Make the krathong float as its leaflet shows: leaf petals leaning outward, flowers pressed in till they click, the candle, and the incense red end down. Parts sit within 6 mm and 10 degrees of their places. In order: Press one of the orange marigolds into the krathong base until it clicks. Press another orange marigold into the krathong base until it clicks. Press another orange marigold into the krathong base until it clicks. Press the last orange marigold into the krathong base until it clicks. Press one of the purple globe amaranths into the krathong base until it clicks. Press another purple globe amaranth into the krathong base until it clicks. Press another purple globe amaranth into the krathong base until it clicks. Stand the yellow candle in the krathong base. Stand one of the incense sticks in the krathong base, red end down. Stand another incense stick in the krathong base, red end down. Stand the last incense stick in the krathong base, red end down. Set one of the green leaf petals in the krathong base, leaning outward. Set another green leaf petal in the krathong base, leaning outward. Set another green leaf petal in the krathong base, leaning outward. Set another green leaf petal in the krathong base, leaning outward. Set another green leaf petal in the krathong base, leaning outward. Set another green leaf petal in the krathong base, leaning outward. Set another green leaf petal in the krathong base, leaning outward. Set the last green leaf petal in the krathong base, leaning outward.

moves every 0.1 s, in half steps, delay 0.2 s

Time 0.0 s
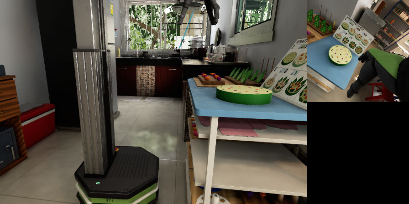C515 R539471428500600500600500494096t515488623i521606624m504606625r487607622e489366389

hold
Rm500498500
Ri498500500m500481499r500489501
Ri496500500m500456485r500458494
Ri495500500m502444462r502436467
Ri496500500m502457456r503447447
Rm502480467r502475456
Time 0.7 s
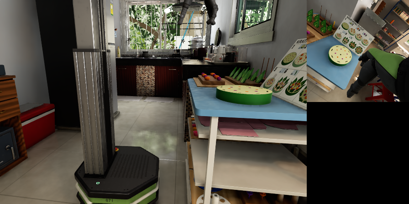C515 R539471428500600500600500494082t515488623i518606624m504563611r488565615e489366389

Rm501495486r501495477
Rm500499493r500499493
Rm500500495r500500495
Rr500501496 B500500503
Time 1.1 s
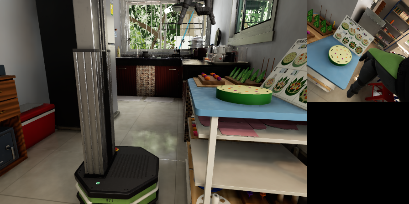C515 R539471428500600500600500494072t515488623i515605624m506543578r490539570e489366389

B500500511
B500500523
R502500502 B500500535
B500500545
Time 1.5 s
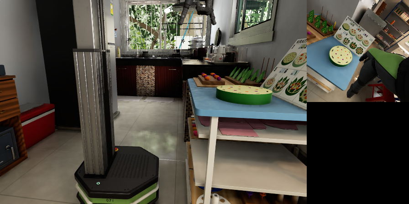C515 R542471431500600500600500497072t515488623i515605624m506543574r490540566e493366391

B500500554
R501500502 B500500562
B500500568
B500500573
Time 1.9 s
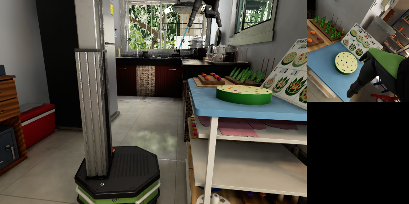C515 R554471447500600500599500513072t515488623i515605624m506543574r490540566e512366400

B500500577
R501498503 B500500577
B500500578
B500500575
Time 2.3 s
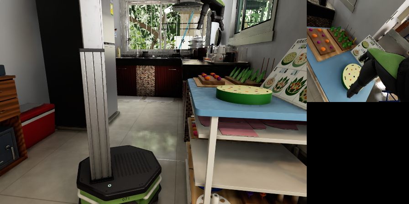C515 R566471474500600500594500535072t515488623i515605624m506543574r490540566e536365418

B500500571
R498500499 B500500566
B500500559
B500500551
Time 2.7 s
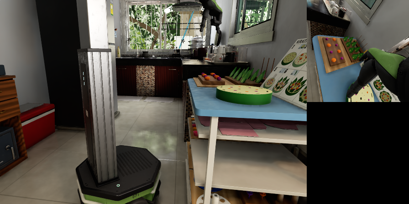C515 R571471500500600500584500555072t515488623i515605624m506543574r490540566e555365440

B500500541
B500500531
R499500498 B500500520
hold
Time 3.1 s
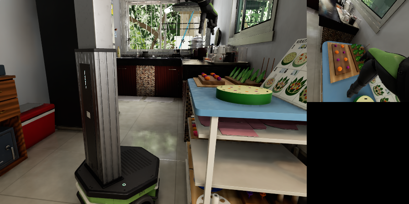C515 R572471517500600500576500565072t515488623i515605624m506543574r490540566e563365454

hold
hold
hold
R500500500
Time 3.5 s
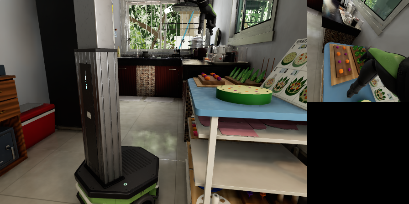C515 R572471518500600500575500566072t515488623i515605624m506543574r490540566e564366456

hold
hold
R515512486499498498500t500503501i500492502
R531524471499494496500t500511501i500483501
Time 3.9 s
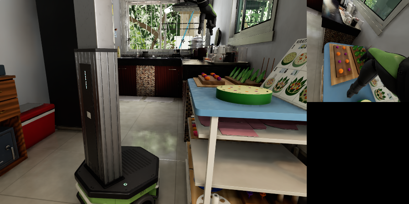C515 R572471518500600500575500566072t515488623i515605624m506543574r490540566e564366455

R545530460502492496500t500511501i500484501
R547532456506494495500t500513501i500489500
R537524462511500494500t500511500i500488500
R522514476515506493500t500512500i500488500
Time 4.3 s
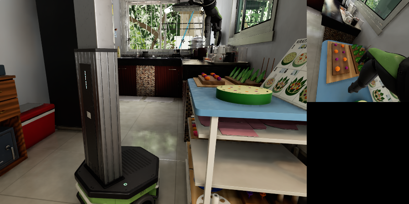C515 R581477510503600502572497570052t515499624i515588625m506543574r490540566e557375442

R517512482514510492500t500511500i500495500
R518516484510510487500t500511500i500496500
R526522478505510484500t500509500i500489499m500500499r500500499
R533528470500512480500t500500499i500497500m500500501r500501500
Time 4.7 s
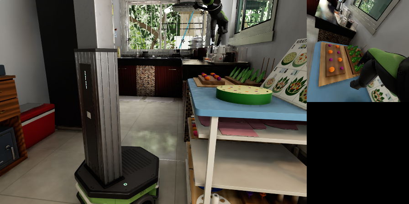C515 R586480506510599511575485565033t515513625i515579625m506543574r490540566e544391429

R542534463493512478500t500503499i500495499m500500501r500501500
R551540458486512478500t499500500i500505500m500500501r500500501
R554546459480510477500t500502500
R553552467477508480500
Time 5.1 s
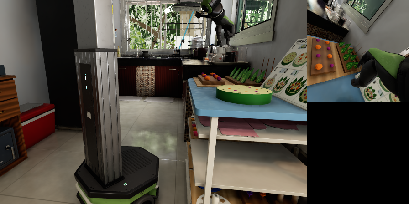C515 R595487498526597505577476559026t515517624i516573625m506543575r490541566e531411425

R535556493477502483500
R513554523480496487500
R495552549481490492500
R483550563481484495500
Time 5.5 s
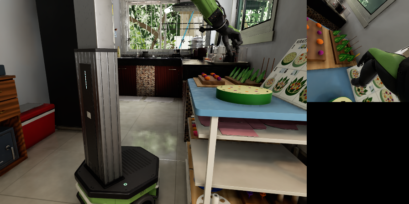C515 R603499495537592490575476562027t515518624i515576625m506543575r490540567e520434434

R473550576482480496500
R465552582482478499500
R458552590482474499500
R453552596482472499500
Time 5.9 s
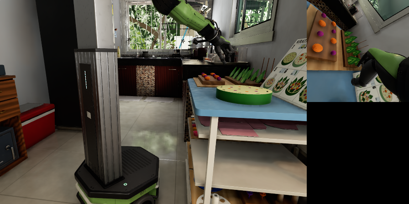C515 R598511511542589482565484574027t515518624i515576625m506543575r490540567e511452452

R450550596480470500500
R452548592480470500500
R460538573484474499500
R470528553490482500500
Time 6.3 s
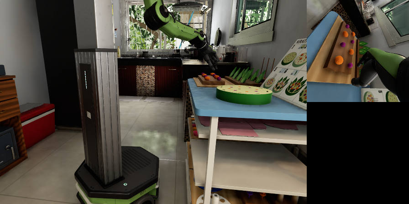C515 R588521531547586479547496588027t515518624i515576625m506543575r490540567e502462472

R483514528496490501500
hold
hold
R497502500
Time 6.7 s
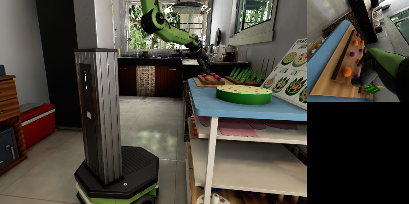C515 R584525538549585479540500592027t515518624i515576625m506543575r490540567e500463479

R498504501
R497514502
R497526502500498500500
R496530501
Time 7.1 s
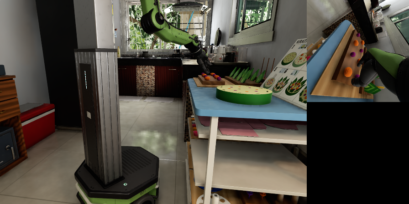C515 R584526538548585479539500592027t515518624i515576625m506543575r490540567e500464480

R498528501
R498522501
R498518501t500504500i500497500
R500512500i500496500
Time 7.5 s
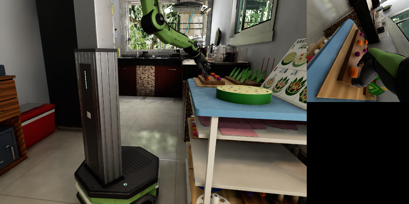C515 R583532538549585480539500592027t515518624i515576625m506543575r490540567e500464482

R500506500t500504500
Rt500504500i500496500
Ri500496500
Rt500503500
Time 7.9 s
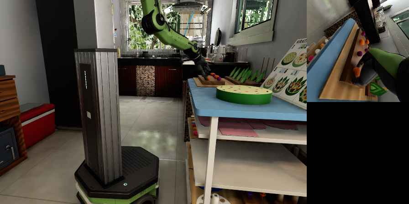C515 R584534538549585480539500592021t515522624i516573625m506543575r490540567e501464482

Rt500503500i499496500
Rt500504500i499501500
Rt501515497i502486497m500500498r500500498
Rt503530489i505470489m500500497r500500497
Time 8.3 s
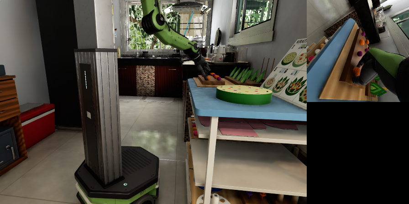C515 R584534538549585480539500592018t515524624i515571625m506543574r490540567e501464482

Rt505542480i507458479m500500497
Rm500500497r500500497
R498486501i504457478m500500497r500500497
R500470500t507540480m500500497
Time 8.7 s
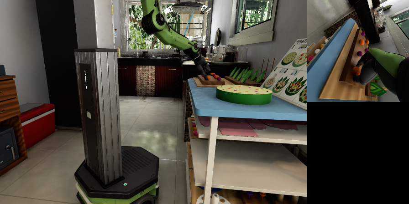C515 R583534538549585480539500592013t514528624i517569625m506543571r490540563e501464482

R504460489500502497500m500500497r500500497
R508460474500504497500
R521470441499510498500t507539481m500500497r500501497
R532480413499516498500
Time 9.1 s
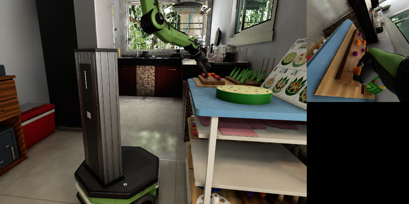C515 R584526536549584479540499592013t514529623i516570625m506543567r490540560e500463477

R537486397499518498500m500500497r500501497
R538486391499518498500
R539486393497518500500
R540486391497518500500t505539481i507456478m500501499r500501499
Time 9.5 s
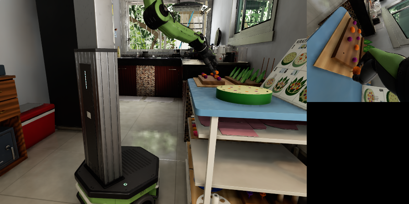C515 R591523514547584473551500586013t516529624i516570625m506543564r490542557e505458461

R540486391497518500500
R539488393496520501500
R540490391496522501500
R540494391497524500500
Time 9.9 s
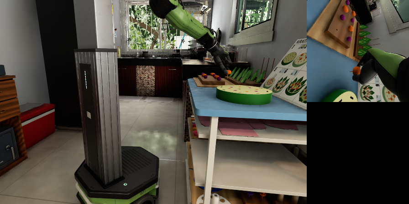C515 R599520490542584465563502578014t516529624i515570625m506544563r490542556e512448447

R542498393500526500500
R540502394500526500500
R538506398502528499500
R536512405504528499500
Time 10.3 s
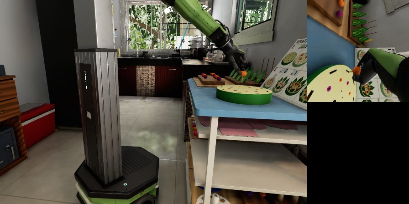C515 R607520466534584457576502565014t516529624i515570625m506544563r490542556e519440440

R528514431504522499500
R519510455502516499500
R510504480
R504500495500502500500
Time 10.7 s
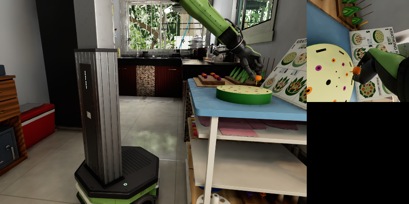C515 R613523450527585454586500551014t516529624i515570625m506544563r490542556e522439441

hold
hold
hold
R501508502500518503500
R503516500500532507500
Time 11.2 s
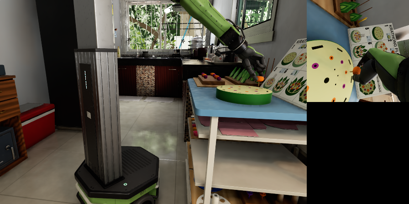C515 R613523449526585454587500550014t516529624i515570625m506544563r490542556e523439441

R501516502
R500516500498502501500
R499516498500494500500
R499514498500494500500
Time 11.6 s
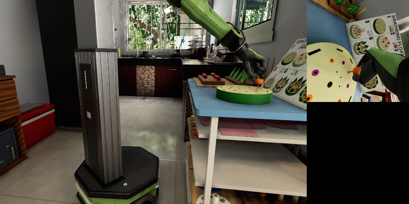C515 R613527449517586451593503538014t516529624i515570625m506544563r490542556e524442446

R499514498
hold
hold
hold
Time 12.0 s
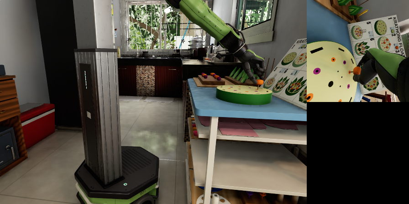C515 R613527450519585452592503540013t513529623i514570625m506544563r490542556e525443447

R499506496501502502500
R498498497501504502500
R499492498500504500500
R499488498500504500500
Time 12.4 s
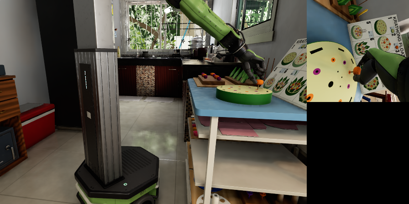C515 R613527450518586452592503539013t515529624i515570625m506544563r490542556e524442446

hold
hold
hold
R501500502t504538481i508456477m500501499r500501500
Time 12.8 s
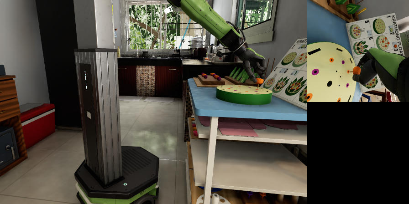C515 R613525449517586451593503537014t515529624i515570625m506544563r490542556e524442445

hold
hold
R496502501500498500500
R494504502500496500500
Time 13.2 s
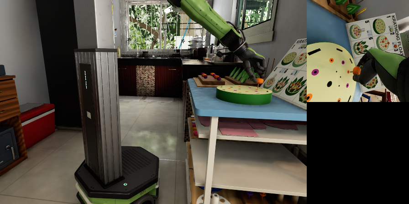C515 R613525449517586451593503537014t514529624i516570625m506545562r490543556e524442445

R496508501500496500500
R497510500500496500500
R500512500500496500500
R500514500500496500500
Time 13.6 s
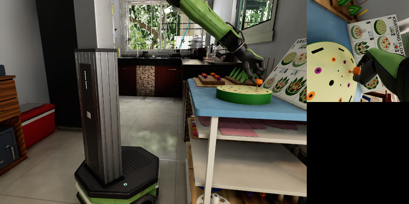C515 R612527450518586452592503540014t514529624i516570625m506545562r490543556e524442445

R497512500
Rt510539481i507457478
hold
hold
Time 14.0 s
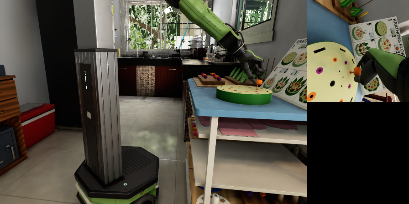C515 R612527450520586452591502542014t509529623i516569625m506545562r490543556e524443446

R496504495t512539481
R498498497498504501500
R498492497500506500500
R499488498500506500500
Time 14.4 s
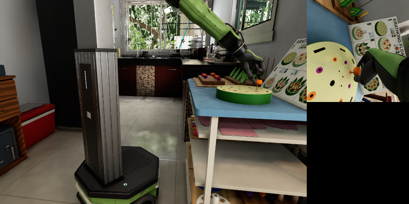C515 R612527450519586452591503541014t513528623i516569625m506545562r490543556e524442446

R498490501500504500500
hold
hold
hold
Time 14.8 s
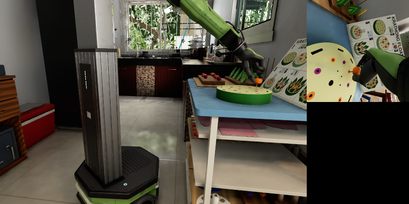C515 R612525450517586452592503538014t516528624i516569625m506545562r490543556e523441444

R499504496500498500500
R500506493500496500500
R498508494500496500500
R499508498500496500500
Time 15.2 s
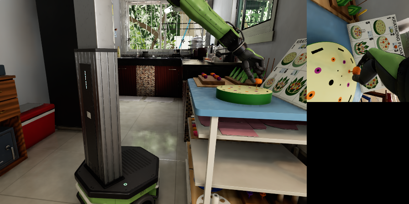C515 R612526449518586452592503539014t516528624i516569625m506545562r490543556e523441444

R500512500500496500500
R500516500500496500500
hold
hold
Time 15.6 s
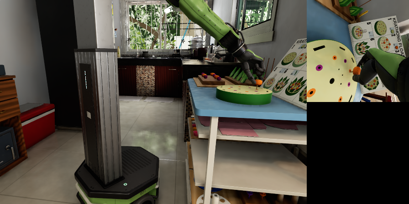C515 R612527449520586452591502542014t514528623i515569625m506545562r490543556e523442445

hold
R498506497
R498500497501504502500
R499494498500506500500
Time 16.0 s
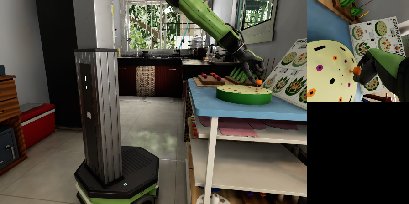C515 R612527449520586452590502543014t514528623i515570625m506545562r490543556e523442445

R497490500
R498490501500502500500
hold
hold
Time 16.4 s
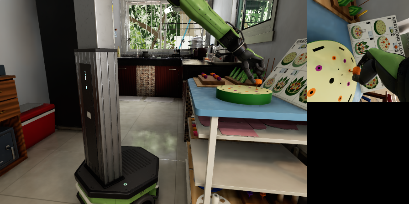C515 R611525449518586452592503540014t516528624i516569625m506545562r490543556e523441443

hold
R506502501500504500500
R507502502502506499500
R505502504
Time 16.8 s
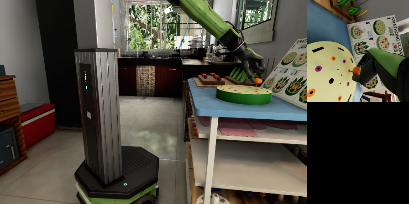C515 R612526449518586452592503539014t516528624i516569625m506545562r490543556e523441444

R501502502502500499500
R500502500
hold
hold
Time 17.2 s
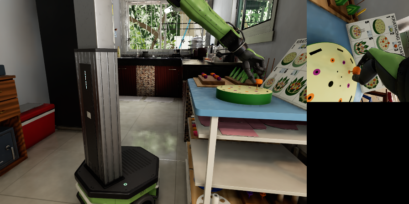C515 R612526449517586453593502538014t516528624i516569625m506545562r490543556e524442445

R500500500500498500500
R498502501500496500500
hold
R500504500500498500500t504539481
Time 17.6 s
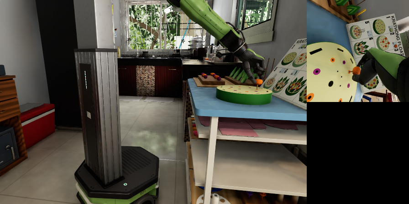C515 R612526449518586453592502539014t516528624i516569625m506545562r490543556e524442445

R500508500500496500500
R498512501500496500500
R500508500
hold
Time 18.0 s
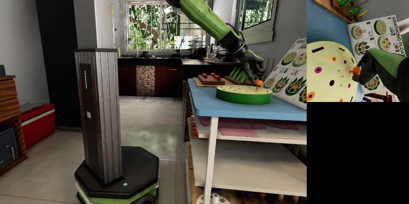C515 R612528449519586453591502541014t516528624i516569625m506545562r490543556e524442446

hold
hold
R498510501500496500500t502521493i503476492
R498518501t500501500i500499500
R500516500500496500500t500499500i500502500
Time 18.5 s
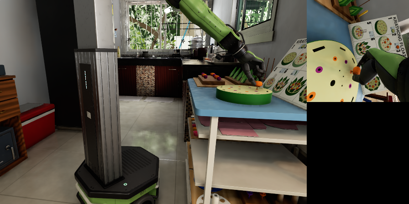C515 R613529449520586454591502542014t516528624i516569625m506545562r490543556e524443447

Rt500498500i500503500
R503500500500502500500t500497500i500503500
R507496500500506500500t500492500i500505500m500499503r500499502
Rt501516496i502486497m500498510r500497509
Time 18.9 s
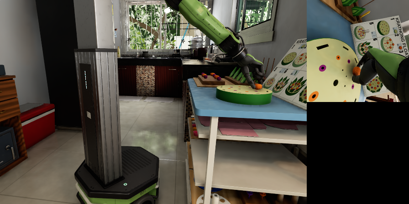C515 R613531449521586454590502544019t516525624i515572625m506545562r490543556e524444449

R503498500t502534488i504469490m500498507r500498506
Rt505546479i507458481m500500502r500500502
Rt505543480i506462482m500500497r500500497
Rr500500497
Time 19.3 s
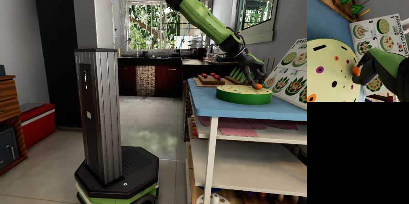C515 R613531449519586454591502541015t515526623i515568624m506543570r490541562e525444449

Rm500500497r500501497
Rm500500497r500501497
R503502500
R503506500500498500500m500501498r500501498
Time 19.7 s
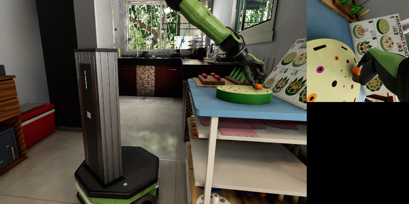C515 R613531449519586453591502541014t515527624i516568624m506543566r490542558e525444449

R502510503500496500500
R502516503500496500500
R503524500500496500500
R503526500
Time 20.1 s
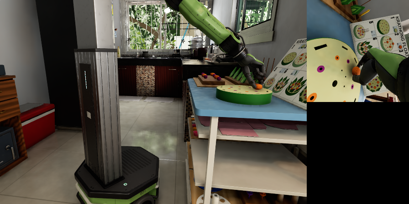C515 R613531449521586454590502543015t514527624i515568624m506544564r490543556e525445450

hold
R503516498t504523493i504480494
R503502498501504502500t501500500i501500500
R504494499501506502500t501499500i500501500
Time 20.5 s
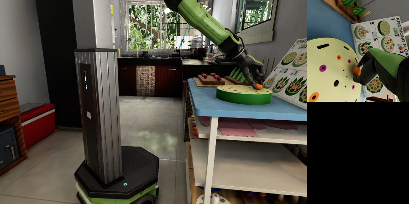C515 R613532450522586454590501544015t512527623i515568624m506545564r490543556e525445451

R503494500t500498500i499503500
R500494500t500498499i499504500
Rt500494500i500506501m500499503r500499502
Ri500504501m500499506r500498506
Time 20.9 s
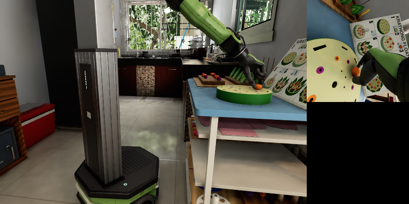C515 R614531449520586454591502542020t514522624i515570624m506545564r490543556e525444449

Rt501497501i500501501m500500506r500497507
Rm500500506r500498506
R500492500t501500500i500501500m500500505r500499504
R498480501r500500503
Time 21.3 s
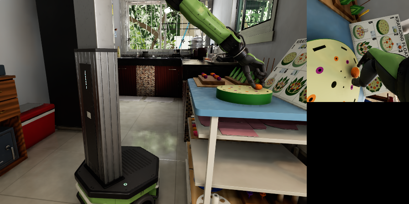C515 R614531449520586454591502542027t514517624i515574625m506544569r490540562e525444449

R497472512499498498500i500502500
R497474535500496500500m500500501
R494480568503490500500
R489488598503486500500
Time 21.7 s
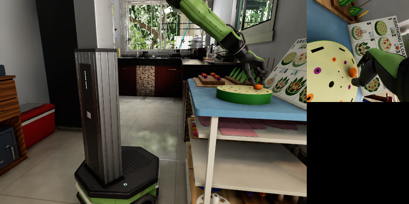C515 R613526451521586454590501543027t515518624i515576625m506543574r490540566e524442446

R488490617504484502500
R489490624506484501500
R488492622506484501500
R486492624507484502500
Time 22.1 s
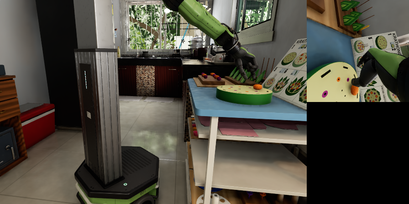C515 R612523473525587458585500552027t515518624i515576625m506543574r490540566e521447451

R486494624507486502500
R487494625507486502500
R489496624507486502500
R489496624508486504500
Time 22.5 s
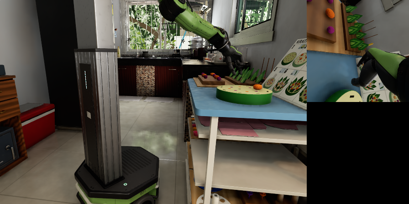C515 R609522500528590465579499561027t515518624i515576625m506543574r490540566e520455465

R487500625506486505500
R488504622505484506500
R488508622505484506500
R488514620505484506500
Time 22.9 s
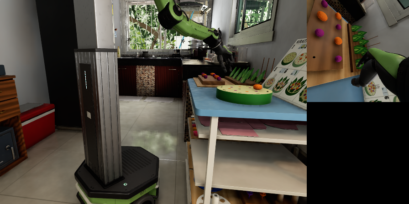C515 R607521528528592473572498570027t515518624i515576625m506543574r490540566e520459484

R489516604502484506500
R491516577501488504500
R495512546501492502500
R496506518
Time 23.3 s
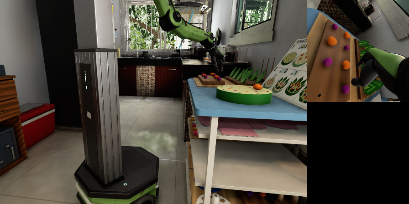C515 R605524552527594478563500578027t515518624i515576625m506543574r490540566e522458501

hold
hold
hold
R500510500
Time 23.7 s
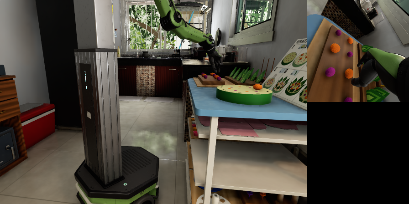C515 R604525556527594479561500579027t515518624i515576625m506543574r490540566e523457503

R500520500
R500524500
R500522500500500500500
R500518500
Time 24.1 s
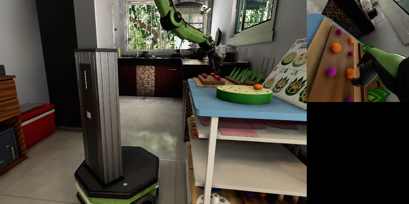C515 R604528556527594479561500579027t515518624i515576625m506543574r490540566e524457504

R500516500
R498514501
R498512501t500504500i500497500
R500508500t500505500i500496500
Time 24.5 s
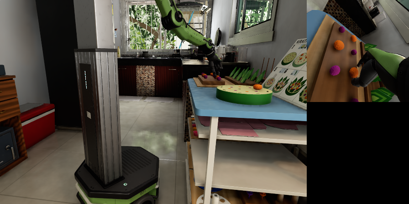C515 R605532556527594479561500579027t515518624i515576625m506543574r490540566e525456506

R500506500500500500500i500496500
Rt500504500i500496500
Rt500503500i500496500
Rt500503500i500496500
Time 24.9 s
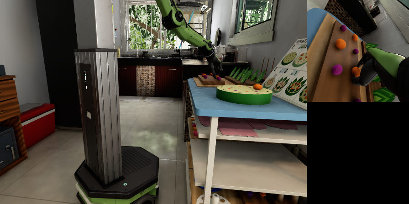C515 R604534556527594480561500579021t515522624i515573625m506543574r490540566e525456507

Rt500504500i500496500
Rt501506499i501494499
Rt502523493i503477493m500500498r500500498
Rt505538484i506463484m500500497r500500497
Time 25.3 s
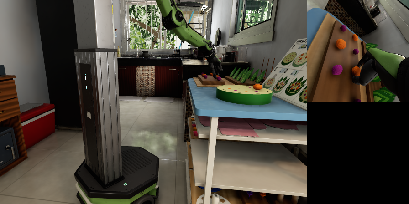C515 R604534556527594480561500579018t515524624i515570625m506543574r490540566e525456507

Rt506542480i507460480m500500497
R500498500t506543480i508459479m500500497r500500497
R500488500m500500497r500500497
R501476502m500500497
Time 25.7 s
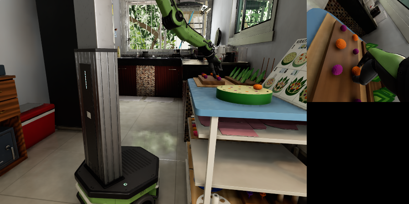C515 R604534555527594479561500579014t515527624i515568625m506543571r490540563e525456507

R500468500t505542479m500500497r500501497
R502464493499502498500
R511464464502510499500i508458478m500500497r500501497
R518468431503520498500
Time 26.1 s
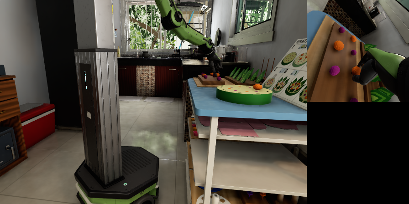C515 R604529555527594479561500579014t515527624i515568625m506543567r490541559e523457504

R521474406503524498500t505541480m500500497r500501498
R519480393503528498500
R513486385503528500500
R504490384501528502500t507541480m500501499r500501499
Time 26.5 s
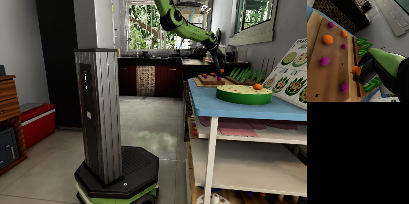C515 R608522539525594478572497569013t514528624i516569625m506544564r490542557e522458489

R499494383498528501500
R496498382498528501500
R494500384498528501500
R494498384498528501500
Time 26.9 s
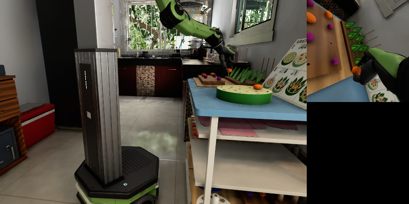C515 R608521514519594473585497552014t513528624i516569625m506544563r490543556e521456470

R492498383496528501500
R490500384496528501500
R486506390497528500500
R484510397498526501500
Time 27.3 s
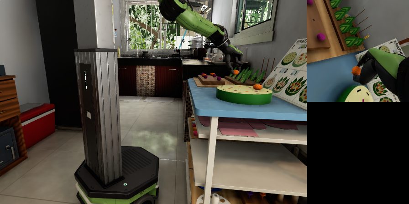C515 R606521488512594469594499533014t514528624i516569625m506544563r490543556e520449454

R484510417498522501500
R488508444498516501500
R494504472
R498500491
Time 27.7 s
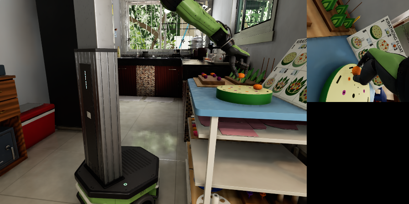C515 R603523468505594467599500516014t514528624i516569625m506544563r490543556e519444445

hold
Rt508541480m500501500
R501500502500502500500
R498506501504510499500
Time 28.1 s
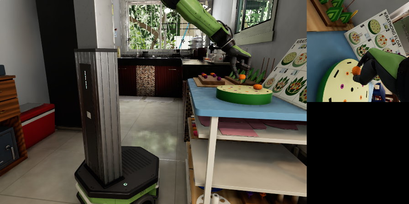C515 R602523465505594466599500514014t514528624i516569625m506544563r490543556e519443444

R497512500508516501500
R497516500506508501500
R500516500501496502500
R500516500500490500500
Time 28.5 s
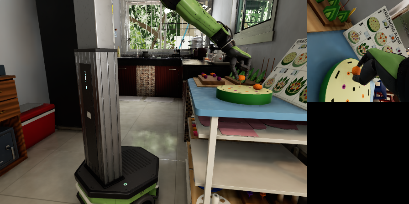C515 R602525466502595469600500506014t515528624i516568625m506545563r490543556e519445446

R500514500500492500500
R500508500500496500500
hold
hold
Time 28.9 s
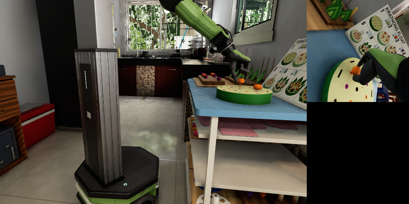C515 R602528465503595469599500512014t515528624i516568625m506545563r490543556e519446447

R500508500500494500500t506532487i505466486
R499518498500490500500t502512497i501488497
R500516500t500499500i500501500
R500506500500498500500t499498500i501502500
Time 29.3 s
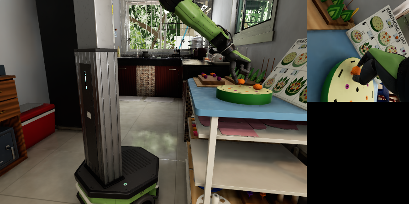C515 R602530465504595469599500515015t515527624i515568625m506545563r490543556e519446448

R501500502t499498499i501503500
R504496502500502500500t500497499i501504500
Rt500493500i500506500m500499505r500498504
Rt500493500i499504500m500498507r500499505
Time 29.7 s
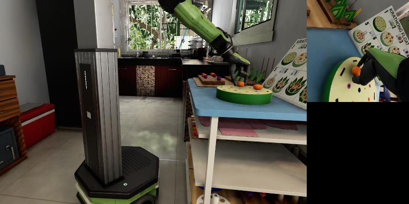C515 R602531466505595470599500516020t515524624i516571625m506545563r490543556e519447448

Rt500496501i499501500m500498507r500500506
Rt500505501i499496500m500499507r500499507
Rt501505500m500500505
Rt501506500i500496500
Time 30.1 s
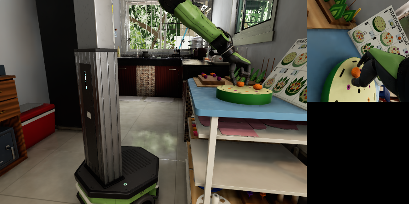C515 R602531466505595470599500516027t515517624i515575625m506543570r490542561e519447449

Rt500505500i500496500
Rt500499500i500496500
Ri500496500
Ri500495500
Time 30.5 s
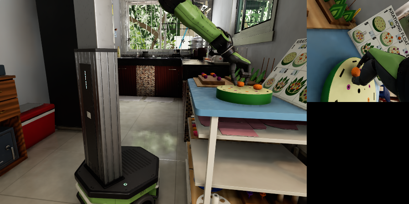C515 R602531466505595470599500516019t515523625i515571625m506543574r490541566e519447449

hold
Rt500501500i500499500
Rt501518496i502484495m500500499r500500499
Rt503534489i505469487m500500497r500500497
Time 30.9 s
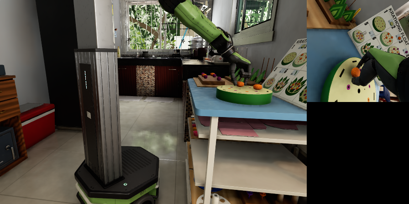C515 R603531466505595470599500516020t515521624i515567626m506543574r490541566e519447449

Rt505545480i508459477
Rt505543481m500500497r500500497
Ri506459477m500500497r500500497
R500500500t507542481m500500497
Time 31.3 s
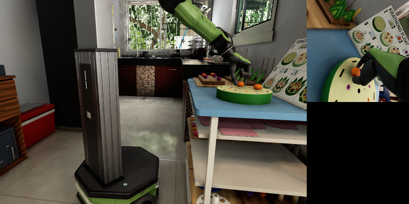C515 R602531466505595470599500516015t514525624i517566625m506543571r490541563e519447449

R500502500m500500497r500500497
R500506500500498500500
R500510500500496500500t508543480m500500497r500501497
R500516500500494500500
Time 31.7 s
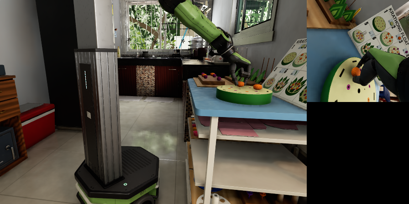C515 R603531466505595470599500516015t513525624i516566625m507543568r490541560e519447449

R500524500500492500500
R499526498i508460478m500501498r500501498
R500524497501498502500t508543480i508460479m500501498
R502516496501502502500t504523493i504478492m500500499r500501500
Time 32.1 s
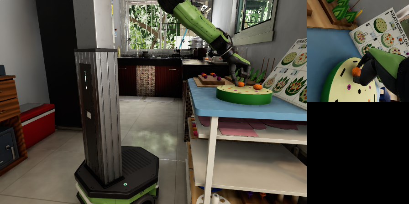C515 R602532466507595469598499521015t512525624i515565624m507543565r490542557e519447450

R502500496501508502500t501500500i500499500m500499501r500499501
R502494496501510502500t502498500i500501500
R500492497t502497500i500503500
R499492498500502500500t501498500i500504500
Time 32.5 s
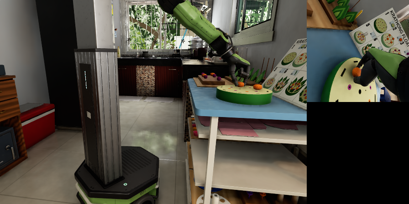C515 R603532466505595470598500517017t510523624i515566625m507543564r490542557e519447449

R498494501t501494500i500507500m500500503r500500502
Rt502496500i500507500m500500506r500499505
Rt503498501i500504501m500500506r500499506
Rm500500506r500499506
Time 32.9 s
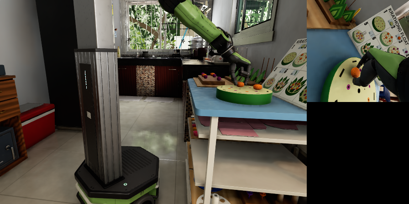C515 R602531466505595470599500516024t512518624i515572625m507543566r490541558e519447448

R500492500t502500501i500501501r500500504
R498476501499500498500t501500500
R498470517499496498500
R494476545500490500500r500500501
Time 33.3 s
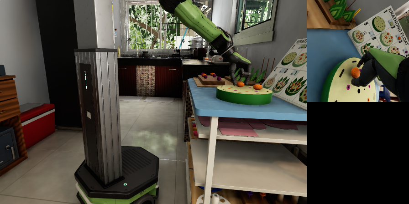C515 R603529466505595470599500516027t515517625i515575626m507543573r490540565e519445447

R490484576500482500500m500501501
R488488600501476502500
R486492614501474502500
R484494618501472502500
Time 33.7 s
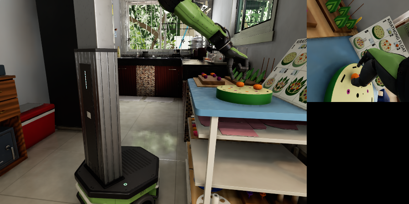C515 R601524478509595470597499525027t515517624i515576626m507543574r490540566e517448450

R486494617501472502500
R486492616503472500500
R484494618503472500500
R484494618503472500500
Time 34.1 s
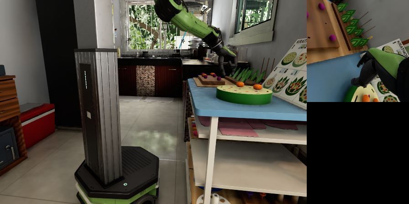C515 R599523503513595473589500545028t515517624i515576626m507544574r490540566e515456463

R484496615502472499500
R484496615502472499500
R483498616502472499500
R484500618500472500500
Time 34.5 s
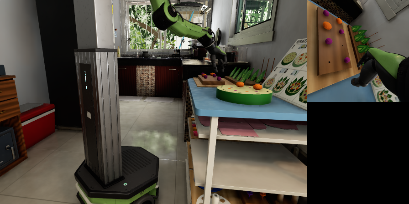C515 R596521528519596478578499563028t515517624i515576626m507544574r490540566e513461479

R484504618499472498500
R484506618499470498500
R484510611498470497500
R484516605498472497500
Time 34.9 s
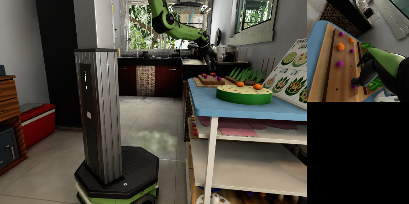C515 R593522554524595482562499578028t515517624i515576626m507544574r490540566e513462499

R487518588498476497500
R490514563498482497500
R494508535499490498500
R495502514500496500500
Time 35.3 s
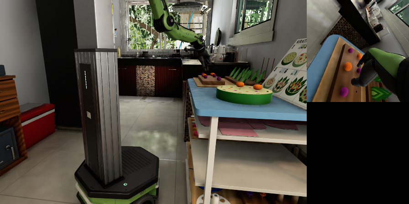C515 R590525575530594485545500589028t515517624i515576626m507544574r490540566e515458513

R498500504
hold
hold
R500510500
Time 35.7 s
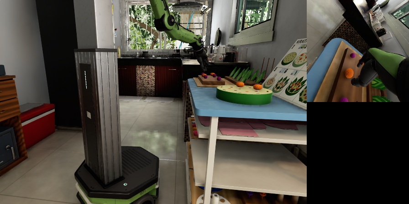C515 R590525578531594486542500591028t515517624i515576626m507544574r490540566e516458515

R500520500
R500524500
R500522500
R498520501
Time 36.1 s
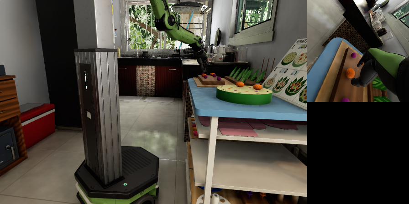C515 R590528578531594486542500591028t515517624i515576626m507544574r490540566e517457516

R498516501
R500514500
R500512500t500504500i500495500
R499508498t500505500i500494500
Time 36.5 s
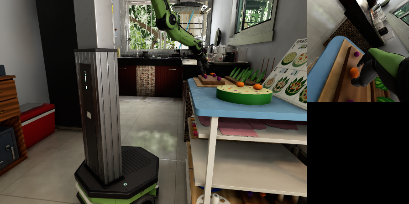C515 R590532578531594486542500591028t515517624i515576626m507544574r490540566e518456517

R500504500t500505500i500494500
Rt500505500i500494500
R500500500t500504500i500494500
Rt500499500i500496500
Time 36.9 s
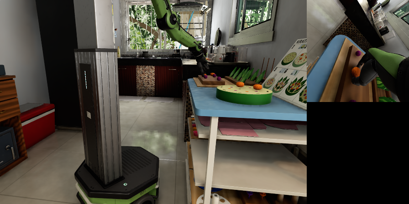C515 R590534578531594486542500591020t515522624i515570626m507544574r490540566e519456518

Rt501516496i502483495m500500498r500500499
Rt503533488i505468486m500500497r500500497
Rt505546479i508459477m500500497
Rm500500497r500500497
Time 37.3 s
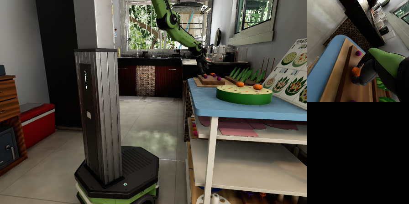C515 R590534578531594486542500591017t515523624i515566626m507544574r490540566e519456518

Ri507458477m500500497r500500497
R500498500m500500497
R500488500i509457476m500500497r500500497
R500476500
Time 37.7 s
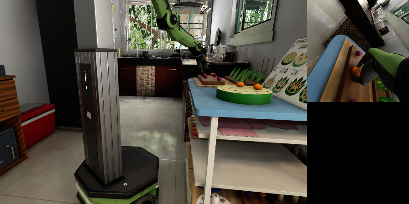C515 R590534578531594486542500591015t515526624i515567625m507544570r490540562e519456518

R500468497m500500497r500501497
R503464490502502499500
R508468461508510494500m500500497r500501498
R514474426513518490500
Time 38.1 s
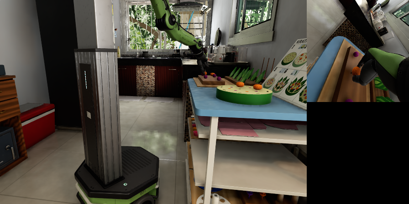C515 R590528578531594486543500590015t515526624i515568625m507544566r490541558e516458514

R517478397515520486500m500501498r500501498
R515478381516520485500
R507482374516518485500
R503486375513514488500
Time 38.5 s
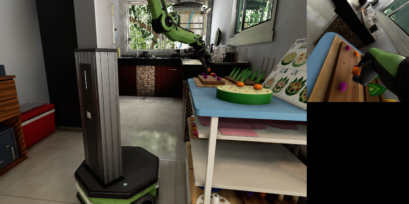C515 R593523560537592490553488584015t515526624i515568625m507545564r490542556e509463494

R501490376508510491500
R500494374505508494500
R497498374
R496500375497504500500
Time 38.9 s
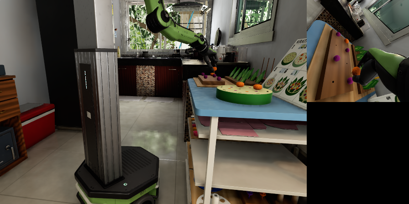C515 R593520533544590494560476577015t515526624i515568625m507545563r490542556e505460468

R497502377495504504500
R497502377494502505500
R494504379492502506500
R492504378490502510500
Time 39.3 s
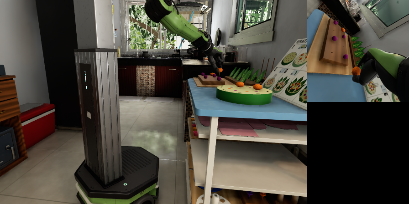C515 R592520506543590492562478575015t515526624i515568625m507545563r490542556e507449445

R491504379488504511500
R489504383487506512500
R484508384488510514500
R484510389491512514500
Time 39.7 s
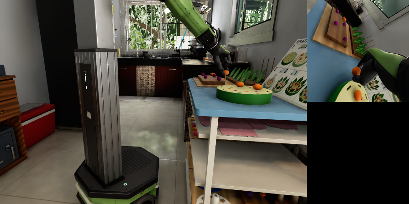C515 R590521478536592484565488575015t515526624i515568625m507545563r490542556e511434430

R483510412494512512500
R487510440496510508500
R493506468
R498500491498502501500
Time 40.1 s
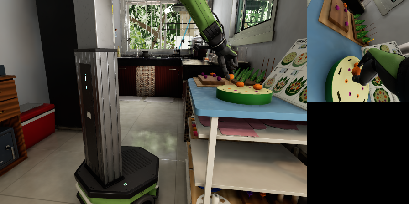C515 R586523457525594477572499570015t515526624i515568625m507545563r490542556e513425424

hold
hold
R498504501498510501500
R500506503500520503500
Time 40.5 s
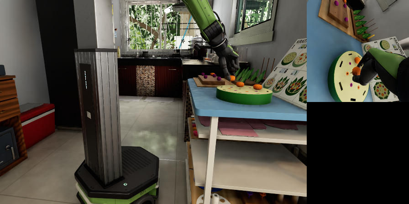C515 R586523454523594475573500569015t515526624i515568625m507545563r490542556e514424424

R500506503500524503500
R500508503500524503500
R501512502501518502500
R501514502500510500500
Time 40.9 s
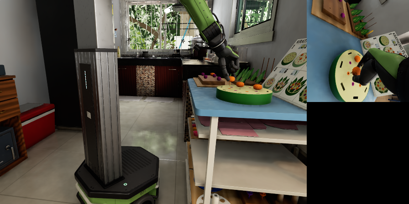C515 R585525454518594472582502557015t515526624i515568625m507545563r490542556e512428426

R500516500500506500500
R500514500500504500500
R501508502
Rt505541481i509455476m500500499r500501500
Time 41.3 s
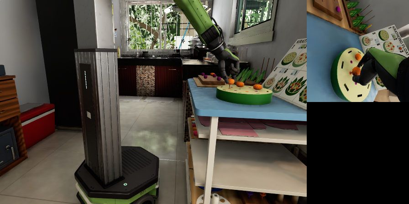C515 R585528454515595471586502551015t515526624i515568625m507545563r490542556e511432428

R498500501
hold
hold
hold
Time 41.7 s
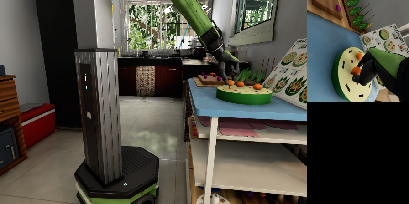C515 R585528454515594471586502550015t515526624i515568625m507545563r490543556e511432429

R500510500500502500500t502522493i504475491
R500518500500504500500t501500500i500499500
R500514500t500499500i500502500
R500506500t500498500i500503500
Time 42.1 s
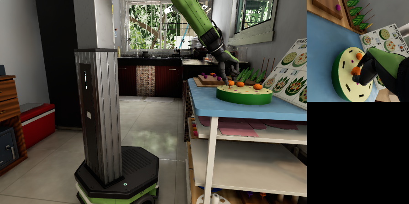C515 R585530454515595471587502550016t515526624i515568625m507545562r490543556e510434430

R500500500t500497500i500503500
R500496500t500493500i500507500m500499503r500499502
Rt500494500i500506500m500499506r500498506
R500498500t500497500i500502500r500497507
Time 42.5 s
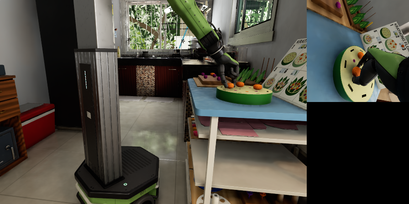C515 R585531454515594471587502549021t515522624i515572626m507545562r490543556e510435431

Rt500505501i500494500m499499509r500498508
Ri500494500
Rt500505500i500494500
Rt500506500i500494500
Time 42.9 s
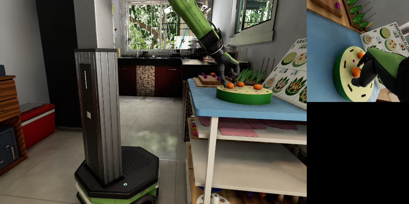C515 R585531454515594471587502549023t515520624i515573626m506543571r490540564e510435430

Rt500506500i500494500
Rt501507498i501492498
Rt502524492i503475491m500501498r500500498
Rt505539482i507461481m500500497r500500497
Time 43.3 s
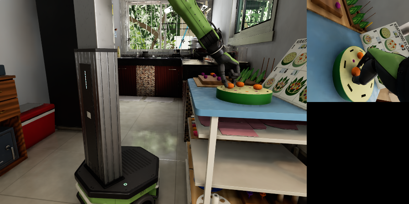C515 R585531454515594471587502549017t515524625i515569626m506543574r490540566e510435430

Rt505544479i508458478m500500497
Rt505544479i509458477m500500497r500500497
Rm500500497r500500497
R500502500t505542479i508457477m500500497
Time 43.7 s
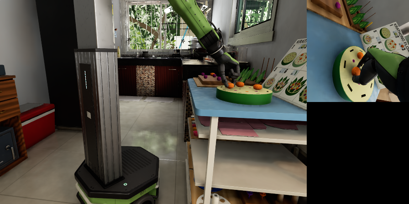C515 R585531454515594471587502549014t515527624i515568625m506543571r490540563e510435430

R501504502500502500500m500500497r500501497
R501508502
R501514502t505542480m500500497r500501497
R501520502
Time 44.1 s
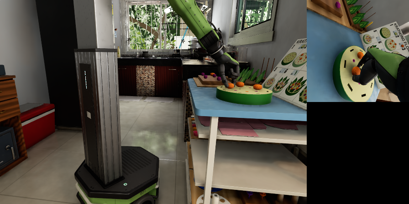C515 R585531454514594470588502548014t515527624i515568625m506543567r490541559e510435431

R500526500m500500497r500501498
R500526500501502502500
R502522499t505534487i506466486m500501499
R500508497501500502500t503512497i502488497m500500501
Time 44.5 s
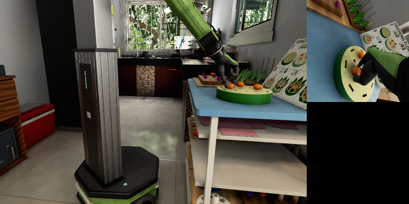C515 R585532455515594470588501548014t512527624i515568625m506543564r490542557e510437433

R500496497t502499500i500501500r500499501
R500492497500498500500t501498500i499502500
R499492498t500498500i499504500
Rt500498499i500505500
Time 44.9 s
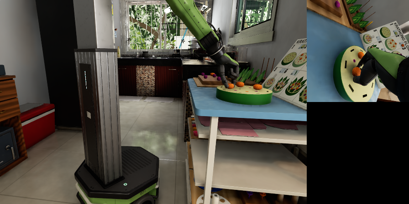C515 R586532454514595471588502548018t513523624i515568625m506544564r490542557e510435431

Rt501494500i500507501m500500504r500499504
Rt502495500i501503500m500500506r500499506
Rt501497500i500501500m500500506
R500498500t501499501i500501500m500500506r500500505
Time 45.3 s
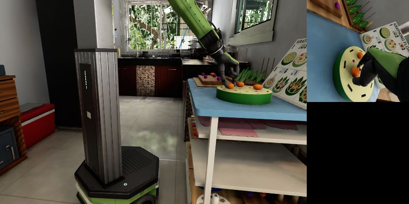C515 R585531454514595471587502548025t513519624i515575625m506543567r490540559e510435431

R500482503500500500500
R500466510500498500500
R506464541500492497500r500500501
R513468576502484493500
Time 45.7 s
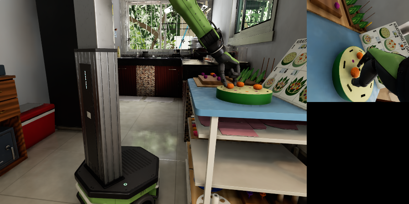C515 R586528455514595471587502549028t515517625i515576625m506543573r490540565e511431428

R515472599503482490500
R516474611503482490500
R516474616504482489500
R517474615503482488500
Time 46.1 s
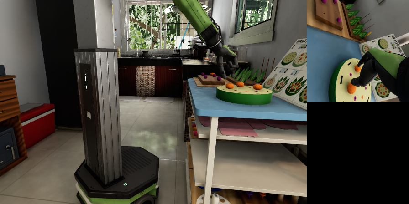C515 R589521472522594474581497558028t515517625i515576625m506543574r490540566e511436432

R517474615503484488500
R516472613504484489500
R516472613504486489500
R519474614503486490500
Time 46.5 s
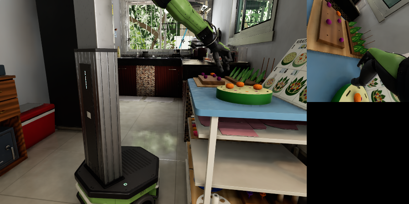C515 R593515498534592480573488568028t515517625i515576625m506543574r490540566e510448445

R519472614503486490500
R516474613501486492500
R516474613498486494500
R517476615496486495500
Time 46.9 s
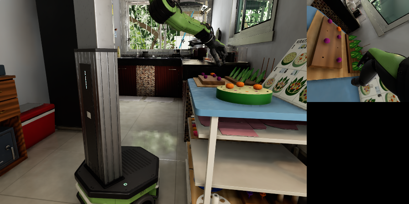C515 R597509523543589486564482575028t515517625i515576625m506543574r490540566e510458464

R518478617495484496500
R518480617493484498500
R518482617491482502500
R517484618490480503500
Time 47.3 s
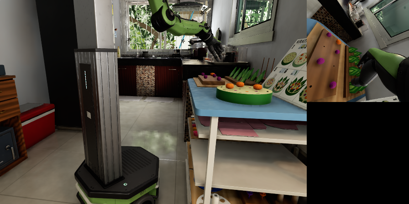C515 R602504548547587487554483582028t515517625i515576625m506543574r490540566e514461488

R516490613487478502500
R516498606487478502500
R513504593488480504500
R511510580490482503500
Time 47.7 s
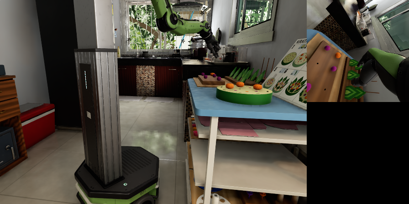C515 R606501573548587487541492591028t515517625i515576625m506543574r490540566e521456511

R509512568492482499500
R506512558495484496500
R504508545496488495500
R501506532499492496500
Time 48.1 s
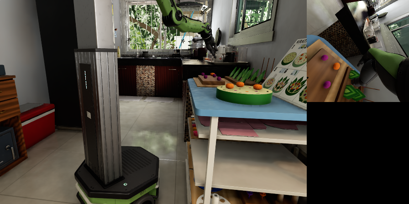C515 R609503589549586486528499596028t515517625i515576625m506543574r490540566e528448525

R499504516500496497500
hold
hold
hold
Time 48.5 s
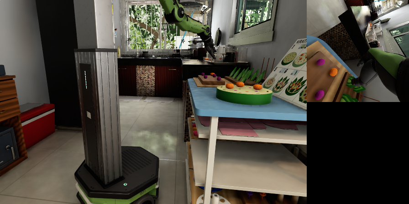C515 R610505595552585488523500597028t515517625i515576625m506543574r490540566e530446529

hold
R500504500
R500516500e501516502
R500530500e500534500
R500544500e501540502
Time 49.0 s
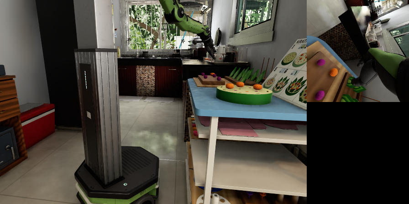C515 R610506595552585488523499597028t515517625i515576625m506543574r490540566e530447529

R501550502e502536503
R501544502e502538503
R500538500e500540500
R500538500e500540500
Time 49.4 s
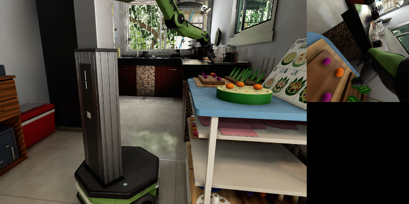C515 R610516595552585488523499597028t515517625i515576625m506543574r490540566e530455529

R499540498e500540500
R500534500e500540500
R500520500e498538497
Re499522498
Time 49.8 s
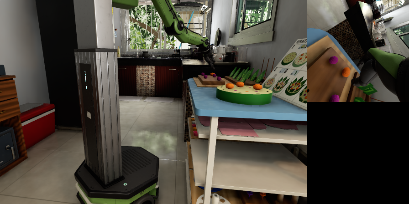C515 R610525595552585488523499597028t515517625i515576625m506543574r490540566e530464529

hold
hold
hold
hold
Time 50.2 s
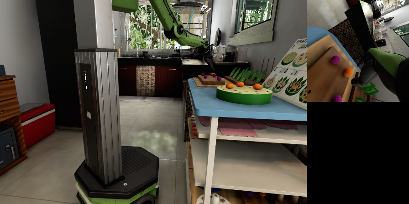C515 R610525595552585488523499597028t515517625i515576625m506543574r490540566e529467528

R500502500498500501500
R498502501
R498502501
hold
hold
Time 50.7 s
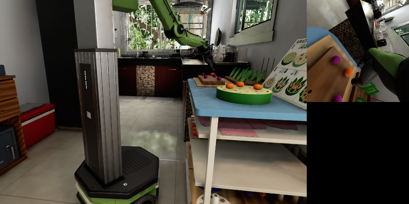C515 R609526595551585488523500597028t515517625i515576625m506543574r490540566e530466529

hold
R500510500
R500520500
R500522500
R501520502
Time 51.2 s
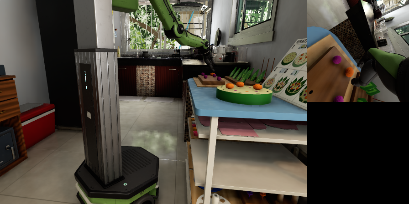C515 R609528595551585488523500597028t515517625i515576625m506543574r490540566e530466529

R500520500
R500516500
R500512500
R500510500t500505500i500495500
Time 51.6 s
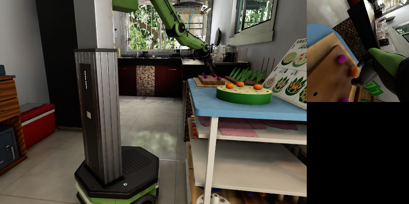C515 R610532595551585488523500597028t515517625i515576625m506543574r490540566e532464531

R498510501t500506500
Rt500506500i500495500
R498502501t500506500i500495500
R500500500t500505500i500495500
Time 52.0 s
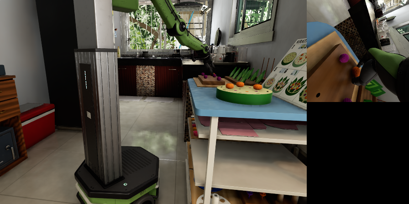C515 R610534595551585488523500597021t515522625i515572625m506543574r490540566e533463531

Rt500506500i500494500
Rt501509498i501491498
Rt503526491i504475491m500500498r500500498
Rt505541481i507461481m500500497r500500497
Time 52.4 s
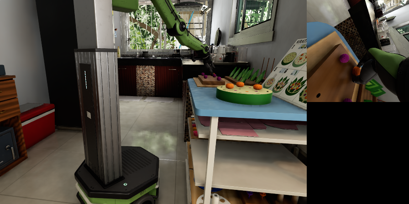C515 R610534595551585488523500597017t515525625i515570626m506543574r490540566e533463532

Rt506544478i508458478m500500497
Rt506544478i508458478m500500497r500500497
R498498501m500500497r500500497
R500490503t504537484i507462483m500500497
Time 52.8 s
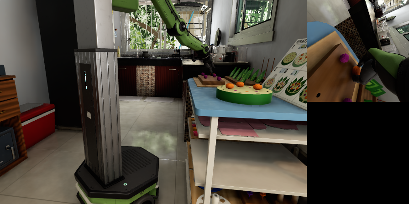C515 R610534595551585488523500597013t515528624i515568625m506543570r490540563e533463531

R500480503t504535485i507463484m500500497r500500497
R501472502t504539482i508460481m500500497
R500468497500500497500t505543478i509457477m500500497r500501497
R505468486504502495500m500500497
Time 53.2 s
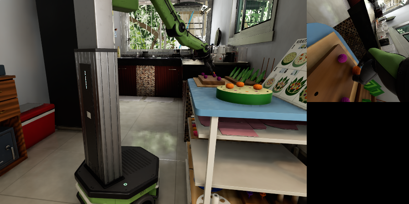C515 R610531595551585488523500597014t515528624i514569625m507543567r490540559e531465530

R507474470507506492500t504540481i508459480m500501498r500501498
R512482443513512488500t503532487i507464485m500501498r500501498
R515490418518514484500t501523492i505471490m500501498r500501498
R511496399518514481500t501525491i505470489m500501498r500501499
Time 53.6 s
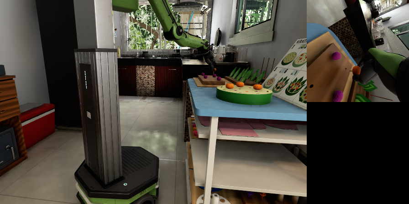C515 R612525589556582490527493596014t515529624i514570625m507544564r490541556e527471522

R507496387517512479500t502531488i506466487m500501499r500502499
R500498382514508479500t503535485i507463484r500501500
R495500381511506482500t505539482i508460481
R491504379508502484500t505543478i508457477m500500501
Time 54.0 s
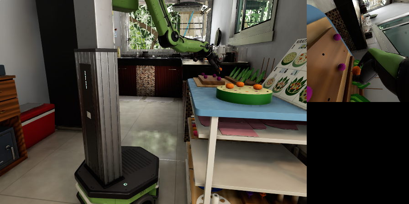C515 R613523566567574494534477591015t515527624i515569625m506545562r490543555e519481500

R491504379505500486500
R489506380502498489500t505542479
R487508384498496491500i508455477
R479518393496494498500
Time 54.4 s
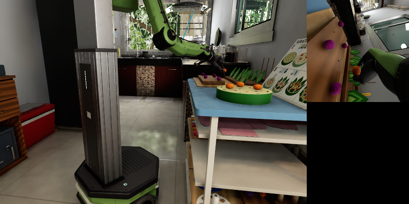C515 R611524539574567497531470590014t514529624i515570625m506545563r490543555e513481474

R472528403498496504500
R472530431499498506500t505537482i508457479
R476526458499500506500t504530488i506463485m500500499
R485516481498500504500t503523492i505471490m500501498r500501499
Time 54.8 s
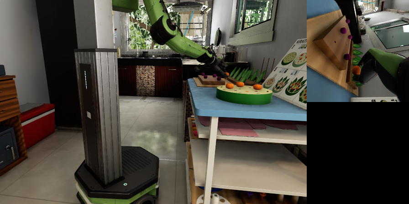C515 R605529519573568499528471591014t514529624i515570625m506545563r490543555e510475455

Rt502518495i504476493m500500499
hold
R500500500t502520494r500500501
hold
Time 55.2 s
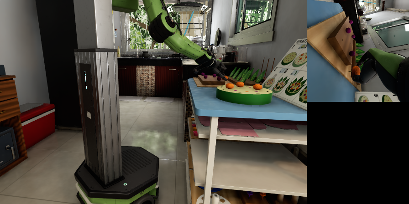C515 R603531516572570499529472592016t514526624i516568625m506545561r490544555e509474453

R500490500t503523493i503479493m500500501r500499501e500490500
R500472500e500474500
R500458500e502460499
R498454501e500456497
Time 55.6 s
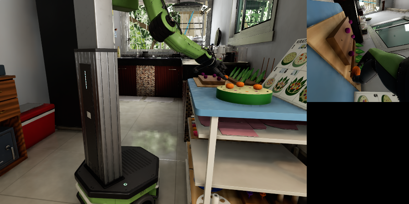C515 R603528516572570499529472592016t515526624i516568625m506545562r490543556e510471453

R498458501e499458498
R500466500e498462504
R500484500e498478504
R500496500
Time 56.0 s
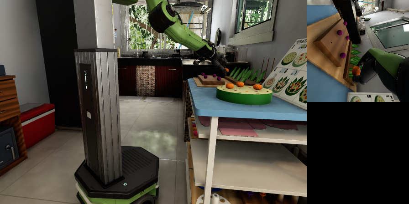C515 R603519516572570498529472592016t515526624i516568625m506545562r490543556e510462453

hold
hold
hold
R496490475499496498500
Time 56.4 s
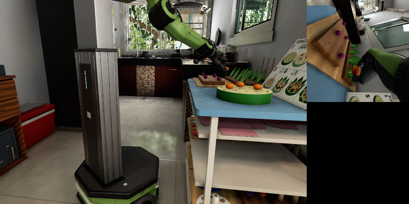C515 R603518516572570498529472592016t515526624i516568625m506545562r490543556e510461453

R494482446497492500500
R493480415496488501500
R493482395492482503500
R493488385488482507500t504524492i502476492
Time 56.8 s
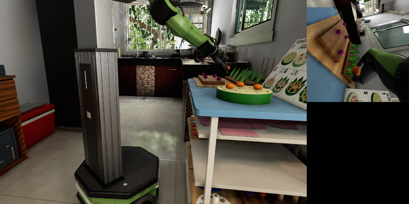C515 R602515506572570501524474594016t515526624i516568625m506545562r490543556e512453442

R492496380487484512500t505529490i503472490
R492502378488488517500t505533487i504468487
R492508378488492517500t504537484i506465484
R492514378488500517500t504541481i507461481
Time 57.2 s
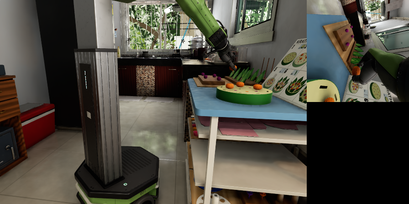C515 R600515479565576503513484598015t517526624i515568625m506545562r490543556e519433427

R491518376491508517500t504539482
R490524382491514514500t503531488i503468487m500500499r500501499
R491526389488520511500t502523493i504476492
R492524413490520507500t501521494i503479494
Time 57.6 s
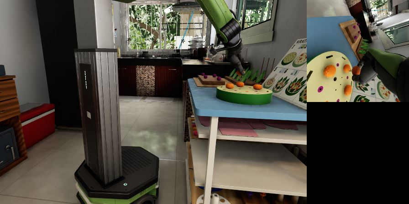C515 R598519452555584495518494598015t517527624i515568625m506545562r490543555e522425423

R494520439492518503500t501523493i502476492
R499512468t501523493i501477493
Rt501522493i503478493m500500501r500499501
hold
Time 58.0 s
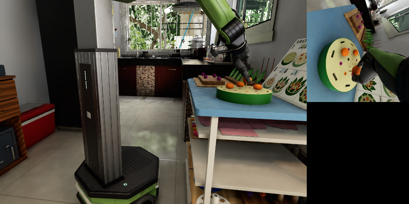C515 R596523438550585485530499595016t517526625i515568625m507545562r490544555e521426423

R498500501
R498502501
R500506500494504499500
R502510499492508499500
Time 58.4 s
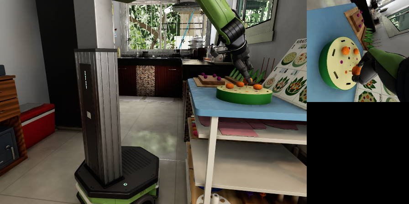C515 R596523438550585484530500595016t517527624i515568625m506545562r490543556e520426423

R500514500494512499500
R501516502499514498500
R501516502500512500500t500521494
R498514501500512500500
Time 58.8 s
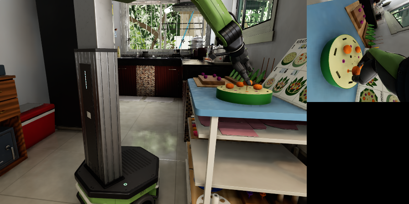C515 R596526437549584477538503593016t517527624i515568625m506545562r490543556e519429424

hold
R500502500
hold
hold
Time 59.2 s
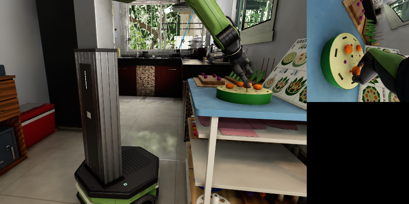C515 R596528437548584475542503590016t516526624i515568625m506545562r490543556e518431424

R500510500500508500500t500516495i502483495
R500518500500514500500t500506499i501494499
R498516501500510500500t500499500i500501500
R500508500500506500500t500498500i500502500
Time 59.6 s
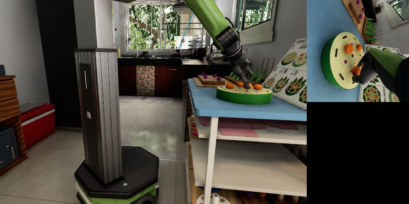C515 R596530437547584472547503588016t515526624i515569625m506545562r490543556e517433425

R500502503500502500500t500497500i500503500
R499498506t500496500i500503500
R499496506500498500500t500494500i500505500m500499505r500498504
Rt500496500i500503500m500498507r500499505
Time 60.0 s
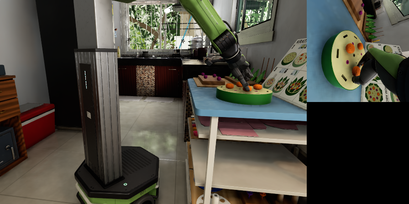C515 R596531438546584471549503587021t515523625i515572626m506545562r490543556e517434426

Rm500499508r500499505
Rt500506500i500494500m500499508r500499507
Rm500500505
Ri500494500
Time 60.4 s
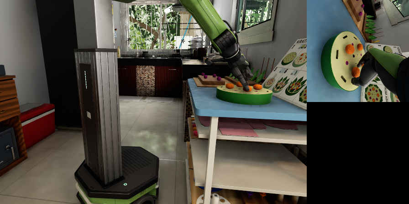C515 R596531438546584472549503587024t515520625i515574626m506543571r490541562e517434426

R500500500t499500500i500494500
Rt500501500i500498500
Rt501518495i502483495m500500499r500500499
Rt504535487i506469487m500500497r500500497
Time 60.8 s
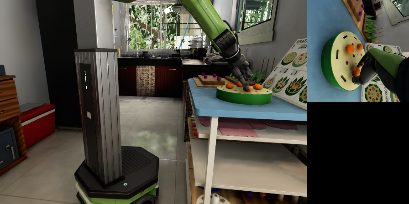C515 R596531438546584472549503587019t515522625i515569626m507543574r490540566e517434426

Rt506546478i508458478
Rm500500497r500500497
Rm500500497r500500497
Rt505543479i508458478m500500497
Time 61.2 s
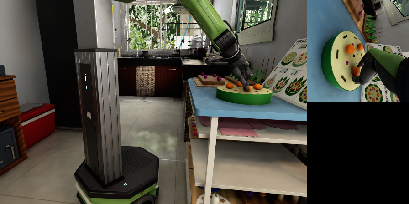C515 R596531438546584471549503587014t515526624i515567625m507543571r490541563e517434426

R500502503500502500500m500500497r500500497
R500504503
R500508503500506500500i508457477m500500497r500501497
R500514503500508500500
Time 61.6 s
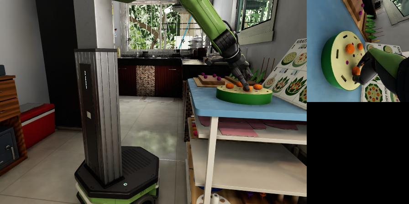C515 R596531438546584471550503587014t514527624i515568625m507543567r490541559e517434426

R500520503500510500500
R500524500500512500500t509543479i508458478m500501498r500501498
R499524498
R498518497t508535487i506469487r500501499
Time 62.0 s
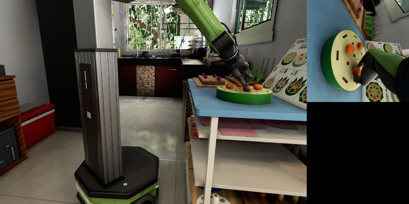C515 R597533438544584468555503583015t510525624i515566624m507544565r490542557e516437428

R496506495500492503500t503513497i502490497m500499501r500500501
R495494494500484503500t501500500i500502501m500499501r500499501
R496490495500488503500t500499500i500503501r500499501
R496490498498494501500t499498500i500504501
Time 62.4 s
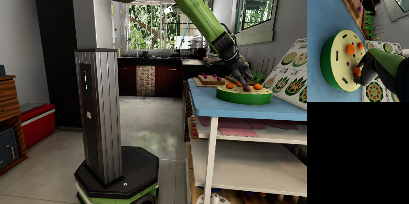C515 R597532438546584470551503586017t511524624i515566624m507544565r490542557e516436427

Rt499497500i500504500
R497496502500498500500t502493500i500508500m500500505r500499504
Rt504496500i500505500m500500506r500499505
Ri500502500m500500506r500499506
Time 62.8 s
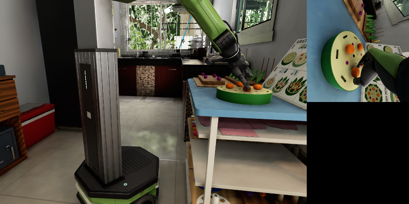C515 R596531438546584471549503587023t510520624i515572625m507543565r490541558e517434426

Rt503501500m499500505r500500505
Rr500500504
Rm500500503
hold
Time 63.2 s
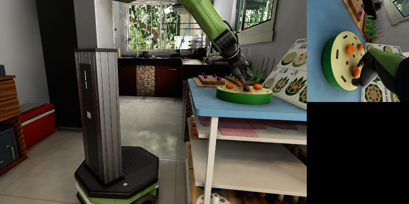C515 R596531438546584471549503587026t514518624i515574625m506543573r490540565e517434426

R499500498
hold
hold
hold
R501482502500498503500
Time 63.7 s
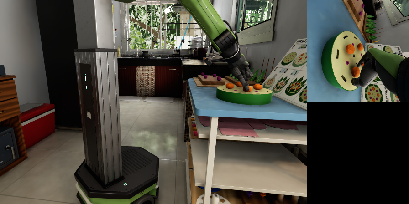C515 R596531438546584471549503587026t514518624i515574625m507543574r490540566e517434426

R503466508500496507500t501512499i501489499m500500499r500500499
R502460539499490506500t501503500i500498500m499500500r500500501
R501462574498482501500t501511499i501490499m500500499r500500499
R503470603499484496500t500497501i499503501m500500501r500500501
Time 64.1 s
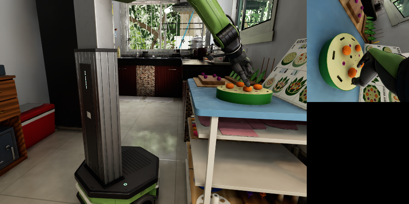C515 R597525441544585473545505589016t515525624i516568625m506543574r490540565e520427423

R503478616502488489500
R503486623503496485500
R504494625505502484500i500502500
R503498626506506485500
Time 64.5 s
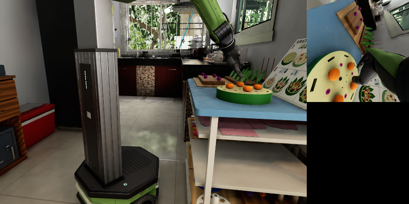C515 R598520466552582477537502593019t515523624i515571626m507543575r490540566e520430425

R504500628509508488500
R504502628507510492500
R506506626505510496500
R507510625503508500500
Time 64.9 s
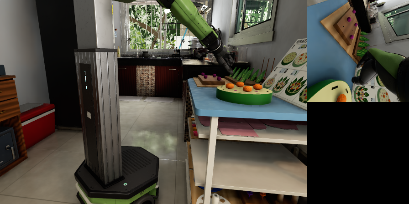C515 R599520493558578477543494590020t515522625i515571625m506543575r490540566e512451439

R507512625501506504500
R506516624499502508500
R504522618498500511500
R501522594498498511500
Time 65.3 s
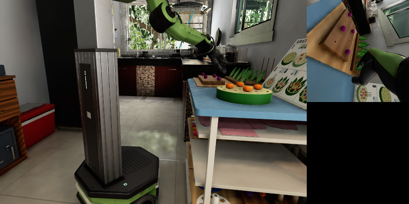C515 R601523521555580475547495588020t515522625i515571625m506543575r490540566e510466465

R501516567497498510500
R498510534
hold
R497502500500500500500
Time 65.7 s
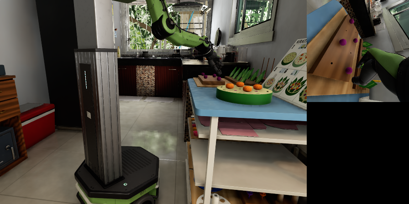C515 R601526536550583474546500589020t515522625i515571625m506543575r490540566e512470481

hold
hold
R500510500
R500520500500498500500
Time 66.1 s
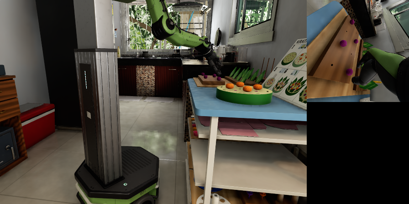C515 R601527536550583474546500589020t515522625i515571625m506543575r490540566e512470481

R500524500
R500522500
R500518500
R500516500t500505500i500496500
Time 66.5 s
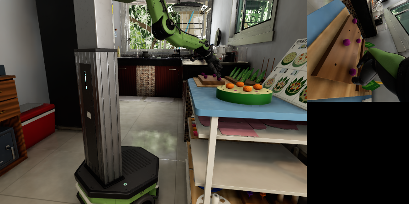C515 R601532536550583475546500589020t515522625i515571625m506543575r490540566e512470483

R501510502t500506500i500495500
R500506500t500506500
Rt500505500i500495500
Rt500505500i500495500
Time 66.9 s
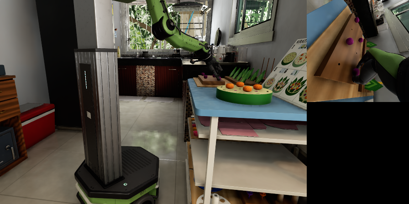C515 R601534536550583475545500589013t515527625i515567625m507543575r490540566e513470484

Ri500495500
Rt501508498i501492498m500500499
Rt502524490i504476490m500500497r500500497
Rt505539480i508463480
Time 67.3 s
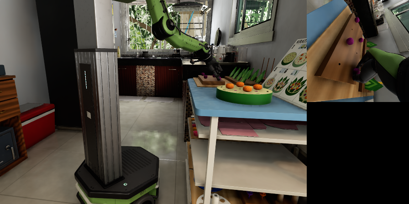C515 R601534536550583475545500589010t515530625i515565626m507543575r490540566e513470484

Rt505543477i508460477m500500497r500500497
Rt506543477m500500497r500500497
Rm500500497r500500497
Ri508460477m500500497
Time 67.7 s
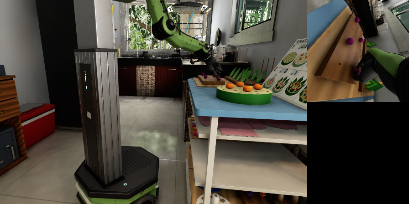C515 R601534536550583475545500589007t515532624i516563625m507543571r490540563e513470484

R501500502m500500497r500500497
hold
Rt506541478m500500497r500501497
hold
Rm500500497r500501498
hold
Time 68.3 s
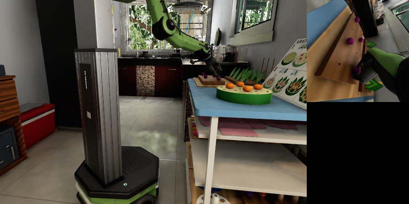C515 R601534536550583475545500589007t515532624i516563625m507544565r490541557e513470484

R501490502
R501474502499500498500m500501499r500501499
R501460492499502498500
R502458473500504497500
R506464442500510497500
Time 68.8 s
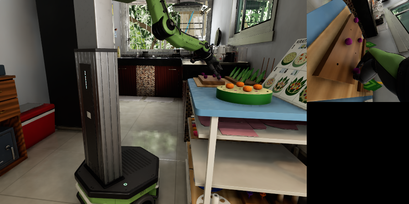C515 R601530536550583475545500589007t515532624i516563625m507544563r490542556e513470482

R513474408502514499500
R514482386500516497500
R516484382500516497500
R518484381500516497500
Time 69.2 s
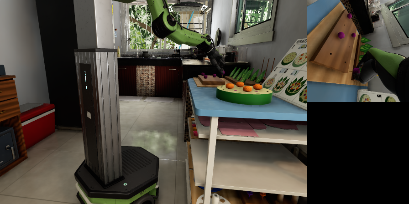C515 R603523520549582471553499585007t515532624i516563625m507544563r490543556e513466465

R518484381499516498500
R519488380497516500500
R519494380497516502500
R519500383498518504500
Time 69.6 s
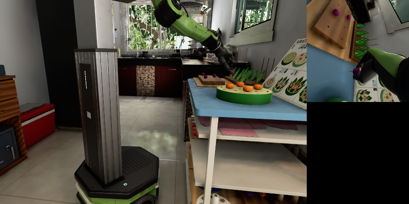C515 R606520494546582465562498578007t515532624i516563625m507544563r490543556e517454446

R518506385500520503500
R515512401500518503500
R512516426501516502500
R507512457501512502500
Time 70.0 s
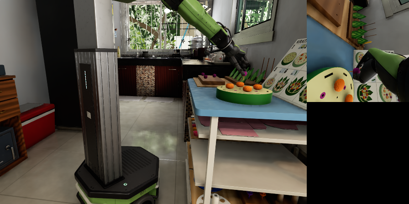C515 R610521468539582459573500569007t515532624i516563625m507544563r490543556e521443436

R505504484
hold
hold
hold
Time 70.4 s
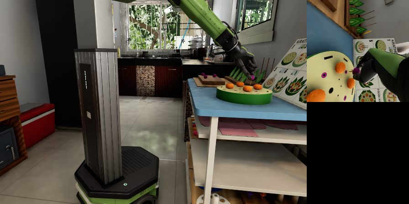C515 R611523460536583457577500564007t515532624i516563625m507544563r490543556e521443435

R499506498501504502500
R499514498501506502500
R499516498
R498516501500498500500
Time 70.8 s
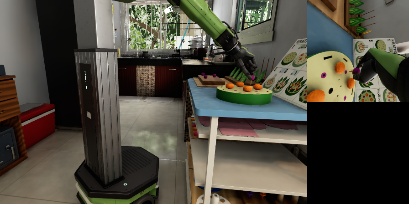C515 R611524460534583457578500562007t515532624i516563625m507544563r490543556e521444436

R500516500
R500514500500498500500
hold
hold
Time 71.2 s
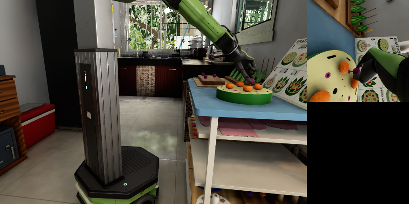C515 R611528460534583457578500563007t515532624i516563625m507544563r490543556e521446439

hold
R500510500t503523491i503478491
R500518500500498500500t499500500i500499500
R500514500t500499500i501502500
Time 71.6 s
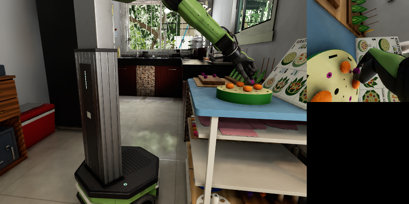C515 R611528460535583457578500563007t515532624i516563625m507544563r490543556e520447439

R500508500t500498500i501503500
R501502502t500497500i500503500
R501496502t501493500i500505500m500499503r500499502
Rt500494500i499505500m500500506r500499505
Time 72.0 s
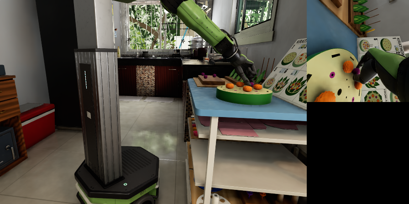C515 R611531460535583457577500564011t515529624i516566625m507544563r490543556e520449441

R500498503t500496500i499502500m500498507r500498508
Rt500499500m499500506r500498506
Rt500505500i500496500m499500506r500499506
R500500500i500495500
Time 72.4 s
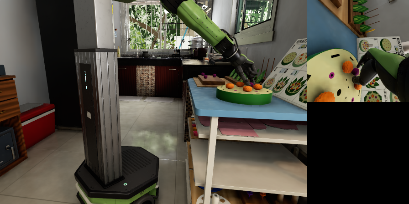C515 R611531460535583457577500564019t515523624i515571625m507543569r490541562e520449441

hold
Rt500504500i500495500
Rt500503500i500495500
Rt500504500i500495500
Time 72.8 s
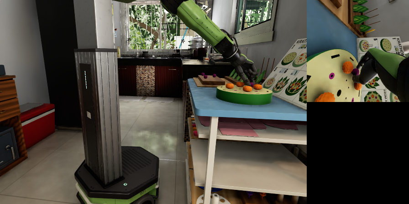C515 R611531460535583457577500564012t515528624i515566625m506543574r490540566e520449441

Rt500501500i500499500
Rt502517495i503483494m500500498r500500498
Rt504533486i506468485m500500497r500500497
Rt506543477i509460476
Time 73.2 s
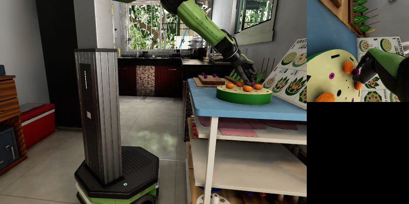C515 R611531460535583457577500564010t515529625i515564626m506544574r490540566e520449441

Ri508461477m500500497r500500497
Rt506542477i508460476m500500497r500500497
Rt506541478m500500497
R500502500i509459476m500500497r500500497
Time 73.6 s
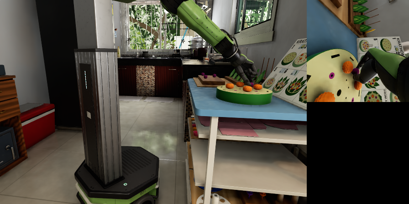C515 R611531460535583457577500564007t515532624i515562625m506544571r490540563e520449441

R501506502
R500512503m500500497r500501497
R500518500
R500526500500498500500m500500497r500501498
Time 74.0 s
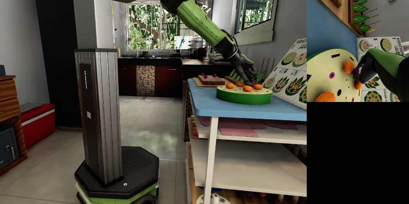C515 R611531460535583457577500564006t514532624i515563625m506544567r490540559e520449441

R500528500
Rt509541478m500501498r500501499
R500516497t505523492i504478491
R500502497501502502500t501500500i500500501m500500501r500500501
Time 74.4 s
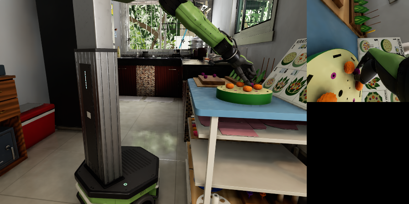C515 R611532460536583457576500565007t510531623i515562625m506544564r490541557e521450443

R500494497500504503500t501499500i500502500r500499501
R500494497t501498500i500503500
R499494498t500498500i500504500
Rt501494500i500507500m500500502r500500502
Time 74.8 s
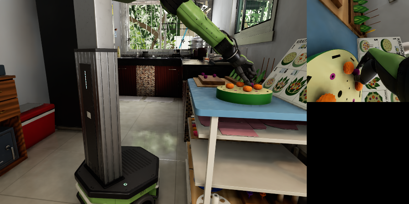C515 R611531460534583457577501563011t511528624i515564625m506544565r490541558e521449441

Rt502495500i499505500m500498504r500499505
Rt503497500i500502500m500497505r500499506
Rm500500506r500499505
Rm500500503r500500504
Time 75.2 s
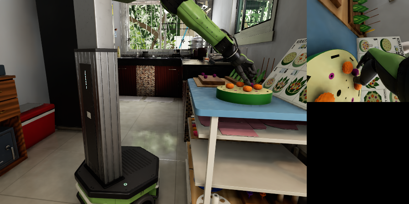C515 R611531460535583457577501563018t512523624i515570625m506543568r490540561e520449441

R498496501t501499500i500502500m500500502
R498484501m500500502
R498470507
R491464532502494499500
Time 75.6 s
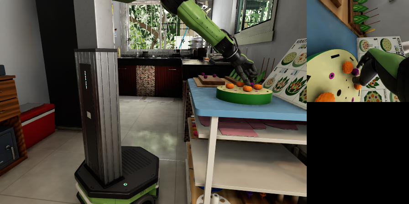C515 R611530460535583457577501563018t514523624i515570625m506542572r490540566e520448440

R485464559499488498500m500501501
R477470585500486500500
R473478603503486500500
R471486610506488501500
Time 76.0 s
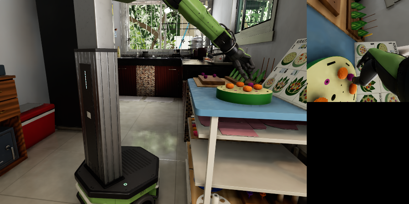C515 R609523469538583459574500568020t515523624i515572625m506543574r490540566e519446438

R471492610506490501500
R472496612507490502500
R472498612507490502500
R469502611508492504500
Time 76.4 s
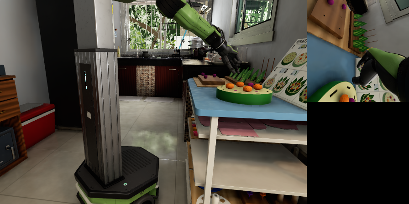C515 R603520493541584465568498574020t515523624i515572625m506543574r490540566e515456448

R469504611509492506500
R471506610508490507500
R472508612506490508500
R470510613504490509500
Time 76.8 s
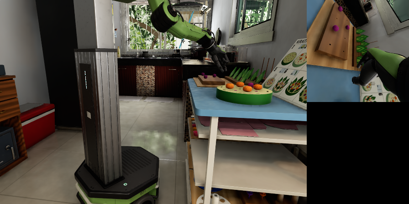C515 R597520518540588473563495578020t515523624i515572625m506543574r490540566e510466465

R472512612504488509500
R472518609503486510500
R473522601500486510500
R478520580500488507500
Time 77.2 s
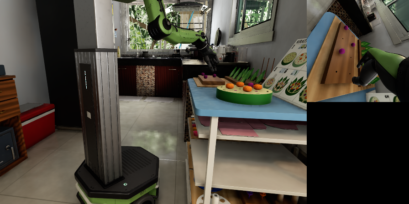C515 R591522542536591479556497583020t515523624i515572625m506543574r490540566e507471486

R484514555501492504500
R492508529501496504500
hold
R498500501
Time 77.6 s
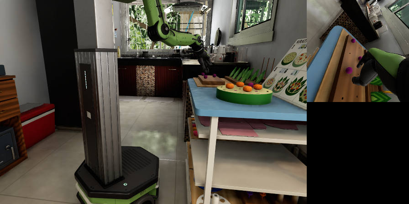C515 R587526558533593482549500587020t515523624i515572625m506543574r490540566e507472497

hold
R498502501
R500516500
R500530500502498499500
R500532500
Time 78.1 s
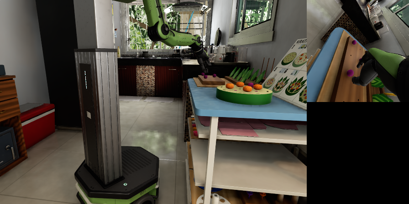C515 R587527558532593482549500587020t515523624i515572625m506543574r490540566e507472497

R500526500t501503500i500497500
R500516500i500496500
Rt500503500
R500502500t500503500i500496500
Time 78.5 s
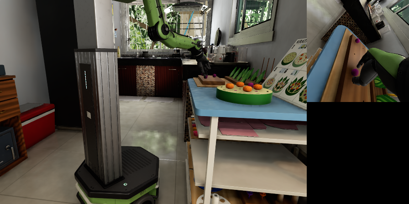C515 R587533558533593482549499587018t515524624i515571625m506543574r490540566e508472498

Ri500496500
Rt500503500i500496500
Ri500496500
Rt500503500i500496500
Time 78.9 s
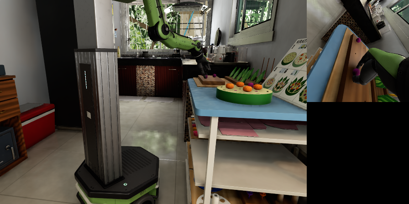C515 R587534558533593482549499587013t515527624i516566625m506543574r490540566e508472498

Rt500499500i499500500
Rt501515496i502485495m500500499r500500499
Rt503531488i505470486m500500497r500500497
R500498500t505542479i508460477
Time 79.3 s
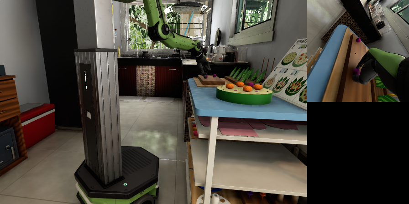C515 R587534558533593482549499587010t515528624i515563625m506543574r490540566e508472498

R500482500m500500497r500500497
R499464496498502501500t507541479i507461477m500500497r500500497
R501458482499508506500m500500497
R505460461500520510500m500500497r500500497
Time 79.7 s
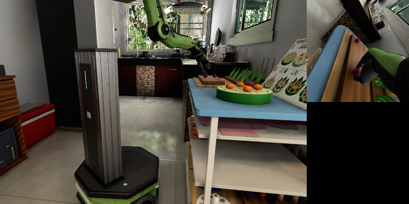C515 R587530558533593482549500587007t514531623i516562625m506543570r490540562e507472497

R509472433499534518500m500500497r500501497
R511484412497548525500
R512488403495554524500m500500497r500501497
R513488405493556520500
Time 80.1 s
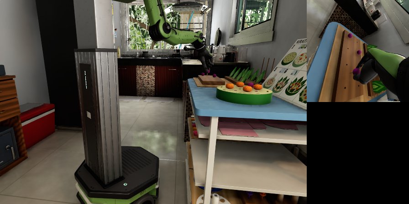C515 R588524544515596475568508573007t514531623i516562625m507543566r490541558e511471489

R511490406492556519500
R511488409489558516500m500501498r500501499
R511490409488558514500
R512490410487558510500
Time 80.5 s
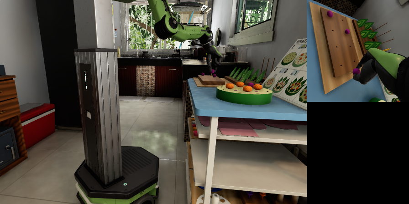C515 R589522524489594469590522537007t514531623i516562625m507544564r490542556e517468480

R511490412488558507500
R509492413485558504500
R507494414486558501500
R507494414485558497500
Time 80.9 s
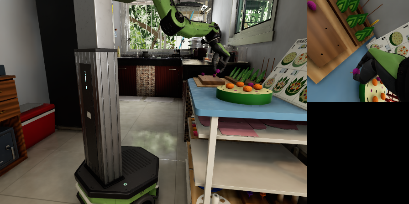C515 R590520505470590470595529493007t514531623i515562625m507544563r490542556e524464474

R507494414485558494500
R505496414484558492500
R503500415484556489500
R503504415485554487500
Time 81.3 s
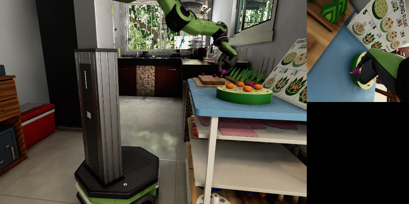C515 R591519487461589476583522449007t514531623i515562625m507544563r490542556e528460469

R503508418484554482500
R503512422485550481500
R501512439489538483500
R499508456492526486500
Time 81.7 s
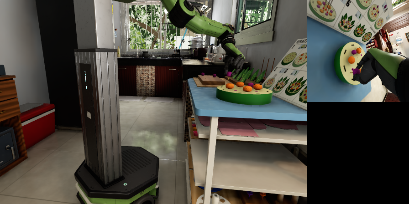C515 R592522469463591481557506418007t514531623i515562625m507544563r490542556e531457465

R497504477497514492500
R500502493498504497500
hold
hold
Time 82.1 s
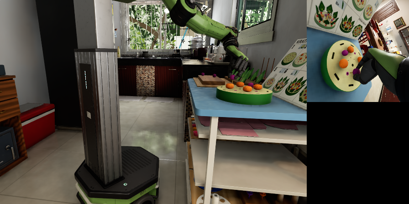C515 R592523463467593483547500412007t514531623i515562625m507544563r490542556e531456463

R498504501500500503500t508541478m500501500r500501500
R497510500501502504500
R498516501500510503500
R500516500501516502500
R500516500500516500500
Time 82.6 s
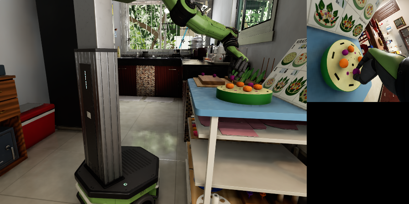C515 R592525463465592483545501411008t515531623i515562625m507545563r490543556e533457466

R500514500500514500500
R500506500500508500500
hold
hold
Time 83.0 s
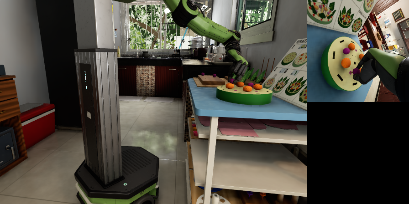C515 R592528463463592487535501406008t515531623i515562625m507545563r490543556e535456470

R499510498500510500500t504522492i504478492
R500518497500518500500t499500500i500499500
R501516502500514500500t500499500i500502500
R500506500500508500500t499498500i499502500
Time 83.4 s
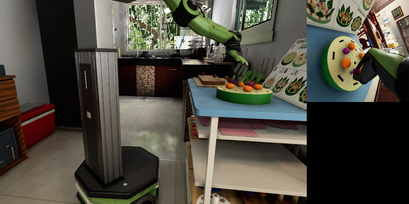C515 R592529463462592489530501405008t516531624i516563625m507545563r490543556e537456472

R499500498500502500500t500497499i500503499
R500496500500498500500t501508499i501494499m500498511r500497510
Rt503525492i504477492m500498509r500497508
Rt505539483i507464482m500499504r500499504
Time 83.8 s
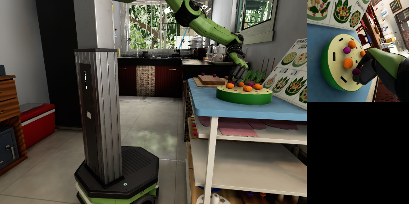C515 R592531463462592491525501403013t515528623i515566625m507545563r490543556e538456474

Rt505542478i507460477m500500497r500500497
Rr500500497
Rm500500497r500500497
Rt507540479m500500497r500501497
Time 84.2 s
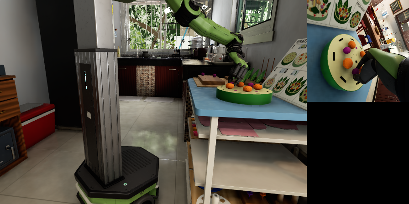C515 R592531463462592491526501403006t514532623i516563625m507543569r490541561e538456473

R502502499500502500500m500500497
R500504497500504500500
R499508498500508500500m500501498r500501498
R500514497500514500500
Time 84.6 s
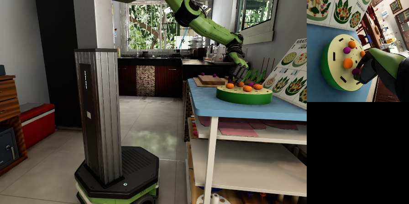C515 R592531463462592491525501403006t513532623i516563625m507543565r490542558e539455474

R500522497500524500500
R498528497500530500500t511540478m500501499
R498524497500522500500t511540479i507462479
Rt509531486i505470486
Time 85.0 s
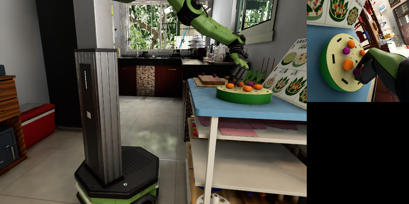C515 R593532463461592496511501401006t509533623i516563624m507544564r490543556e545451481

R497512500501486502500t504511497i501489497
R496500501501466502500t502499500i500501500m500499501
R493492500501464502500t502498500i500502500
R493492500500478500500t501498500i500503500
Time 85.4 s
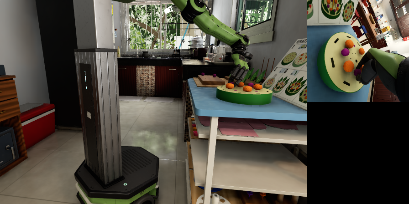C515 R593532463461592496511500401007t506532623i516563624m507545563r490543556e542454478

R498494501500490500500t500497500i500504500
Rt504493501i500506501m500499505r500499504
R501500502t506494501i500504501m500500506r500498506
Rt506497501i500501501m499500506r500498508
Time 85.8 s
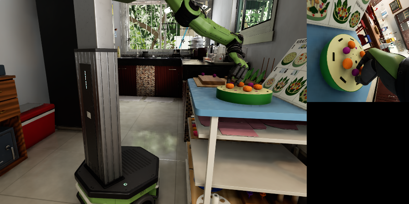C515 R592530463462592491526501403012t508528623i516567624m507544564r490543556e538455473

Ri499500500m499500506
R498492501t502499501i500501500r500500504
R500478503497498500500m500500502
R502464513498492504500i500501500m500500502
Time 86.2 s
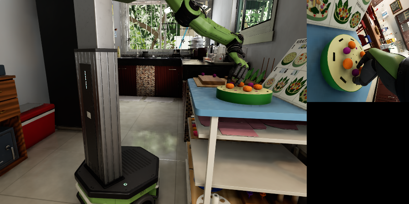C515 R592530463462592491526501403018t514524624i515570625m506543572r490540564e538456473

R506454538505480516500
R510452563512466526500
R513454580519458528500
R515462589522452526500m500501500
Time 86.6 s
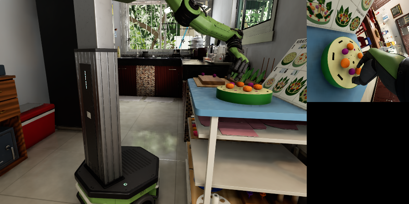C515 R593522469456589488536505407020t515523625i515571625m506543574r490541566e538455473

R515476589524450522500
R513488590523448517500
R513494593524446515500
R513500593523446510500
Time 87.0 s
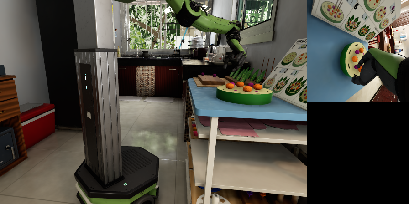C515 R595515487446582484564528428020t515522625i515571625m506544574r490541566e540456481

R514504595522446506500
R511506594522444503500
R509508594522444499500
R509510594520444497500
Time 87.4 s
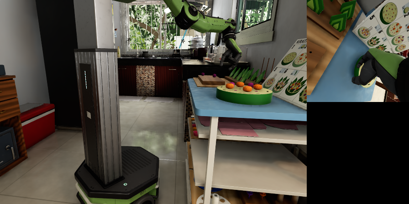C515 R598515507449582475584542466020t515522625i515571625m506544574r490541566e539457490

R510512596520444493500
R508512597519444488500
R507514595518444487500
R506514594515446483500
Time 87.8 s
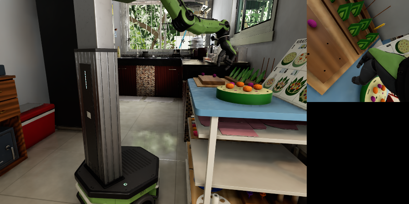C515 R601517527464588468591541511020t515522625i515571625m506544574r490541566e535460498

R505514592515446481500
R505516592513446478500
R505518592512448473500
R505520592511450472500
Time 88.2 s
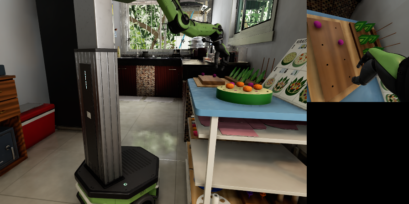C515 R604520548490594469581526552020t515522625i515571625m506544574r490541566e531461506

R505522592510450470500
R504522585505456471500
R501520564505468476500
R500514540502480483500
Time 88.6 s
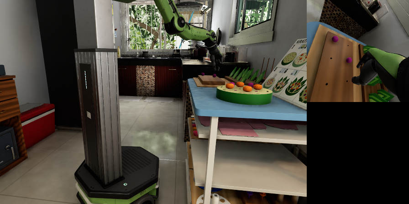C515 R606524568521595477559506580020t515522625i515571625m506544574r490541566e528461514

R499506518
hold
hold
R498502501500500500500
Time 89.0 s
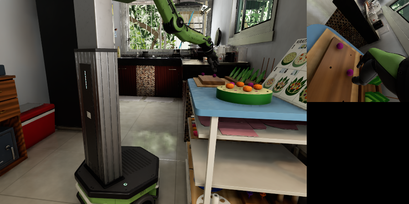C515 R607526575533593482549500587020t515522625i515571625m506544574r490541566e528460517

hold
R500504500
R500510500
R500518500
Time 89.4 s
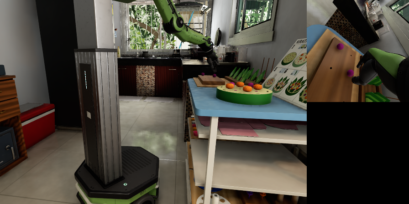C515 R607527576533593482548500587020t515522625i515571625m506544574r490541566e528460517

R500520500
R500518500
R500516500
R500516500
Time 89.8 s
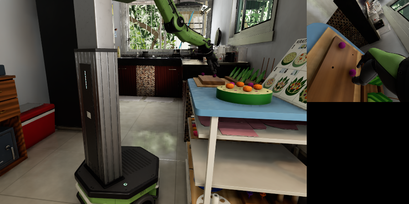C515 R607530575533593482548500587020t515522625i515571625m506544574r490541566e529459519

R500512500500498500500
R500508500t500506500i499496500
R500506500
R500504500500500500500t500506500i500495500
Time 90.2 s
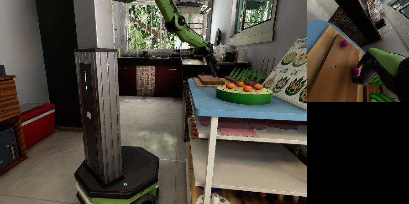C515 R607533575533593482548500588020t515523625i515571625m506544574r490541566e530458520

Rt500506500i500495500
Rt500505500i500495500
Rt500500499i500495500
Rt501513496i502488497m500500499
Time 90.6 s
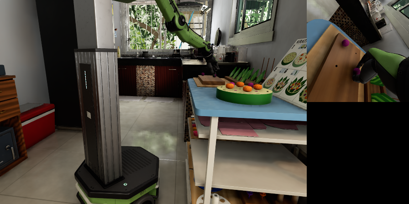C515 R607534575533593482548500588011t515529625i515566626m506544574r490541566e530457520

Rt503530488i505472488m500500497r500500497
Rt506544477i508461477
Rt506543476i507460476m500500497
Rt509543477m500500497r500500497
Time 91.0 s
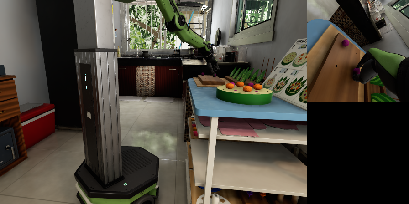C515 R607534575533593482548500588007t514531624i518563625m506544572r490541564e530457520

R500496500m500500497
R500486500m500500497r500500497
R500476500m500500497r500500497
R499468498
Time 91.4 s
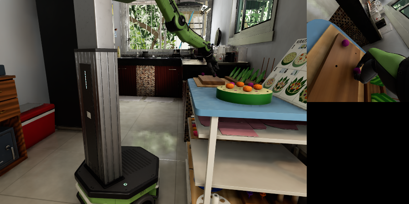C515 R607533576533593482548500588006t512533624i516563625m506544569r490541561e530458520

R503466488502502496500t511542477m500500497r500501497
R512472463509508488500
R516476432515512481500i508461478m500500497
R516484402521514474500m500501498r500501499
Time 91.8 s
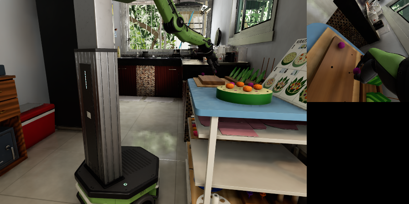C515 R608527573535592483549498587006t513532624i516563625m506544565r490541557e526462513

R513490382522512473500
R506494372519508473500
R501494369516502475500
R495494371511498479500
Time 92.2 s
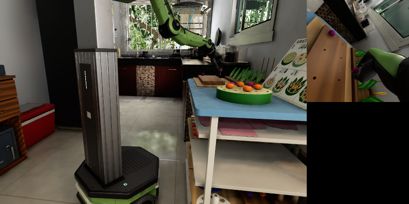C515 R611523552550586492555476580007t517532624i515563625m506545563r490542556e518469489

R492492370507494482500t502539478i509461477r499501500
R489488373503490488500t500530482i506471482
R486486372500486490500
R485488391496486495500t491492505i498507504m500499511r501497510
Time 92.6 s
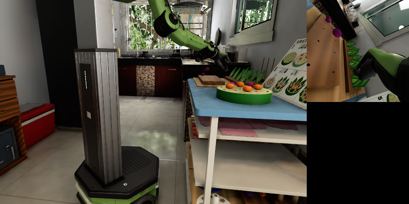C515 R610521524562579500548462579000t524548619i517552621m506545563r490543556e514464461

R491494439496492498500t491493505i499505503r501497510
Rt492495504i499503502
Rt497500502i500498501
hold
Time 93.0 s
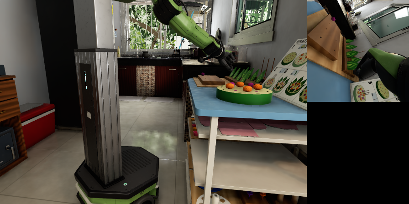C515 R607519506564577505540462583000t517542623i516557625m506543572r490540565e514456448

Ri501496500
Ri501495500
Rt501518493i503482493m500500499r500500499
Rt504534481i506467481m500500497r500500497
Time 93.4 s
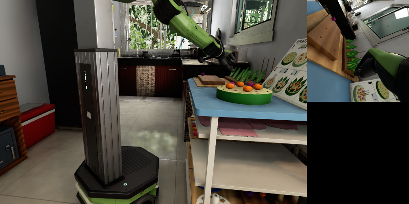C515 R608519506564577504540462583000t515542625i516555626m506544574r490540566e514457448

Rt506541475i509462474
Rt505532482i507470482m500500497r500500497
Rt505523488i505477488m500500497r500500497
Rt504513493i503486493m500500497r500500497
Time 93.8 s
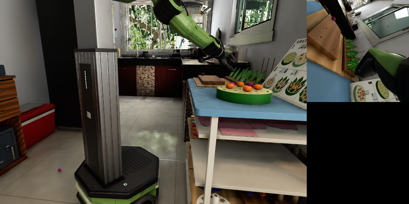C515 R608519506564577504540462583000t512545623i517552625m506544571r490540563e514457448

Rt503504497i502495498m500500497r500500497
Rt502500499i501500500m500500497r500500497
Rt501500499m500500497r500501497
Rr500501499
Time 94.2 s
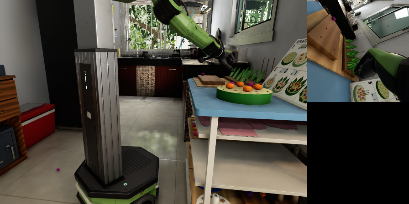C515 R608519506564577504540462583000t514544623i519553625m506544568r490540560e514457448

Rm500500501r500501501
hold
Rm500500502r500500502
hold
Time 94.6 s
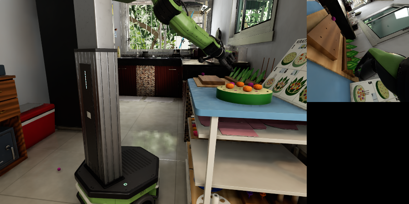C515 R608519506564577504540462583000t514542623i518554626m506544566r490541559e514457448

R499498498i500498499m500500501
R495496481494496499500
R491494459486492495500
R485494431476486495500
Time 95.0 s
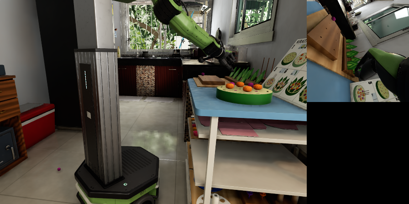C515 R607519506564577504540463584000t514542623i518554625m506544568r490541560e514456446

R483494408468480494500t500497501i499500501m500500507r500499506
R481492396462476496500
R480494395460476500500i500499501m500500505
R479498393458476501500t501500501i500498500
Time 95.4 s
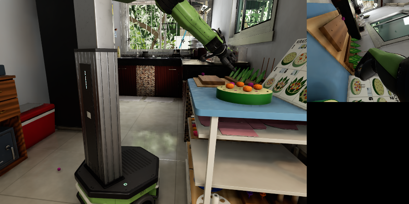C515 R604518489567574497527479594000t514541623i517554626m506544571r490541563e517443433

R479500393460476503500
R481506396461480505500t501502500i500499499
R483510402464486502500t501502498i500494498
R485514418471492502500t503519491i504477490m500500498r500500498
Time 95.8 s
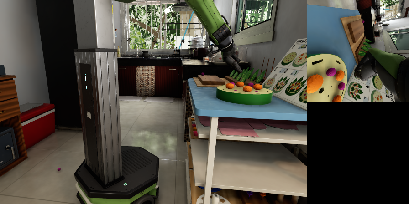C515 R600517465567573487509510599000t514540624i517553626m506544574r490540566e522426423

R489516443483498501500t504529484i506467482m500500497r500500497
R493510470492500499500t503521491i505477489m500500497
R497504490t503512495i503487494m500500497r500500497
Rt503502499i502496499m500500497r500500497
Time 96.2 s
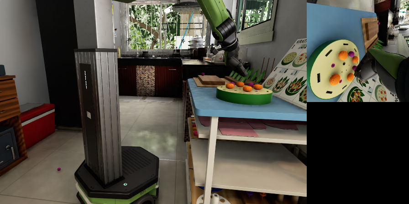C515 R597520449568570477504527596000t513542622i517549625m506544572r490540564e522422422

Rt502499500i499500500m500500497
Rt501498500m500500497r500500497
Ri498499500m500500497r500501498 E487503
Rm500500499 E461509
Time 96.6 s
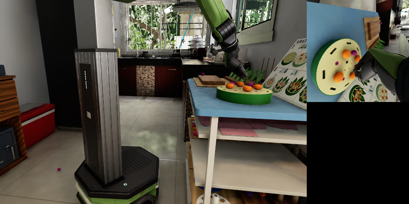C515 R597521448568570477504528596000t513540623i519550625m506544568r490540561e522423422

Rr500501501 E427516
Rm500500501 E396523
Rm500500501 E376527
E370529
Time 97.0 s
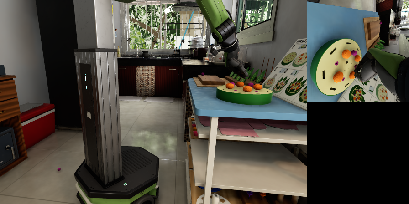C515 R597521448568570477504528596000t513539623i518550625m506544567r490542559e522423422

E380527
E404522
Rt502502500 E439514
hold
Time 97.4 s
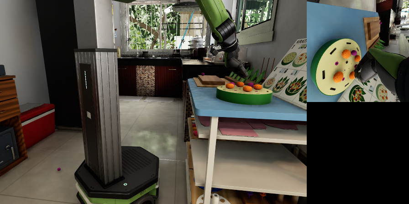C515 R597521448568570477504528596000t513539623i518550625m506544568r490542560e522423422

hold
Ri500498499
hold
hold
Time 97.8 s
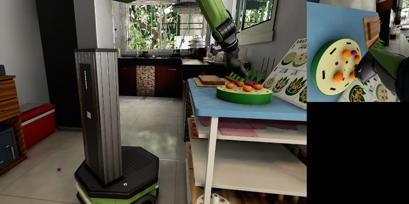C515 R597521448568570477504528596000t513539623i518550625m506544568r490542560e522423422

hold
R497500528504500498500
R496500558508500496500t502498500i500502501m500500502r500499501
R496500586514500492500t501489501i498512502m500500504r500499504
R495500606520500489500t501483501i498521501m500500506r500499505
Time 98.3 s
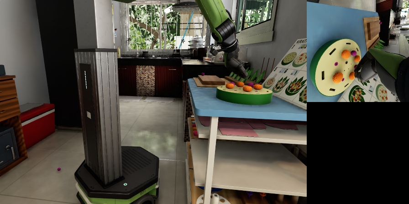C515 R597521452569569478505525597000t513539623i518550625m506544568r490542560e521425422

R495500618522502489500t500484501i497519500r500499505
R495500620520506489500
R495500620520508491500i499506499
R495500622520508491500
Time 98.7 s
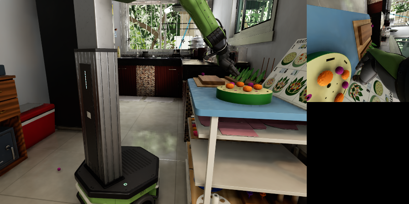C515 R596521476574566487507511599018t514523624i516569627m506544573r490540566e513439428

R495500622520508493500t501500500
R495500620518510497500
R493500620516510498500
R493500622514508500500
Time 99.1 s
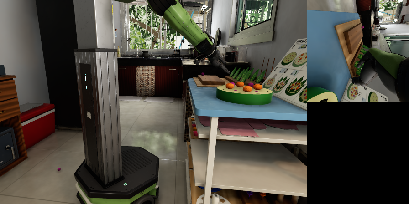C515 R595521503577563492514495599022t515521624i515572626m506544574r490540566e506457444

R495500620512508502500t500501500i500499499
R495498618510506506500
R493500620508504508500
R493502622506502510500
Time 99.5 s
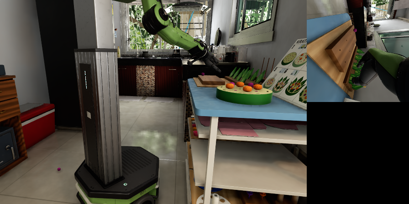C515 R595521529576565493521486597021t515522624i515572626m506544574r490540566e502469467

R493502622502500512500
R493502622500498514500
R495506622498496516500
R495508622494492518500
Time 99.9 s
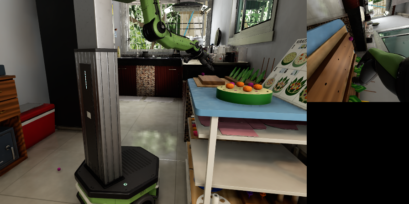C515 R594521556570571494523485596021t515522624i515571625m506544574r490540566e503473491

R495510616492490518500
R495512608492488518500
R495514592492488514500
R494512578492488510500
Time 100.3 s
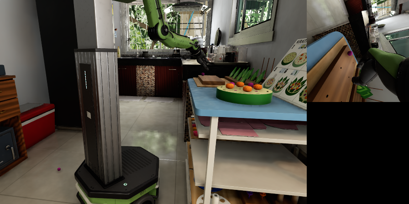C515 R593524581561579494519493598021t515522624i515571625m506544574r490540566e511468514

R494510556494492508500
R497504536498494504500
R495502520
hold
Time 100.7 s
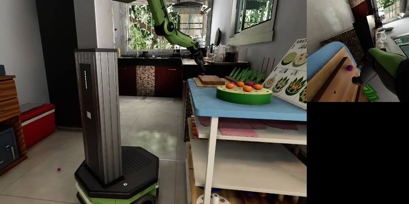C515 R592526596556583493512500599021t515522624i515571625m506544574r490540566e517462526

R498500500500500500500
hold
R500500500
hold
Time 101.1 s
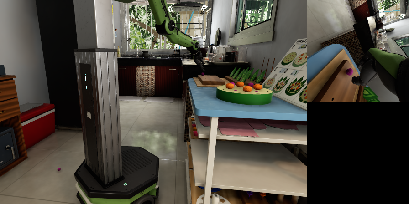C515 R592527597556583494511500599021t515522624i515571625m506544574r490540566e517461526

R502504500
R502512500
R502516502
R502518502
R500518500
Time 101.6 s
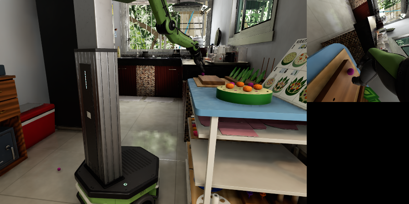C515 R592529598556583494511500599021t515522624i515571625m506544574r490540566e518460527

R500516500
R500514500
R500512500
R498510500t500504500i500496500
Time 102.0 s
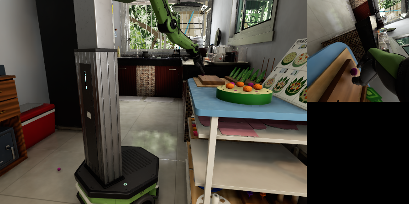C515 R593532598556583494511500599021t515522624i515571625m506544574r490540566e520459529

hold
R500502502
Rt500503500i500496500
Rt500503500i500496500
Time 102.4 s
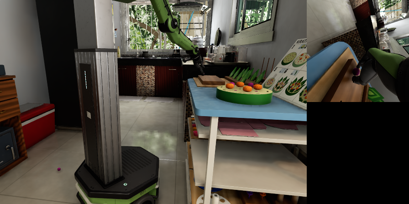C515 R592534598556583494511500599015t515526624i516568625m506544574r490540566e521458529

Rt500503500i500496500
Rt500503500i500496500
Rt500501500i500498500
Rt501514496i502486495m500500499r500501498
Rt502526491i504475490m500500497r500500497
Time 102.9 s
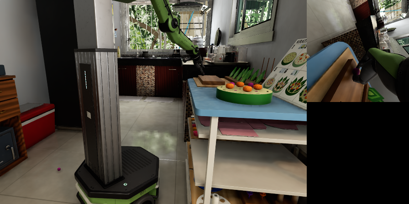C515 R592534598556583494511500599011t515528624i516564626m507544574r490540566e521458530

Rt503532487i505470486
R500496500t504532486i506470486m500500497r500500497
R500486500t504533486i506468485m500500497r500500497
R500476500t504533485i506467484m500500497r500500497
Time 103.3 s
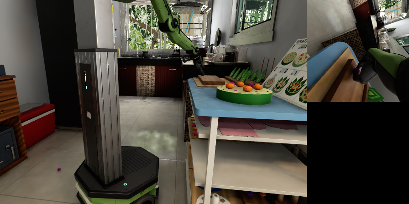C515 R592534598556583494511500599008t515531624i516562625m507544571r490540564e521458529

R500470500t505534484i507466483m500500497r500500497
R500468492498502504500t505535484m500500497r500500497
R503466482498506506500t505535483i507465481m500500497
R507466462496512514500t505536483m500500497r500501498
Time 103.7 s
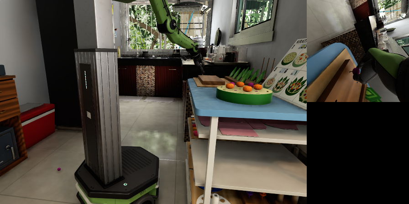C515 R592529598555583494511500599007t515531624i515562625m507544568r490540560e518461527

R512464438491520522500t505537482i508464480m500500497
R516462418485528530500t505539480i508462478r500501498
R517460408481532533500t506541478i509460476m500501498r499501499
R519456404479538533500
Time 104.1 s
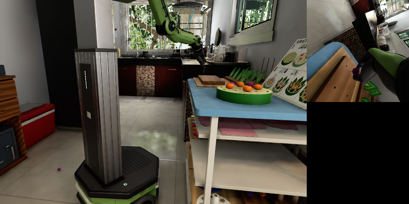C515 R593521587543589484522507597007t515531624i515562625m507544564r490541557e519463520

R521454399477544533500t506540479r500502499
R521452393475548531500
R521454391473550527500
R521458389475554523500
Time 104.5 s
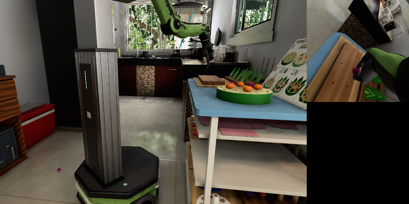C515 R596512565512591461545530584007t515532623i515562625m507545563r490543556e528461514

R521464385475556519500
R521476383476556513500
R519490380478558507500
R515504394480550503500
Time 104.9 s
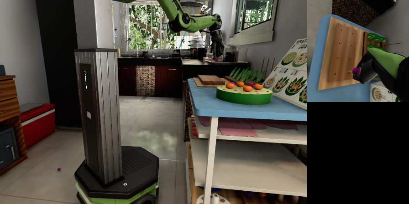C515 R598503540479582448567551554007t515532623i515562625m507545563r490543556e538457506

R512514418486536500500
R507512448492522498500
R503506476496510500500
hold
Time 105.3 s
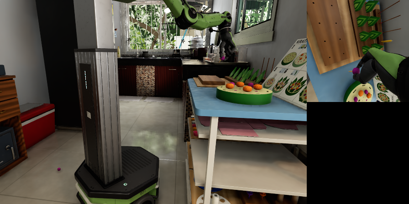C515 R601504520460575448579558522007t515532623i515562625m507545563r490543556e542455498

hold
hold
R498508500e498510498
R498522500e498524500
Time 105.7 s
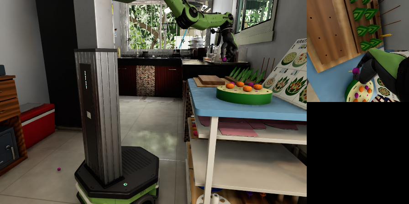C515 R601505519458575448579558520007t515532623i515562625m507545563r490543556e542455498

R500536502e500536500
R500548502e500542502
R500550500e498542500
R500544500e500540500
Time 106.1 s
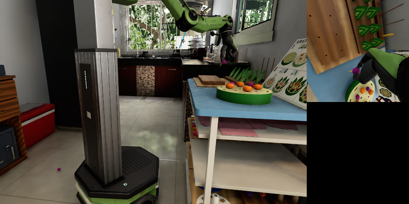C515 R601511519458575448579558520007t515532623i515562625m507545563r490543556e542462498

R500540500e500540500
R500540502e500540500
R500540500e500540500
R500538500e500540500
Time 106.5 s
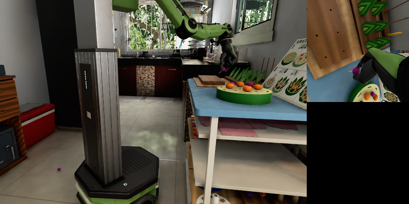C515 R601521519458575449579558520007t515532623i515562625m507545563r490543556e542471498

R500534500e500540498
R500524500e502538498
R500510500
hold
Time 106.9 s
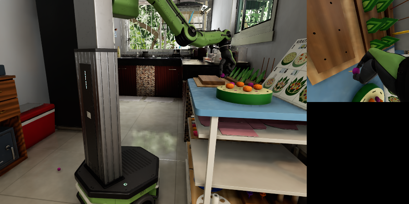C515 R601529519458575448579558520007t515532623i515562625m507545563r490543556e542479498

hold
hold
R500500496500502500500
R503494478496512500500
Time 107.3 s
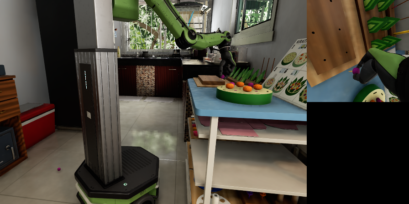C515 R601529519458575448579558520007t515532623i515562625m507545563r490543556e542480498

R505484452490522498500
R510476424484534496500
R513472404480546495500
R513470394478550493500
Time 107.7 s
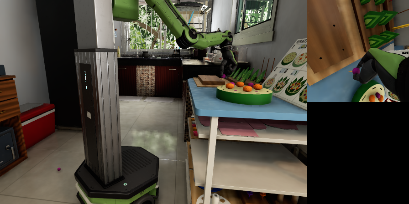C515 R602527512453573450581558507007t515532623i515562625m507545563r490543556e544478493

R511470390476550489500
R509472388476550487500
R509472388476548485500
R509476390477548481500
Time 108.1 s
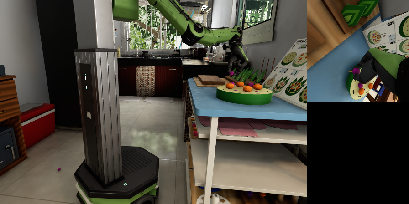C515 R604521489440569459580550467007t515532623i515562625m507545563r490543556e549473482

R509482390477546479500
R507490390477544477500
R507496392477542473500
R505510396477540469500
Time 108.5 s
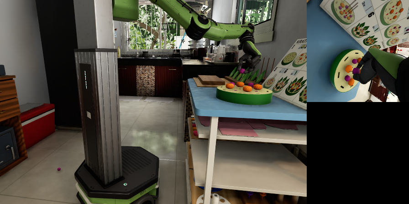C515 R607516466437571469567531433007t515532623i515562625m507545563r490543556e551467471

R503526404479534469500
R502532428485524474500
R501530454491514480500
R501516480
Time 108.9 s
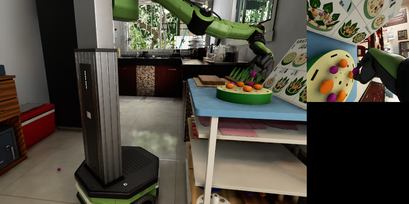C515 R608520444445580475549506413007t515532623i515562625m507545563r490543556e550465464

R500504494498500496500
hold
R500500502
hold
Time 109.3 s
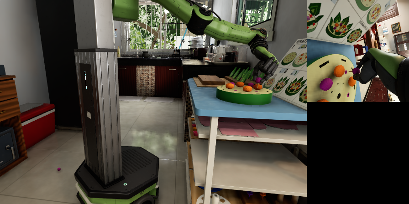C515 R608523440450583474545500411007t515532623i515562625m507545563r490543556e549465463

hold
hold
R498500502
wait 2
R500500500
hold
R500502500
R498506500502502502500
R496512502502500502500
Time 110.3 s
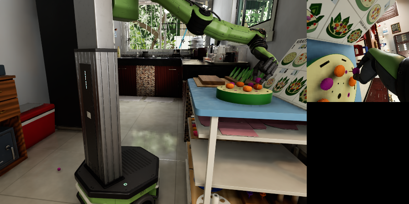C515 R608524440450583474546500411007t515532623i515562625m507545563r490543556e549465463

R498514502500492500500
R498516502500488500500
R498514502500488500500
R498512502500490500500
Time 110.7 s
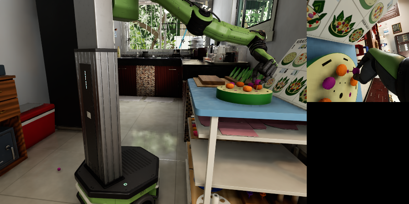C515 R608526440450583473548501412007t515532623i515562625m507545563r490543556e548467463

hold
hold
hold
R500510502500490500500t502522492i504477491
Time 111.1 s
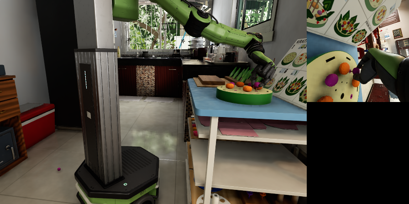C515 R608528440452583471553501415007t515532623i515562625m507545563r490543556e547468462

R500518502500482500500t501500500i500499500
R500516502500486500500t500499500i500502500
R500508500500492500500t500498500i500503500
R502502500500494500500t500497500i500503500
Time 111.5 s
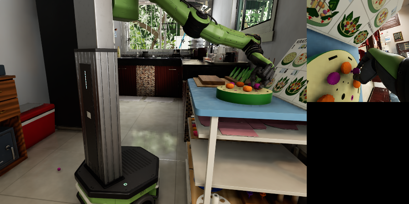C515 R608530440454583467560501420010t515530624i515564625m507545563r490543556e544469460

R506498500500494500500t500507499i501493498m499498511r500497510
R504496500t502525492i504476491m499498509r500497508
Rt504539483i507463482m500499504r500499504
Rt504531487i505471487m500500497r500500497
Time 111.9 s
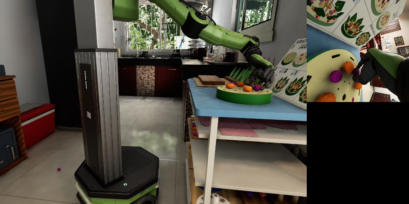C515 R608531440456583465563501423010t515529624i515565625m506543567r490541560e544469459

Rt503522492i504479492r500500497
Rt503520493i503482494m500500497r500500497
Rm500500497r500501497
R500502502500498500500m500500497
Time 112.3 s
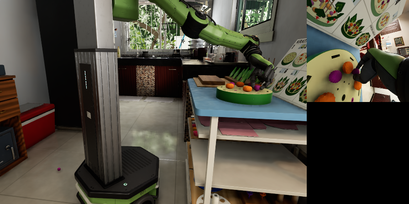C515 R608531440456583465563501423007t515531624i517563625m506543567r490541560e544469459

R500504502500494500500
R500510502500490500500i502481493m500501498r500501498
R500514502500486500500t503522492i502478492
R500520502500480500500t504526490i503474490
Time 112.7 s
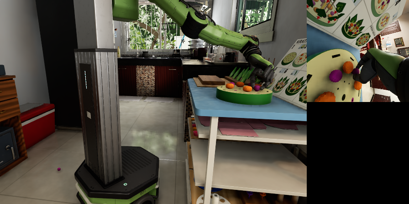C515 R608531440457583463566501425007t515531624i517564625m506543564r490542557e543470458

R498526500500476500500t506530487i505470487m500501499
R498524500500484500500t508535484i506467484
R500518498502498500500t507528488i503473488
R502506496502516502500t502510497i501490497
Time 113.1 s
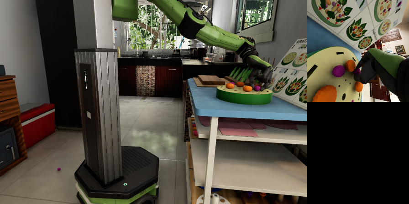C515 R608532440464583457576500435007t512532624i517563625m506544563r490543556e539471455

R502494494502530502500t501499500i501501500m500499501
R502490496500526502500t500498500i500503500
R498490498500514500500t501498500i500504500
Rt501498499i500505500
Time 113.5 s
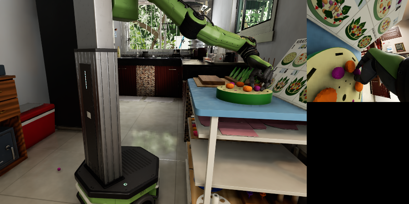C515 R609532440458583463566501425011t511528624i517563625m506544563r490543556e543470459

Ri500502501
Rt501497500i500501500m500500502r500499502
R502500500t502498501i499501500m500500506r500499505
R500496502t502498501r500499505
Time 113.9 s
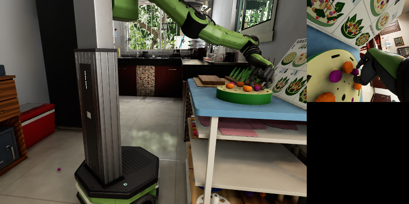C515 R608531440457583465564500423015t512526623i517568625m506544563r490543556e544469459

R496478504496500502500t502499501i499502500m500500506r500499506
R492464508494496506500i499501500m500500505r500499505
R480464517494488512500m500500505r500499505
R465472527494480518500m500500502
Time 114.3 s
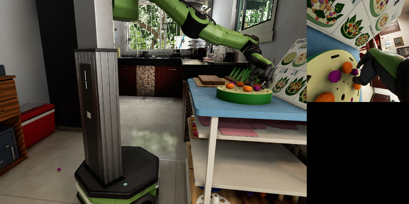C515 R608528440456582463564500423018t514524624i516569625m506544570r490541562e544469458

R457478535493472522500m500500502
R451484541495468522500
R447492543497464522500
R445500544499462520500
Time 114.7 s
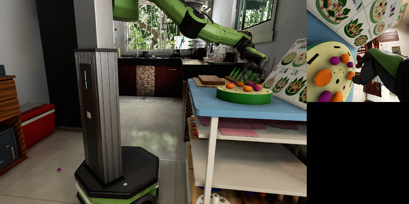C515 R600522446453574451576506436018t514524624i515570625m506543574r490540566e538470452

R443504546501460520500
R439508548503456520500
R435510550505454518500
R430512554509452518500
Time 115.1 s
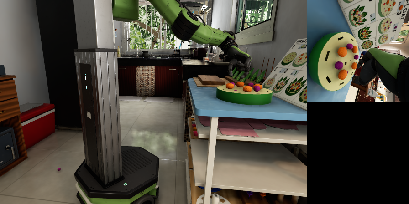C515 R588521456460567437591518461018t514524624i515570625m506543574r490540566e529473446

R428516556511450518500
R424518558515448518500
R420520562517446518500
R416524562519446519500
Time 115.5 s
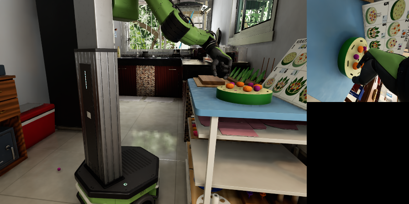C515 R573524466477567430595531499018t514524624i515570625m506543574r490540566e517474440

R416528562521450519500
R418530562522454517500
R433528552520464513500
R451522537514476510500
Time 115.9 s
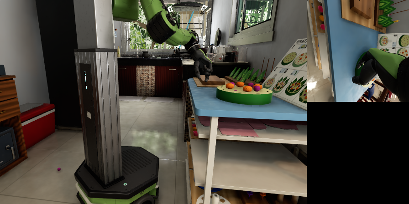C515 R556528479495575434582541540018t514524624i515570625m506543574r490540566e502476437

R473514521508488506500
hold
hold
hold
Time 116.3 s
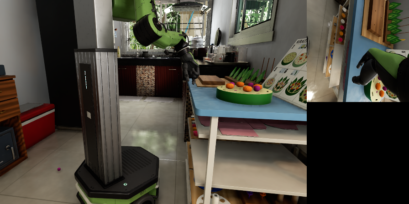C515 R548532486501580440572541556018t514524624i515570625m506543574r490540566e495478437

E501500
E512500
E532499
E559499
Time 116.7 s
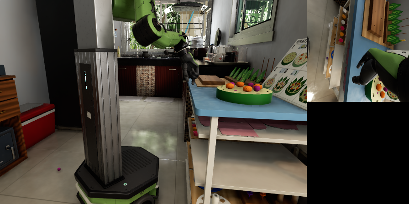C515 R548532486500580441572541556018t514524624i515570625m506543574r490540566e495478437

E587499
E613499
R500500500 E636499
E653498
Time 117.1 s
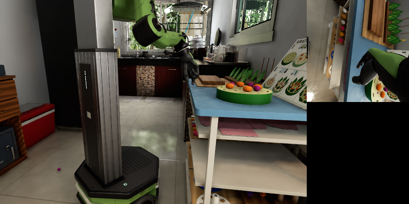C515 R548532486500580441572541556018t514524624i515570625m506543574r490540566e495478437

E664498
E670498
E669498
E662498
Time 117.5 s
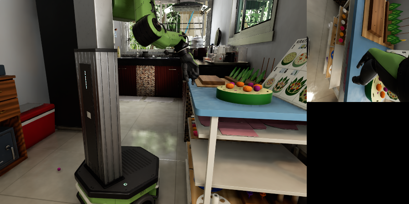C515 R548532486500580441572541556018t514524624i515570625m506543574r490540566e495478437

E649499
E630499
E607499
E580499
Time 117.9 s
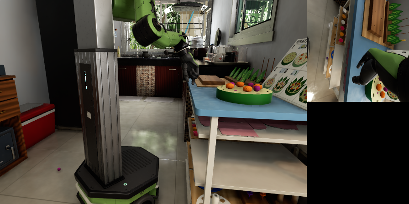C515 R548532486500580441572541556018t514524624i515570625m506543574r490540566e495478437

E550499
hold
hold
hold
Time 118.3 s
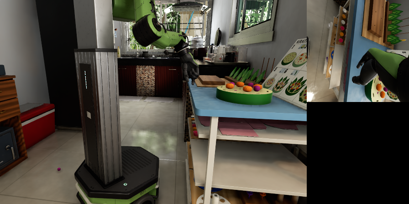C515 R548532486500580441572541556018t514524624i515570625m506543574r490540566e495478437

hold
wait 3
E491500
E471498
E443495
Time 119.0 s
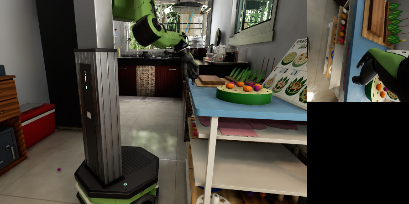C515 R548532486500580441572541556018t514524624i515570625m506543574r490540566e495478437

E412492
E385489
E362487
E347486
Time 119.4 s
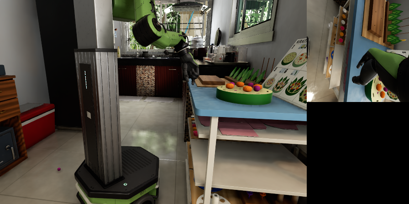C515 R548532486500580441572541556018t514524624i515570625m506543574r490540566e495478437

E340485
E342485
E351486
E368488
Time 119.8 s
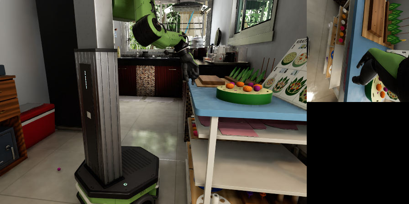C515 R548532486500580441572541556018t514524624i515570625m506543574r490540566e495478437

E392490
E422492
E455495
hold
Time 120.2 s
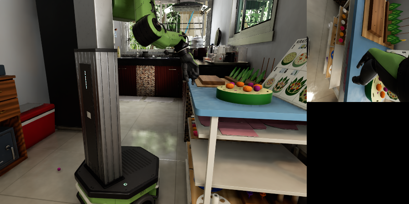C515 R548532486500580441572541556018t514524624i515570625m506543574r490540566e495478437

hold
hold
hold
hold
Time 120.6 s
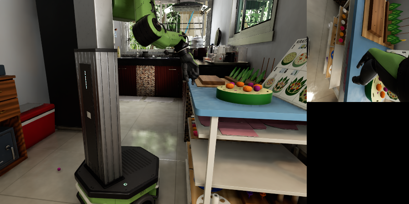C515 R548532486500580441572541556018t514524624i515570625m506543574r490540566e495478437

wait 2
B500500502
B500500506
B500500510
B500500514
B500500518
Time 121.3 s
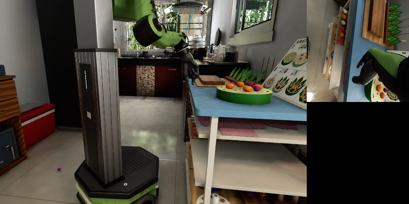C515 R548532488501580441571541557018t514524624i515570625m506543574r490540566e496478438

B500500522
B500500525
B500500529
B500500533
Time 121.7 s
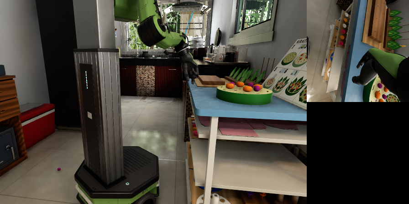C515 R549532494505580441568541561018t514524624i515570625m506543574r490540566e501478441

B500500536
B500500540
R499500502 B500500543
B500500547
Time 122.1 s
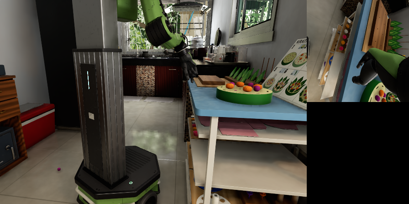C515 R551532505511580442561541568018t514524624i515570625m506543574r490540566e508478447

B500500550
R502500501 B500500553
B500500556
B500500559
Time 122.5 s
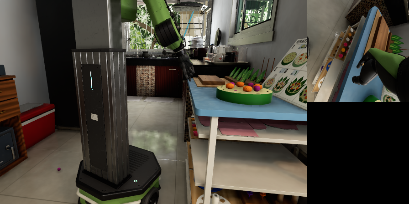C515 R551532521520580444549541577018t514524624i515570625m506543574r490540566e517478458

B500500563
B500500565
B500500567
B500500570
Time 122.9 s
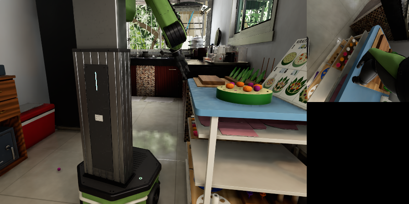C515 R547532541530580449534541585018t514524624i515570625m506543574r490540566e526478472

B500500572
B500500575
B500500576
B500500578
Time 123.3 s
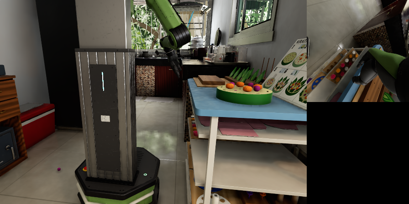C515 R539532562541580457515541590018t514524624i515570625m506543574r490540566e533478490

B500500580
B500500582
R498500500 B500500583
B501500584
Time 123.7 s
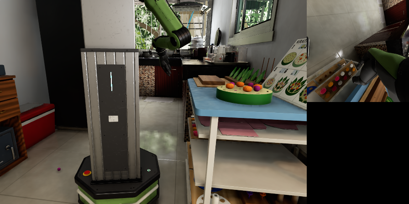C515 R524532582550580468493541591018t514524624i515570625m506543574r490540566e536478511

B501500585
B500500587
B499500586
B500500587
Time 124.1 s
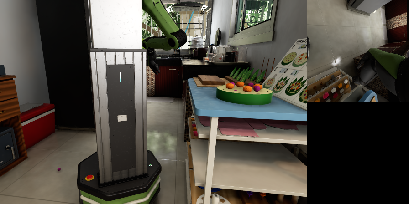C515 R503533600556580482469541586018t514524624i515570625m506543574r490540566e533479534

B500500587
B500500588
B500500587
B500500587
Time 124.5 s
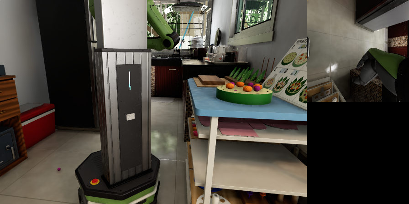C515 R478533612559581497448541575018t514524624i515570625m506543574r490540566e524479556

B500500587
B500500586
B500500585
B500500585
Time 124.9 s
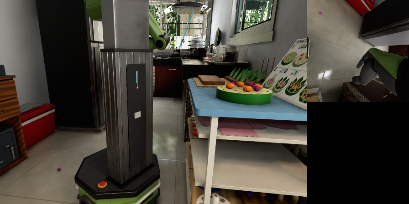C515 R451532616558581513430541559018t514524624i515570625m506543574r490540566e510479575

B500500583
B500500581
B500500579
B500500578
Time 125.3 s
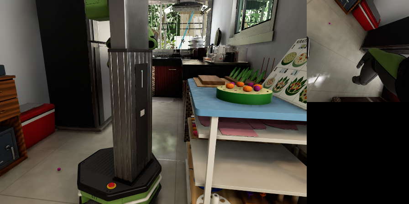C515 R425532614553581527418541539018t514524624i515570625m506543574r490540566e492479588

B500500577
B500500575
B500500572
B500499569
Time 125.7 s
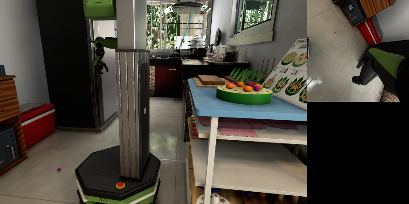C515 R402532606545581539411541519018t514524624i515570625m506543574r490540566e473479597

B500499567
B500499565
B500499562
B500499559
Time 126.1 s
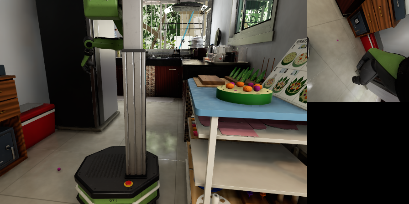C515 R384532594536581547409541500018t514524624i515570625m506543574r490540566e456479600

B500499556
B500499553
B500499550
B501499547
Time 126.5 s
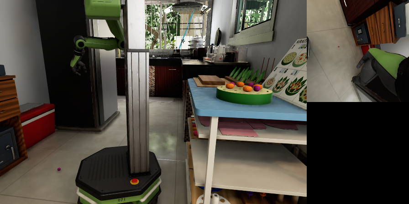C515 R370532582527581553410541484018t514524624i515570625m506543574r490540566e440479601

B501499543
R500500502 B500499540
B500499536
B500499532
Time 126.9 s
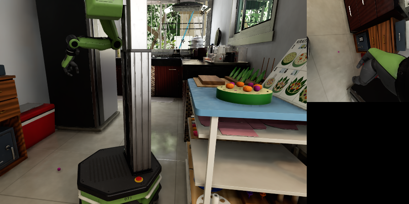C515 R362533571520580556413541472018t514524624i515570625m506543574r490540566e428478599

B500499529
B500499525
B501499521
R502498500 B501499517
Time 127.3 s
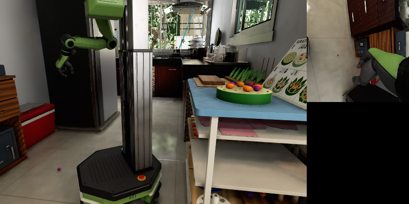C515 R357532563515580558416541464018t514524624i515570625m506543574r490540566e421478597

B500499514
B500499510
B500499505
hold
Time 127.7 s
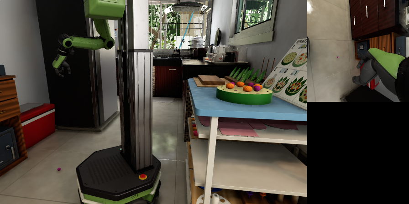C515 R355532559512580558418541461018t514524624i515570625m506543574r490540566e417478596

hold
R491498504499514504500t501498500i500502500
R481494510498528508500
R472492516497542512500t500498500
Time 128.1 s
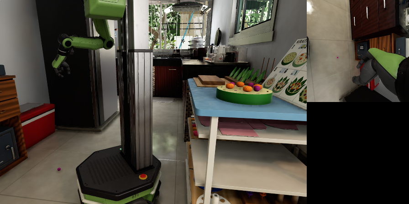C515 R354532559514581557416540464018t515524624i515570625m506543574r490540566e416478596

R465492521497554514500
R462492522497558516500t500499500
R462490522496558518500
R462490524498558520500
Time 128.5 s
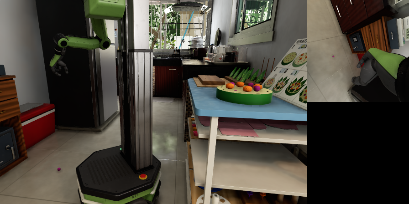C515 R348531563525584548405531497021t515522625i515572625m506543574r490540566e408478596

R464492525497558522500
R464492523497556522500
R466492523497556522500
R466492523497556524500
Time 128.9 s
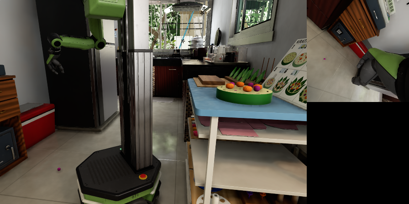C515 R340529567530590533409516538021t515521624i515572625m506543574r490540566e401479595

R466492523499556524500
R469492522499556524500
R469494522498556526500
R469494522500554529500
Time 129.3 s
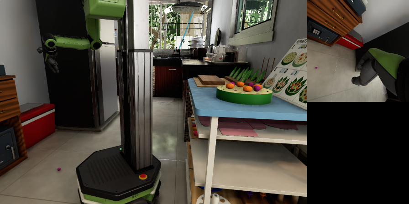C515 R332528571524595519432503573021t515521625i515572625m506543574r490540566e394479592

R469494522500554529500
R471496520500554529500
R471498518499552531500
R471500518499552533500
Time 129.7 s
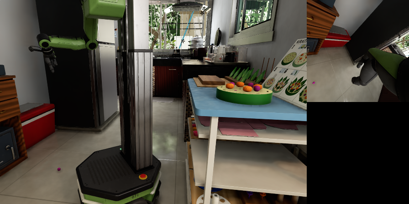C515 R325528575510599511468493595021t515521625i515572625m506543574r490540566e389480589

R471502520499550534500
R473504519499550533500
R473506519499552533500
R472508516499554533500
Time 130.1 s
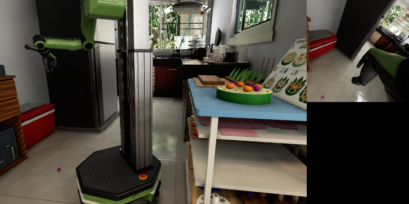C515 R318528579489599510509491599021t515521625i515572625m506543574r490540566e385480586

R474510515499554531500
R477514513500552527500
R477516511501552523500
R481512510502542517500
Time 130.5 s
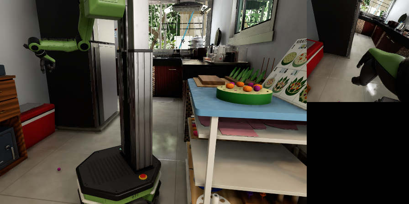C515 R311531583472594518549498587021t515521625i515572625m506543574r490540566e379481580

R487508505502530511500
R493504503501516504500
hold
hold
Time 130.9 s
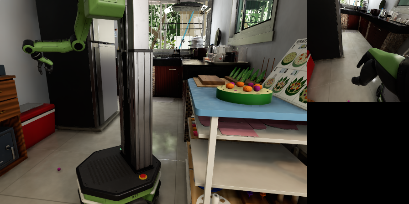C515 R308533584470592526569502573021t515521625i515572625m506543574r490540566e374482575

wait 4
R500498502
hold
R500500500
hold
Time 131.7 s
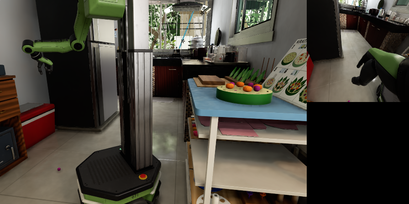C515 R308533585470592526569502573021t515521625i515572625m506543574r490540566e373481575

hold
R500504500
R500510500e502510500
R500516500e502518502
R500520500e502524502
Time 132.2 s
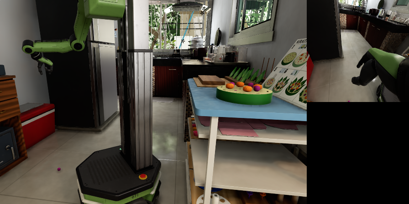C515 R308534585470592526569502573021t515521625i515572625m506543574r490540566e374482575

R500526500e502528500
R500534498e502536500
R500540498e502542500
R500546500e500544500
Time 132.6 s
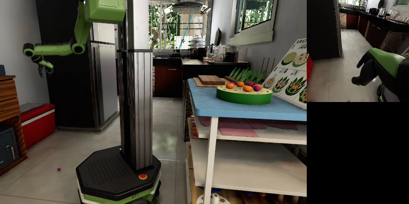C515 R308540585470592526569502573021t515521625i515572625m506543574r490540566e374489575

R500550500e502544498
R500552498e502544498
R500548498e500544498
R500546500e500544500
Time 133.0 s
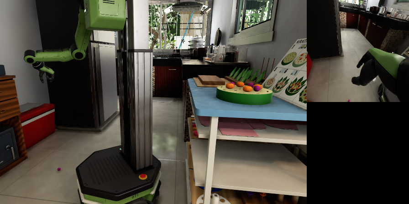C515 R308551585470592526569502573021t515521625i515572625m506543574r490540566e374498575

R498544500e500544500
R498544500e500544500
R500546498e502544500
R500546498e502544500
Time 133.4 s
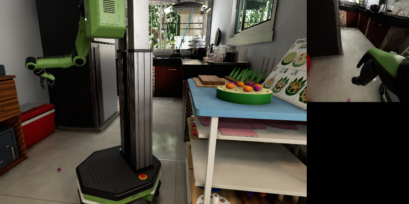C515 R308561585470592526569502573021t515521625i515572625m506543574r490540566e374508575

R500544500e502544500
R500544500e500544500
R500546500e502544500
R500542498e500544500
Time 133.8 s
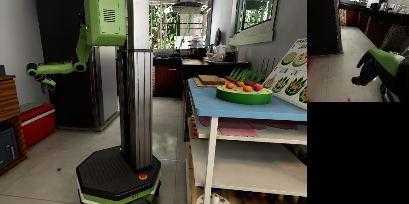C515 R308571585470592526569502573021t515521625i515572625m506543574r490540566e374519575

R500542498e500544500
R500546500e500544500
R500548500e500544500
R498546500e500544500
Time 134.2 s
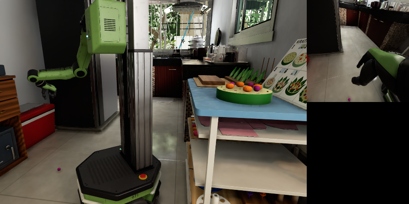C515 R308581585470592526569502573021t515521625i515572625m506543574r490540566e374529575

R498542500e500544500
R500542498e502544500
R500544498e502544500
R500546500e502544500
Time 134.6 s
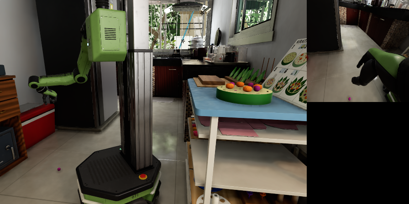C515 R308591585470592526569502573021t515521625i515572625m506543574r490540566e374538575

R500546500e500544500
R500544500e502544500
R500546500e502544500
R500546500e500544500
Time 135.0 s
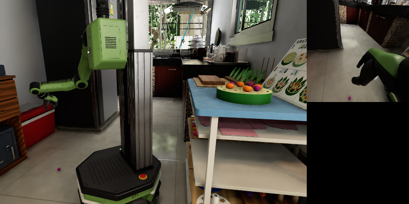C515 R308601585470592526569502573021t515521625i515572625m506543574r490540566e374549575

R500546498e500544500
R498544498e500544500
R500544498e500544500
R500546500e502544500
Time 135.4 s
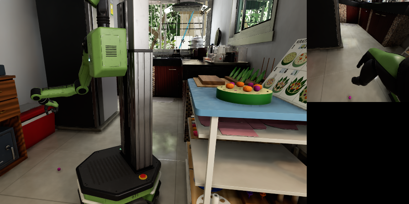C515 R308611585470592526569502573021t515521625i515572625m506543574r490540566e374559575

R500546500e502544500
R500544500e500544500
R500544500e500544500
R500542500e500544500
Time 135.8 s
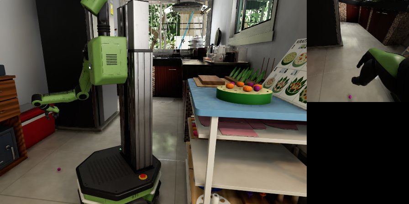C515 R308621585470592526569502573021t515521625i515572625m506543574r490540566e374569575

R498538500e500542502
R498532500e500540502
R500526498e500532502
R500520498e502522500
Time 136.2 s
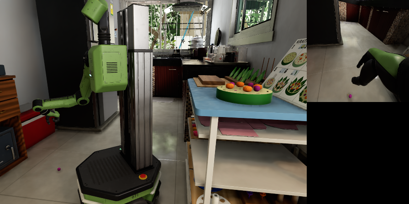C515 R308630585470592526569502573021t515521625i515572625m506543574r490540566e374578575

R500514500e502514500
R500508500
hold
hold
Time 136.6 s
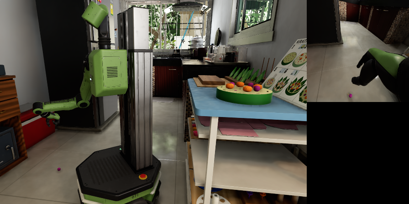C515 R308633585470592526569502573021t515521625i515572625m506543574r490540566e373581575

hold
R502502500
R502506500
R500514500e502514500
R500522500e500526502
R500530500e500532502
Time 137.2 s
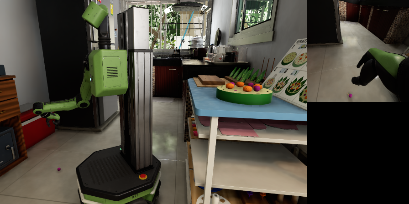C515 R308633585470592526569502573021t515521625i515572625m506543574r490540566e374582575

R498536500e500536500
R500544500e500542500
R500550500e502544498
R500552500e502544498
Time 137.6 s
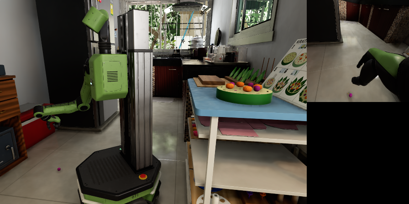C515 R308641585470592526569502573021t515521625i515572625m506543574r490540566e374591575

R500548500e500544498
R500546500e500544500
R500542500e500544500
R500546498e500544500
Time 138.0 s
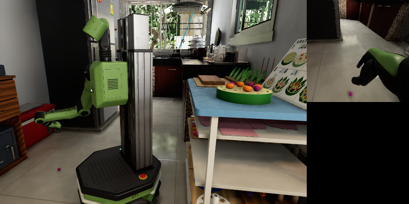C515 R308652585470592526569502573021t515521625i515572625m506543574r490540566e374601575

R498546498e500544500
R498546500e500544500
R500544500e500542500
R500544500e502544500
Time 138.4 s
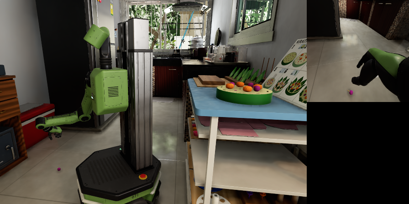C515 R308662585470592526569502573021t515521625i515572625m506543574r490540566e374611575

R500546500e502544500
R500546500e502544500
R500544498e502544500
R500544498e500544500
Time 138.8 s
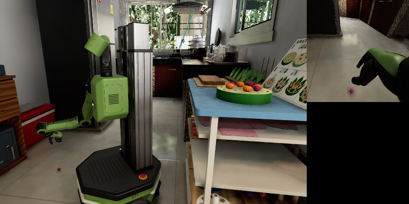C515 R308672585470592526569502573021t515521625i515572625m506543574r490540566e374621575

R500544500e500544500
R498546500e500544500
R498544500e500544500
R500544498e502544500
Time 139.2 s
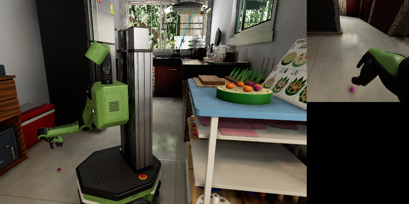C515 R308682585470592526569502573021t515521625i515572625m506543574r490540566e374631575

R500546500e502544500
R500544500e502544500
R500544500e500544500
R500544500e500544500
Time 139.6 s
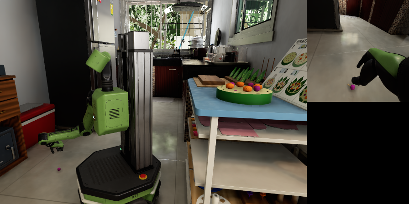C515 R308692585470592526569502573021t515521625i515572625m506543574r490540566e374641575

R500542500e500544500
R500536500e500542502
R500528500e500536502
R498520500e500524502
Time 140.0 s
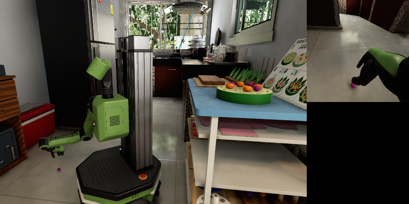C515 R308701585470592526569502573021t515521625i515572625m506543574r490540566e374650575

R500510500e500512500
R500504500
hold
hold
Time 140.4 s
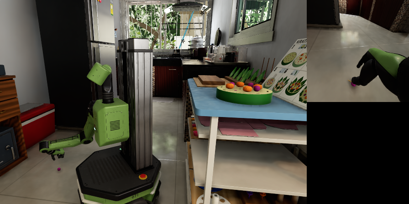C515 R308705585470592526569502573021t515521625i515572625m506543574r490540566e374654575

hold
R500510500500504500500
R498522498498510498500
R498532498497514493500
R498538498496518491500
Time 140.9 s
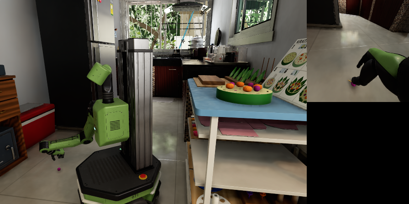C515 R308706585470592527570502571021t515521625i515572625m506543574r490540566e372654574

R498542498495518493500
R497540497497516495500
R499538496497514495500
R498534498497512495500
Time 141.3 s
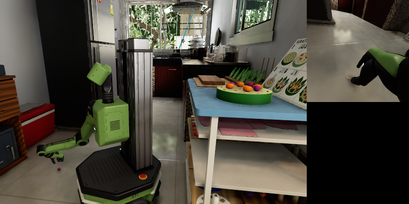C515 R308715584479594527579499562021t515521625i515572625m506543574r490540566e366653566

R498526498497510497500
R498518498
R500510498498502500500
R500504500
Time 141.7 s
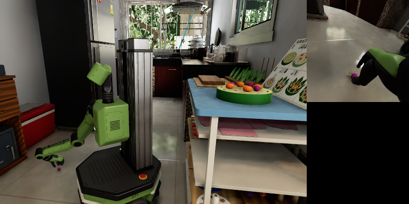C515 R308722584484595527584499555021t515521625i515572625m506543574r490540566e361652561

hold
hold
R500508502
R502518502498500502500
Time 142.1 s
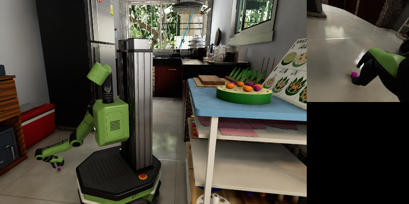C515 R308723584485595526584499554021t515521625i515572625m506543574r490540566e361651561

R502520500
R500516500
R500514502498502502500
R498514500
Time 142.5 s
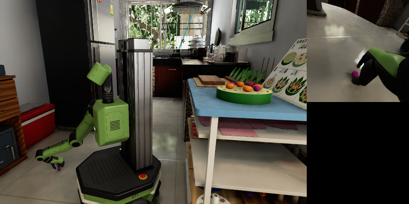C515 R308726584484596525584500554021t515521625i515572625m506543574r490540566e360651559

R500512500
R500510500498500500500
R500508500
hold
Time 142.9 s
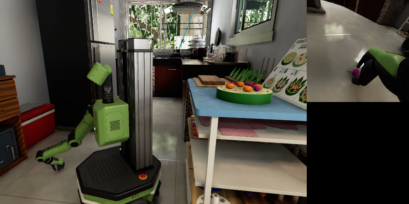C515 R308729584484596524585501553021t515521625i515572625m506543574r490540566e358650558

R500502500
Rt500505500i500497500
Rt500506500
Ri500496500
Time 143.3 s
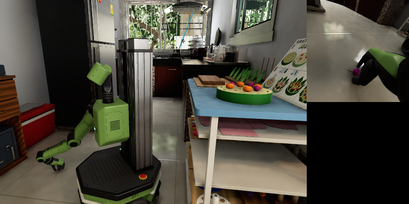C515 R308730584484596523585501553021t515522625i515571625m506543574r490540566e358650558

Rt500505500i500496500
Rt500505500
Ri500496500
Rt500504500i500496500
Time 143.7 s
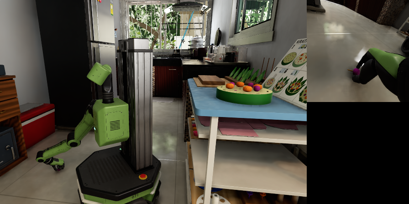C515 R308730584484596523585501553011t515529625i516567625m506543574r490540566e358650557

Rt500503499i500498499
Rt501510497i501491498m500500498r500500498
Rt501518494i502484495m500500497r500500497
Rt501519493i502482494
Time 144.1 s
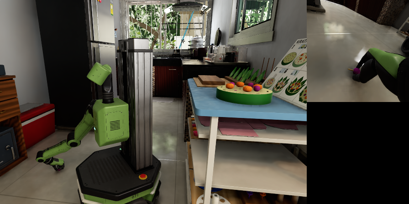C515 R308730584484596523585501553009t515531624i516566625m506543574r490540566e358650557

Rt502519494i503481494m500500497r500500497
Rt502519494m500500497r500500497
Rm500500497
Rm500500497r500500497
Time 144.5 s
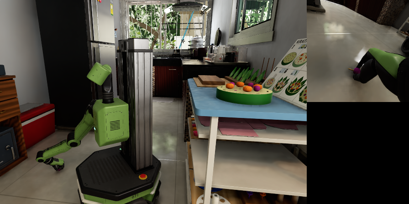C515 R308730584484596523585501553007t515532624i516565625m507544570r490540562e358650558

hold
Rm500500497r500501497
hold
Rm500500497r500501498
hold
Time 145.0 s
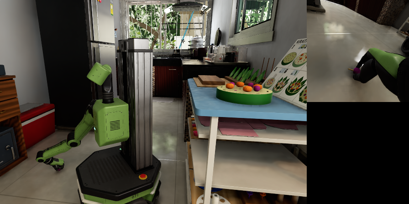C515 R308730584484596523585501553007t515532624i516565625m507544566r490541558e358650558

Rm500501498r499501499
R500498500
R500488500502500500500
R500476500504500499500
R500468500504498499500
R504464501505496497500
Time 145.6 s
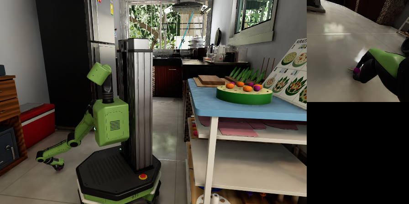C515 R308728584484596524584501553007t515532624i516565625m507545564r489542556e359651559

R519468508503490488500
R539476517503482478500
R556482523500472471500
R562486526499466469500
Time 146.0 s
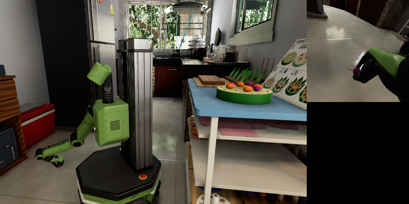C515 R310721585488596526581494558007t515532624i516565625m507545564r489542556e365653564

R554490524498464479500
R545492520498464489500
R547492521497460487500
R554492522496458481500
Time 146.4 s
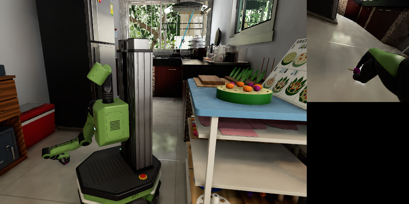C515 R323718590499597524561482577007t515532624i516565625m507545564r489542556e378656575

R562496524498458473500
R567500529498458465500
R569508530497464458500
R566514527497472456500
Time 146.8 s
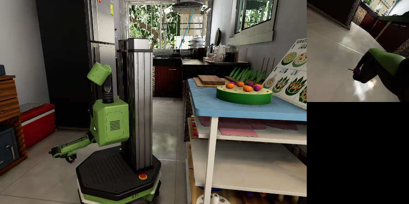C515 R336717595508597523530476592007t515532624i516565625m507545564r489542556e392654587

R553518522498482463500
R535518516498492473500t503518494m500500499r500501499
R519512508499498485500
R506504501
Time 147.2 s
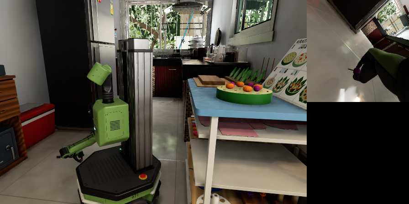C515 R350720601531592524505473596007t515532624i516565625m507545564r489542556e397653590

hold
hold
hold
R500496500
R500490500e500492500
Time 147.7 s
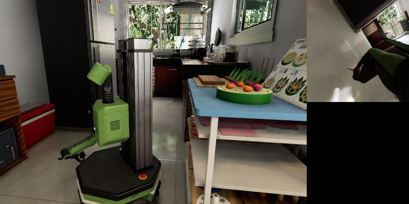C515 R351721601535591524503473596008t516532624i516565625m507545563r489543555e397653590

R500484500e500482500
R500478500e500476500
R500472500e500470500
R500464500e500464500
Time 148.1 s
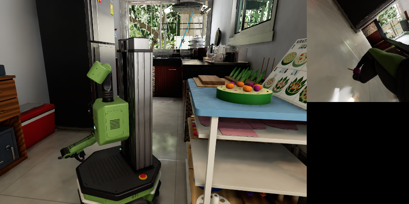C515 R351718601535591524503473596008t516532624i516565625m507545563r489543555e397650590

R500458500e500460500
R502454500e502456502
R502448502e501454504
R500446502e499454504
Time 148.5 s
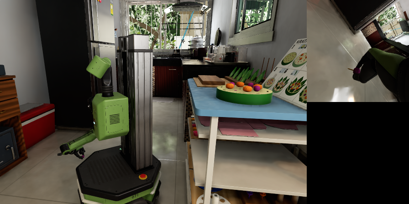C515 R351709601535591524503473596008t516532624i516565625m507545563r489543555e397642590

R500450500e500454502
R500454500e500456500
R500454500e500456502
R500454502e500456500
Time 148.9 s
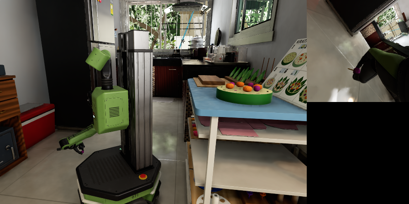C515 R351698601535590525503473596008t516532624i516565625m507545563r489543555e397631590

R500452502e500456502
R500454500e500456502
R502454500e500456500
R502454500e500456500
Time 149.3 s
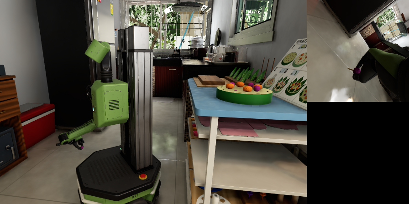C515 R351687601535590525503473596008t516532624i516565625m507545563r489543555e397621590

R500454502e500456502
R500454502e500456502
R500456500e500456500
R500456500e500456500
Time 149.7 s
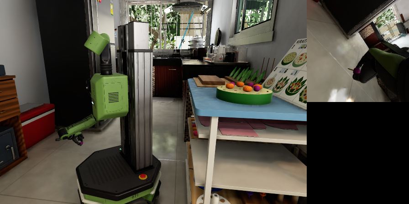C515 R351677601535590525503473596008t516532624i516565625m507545563r489543555e397611590

R500454500e500456500
R502452500e500456502
R502456502e500456500
R500456502e500456500
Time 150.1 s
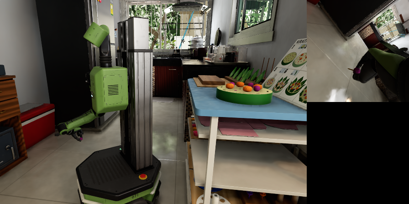C515 R351668601535590525503473596008t516532624i516565625m507545563r489543555e397601590

R500454500e500456500
R500452500e500456502
R500454500e500456502
R500454500e500456500
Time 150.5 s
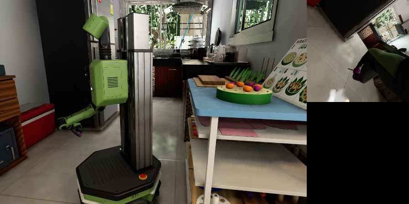C515 R351658601535590525503473596008t516532624i516565625m507545563r489543555e397591590

R500452500e500456502
R502454500e500456502
R502454502e500456502
R500454500e500456500
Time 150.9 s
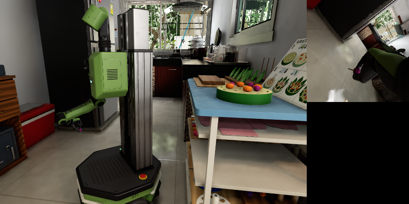C515 R351648601535590525503473596008t516532624i516565625m507545563r489543555e397581590

R500454500e500456500
R500454500e500456500
R500454502e500456502
R500456500e500456500
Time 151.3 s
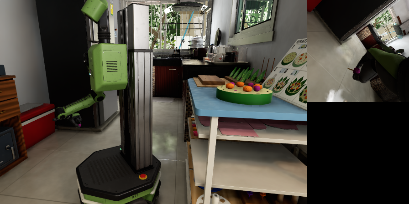C515 R351638601535590525503473596008t516532624i516565625m507545563r489543555e397571590

R500454500e500456500
R502456500e500456500
R502460500e500458500
R500466500e501460496
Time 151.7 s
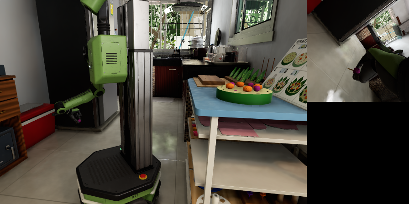C515 R351628601535590525503473596008t516532624i516565625m507545563r489543555e397561590

R498472500e498468498
R500480500e500478500
R500486500e500486500
R500492500
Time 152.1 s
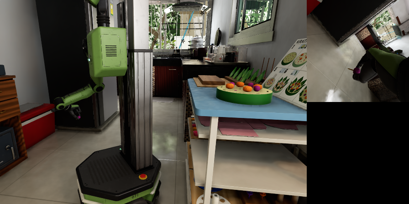C515 R351622601535591524503473596008t516532624i516565625m507545563r489543555e397554590

hold
hold
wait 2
R500494498
R500488498e500490500
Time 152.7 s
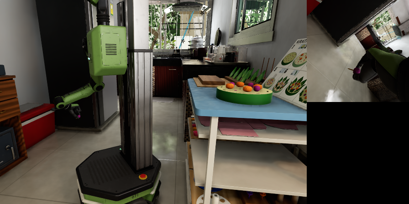C515 R351621601535591524503473596008t516532624i516565625m507545563r489543555e397554590

R500482500e500480500
R500476500e500474500
R500470500e500470500
R500464500e500464500
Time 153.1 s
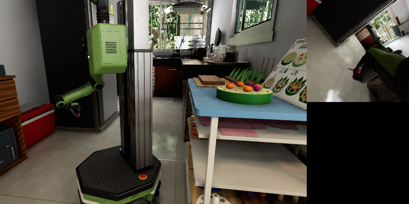C515 R351617601535591524503473596008t516532624i516565625m507545563r489543555e397550590

R500458500e500460500
R500452500e502456502
R500446500e501454504
R502448500e501454504
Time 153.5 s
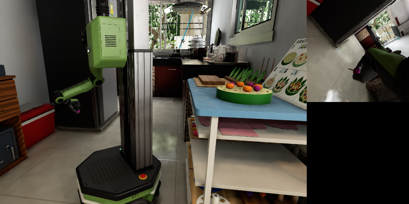C515 R351608601535591524503473596008t516532624i516565625m507545563r489543555e397541590

R502452500e500456502
R500454502e500456502
R500452502e500456502
R500454500e500456502
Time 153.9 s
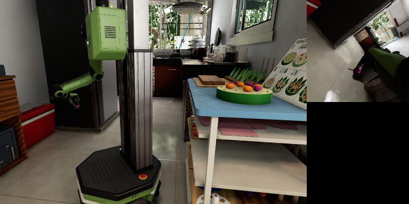C515 R351597601535590525503473596008t516532624i516565625m507545563r489543555e397531590

R500456500e500456500
R500456500e500456500
R500454500i502481493e500456500
R502454500e500456502
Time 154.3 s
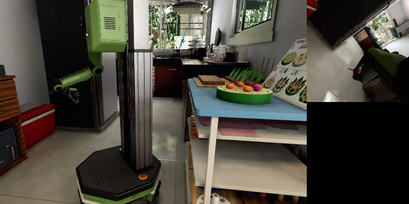C515 R351587601535590525503473596008t516532624i516565625m507545563r489543555e397521590

R502454500e500456502
R500452500e500456502
R500452500e500456502
R500452502e500456502
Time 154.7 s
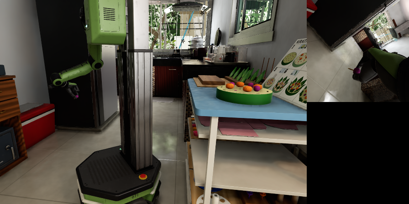C515 R351577601535590525503473596008t517532624i516564625m507545563r489543555e397511590

R500452502e500456502
R500456500e500456500
R500456500e500456500
R502454500e500456500
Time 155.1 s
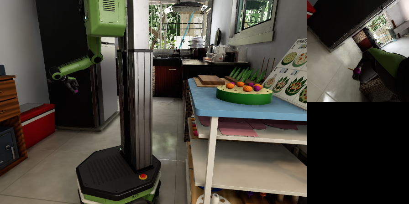C515 R351567601535590525503473596008t517532624i516564625m507545563r489543555e397501590

R502454500e500456502
R500454500e500456500
R500456500e500456500
R500452500t501518494e500456502
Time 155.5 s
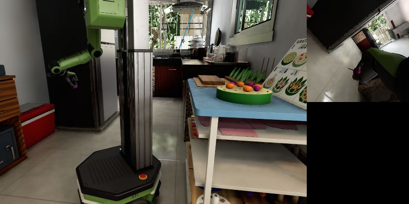C515 R351557601535590525503473596008t517532624i516564625m507545563r489543555e397491590

R500454500e500456502
R500454500e500456502
R502454500e500456502
R502454500e500456502
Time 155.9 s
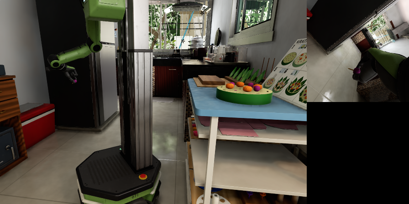C515 R351547601535590525503473596008t516532624i516564625m507545563r489543555e397481590

R500454500e500456502
R500454500e500456500
R500454502e500456500
R500454502e500456502
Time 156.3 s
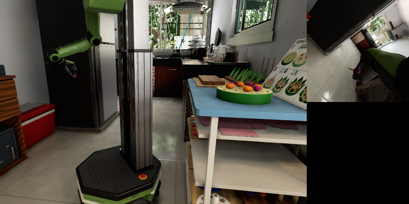C515 R351537601535590525503473596008t516532624i516564625m507545563r489543555e397471590

R500458500t500518494i503481493e500456500
R500462500e500458498
R502468500e500464498
R500476500e500474498
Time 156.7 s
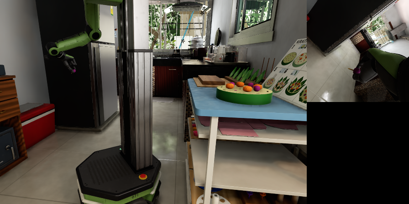C515 R351528601535590524503473596008t516532624i516564625m507545563r489543555e397461590

R500484498e500484500
R500488498e500490500
hold
hold
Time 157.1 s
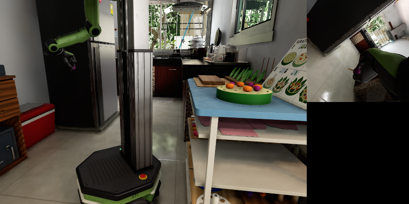C515 R351524601535591524503473596008t515532624i516564625m507545563r489543555e397457590

R500500500
hold
B499500496
B499500491
B500500486
B500500482
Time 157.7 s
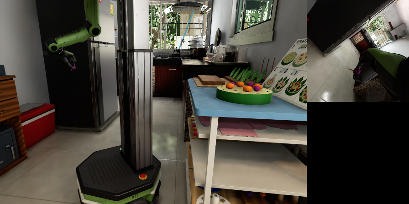C515 R352524602535591524504473596008t515532624i516564625m507545563r489543555e398457591

B500500478
B500500473
R502500500 B500500469
B499500465
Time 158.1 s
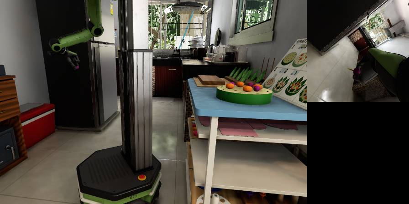C515 R358524608537591522510473596008t515532624i516564625m507545563r489543555e403457594

B499500461
B500500457
B500500454
B499500451
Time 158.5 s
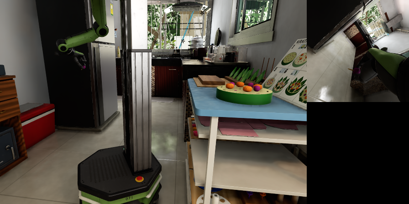C515 R369524617539591517520473594008t515532624i516564625m507545563r489543555e413457598

B499500446
B500500442
B500500439
B499500438
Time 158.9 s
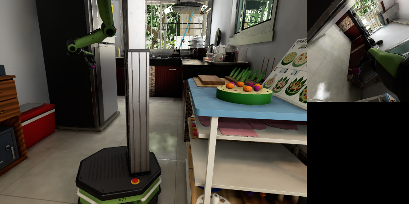C515 R386524628541591511535473590008t515532624i516564625m507545563r489543555e427457603

B499500434
R502498500 B499500431
B499500428
B499500426
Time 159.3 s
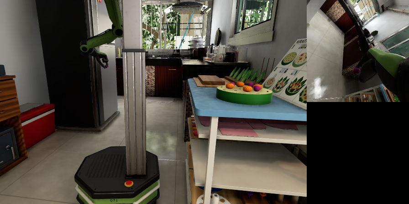C515 R410524638542591503552473581008t515532624i516564625m507545563r489543555e446457605

B499500423
R500500500 B499500421
B499499419
B499499419
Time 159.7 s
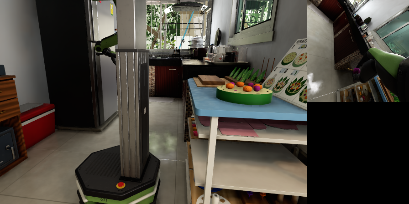C515 R440524643542591493569473567008t515532624i516564625m507545563r489543555e468457603

B499499417
B499499415
R501498499 B499499414
B499499414
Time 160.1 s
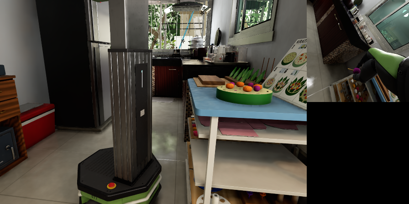C515 R472524641539591483583473548008t515532624i516564625m507545563r489543555e489457595

B499499413
B499499413
B499499413
B499499413
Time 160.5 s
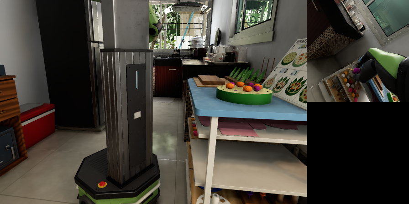C515 R505524630533590473593473525008t515532624i516564625m507545563r489543555e510457581

B499499414
B499499414
B499499416
B499499417
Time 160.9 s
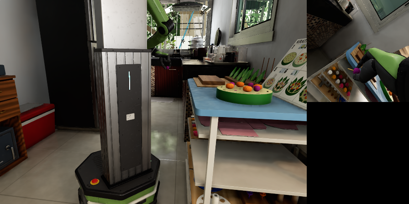C515 R534524610525591466596473499008t515532624i516564625m507545563r489543555e525457562

B499499418
B498499419
B498499421
B499498423
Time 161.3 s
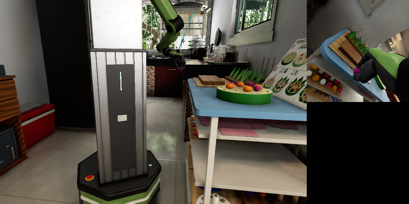C515 R556524586516590460593473475008t515532624i516564625m507545563r489543555e535457541

B499498425
B499498429
B498498431
B498498434
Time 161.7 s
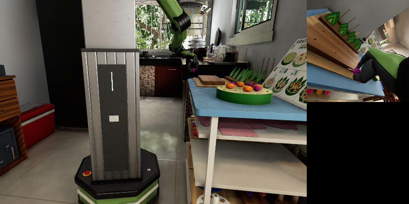C515 R570524558506591458585473454008t515532624i516564625m507545563r489543555e539457521

B498498435
B499498438
B499498442
B499498446
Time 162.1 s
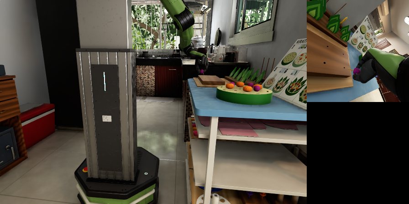C515 R576524533497591458574473438008t515532624i516564625m507545563r489543555e539457502

B499498450
B499498454
R501498502 B499498457
B499498461
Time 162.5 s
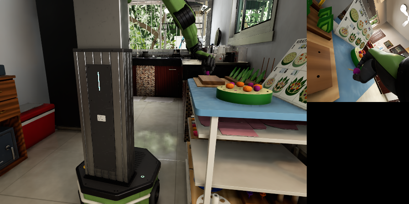C515 R578524512491591459563473427008t515532624i516564625m507545563r489543555e536457488

B499498465
B500498469
B500498473
R499500501 B500498478
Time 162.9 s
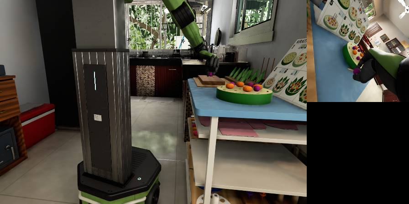C515 R577524497486591460554473420008t515532624i516564625m507545563r489543555e533457478

B499498482
B500498486
B500498490
hold
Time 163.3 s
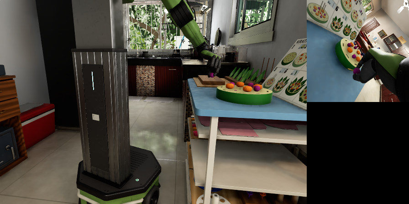C515 R576524489483591461549473417008t515532624i516564625m507545563r489543555e531457474

hold
hold
R505492480494490509500 B500500500
R512484456488476516500
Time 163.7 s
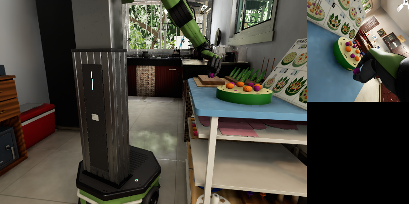C515 R575524487483591461548473416008t515532624i516564625m507545563r489543555e531457473

R520478436483464523500
R524476423479458530500
R527478420477454533500
R526482422478454534500
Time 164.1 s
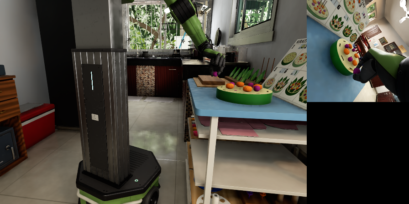C515 R578520476480584449567474431008t515532624i516564625m507545563r489543555e533450463

R523490425478454537500
R521500426479454539500
R520514430485456538500
R517524436489458537500
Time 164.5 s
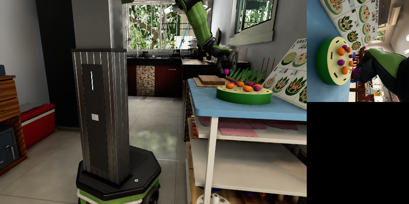C515 R584517458480567429592487463008t515532624i516564625m507545563r489543555e536439454

R512530453496466530500
R507530473502478521500
R501520487502488510500
hold
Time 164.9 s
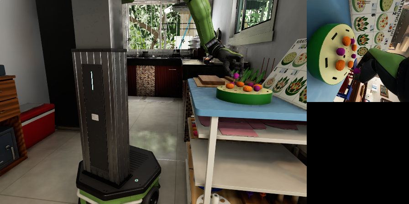C515 R587522445486558420599510490008t515532624i516564625m507545563r489543555e535435450

hold
hold
R501500499499504499500
R501502499497508497500
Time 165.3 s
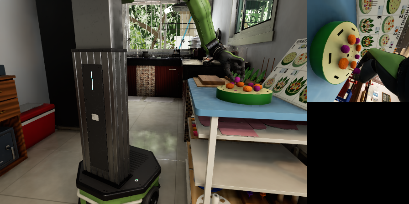C515 R588524444487558420599513493008t515532624i516564625m507545563r489543555e535435450

R501504501497512497500
R503502500497512497500
R501502499496510499500
R501502499496510499500
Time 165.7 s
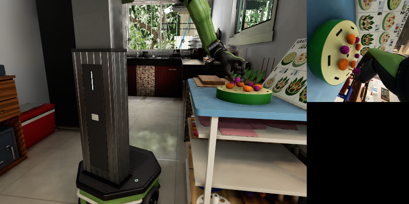C515 R588524444482557420598510486008t515532624i516564625m507545563r489543555e535439453

R500502500497512497500
R500502500497512497500
R501502499496510499500
R501502499496510499500
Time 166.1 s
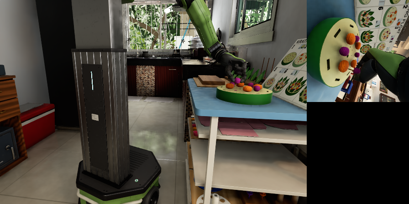C515 R588525444476555420597508477008t515532624i516564625m507545563r489543555e535442456

R501502499497510497500
R501502499497510497500
R500502500497510500500
R500502500497508500500
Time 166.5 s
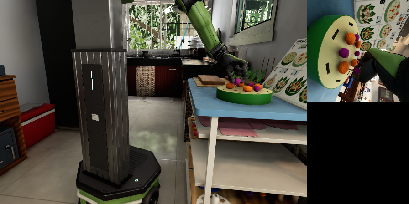C515 R588526444471554421595507469008t515532624i516564625m507545563r489543555e535445459

R501502501499508499500
R501502499499508499500
hold
Rt502519494
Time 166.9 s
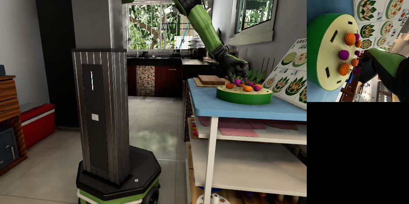C515 R588526444466553422593506463008t515532624i516564625m507545563r489543555e536447462

hold
hold
R499502499
R499504499500502500500
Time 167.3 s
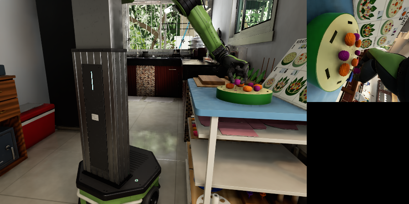C515 R588526444466552422593506463008t515532624i516564625m507545563r489543555e536447463

R499504501499504501500
R499504501499506501500
R500506500500506500500
R501506499500504500500
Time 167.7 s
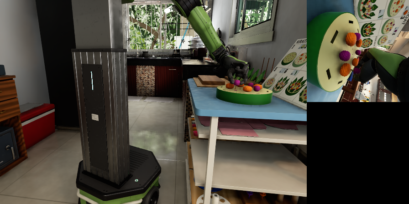C515 R588527444463552423592506460008t515532624i516564625m507545563r489543555e536448464

R501506501500504500500
R500506500500506500500
R499506501t505519494
hold
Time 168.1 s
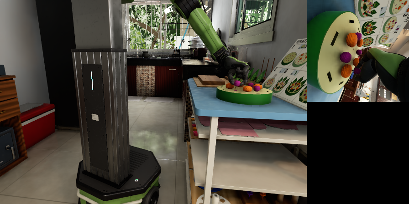C515 R588528443460552424590506457008t513532624i516564625m507545563r489543555e537449467

R499504501
hold
R499500501501498499500t505523491i503479492
R499496501501494499500t506529488i504474489
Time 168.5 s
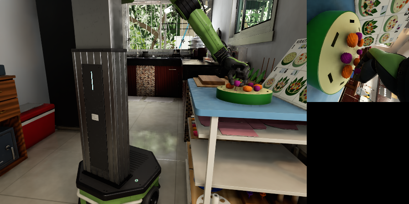C515 R588528443460552425590506456008t514532624i516563625m507545563r489543555e537449467

R500490500501488499500t506530487i505473488
R500486500501488499500i504472488
R500486500500490500500t503528488
R499488501500490500500
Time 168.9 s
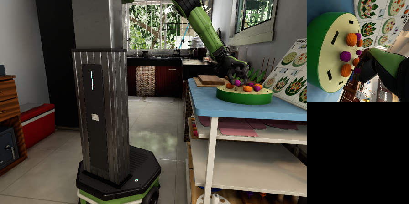C515 R588527443466553422593505463006t518533624i515563624m507545563r489543555e536447463

R499488501500492500500
R499492501500496500500
hold
hold
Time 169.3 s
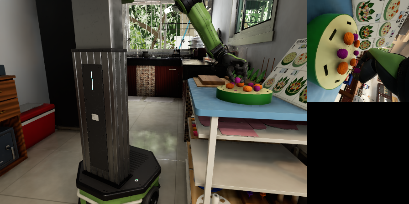C515 R588524444470553421595505468005t517534624i519562625m507545563r489543555e536444459

R503508489499502501500t503526490i501475489
R504514479499506501500t504523491i501478490
R503514486500508500500t504521492i500479491
R501512496500508500500t506519493i498480492
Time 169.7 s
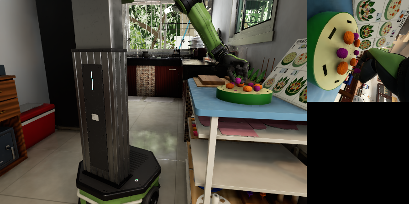C515 R588526441468552421594506466004t515534624i521562625m507545563r489543555e536445461

R500510500500508500500t505519493i500482493
Rt503519494i500483494
R500502503500502500500t501518494
R500500503500502500500i503484494
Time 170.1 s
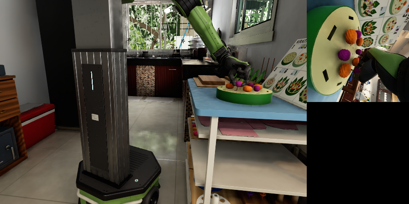C515 R589528441464552423592506461006t518533624i515562624m507545563r489543555e536448464

R499500504
R497502506500502500500
R497502506
R500502506500502500500t500517494
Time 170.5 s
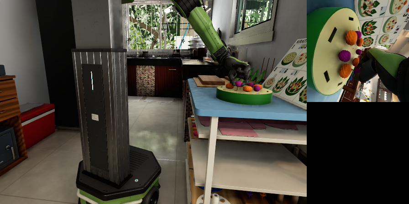C515 R588528441463552423591506460006t518533624i515563625m507545563r489543555e536448465

R500500506
R499500504
R497502506500502500500
R497504506500504500500
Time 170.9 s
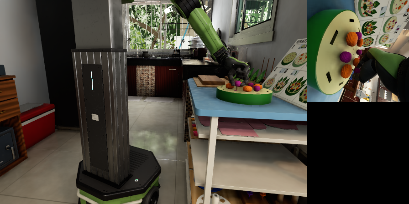C515 R588528443462552424591506459007t518533624i516564625m507545563r489543555e536449466

hold
hold
hold
R499492499500494500500t500517494
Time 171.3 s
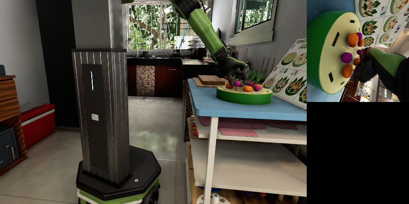C515 R588529444461552424590506457007t517532624i516564625m507545563r489543555e537449467

R497482500499488499500
R497476500499484499500
R497476500500482500500
R499486501500488500500
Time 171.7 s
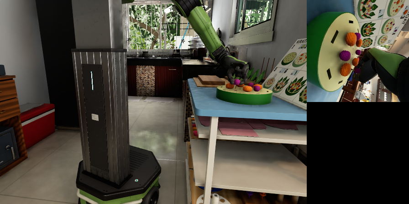C515 R588526443467552421593506464007t517532624i516564625m507545563r489543555e536446461

R500496500
hold
hold
R509498508503492503500
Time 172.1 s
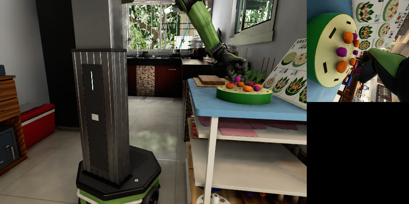C515 R588524443471552420595506469007t517532624i516564625m507545563r489543555e535444458

R520496517507482504500t499518494
R524494521507476504500
R524496521509476506500
R526500519509480506500
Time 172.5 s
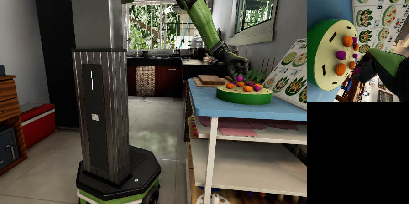C515 R591523446479555419598509480007t515532624i516564625m507545563r489543555e536441457

R523506517507486504500
R514512511504498501500
R506516503501508501500
R500516500500510500500
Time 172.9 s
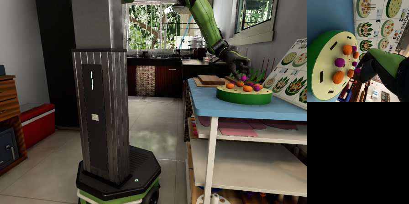C515 R597524450485558420599512490007t514532624i516564625m507545563r489543555e538441457

R499514501500510500500
R500510500500510500500
R500508500500508500500t503518494
R500508500500506500500
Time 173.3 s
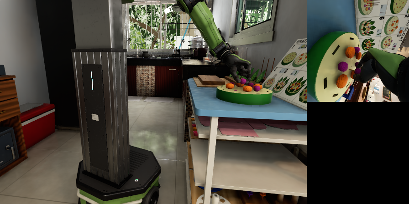C515 R596528450478558422598513483007t514532624i516564625m507545563r489543555e538445461

R500506500500506500500
R500506500500506500500
R500506500500506500500
hold
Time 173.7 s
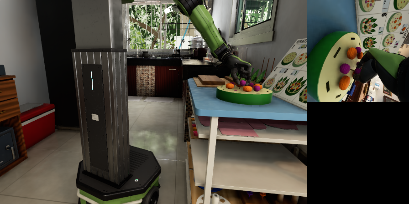C515 R596529450475558423597513478007t515532624i516564625m507545563r489543555e538447464

hold
hold
R497498494t502516495i502485495
R498500490500500497500t502514496i502486496
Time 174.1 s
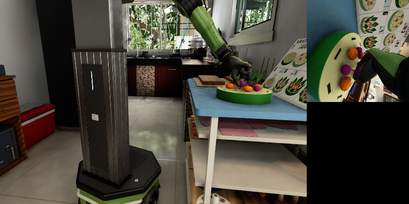C515 R596530450473558423596513477007t515532624i516564625m507545563r489543555e538447465

R501502493t502513496i502487496
R501504499500504500500i501488496
R501504504t501512497i501488497
R500502508500504500500
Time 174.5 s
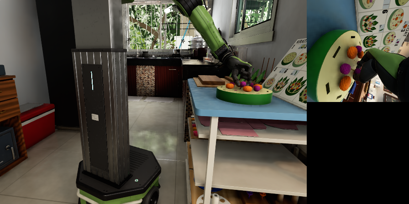C515 R596530448473558424596512475008t515532624i516564625m507545563r489543555e538447465

R500500508500504500500i502489497
R502498510500504500500
R502498513500504500500t501511497
R502498513500504500500
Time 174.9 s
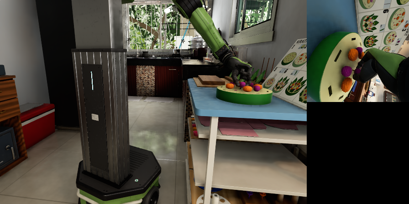C515 R597530450471558424595512473008t515532625i515564625m507545563r489543555e538448467

R503498511500504500500
R502498510500506500500
R502498510500506500500
R502500513500504500500
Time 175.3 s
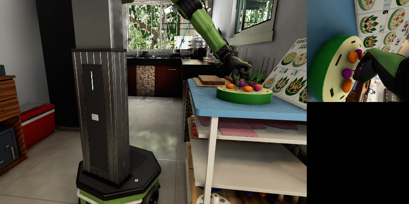C515 R597530453468558425594512469008t515532625i515564625m507545563r489543555e539449470

R502498513500504500500
R502498510500506500500
R502500507
R500498503500498500500
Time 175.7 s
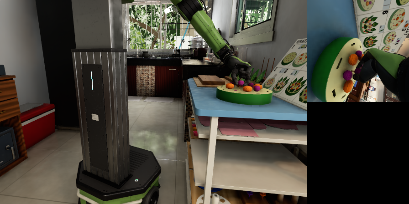C515 R597530455465558427593512465008t515532625i516564625m507545563r489543555e540450473

R497490500500488500500
R497478497500476500500
R496470499501470499500
R494468500500470500500
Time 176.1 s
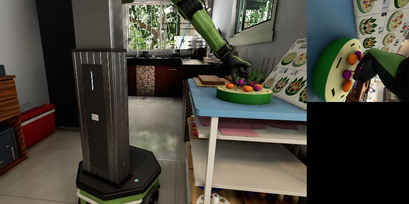C515 R597528455472558424596512474008t515532625i516564625m507545563r489543555e539448467

R496480501500482500500
R499494501500494500500
hold
R500502500
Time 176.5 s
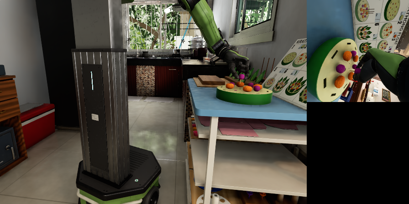C515 R597523455484559421599512488008t515532625i516564625m507545563r489543555e538442459

R497502497
R491498489501500496500
R484496482504500493500
R481496479504502490500
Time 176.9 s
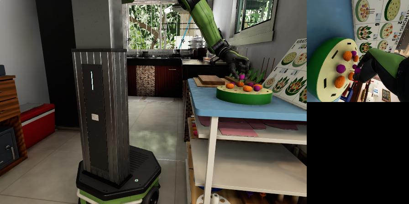C515 R596523454484559421599511488008t515532625i516564625m507545563r489543555e538441458

R480496475507502490500
R480496475507502490500
R480498475507502490500
R477500472510504490500
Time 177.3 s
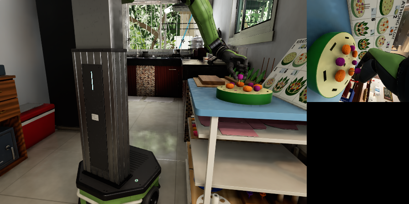C515 R592523449488564424599504487008t515532625i516564625m507545563r489543555e537436452

R477502472508506491500
R486510480506510494500
R494518492503512497500
R499518499500510500500
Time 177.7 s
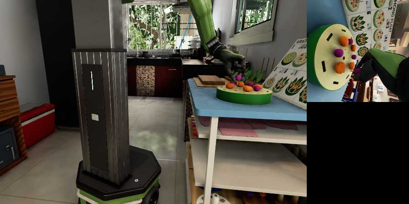C515 R588524443489568428599498483008t515532625i516564625m507545563r489543555e535433448

R500514500500508500500
R500506500
R499502501
hold
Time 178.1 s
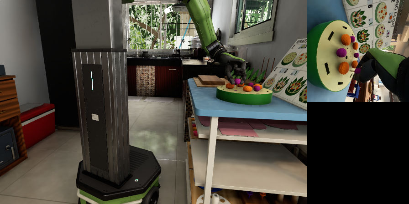C515 R588527443485569429597498477008t515532625i516564625m507545563r489543555e534437451

hold
R500502500500502500500
R501506501500504500500
R501506501500504500500
R501506501500504500500
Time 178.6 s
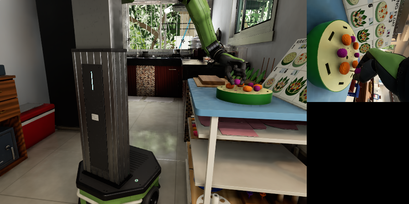C515 R588528443484569429597498476008t515532625i516564625m507545563r489543555e534438452

R500506500500504500500
R500504500500504500500
R500504500
R500506500500504500500
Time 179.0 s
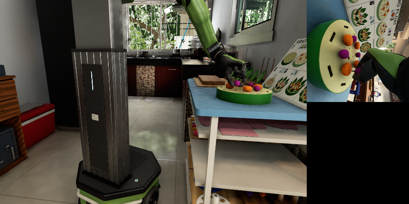C515 R588529444482569430596498473008t515532625i516564625m507545563r489543555e533440453

hold
hold
hold
R501504499500502500500t502522492i503480493m500500502r500499501
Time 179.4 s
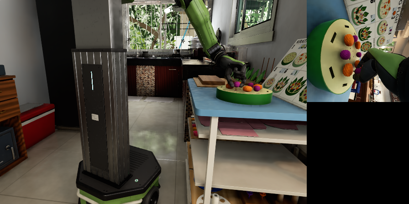C515 R588530444481569430596498471008t515532625i516564625m507545563r489543555e533441454

R501508499501506499500i503479492
R500510500501506499500t501508498i501493498m500500501r500500501
R501506499501500501500t500499500i500501500m500500499r500501499
R501500499506472511500t501497500i501503500
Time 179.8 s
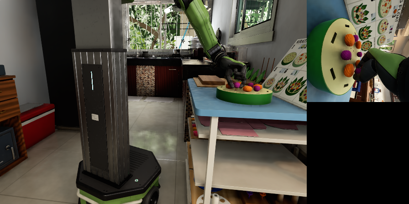C515 R588531444479569431595497468007t515532624i515563625m507544564r489542556e533443456

R499494501512446520500t501508498i500495499m500499510r501497510
R497494503510460515500t503527490i503478492m500499508r501497508
R497498503t505541480i506464482m500500504r500499504
R500500503501498501500t506543476i509459477m500500497r500500497
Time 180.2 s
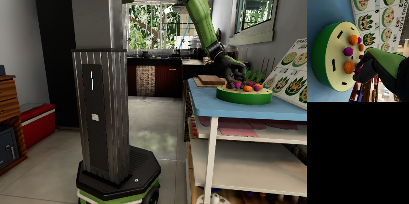C515 R588531444490572431599508494006t515532624i515564625m507543570r490540563e533435449

Rt506541477r500500497
Rm500500497r500501497
R500500500500500500500t507540478m500500497r500501497
Rm500500497
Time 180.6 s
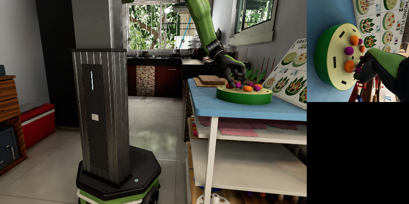C515 R588531444490572431599509495004t514535623i515565625m507543567r490541560e533435448

R501504501500502500500m500500497r500501498
R501508501500504500500
R501512499500506500500
R501516499500508500500m500502499r500501499
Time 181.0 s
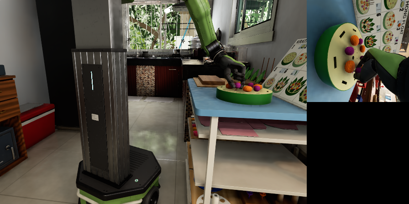C515 R588532444489572431599509493004t514535624i515564625m507543564r490542557e533436449

R503520500500508500500
R504518499501506501500t507537478i508464479
R500512503t506526487i504479489
R497498503504494501500t503509497i501494498m500499501
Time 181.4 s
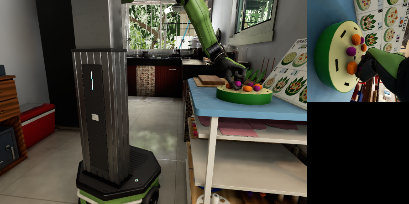C515 R589533443486571431599508488000t512543621i517551620m507546561r490543556e533439452

R497486503504488501500t501500500i499502501
R499484501501490501500t501498500i500503501
R496490501t501497499i500504500
R496494501500498500500t501497499i500505500
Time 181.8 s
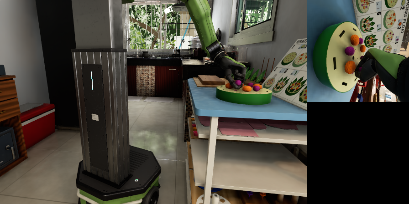C515 R589531444490572431599508494000t513541622i517553622m507545562r490543556e533435449

Rt501488502i499511502m500500504r500498504
Rt501487503i498511503m499499506r500497506
Rt501488503i499509503r500498507
Ri499505502m499500506r500499506
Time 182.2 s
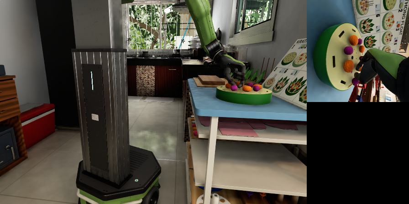C515 R588531444490572431600508495008t514532623i516564623m507545565r490541559e534434448

Rt500496501i499503501m500501504r500500504
hold
Ri499503500m500500502r500500501
Rm500500502r500500501
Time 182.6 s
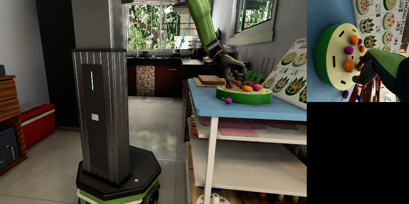C515 R588531444490572431600509495017t515524625i515568625m506545571r490540565e533434448

Ri499504501
Ri499504501m500500502
hold
Ri499504501m500499501
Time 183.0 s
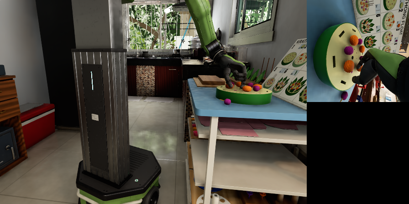C515 R588531444490572431600509495017t515524625i515568625m506544573r490540566e533434448

R501496499t501497500i499507501
R501484499497500497500i499508500
R501468499496498496500i499509500
R500458500494496494500t500499500
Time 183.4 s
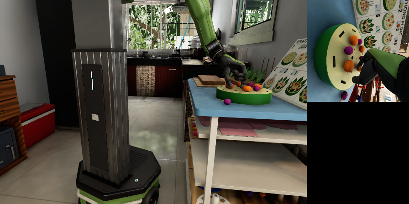C515 R588529444491572431600508495020t515522625i515571626m506544574r490540566e534433448

R499454501490494496500i500499500
R497456503487496496500i501496500
R497466503489498497500
hold
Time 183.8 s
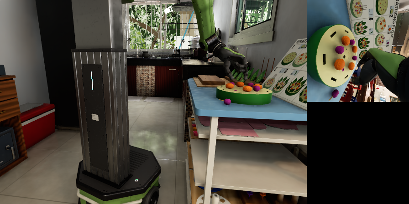C515 R588520444496567426600504498023t515521625i515575626m506543574r490540566e538425445

R500496500
hold
hold
B500500498
B500500489
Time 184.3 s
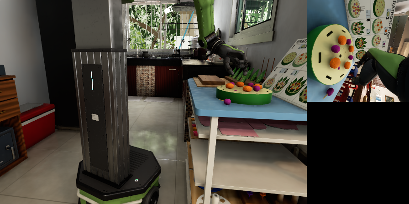C515 R588517444497565424600503499022t515521625i515573626m506543574r490540566e539424445

B500500475
R498500496 B500500461
B500500450
B500500440
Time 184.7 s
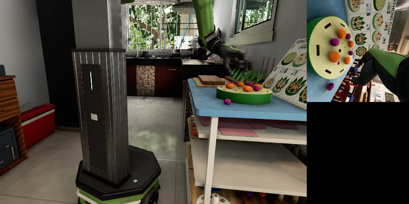C515 R583517435492565424600503492022t515521625i515573626m506543574r490540566e534424439

R498500499 B500500432
B500500428
B500500427
B500500429
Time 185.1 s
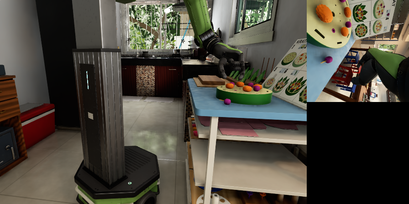C515 R565518409477565428596503472022t515521625i515573626m506543574r490540566e518424423

B500500434
B500500441
B500500450
R501498502 B500500463
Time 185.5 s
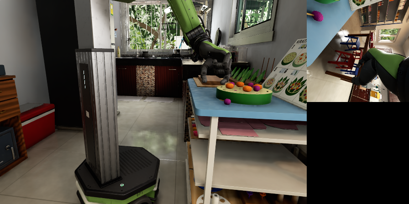C515 R541518387463565434588503453022t515521625i515573626m506543574r490540566e498424411

B500500477
B500500491
R503498503
hold
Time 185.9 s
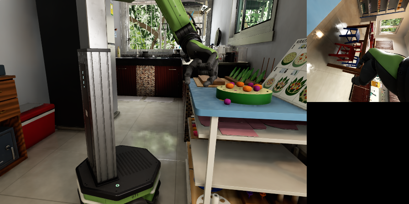C515 R531517380458565437585503447022t515521625i515573626m506543574r490540566e490424407

hold
hold
hold
R515510514508492500500
R532524530518484500500
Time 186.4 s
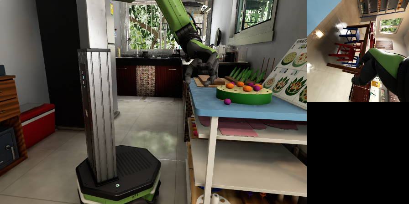C515 R532517380458565437585503447022t515521625i515573626m506543574r490540566e490424407

R550534544527478498500
R562542555534470495500
R568542562538466494500
R569538567539464490500
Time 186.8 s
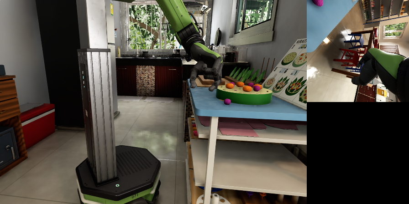C515 R540523388467575442591510460022t515521625i515573626m506543574r490540566e491426408

R567530568540464488500
R563522567538462488500
R561514565536462486500
R557508564534464485500
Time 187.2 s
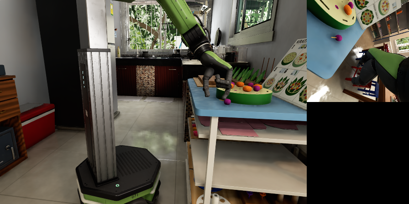C515 R556532403486591460599511489022t515521625i515573626m506543574r490540566e493429410

R552504563533466483500
R544502559531470482500
R532500548524478485500
R521498533517486487500
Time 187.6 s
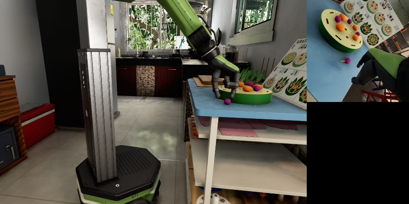C515 R568534418505598482598498517022t515521625i515573626m506543574r490540566e494433412

R511500517510492494500
R503502505
hold
hold
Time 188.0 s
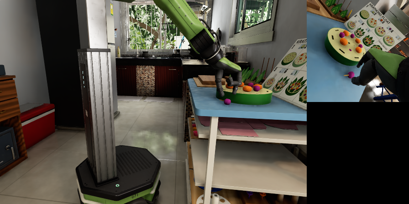C515 R572534424513599494596489526022t515521625i515573626m506543574r490540566e494435414

R500512500500502498500
R500524500501502496500
R500526500501502496500
R500522500
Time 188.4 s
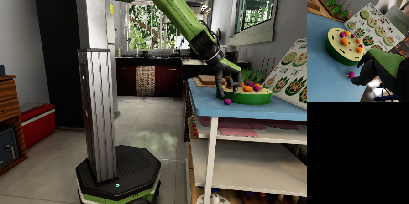C515 R572536425514599494596488525022t515521625i515573626m506543574r490540566e493438416

R500520500498500498500
R502518500498500498500
R500512502
R500504502
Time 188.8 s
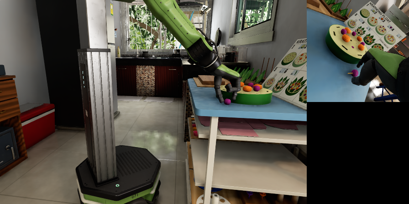C515 R572541424516598493596486525022t515521625i515573626m506543574r490540566e493444420

R500502500
Rt500505500i500495500
R500502500500500500500i500494500
Rt500505500i500494500
Rt500505500i500494500
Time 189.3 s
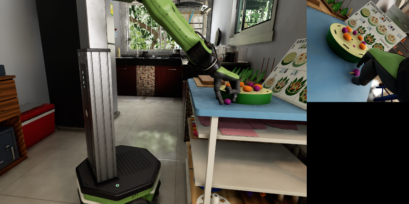C515 R572542425517598493596485524020t515523625i516571626m506543574r490540566e493444420

Rt500505500i500494500
Rt500505500i500494500
Rt500503499i500496499
Rt501508497i501491497m500500499r500500498
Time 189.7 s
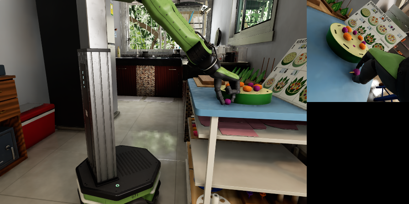C515 R572542425517598493596485524012t515527625i515565626m506543574r490540566e493444420

Rt502514496i502486495m500500497r500500497
R500500500t502515495i502485495
Rt501516496m500500497r500500497
Rm500500497r500500497
Rt501515496m500500497
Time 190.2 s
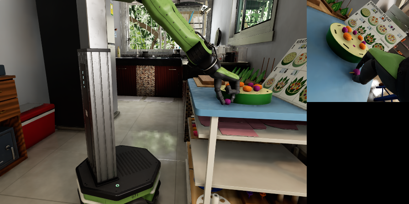C515 R572542425517598493596485524010t515528624i515563625m506544571r490540563e493444420

Rm500500497r500500497
hold
Rm500500497r500501497
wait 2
R500484500502500502500m500500497r500501498
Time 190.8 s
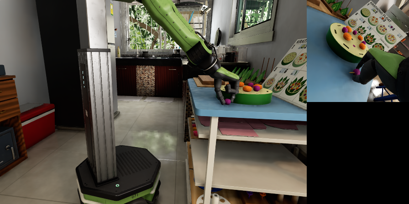C515 R572542425517598493596485524011t515528624i515563625m507544566r490541558e493444420

R500470498501500504500
R504470493496508507500
R503478486492520510500m500501499r500501499
R504488482485532511500
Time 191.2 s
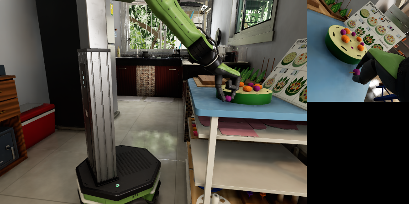C515 R573537424513599492597489522011t515528624i515563625m507544563r490542556e493439417

R507498479481542510500
R506502483479546510500
R501502488479548510500
R499502494481550512500
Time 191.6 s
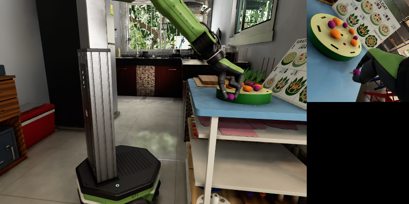C515 R573536419501598478600498494011t515528624i515563625m507545562r490543555e495440418

R497502497480552514500
R496502501482554516500
R495500505483556519500
R492500506485556521500
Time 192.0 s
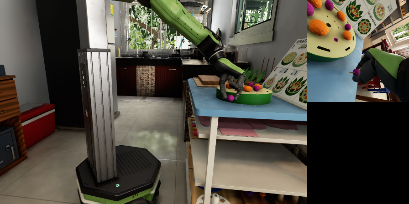C515 R572537418480593468590504456011t515528624i515563625m507545562r490543555e499450427

R490500506489558522500
R488500510491558523500
R483500513491554521500
R483498513494542517500
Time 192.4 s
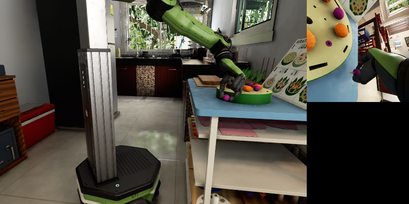C515 R569537420453585475561511422011t515528624i515563625m507545562r490543555e511457441

R486498509495530511500
R490506506499516506500
R496512501
R500514498502500498500
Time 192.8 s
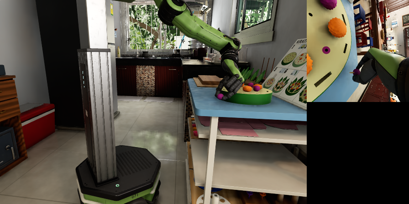C515 R565537423441579486540513409011t515528624i515563625m507545562r490543555e519458449

R500516498502500498500
R500516500502500498500
R500514500502500498500
R500508500
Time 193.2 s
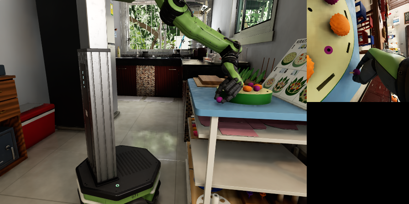C515 R565541423442580487539515409011t515528624i515563625m507545562r490543555e520458451

R500504500t501512497i502490497
Rt500504499i500496499
R500502500500500500500t500499500i500501500
Rt500498500i500502500
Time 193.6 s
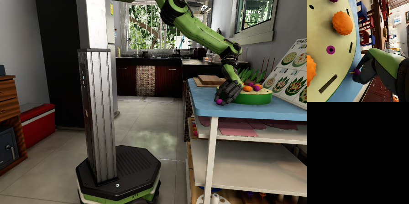C515 R565542423442580488539515409011t515528624i515564625m507545562r490543555e521458452

R500500502t500497500i500503500
Rt500496500i500504500
Rt500494500i500506500m500499505r500498504
Rt500496500m500499506r500499505
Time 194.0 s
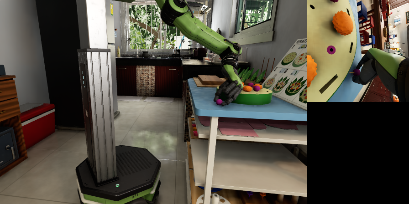C515 R565542423442581488539515409016t515525624i515567625m507545562r490543555e521458452

Ri500505500m500501507r500499505
Ri500504500m500500506r500499506
Ri500504500m500500505r500499505
Rm499499504r500499505
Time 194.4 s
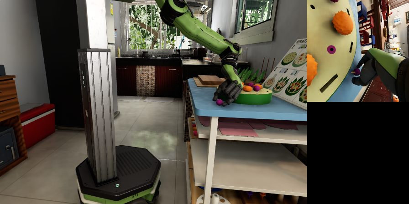C515 R565542423442581488539515409022t514521624i515572625m507545570r490541561e521458452

hold
hold
R500500500m500500501
R500492500i500501500
R500482500498500502500t501501500
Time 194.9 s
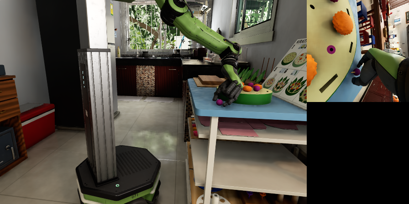C515 R565542423442581488539515409023t514521624i515574625m506543574r490540566e521458451

R500476500496500501500i500498500
R500474502496500501500
R500476502496498501500
R500480500
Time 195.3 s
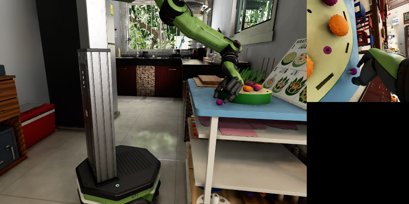C515 R565537423441580486539513409022t515521624i515573625m506543574r490540566e519458449

R500488500498500502500
hold
hold
hold
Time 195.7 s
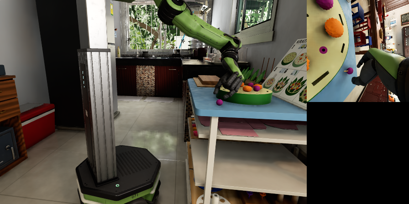C515 R565535423441579484540511409022t515521624i515573625m506543574r490540566e518457448

R500500500500498492500
R498500500497494485500
R494500499499488477500
R494500501503480470500
R494500501507474467500
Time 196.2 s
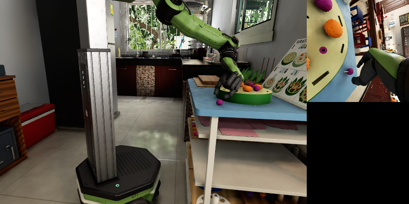C515 R565535423448583482544507410022t515521624i515573625m506543574r490540566e512457443

R494498499512470466500
R494500499516468467500
R494500499522468468500
R494502499525468471500
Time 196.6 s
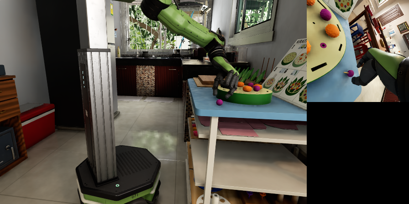C515 R565535422475594479562499421022t515521624i515573625m506543574r490540566e498452429

R495502497528468476500
R495502495531472478500
R497502495533474483500
R497502495534476487500
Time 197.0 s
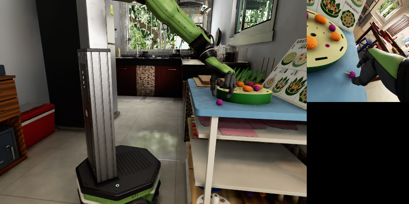C515 R565535422498600495579498438022t515522624i515573625m506543574r490540566e491440417

R497500493533480489500
R499500494535484489500
R499500494535486489500
R499502494535490489500
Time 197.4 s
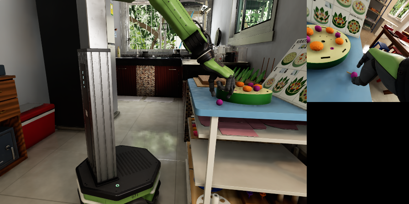C515 R564535422507598520588504452022t515522624i515573625m506543574r490540566e491433412

R499502496538494488500
R497504495538498486500
R497504495538502484500
R497504497536506484500
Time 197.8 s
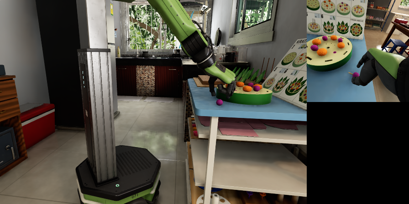C515 R564535421513588547591508460022t515522624i515573625m506543574r490540566e490436414

R497504497532508487500
R497504497526510492500
R498502498518508494500
R500500500509504496500
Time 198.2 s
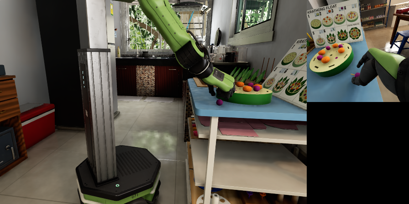C515 R564536421524571566590509458022t515522624i515573625m506543574r490540566e491445421

hold
hold
R500512500498504500500
R498524502496506499500
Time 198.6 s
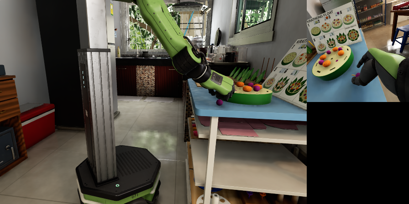C515 R564535421527566570589510456022t515522624i515573625m506543574r490540566e492447422

R498524502497506497500
R500518502497504497500
R500516502498504500500
R500514500498504500500
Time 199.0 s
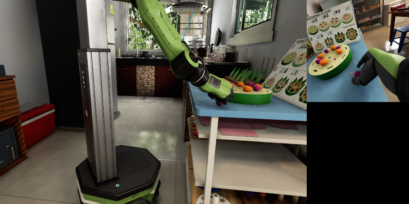C515 R564540421531567568588508453022t515522624i515573625m506543574r490540566e493451427

R500510500
R500506502
R500502500498500500500
hold
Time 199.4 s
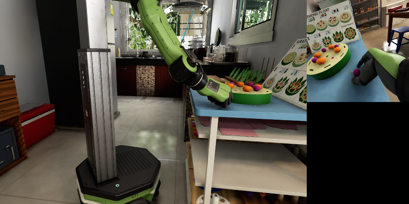C515 R564542421533567566587507450022t515522624i515573625m506543574r490540566e494453429

hold
Rt500504500i500497500
Ri500496500
Rt500504500i500496500
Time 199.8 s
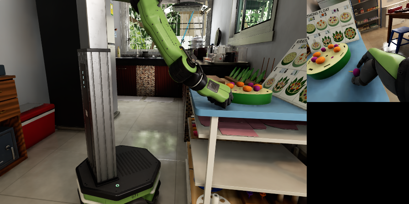C515 R564543421533568566587506451021t515522624i515572625m506543574r490540566e494453429

Rt500504500i500496500
Rt500504500i500496500
Rt500504500i500496500
Rt500504500i500496500
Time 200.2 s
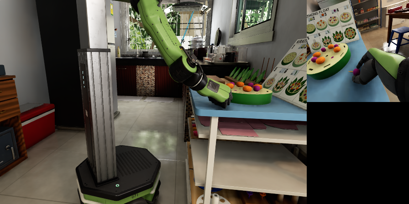C515 R564542421533568566587506451013t515527624i516568625m506543574r490540566e494453429

Rt500504500i500495500
Rt500502499i500497499
Rt500509497i501491497m500500498r500500498
Rt501515495i502485495m500500497r500500497
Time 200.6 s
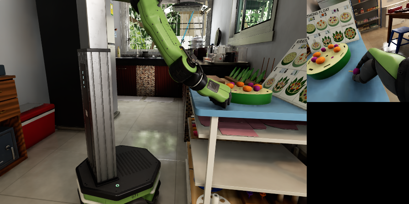C515 R564542421533568566587506451010t516529625i516565626m506543574r490540566e494453429

Rt501518494i502483494
Rm500500497r500500497
Rm500500497r500500497
Rm500500497
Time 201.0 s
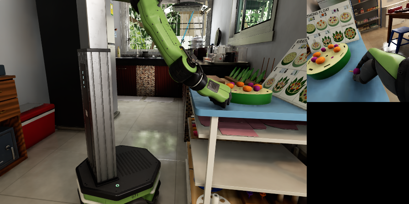C515 R564542421533568566587506451008t515531624i515564625m506544571r490540562e494453429

Rm500500497r500500497
hold
Rm500500497r500501497
hold
Rm500500497r500501498
hold
Rm500501498r500501498
hold
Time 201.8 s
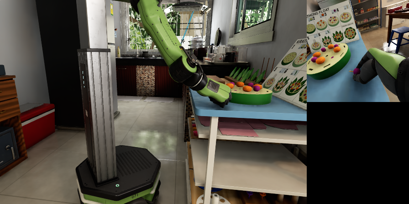C515 R564543421533568566587506451008t515531624i515564625m506544564r490542556e494453429

R500498500
R500488500502498500500
R500476500504494501500
R500466500503490503500
R504462501500486502500
R507462506486476497500
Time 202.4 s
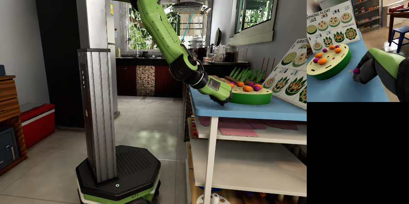C515 R564539421530567568588508453009t515531624i515564625m506545564r490542556e492449425

R512462511476464490500
R513462513469458485500
R513464515465454482500
R515468518465456482500
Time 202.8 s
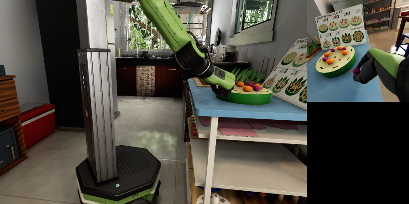C515 R565531423519575564596499473009t515531624i515564625m506545564r490542556e493440417

R516474518466456480500
R518480520464458480500
R519484525462460479500
R521488527460460477500
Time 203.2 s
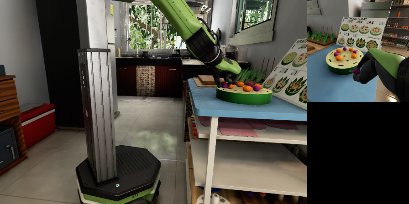C515 R568525426512588546598482508009t515531624i515564625m506545564r490542556e495433413

R523490528460462477500
R523492528460464477500
R522496530458466476500
R524498530456468476500
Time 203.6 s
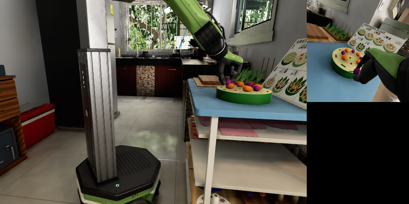C515 R573523431518596522586474543009t515531624i515564625m506545564r490542556e498430411

R524498532455468473500
R524500532455470473500
R526502532455474473500
R525504534455476473500
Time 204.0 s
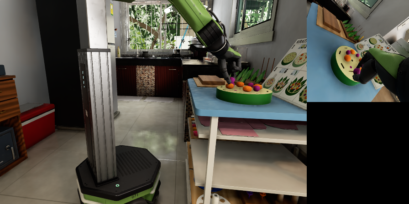C515 R579523436535594496568478570009t515531624i515564625m506545564r490542556e498431412

R524504532456478476500
R521504525465482482500
R516502520476488487500
R508502510487492493500
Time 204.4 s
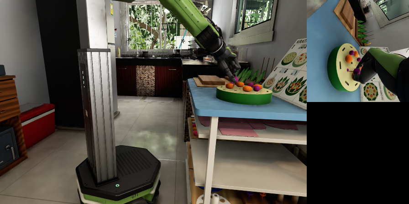C515 R585523442553581475551493586009t515531624i515564625m506545564r490542556e497438416

hold
R500500500500500500500
hold
hold
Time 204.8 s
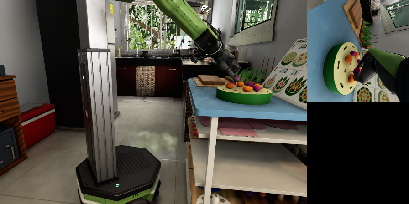C515 R587523444558576471547498588009t515531624i515564625m506545564r490542556e496440417

R502506500500504500500
R502514500500506500500
R500514502500506500500
R500512502
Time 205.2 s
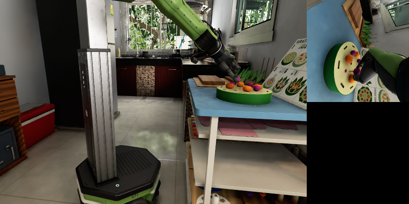C515 R587525444558576469549498587009t515531624i515564625m506545564r490542556e496441419

R500508500500502500500
R500506500500502500500
R500506500500502500500
R500506500500502500500
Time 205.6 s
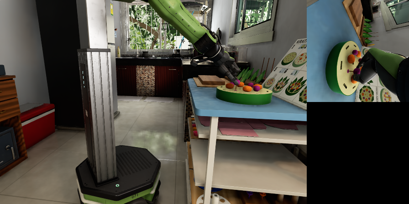C515 R587527444557576468551498586009t515531624i515564625m506545564r490542556e495444420

R500506500500502500500
R500506500500502500500
hold
hold
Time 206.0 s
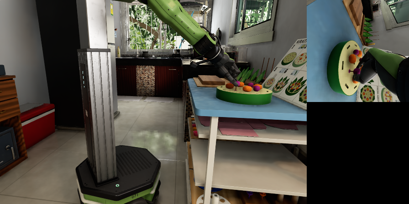C515 R587528444556576467552498585009t515531624i515564625m506545564r490542556e495445421

hold
R500506502500502500500
R499512504500504500500
R500512502
R500510500500502500500t501513496i502487496m500500499r500501500
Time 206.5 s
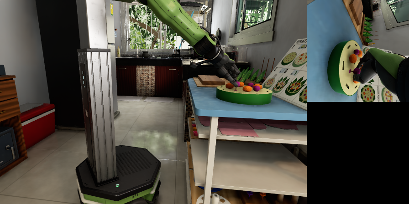C515 R587529444556576467553498585009t515531624i515564625m506545564r490542556e495447423

R500506500t501504499i501496499r500501500
Rt500499500i500501500m500500501r500499500
Rt500498500i500502500m500500501r500499500
Rt500497500i500503500
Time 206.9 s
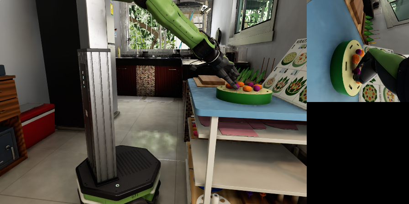C515 R587531444555576466554498584010t515530624i515564625m506545563r490543555e494448424

hold
Rt500498500i500502500
Rt500497500m500499504r500499504
R502500500500502500500i500501500m500499507r500499505
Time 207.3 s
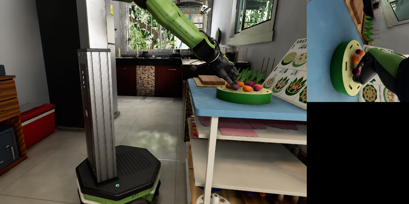C515 R587531444555576466554498584014t515527624i515568625m506545564r490542556e494448424

R503500503503512505500i500501500m500499507r500500507
R503498503504522511500m500498504r500499506
R503494503506526512500i500501500m500499503r500499505
R502494502506526510500m500500502
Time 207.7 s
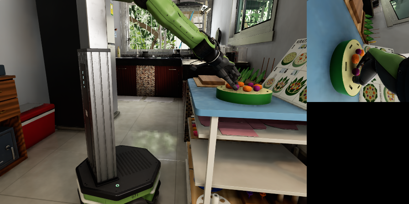C515 R588531444551578464559498580017t515525624i515569625m506543571r490541561e495448424

R500496502503516507500r500500502
R500498502502506502500m500501502
R500500500
hold
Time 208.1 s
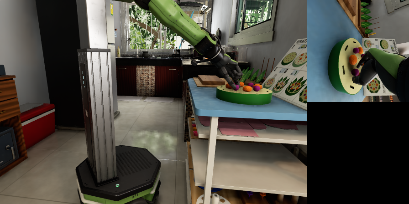C515 R587530444540582459571500571017t515525624i515570625m506543573r490540566e496448425

Rt500503500i499497500
R500500500
R498500498498498500500t500503500i500496500
Rt500503500i500496500
Ri500496500
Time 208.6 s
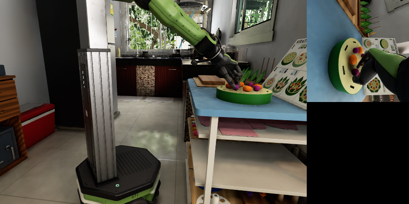C515 R587531444541582460571500571014t515527624i515568625m507543574r490540566e495448425

R500502500t500503500i500496500
R500506500t500498500i500498500
R500510502500502500500t502514496i503485495m500500499r500500499
R500512502t504530488i506470487m500500497r500500497
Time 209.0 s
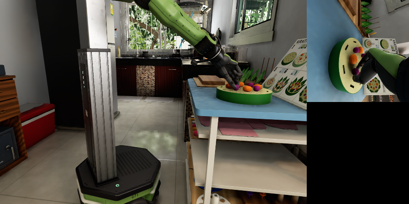C515 R587531444541582459570500571011t515529624i515565626m507543574r490540566e495449425

R500516500t506542478i508461477
R498520500i508463479m500500497r500500497
R498518500t508542479i508463479m500500497r500500497
R498516498t508532486i506471486r500500498
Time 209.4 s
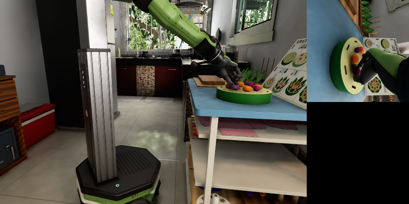C515 R588533444541581459571500571007t512530623i516561624m507543571r490540563e496451427

R498504498t503512497i502489497m500500501r500500501
R497490497t501500500i500501501
R497488497t501498500i500503500
R498490498500498500500t500497500i500503500
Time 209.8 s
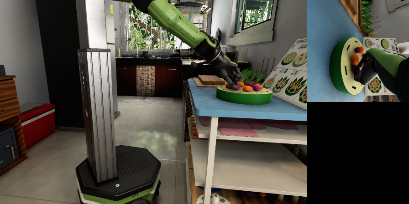C515 R588532444541582459571500570009t511529624i516562624m507543570r490540562e495450426

hold
hold
R500500500t501499500i500502500m500500501r500500501
Rt502499500i500503500m500500502r500500502
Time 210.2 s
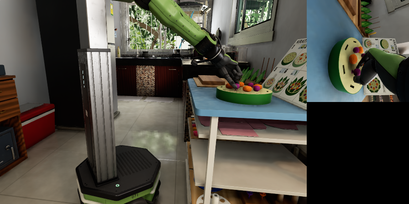C515 R587531444541582459570500571013t512526624i516565625m507543571r490540563e496448425

R500500500t502498500i499503500
Rt502498501i499503501m500500502r500500502
Rt501504501i499498501
R500500502t501504501
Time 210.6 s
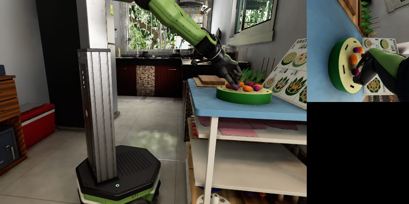C515 R588531444541582459570500571016t514525624i515568625m507543573r490540565e496448425

R500500502t501506500i500494500m499500501
Rt501506500i501493500
Rt501503500i501494500
R500502502t501508498i501491498
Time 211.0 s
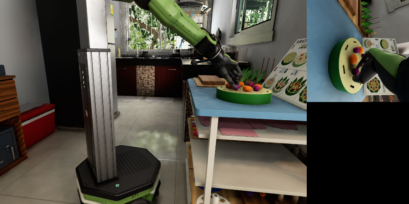C515 R587531444541582459570500571011t515528625i515565626m506543574r490540566e495448425

R500506502500502500500t502525490i504475489m500500497r500500498
R498512500t505540480i508462479r500500497
R498518500t507544476i509460475m500500497
R498526500500502500500t508544477i509460476m500500497r500500497
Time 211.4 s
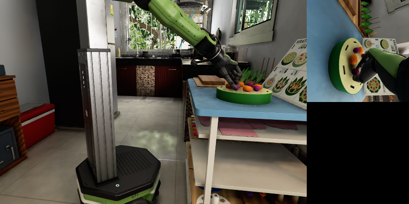C515 R587531444541582459571500571008t514530624i515562625m506543573r490540565e495449426

R498528498m500500497r500500497
Ri509460476m500500497
R499514496t506524492i504478491m500500499r500500499
R499498494t502500500i500500501m500500502r500500502
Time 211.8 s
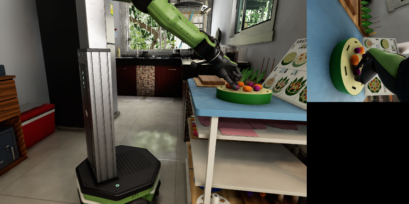C515 R587532445541581459571499570007t508530623i516561625m506544570r490541561e496451428

R497490495500498502500t502499500i500502500m500500502
R497490495t501498500i500503500
R498490500t500497499i500503499
R498494502t501495500i500505500m500500501r500500501
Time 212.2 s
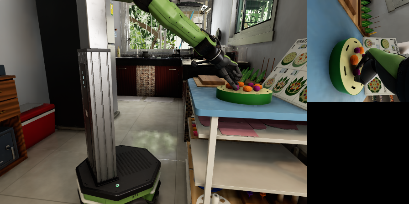C515 R588532444540582459571500571011t510528624i515563625m506544571r490540562e496449425

R498498500t503496500i500506500m500500502r500500502
Rt504498501i500504501m500500502r500500503
Ri499502500m500500502
R500492502
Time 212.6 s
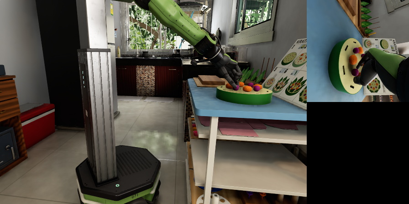C515 R587530444541582459570500571018t512524624i516569625m506544572r490540564e496448425

R500476502t501500500m500500501
R509460488498494498500t501500500m500500501
R523450468497486495500
R533444452495476493500
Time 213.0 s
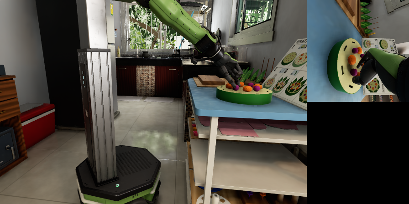C515 R588527444541582460570500571018t514524624i515570625m506544574r490541566e497444421

R541438444494470492500
R546434441494466492500
R549432437493464494500
R549430437495466495500
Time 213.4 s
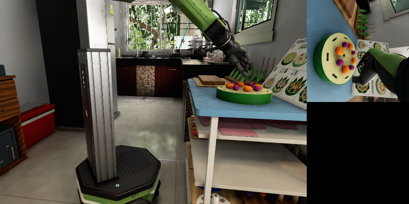C515 R596514433553578465555500583018t515524624i515570625m506544574r490541566e506427412

R549428437497470493500
R547428437498476491500
R544432440496484491500
R538440449494490490500
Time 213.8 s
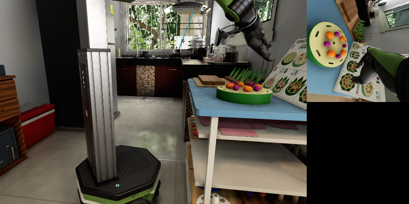C515 R607498420563574477533500594018t515524624i515570625m506544574r490541566e516413410

R529454463496494491500
R517472477497498493500
R508488490
hold
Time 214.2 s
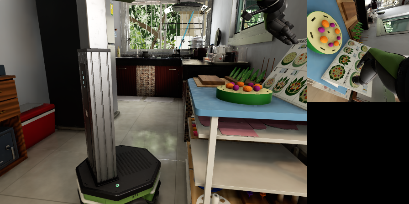C515 R615486410570569480526501596018t515524624i515570625m506544574r490541566e520409410

hold
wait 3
Rt500496501i500505501
Rt500486502i499517502
Rt500474501i500525501
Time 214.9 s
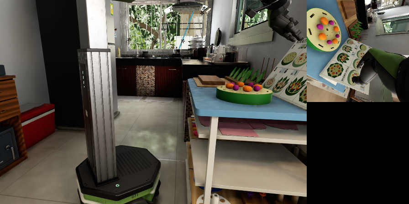C515 R615486409570568480526501596019t515523624i515570625m506544574r490541566e520409410

Rt500470498i500529497
Rt501477497
Ri501511497
hold
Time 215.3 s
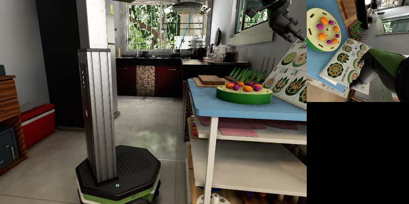C515 R615486409570568480526501596060t515496625i515599625m506544574r490541566e520409410

hold
Rt500499500
hold
B500500503
B500500513
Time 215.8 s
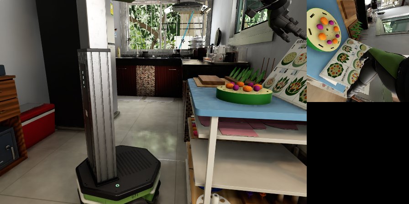C515 R615486409570568480526501596072t515488623i515605623m506544574r490541566e520409410

B500500528
R501500504 B500500542
R502500507 B500500553
B500500561
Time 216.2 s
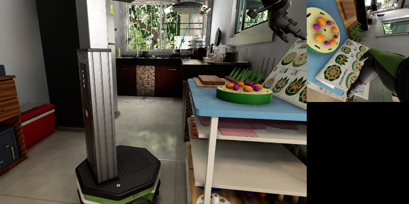C515 R620486419571568484521501598072t515488623i515605623m506544574r490541566e527409416

R501498504 B500500568
B500500572
B500500574
B500500573
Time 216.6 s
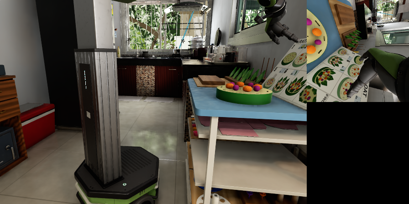C515 R635486455573568498502501600072t515488623i515605623m506544574r490541566e545409434

B500500570
B500500563
B500500554
B500500544
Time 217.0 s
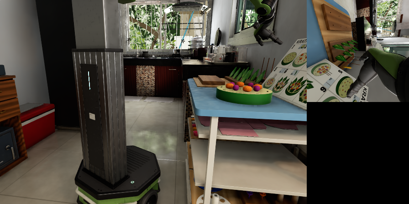C515 R644486497572569513480502598072t515488623i515605623m506544574r490541566e560409457

R500500497 B500500532
B500500518
R499500496 B502500506
R500500494 B510500500
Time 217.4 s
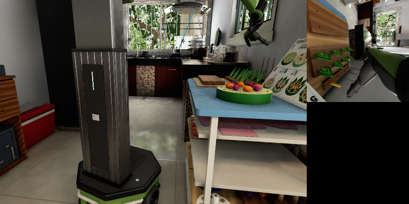C515 R644486521570568522468502595072t515488623i515605623m506544574r490541566e565409469

B522500499
B535500499
B546500499
B555500499
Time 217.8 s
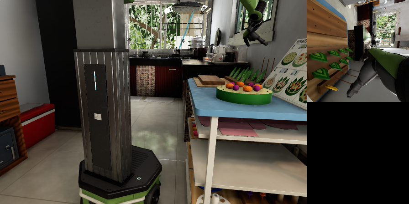C515 R647485526570568523468501595072t515488623i515605623m506544574r490541566e568410477

B561500499
B562500500
B562500500
B558500500
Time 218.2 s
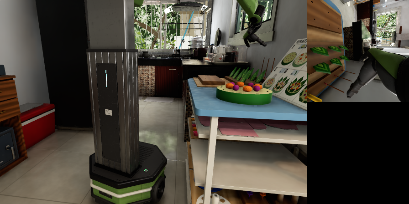C515 R658486548570568522468501595072t515488623i515605623m506544574r490541566e580410499

B551500499
B542500499
B531500500
B518500500
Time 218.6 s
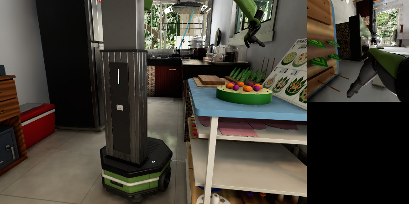C515 R669486570569569522468502595072t515488623i515605623m506544574r490541566e590409520

B506500497
B500500484
B499500466
R500500494 B499500451
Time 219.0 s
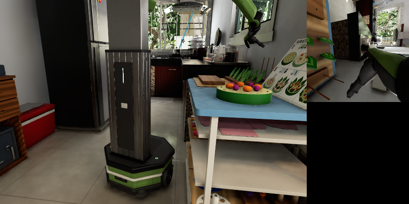C515 R672486575570569521469502595072t515488623i515606623m506544574r490541566e591409522

B500500446
B500500449
B500500461
R499498502 B500500480
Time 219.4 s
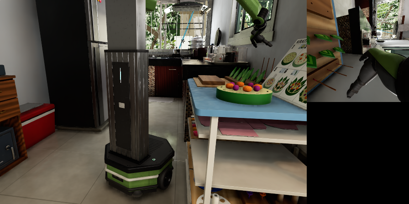C515 R670486545572568511483501599072t515488623i515606623m506544574r490541566e583410504

R499498504
hold
hold
hold
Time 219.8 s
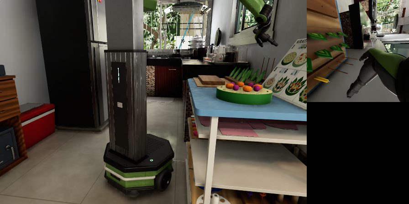C515 R669486535573568508488501599072t515488623i515606623m506544574r490541566e580410500

hold
hold
hold
R499508502e500508500
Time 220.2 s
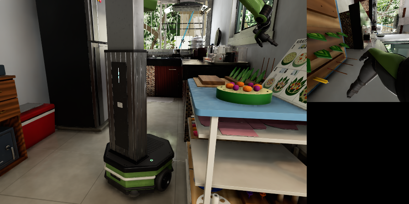C515 R669486535573568508488501599072t515488623i515606623m506544574r490541566e580409501

R500520500e500522500
R500536500e500536500
R502548501e498548499
R502556501e496554499
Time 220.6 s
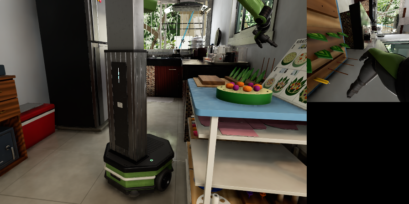C515 R669489535573568508488501599072t515488623i515606623m506544574r490541566e580414501

R502552501e497550498
R502546501e498546499
R503544499e500544500
R503546499e500544500
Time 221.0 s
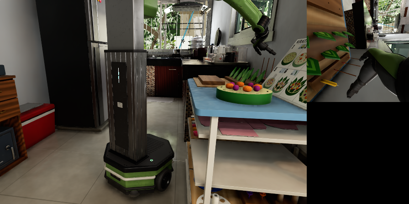C515 R669500535573568507489502599072t515488623i515606623m506544574r490541566e580425500

R502544501e500542500
R502532501e503534502
R502516501e503518502
hold
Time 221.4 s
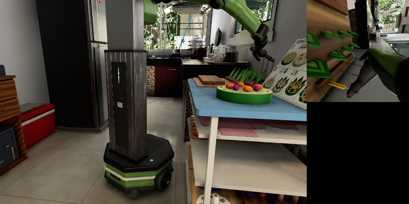C515 R669510535573568507489501599072t515488623i515606623m506544574r490541566e580434501

hold
hold
hold
hold
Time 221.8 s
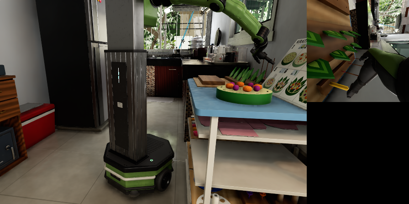C515 R669511535573568508488501599072t515488623i515606623m506544574r490541566e580434501

hold
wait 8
R509502494501506496500t500504501i500494501
R520506489501512488500t500512502i500483500
R529508486501518484500t500514501i500482496
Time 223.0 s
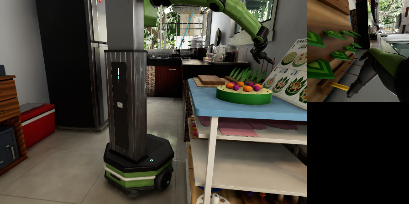C515 R669511535573568507489501599072t515488623i515605623m506544574r490541566e580435501

R537510482503524482500t500512500i500484489
R540512481501526481500t500507500i501487484
R539512483499526484500i501489488
R535512485499526487500t500500497i501490493
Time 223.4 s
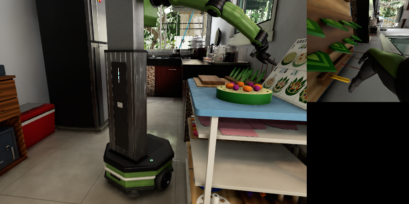C515 R676512531581559496504500600046t515503627i516583617m506544574r490541566e578444502

R531512487500524490500t500505493i501491498
R524508490498520492500t500511486i500495500
R516504494499514494500t500511483i500495500
R509502497t500509487
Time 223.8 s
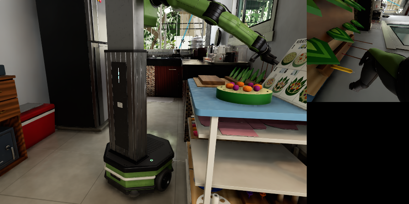C515 R684515527583552481523500597035t516507621i517570607m506544574r490541566e577452507

Rt501508494i500498500
Rt501508498
Rt501504500
Rt500502500
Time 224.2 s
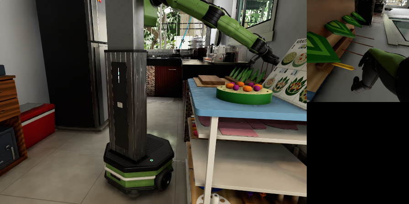C515 R685515526583550477527500596021t516520606i517567608m506544574r490541566e577453508

Rt500503500
R499512502500504500500t500500499i500499500
R497528501500510500500t501503499i501496499m500500498r500500499
R497534501500512500500t500501500i500499500m500500501r500500501
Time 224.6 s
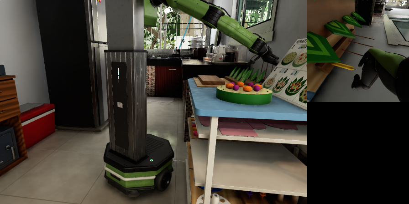C515 R685515526583550477527500596016t517524606i517567608m506544574r490541566e577454508

R499528502498510499500t500502500i500498499m500500499r500499500
R502518501498508499500t500503501i500496501m500500501r500500501
R500510500t501504500
Rt501504500i501496500
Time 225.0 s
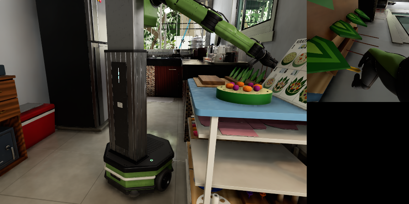C515 R685522526581550470534500594013t517526606i518565607m506544574r490540566e576460513

Rt501504500i501495500
Rt500503500i501495500
Rt500503500i500495500
Rt499503500i500495500
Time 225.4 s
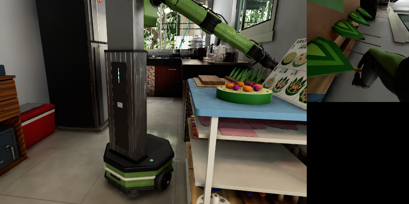C515 R685523526581550469535500594006t518531606i519559608m506543574r490540566e576460513

Rt499500500i500499499
Rt500501499i500497498m500500499r500500499
Rt501504497i501495496m500500497r500500497
Rt501506497
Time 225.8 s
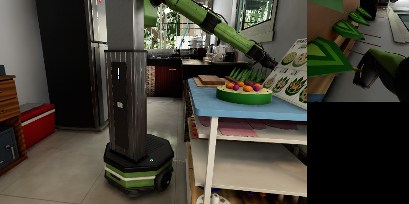C515 R685522526581550469535500594003t517532607i518557608m506543574r490540566e576460513

R498484499500494500500m500500497r500500497
R498464499500486500500t500505498i501494498m500500497r500500497
R498446499500478500500m500500497
R498434499497470501500m500500497r500500497
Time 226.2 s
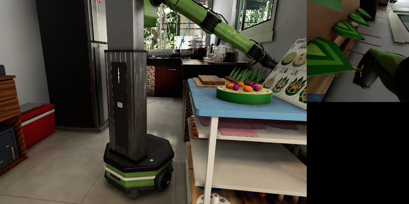C515 R685520526582550472532500595001t518534606i519556607m506544571r490540563e576457510

R493426507497458501500i501493497m500500497r500500497
R481422521498448503500
R467430540499442504500m500500497r500501497
R450442562504438508500
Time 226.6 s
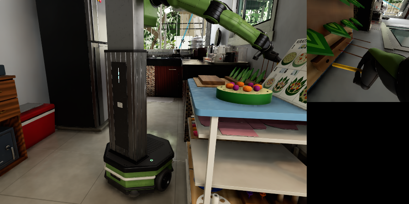C515 R684506528587550494506502600001t518534606i519556608m507544567r490541559e580442503

R439452577506440509500
R436460585509446508500m500501498r500501499
R444468573507456507500
R457476555504468505500
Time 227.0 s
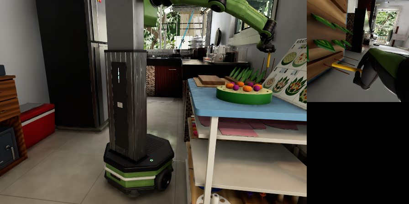C515 R673494544578554532463499593001t518534606i519556608m507544564r490542557e583432503

R473486532502482504500
hold
hold
hold
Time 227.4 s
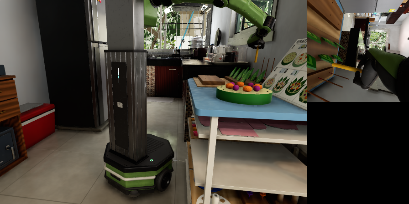C515 R665490554568555548445495584001t518534606i519556608m507545563r490542556e585428504

hold
B500500496
B500500488
B500500476
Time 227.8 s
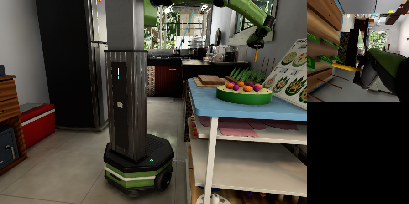C515 R665490554568555548446494584001t518534606i519556608m507545563r490542556e584428503

B500500465
R499500497 B500500455
R499500497 B500500447
B500500439
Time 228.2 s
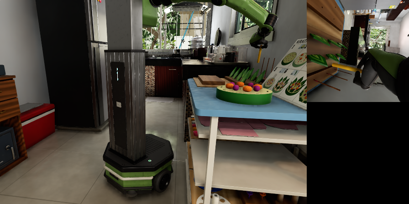C515 R662490535573555541454494589001t518534606i519556608m507545563r490542556e578428493

R499498497 B500500432
B500500427
B500500424
B500500422
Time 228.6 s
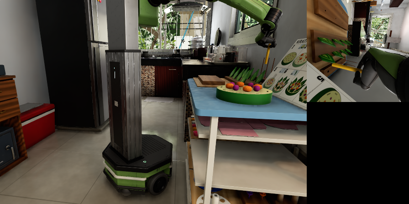C515 R652490497579555525473494596001t518534606i519556608m507545563r490542556e560428474

B500500422
B500500423
B500500426
B500500430
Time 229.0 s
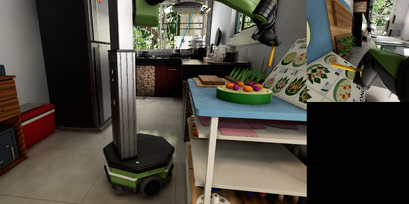C515 R630490457583555506496494600001t518534606i519556608m507545563r490542556e536428456

B500500436
R500500502 B500500444
B500500452
B500500462
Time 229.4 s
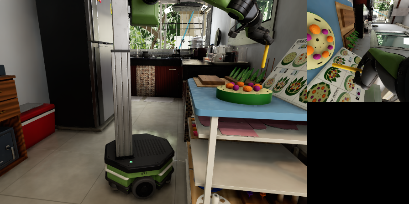C515 R605490429583555490516494599001t518534606i519556608m507545563r490542556e512428446

R503500504 B500500472
B500500484
R503498503 B500500494
hold
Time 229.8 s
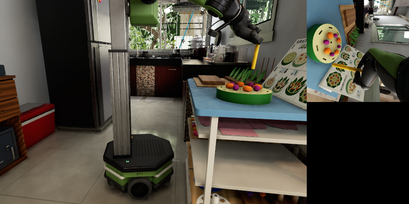C515 R592490418582555482525494597001t518534606i519556608m507545563r490542556e501428443

hold
hold
hold
R503512520500498500500
R507526541502496500500
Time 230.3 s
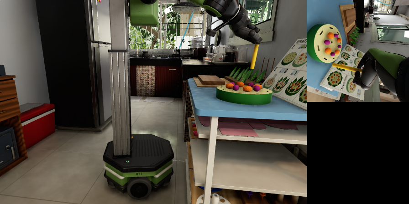C515 R592490418582555482525494597001t518534606i519556608m507545563r490542556e501428443

R512540563
R514550577500500498500
R513554585495502497500
R511552586495506497500
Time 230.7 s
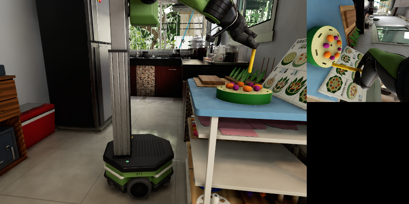C515 R595496428582555484523493597001t518534606i519556608m507545563r490542556e499432444

R512546577496512499500
R510540570498516498500
R508530554499516496500
R506520536499512496500
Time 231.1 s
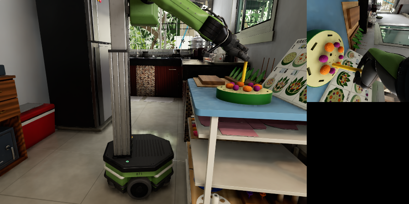C515 R597507446582553476530497595001t518534606i519556608m507545563r490542556e494440446

R502510518500506498500
hold
hold
hold
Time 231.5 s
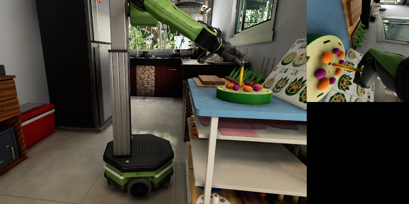C515 R598511452581551470537496593001t518534606i519556608m507545563r490542556e491446448

R500502500502502500500
R500506500502506500500
R502510500502508500500
R500510502500508500500
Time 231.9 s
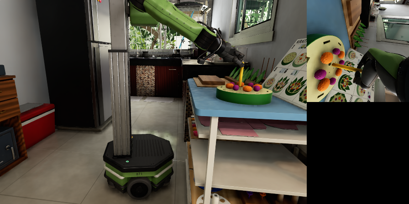C515 R598512452580551468539495592001t518534606i519556608m507545563r490542556e491447448

R500512502500508500500
R500510500500508500500
R500512500500508500500
R500510500500508500500
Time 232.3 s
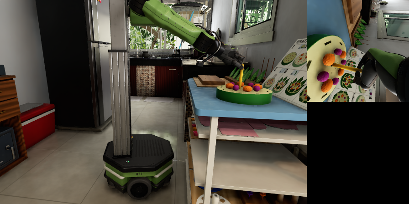C515 R598514452578551464545495589001t518534606i519556608m507545563r490542556e490450450

R500510500500508500500
R500510502500508500500
R500512502500508500500
R500512500500506500500
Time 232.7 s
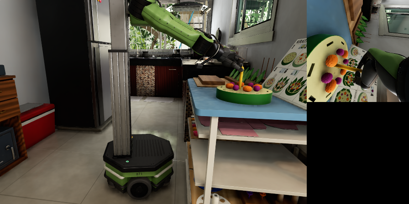C515 R598516451576551459550495586001t518534606i519556608m507545563r490542556e489454452

R500510500500506500500
R500510500500506500500
R500510502500506500500
R500506500
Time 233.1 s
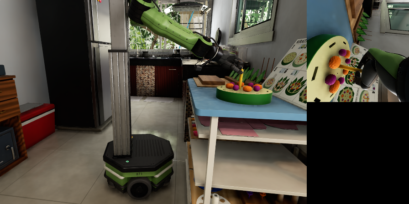C515 R598519451574551456554495584001t517534606i519556608m507545563r490542556e488457454

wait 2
Rr500501499
Rt501502499i501497498
R500498500t500499500i500501500r500499500
Rt500498500i500502500r500499501
R500496502500500502500t500497500i500503500
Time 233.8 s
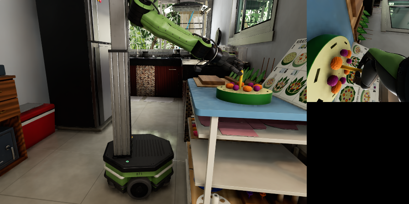C515 R598520451573551454555495583002t518534606i519556609m507545563r490543555e488458454

R500488500501500504500t500496500i500503499
R500478500499498506500
R502470502500496508500t500499500i499504500m500499505r500499504
R507464505500496508500t500502500i499503500m500500506r500499505
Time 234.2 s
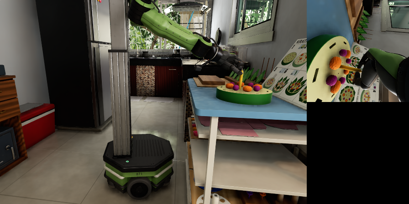C515 R598518451572553455555496583007t518530606i519559608m507545563r490542556e488454452

R532460513499500494500m500500507r500498506
R557460526497502476500m500500506r500499506
R573460532495506468500m500499505
R576462534494508466500
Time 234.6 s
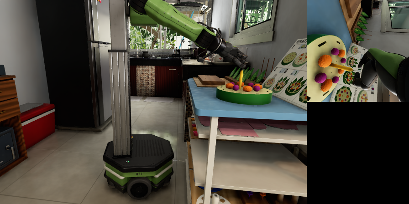C515 R603510453573551455554496584008t518531607i518563608m507544569r490540562e491453451

R564470528494506473500r500500501
R546478520496504482500m500500501
R525488511498502490500
hold
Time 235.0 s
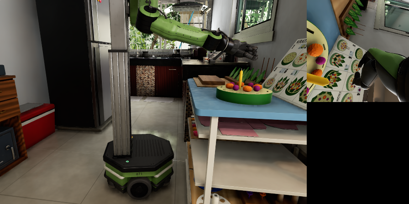C515 R618502459580533450556488582007t518531606i518563608m507543573r490540566e496468461

hold
hold
hold
B500500509
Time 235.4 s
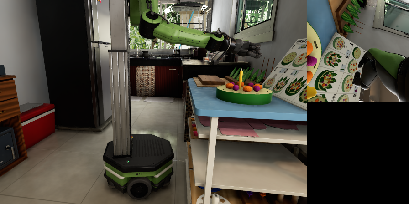C515 R620501460581530449556486582007t518531606i518563608m507543574r490540566e497469462

B500500526
R501498504 B500500544
B500500556
R503500504 B500500563
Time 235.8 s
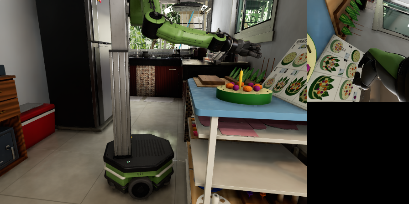C515 R627501471584530455550486585007t518531606i518563608m507543574r490540566e505469464

B500500563
B500500557
B500500545
B500500528
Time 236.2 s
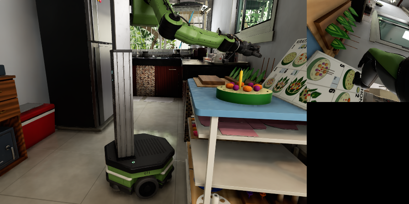C515 R643501501591530471534486593007t518531606i518563608m507543574r490540566e523470472

B500500511
R498500496
hold
hold
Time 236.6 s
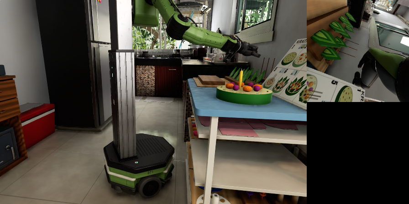C515 R646501510592530476529486595007t518531606i518563608m507543574r490540566e528470474

hold
R504498502
R519494508500504494500
R539490515499510488500
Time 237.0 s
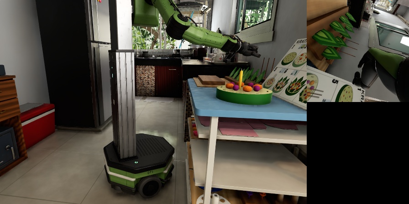C515 R646501509592530476529486595007t518531606i518563608m507543574r490540566e528470474

R560486525495514486500
R578484530493518485500
R588486533493518487500
R589490535491518491500
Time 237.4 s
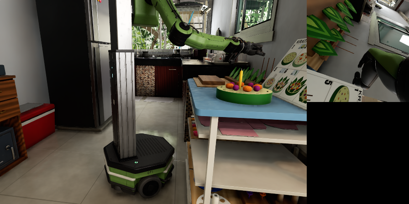C515 R658498513592520466537486592007t518531606i518563608m507543574r490540566e536479488

R586496533488516499500
R578504530488514505500
R558510523489510507500
R537512515493506507500
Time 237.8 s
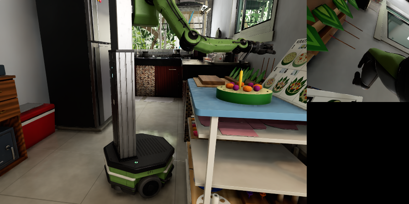C515 R677497520587515454548492588007t518531606i518563608m507543574r490540566e552481509

R516508505
R502504502
hold
R498500500498500500500
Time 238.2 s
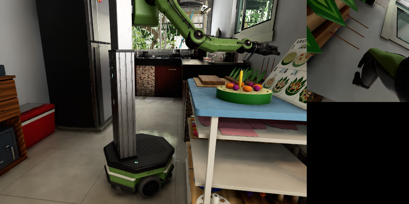C515 R682498522585516451551496586007t518531606i518563608m507543574r490540566e557479515

hold
R500500500
R502500504
R508500521502500502500
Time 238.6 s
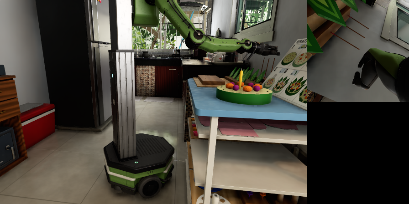C515 R681498522586516451550497586007t518531606i518563608m507543574r490540566e557479515

R517500541504500504500
R527500564505500506500
R530502577505498508500
R527500568503498508500
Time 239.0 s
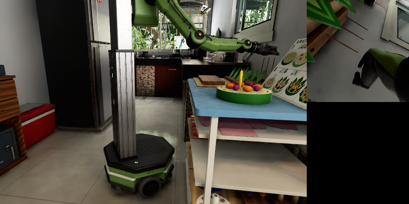C515 R685499530585519451550496586007t518531606i518563608m507543574r490540566e561478522

R518500550502498506500
R508498527
R501498510500500502500
hold
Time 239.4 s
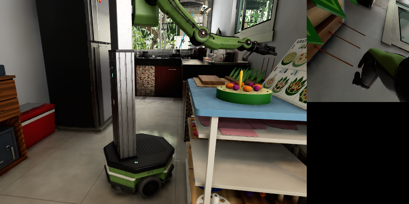C515 R689499541585524452550497587007t518531606i518563608m507543574r490540566e566474530

hold
hold
R498502500
R498508500
R498522500502500498500
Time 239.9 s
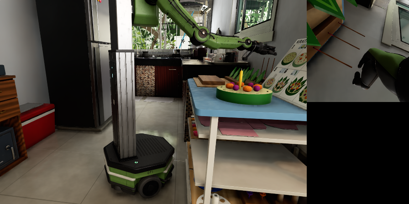C515 R689499542585524452550497587007t518531606i518563608m507543574r490540566e566474531

R498528502
R498526504
R498520502500500500500
R498518502
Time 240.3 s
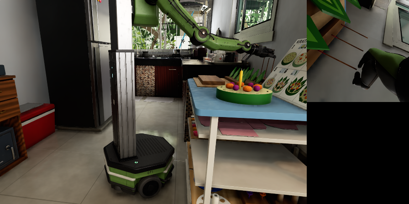C515 R689504542585524453549496587007t518531606i518563608m507543574r490540566e566474532

R500512502t500505500i501495500
R500508500500500500500
Ri501495500
Ri501495500
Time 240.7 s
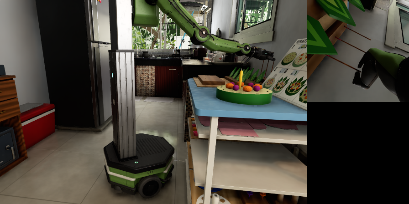C515 R689507542585524453549496587002t518535606i518560608m507543574r490540566e567473532

Ri500495500
Rt500501500i500495500
Rt500502500i500495499
Rt500503500
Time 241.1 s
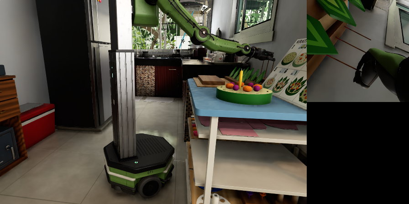C515 R689507542585524453549496587000t518537606i519554608m507543574r490540566e567473532

Rt500504500
Rt500501499
Rt501506496i502494496m500500498r500500498
Rt501510493i502489493m500500497r500500497
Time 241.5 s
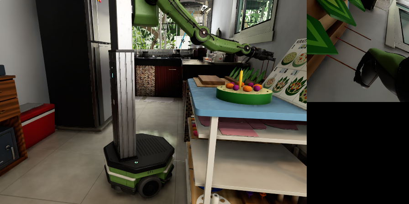C515 R689507542585524453549496587000t518538607i519552608m507543574r490540566e567473532

Rt501511492i502489492m500500497
Rt501512493i501488492m500500497r500500497
Rm500500497r500500497
R500500502m500500497
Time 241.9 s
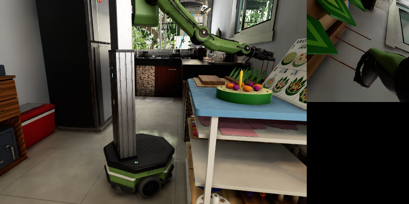C515 R689507542585524453549496587000t517538606i520552608m507543571r490540563e567473532

Rm500500497r500500497
hold
Rm500500497r500501497
hold
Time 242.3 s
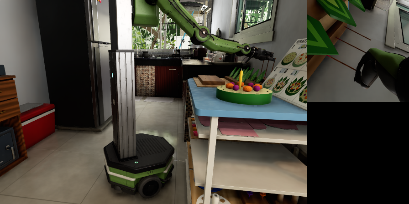C515 R689507542585524453549496587000t517538607i519552608m507543567r490540559e567473533

R500498502m500500497
R500486500m500501498r500501499
R500472498
R500458496500500498500
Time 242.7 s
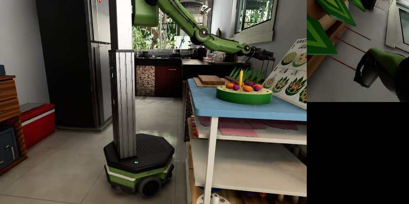C515 R689506542585524453549496587000t517538607i519552608m507544564r490541557e567474532

R497454492500500496500m500501499r500501499
R482456476499498486500
R463460459498492472500
R443458439497486462500
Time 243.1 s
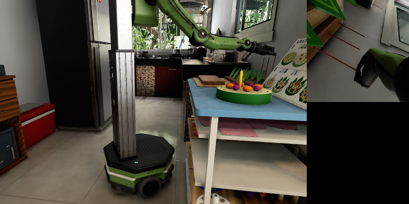C515 R687497540586520454548494587000t517538607i519552608m507545563r490542556e563477527

R427456430493480457500
R413462431491472457500
R405468436489466459500
R402476444489460465500
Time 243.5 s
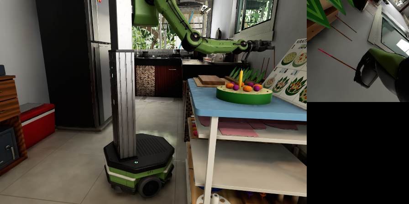C515 R672487526594492467532485594000t517538606i519552608m507545563r490543556e548483506

R400482450488456471500
R399486456488456475500
R403488456488456479500
R406488452491454483500
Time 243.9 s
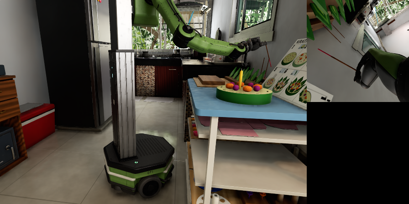C515 R651482517595469499498490600000t517538606i519552608m507545563r490543556e535476484

R408486444493454487500
R414484429491458491500
R423480413490462497500
R446476395487472507500
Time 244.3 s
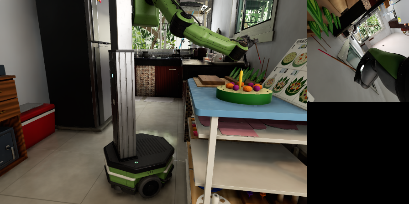C515 R631479506587462532465499594000t517538606i519552608m507545563r490543556e532464471

R470476381485486517500
R480484376482498523500
R480498378484508527500
R469520387485514533500
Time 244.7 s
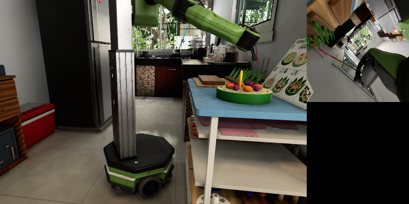C515 R622476482585477546453504588000t517538607i519552608m507545563r490543556e534450463

R456544400487516537500
R447562417489518535500
R445570433491518533500
R454560450494516528500
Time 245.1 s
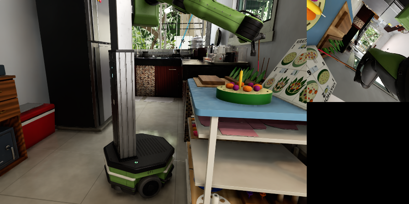C515 R613485460592504538462502592000t517538607i519552608m507545563r490543556e532445460

R467542465494512520500
R483522483
R494508496
hold
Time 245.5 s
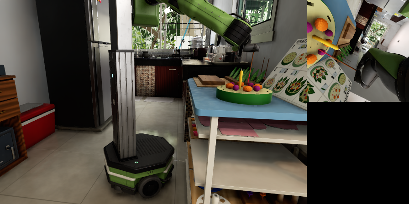C515 R606495452594520529470500595000t517538607i519552608m507545563r490543556e529446459

hold
R502500500500500500500
R500502500498500500500
R500504500496500498500
R500506500496502498500
R500508500496502498500
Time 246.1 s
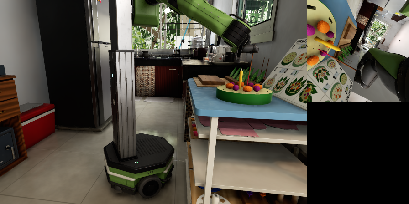C515 R606496452594520529470501596000t517538607i519552608m507545563r490543556e528446459

R498508502
R498508502498502500500
R500506500
R500504500500502500500t503512494
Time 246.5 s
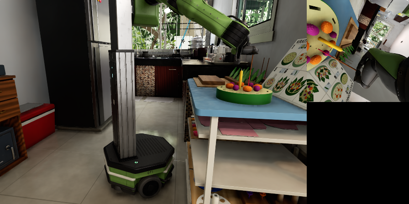C515 R606498452594519527471504596000t517538607i519552608m507545563r490543556e528447459

R500504500
R500504500500502500500
R500504500
R500506500500502500500
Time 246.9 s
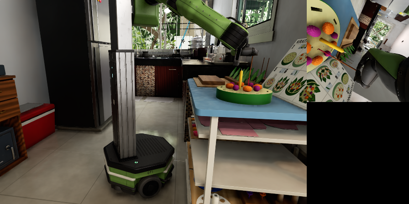C515 R606499452595519526473504596000t517538607i519552608m507545563r490543556e527447459

R500512500
R500502500
hold
hold
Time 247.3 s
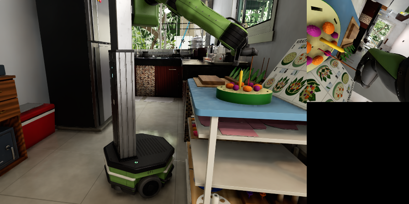C515 R606499452595519525473505596000t516538607i519552609m507545563r490543556e527447460

hold
hold
hold
R500492500500496500500
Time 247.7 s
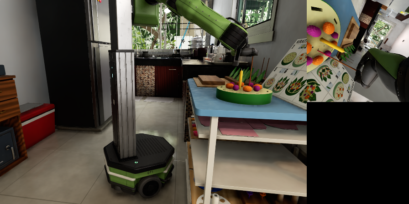C515 R606499452595519525474504596000t517539607i519552609m507545563r490543556e527447460

R500484500502494500500
R500486502502494500500
hold
R500498500
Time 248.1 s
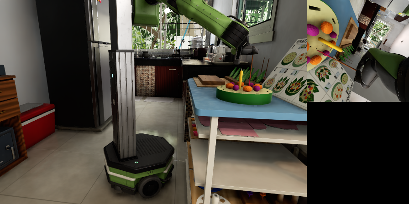C515 R606497452594519528471503596000t517539607i519552609m507545563r490543556e528446459

hold
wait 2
R500502502
R498506502502502502500
R496508500504504502500
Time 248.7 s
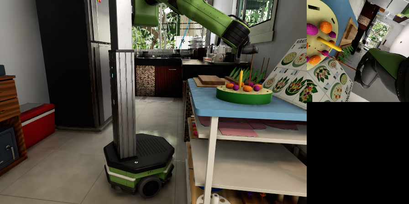C515 R606497452594519529470503595000t517539607i519552609m507545563r490543556e528446459

R498506500
R500506502500502500500
R500506502
R500504500500502500500
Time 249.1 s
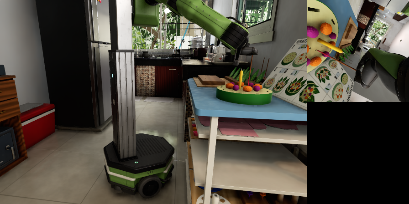C515 R605498452594519527472502596000t517539607i519552609m507545563r490543556e528447460

R500504500
hold
R500506500500502502500
R500500500500500500500
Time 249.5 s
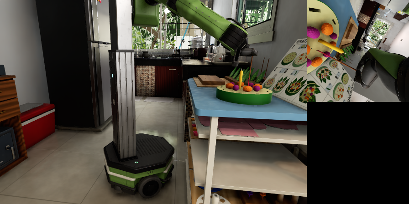C515 R605499452595519526473502596000t517539607i519552609m507545563r490543556e527448460

hold
hold
R500500500t505511494
hold
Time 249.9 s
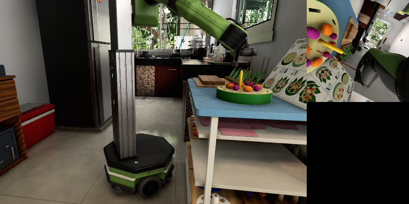C515 R605499452595519526473502596000t517539607i519552609m507545563r490543556e527448460

hold
R500492500500498502500
R500484500500494502500
R500486500
hold
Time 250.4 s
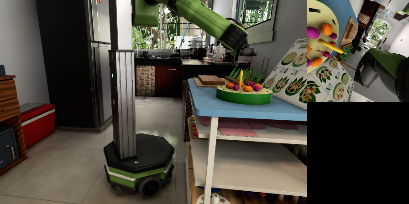C515 R605498452594520527472501596000t518538607i519552608m507545563r490543556e528447459

hold
hold
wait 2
R500502502498500498500
R502504502496500496500
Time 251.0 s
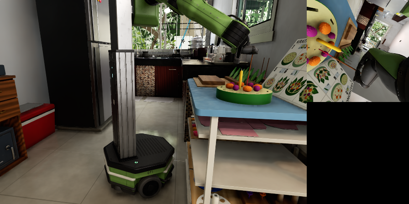C515 R605497452594520529471502596000t519538607i519551608m507545563r490543556e528446459

R502506500496500496500
R500506500496500498500
R500504500498502498500
R500504502
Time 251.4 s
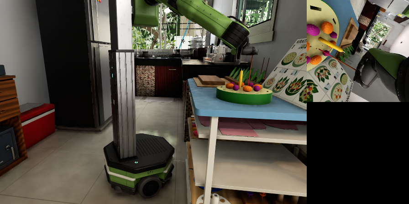C515 R606498452594518528471505595000t519538607i519551608m507545563r490543556e528447459

R500504502
R500504502498502502500
R500504500
R498504500500502500500
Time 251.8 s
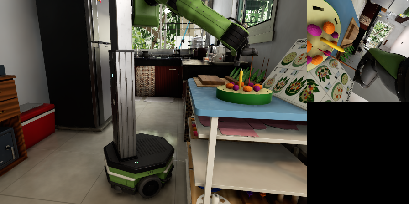C515 R606499452595518527472505596000t519538607i519551608m507545563r490543556e528447459

R498506500
R502500500500500500500
hold
hold
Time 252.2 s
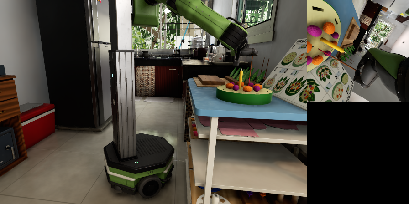C515 R606499452595518526472506596000t519538607i519551608m507545563r490543556e527447459

hold
hold
hold
R500490500500496500500
R500482500500494500500
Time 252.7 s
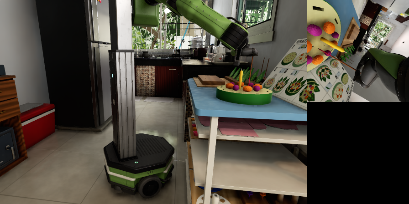C515 R606499452595518526472506596000t519538607i519551608m507545563r490543556e527447459

R500486500
hold
hold
hold
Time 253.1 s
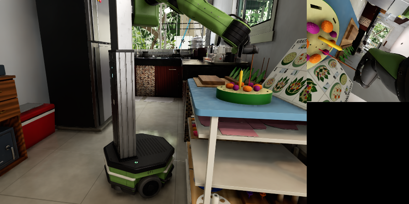C515 R606496452594518529469506595000t519538607i519551608m507545563r490543556e528446459

R500502502
R498506502
R496508500498502500500
R496508500
R498506500500502500500
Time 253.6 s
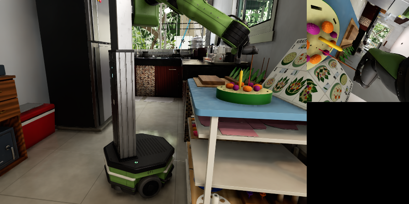C515 R605498452594518528470506595000t519538607i519551608m507545563r490543556e528446459

R500506500
R502504500500502500500
R500504500500502500500
R500504502
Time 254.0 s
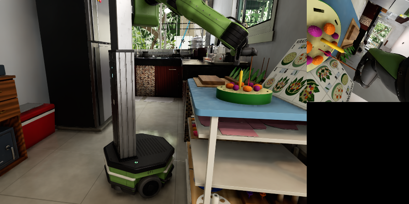C515 R605499452595518527471506596000t519538607i519551608m507545563r490543556e527447459

hold
R500504500500502500500
R500508500
R500510502500504500500
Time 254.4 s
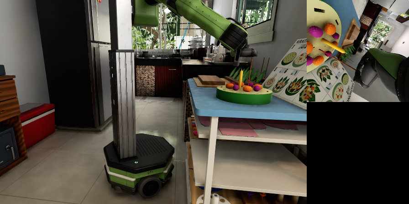C515 R605500452595518526473506596000t519538607i519551608m507545563r490543556e527447459

R500510502500504500500
R500510500500504500500
R500510500500504500500
R500512500500504500500
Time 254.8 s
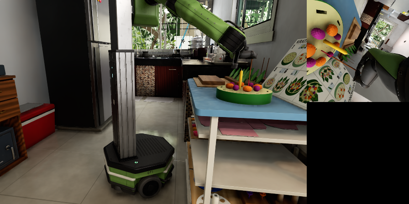C515 R605502452595518523475506597000t519538607i519551608m507545563r490543556e526449460

R500512502500504500500
R500510502500504500500t502508495i502491493
R500506500t501503499i501497498
Rt500499500i500501500
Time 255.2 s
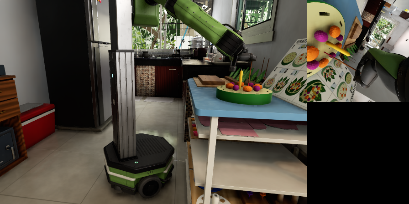C515 R606505452596518521478506597000t519538607i519551608m507545563r490543556e526450460

Rt500498500i500502500
Rt500496500i499504500
Rt500493500i499509500m500499502r500499502
Rt500496500m500499506r500499505
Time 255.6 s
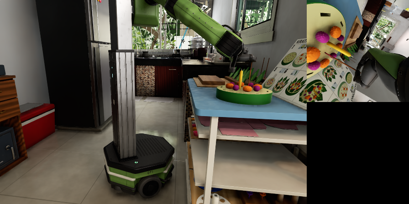C515 R606505452596518520478506597000t518536607i519553608m507545563r490543556e526451460

Rt499498500m500498507r500498508
Rm500499507r500498506
Rm499500506r500499505
Rr500500503
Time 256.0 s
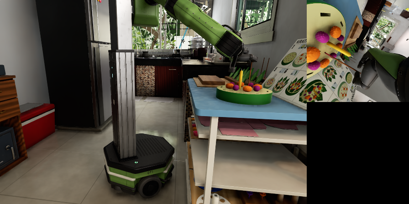C515 R606505452596518520478506597005t518532607i518561608m507543570r490540563e526451460

hold
Rm500500501
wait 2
R500476500502494498500t500499499i499501499m500500501
R506452502504486496500
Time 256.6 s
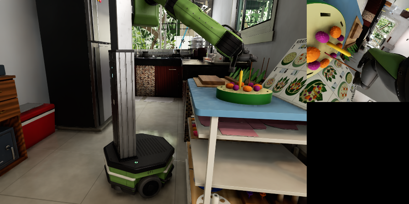C515 R606505452596518520478506597005t518532607i518561608m506543574r490540566e526451460

R526442520503486484500t500499500
R549440540502486472500
R568438554501490464500
R575438560499494460500
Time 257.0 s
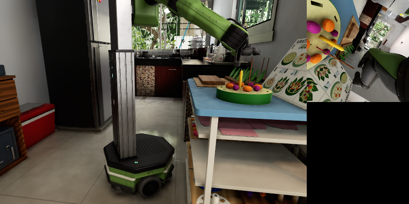C515 R609495455595510529470506595007t518531606i518562608m506543574r490540566e530448460

R577440564499498460500
R577442568503502460500
R578448575505508462500
R578456581509512467500
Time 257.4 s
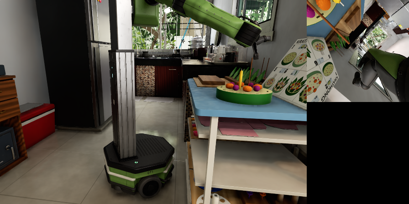C515 R626480468593482533470515594007t518531607i518562608m506543574r490540566e535450463

R577468589512516473500
R575482594516522477500
R570504600519526486500
R564524604522528496500
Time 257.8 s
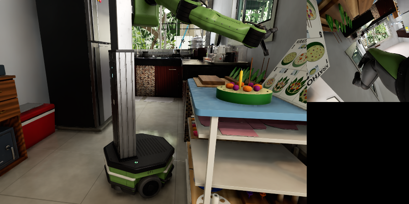C515 R643470486588458521483514598007t518531607i518562608m506543574r490540566e539459471

R558542603522528506500
R552556603521530514500
R546564598518528520500
R544566598514526525500
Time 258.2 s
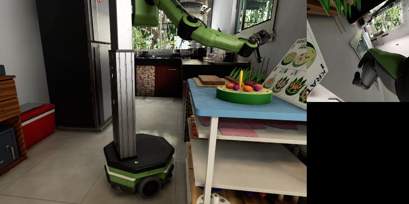C515 R656476507589455495504498600007t518531607i518562608m506543574r490540566e542475488

R541566594512524531500
R537562589509522535500
R528550573506516531500
R518534550504510522500
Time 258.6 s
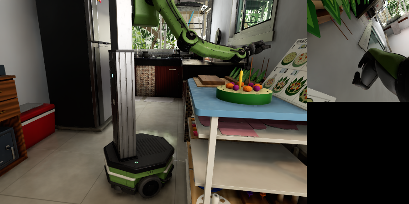C515 R666490527593473474525491596007t518531607i518562608m506543574r490540566e546485509

R506520525503504512500
hold
hold
hold
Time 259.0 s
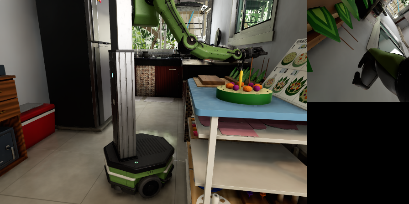C515 R671497536593486467532492594007t518531607i518562608m506543574r490540566e547486516

hold
hold
R516500521503504506500
R537502543507506513500
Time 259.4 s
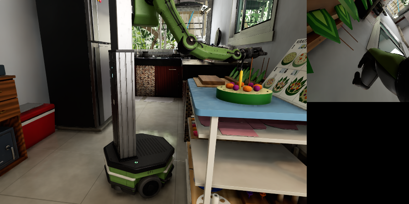C515 R670497536594487467532492594007t518531607i518562608m506543574r490540566e547486515

R557504565510508521500
R568504576512510529500
R566502576509508533500
R555502567507506533500
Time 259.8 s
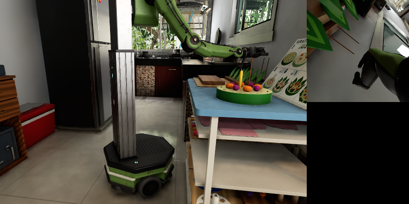C515 R682498548592503461539491592007t518531607i518562608m506543574r490540566e558482529

R540500551506504527500
R525500534503502518500
R511502517501502510500
R502500506
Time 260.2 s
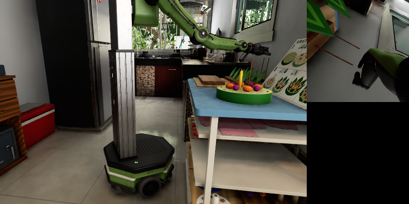C515 R691499559588522459543495590007t518531607i518562608m506543574r490540566e569471541

hold
hold
R500510502500500500500
R500518504
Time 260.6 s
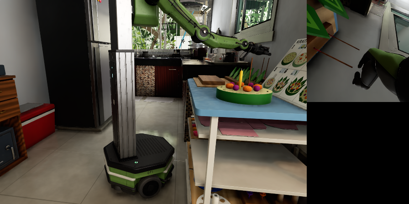C515 R691499560588524459544496590007t518531607i518562608m506543574r490540566e570470541

R500520502
R500518502500500500500
R498518502
R498516502
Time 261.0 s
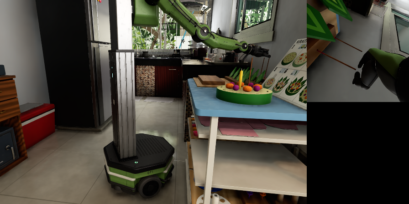C515 R691503560588524459543495590007t518531607i518562608m506543574r490540566e571469543

R500512500
R500508500t500504500i501496500
R500508502t500505500i501495500
R500506502
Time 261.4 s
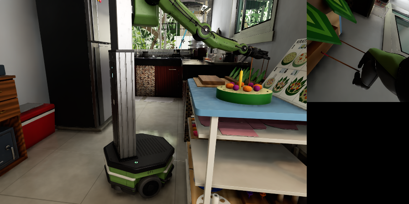C515 R691506560588524459543495590006t518532607i518562608m506543574r490540566e572467543

Ri500495500
Rt500501500i500495500
Rt500501500i500495500
Rt500502500i501495500
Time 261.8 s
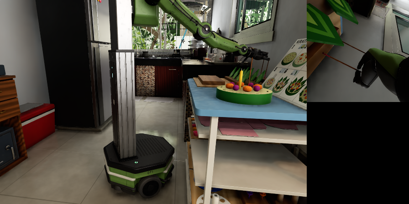C515 R691507560588524459543496590000t518536607i519556608m506543574r490540566e573466544

Rt500503500
Rt500504500
Rt500500499i500499499
Rt501504497i501495497m500500498r500500499
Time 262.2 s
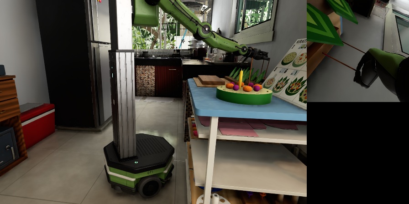C515 R691507560588524459543496590000t518538607i519552609m506543574r490540566e573466544

Rt501508494i502491493m500500497r500500497
Rt501512493i502489492m500500497
Rm500500497r500500497
R500490500m500500497r500500497
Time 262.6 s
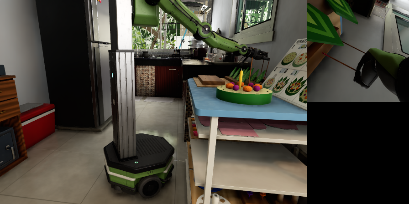C515 R691507560588524459543496590000t518538607i519552608m506543572r490540563e573466544

R500480498500500498500i502489493m500500497
R500474498m500500497r500500497
R500470498
R500460498500500498500m500500497r500501497
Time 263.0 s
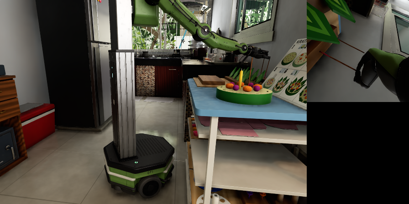C515 R691503560588523459543495590000t518538607i520552608m506543568r490540560e571469543

R500452498502500494500
R500428496506498478500m500500497r500501498
R495408492509496463500
R470414471510492453500m500501498r500501499
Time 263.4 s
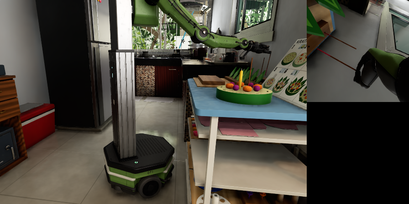C515 R692491560590517460542490590000t518538607i520552608m506544565r490541557e568472540

R446430445506490448500
R428452428502486450500
R418466417498484454500
R415478413493480461500
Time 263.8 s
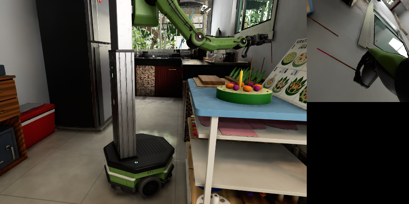C515 R681475550593486467529473592000t518538607i520552608m506544563r490542556e558481526

R415484413489478465500
R415490411484474471500
R415492409480470474500
R417490407478466478500
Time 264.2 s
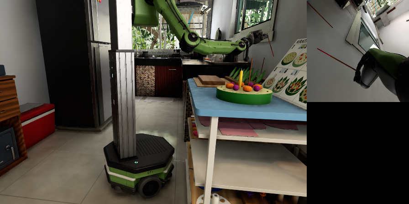C515 R663470532591461485505475597000t518538607i520552608m506544563r490542556e546482502

R419490405477464482500
R422490403477464486500
R424490401479464490500
R426486398480466494500
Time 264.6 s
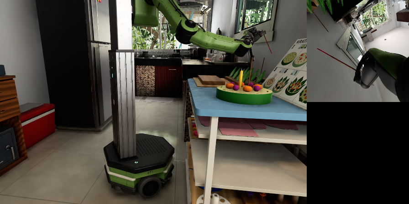C515 R645467513585450516477493597000t518538607i520551608m506544563r490542556e539470480

R430484394482470499500
R437484390482476505500
R441484391483482511500
R443482389483488515500
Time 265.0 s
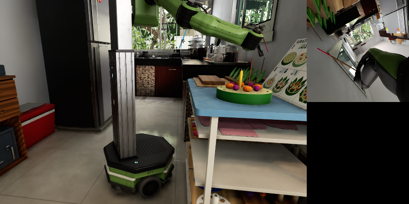C515 R629465491578454542456506590000t518538607i520551608m506544563r490542556e538455468

R443482389483494517500
R443486389484500521500
R443492391484506525500
R442506395483512531500
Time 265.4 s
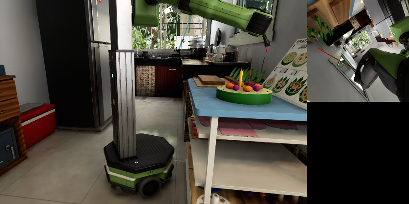C515 R617462467581471552449511585000t518538607i520551608m506544563r490542556e539444462

R446522403485520537500
R458556426489524537500
R472586456493526536500
R486604479497526532500
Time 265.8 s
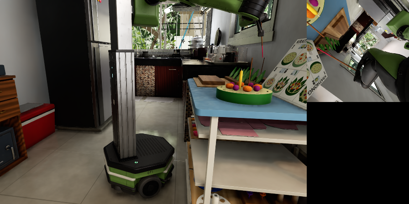C515 R606469447591499542458508590000t518538607i520551608m506544563r490542556e536439459

R495604494500526526500
R498586502502522520500
R498562502503516514500
R498532500502510506500
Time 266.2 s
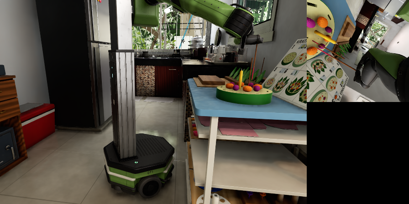C515 R605491445595517526474501597000t518538607i520551608m506544563r490542556e530446460

hold
hold
R500500500498500502500
hold
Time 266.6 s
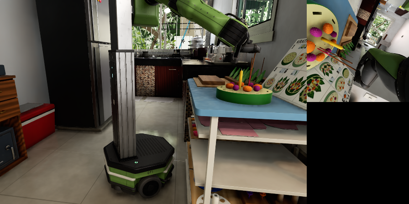C515 R604496444596520521478500598000t518538607i520551608m506544563r490542556e529448460

R500498502500500500500
hold
R498502504498498498500
R493504507496496496500
R491504507496496496500
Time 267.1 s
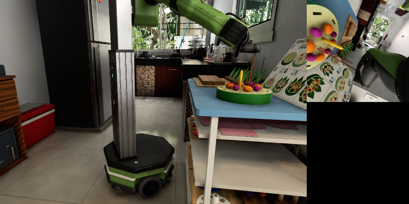C515 R604496444595520522478500597000t518538607i520551608m506544563r490542556e529447460

R491504507498496496500
R493504507498496496500
R493504507496496496500
R496504506
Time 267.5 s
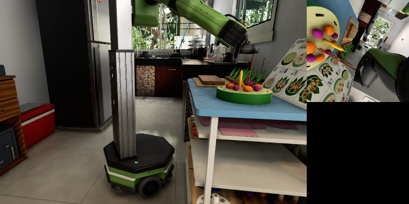C515 R603497446595517524475503597000t518538607i520551608m506544563r490542556e528448460

R498506504
R500506502
R500504500500502500500
R500504500
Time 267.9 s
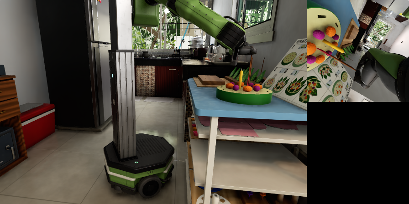C515 R602498447595516525474505596000t518538607i520551608m506544563r490542556e527448460

hold
R500502502
R500504500500502500500
R500506500
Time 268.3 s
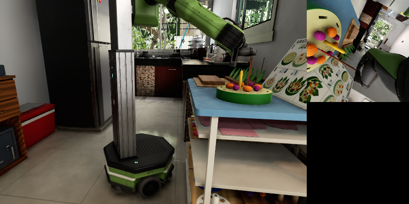C515 R602499447596516524474505597000t518538607i520551608m506544563r490542556e527449460

R500508500500504500500
R500512500
R500512502500504500500
R500512502500504500500
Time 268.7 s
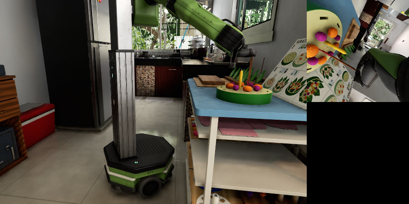C515 R602500447596516522477505597000t518538607i520551608m506544563r490542556e527450461

R500510500500504500500
R500510500500504500500
R500510500500504500500m500501499r500501499
R500508502t501506497i501495497
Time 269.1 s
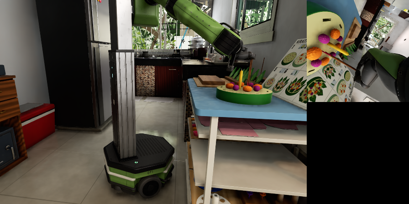C515 R602503447597516520479505598000t518538607i520551608m506544563r490542556e526452461

Rt500499500i500500501m500499500r500499500
Rt500498500i500502500m500499501r500499501
Rt500497500i500503500
Rt500496500i499506500
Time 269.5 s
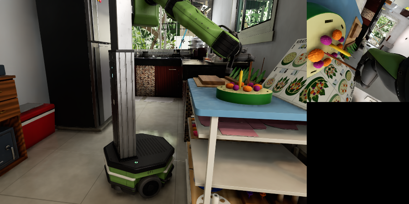C515 R602504447597516518481505598000t518537607i520551609m506545563r490543556e526452461

Rt500495500i499509500m500499505r500499504
R500500500t499497500i498507500m500499507r500499505
Rm500499507r500499505
Rm500500506r500499505
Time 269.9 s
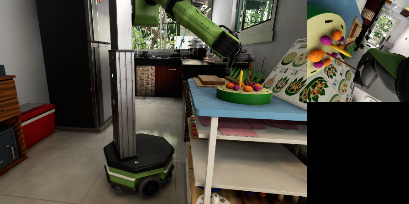C515 R602504447597516518481505598004t518533607i519559608m506543566r490542558e526452461

Rm500501503r500499505
Rm500500502
Rm500500502
Rt500501500
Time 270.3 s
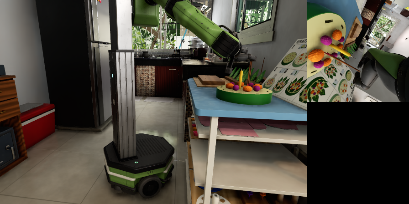C515 R602504447597516518481505598005t517532607i518562608m506543573r490540565e526452461

hold
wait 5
R500476498502494498500t500498500i500501500
R508452503502488494500
R534444525499484486500
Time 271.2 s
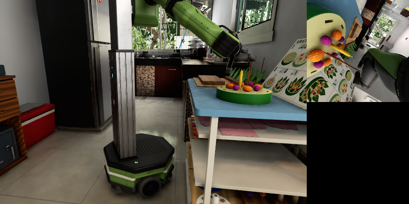C515 R602504447597516519480504598004t517533607i518562608m506543574r490540566e526452461

R558446549496484476500
R573448562493486467500
R579448569491490463500
R576448572493494463500
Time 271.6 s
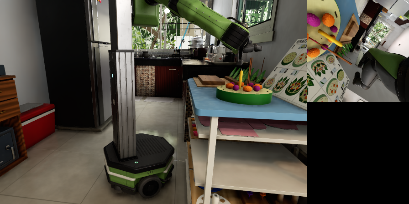C515 R611491454595503530470509595007t517531607i518563608m506543574r490540566e531448461

R574448576495496465500
R572454582499500468500
R569460590504506470500
R564472598512508477500
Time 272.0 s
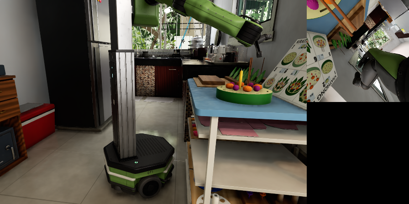C515 R628479471592479534470522593007t517531607i518563608m506543574r490540566e535448462

R558484605521512484500
R548504604529514490500
R538524599535516495500
R529540591534516497500
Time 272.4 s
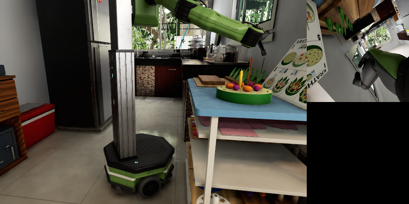C515 R641473492589461524480515597007t517531607i518563608m506543574r490540566e537460470

R520548580530514498500
R513546563524510500500
R509534543516508501500
R504518522508504501500
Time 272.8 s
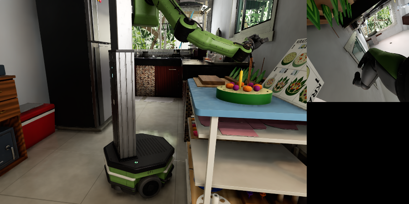C515 R647481510589455504491491599007t517531607i518563608m506543574r490540566e538476487

hold
R498500500
hold
hold
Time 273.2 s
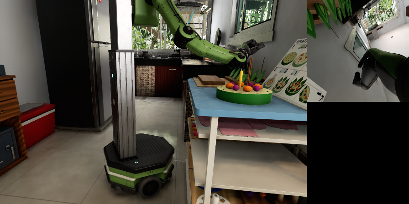C515 R648484514589455499494486599007t517531607i518563608m506543574r490540566e538479490

hold
R500504500
R500518500e500518500
R500536502e500536500
R502546500e500546500
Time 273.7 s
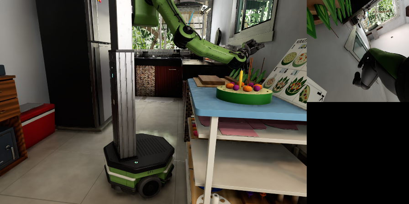C515 R647485514589455499494486599007t517531607i518563608m506543574r490540566e538480490

R502544500e500544500
R500538500e500540498
R500524502e500526500
hold
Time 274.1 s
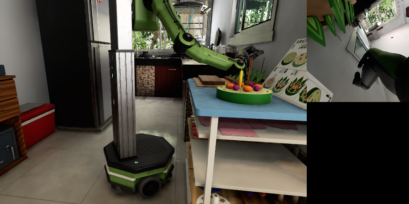C515 R648495514590455499494486599007t517531607i518563608m506543574r490540566e538490490

hold
hold
hold
hold
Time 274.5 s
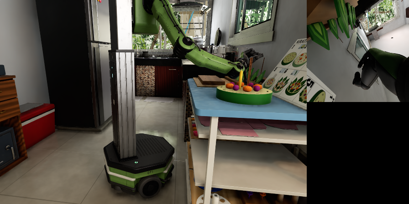C515 R648497514589455499494486599007t517531607i518563608m506543574r490540566e538491490

R517484515502504498500
R536464531504508496500
R554442549506512495500
R567428560508514495500
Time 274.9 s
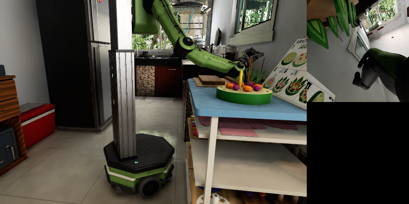C515 R651493517589454496496485599007t517531607i518563608m506543574r490540566e540492492

R575426566510518499500
R576436572512520505500
R580460583515520515500
R579486593516518523500
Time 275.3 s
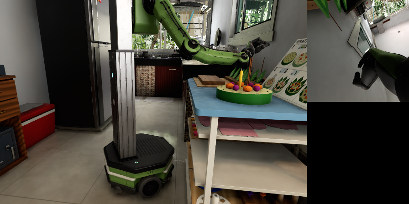C515 R667478530587454481509477597007t517531607i518563608m506543574r490540566e551493506

R574514598513516533500
R568536598511512541500
R558550597506508547500
R546558596500506548500
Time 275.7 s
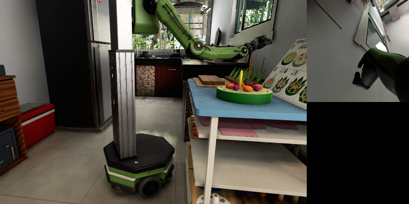C515 R684480550591477467526472592007t517531607i518563608m506543574r490540566e562491528

R536562595496504552500
R529560593494500554500
R516548576492498546500
R506532555495498534500
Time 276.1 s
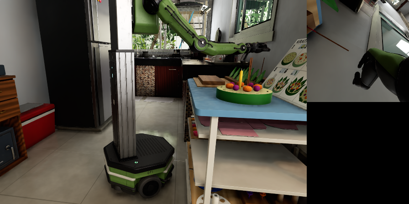C515 R693494570593511464537486592007t517531607i518563608m506543574r490540566e570482545

R500516530499498518500
R499504510500500506500
R500502504500500502500
R500500502
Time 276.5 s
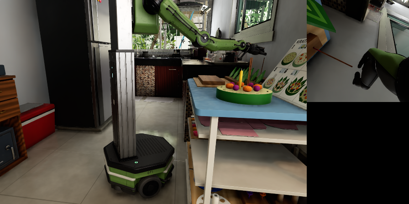C515 R694499577590524464538494592007t517531607i518563608m506543574r490540566e573477550

R500502502
R500508502498500500500
R500516504
R500520506498500502500
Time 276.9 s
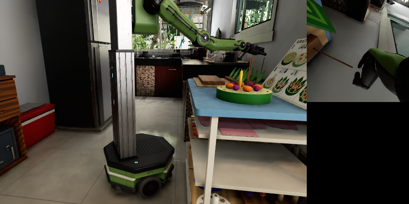C515 R694500578590524464538495592007t517531607i518563608m506543574r490540566e573477551

R500520504
R500518502
R500516502500500500500
R500512502
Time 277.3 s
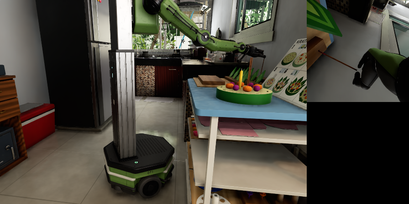C515 R694504578590525464538496593007t517531607i518563608m506543574r490540566e574475552

R500512502t500504500i500495500
Rt500505500i500494500
R500504500
Ri501494499
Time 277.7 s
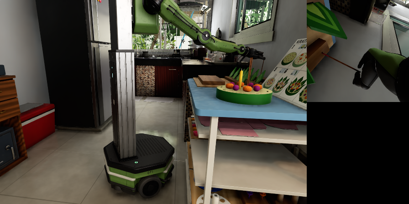C515 R694507579590525465537496593002t517534607i518559609m506543574r490540566e575473552

Ri501494499
Rt500501499i501494499
Rt500502500
Rt500501499i500498499
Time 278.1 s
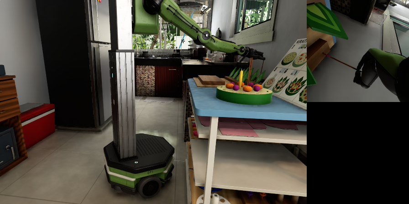C515 R694507579590525465537496593000t517536607i519553608m506543574r490540566e575473553

Rt501505496i501495496m500500498r500500498
Rt502509494i502491494m500500497r500500497
Rt501510494i502491494m500500497
Rt501510495i502490494m500500497r500500497
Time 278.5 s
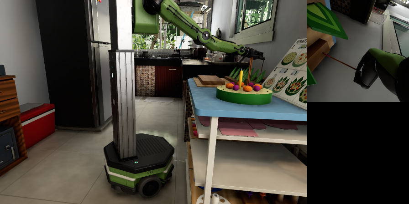C515 R694507579590525465537496593000t518538605i519551607m506543573r490540564e575473553

Ri502491495m500500497r500500497
Rt501510495m500500497
R500490500m500500497r500500497
R500478500500500498500m500500497
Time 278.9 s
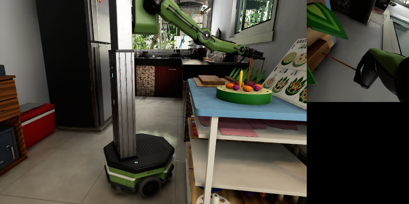C515 R694507579590525465537496593000t518538605i519550607m507543569r490540561e575473552

R500466498m500500497r500501497
R500462496
R497464494502500498500m500500497r500501498
R491470489502500494500
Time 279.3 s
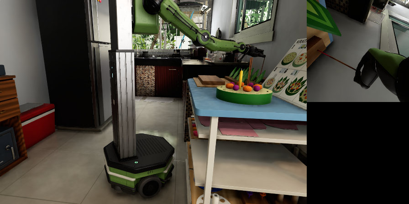C515 R694500578590524464538496593000t518538606i519550607m507543566r490541558e574476551

R482472480505502490500
R474470472507502487500m500501499r500501499
R467468465509500485500
R463464461509500483500
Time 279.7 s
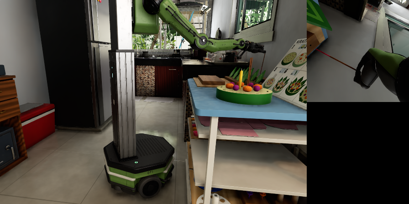C515 R691494574591519464538490592000t518538606i519550607m507543563r490542557e568483547

R459460459507500483500
R456458452507500483500
R450454448507498483500
R446452443505498482500
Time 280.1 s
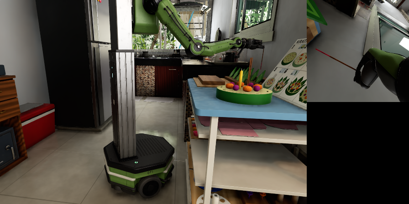C515 R682485565593510465536479591000t518538606i519550607m507544563r490542556e560493537

R441452437503496484500
R437458433501496488500
R435470431497494492500
R439484433492492495500
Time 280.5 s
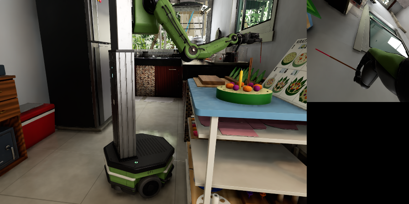C515 R668475552595501468531473591000t518538606i519550607m507544563r490542556e550498519

R454498448492492499500
R471506466494496503500
R487506485496498504500
hold
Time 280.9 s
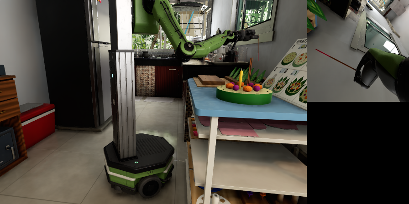C515 R657473541596499473526477594000t518538606i519550607m507544563r490542556e541495498

R502502500
hold
hold
hold
B500500496
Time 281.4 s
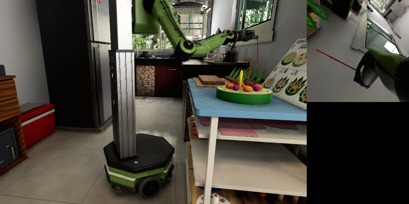C515 R657474540596500474526478594000t518538606i519550607m507544563r490542556e541494497

B500500485
B500500470
R498500496 B500500455
B500500444
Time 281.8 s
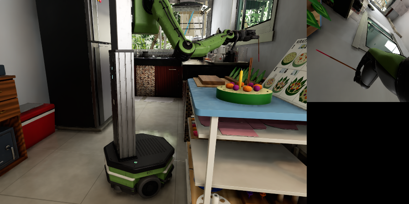C515 R655474532595500469530478593000t518538606i519551607m507544563r490542556e538495495

B500500435
R500498500 B500500431
R500498500 B500500430
B500500433
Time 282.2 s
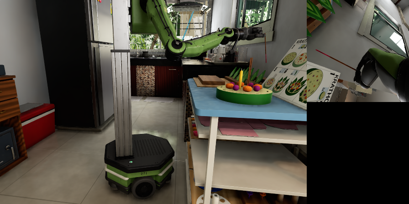C515 R645474498588500452547478586000t518538606i519551608m507544563r490542556e523494483

B500500439
B500500449
B500500463
B500500478
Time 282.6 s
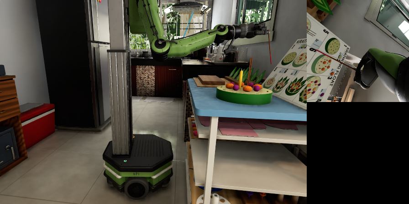C515 R629474467577500437562478575000t518538606i519551608m507544563r490542556e506494476

R503500503
R504500505
hold
hold
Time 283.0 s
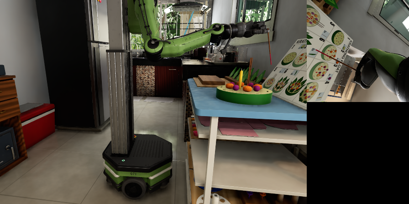C515 R625474462575499433565478573000t518538606i519551608m507544563r490542556e503494475

hold
R483512496498500505500
R464526491496498512500
R443540482493498520500
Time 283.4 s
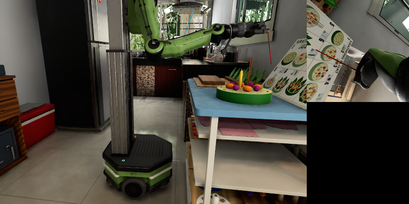C515 R624475462575500434565479573000t518538606i519551608m507544563r490542556e501494474

R433552477491498527500
R431560478492498529500
R439560481496498527500
R458554487502502521500t501510495i502490493m500501500r500501500
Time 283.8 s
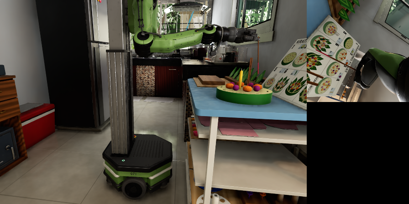C515 R611486458575511435566496575000t518538606i519551608m507544563r490542556e487485463

R476540493504502511500
R490522497502502506500
R497508499
hold
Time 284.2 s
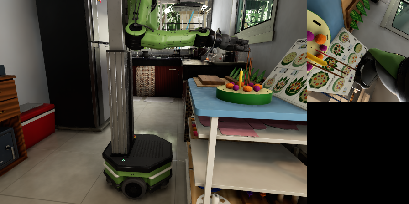C515 R605495456573519434567502575000t518538606i520551608m507545563r490543556e481481460

hold
hold
R500502500501496497500
R500504500500492496500
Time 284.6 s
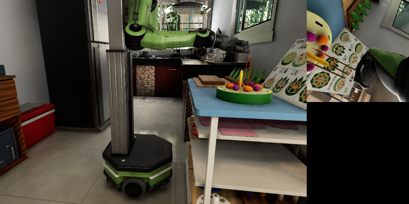C515 R605495455573519434567502574000t518538606i520551608m507545563r490543556e481482460

R498506501500490496500
R497508499500490496500
R499508498
R500506500
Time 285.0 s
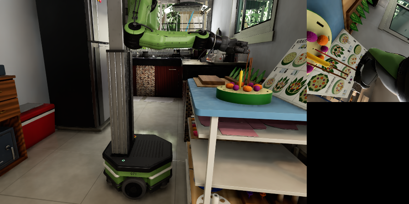C515 R605497456578517439562499579000t518538606i520551608m507545563r490543556e480480459

R501506502
hold
R500504500
R500504500500502500500
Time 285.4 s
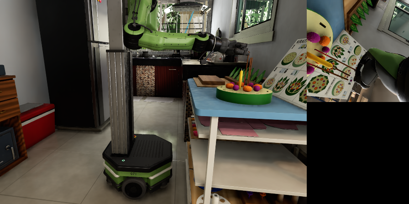C515 R605498456578517440561499579000t518538606i520551608m507545563r490543556e480481459

R501504502
R500506500
R499510498
R500500500
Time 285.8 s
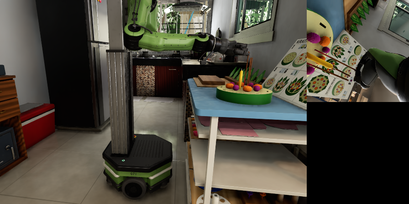C515 R605498456578517439562499579000t518538606i520551608m507545563r490543556e480482460

hold
R502500499
hold
hold
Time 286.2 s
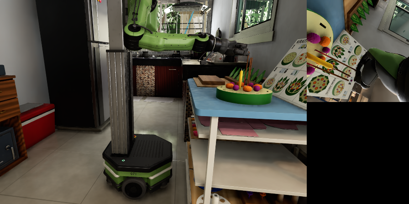C515 R605498456578517439562499579000t517538606i520551608m507545563r490543556e480482460

hold
R500490500500498500500
R500480500
R498486501500498500500
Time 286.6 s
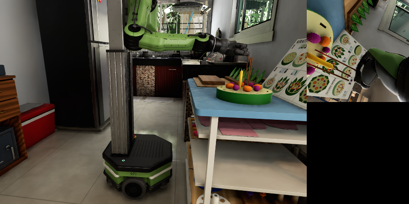C515 R605498456578517440561499579000t517538606i520551608m507545563r490543556e480481459

R498496501
hold
hold
R500502500
R500506500499496498500
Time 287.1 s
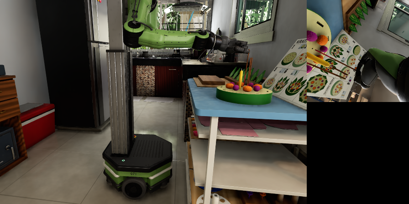C515 R605496456578517440561499579000t517538606i520551608m507545563r490543556e480479458

R500510500
R500510500499498498500
R500506500
R500504500
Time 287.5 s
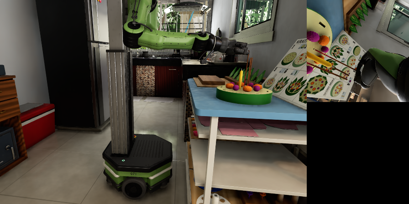C515 R605498456580516442559499581000t517538606i520551608m507545563r490543556e480480459

R500504500498502501500
R500504500
R501504502
hold
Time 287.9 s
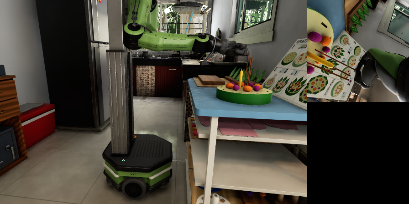C515 R605498456579515441560500580000t517538606i520551608m507545563r490543556e480481459

R500508500
R499512498501502502500
R502500499500500500500
R501498497500500500500
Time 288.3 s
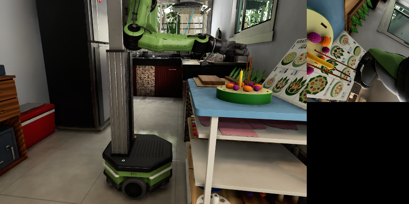C515 R604499456579515441560499580000t516538606i520551608m507545563r490543556e480482460

hold
R500500500
hold
hold
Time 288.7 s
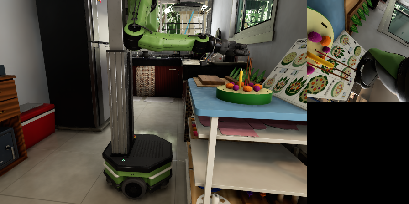C515 R605499456579515441560499580000t516538606i520551608m507545563r490543556e480482460

R500494500t504510495i502490492
R500488500
R500488500500500500500
R498490501500498500500
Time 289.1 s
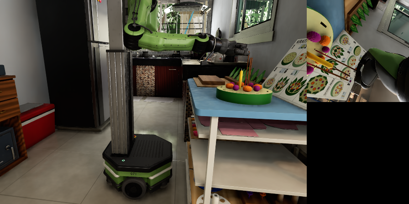C515 R605497456579515441560500580000t517538606i519551608m507545563r490543556e480481459

hold
R500498500
hold
R501498502
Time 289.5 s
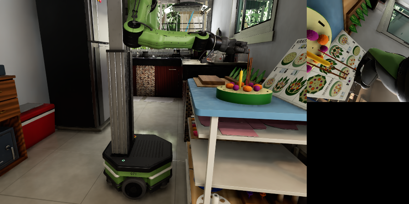C515 R605496456580515442559500581000t517538606i519551608m507545563r490543556e480479458

hold
R500500500501504502500
R500500500500508504500
R501498502500508504500
R501498502500508504500
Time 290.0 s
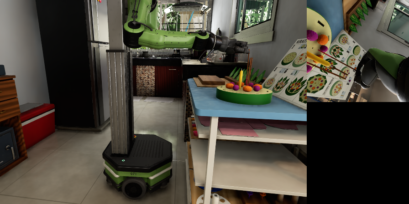C515 R605496456578517439561500579000t517538606i519551608m507545563r490543556e480480458

R501500502500508504500
R501500502500508504500
R501500502500508504500
R500498500500508504500
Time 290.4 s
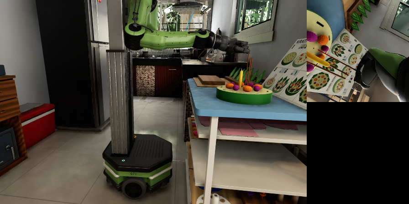C515 R605496456573519435566502575000t517538606i519551608m507545563r490543556e481482460

R500498500500508504500
R501500502501506504500
R501500502501504502500
hold
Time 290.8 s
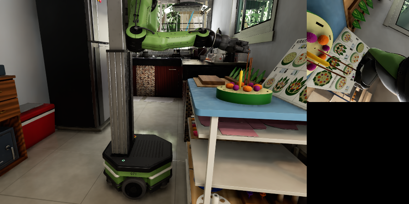C515 R604496456569521431570504571000t517538606i519551608m507545563r490543556e482484462

R500500500
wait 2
R500504500
R502510499497498499500
R502510499
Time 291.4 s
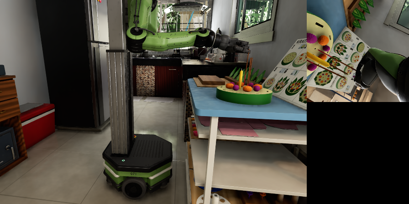C515 R604496456568521430571505571000t517538606i519551608m507545563r490543556e483485462

R500508500
R500506500
R498506501
R500504500
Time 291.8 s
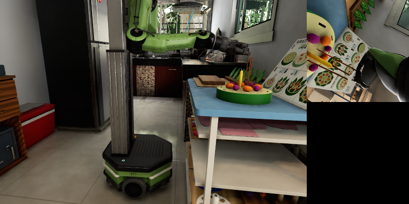C515 R605498456569520431570505571000t517538606i519551608m507545563r490543556e483486463

R500504500500500500500
hold
R498504501
R500506500
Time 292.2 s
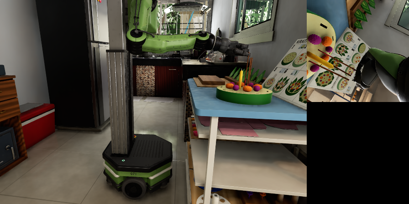C515 R605499456569520431570505571000t517538606i519551608m507545563r490543556e482486464

R500508500
R501510502
R500512500
R500512500
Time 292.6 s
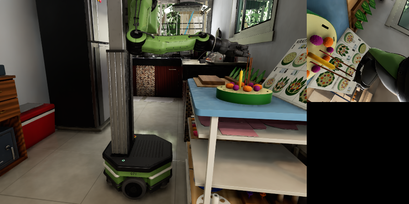C515 R605501456569520431570505571000t517538606i519551608m507545563r490543556e482487465

R498510501500498500500
R498510501
R500512500
R500510500t502505497i501495496
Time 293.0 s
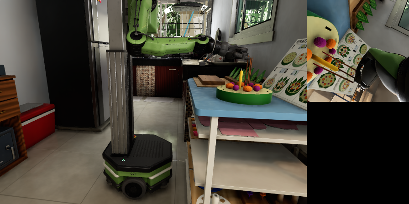C515 R605503456570520431569505572000t517538606i519551608m507545563r490543556e482488466

R501504502t499500500i500499500
Rt500498500i500501500
Rt500497500i500503500
Rt500496500i499505500
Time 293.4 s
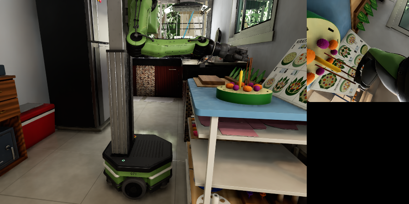C515 R605505456570520431569505572000t517537606i519551608m507545563r490543556e482489467

Rt500494501i499510500m500499503r500499503
Rt500498500i499508500m500499506r500499505
Rr500499505
R500500500m500500506r500499505
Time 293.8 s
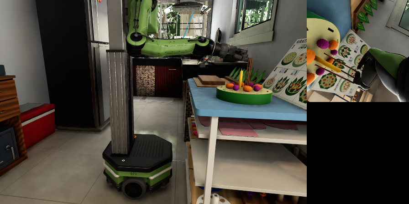C515 R605505456570520431569505572006t517532607i518560608m507544566r490542558e482489467

Rm499500506r500499505
Rr500498504
Rr500499503
Rm500500501
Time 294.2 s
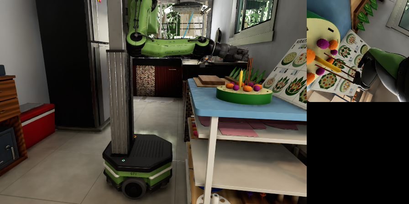C515 R605505456570520431569505572005t517533606i518562608m506544573r490541565e482489467

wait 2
R500482500
R500464500
R500450500497500499500
R501444502495498498500
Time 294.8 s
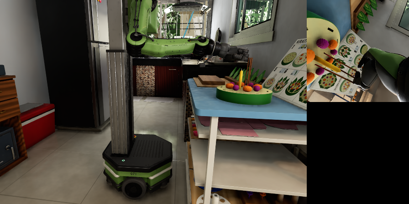C515 R605502456570520431569505572005t517533606i518562608m506544574r490540566e482487464

R501452502493498498500
R500464500493498498500
R500480500496498500500
hold
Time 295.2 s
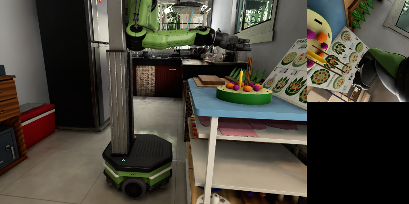C515 R605491456571517431569507572005t517533606i518562608m506544574r490540566e483480459

hold
R502500499
Rt501497505i499504506m500500505r500500501
Rt501485514i498517515m499502520r500498513
Rt500470518i500533517m498522542r499507537
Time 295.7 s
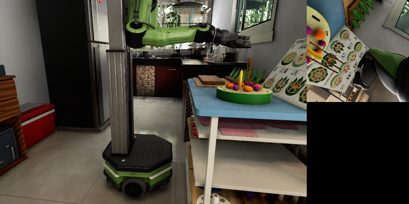C515 R605490456571516432568508573005t517533606i518562608m506544574r490540566e483480458

Rt499465513i502534510m498555545r497544554
Rt499471504i504526501m499554531r497561543
Rt498483499i504512499m500541511r499554519
Rt498491498i502506499m500519500r500526501
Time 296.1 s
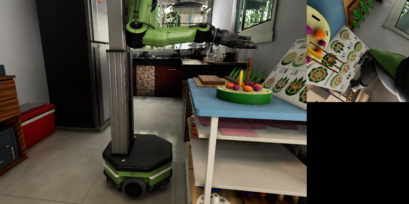C515 R605490456571516432568508573071t517500625i518597626m504576622r489560615e483480458

Rr500514498
hold
R501500502502500499500t500508501i500496501m500496500r500498499
R509502507509504496500t500511501i500489501m500488500r500490499
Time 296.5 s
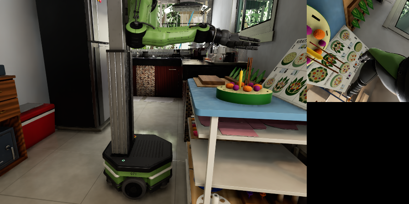C515 R605490456571516432568508573096t515488623i521606624m504606625r488603622e483480458

R520504513519508493500t500515501i500485501m500488500r500490499
R533506523528512489500t500512500i500488500m500488500r500489500
R544510530538514487500t500512500i500489500m500488500r500488500
R553512537546518490500t500513500i500488500m500488500r500487500
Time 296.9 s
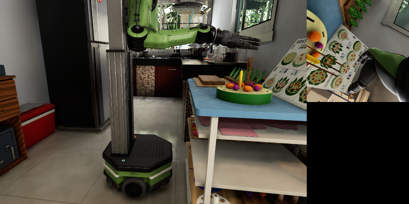C515 R607491457569520430571498570078t515501624i521593626m504595625r488595621e487488465

R558512544551518493500t500514500i500488500m500488500r500488500
R559512556554516496500t500512500i500489500m500488500r500488500
R555514562556516501500t500510500i500488500m500488500r500488500
R547512570556514506500t500505500i500496500r500493500
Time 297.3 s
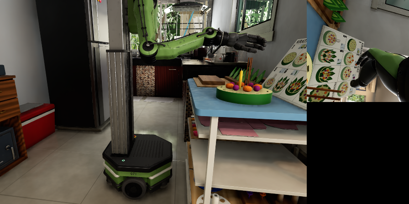C515 R619494466562540432579470554049t515516624i521579625m504580625r488580622e502500484

R538510575555514508500t500504499i500496499m500499499r500494500
R533510577557514514500t500501500i500496500m500497500
R529508579555514519500t500503500m500496500r500497500
R527508580551512525500t500504499i500498500m500498500
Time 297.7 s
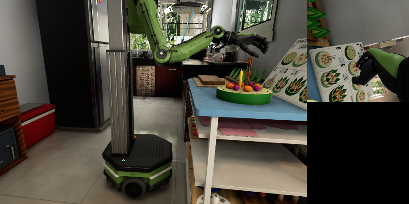C515 R629498482552569450585456528033t515524624i521571625m504572625r488570622e518502500

R525508578547512531500t500502500i500499500m500498500
R522506573543512539500t500505499i500496499m500499500
R520506565537512544500t501511497i500492498m500496499
R518508557531510546500t500501500i500498500m500499500
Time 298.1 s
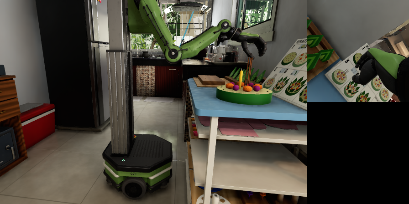C515 R634501500531592476595469504026t515527624i521567625m504568625r488568622e534497512

R518508551525508546500t499496501i500503501
R518506545519506542500
R514506542515504537500
R513508538511504534500
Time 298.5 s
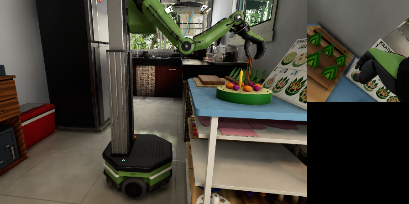C515 R636503513496600496600504494022t515529624i521565625m504567625r488568622e551484518

R512510536510504530500
R512510536508504525500
R513512538508506520500
R514512540507506517500
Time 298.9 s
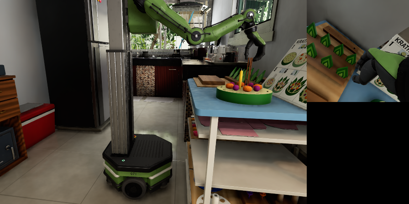C515 R638505521471596506595529492026t515526624i521567625m504567625r488568622e561472521

R514514540506504515500
R515518543506506510500
R517524549506506504500
R520532555506508498500
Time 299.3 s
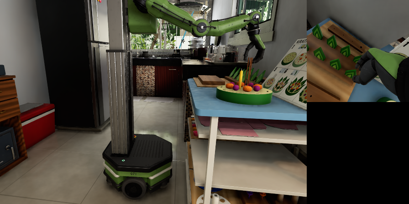C515 R641507530459591512590542490026t515526624i521567625m504567625r488568622e566461525

R521536558506510493500
R520534550507510491500
R518528540506508489500
R511518522
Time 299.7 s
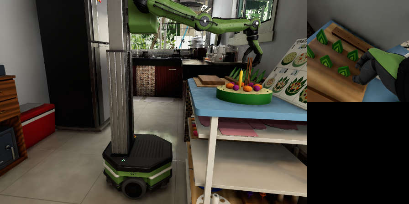C515 R645514543461590519590541487026t515526624i521567625m504567625r488568622e569454530

hold
hold
hold
R496512501
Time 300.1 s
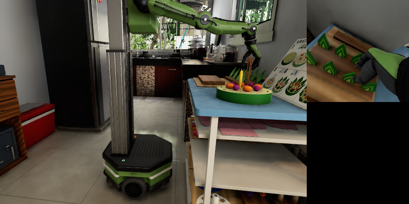C515 R647518547465591521591538485026t515526624i521567625m504567625r488568622e569454531

R492524501502500499500
R486530503
R485532506
R488530507502498499500
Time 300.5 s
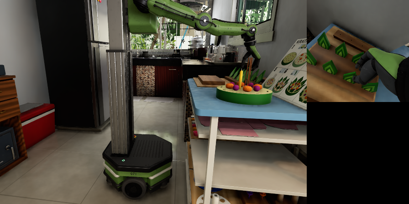C515 R646521547466591522591538485026t515526624i521567625m504567625r488568622e567459531

R489526504t500504500i500495500m500496500r500496500
R493516503r500495500
R494508502t500504500i500494500m500495500r500495500
Rt500504500i500494500m500495500r500495500
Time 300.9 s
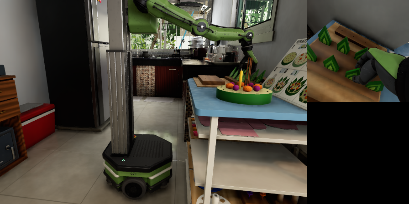C515 R643527548466591523592538486022t515528624i521565626m504565625r488566622e565464532

Ri500494500m500495500r500495500
Rt500503500i500494500m500495500r500495500
Rt500504500i500494499m500495500r500495500
Rt500504500i500494500m500495500r500495500
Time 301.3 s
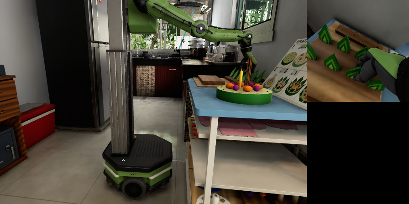C515 R643527548466591523592538486011t515532624i521557626m504559625r488560622e564464532

Rt500504500m500495500r500495500
Rt500499500i501500500m500495500r500495500
R500502500t500504499i500496498m500500499r500494500
Rt501511497i500494497m500499499
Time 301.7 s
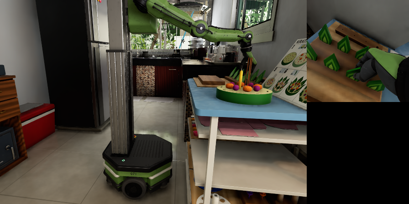C515 R643527548466591523592538486004t515535625i521553626m504554626r488554622e564464532

R500500500t502516494i499492496m500499498
R500496500t501515495i499492497r500497499
R500484500i499490497m500496498
R499468498501502502500
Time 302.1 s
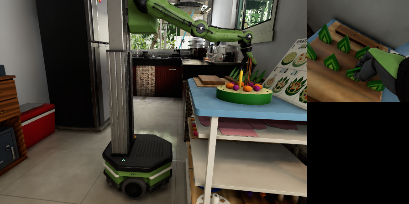C515 R643528548466591523592538486002t515537624i521553625m504554625r487550622e564464532

R496454491501506504500
R492446475501514508500i499490496
R481450441500530517500
R469462411498544522500
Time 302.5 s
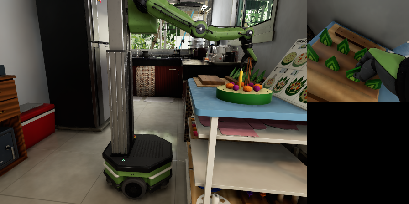C515 R642520547465590524590540483001t515536624i521552626m504553625r487548622e564465531

R463488396497550520500
R464508398496550517500
R472524423497542510500
R480528450498530505500
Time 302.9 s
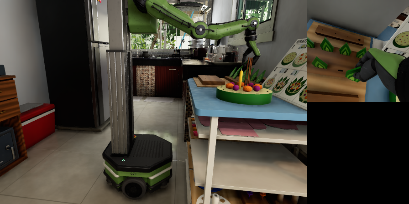C515 R636514528463585536574551456001t515536624i521552626m504553625r487548622e562470521

R490518474499514503500
R496506491
R500500496500500500500
hold
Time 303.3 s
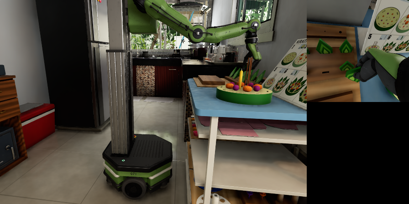C515 R632518519467585541562553442001t515536624i521552626m504553625r487548622e559473517

R500498500500500500500 B500500499
R500500500 B500500489
B500500471
R498500496 B500500455
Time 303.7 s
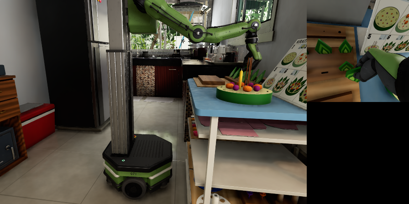C515 R632518518467585541562553442001t515536624i521552626m504553625r487548622e559473516

B500500448
B500500452
B500500465
B500500484
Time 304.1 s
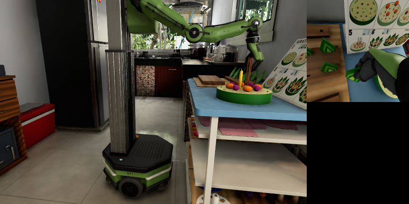C515 R624518497472585545554553434001t515536624i521552626m504553625r487548622e550473505

R502500503
hold
hold
hold
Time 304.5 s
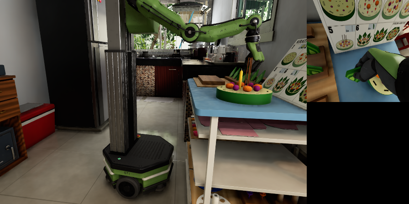C515 R621518491475585547551553432001t515536624i521552626m504553625r487548622e549473503

hold
R497482483497508499500
R493462462497516499500
R489442441493524497500
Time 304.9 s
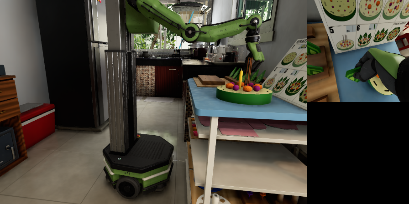C515 R621518491475585547551553432001t515536624i521552626m504553625r487548622e549473502

R488428427492530495500
R485422420492534491500
R484424418490536487500
R482426415489536486500
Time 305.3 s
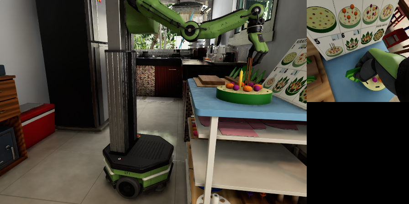C515 R619504477487588546537548420001t515536624i521552626m504553625r487548622e547471494

R478428412488538484500
R472436409488540481500
R465448406487542482500
R454468404489544486500
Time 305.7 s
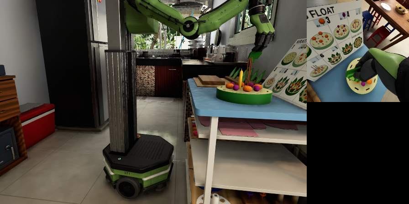C515 R616488458511591539518537409001t515536624i521552626m504553625r487548622e543469484

R443490406491546489500
R435522418492546495500
R431550435496546500500
R430574456500542507500
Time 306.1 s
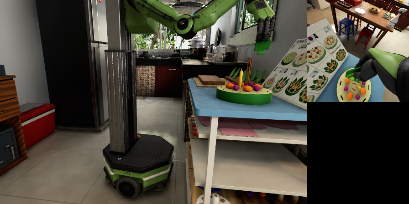C515 R606483437531592524489529405001t515536624i521552626m504553625r487548622e534471474

R435588475504536510500
R441594489505532511500
R446590496504528510500i499489495r501498499
R457570499503520508500
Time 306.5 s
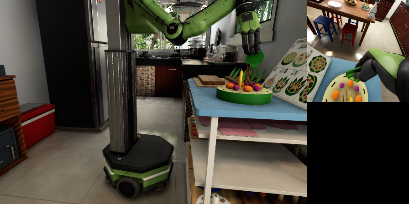C515 R592500428532593515460528413001t515536624i521552626m504553625r487548622e523479471

R469550500501514506500
R486524500
R496508500
hold
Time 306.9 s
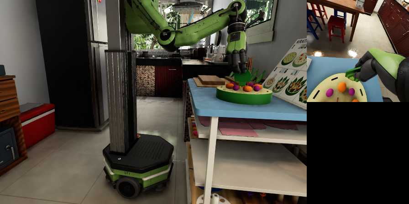C515 R584514428529595513446527420001t515536624i522552625m504553625r488548622e518484472

hold
R500508500501500502500
R502518499504500502500
R503522501504500502500
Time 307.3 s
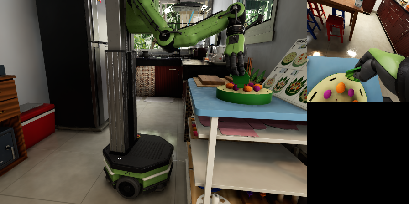C515 R583515428529595513446527420001t515536624i522552625m504553625r488548622e518484472

R500520500
R500518500
R500518500
hold
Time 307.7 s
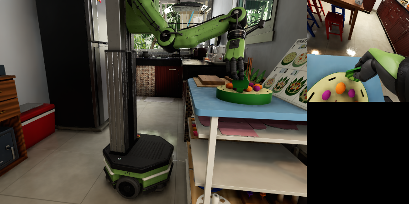C515 R584520428528595515446528421001t515536624i522552625m504553625r488548622e519484473

hold
hold
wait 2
R500508500
R500514500t500510497i498492497m501497499r500499499
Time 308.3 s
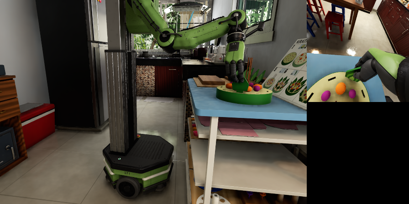C515 R584521428528595515446528421001t515536624i522552625m504553625r488548622e518485473

R500510500t500504499i499497499m500499500r500499500
R498504501t500499500i500501500m500501500r500501500
Rt500498500i501502500m499502500r500503500
R500498500t500497500i501503500m500504500r500504500
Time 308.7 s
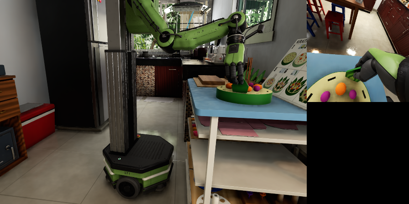C515 R584523428528595515446528421002t515536624i521552626m504553625r488548622e518485474

R500498500t500496500i501504500m500505500r500505500
R499496498t500490500i500513500m500512500r500513500
R494482494498500501500t500494500i499512500m500510500
R489464490498500504500t500496500r500510500
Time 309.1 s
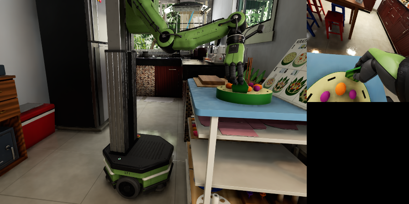C515 R584523428528595515446528421010t515532624i522556626m504558625r488553621e518485473

R487448487499496506500r500508500
R485438483499488510500
R487440475502474515500
R491446470506460520500
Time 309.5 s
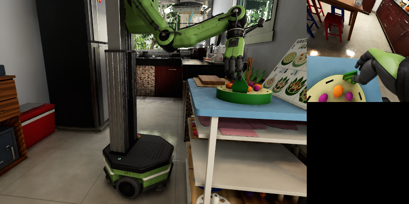C515 R581514425525596514447525419026t515526624i521567626m504567625r488566621e518482470

R492448465508454521500
R493450462508452521500
R490454461507452519500
R489458464508456516500
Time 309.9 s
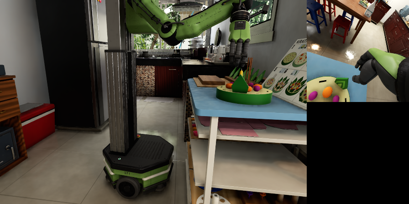C515 R578503419505597523470523408026t515526624i521567626m504567625r488568621e522473464

R492466472505466511500
R496476482503476508500
R497488492500486504500
hold
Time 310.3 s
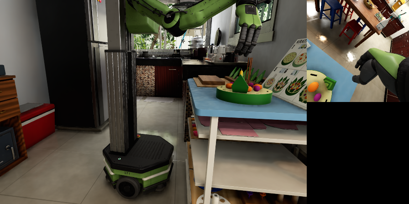C515 R576494412487596526495526404026t515526624i521567626m504567625r488568621e524466461

R500500500500500500500
hold
R500500500
hold
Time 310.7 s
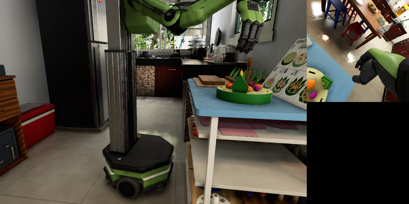C515 R575493411485595526499526404026t515526624i521567626m504567625r488568621e524465461

B500500505
B500500515
B500500527
R502500503 B500500537
R502500503 B500500547
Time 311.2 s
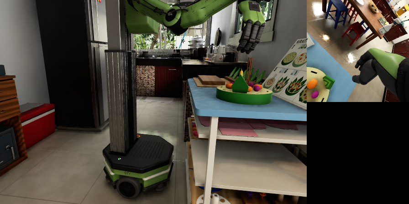C515 R580493414484595526501526404026t515526624i521567626m504567625r488568621e529465463

B500500555
R501498502 B500500562
B500500568
R501500504 B500500574
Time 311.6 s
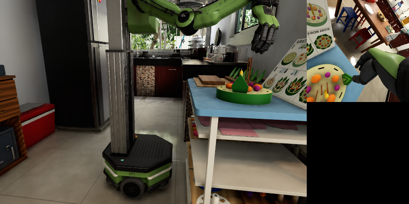C515 R602493432481595523516526405026t515526624i521567626m504567625r488568621e545465473

B500500578
R500500502500498500500 B500500579
B500500578
B500500577
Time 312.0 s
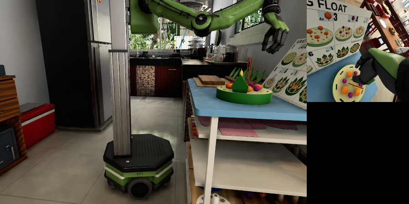C515 R630493464476595518537526411026t515526624i521567626m504567625r488568621e565465492

B500500574
B500500570
B500500564
B500500557
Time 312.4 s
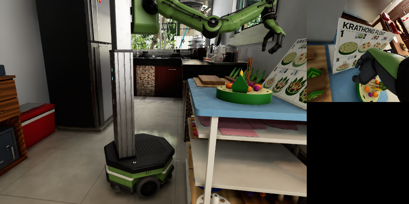C515 R649493503472595512557526422026t515526624i521567626m504567625r488568621e580465515

B500500548
R500498498 B500500539
B500500529
R501498498500502500500 B500500519
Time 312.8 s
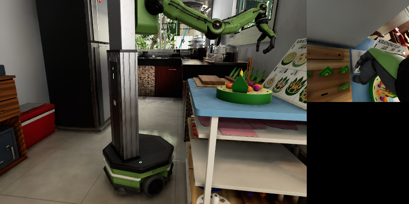C515 R657493533471595507569526433026t515526624i521567626m504567625r488568621e587465531

R499500498 B500500508
R499500496
R501500498
hold
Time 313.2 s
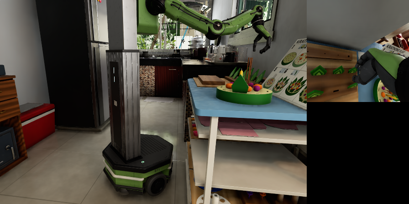C515 R659493541470595506572526435026t515526624i521567626m504567625r488568621e588465535

hold
R504512495497490503500
R508528486496478507500
R513544479492466512500
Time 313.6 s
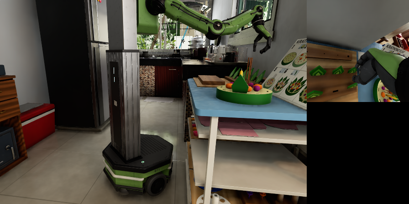C515 R659493541470595506572526436026t515526624i521567626m504567625r488568621e588465535

R516552476492458514500
R516558474492452514500
R516560474490450512500
R516560474491452510500
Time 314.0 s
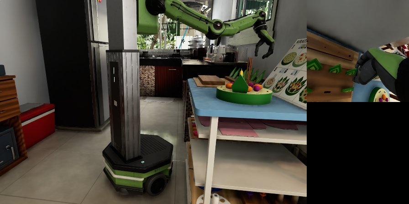C515 R662503535461592491584531456026t515526624i521567626m504567625r488568621e588464535

R514556475491454510500
R512542481492464506500
R508528488495476503500
R504514493498486501500
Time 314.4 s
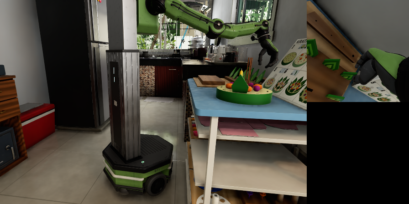C515 R665516528461587470592537486026t515526624i521567626m504567625r488568621e589464536

hold
hold
hold
hold
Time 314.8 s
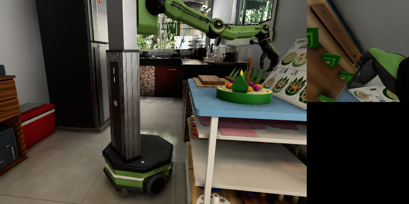C515 R666519527463586466593537493026t515526624i521567626m504567625r488568621e589464536

hold
R499500502
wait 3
R490512497498502499500
R484526491496502501500
R484532491
R486528492498502501500
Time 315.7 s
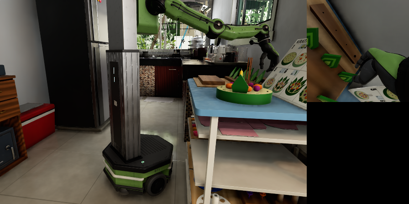C515 R664520526462586465593537492026t515526624i521567626m504567625r488568621e587466535

R485526493498502501500
R487522494t500505500i500495500m500496500r500496500
R492514498t500506500i500494500
R496506499500500500500t500506500i500494500m500495500r500496500
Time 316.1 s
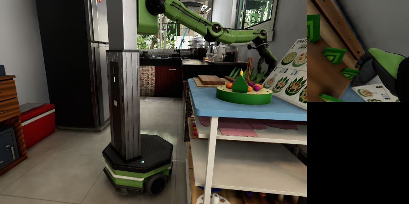C515 R661527525461585464592538490026t515526624i521567626m504567625r488568621e585470534

Rt500505500i500493499m500495500r500496500
Rt500504500i500494500m500495500r500496500
Rt500504500i500494500m500495500r500496500
Rt500504500i500495500m500495500r500495500
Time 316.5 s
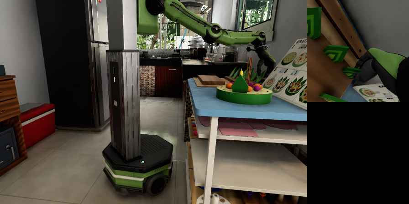C515 R660528524461584463592538489012t515533624i521559625m504561625r488563621e585470534

Rt500504500i500494500m500495500r500496500
Ri500496500m500495500r500495500
Rt499500500i499499499m500495500r500495500
Rt500507498i499495498m501499499r500491500
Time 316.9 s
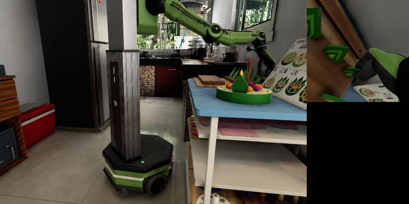C515 R660528524461584463592538489004t515536625i522554627m504555625r488558621e585470534

R500498500t501514495i499494497
R500480500499500502500t502519493i500493497m501500498
R500458500m500498498
R502434501498502501500t502517494
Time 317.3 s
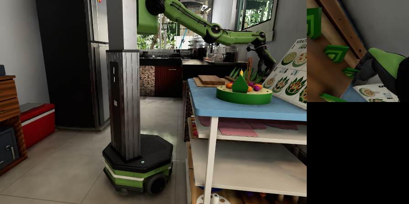C515 R660528524461584463592538489002t515536625i521551626m504554625r488549622e585470533

R502416501499504502500t503516495i499494497m500496499
R504402499502504501500i499494497
R505398497502504501500
R505398497502504499500
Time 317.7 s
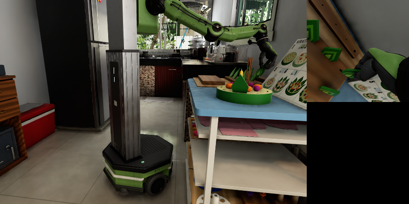C515 R661512524459584463591539488002t514536625i521551626m504555625r488548621e587466532

R505406497505502497500
R502426499
R501448498502502499500
R500474500
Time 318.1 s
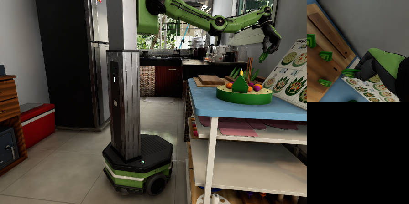C515 R663491524460585467592538487001t514536625i521551626m504554625r488548621e591458531

R500492500
hold
hold
B500500497
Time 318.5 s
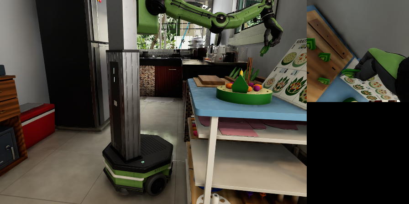C515 R663486524460586468592537486001t514536625i521551626m504554625r488548621e591457531

B500500486
B500500471
R499500496 B500500456
Rt504516494i499495497 B500500444
R499500496 B500500435
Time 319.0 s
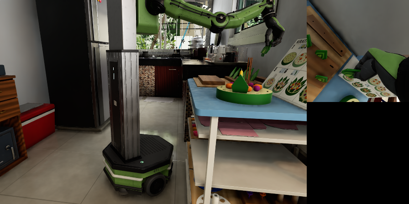C515 R660486513458586470591537481001t514536625i521551626m504554625r488548621e588457522

B500500431
B500500429
B500500431
B500500436
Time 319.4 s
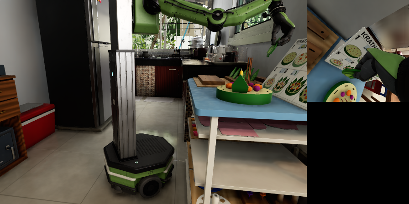C515 R645486477453586479585538463001t514536625i521551626m504554625r488548621e576457499

B500500445
B500500455
R501498504 B500500469
B500500484
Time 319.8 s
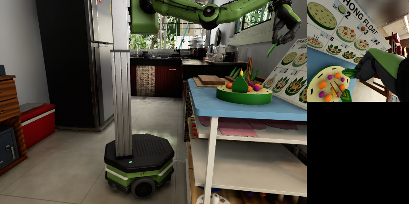C515 R625486447450586488577538448001t514536625i521551626m504554625r488548621e563457483

R503500506
hold
hold
hold
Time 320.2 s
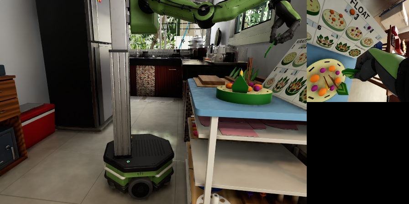C515 R620486441450586490575538445001t514536625i521551626m504554625r488548621e560457480

R500502500t505516495i500495498m500496498
R502518498498500498500
R503540495495502497500
R506564491493502495500
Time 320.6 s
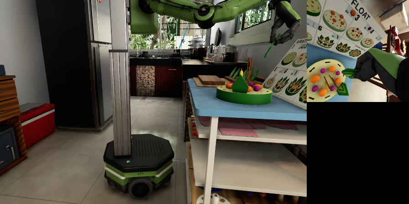C515 R620487441450586490575537445001t515536625i521551626m504554625r488548621e560458481

R508582486493502493500
R508588486492502491500
R506582489492502489500
R504564491494500491500
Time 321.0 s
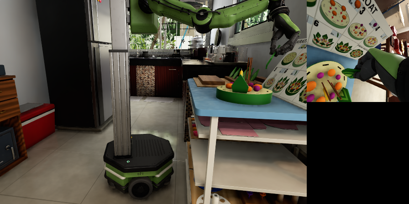C515 R622502438453587486575532442001t515536625i521551626m504554625r488548621e557464481

R505544493497498493500
R503522495497500496500
R500506500
R500500500
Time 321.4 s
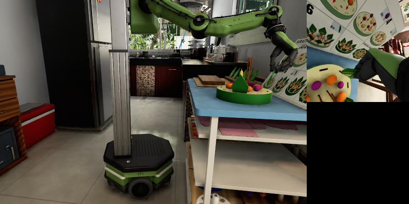C515 R623515436458589483577525441001t515536625i521551626m504554625r488548621e555468482

hold
R502500502
R502510502500498500500
R500520502500496500500
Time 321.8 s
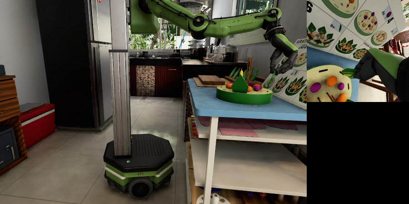C515 R623515436458589483577525441001t515536625i521551626m504554625r488548621e554468482

R498522500
R500520500
R500518500
R500516500
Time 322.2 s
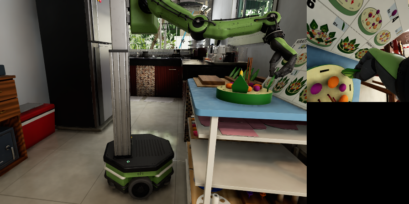C515 R623519436459589482578525442001t515536625i521551626m504554625r488548621e554469483

R500510500
hold
hold
hold
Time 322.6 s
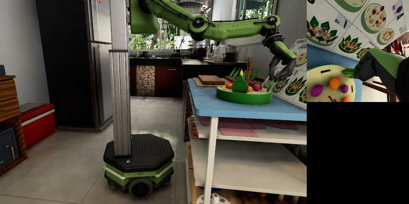C515 R623522436459589483578525442001t515536625i521551626m504554625r488548621e554470483

hold
R500500500
R500500498
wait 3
R500504500
R500510500t503513496i499498499m500497498
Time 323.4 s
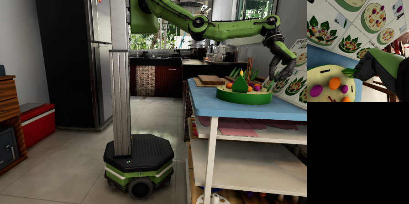C515 R623522436459589483578525442001t515536625i521551626m504554625r488548621e554470483

R500510500500500500500t501504499i500499500m500499499
R500506500t500499500i500501500m500501500r500501500
R500502500t500498500i500502501m500502500r500503500
Rt500497500i500503501m500504501r500504500
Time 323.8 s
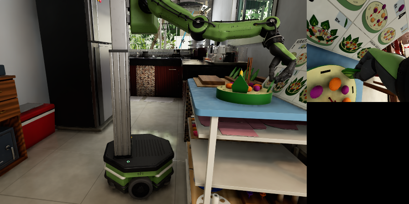C515 R623523436459590483578524442003t515535625i521552626m504554625r488548621e555470483

Rt500496499i500508501m500505500r500505500
R502496500t500489499i500519499m500512500r500513500
R508478500500500498500t500492500i500516500m500510500r500511500
R518458507502498498500t500496500i500510498r500510500
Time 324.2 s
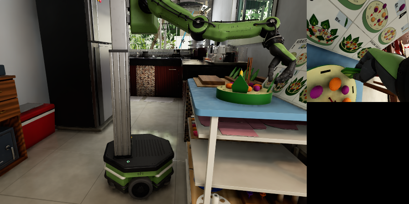C515 R623523436459590483578525442014t515530624i521558628m504560625r488555621e555470483

R522446518504498499500r500508500
R523442532509500502500
R522444559515502505500t500501500
R521448586520502508500
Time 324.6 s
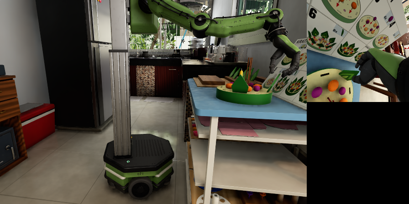C515 R627513439460590485579526444027t515525624i521568626m504567625r488567621e558465484

R520460602521500512500
R519472608521498512500
R520484612520496510500
R522494612518496509500
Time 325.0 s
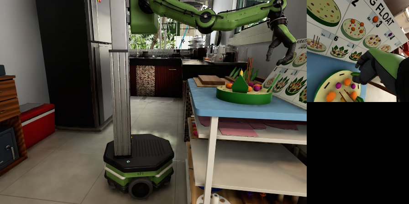C515 R631504461453588499576540449027t515526624i521568626m504567625r488568621e566461492

R522502614516494507500
R523508616516494507500
R523510616515492505500
R522512614513492504500
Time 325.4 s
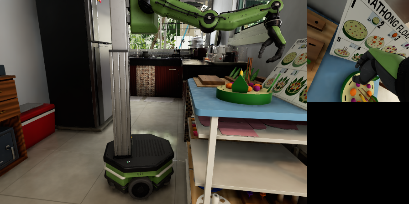C515 R636504486447585508575550458027t515526624i521568626m504567625r488568621e571459504

R522516614510492500500
R522518614510492498500
R521518616509492496500
R523516616509492494500
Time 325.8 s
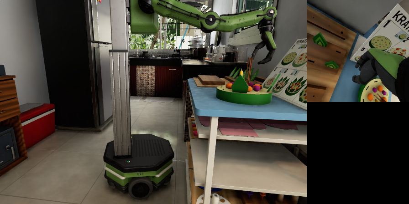C515 R640507511446583511577555467027t515526624i521568626m504567625r488568621e574459517

R521518616510492490500
R520518614510492488500
R518520615510492488500
R520518614511492486500
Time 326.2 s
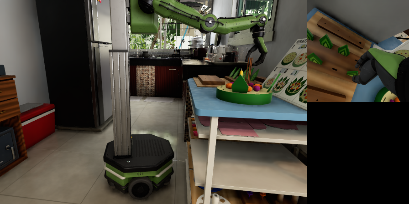C515 R645511537451586514582551476027t515526624i521568626m504567625r488568621e575459529

R518522613511494482500
R514522605513496481500
R510520584511498484500
R509512555508498488500
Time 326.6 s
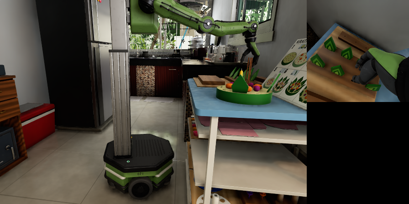C515 R649516561460590519589543484027t515526624i521568626m504567625r488568621e574459541

R504506530
R502502510502500498500
hold
hold
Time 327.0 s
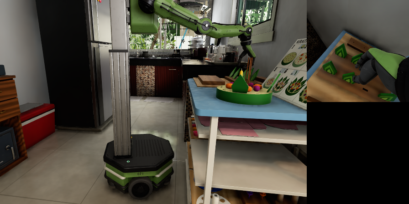C515 R650517569465591522591538487027t515526624i521568626m504567625r488568621e573460544

R493514504
R487530505502502500500
R485534507
R487530507502500500500
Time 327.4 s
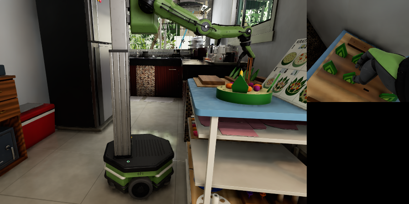C515 R649521569465591523591538486027t515526624i521568626m504567625r488568621e571463544

R487526507
R489524504t500505500i500495500m500496500r500496500
R492514502i500494500m500495500
R496508501t500505500i500494500r500496500
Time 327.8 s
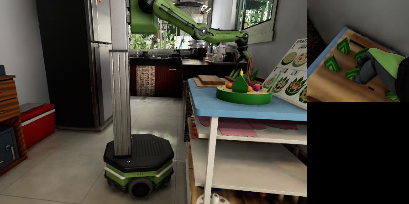C515 R646527571465591524591538487025t515527624i521567626m504567625r488567621e569467544

R498502500500500500500t500504500i500494500m500495500r500496500
Rt500504500i500494500m500495500r500496500
R500500500t500504500i500494500m500495500r500496500
Rt500505500i500494500m500495500r500496500
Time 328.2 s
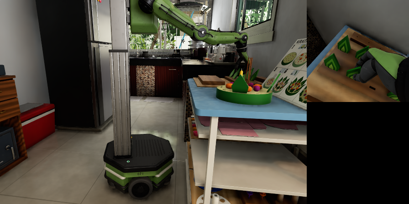C515 R646528571465591524591538487012t515533624i521559626m504560625r488562621e568469544

Rt500505500i500494500m500495500r500496500
Rt500505500i500495500m500495500r500496500
Rt500500499i500498499m500495500r500495500
Rt500505498i499495498m500499499r500491500
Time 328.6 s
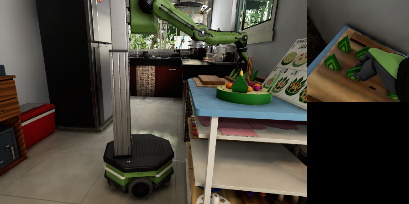C515 R646528571465591524591538487003t515536625i521554627m504555626r488557621e568468544

Rt501511496i499493497m500499498
Rt502519494i499493497m500499498
R500492500i500495498m500498499r500498499
R500476500r500498499
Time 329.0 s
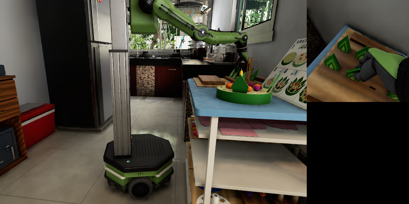C515 R646528571465591524591538487002t515535625i521550625m504553624r487550622e568468544

R500464500t502517494
R498462502
R498472502
hold
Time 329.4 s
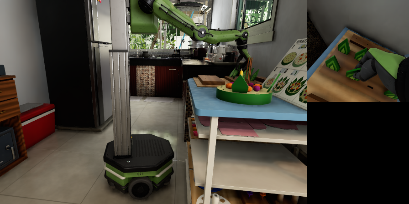C515 R646521571465591524591538487001t515536625i521551626m504553625r487549622e568469545

hold
hold
R500496500
R500490500e500488500
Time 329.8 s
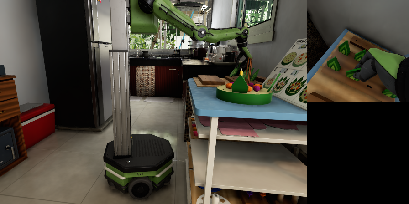C515 R646520571465591524591539487001t515536625i521551626m504553625r487549622e568469545

R500480500500500500500e500476500
R500468500e500466500
R500458500e500460500
R500450500e500458500
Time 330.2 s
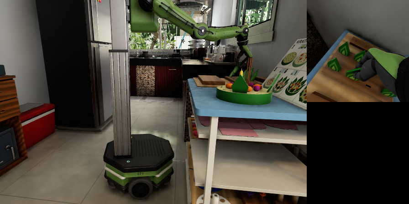C515 R646515571465591524591539487001t515536625i521551626m504553625r487549622e568464545

R500446500m500497498e500458500
R500452500e500458500
R500460500e500458500
R498462500e500458500
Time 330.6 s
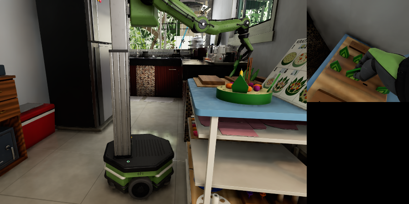C515 R646504571465591524591538487001t515536625i521551626m504553624r487549622e568455545

R498458500e500458500
R500456500e500456500
R500458502e500456500
R500458502e500458500
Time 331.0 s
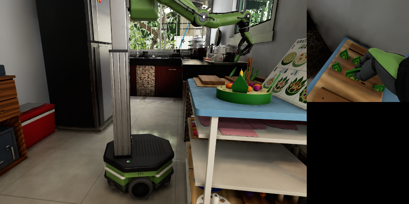C515 R646495571465591524591539487001t515536625i521551626m504553624r487549622e568445545

R500458500e500460500
R500458500e500460500
R500460500e500460500
R500462500e500460500
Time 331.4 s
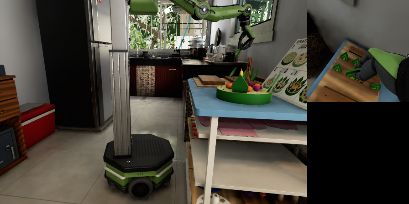C515 R646486571465591524591539487001t515536625i521551626m504553624r487549622e568436545

R500460500e500460500
R500462500e500460500
R500460500e500460500
R500460500e500460500
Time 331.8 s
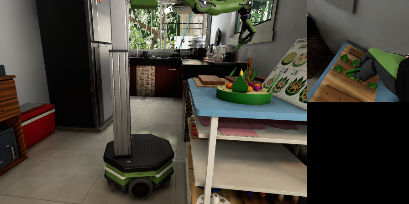C515 R646477571465591524591539487001t515536625i521551626m504553624r487549622e568428545

R500466500e500460500
R500478500e500466500
R498488500e500482500
hold
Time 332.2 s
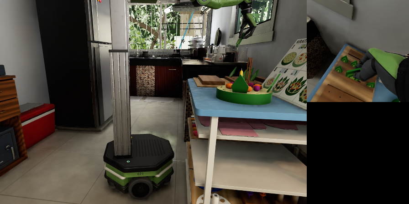C515 R646470571465591524591539487001t515536625i521551626m504553624r487549622e568419545

R500500500
hold
hold
hold
B500500495
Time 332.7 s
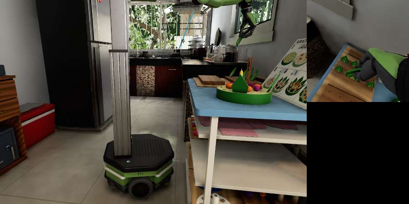C515 R646470571465591524591539487001t515536625i521551626m504553624r487549622e568419545

B500500483
B500500466
R499498496 B500500452
R499498494 B500500441
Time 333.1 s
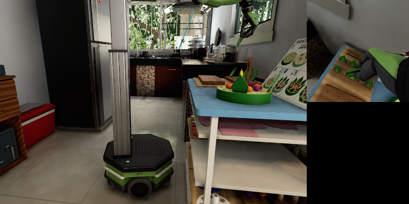C515 R646470562466591526591539483001t515536625i521551626m504553624r487549622e567419540

B500500434
B500500431
B500500434
R500500500 B500500442
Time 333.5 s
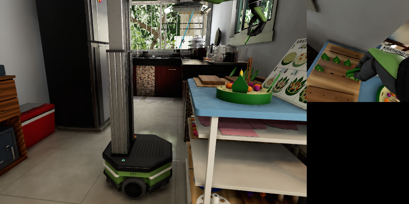C515 R641470528472591532585539465001t515536625i521551626m504553624r487549622e560419522

R500500500 B500500452
B500500465
R502500503 B500500481
hold
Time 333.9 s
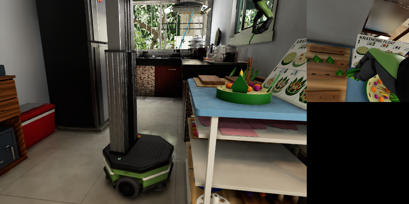C515 R633470504477591536579539453001t515536625i521551626m504553624r487549622e552419510

R502498503
Ri499496498m501497498r501498499
R500500500
hold
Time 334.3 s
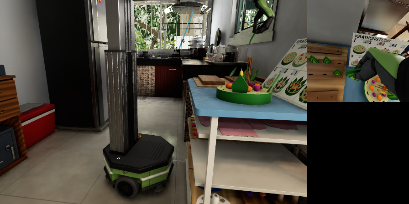C515 R633470503478591536579539452001t515536625i521551626m504553624r487549622e551419510

hold
hold
R493506497496488501500
R484514491492474503500
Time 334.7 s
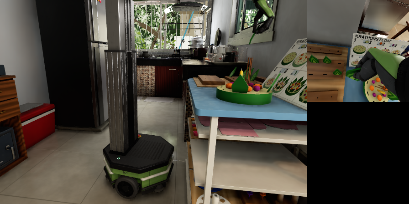C515 R633470503478591536579539452001t515536625i521551626m505553624r488549621e551419510

R477522487489460505500
R470528484486450507500
R467530484486444507500
R467530484486442507500
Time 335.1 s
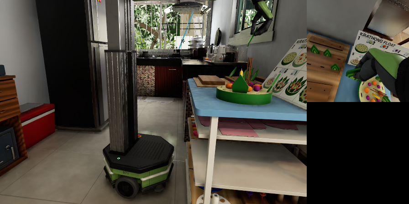C515 R628474500466592520588538473001t515536625i521551626m505553624r488549621e550420509

R467530484487442509500
R464532483490444510500
R464532483490444510500
R463530481491442508500
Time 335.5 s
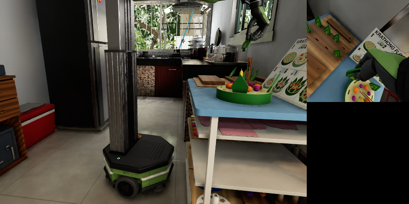C515 R620481495457590494590543508001t515536625i521551626m505553624r488549621e548423508

R464530483492442510500
R464530483493442512500
R463530481496442512500
R463532482496442512500
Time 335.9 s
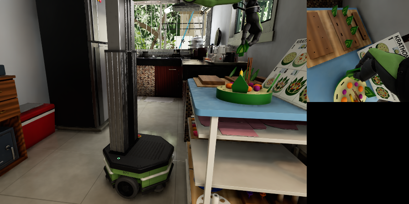C515 R612488490459586470575551543001t515536625i521551626m505553624r488549621e546427508

R463532482498442511500
R462530480499442513500
R461530478502442513500
R461528478502442513500
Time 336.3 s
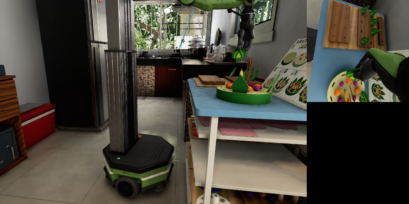C515 R604495485469582452545557569001t515536625i521551626m505553624r488549621e543430507

R461530478505442514500t503517494i500496498r500499500
R461528478506442513500
R460528477506444513500
R459528475509444513500
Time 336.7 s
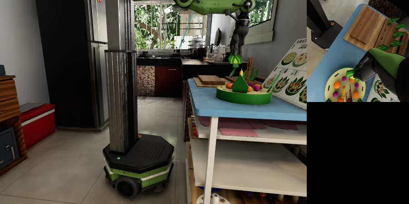C515 R597501480484581444505557582001t515536625i521551626m505553624r487549622e539434505

R460528474509442513500
R460528474512442514500
R459526472513444513500
R458526473513446513500
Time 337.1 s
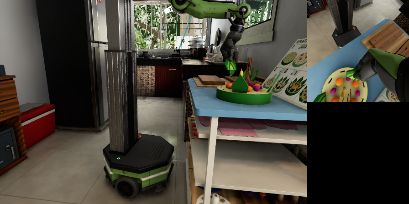C515 R588507475501585447464550579001t515536625i521551626m505553624r487549622e535437503

R459524472515446512500
R459520472515448512500
R467516476513458508500i500496498r500498499
R479510483509472506500
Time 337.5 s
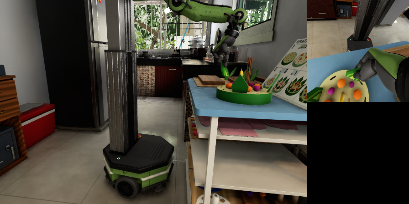C515 R580513470512591460431537562001t515536625i521551626m505553624r487549622e530440500

R489504491505486504500
hold
hold
R498512501500498500500
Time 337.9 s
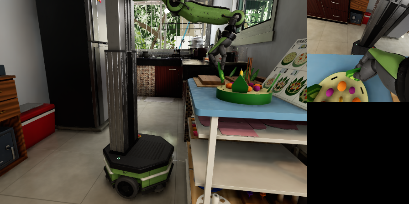C515 R577514468515593466422532554001t515536625i521551626m505553624r487549621e529441498

R498522501503496501500
R498522501
R500518500
R503518501
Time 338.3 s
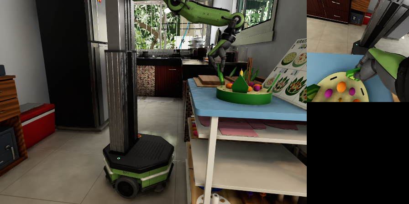C515 R577518468515593467421531553001t515536625i521551626m505553624r487549621e531439498

R503518501
R500510500
hold
R498500501501500502500
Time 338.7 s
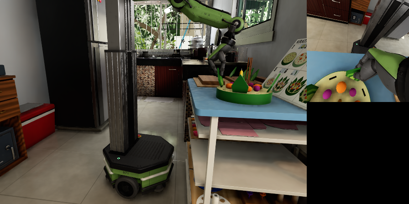C515 R577521468515593467421531553001t515536625i521551626m505553624r487549621e534436497

hold
hold
hold
hold
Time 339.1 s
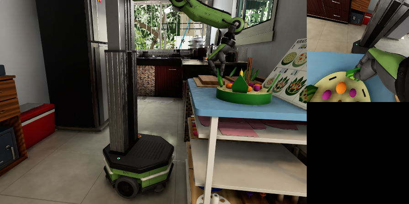C515 R577521468514594468421530553001t515536625i521551626m505553624r487549621e534436497

R500506500
R500512500t501513496i499497499m500498499
Rt500505499i500499500m500499500r500499500
R501504502t500499500i500501500m500501500r500501500
Rt500498500i500502501m500502500r500503500
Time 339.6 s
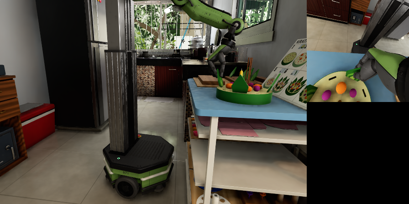C515 R577523468514594468421530554002t515536625i521551626m505553624r487548621e536433496

R501498502t500497500i500503501m500504500r500505500
Rt500496500i500505501m500505500r500505500
R498500501t500490499i500518499m500512501r500513500
R498494501t500493499i500516500r501511500
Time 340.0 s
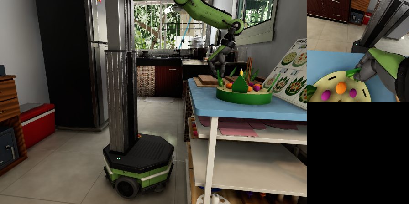C515 R577523468515594468421531554007t515533625i521553626m505556624r487552621e536433496

R498488504499500503500t500496499r501510500
R496484505i500504499r500507500
R496482505499500503500t500501500i500499499
R496482505
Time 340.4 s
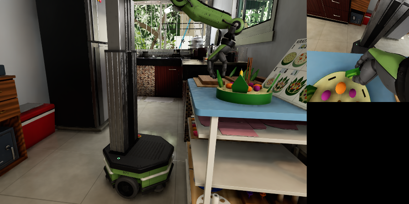C515 R576521468514594468421530554027t515525624i521569627m505566625r488564621e534436497

R496482505
R495482506
R495478506
R490474507497504499500
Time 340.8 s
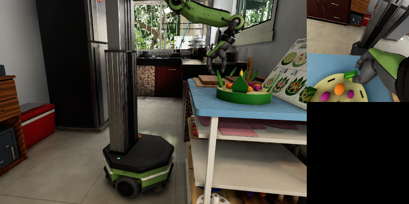C515 R576517470513594468421529554026t515526624i521567626m505567625r487568621e530440499

R487472506494512502500
R474472501490530510500
R463476496482546517500
R454490493479554519500
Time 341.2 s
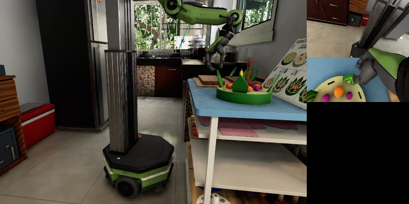C515 R573511471509593464424530558026t515526624i521567626m505567625r487568621e525444500

R448504492476554519500
R446514491472554516500
R444518489471554515500
R443520491470552513500
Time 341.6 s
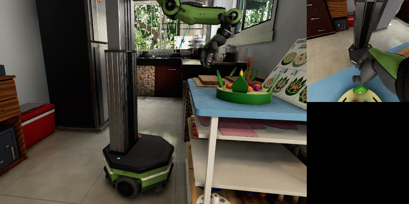C515 R561510469480585451448533579026t515526624i521567626m505567625r487568621e523445498

R447520490470548513500
R458518492475538510500
R469514494483528507500
R484508498491514504500
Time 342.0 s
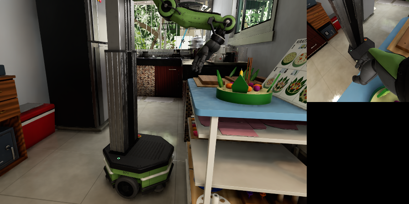C515 R548514466453570447476547585026t515526624i521567626m505567625r487568621e518447497

R496502501
hold
R501500502500500500500
hold
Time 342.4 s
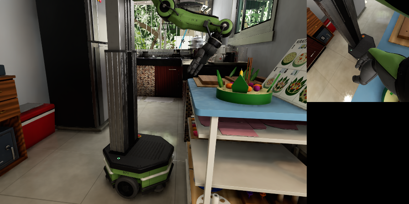C515 R545515466446566448482552584026t515526624i521567626m505567625r487568621e518447496

hold
B500500504
B500500512
B500500522
B500500532
B500500540
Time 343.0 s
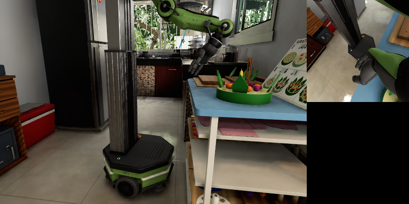C515 R547515467447566446481552583026t515526624i521567626m505567625r487568621e520447498

B500500547
R501498502 B500500554
B500500560
B500500565
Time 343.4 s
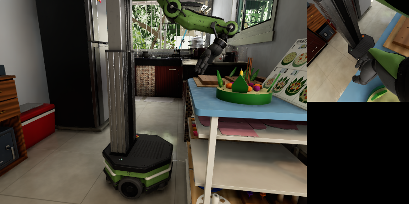C515 R560515478455566440470552580026t515526624i521567626m505567625r487568621e530447505

B500500570
B500500575
B500500578
B500500580
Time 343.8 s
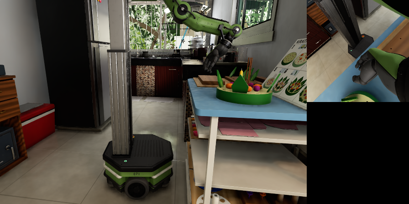C515 R577515497468566432454552572026t515526624i521567626m505567625r487568621e542447518

B500500580
B500500581
B500500580
B500500578
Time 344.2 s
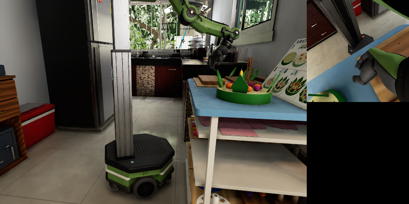C515 R591515524485566426438552559026t515526624i521567626m505567625r487568621e552447536

B500500575
B500500571
B500500567
B500500561
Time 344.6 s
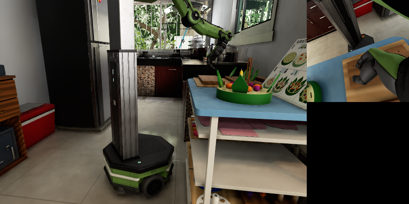C515 R598515553503566425426552543026t515526624i521567626m505567625r487568621e557447555

B500500554
B500500547
B500500539
B500500531
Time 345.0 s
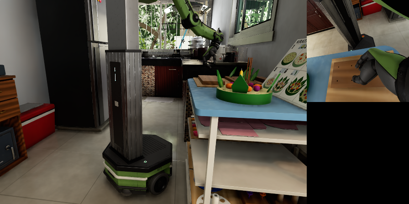C515 R598515575516566426420552529026t515526624i521567626m505567625r487568621e558447569

R501500498 B500500523
B500500513
hold
hold
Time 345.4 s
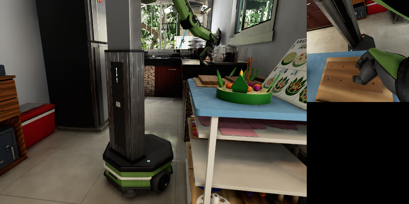C515 R597515585523566428417552522026t515526624i521567626m505567625r487568621e558447575

R501500498498502499500 B500500500
R509500491498510492500
R519500483494520483500
R527500472489532475500
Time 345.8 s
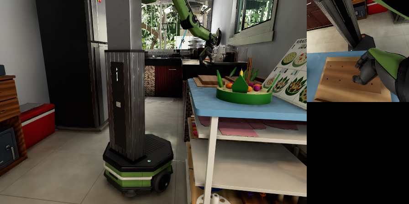C515 R598515585522565427418553522026t515526624i521567626m505567625r487568621e558447574

R537500463488540468500
R541502459488544464500
R542502457488546464500
R542500457488546464500
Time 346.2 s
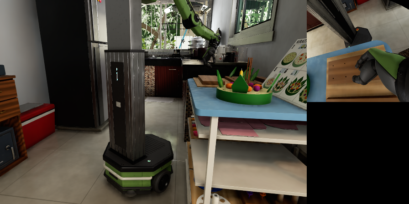C515 R604515578515555418439570536026t515526624i521567626m505567625r487568621e562446570

R542498457491544463500
R542498457491544463500
R542500455491546463500
R542500455494546462500
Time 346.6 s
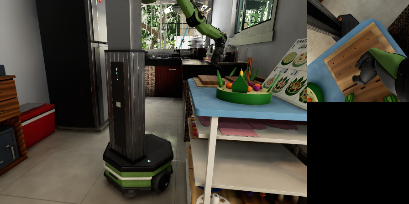C515 R613514568499546411475586545026t515526624i521567626m505567625r487568621e568444565

R543500455494544462500
R543500453495546463500
R543500453496546461500
R543500453496544461500
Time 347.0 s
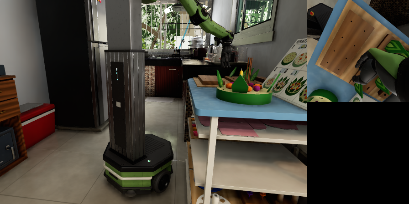C515 R621514558480544413516589542026t515526624i521567626m505567625r487568621e572441559

R543500453499544461500
R543502453499544461500
R541504452502544460500
R541504452503544458500
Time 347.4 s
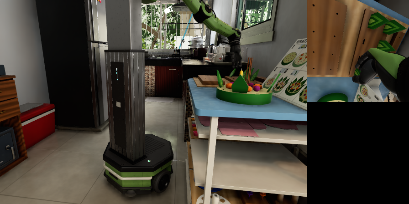C515 R630515548465551422554580528026t515526624i521567626m505567625r487568621e576438553

R539506451505544459500
R539510451506542460500
R536514456508536461500
R527512465507528467500
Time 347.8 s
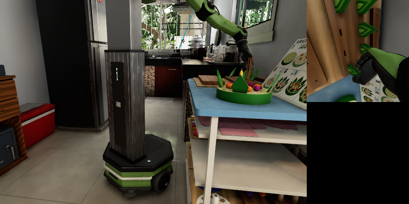C515 R639516538458565437581558506026t515526624i521567626m505567625r487568621e578436547

R518510476507520476500
R509504489504510489500
R502502497
hold
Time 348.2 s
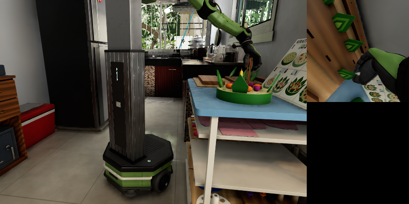C515 R644519531462577449591540492026t515526624i521567626m505567625r487568621e578436544

hold
hold
hold
hold
R497500501
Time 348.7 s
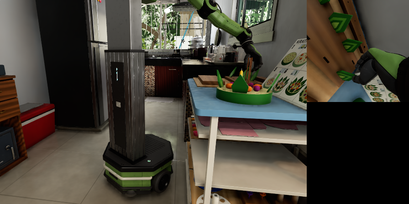C515 R645519531462577449591540492026t515526624i521567626m505567625r487568621e578436544

hold
hold
hold
R491512495501500498500
R485526489
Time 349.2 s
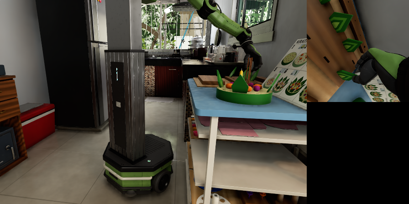C515 R644519531462577449591540492026t515526624i521567626m505567625r487568621e578436544

R482530487501500498500
R486526488
R487524490501500498500
R489520491t500504500i500495500m499497500r500496500
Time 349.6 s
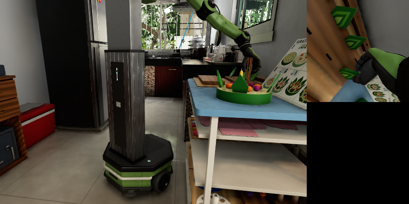C515 R641525529463578449592539492026t515526624i521567626m505567625r487568621e576438543

R491514495m499496500
R497506498500500500500t500504500i500494500r500496500
Rt500504500i500494499m500496500r500496500
Ri500494500m500496500r500496500
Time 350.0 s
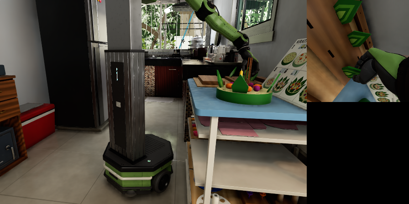C515 R639528527463578450592538492018t515530624i521563626m504563625r487564621e575438543

R502500501500500500500t500503500i500495500m500496500r500496500
Rt500504500i500496500m500496500r500495500
R499500502i500494500m500496500r500495500
Rt500504500i500495500m500496500r500495500
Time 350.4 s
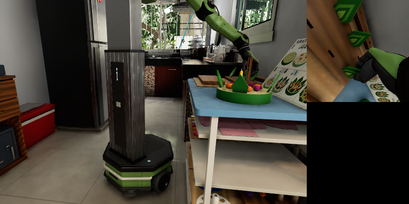C515 R640528528463579450592538492009t515533624i521556625m504559625r487559621e576438543

Rt500504500i500495500m500495500r500495500
Rt500499500i500499499m500495500r500495500
Rm500495500
Rt500507498i499495498m500500499r500495500
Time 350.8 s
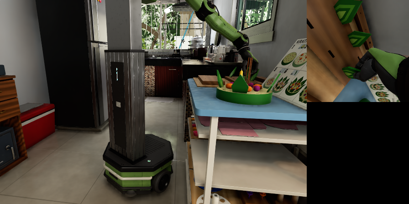C515 R639528528463578450592538492003t515535625i521553626m504554625r487553622e575438543

Rt501514496i499492498
Rt501518495i499490497m501500499
Rt502515495m501497499
Ri499488495m501496498r500499500
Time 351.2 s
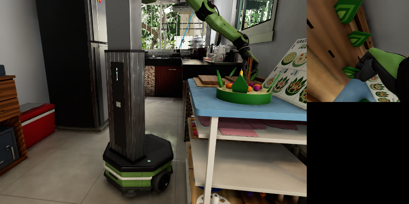C515 R639528528463578450592538492002t515537624i521553626m504554625r487548622e575438543

Rm500496498
R500498500
R500492500497500501500
R500482500
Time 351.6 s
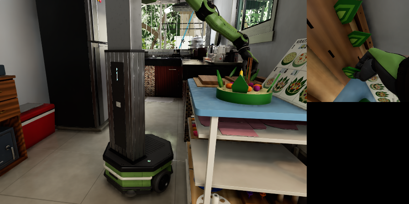C515 R639528528463578450592538492001t515537624i521552626m504553625r487547622e575438543

R500476500496502500500
R498474499494502499500
R498474495494500499500
R493476487491496500500
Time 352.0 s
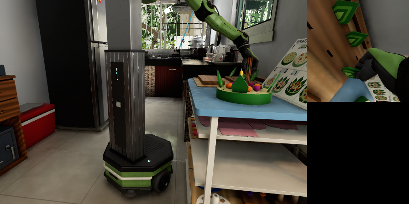C515 R639524528463577448592538490001t515537624i521552626m504553625r487547622e573440539

R484478471489492499500
R476482457488486498500
R475486451487480495500
R474488453491476492500
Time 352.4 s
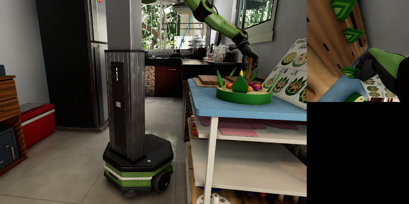C515 R637519521468573440593535493001t515537624i521552626m504553625r487547622e567442529

R476488457494472490500
R478490462496470491500
R479490463498468492500
R479490463499466493500i499489496m500498499
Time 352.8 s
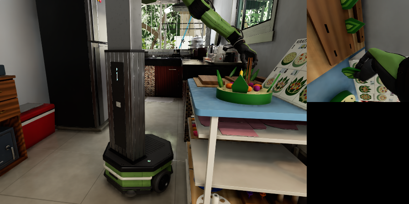C515 R632516511487571431595529511001t515537624i521552626m504553625r487547622e558439511

R477492464500464496500
R478492462501464498500
R477492460502464501500
R476492457502462505500
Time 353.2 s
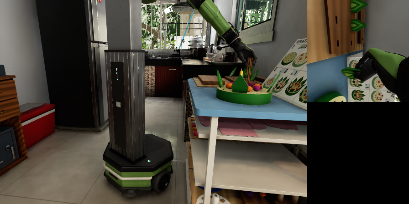C515 R628514503508571430590525536001t515537624i522552626m504554625r487547622e552429495

R474494453502460508500
R474496449502462513500
R471498445505462516500
R471500442507462520500
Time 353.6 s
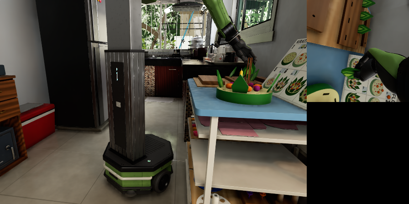C515 R624512493524573436573529561001t515537624i522552626m504555625r487547622e553414484

R470504439509468521500
R471506440509476517500
R477508448509484509500
R480512461507492504500
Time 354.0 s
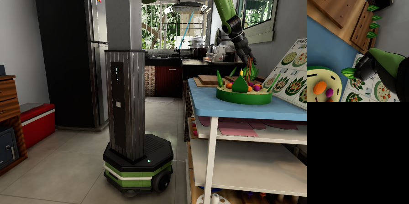C515 R618514480528580447552534579001t515537624i522552626m504555625r487547622e555404480

R488508480t504514495i498489495
hold
hold
hold
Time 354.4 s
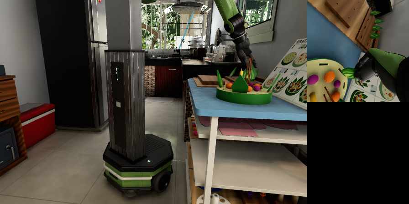C515 R615515475529582451548532582001t515537624i521552626m504554625r487547622e553405480

R498500499
hold
R498504499503502499500
R500508500505506498500
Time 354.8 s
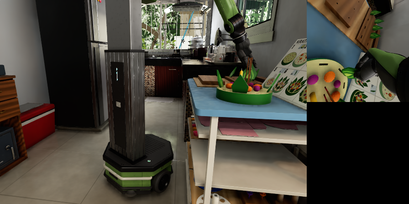C515 R615515475528582451548532581001t515537624i521552626m504554625r487547622e553405480

R500512500508506498500
R499512502508506498500
R497516501505504496500
R498518499
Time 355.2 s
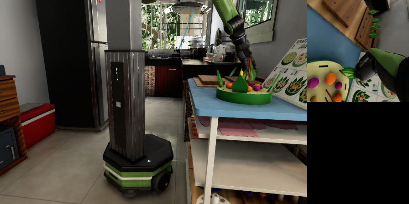C515 R615518475528584454552527581001t515537624i521552626m504554625r487547622e551409480

R496518500500500496500
R497518498500500496500
hold
R499506497
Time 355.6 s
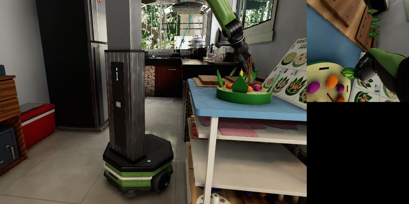C515 R614521475530584454553525581001t515537624i520552626m504555625r487547622e548415482

hold
hold
R499496497t503516495i499486495m500495498
R499490497501500503500t504523491i499482492m501493497
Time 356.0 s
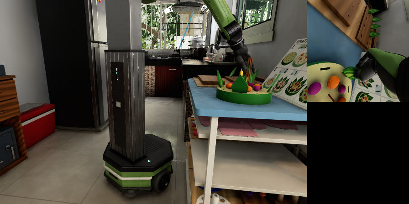C515 R614522475531584454553524581001t515537624i520552626m504555625r487547622e548415482

hold
R500496500t504525490i499481491
hold
hold
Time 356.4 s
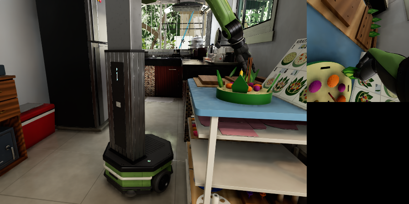C515 R614521475529584455553525581001t516537624i520552626m504554625r487547622e548413481

hold
hold
R501498498506502501500
R502498497512504500500
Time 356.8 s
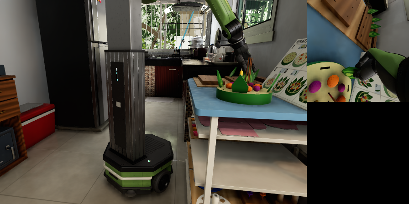C515 R614521475529584455553525581000t516537624i522551626m505554625r487547622e549413481

R502502497
R499506497504502497500
R498508499
R497510501499500497500
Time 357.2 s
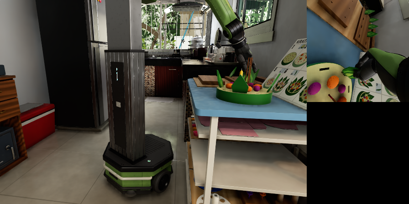C515 R615521474529587459555520581000t516537624i522551626m505554625r487547622e548415482

hold
hold
R500500500
hold
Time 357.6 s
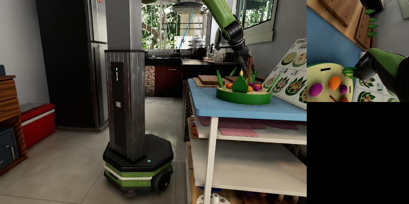C515 R614523474530586459555519581000t516537624i522551626m505554625r487547622e547416482

R500502500
R500508500499500497500
R498516499500500496500t502519493i497486494m500495498
R497514501t501506498i499495498m500498499
R499508502t500499500i501501500m500501500r500501500
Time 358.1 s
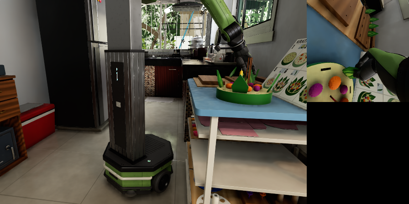C515 R614524474531586459556518581001t516537624i521551626m505554625r487547622e546419484

R502502501t501498500i502502500m500502500r500503500
R502498501t500497500i501503500m500504500r500504500
Rt500496500i500504500m500504500r500505500
R499498502t500489500i500515500m500511500r500516500
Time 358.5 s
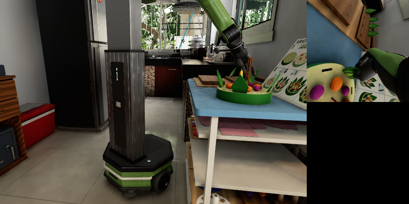C515 R614525475532585459556518581006t516534625i522554626m505556626r487550621e546420484

R498490503501502503500t499492500i499513500
R498480508499502506500t499495500r501510500
R498472515500500509500r500506500
R498468520499500511500
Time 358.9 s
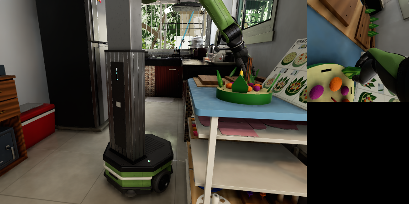C515 R614523475530586458556520581026t515526625i521567626m504567626r487564621e547417482

R500466525497500510500r500503500
R503470536495502509500
R525484562494510494500
R552494584493518480500
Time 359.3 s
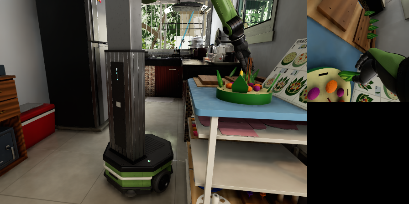C515 R614516481523587456555525580027t515526625i521568626m504567626r487568621e553406480

R571492579489522475500
R581482564487524474500
R584472554485526478500
R584460551486530481500
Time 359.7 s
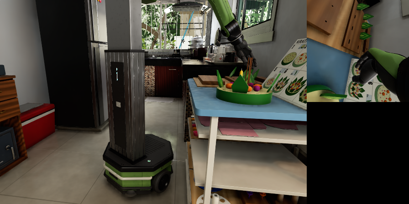C515 R628514496529579446570521568027t515526625i521568626m504567626r488568622e554415485

R582446550486532483500
R578434546487530486500
R572426543490530490500
R567422540493532492500
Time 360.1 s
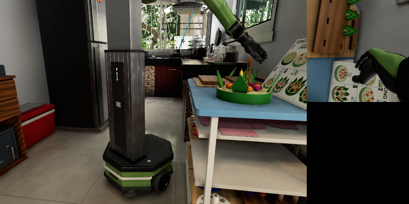C515 R645503507524569432586517548027t515526625i521568626m504567626r488568622e559425496

R561418539497532494500
R554414535498530495500
R548410536502528497500
R542410535505526498500
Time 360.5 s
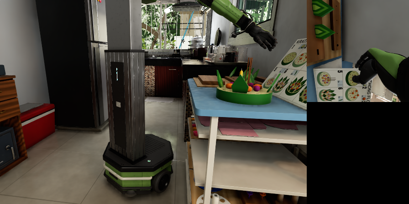C515 R659485515510566426596514525027t515526625i521568626m504567626r488568622e570428509

R538412535507524499500
R533414532509522500500
R525430525509516500500
R515450518507510499500
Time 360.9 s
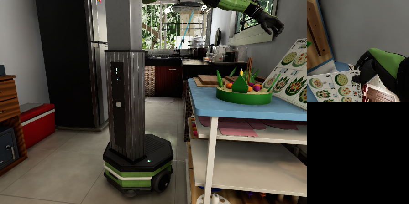C515 R667466523496570429599513507027t515526625i521568626m504567626r488568622e580425521

R505474507
R500490500501502498500
hold
R500500500
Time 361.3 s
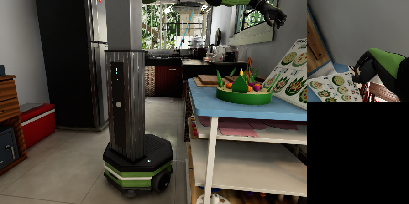C515 R669459526493573432599512503027t515526625i521568626m504567626r488568622e583423524

hold
R499506502
R499514502e500514500
R500522500e502526501
R500530500e502534501
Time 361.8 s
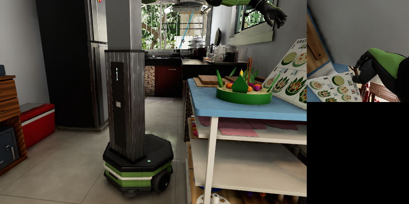C515 R669460526493573432599512503027t515526625i521568626m504567626r488568622e583424524

R500538500e500538500
R500548500e499542502
R500554500e499546502
R499550502e499546502
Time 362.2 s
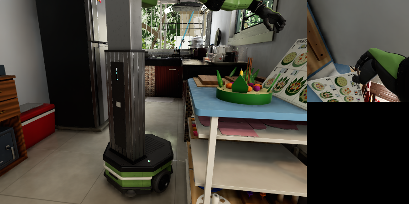C515 R669468526493573432599512503027t515526625i521568626m504567626r488568622e583433524

R499548502e499544502
R502544501e500544500
R500542500e502542501
R500544500e500544500
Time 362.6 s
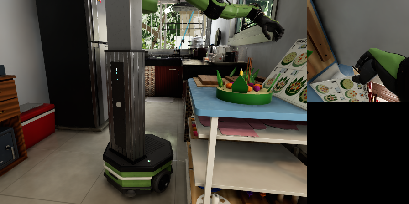C515 R669480526493573432599512503027t515526625i521568626m504567626r488568622e583443524

R500546500e500544500
R500546500e499544502
R501544503e499544502
R501544503e501544503
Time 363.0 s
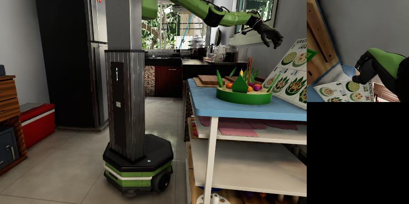C515 R669489526493573432599512503027t515526625i521568626m504567626r488568622e583453524

R499542502e500544500
R500542500e500542500
R500544500e500544500
R500546500e499544502
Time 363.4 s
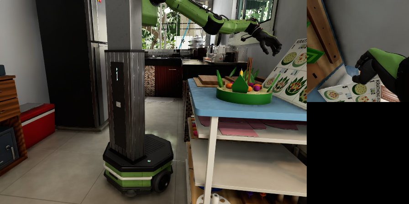C515 R669499526493573432599512503027t515526625i521568626m504567626r488568622e583463524

R500546500e500544500
R500546500e499544502
R499544502e499544502
R499542502e502544501
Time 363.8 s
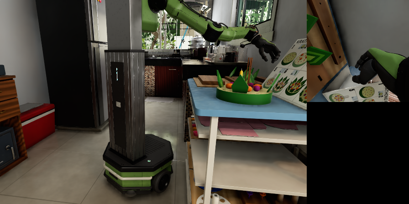C515 R669509526493573432599512503027t515526625i521568626m504567626r488568622e583473524

R502540501e502542501
R502536501e502540501
R500528500e502534501
R499518502e500522500
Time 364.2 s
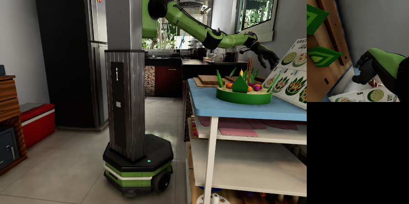C515 R669519526493573432599512503027t515526625i521568626m504567626r488568622e583483524

R499508502
hold
hold
R498502499
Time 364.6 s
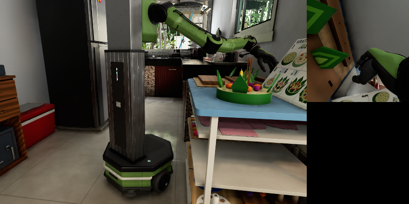C515 R669522526493573432599512503027t515526625i521568626m504567626r488568622e583485524

hold
R500500500
R500496509503502504500
R499490522506504506500
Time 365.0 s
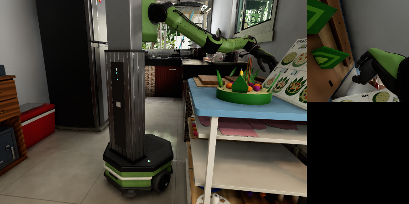C515 R669522526493573432599512503027t515526625i521568626m504567626r488568622e583485524

R500486537511508509500
R501482547514510512500
R502480554516510516500
R502482558518510517500
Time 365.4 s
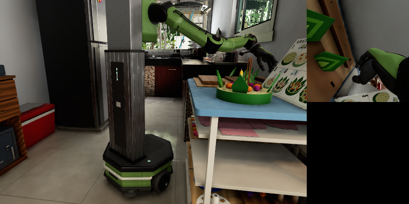C515 R669520532486576437599517499027t515526625i521568626m504567626r488568622e587484532

R502490558520508518500
R502500558517504519500
R500508546515502515500
R499512530509500509500
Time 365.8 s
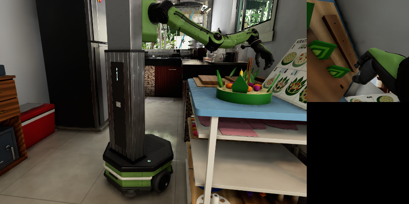C515 R669517545472581449595531496027t515526625i521568626m504567626r488568622e592479546

R501510514504500505500
R502504505
hold
R500500500500500500500
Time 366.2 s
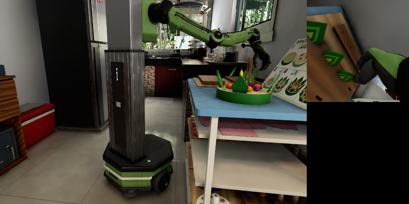C515 R668519550466582454593537497027t515526625i521568626m504567626r488568622e593476550

R500502500
R495510497497500501500
R487522490497502501500
R485530487495504502500
R486528488495502502500
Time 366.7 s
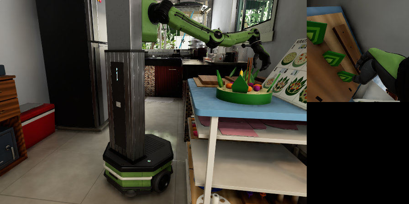C515 R668521550466581453593537497027t515526625i521568626m504567626r488568622e593478549

R487526490
R486524492497502501500t500503500i500496500m500498500r500499500
R490518494497502501500t500506500i500493500m500494500r500495500
Rt500506500i500493500
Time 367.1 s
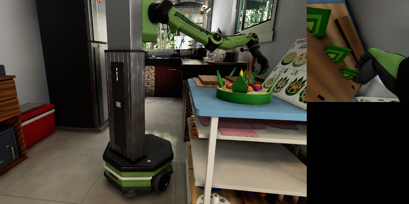C515 R665527547464579451592538494027t515526625i521568626m504567626r488568622e591482547

R498502499t500505500i500492500m500494500r500495500
R500500500t500505500i500493500m499494500r500495500
Rt500505500i500492500m499494500r500495500
Rt500505500i500492499m500494500r500495500
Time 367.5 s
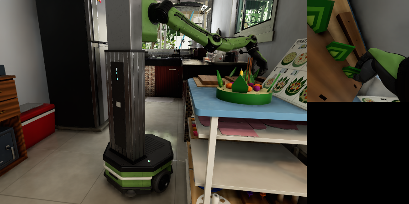C515 R663529547464579450592538493013t515532625i521559626m504561626r488562622e590482547

Rt500505500m500494500r500495500
Rt500502499m500499499r500493500
Rt501508497i499494498m500499499r500491500
Rt501513495i499491497m500498498
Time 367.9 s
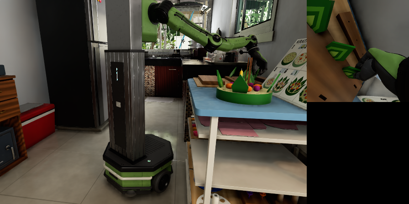C515 R664529547464579450592538493003t515536625i522553626m504554626r488556622e590482547

Rt501516494i499490496
R499480502m500497498
R498456503499498502500i499489496m501496498r500498500
R495442529500488504500t501514495r500499500
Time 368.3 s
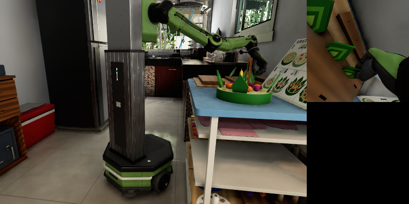C515 R664528547463579450592538493001t515537624i522553626m504554625r488548622e590482547

R489438565503474506500
R484440594503462506500
R482440607506454506500
R480440610505450503500
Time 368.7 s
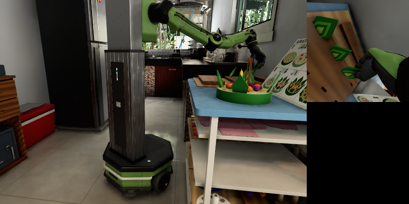C515 R662516556468578446591541506001t515537624i522553626m504554625r488547622e591481551

R480440613507450499500
R480442613507448495500
R480444613507448492500
R478450616507446488500
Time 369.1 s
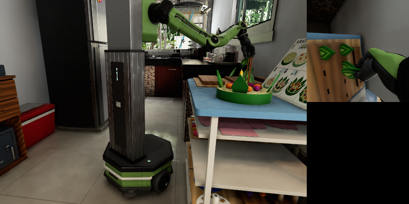C515 R659503580490581442582540541001t515537624i522552626m504554625r488547622e590482563

R476456620506446485500
R476470620506446485500
R479484619505446482500t502514496m500495498
R483498600504456484500
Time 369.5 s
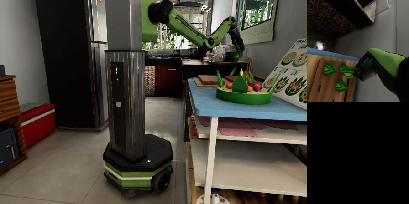C515 R655492606521583448561530573001t515537624i522552626m504554625r488547622e585484575

R486510575503468490500
R492510543501482494500
hold
R498500503
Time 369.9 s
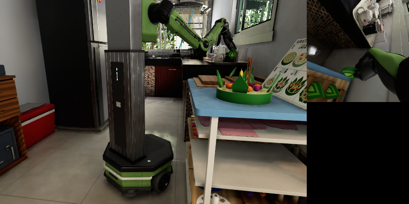C515 R653492625543580459539524589001t515537625i522552626m504554625r488547622e580486583

hold
hold
Rt503514495
B500500499
B500500493
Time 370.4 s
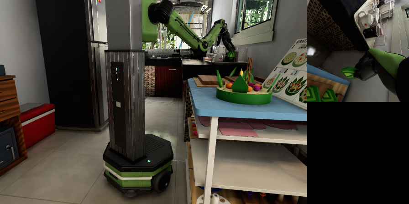C515 R652493626544580460539523589001t515537625i522552626m504554625r488547622e580486583

B500500484
B500500473
R501500498 B500500463
B500500454
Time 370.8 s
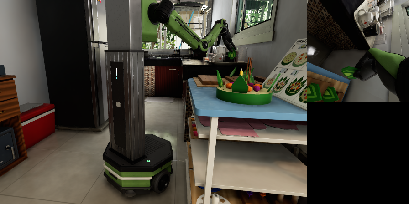C515 R654493621543580459541523588001t516537624i522553626m504554625r488547622e581486578

R499500497 B500500446
B500500439
B500500433
R501500498 B500500428
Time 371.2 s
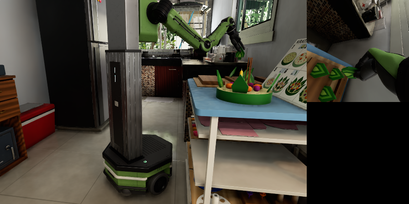C515 R660493593536580453554523581001t516537624i522553626m504554625r488547622e581487561

B500500424
B500500422
B500500420
B500500421
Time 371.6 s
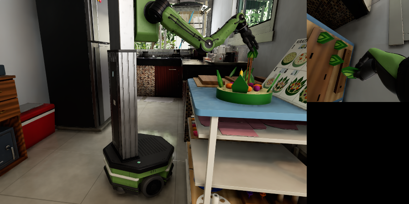C515 R661493551525580446571523567001t516537624i522553626m504554625r488547622e577486537

B500500422
B500500425
B500500429
B500500435
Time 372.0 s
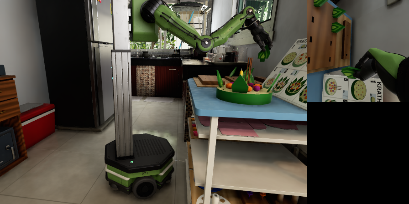C515 R652493507511580441585523548001t516537624i522553626m504554625r488547622e566486513

B500500442
B500500450
R501500502 B500500458
B500500467
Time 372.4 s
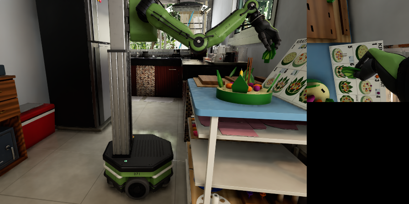C515 R637493474500580440592523531001t516537624i522553626m504554625r488547622e555486498

R501498502 B500500476
B500500487
R502500504
hold
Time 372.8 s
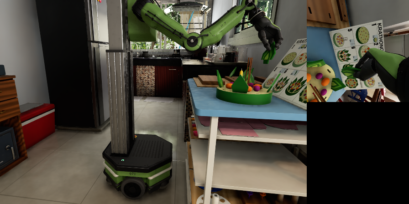C515 R628493460494580441595523522001t516537624i522553626m504554625r488547622e550486492

R500500500t503514495m500494497
hold
hold
hold
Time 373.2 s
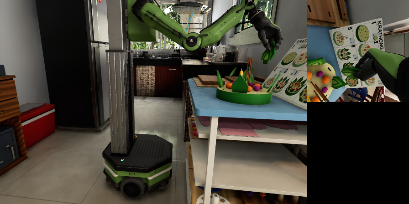C515 R628493460494580441595523522001t516537624i522553626m504554625r488547622e550486492

R500524500
R497550499501502502500
R496576495
R495588494501504502500
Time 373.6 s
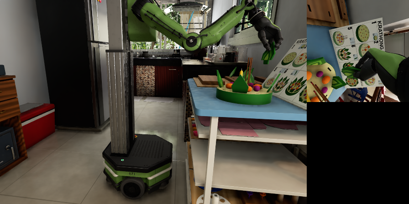C515 R627496460494580441595523522001t516537625i522553626m504554625r488547622e548489492

R496580495
R498554496
R498528501
hold
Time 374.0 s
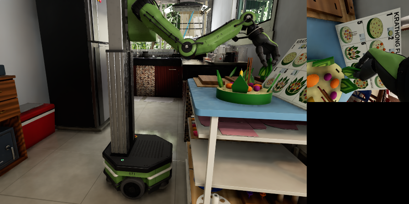C515 R626513458492581442595525521001t516537625i522553626m504554625r488547622e543495493

R501500502
hold
R500502500
R502510499501502502500
R504518498
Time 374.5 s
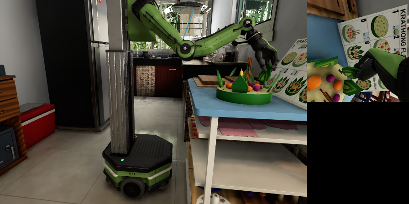C515 R626515458492581442595524521001t516537625i522553626m504554625r488547622e542495493

R504520498
R500522500500500500500
R501520502
R501516502
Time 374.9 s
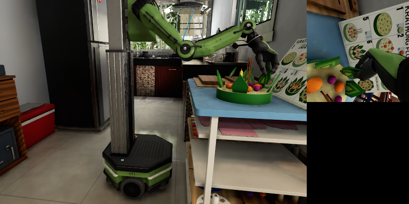C515 R627520458491581442595525520001t516537625i522553626m504554625r488547622e542496493

R500510500
R500504500500500500500
hold
hold
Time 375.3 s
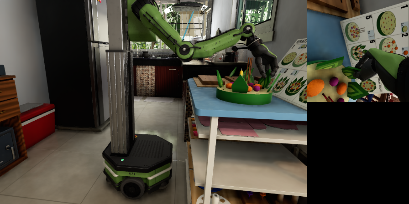C515 R627522458491581442595525520001t516537625i522553626m504554625r488547622e542496493

R501506502
R501512502t502511497i498491497m500496498
R500512500t501504499i499497499m500499499
R500506500t500499500i500501500m500501500r500501500
Rt500498500i501504501m500502500r500503500
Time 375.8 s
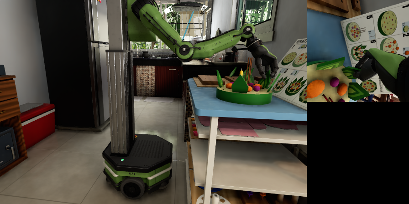C515 R627524458491581443595525520002t516537625i522553626m504554625r488547622e541497493

R501500502t501498499i501505500m500504500r500504500
Rt501497499i501506500m500505500r500505500
R501496502500500500500t500489499i500517499m500512500r500516500
R505480511t500491500i499514499
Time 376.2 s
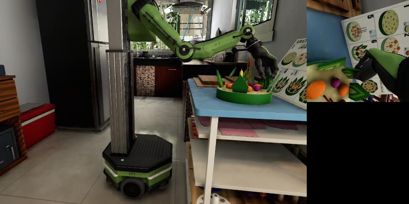C515 R627524458491581443595525521006t515534625i522553626m504557625r488550622e541497494

R510460517503498501500t499495500r500510500
R509442516504502500500r500506500
R502432505507510501500i500500499r500504500
R486422478510522507500r500503500
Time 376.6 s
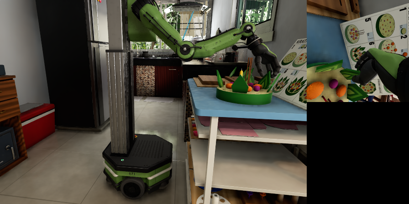C515 R628518461491582444595525521028t515525624i521568626m504567625r488564622e544494494

R469414450513534510500i500499500
R458414436513542510500
R450420428513546510500
R449422424512546508500
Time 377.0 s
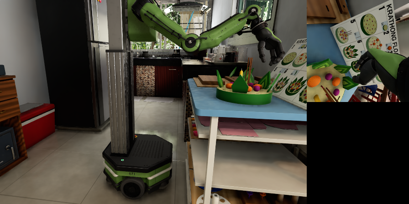C515 R624501455477586454596528505027t515526624i521567625m504568625r488568622e550483488

R446424423511546506500
R446428423512546501500
R448434429511544500500
R457448443508534499500
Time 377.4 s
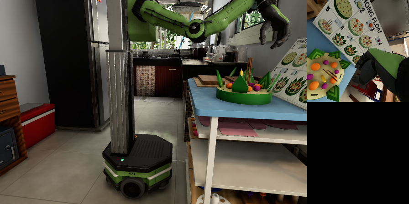C515 R612484439460588473591533474027t515526624i521567626m504568625r488568622e551468476

R469464461504524498500
R483482481502512499500
hold
hold
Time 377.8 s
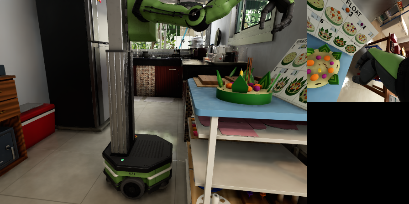C515 R604474428457590488583534456027t515526624i521567626m504568625r488568622e550460471

hold
hold
hold
B500500504
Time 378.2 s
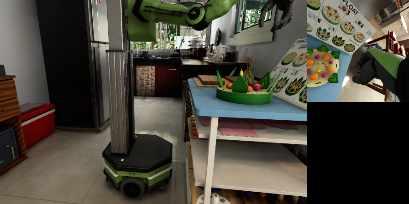C515 R603474428457589488583534456027t515526624i521567626m504568625r488568622e550460470

B500500512
B500500522
R503500503 B500500531
B500500538
B500500546
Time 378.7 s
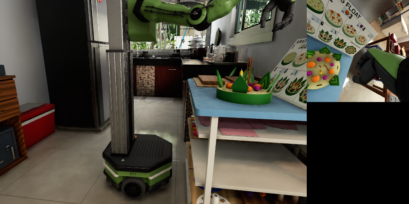C515 R610474434457589486585534459027t515526624i521567626m504568625r488568622e555460475

B500500553
R501500502 B500500559
R501500504 B500500565
B500500570
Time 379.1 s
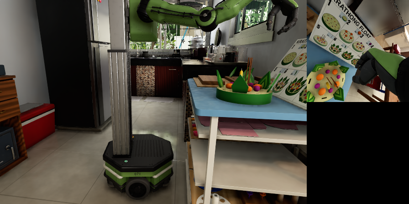C515 R628474456460589480590534472027t515526624i521567626m504568625r488568622e569460489

B500500574
B500500577
B500500580
R500498502 B500500581
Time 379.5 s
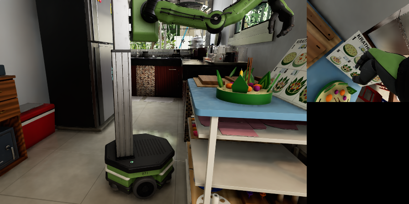C515 R649474492465589472594534493027t515526624i521567626m504568625r488568622e584460512

B500500581
B500500581
B500500579
B500500577
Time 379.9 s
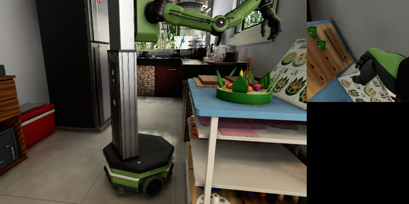C515 R662474537473589464593534516027t515526624i521567626m504568625r488568622e594460541

B500500573
B500500569
B500500564
B500500557
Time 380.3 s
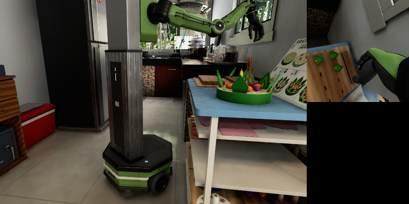C515 R664474581482589459587534537027t515526624i521567626m504568625r488568622e597460569

R501500498 B500500551
B500500544
B500500536
R500498500 B500500528
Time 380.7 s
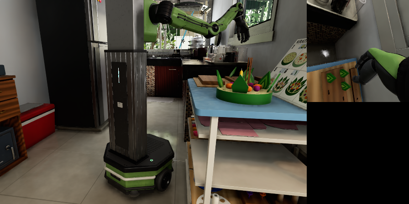C515 R659474613489589457579534551027t515526624i521567626m504568625r488568622e596460588

R501498498 B500500519
B500500510
R501498498
hold
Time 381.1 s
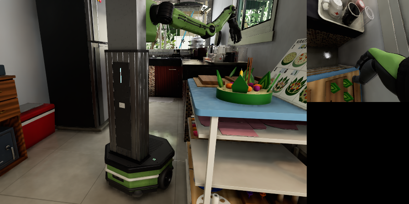C515 R655474627493589456575534557027t515526624i521567626m504568625r488568622e594460596

R500500500
hold
hold
R508518488500508503500
R517538472498520506500
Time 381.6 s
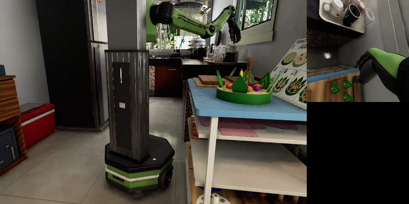C515 R655474627493589456575534557027t515526624i521567626m504568625r488568622e594460595

R528560456496530507500
R537574445496536507500
R539582441498538506500
R538584438500540503500
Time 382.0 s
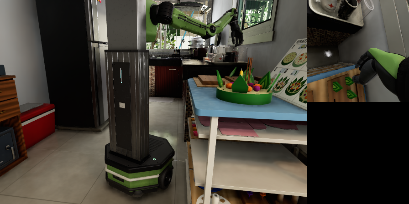C515 R659484619481588457582539543027t515526624i521567626m504568625r488568622e596461591

R540584436501540498500
R538582435501540496500
R538580435504538493500
R535572438504534490500
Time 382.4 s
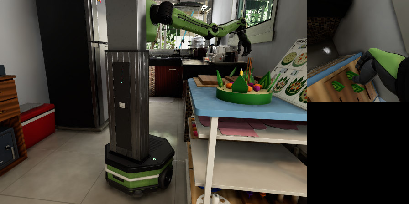C515 R667502606467587464590541516027t515526624i521567626m504568625r488568622e598462584

R528554453504526490500
R520536467502516491500
R512516484501508493500
R504504495
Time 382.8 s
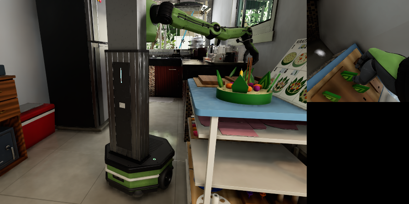C515 R674517594465590475593535496027t515526624i521567626m504568625r488568622e599461580

hold
hold
hold
hold
R499500502
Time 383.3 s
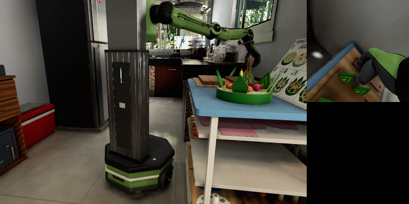C515 R675518593466591476594533494027t515526624i521567626m504568625r488568622e599462580

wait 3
R491514498499502502500
R486528495496502505500
R484532494496502505500
R487528494496502505500
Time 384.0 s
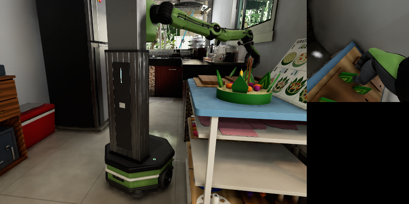C515 R673521592465590475593535493027t515526624i521567626m504568625r488568622e599463580

R487526494496502505500
R488522495t500504500i500495500m500496500r500496500
R491514498497500500500i500494500r500495500
R496508499t500504500m500496500r500495500
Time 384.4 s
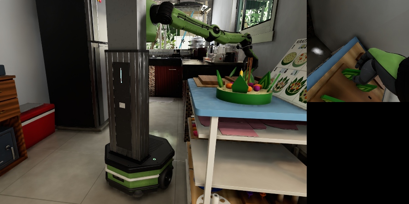C515 R670527591462588473592537490025t515526624i521566626m504567625r488567622e598466580

R497502500500500500500t500504500i500494499m500496500r500495500
Ri500494499m500496500r500495500
Rt500503500i500495500m500496500r500495500
Rt500504500i500496500m500495500r500495500
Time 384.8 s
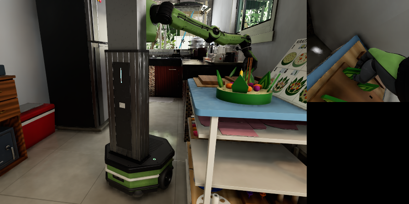C515 R670528591462588472592537490014t515532624i521558625m504562625r487560622e598467580

Rt500504500i500496500m500495500r500495500
Rt500504500i500495500m500495500r500495500
Rt500504500i500496500m500495500r500495500
Rt500499500i500501500m500495500
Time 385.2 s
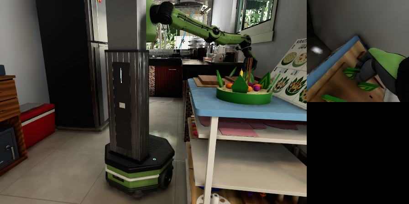C515 R670528591462588472592537490005t515535624i521554626m504556625r487554622e598467580

Rt500503499i500497499m501500500r500495500
Rt501509497i499495498m500500499
Rt501515495i499491497m500499498
Rt501515495m500497498
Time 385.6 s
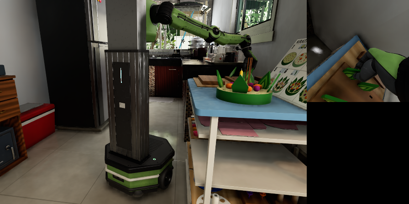C515 R670528591462588472592537490003t515535624i521553626m504554625r487549622e598467580

Ri499491496
hold
hold
R500478500499500502500i500490497
R500454500499502502500
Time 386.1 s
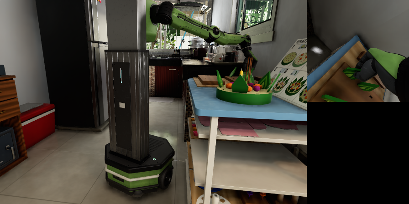C515 R670528591462588472592537490001t515537624i520553625m504554625r487548622e598467580

R500430497500508500500
R498412490502514501500
R496398486503518500500
R495394488504522498500
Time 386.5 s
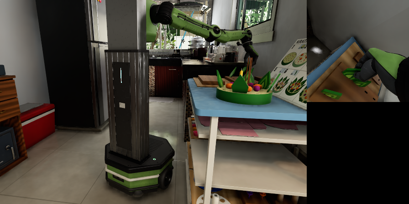C515 R670514590460588475591538485001t515537624i521552626m504554625r487548622e599464578

R493394486507522495500
R493402486507520492500
R495422488505516494500
R497446492505510497500
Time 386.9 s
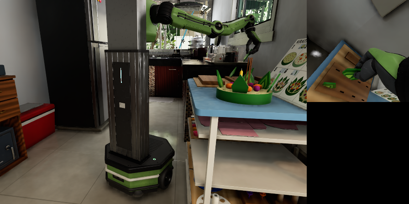C515 R669491588460590485589535472001t515537624i522552626m504554625r487548622e601459574

R498472496
R498492499500502500500
hold
Rt503513496i499491496
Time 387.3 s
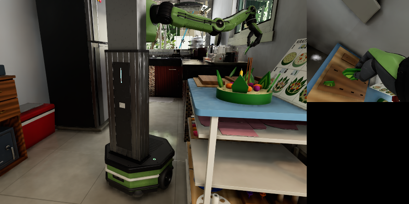C515 R669484587461592489589534469001t515537624i522552626m504554625r487548622e602456573

hold
B500500495
B500500486
B500500475
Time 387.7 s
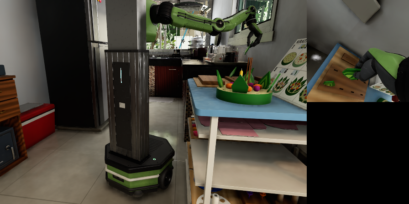C515 R669484586461591489588534468001t515537624i522553626m504554625r487548622e602457573

R500498497 B500500465
B500500456
R500500497 B500500448
B500500440
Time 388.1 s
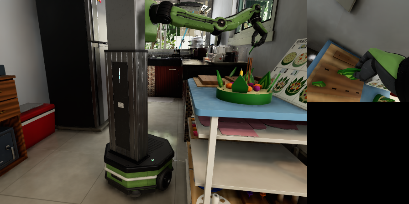C515 R670484566460591493585534459001t515537624i522553626m504554625r487548622e602457560

B500500434
R499498497 B500500429
B500500426
B500500422
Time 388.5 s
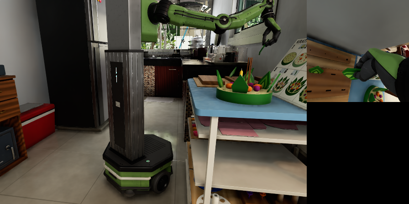C515 R665484528459591501575534443001t515537624i522553626m504554625r487548622e598457535

B500500420
B500500421
B500500422
B500500425
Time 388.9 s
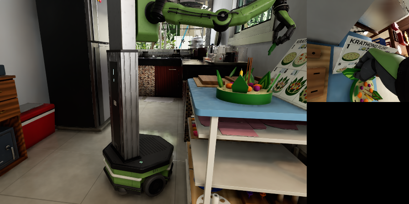C515 R650484483461591511559534427001t515537624i522553626m504554625r487548622e586456506

B500500428
B500500433
B500500440
B500500447
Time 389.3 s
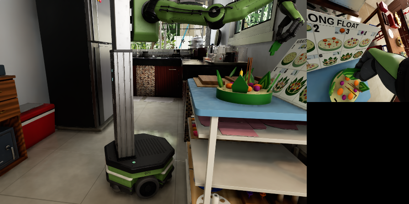C515 R627484447464591519542534416001t515537624i522553626m504554625r487548622e570456483

B500500457
R503500504 B500500466
B500500475
Ri498490496 B500500484
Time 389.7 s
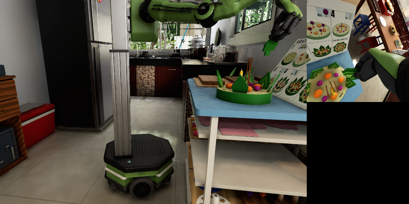C515 R609484427467591524530534411001t515537624i522553626m504554625r487548622e557456471

R501500504
hold
hold
hold
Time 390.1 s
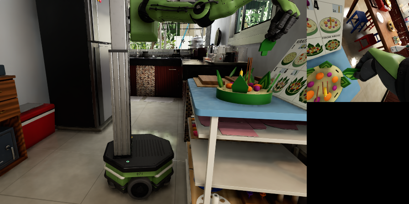C515 R606484423468591525527534410001t515537624i520553626m504554625r487548622e555457469

hold
R500502500
R500520502498502502500
R501544504495504503500
R503568503491506504500
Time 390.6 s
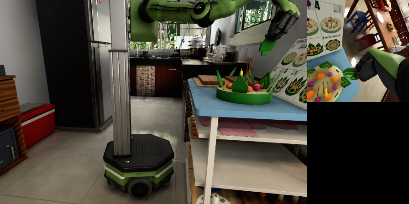C515 R606484423468591525527534410001t515537624i520553626m504554625r487548622e555457469

R503586503489506504500
R501594506488506503500
R501588506490504500500
R501568504492504500500
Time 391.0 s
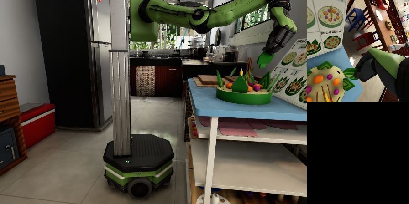C515 R606501424466592520522528407001t515537624i520553626m504554625r487548622e553468471

R498548502494502499500
R500524502
hold
hold
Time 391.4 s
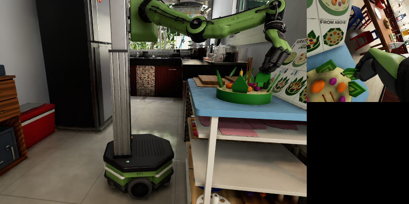C515 R606514425466593515520523405001t515537624i520553626m504554625r487548622e551474472

R500498500
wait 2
R498498498
hold
R500500498
hold
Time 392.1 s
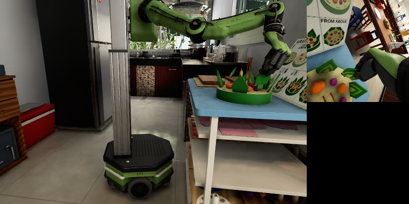C515 R606514424466593515520523405001t515537624i520553626m504554625r487548622e551473472

hold
hold
R498510502t502512496i500489495m500497499
R499520504
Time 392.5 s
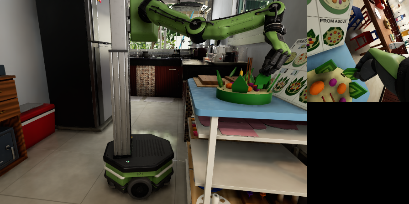C515 R606514424466593515520523405001t515537624i520553626m504554625r487548622e551473472

R501524504
R500520500
R500518500
R500518500
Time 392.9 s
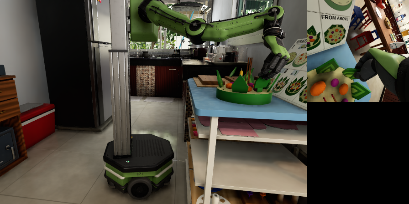C515 R606519425466593515520523405001t515537624i521552625m504555625r487548622e550475473

hold
R500504502
hold
hold
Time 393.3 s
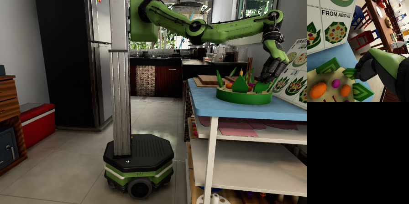C515 R606522425466593515520523405001t515537624i521552625m504555625r487548622e550475473

R500504500
R500510500t502509497i499492497m500498499
R500510500t501503499i500497499m500499500
Rt500499500i500501500m500501500r500501500
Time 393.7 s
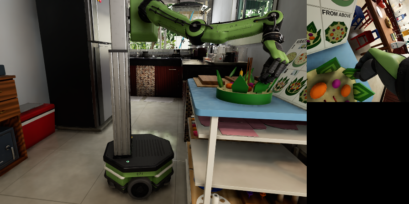C515 R606523425466593515520523405002t515537624i521552625m504555625r487548622e550476474

Rt500498500i500502500m500502500r500503500
R500498500t500497500i500503500m500504500r500504500
Rt500496500i500504500m500505500r500505500
R502494500t500490500i500512500m500511500r500518500
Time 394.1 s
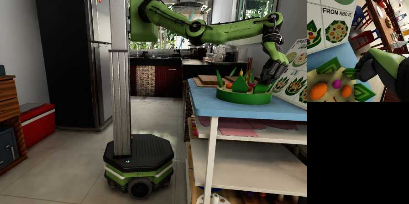C515 R606523425466593515520523405006t515535624i521555625m504557625r487550622e551476474

R505480495500500498500t500493500
R510462490501500496500
R509444486501498496500r500504500
R504430483501498496500i500501500
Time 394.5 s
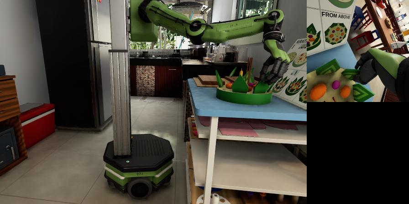C515 R607519423468593516521523405025t515527624i521566625m504567625r487567622e551473473

R491414479502496500500
R477404480503496503500
R471398480503496503500
R470398482502494502500
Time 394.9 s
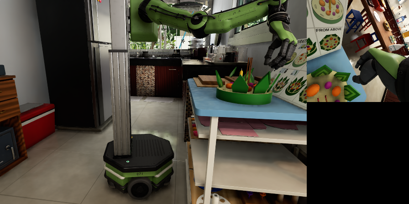C515 R606501419468593516523524406026t515526624i521567625m504567625r487568622e552466469

R472400484500494498500
R472408484499494496500
R477428487
R484450493500496498500
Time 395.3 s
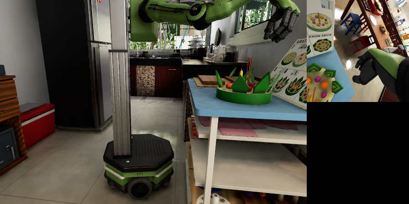C515 R600479415468594515528524407026t515526624i521567625m504567625r487568622e550458464

R493474497
hold
R500500500500500500500
hold
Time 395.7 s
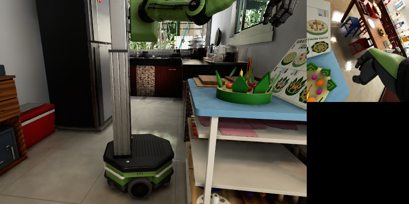C515 R598472414469594514530524408026t515526624i521567625m504567625r487568622e549455463

hold
B500500504
B500500512
B500500522
R503500504 B500500531
B500500540
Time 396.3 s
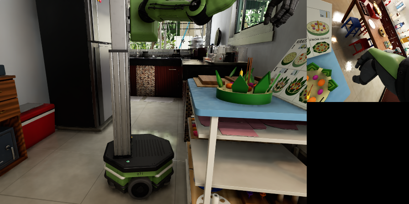C515 R601473416469594513532524408026t515526624i521567625m504567625r487568622e552455465

R501500504 B500500547
B500500554
R500500502 B500500560
B500500566
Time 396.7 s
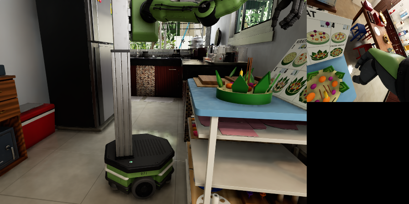C515 R619473434467594509543524413026t515526624i521567625m504567625r487568622e566455477

B500500571
R500498502 B500500574
R500498502 B500500578
B500500580
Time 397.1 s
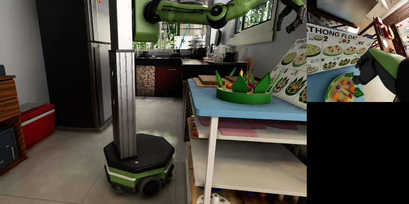C515 R644473467466594502560524424026t515526624i521567625m504567625r487568622e583455499

R500500502 B500500581
B500500580
B500500579
R500498500 B500500579
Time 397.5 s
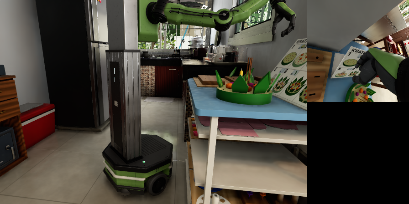C515 R663473512467594494577524441026t515526624i521567625m504567625r487568622e597455528

B500500576
B500500571
B500500566
B500500561
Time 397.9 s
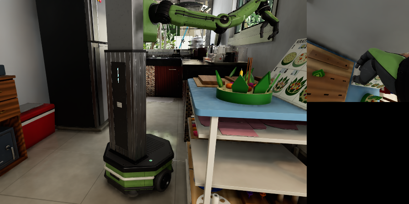C515 R671473557469594486589524461026t515526624i521567625m504567625r487568622e603455557

B500500554
B500500547
R500498497 B500500539
B500500531
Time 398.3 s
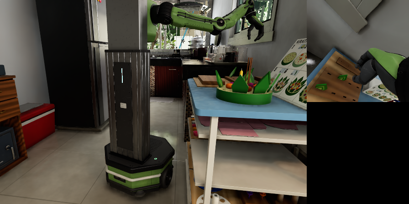C515 R670473593472594481594524477026t515526624i521567625m504567625r487568622e603455579

B500500522
R502500499 B500500513
R502500496
hold
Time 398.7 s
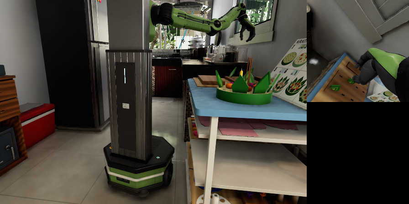C515 R667473609474594479596524485026t515526624i521567625m504567625r487568622e602455588

hold
hold
hold
R501520489494498502500
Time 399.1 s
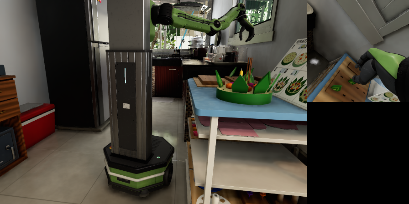C515 R667473609474594479596524486026t515526624i521567625m504567625r487568622e602455588

R503542475487494506500
R507566461479492509500
R508582450473490511500
R508590443472488513500
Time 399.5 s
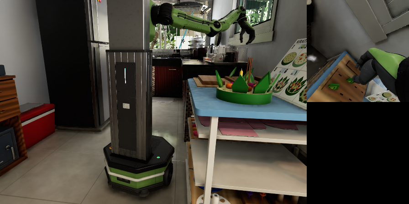C515 R668481604471590469596526487026t515526624i521567625m504567625r487568622e601458585

R508594443473486511500
R508594443475484510500
R507592441475482510500
R507588441476482509500
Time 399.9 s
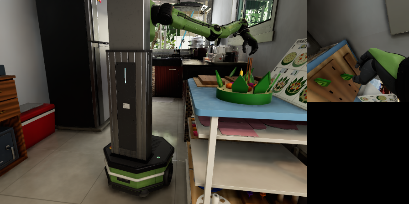C515 R669501590468579448594532490026t515526624i521567625m504567625r487568622e600466581

R506582444479482506500
R504564453484486505500
R504542466490490503500
R502520483
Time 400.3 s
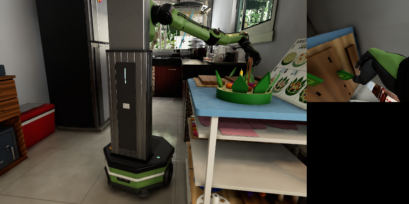C515 R671518577471568432593537497026t515526624i521567625m504567625r487568622e598473576

hold
R500500500500500500500
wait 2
R492510493497502503500
R486524486494504502500
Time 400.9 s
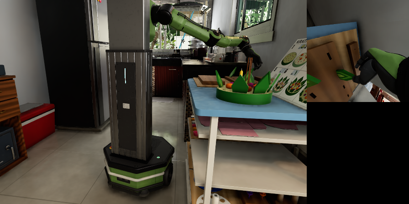C515 R671521575472566430593538498026t515526624i521567625m504567625r487568622e598473575

R485528481494504502500
R486524483494502502500
R487522484494502502500
R488520489497502503500t500504500i500495500m500496500r500495500
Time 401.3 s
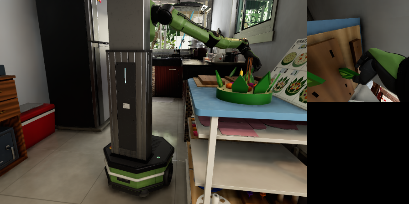C515 R669525572469563428592539494026t515526624i521567625m504567625r487568622e597476574

R492514493498502501500t500505500m500495500
R497506497i500495500m500495500r500494500
R499500498t500504500i500494500m500495500r500494500
Rt500503500i500495500m500495500r500494500
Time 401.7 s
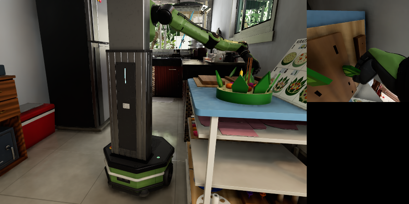C515 R667529569467560427591540492018t515530624i521563626m504564625r487564622e596477574

R498498501500500500500t500504500i500494500m500495500r500494500
Rt500504500i500494500m500495500r500494500
R500500500t500504500i500494500m500495500r500494500
Rt500504500i500494500m500495500
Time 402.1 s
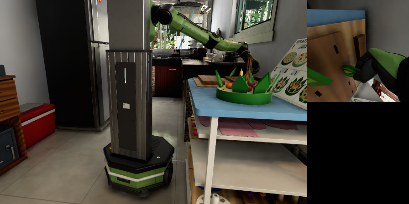C515 R666529569467560427591540492009t515534624i521557626m504558625r487557622e596477574

Rt501500500i500498499r500496500
Rt501506498i499496498m501499499r500496500
Rt501512496i499494497m501499498
Rt501516494i499492496m500499498
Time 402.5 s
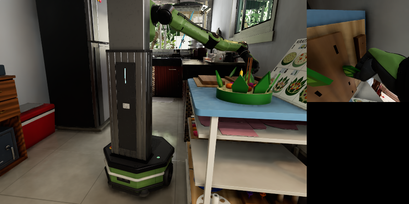C515 R667529569467560427591540492004t515535625i521553626m504553626r487551622e596477574

R498500501t501514495i500492497m500498499r501497498
Ri500491497m500497499r501496498
R498500501i499490497m500496499
Rr500498499
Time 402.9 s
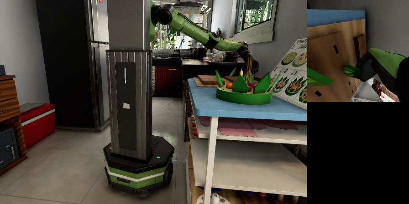C515 R666529569467560427591540492001t515538624i521553625m504554625r487549622e596477574

hold
Rt501511497i500492497m500498499
R498492501t501509497i500493497m501499499
R498476501498500501500
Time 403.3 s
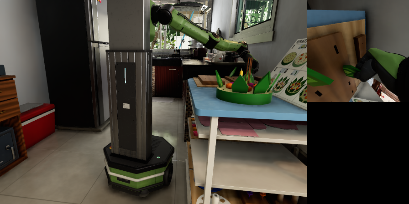C515 R666529570467560427591540492001t515537624i521553626m504553625r487549622e596477574

R500464500
R499464498497502500500t500510497
R499472498
hold
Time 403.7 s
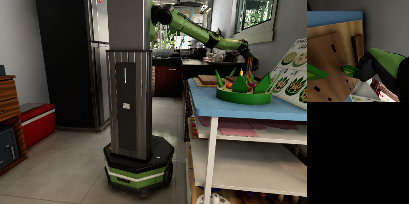C515 R666523570466559427591540491002t515537624i521553626m505554625r487548621e597476573

hold
hold
R498496501
R498490501e500490500
R500482500e500480500
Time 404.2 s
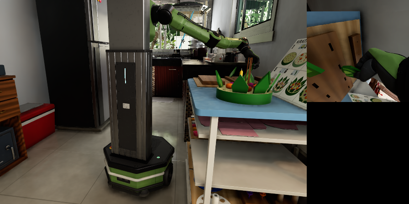C515 R666521570466559427591540490002t515537624i521553626m505554625r487548621e597476572

R499474498e500472500
R499464498e500464500
R500456500e500458500
R498448501e502454499
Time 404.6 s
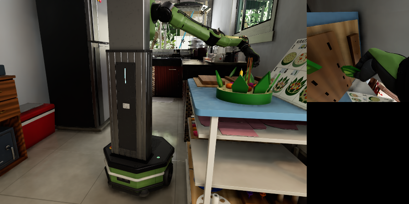C515 R666517570466559427591540490002t515537624i521553626m505554625r487548621e597469572

R498444501e502454499
R499448498e502454499
R499456498e501456502
R499456498e501456502
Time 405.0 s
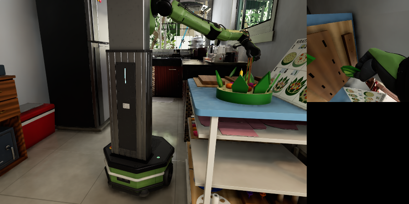C515 R666505570466559426591540490002t515537624i521553626m505554625r487548621e597459572

R498454501e501456502
R498454501e500456500
R499456498e500456500
R499456498e500456500
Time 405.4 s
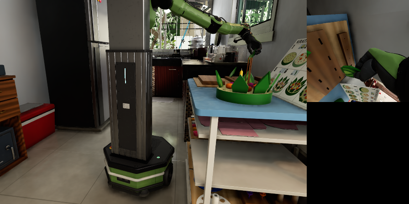C515 R666495570466559426591540490002t515537624i521553626m505554625r487548621e597449572

R499456498e500456500
R498452501e500456500
R498454501e501456502
R499456498e501456502
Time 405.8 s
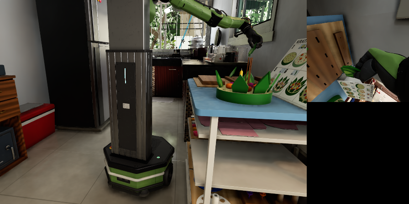C515 R666485570466559426591540490002t515537624i521553626m505554625r487548621e597439572

R499456498e500456500
R500454500e500456500
R498454501e500456500
R497454500e500456500
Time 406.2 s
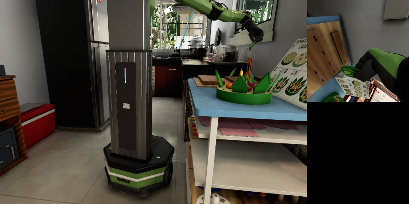C515 R666475570466559426591540490002t515537624i521553626m505554625r487548621e597429572

R499454498e500456500
R499456498e501456502
R500460500t500511496m499499500e500458503
R498468501e500460503
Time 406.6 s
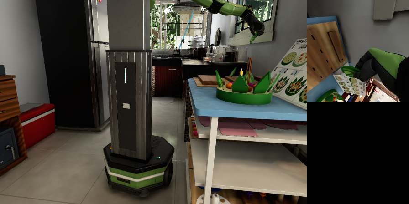C515 R666465570466559426591540490002t515537624i521553626m505554625r487548621e597419572

R498478501e498472501
R498488501e500486500
R500494500
hold
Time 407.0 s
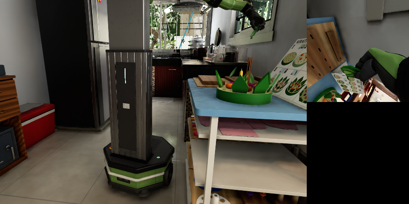C515 R666459570466559427591540490002t515537624i521553626m503555625r487548621e597413572

hold
hold
hold
B500500494
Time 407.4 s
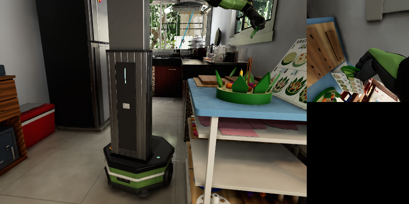C515 R666459570466559427591540490002t515537624i521553626m503555625r487548621e597413572

B500500481
R500500497 B500500464
B500500449
R499500493 B500500439
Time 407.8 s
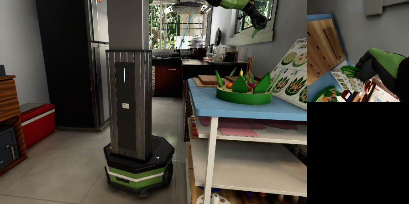C515 R666459560462559428590540485002t515537624i521553626m503555625r487548621e597413566

B500500433
R499498499 B500500432
R499498502500500500500 B500500434
R499498502 B500500441
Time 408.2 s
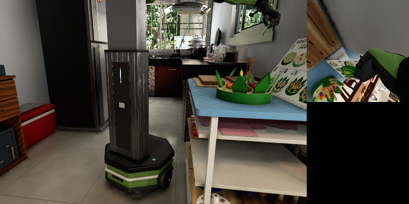C515 R661459521449559437586540467002t515537624i521553626m503555625r487548621e594413541

B500500451
B500500464
R500498504 B500500479
R501498507
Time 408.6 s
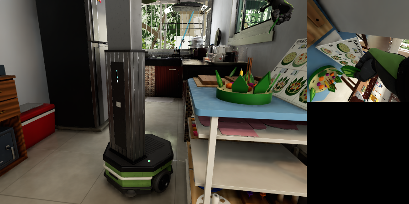C515 R651459493440559446580540455002t515537624i521553626m503555625r487548621e589413523

hold
hold
hold
hold
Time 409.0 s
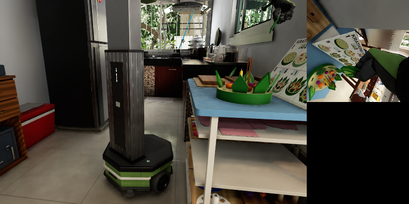C515 R651459492439559447579540454002t515537624i521553626m503555625r487548621e588413522

R501516494496486503500
R505536487490472506500
R504554479486458511500
R504566475484446514500i499491497m501497499
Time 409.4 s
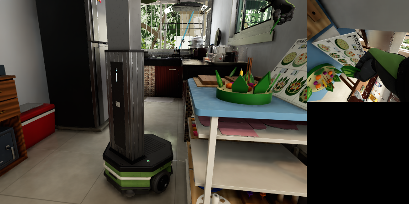C515 R651463490444555439583541461002t515537624i521553626m503555625r487548621e586416521

R501572471484442514500t501512497
R499572472485442515500t501512496i499490496
R495570475485442517500t501514495m500497498
R491566478486442518500
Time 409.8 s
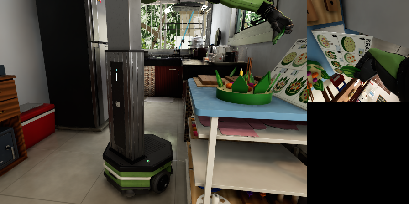C515 R652477483470541414588547492002t515537624i521553626m504554625r487548621e577424514

R490562481487440516500
R487558482487440516500r501499500
R482554482489442517500
R477550484489442517500
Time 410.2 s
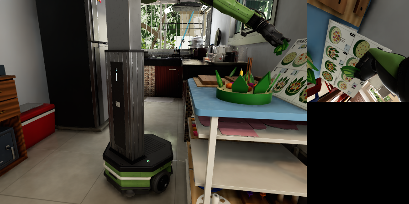C515 R651490478507530405577559524001t515538624i522553626m504555625r487548621e567427504

R474544484489442517500
R473540486491440518500
R472536490493440517500
R466530491495440518500
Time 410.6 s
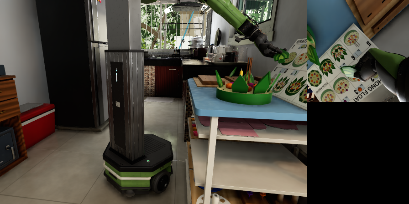C515 R648500475545526414551571548001t515538624i522553626m504555625r488548622e558425493

R464524495498440517500
R462520496502440517500
R460514495505442516500
R456508498508444515500
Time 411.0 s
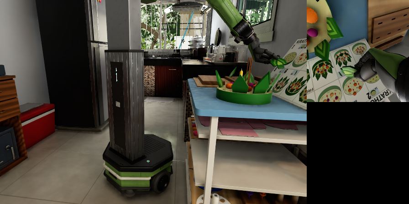C515 R641506474575532442516576563001t515538624i522553626m504555625r488548622e553417485

R454502498512448515500
R445498494515452515500
R436494489519458516500
R423492487523464516500
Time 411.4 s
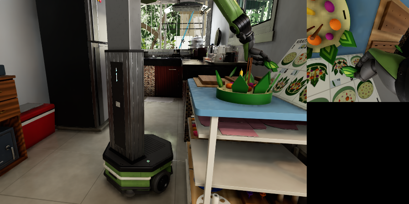C515 R631507475587544478481571568001t515538624i522553626m504555625r488548622e552410480

R408498486533478519500
R395506490540496523500
R391522502543514525500
R402534515543526522500
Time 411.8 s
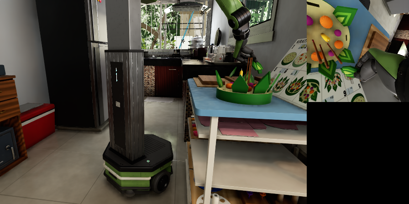C515 R611508473581559505460549577001t515538624i522553626m504555625r488548622e546409477

R426534520534526517500
R450526519523520512500
R477514513512510506500
R494504503
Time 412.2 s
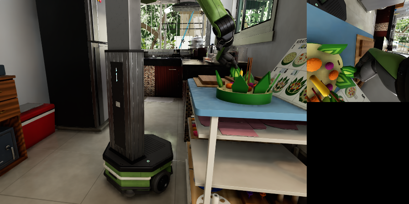C515 R594515476574567508470522593001t515538624i522553626m504555625r488548622e537416477

hold
hold
hold
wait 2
R499500497
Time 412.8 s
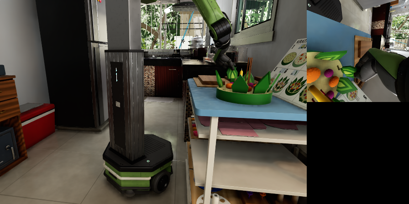C515 R593516477573568508471520594001t515538624i522553626m504555625r488548622e536417478

hold
R500500500
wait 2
R499504502502504501500
R497510505503506499500
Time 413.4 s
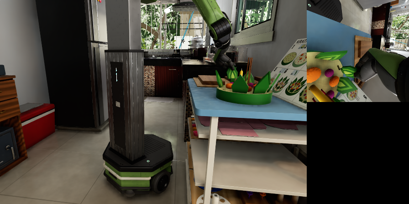C515 R593516477573568508471520594001t515538624i522553626m504555625r488548622e536417478

R497512505503506499500t502513495i499490496m500497499
R499512506501506498500
R497516505499506497500
R497520505497506496500
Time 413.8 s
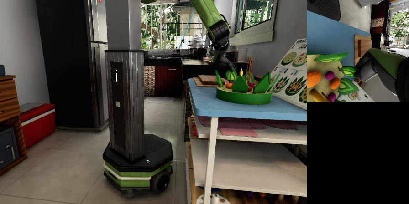C515 R593518477574567506476519595001t515538624i522553626m504555625r488548622e535420479

R498520504496506495500
R496518503495504497500
R498512504
R501504503500502500500
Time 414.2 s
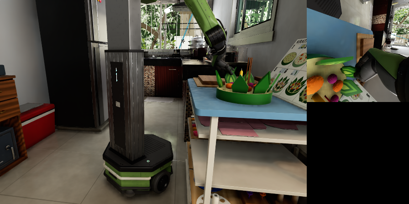C515 R593522478576565501480522595001t515537624i522553626m504555625r488548622e533423481

hold
hold
R500504500498502499500
R500510500499502497500t501510497i498492497
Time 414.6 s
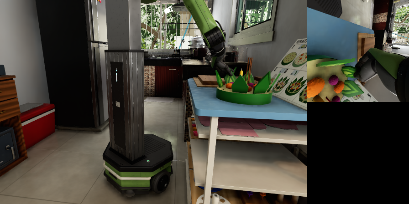C515 R593523478576565500481522596001t515537624i522553626m504555625r488548622e533424481

R497510501499502497500t500503499i499497499m500499500r500499500
Rt500499500i500501500m500501500r500501500
Rt500498500i501502500m500502500r500502500
R500498500t500497500i501504500m500504500r500504500
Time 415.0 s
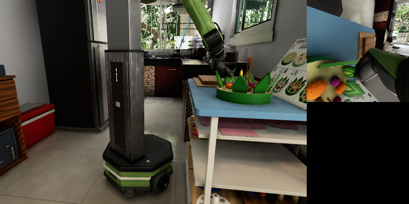C515 R592524478577564498483523596003t515536624i521553626m504555626r488549622e532425482

Rt500496500i501504500m500505500r500505500
R497496501t500490500i500513500m500511500r500517500
R487484503505492503500t500493500i499511500m500509500
R479468505510484507500
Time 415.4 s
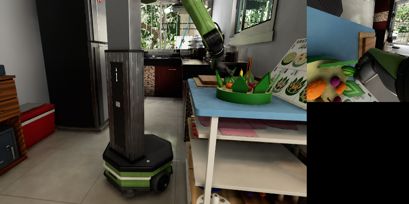C515 R592524478576564499482523596014t515531624i523559626m504561625r488555622e532425482

R486452511510478507500r500505500
R502444519508476506500
R542458535503484504500
R581476556496494498500
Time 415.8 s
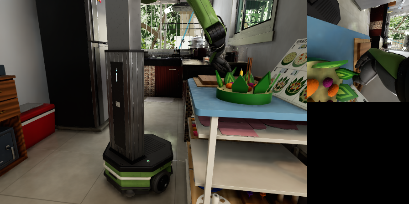C515 R590515481572568514467516593026t515527624i521567626m504567625r488568622e535416477

R598500571496510495500
R597518577498524495500
R589526580502536496500
R585526584504544497500
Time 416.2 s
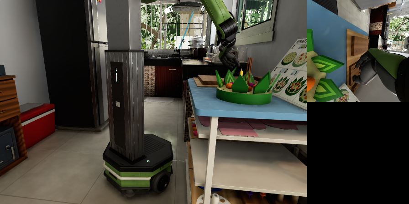C515 R609514495574566508473518595026t515527624i521567626m504568625r488568622e543416479

R582520585503548499500
R577514582504550502500
R570506579505552503500
R566500577507552504500
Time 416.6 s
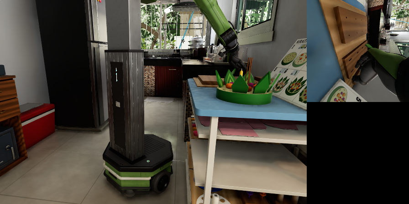C515 R627518512573566484507516598026t515527624i521567626m504568625r488568622e545426487

R559496573506552505500
R553492572508554506500
R550486573509556509500
R547480570510556512500
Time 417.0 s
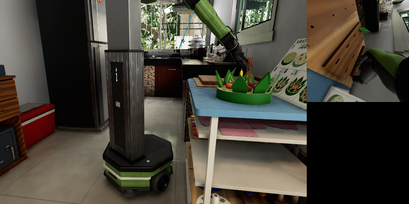C515 R640517527559571460545512588026t515527624i521567626m504568625r488568622e549436499

R542474567509554514500
R536468566510554516500
R529462565511554517500
R524458562510552519500
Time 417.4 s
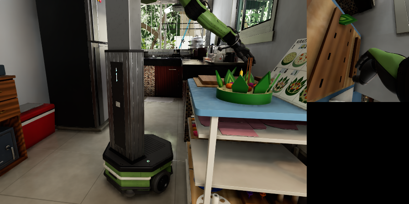C515 R648513542531579447577513563026t515527624i521567626m504568625r488568622e557444517

R517456558510548521500
R512456556508544520500
R507462544507534517500
R505470530504524513500
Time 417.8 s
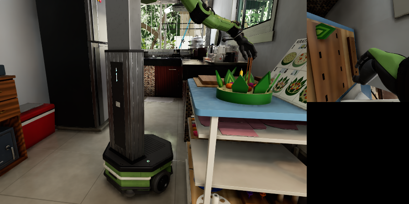C515 R651504555499585447592522533026t515527624i521567626m504568625r488568622e567443535

R502484514
hold
R498500499500500500500
hold
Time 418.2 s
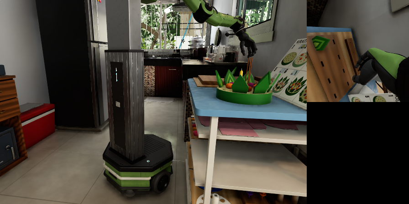C515 R651500560488586450594527523026t515527624i521567626m504568625r488568622e571441541

hold
R500508500e500508500
R500522500e500522500
R500538500e500536500
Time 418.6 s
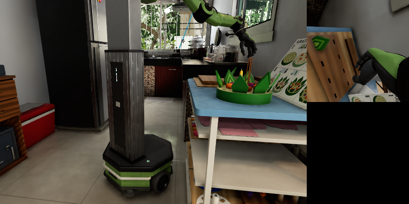C515 R651500560488586450594527523026t515527624i521567626m504568625r488568622e571442541

R500550500e499544502
R500554500e499546502
R500548500e499544502
R499544502e500542500
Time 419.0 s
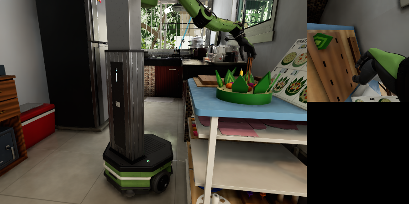C515 R651511559488586450593527523026t515527624i521567626m504568625r488568622e571451542

R499542502e500542500
R500544500e500542500
R502542501e500542500
R502530501e501542498
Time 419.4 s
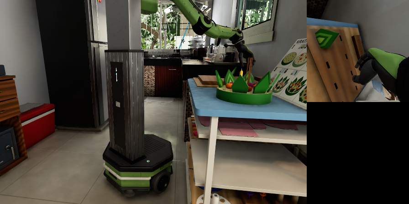C515 R651520559488586450593527523026t515527624i521567626m504568625r488568622e571460542

R500514500e500526496
hold
hold
hold
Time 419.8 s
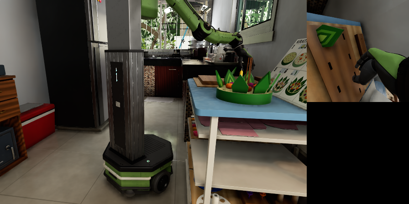C515 R651525559488586450594527523026t515527624i521567626m504568625r488568622e571466541

hold
R503488513503510504500
R504476527507522508500
R508474549512530511500
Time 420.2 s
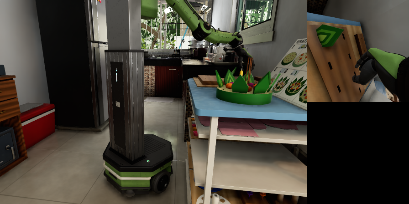C515 R651524560486586451594527521026t515527624i521567626m504568625r488568622e572465543

R508480567516534513500
R509484579519534512500
R510488582520530508500
R508492581520526506500
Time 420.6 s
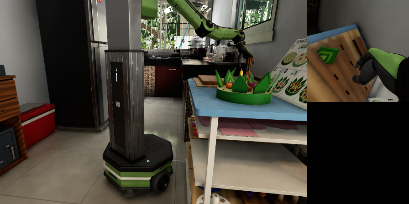C515 R652519574468589467594535501026t515527624i521567626m504568625r488568622e580458557

R505494577519524503500
R506496562515518501500
R506498546512512499500
R502500526
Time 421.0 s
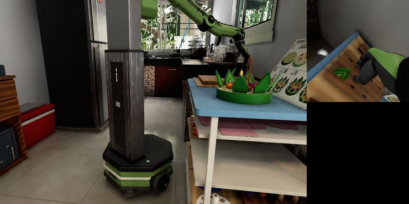C515 R654518591460591485592538490026t515527624i521567626m504568625r488568622e585448569

R500500509
hold
hold
hold
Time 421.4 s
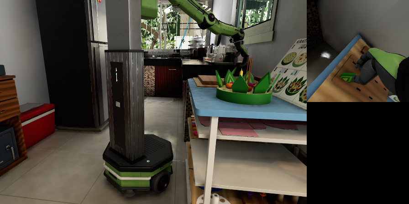C515 R654518595460591489592538489026t515527624i521567626m504568625r488568622e585447572

hold
R493514496
R487528495
R484534496
R485530499
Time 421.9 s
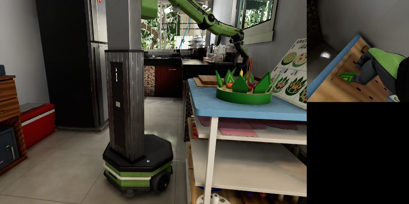C515 R652521594460591488592538489026t515527624i521567626m504568625r488568622e584449571

R485526499
R489522499t500503501i500494500m500495500r500495499
R494514499t500504501r500494500
R496508500t500505501i500493500m500494500r500494500
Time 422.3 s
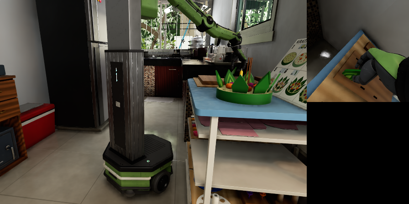C515 R650527593461591488592538489025t515527624i521566626m504567626r488567622e582451570

Rt500506500i500493500m500494500r500495500
Rt500506500i500493500m500494500r500494500
Rt500506500i500493500m500494500r500494500
Rt500506499i500493499m500494499r500495500
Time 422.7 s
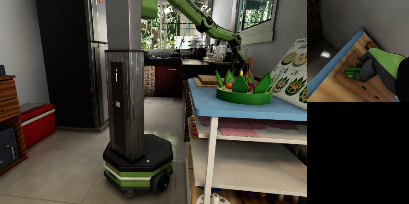C515 R649528593461591488592538489010t515533625i521557626m504559626r488560622e582452570

Rt500506499m500494499r500494500
Rt500504499m500499500r500492500
Rt501509497i499494498m501499499
Rt501515495i499491497m501498499
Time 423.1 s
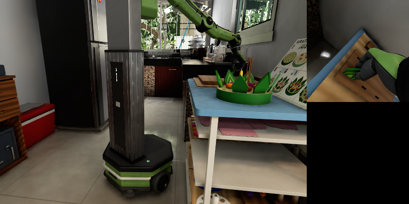C515 R649528593461591488592538489003t515536625i522553626m503554625r487552622e582452570

R500498500t501516494i499490496m501497498
R500486500498502499500m500496498
R500470500i498489496r500499500
R500454504497508501500
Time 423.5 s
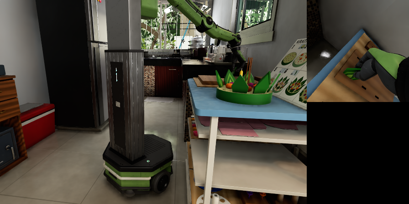C515 R649527593461591488592538488001t515538624i522553626m504555625r488548622e582453570

R500442509499516502500t502515495
R502430517503536504500
R504420522505554507500
R506412523505560507500
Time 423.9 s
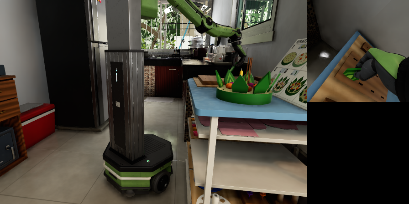C515 R649515596458591495589539475001t515538624i520553626m504555625r488547622e582452569

R502412522503562508500
R500410522503562506500
R500410522502562505500
R500412522500562504500
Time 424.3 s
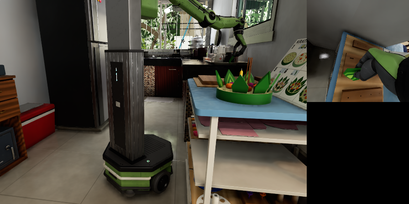C515 R650495602457588518566544439001t515538624i520553626m504555625r488547622e588441574

R500414522501558503500
R498430517499546502500
R498450512499532502500
R499474506500518500500
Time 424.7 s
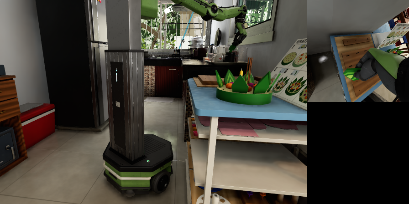C515 R651477607467588535534546418001t515538624i520553626m504555625r488547622e591431579

hold
hold
hold
R499500502
hold
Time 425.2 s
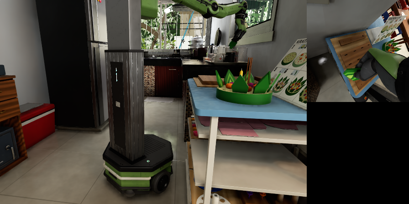C515 R651474608469588537527546415001t515538624i520553626m504555625r488547622e592429579

R499500502
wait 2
B500500499
B500500495
B500500488
R500500500 B500500479
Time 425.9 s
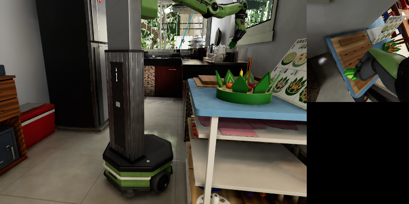C515 R651474608470588537527546415001t515538624i520553626m504555625r488547622e592429579

R501500498 B500500470
B500500462
B500500455
R501498498 B500500448
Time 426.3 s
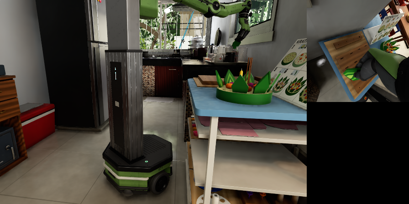C515 R653474592473588540520546413001t515538624i520553626m504555625r488547622e592429569

B500500441
R499500497 B500500436
R499500498 B500500431
B500500426
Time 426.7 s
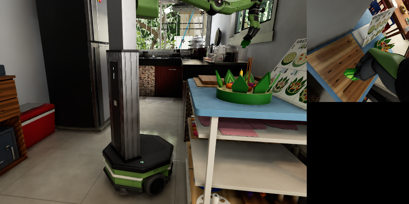C515 R655474560480588544504546411001t515538624i520553626m504555625r488547622e591429548

B500500423
B500500421
B500500419
B500500418
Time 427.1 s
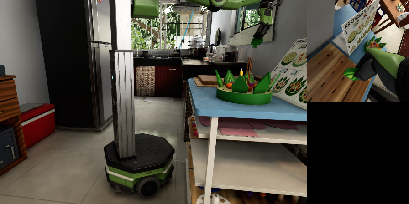C515 R648474519491588547484546413001t515538624i520553626m504555625r488547622e583429522

Rt503514495 B500500418
B500500420
B500500422
B500500425
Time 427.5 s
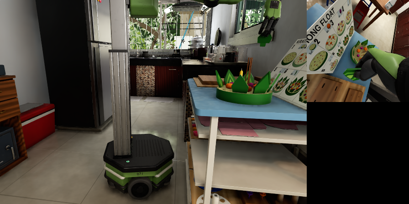C515 R631474477503588548463546419001t515538624i520553626m504554625r488547622e568429496

B500500429
B500500434
B500500439
B500500446
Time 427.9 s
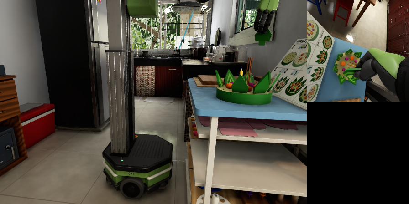C515 R607474445513588546446546429001t515538624i520553626m504554625r488547622e550429478

B500500453
R501500502 B500500460
B500500467
R502500503 B500500476
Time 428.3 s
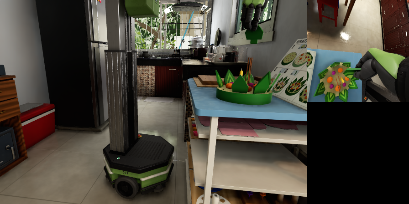C515 R588474427520588544436546438001t515538624i520553626m504554625r488547622e536429467

B500500485
R501500504 B500500493
hold
hold
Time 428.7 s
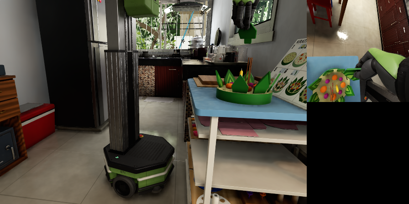C515 R580474421523588543433546442001t515538624i520553626m504554625r488547622e531429465

hold
R496520511502506506500
R492544525505512509500
R489568540504520515500
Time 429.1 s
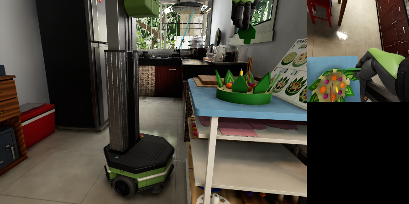C515 R580475422522588543431545443001t515538624i520553626m504554625r488547622e531430465

R486586548503528519500
R482594554498534520500
R482594557493534516500
R480592558487534513500
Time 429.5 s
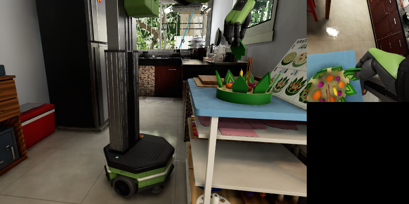C515 R577493432519589540416536459001t515538624i520553626m504554625r488547622e531438470

R481586555485534510500
R483568545487530506500
R487544531490522503500
R494520515
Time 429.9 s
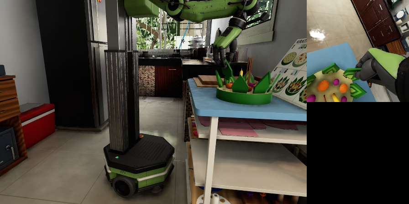C515 R573512443521594526406527478001t515538624i520553626m504554625r488547622e527453479

R498506504
R500500500500500500500
hold
R500500500
R503510500499502498500
R504520499
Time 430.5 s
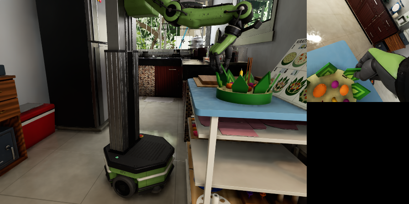C515 R572514445521595523405525482001t515538624i520553626m504554625r488547622e526455480

R502522499
R500520500
R498520501t502513496
R501518502
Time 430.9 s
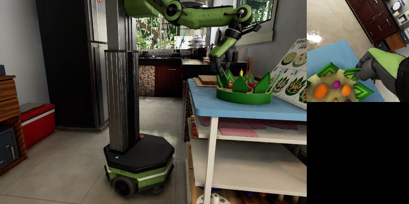C515 R572518445522595522405526483001t515538624i520553626m504554625r488547622e526454480

R501510502
R500502500500500500500
R500500500
hold
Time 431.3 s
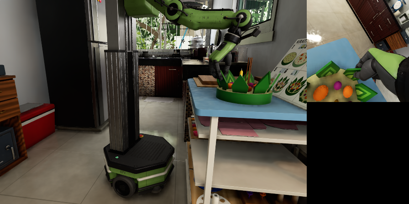C515 R572521445522595523405526483001t515537625i520553626m504554625r488547622e527454480

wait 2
R500504500
R500510500t502510497i500492497m500497499
R500510500t501503499i500497499m500499500
Rt500499500i500501500m500501500r500501500
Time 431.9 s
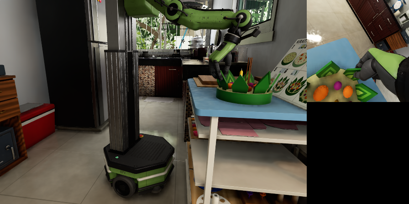C515 R572522445522595523405526483001t515537625i520553626m504554625r488547622e527453480

Rt500498500i499502500m500502500r500503500
R499498498t500497500i499504500m500504500r500504500
R499498498t500496500i500504500m500505500r500505500
R499496498t500491500i500513500m500510500r500516500
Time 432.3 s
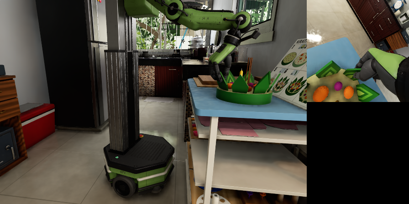C515 R572523445523595523405527483005t515535625i520555626m504556625r488549622e527453480

R493478495505500506500t500493500i501510500
R487456490509500511500i501507499
R485442476509502511500r500505500
R484436462506502508500i500501500m500501500r500503500
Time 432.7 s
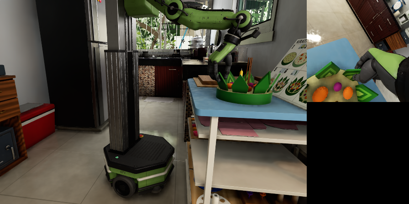C515 R571520444520595525404524484023t514528625i520566626m504565625r488564622e528451478

R487430441501504502500t500491500i500510500m500509500r500511500
R490428428496506495500t500487500i500513500m500513500r500512500
R493440435495506494500r500511500
R496460454495504494500
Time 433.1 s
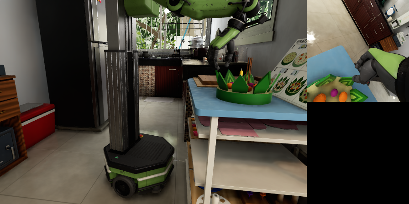C515 R568505434517595527403521487033t515523625i521571626m504571625r488571622e529441470

R496480477
hold
R500498500
hold
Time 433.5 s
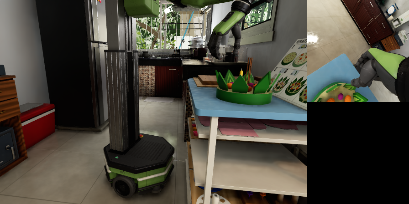C515 R568498425521595524404524488050t515514625i521579625m504579625r488579622e528438467

R500500500
hold
hold
hold
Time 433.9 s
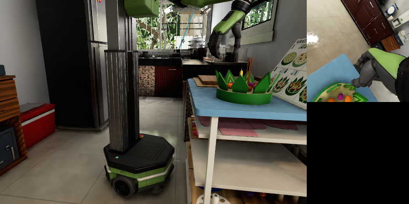C515 R568498425521595524404524488050t515514625i521579625m504579625r488579622e528438467

hold
hold
hold
hold
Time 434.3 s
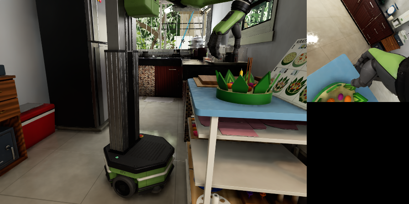C515 R568498425521595524404524488050t515514625i521579625m504579625r488579622e528438467

hold
hold
hold
hold
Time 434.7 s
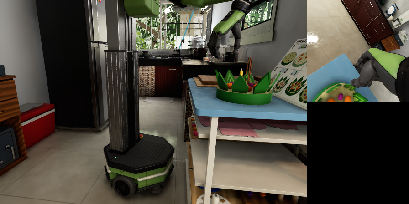C515 R568498425521595524404524488050t515514625i521579625m504579625r488579622e528438467

done
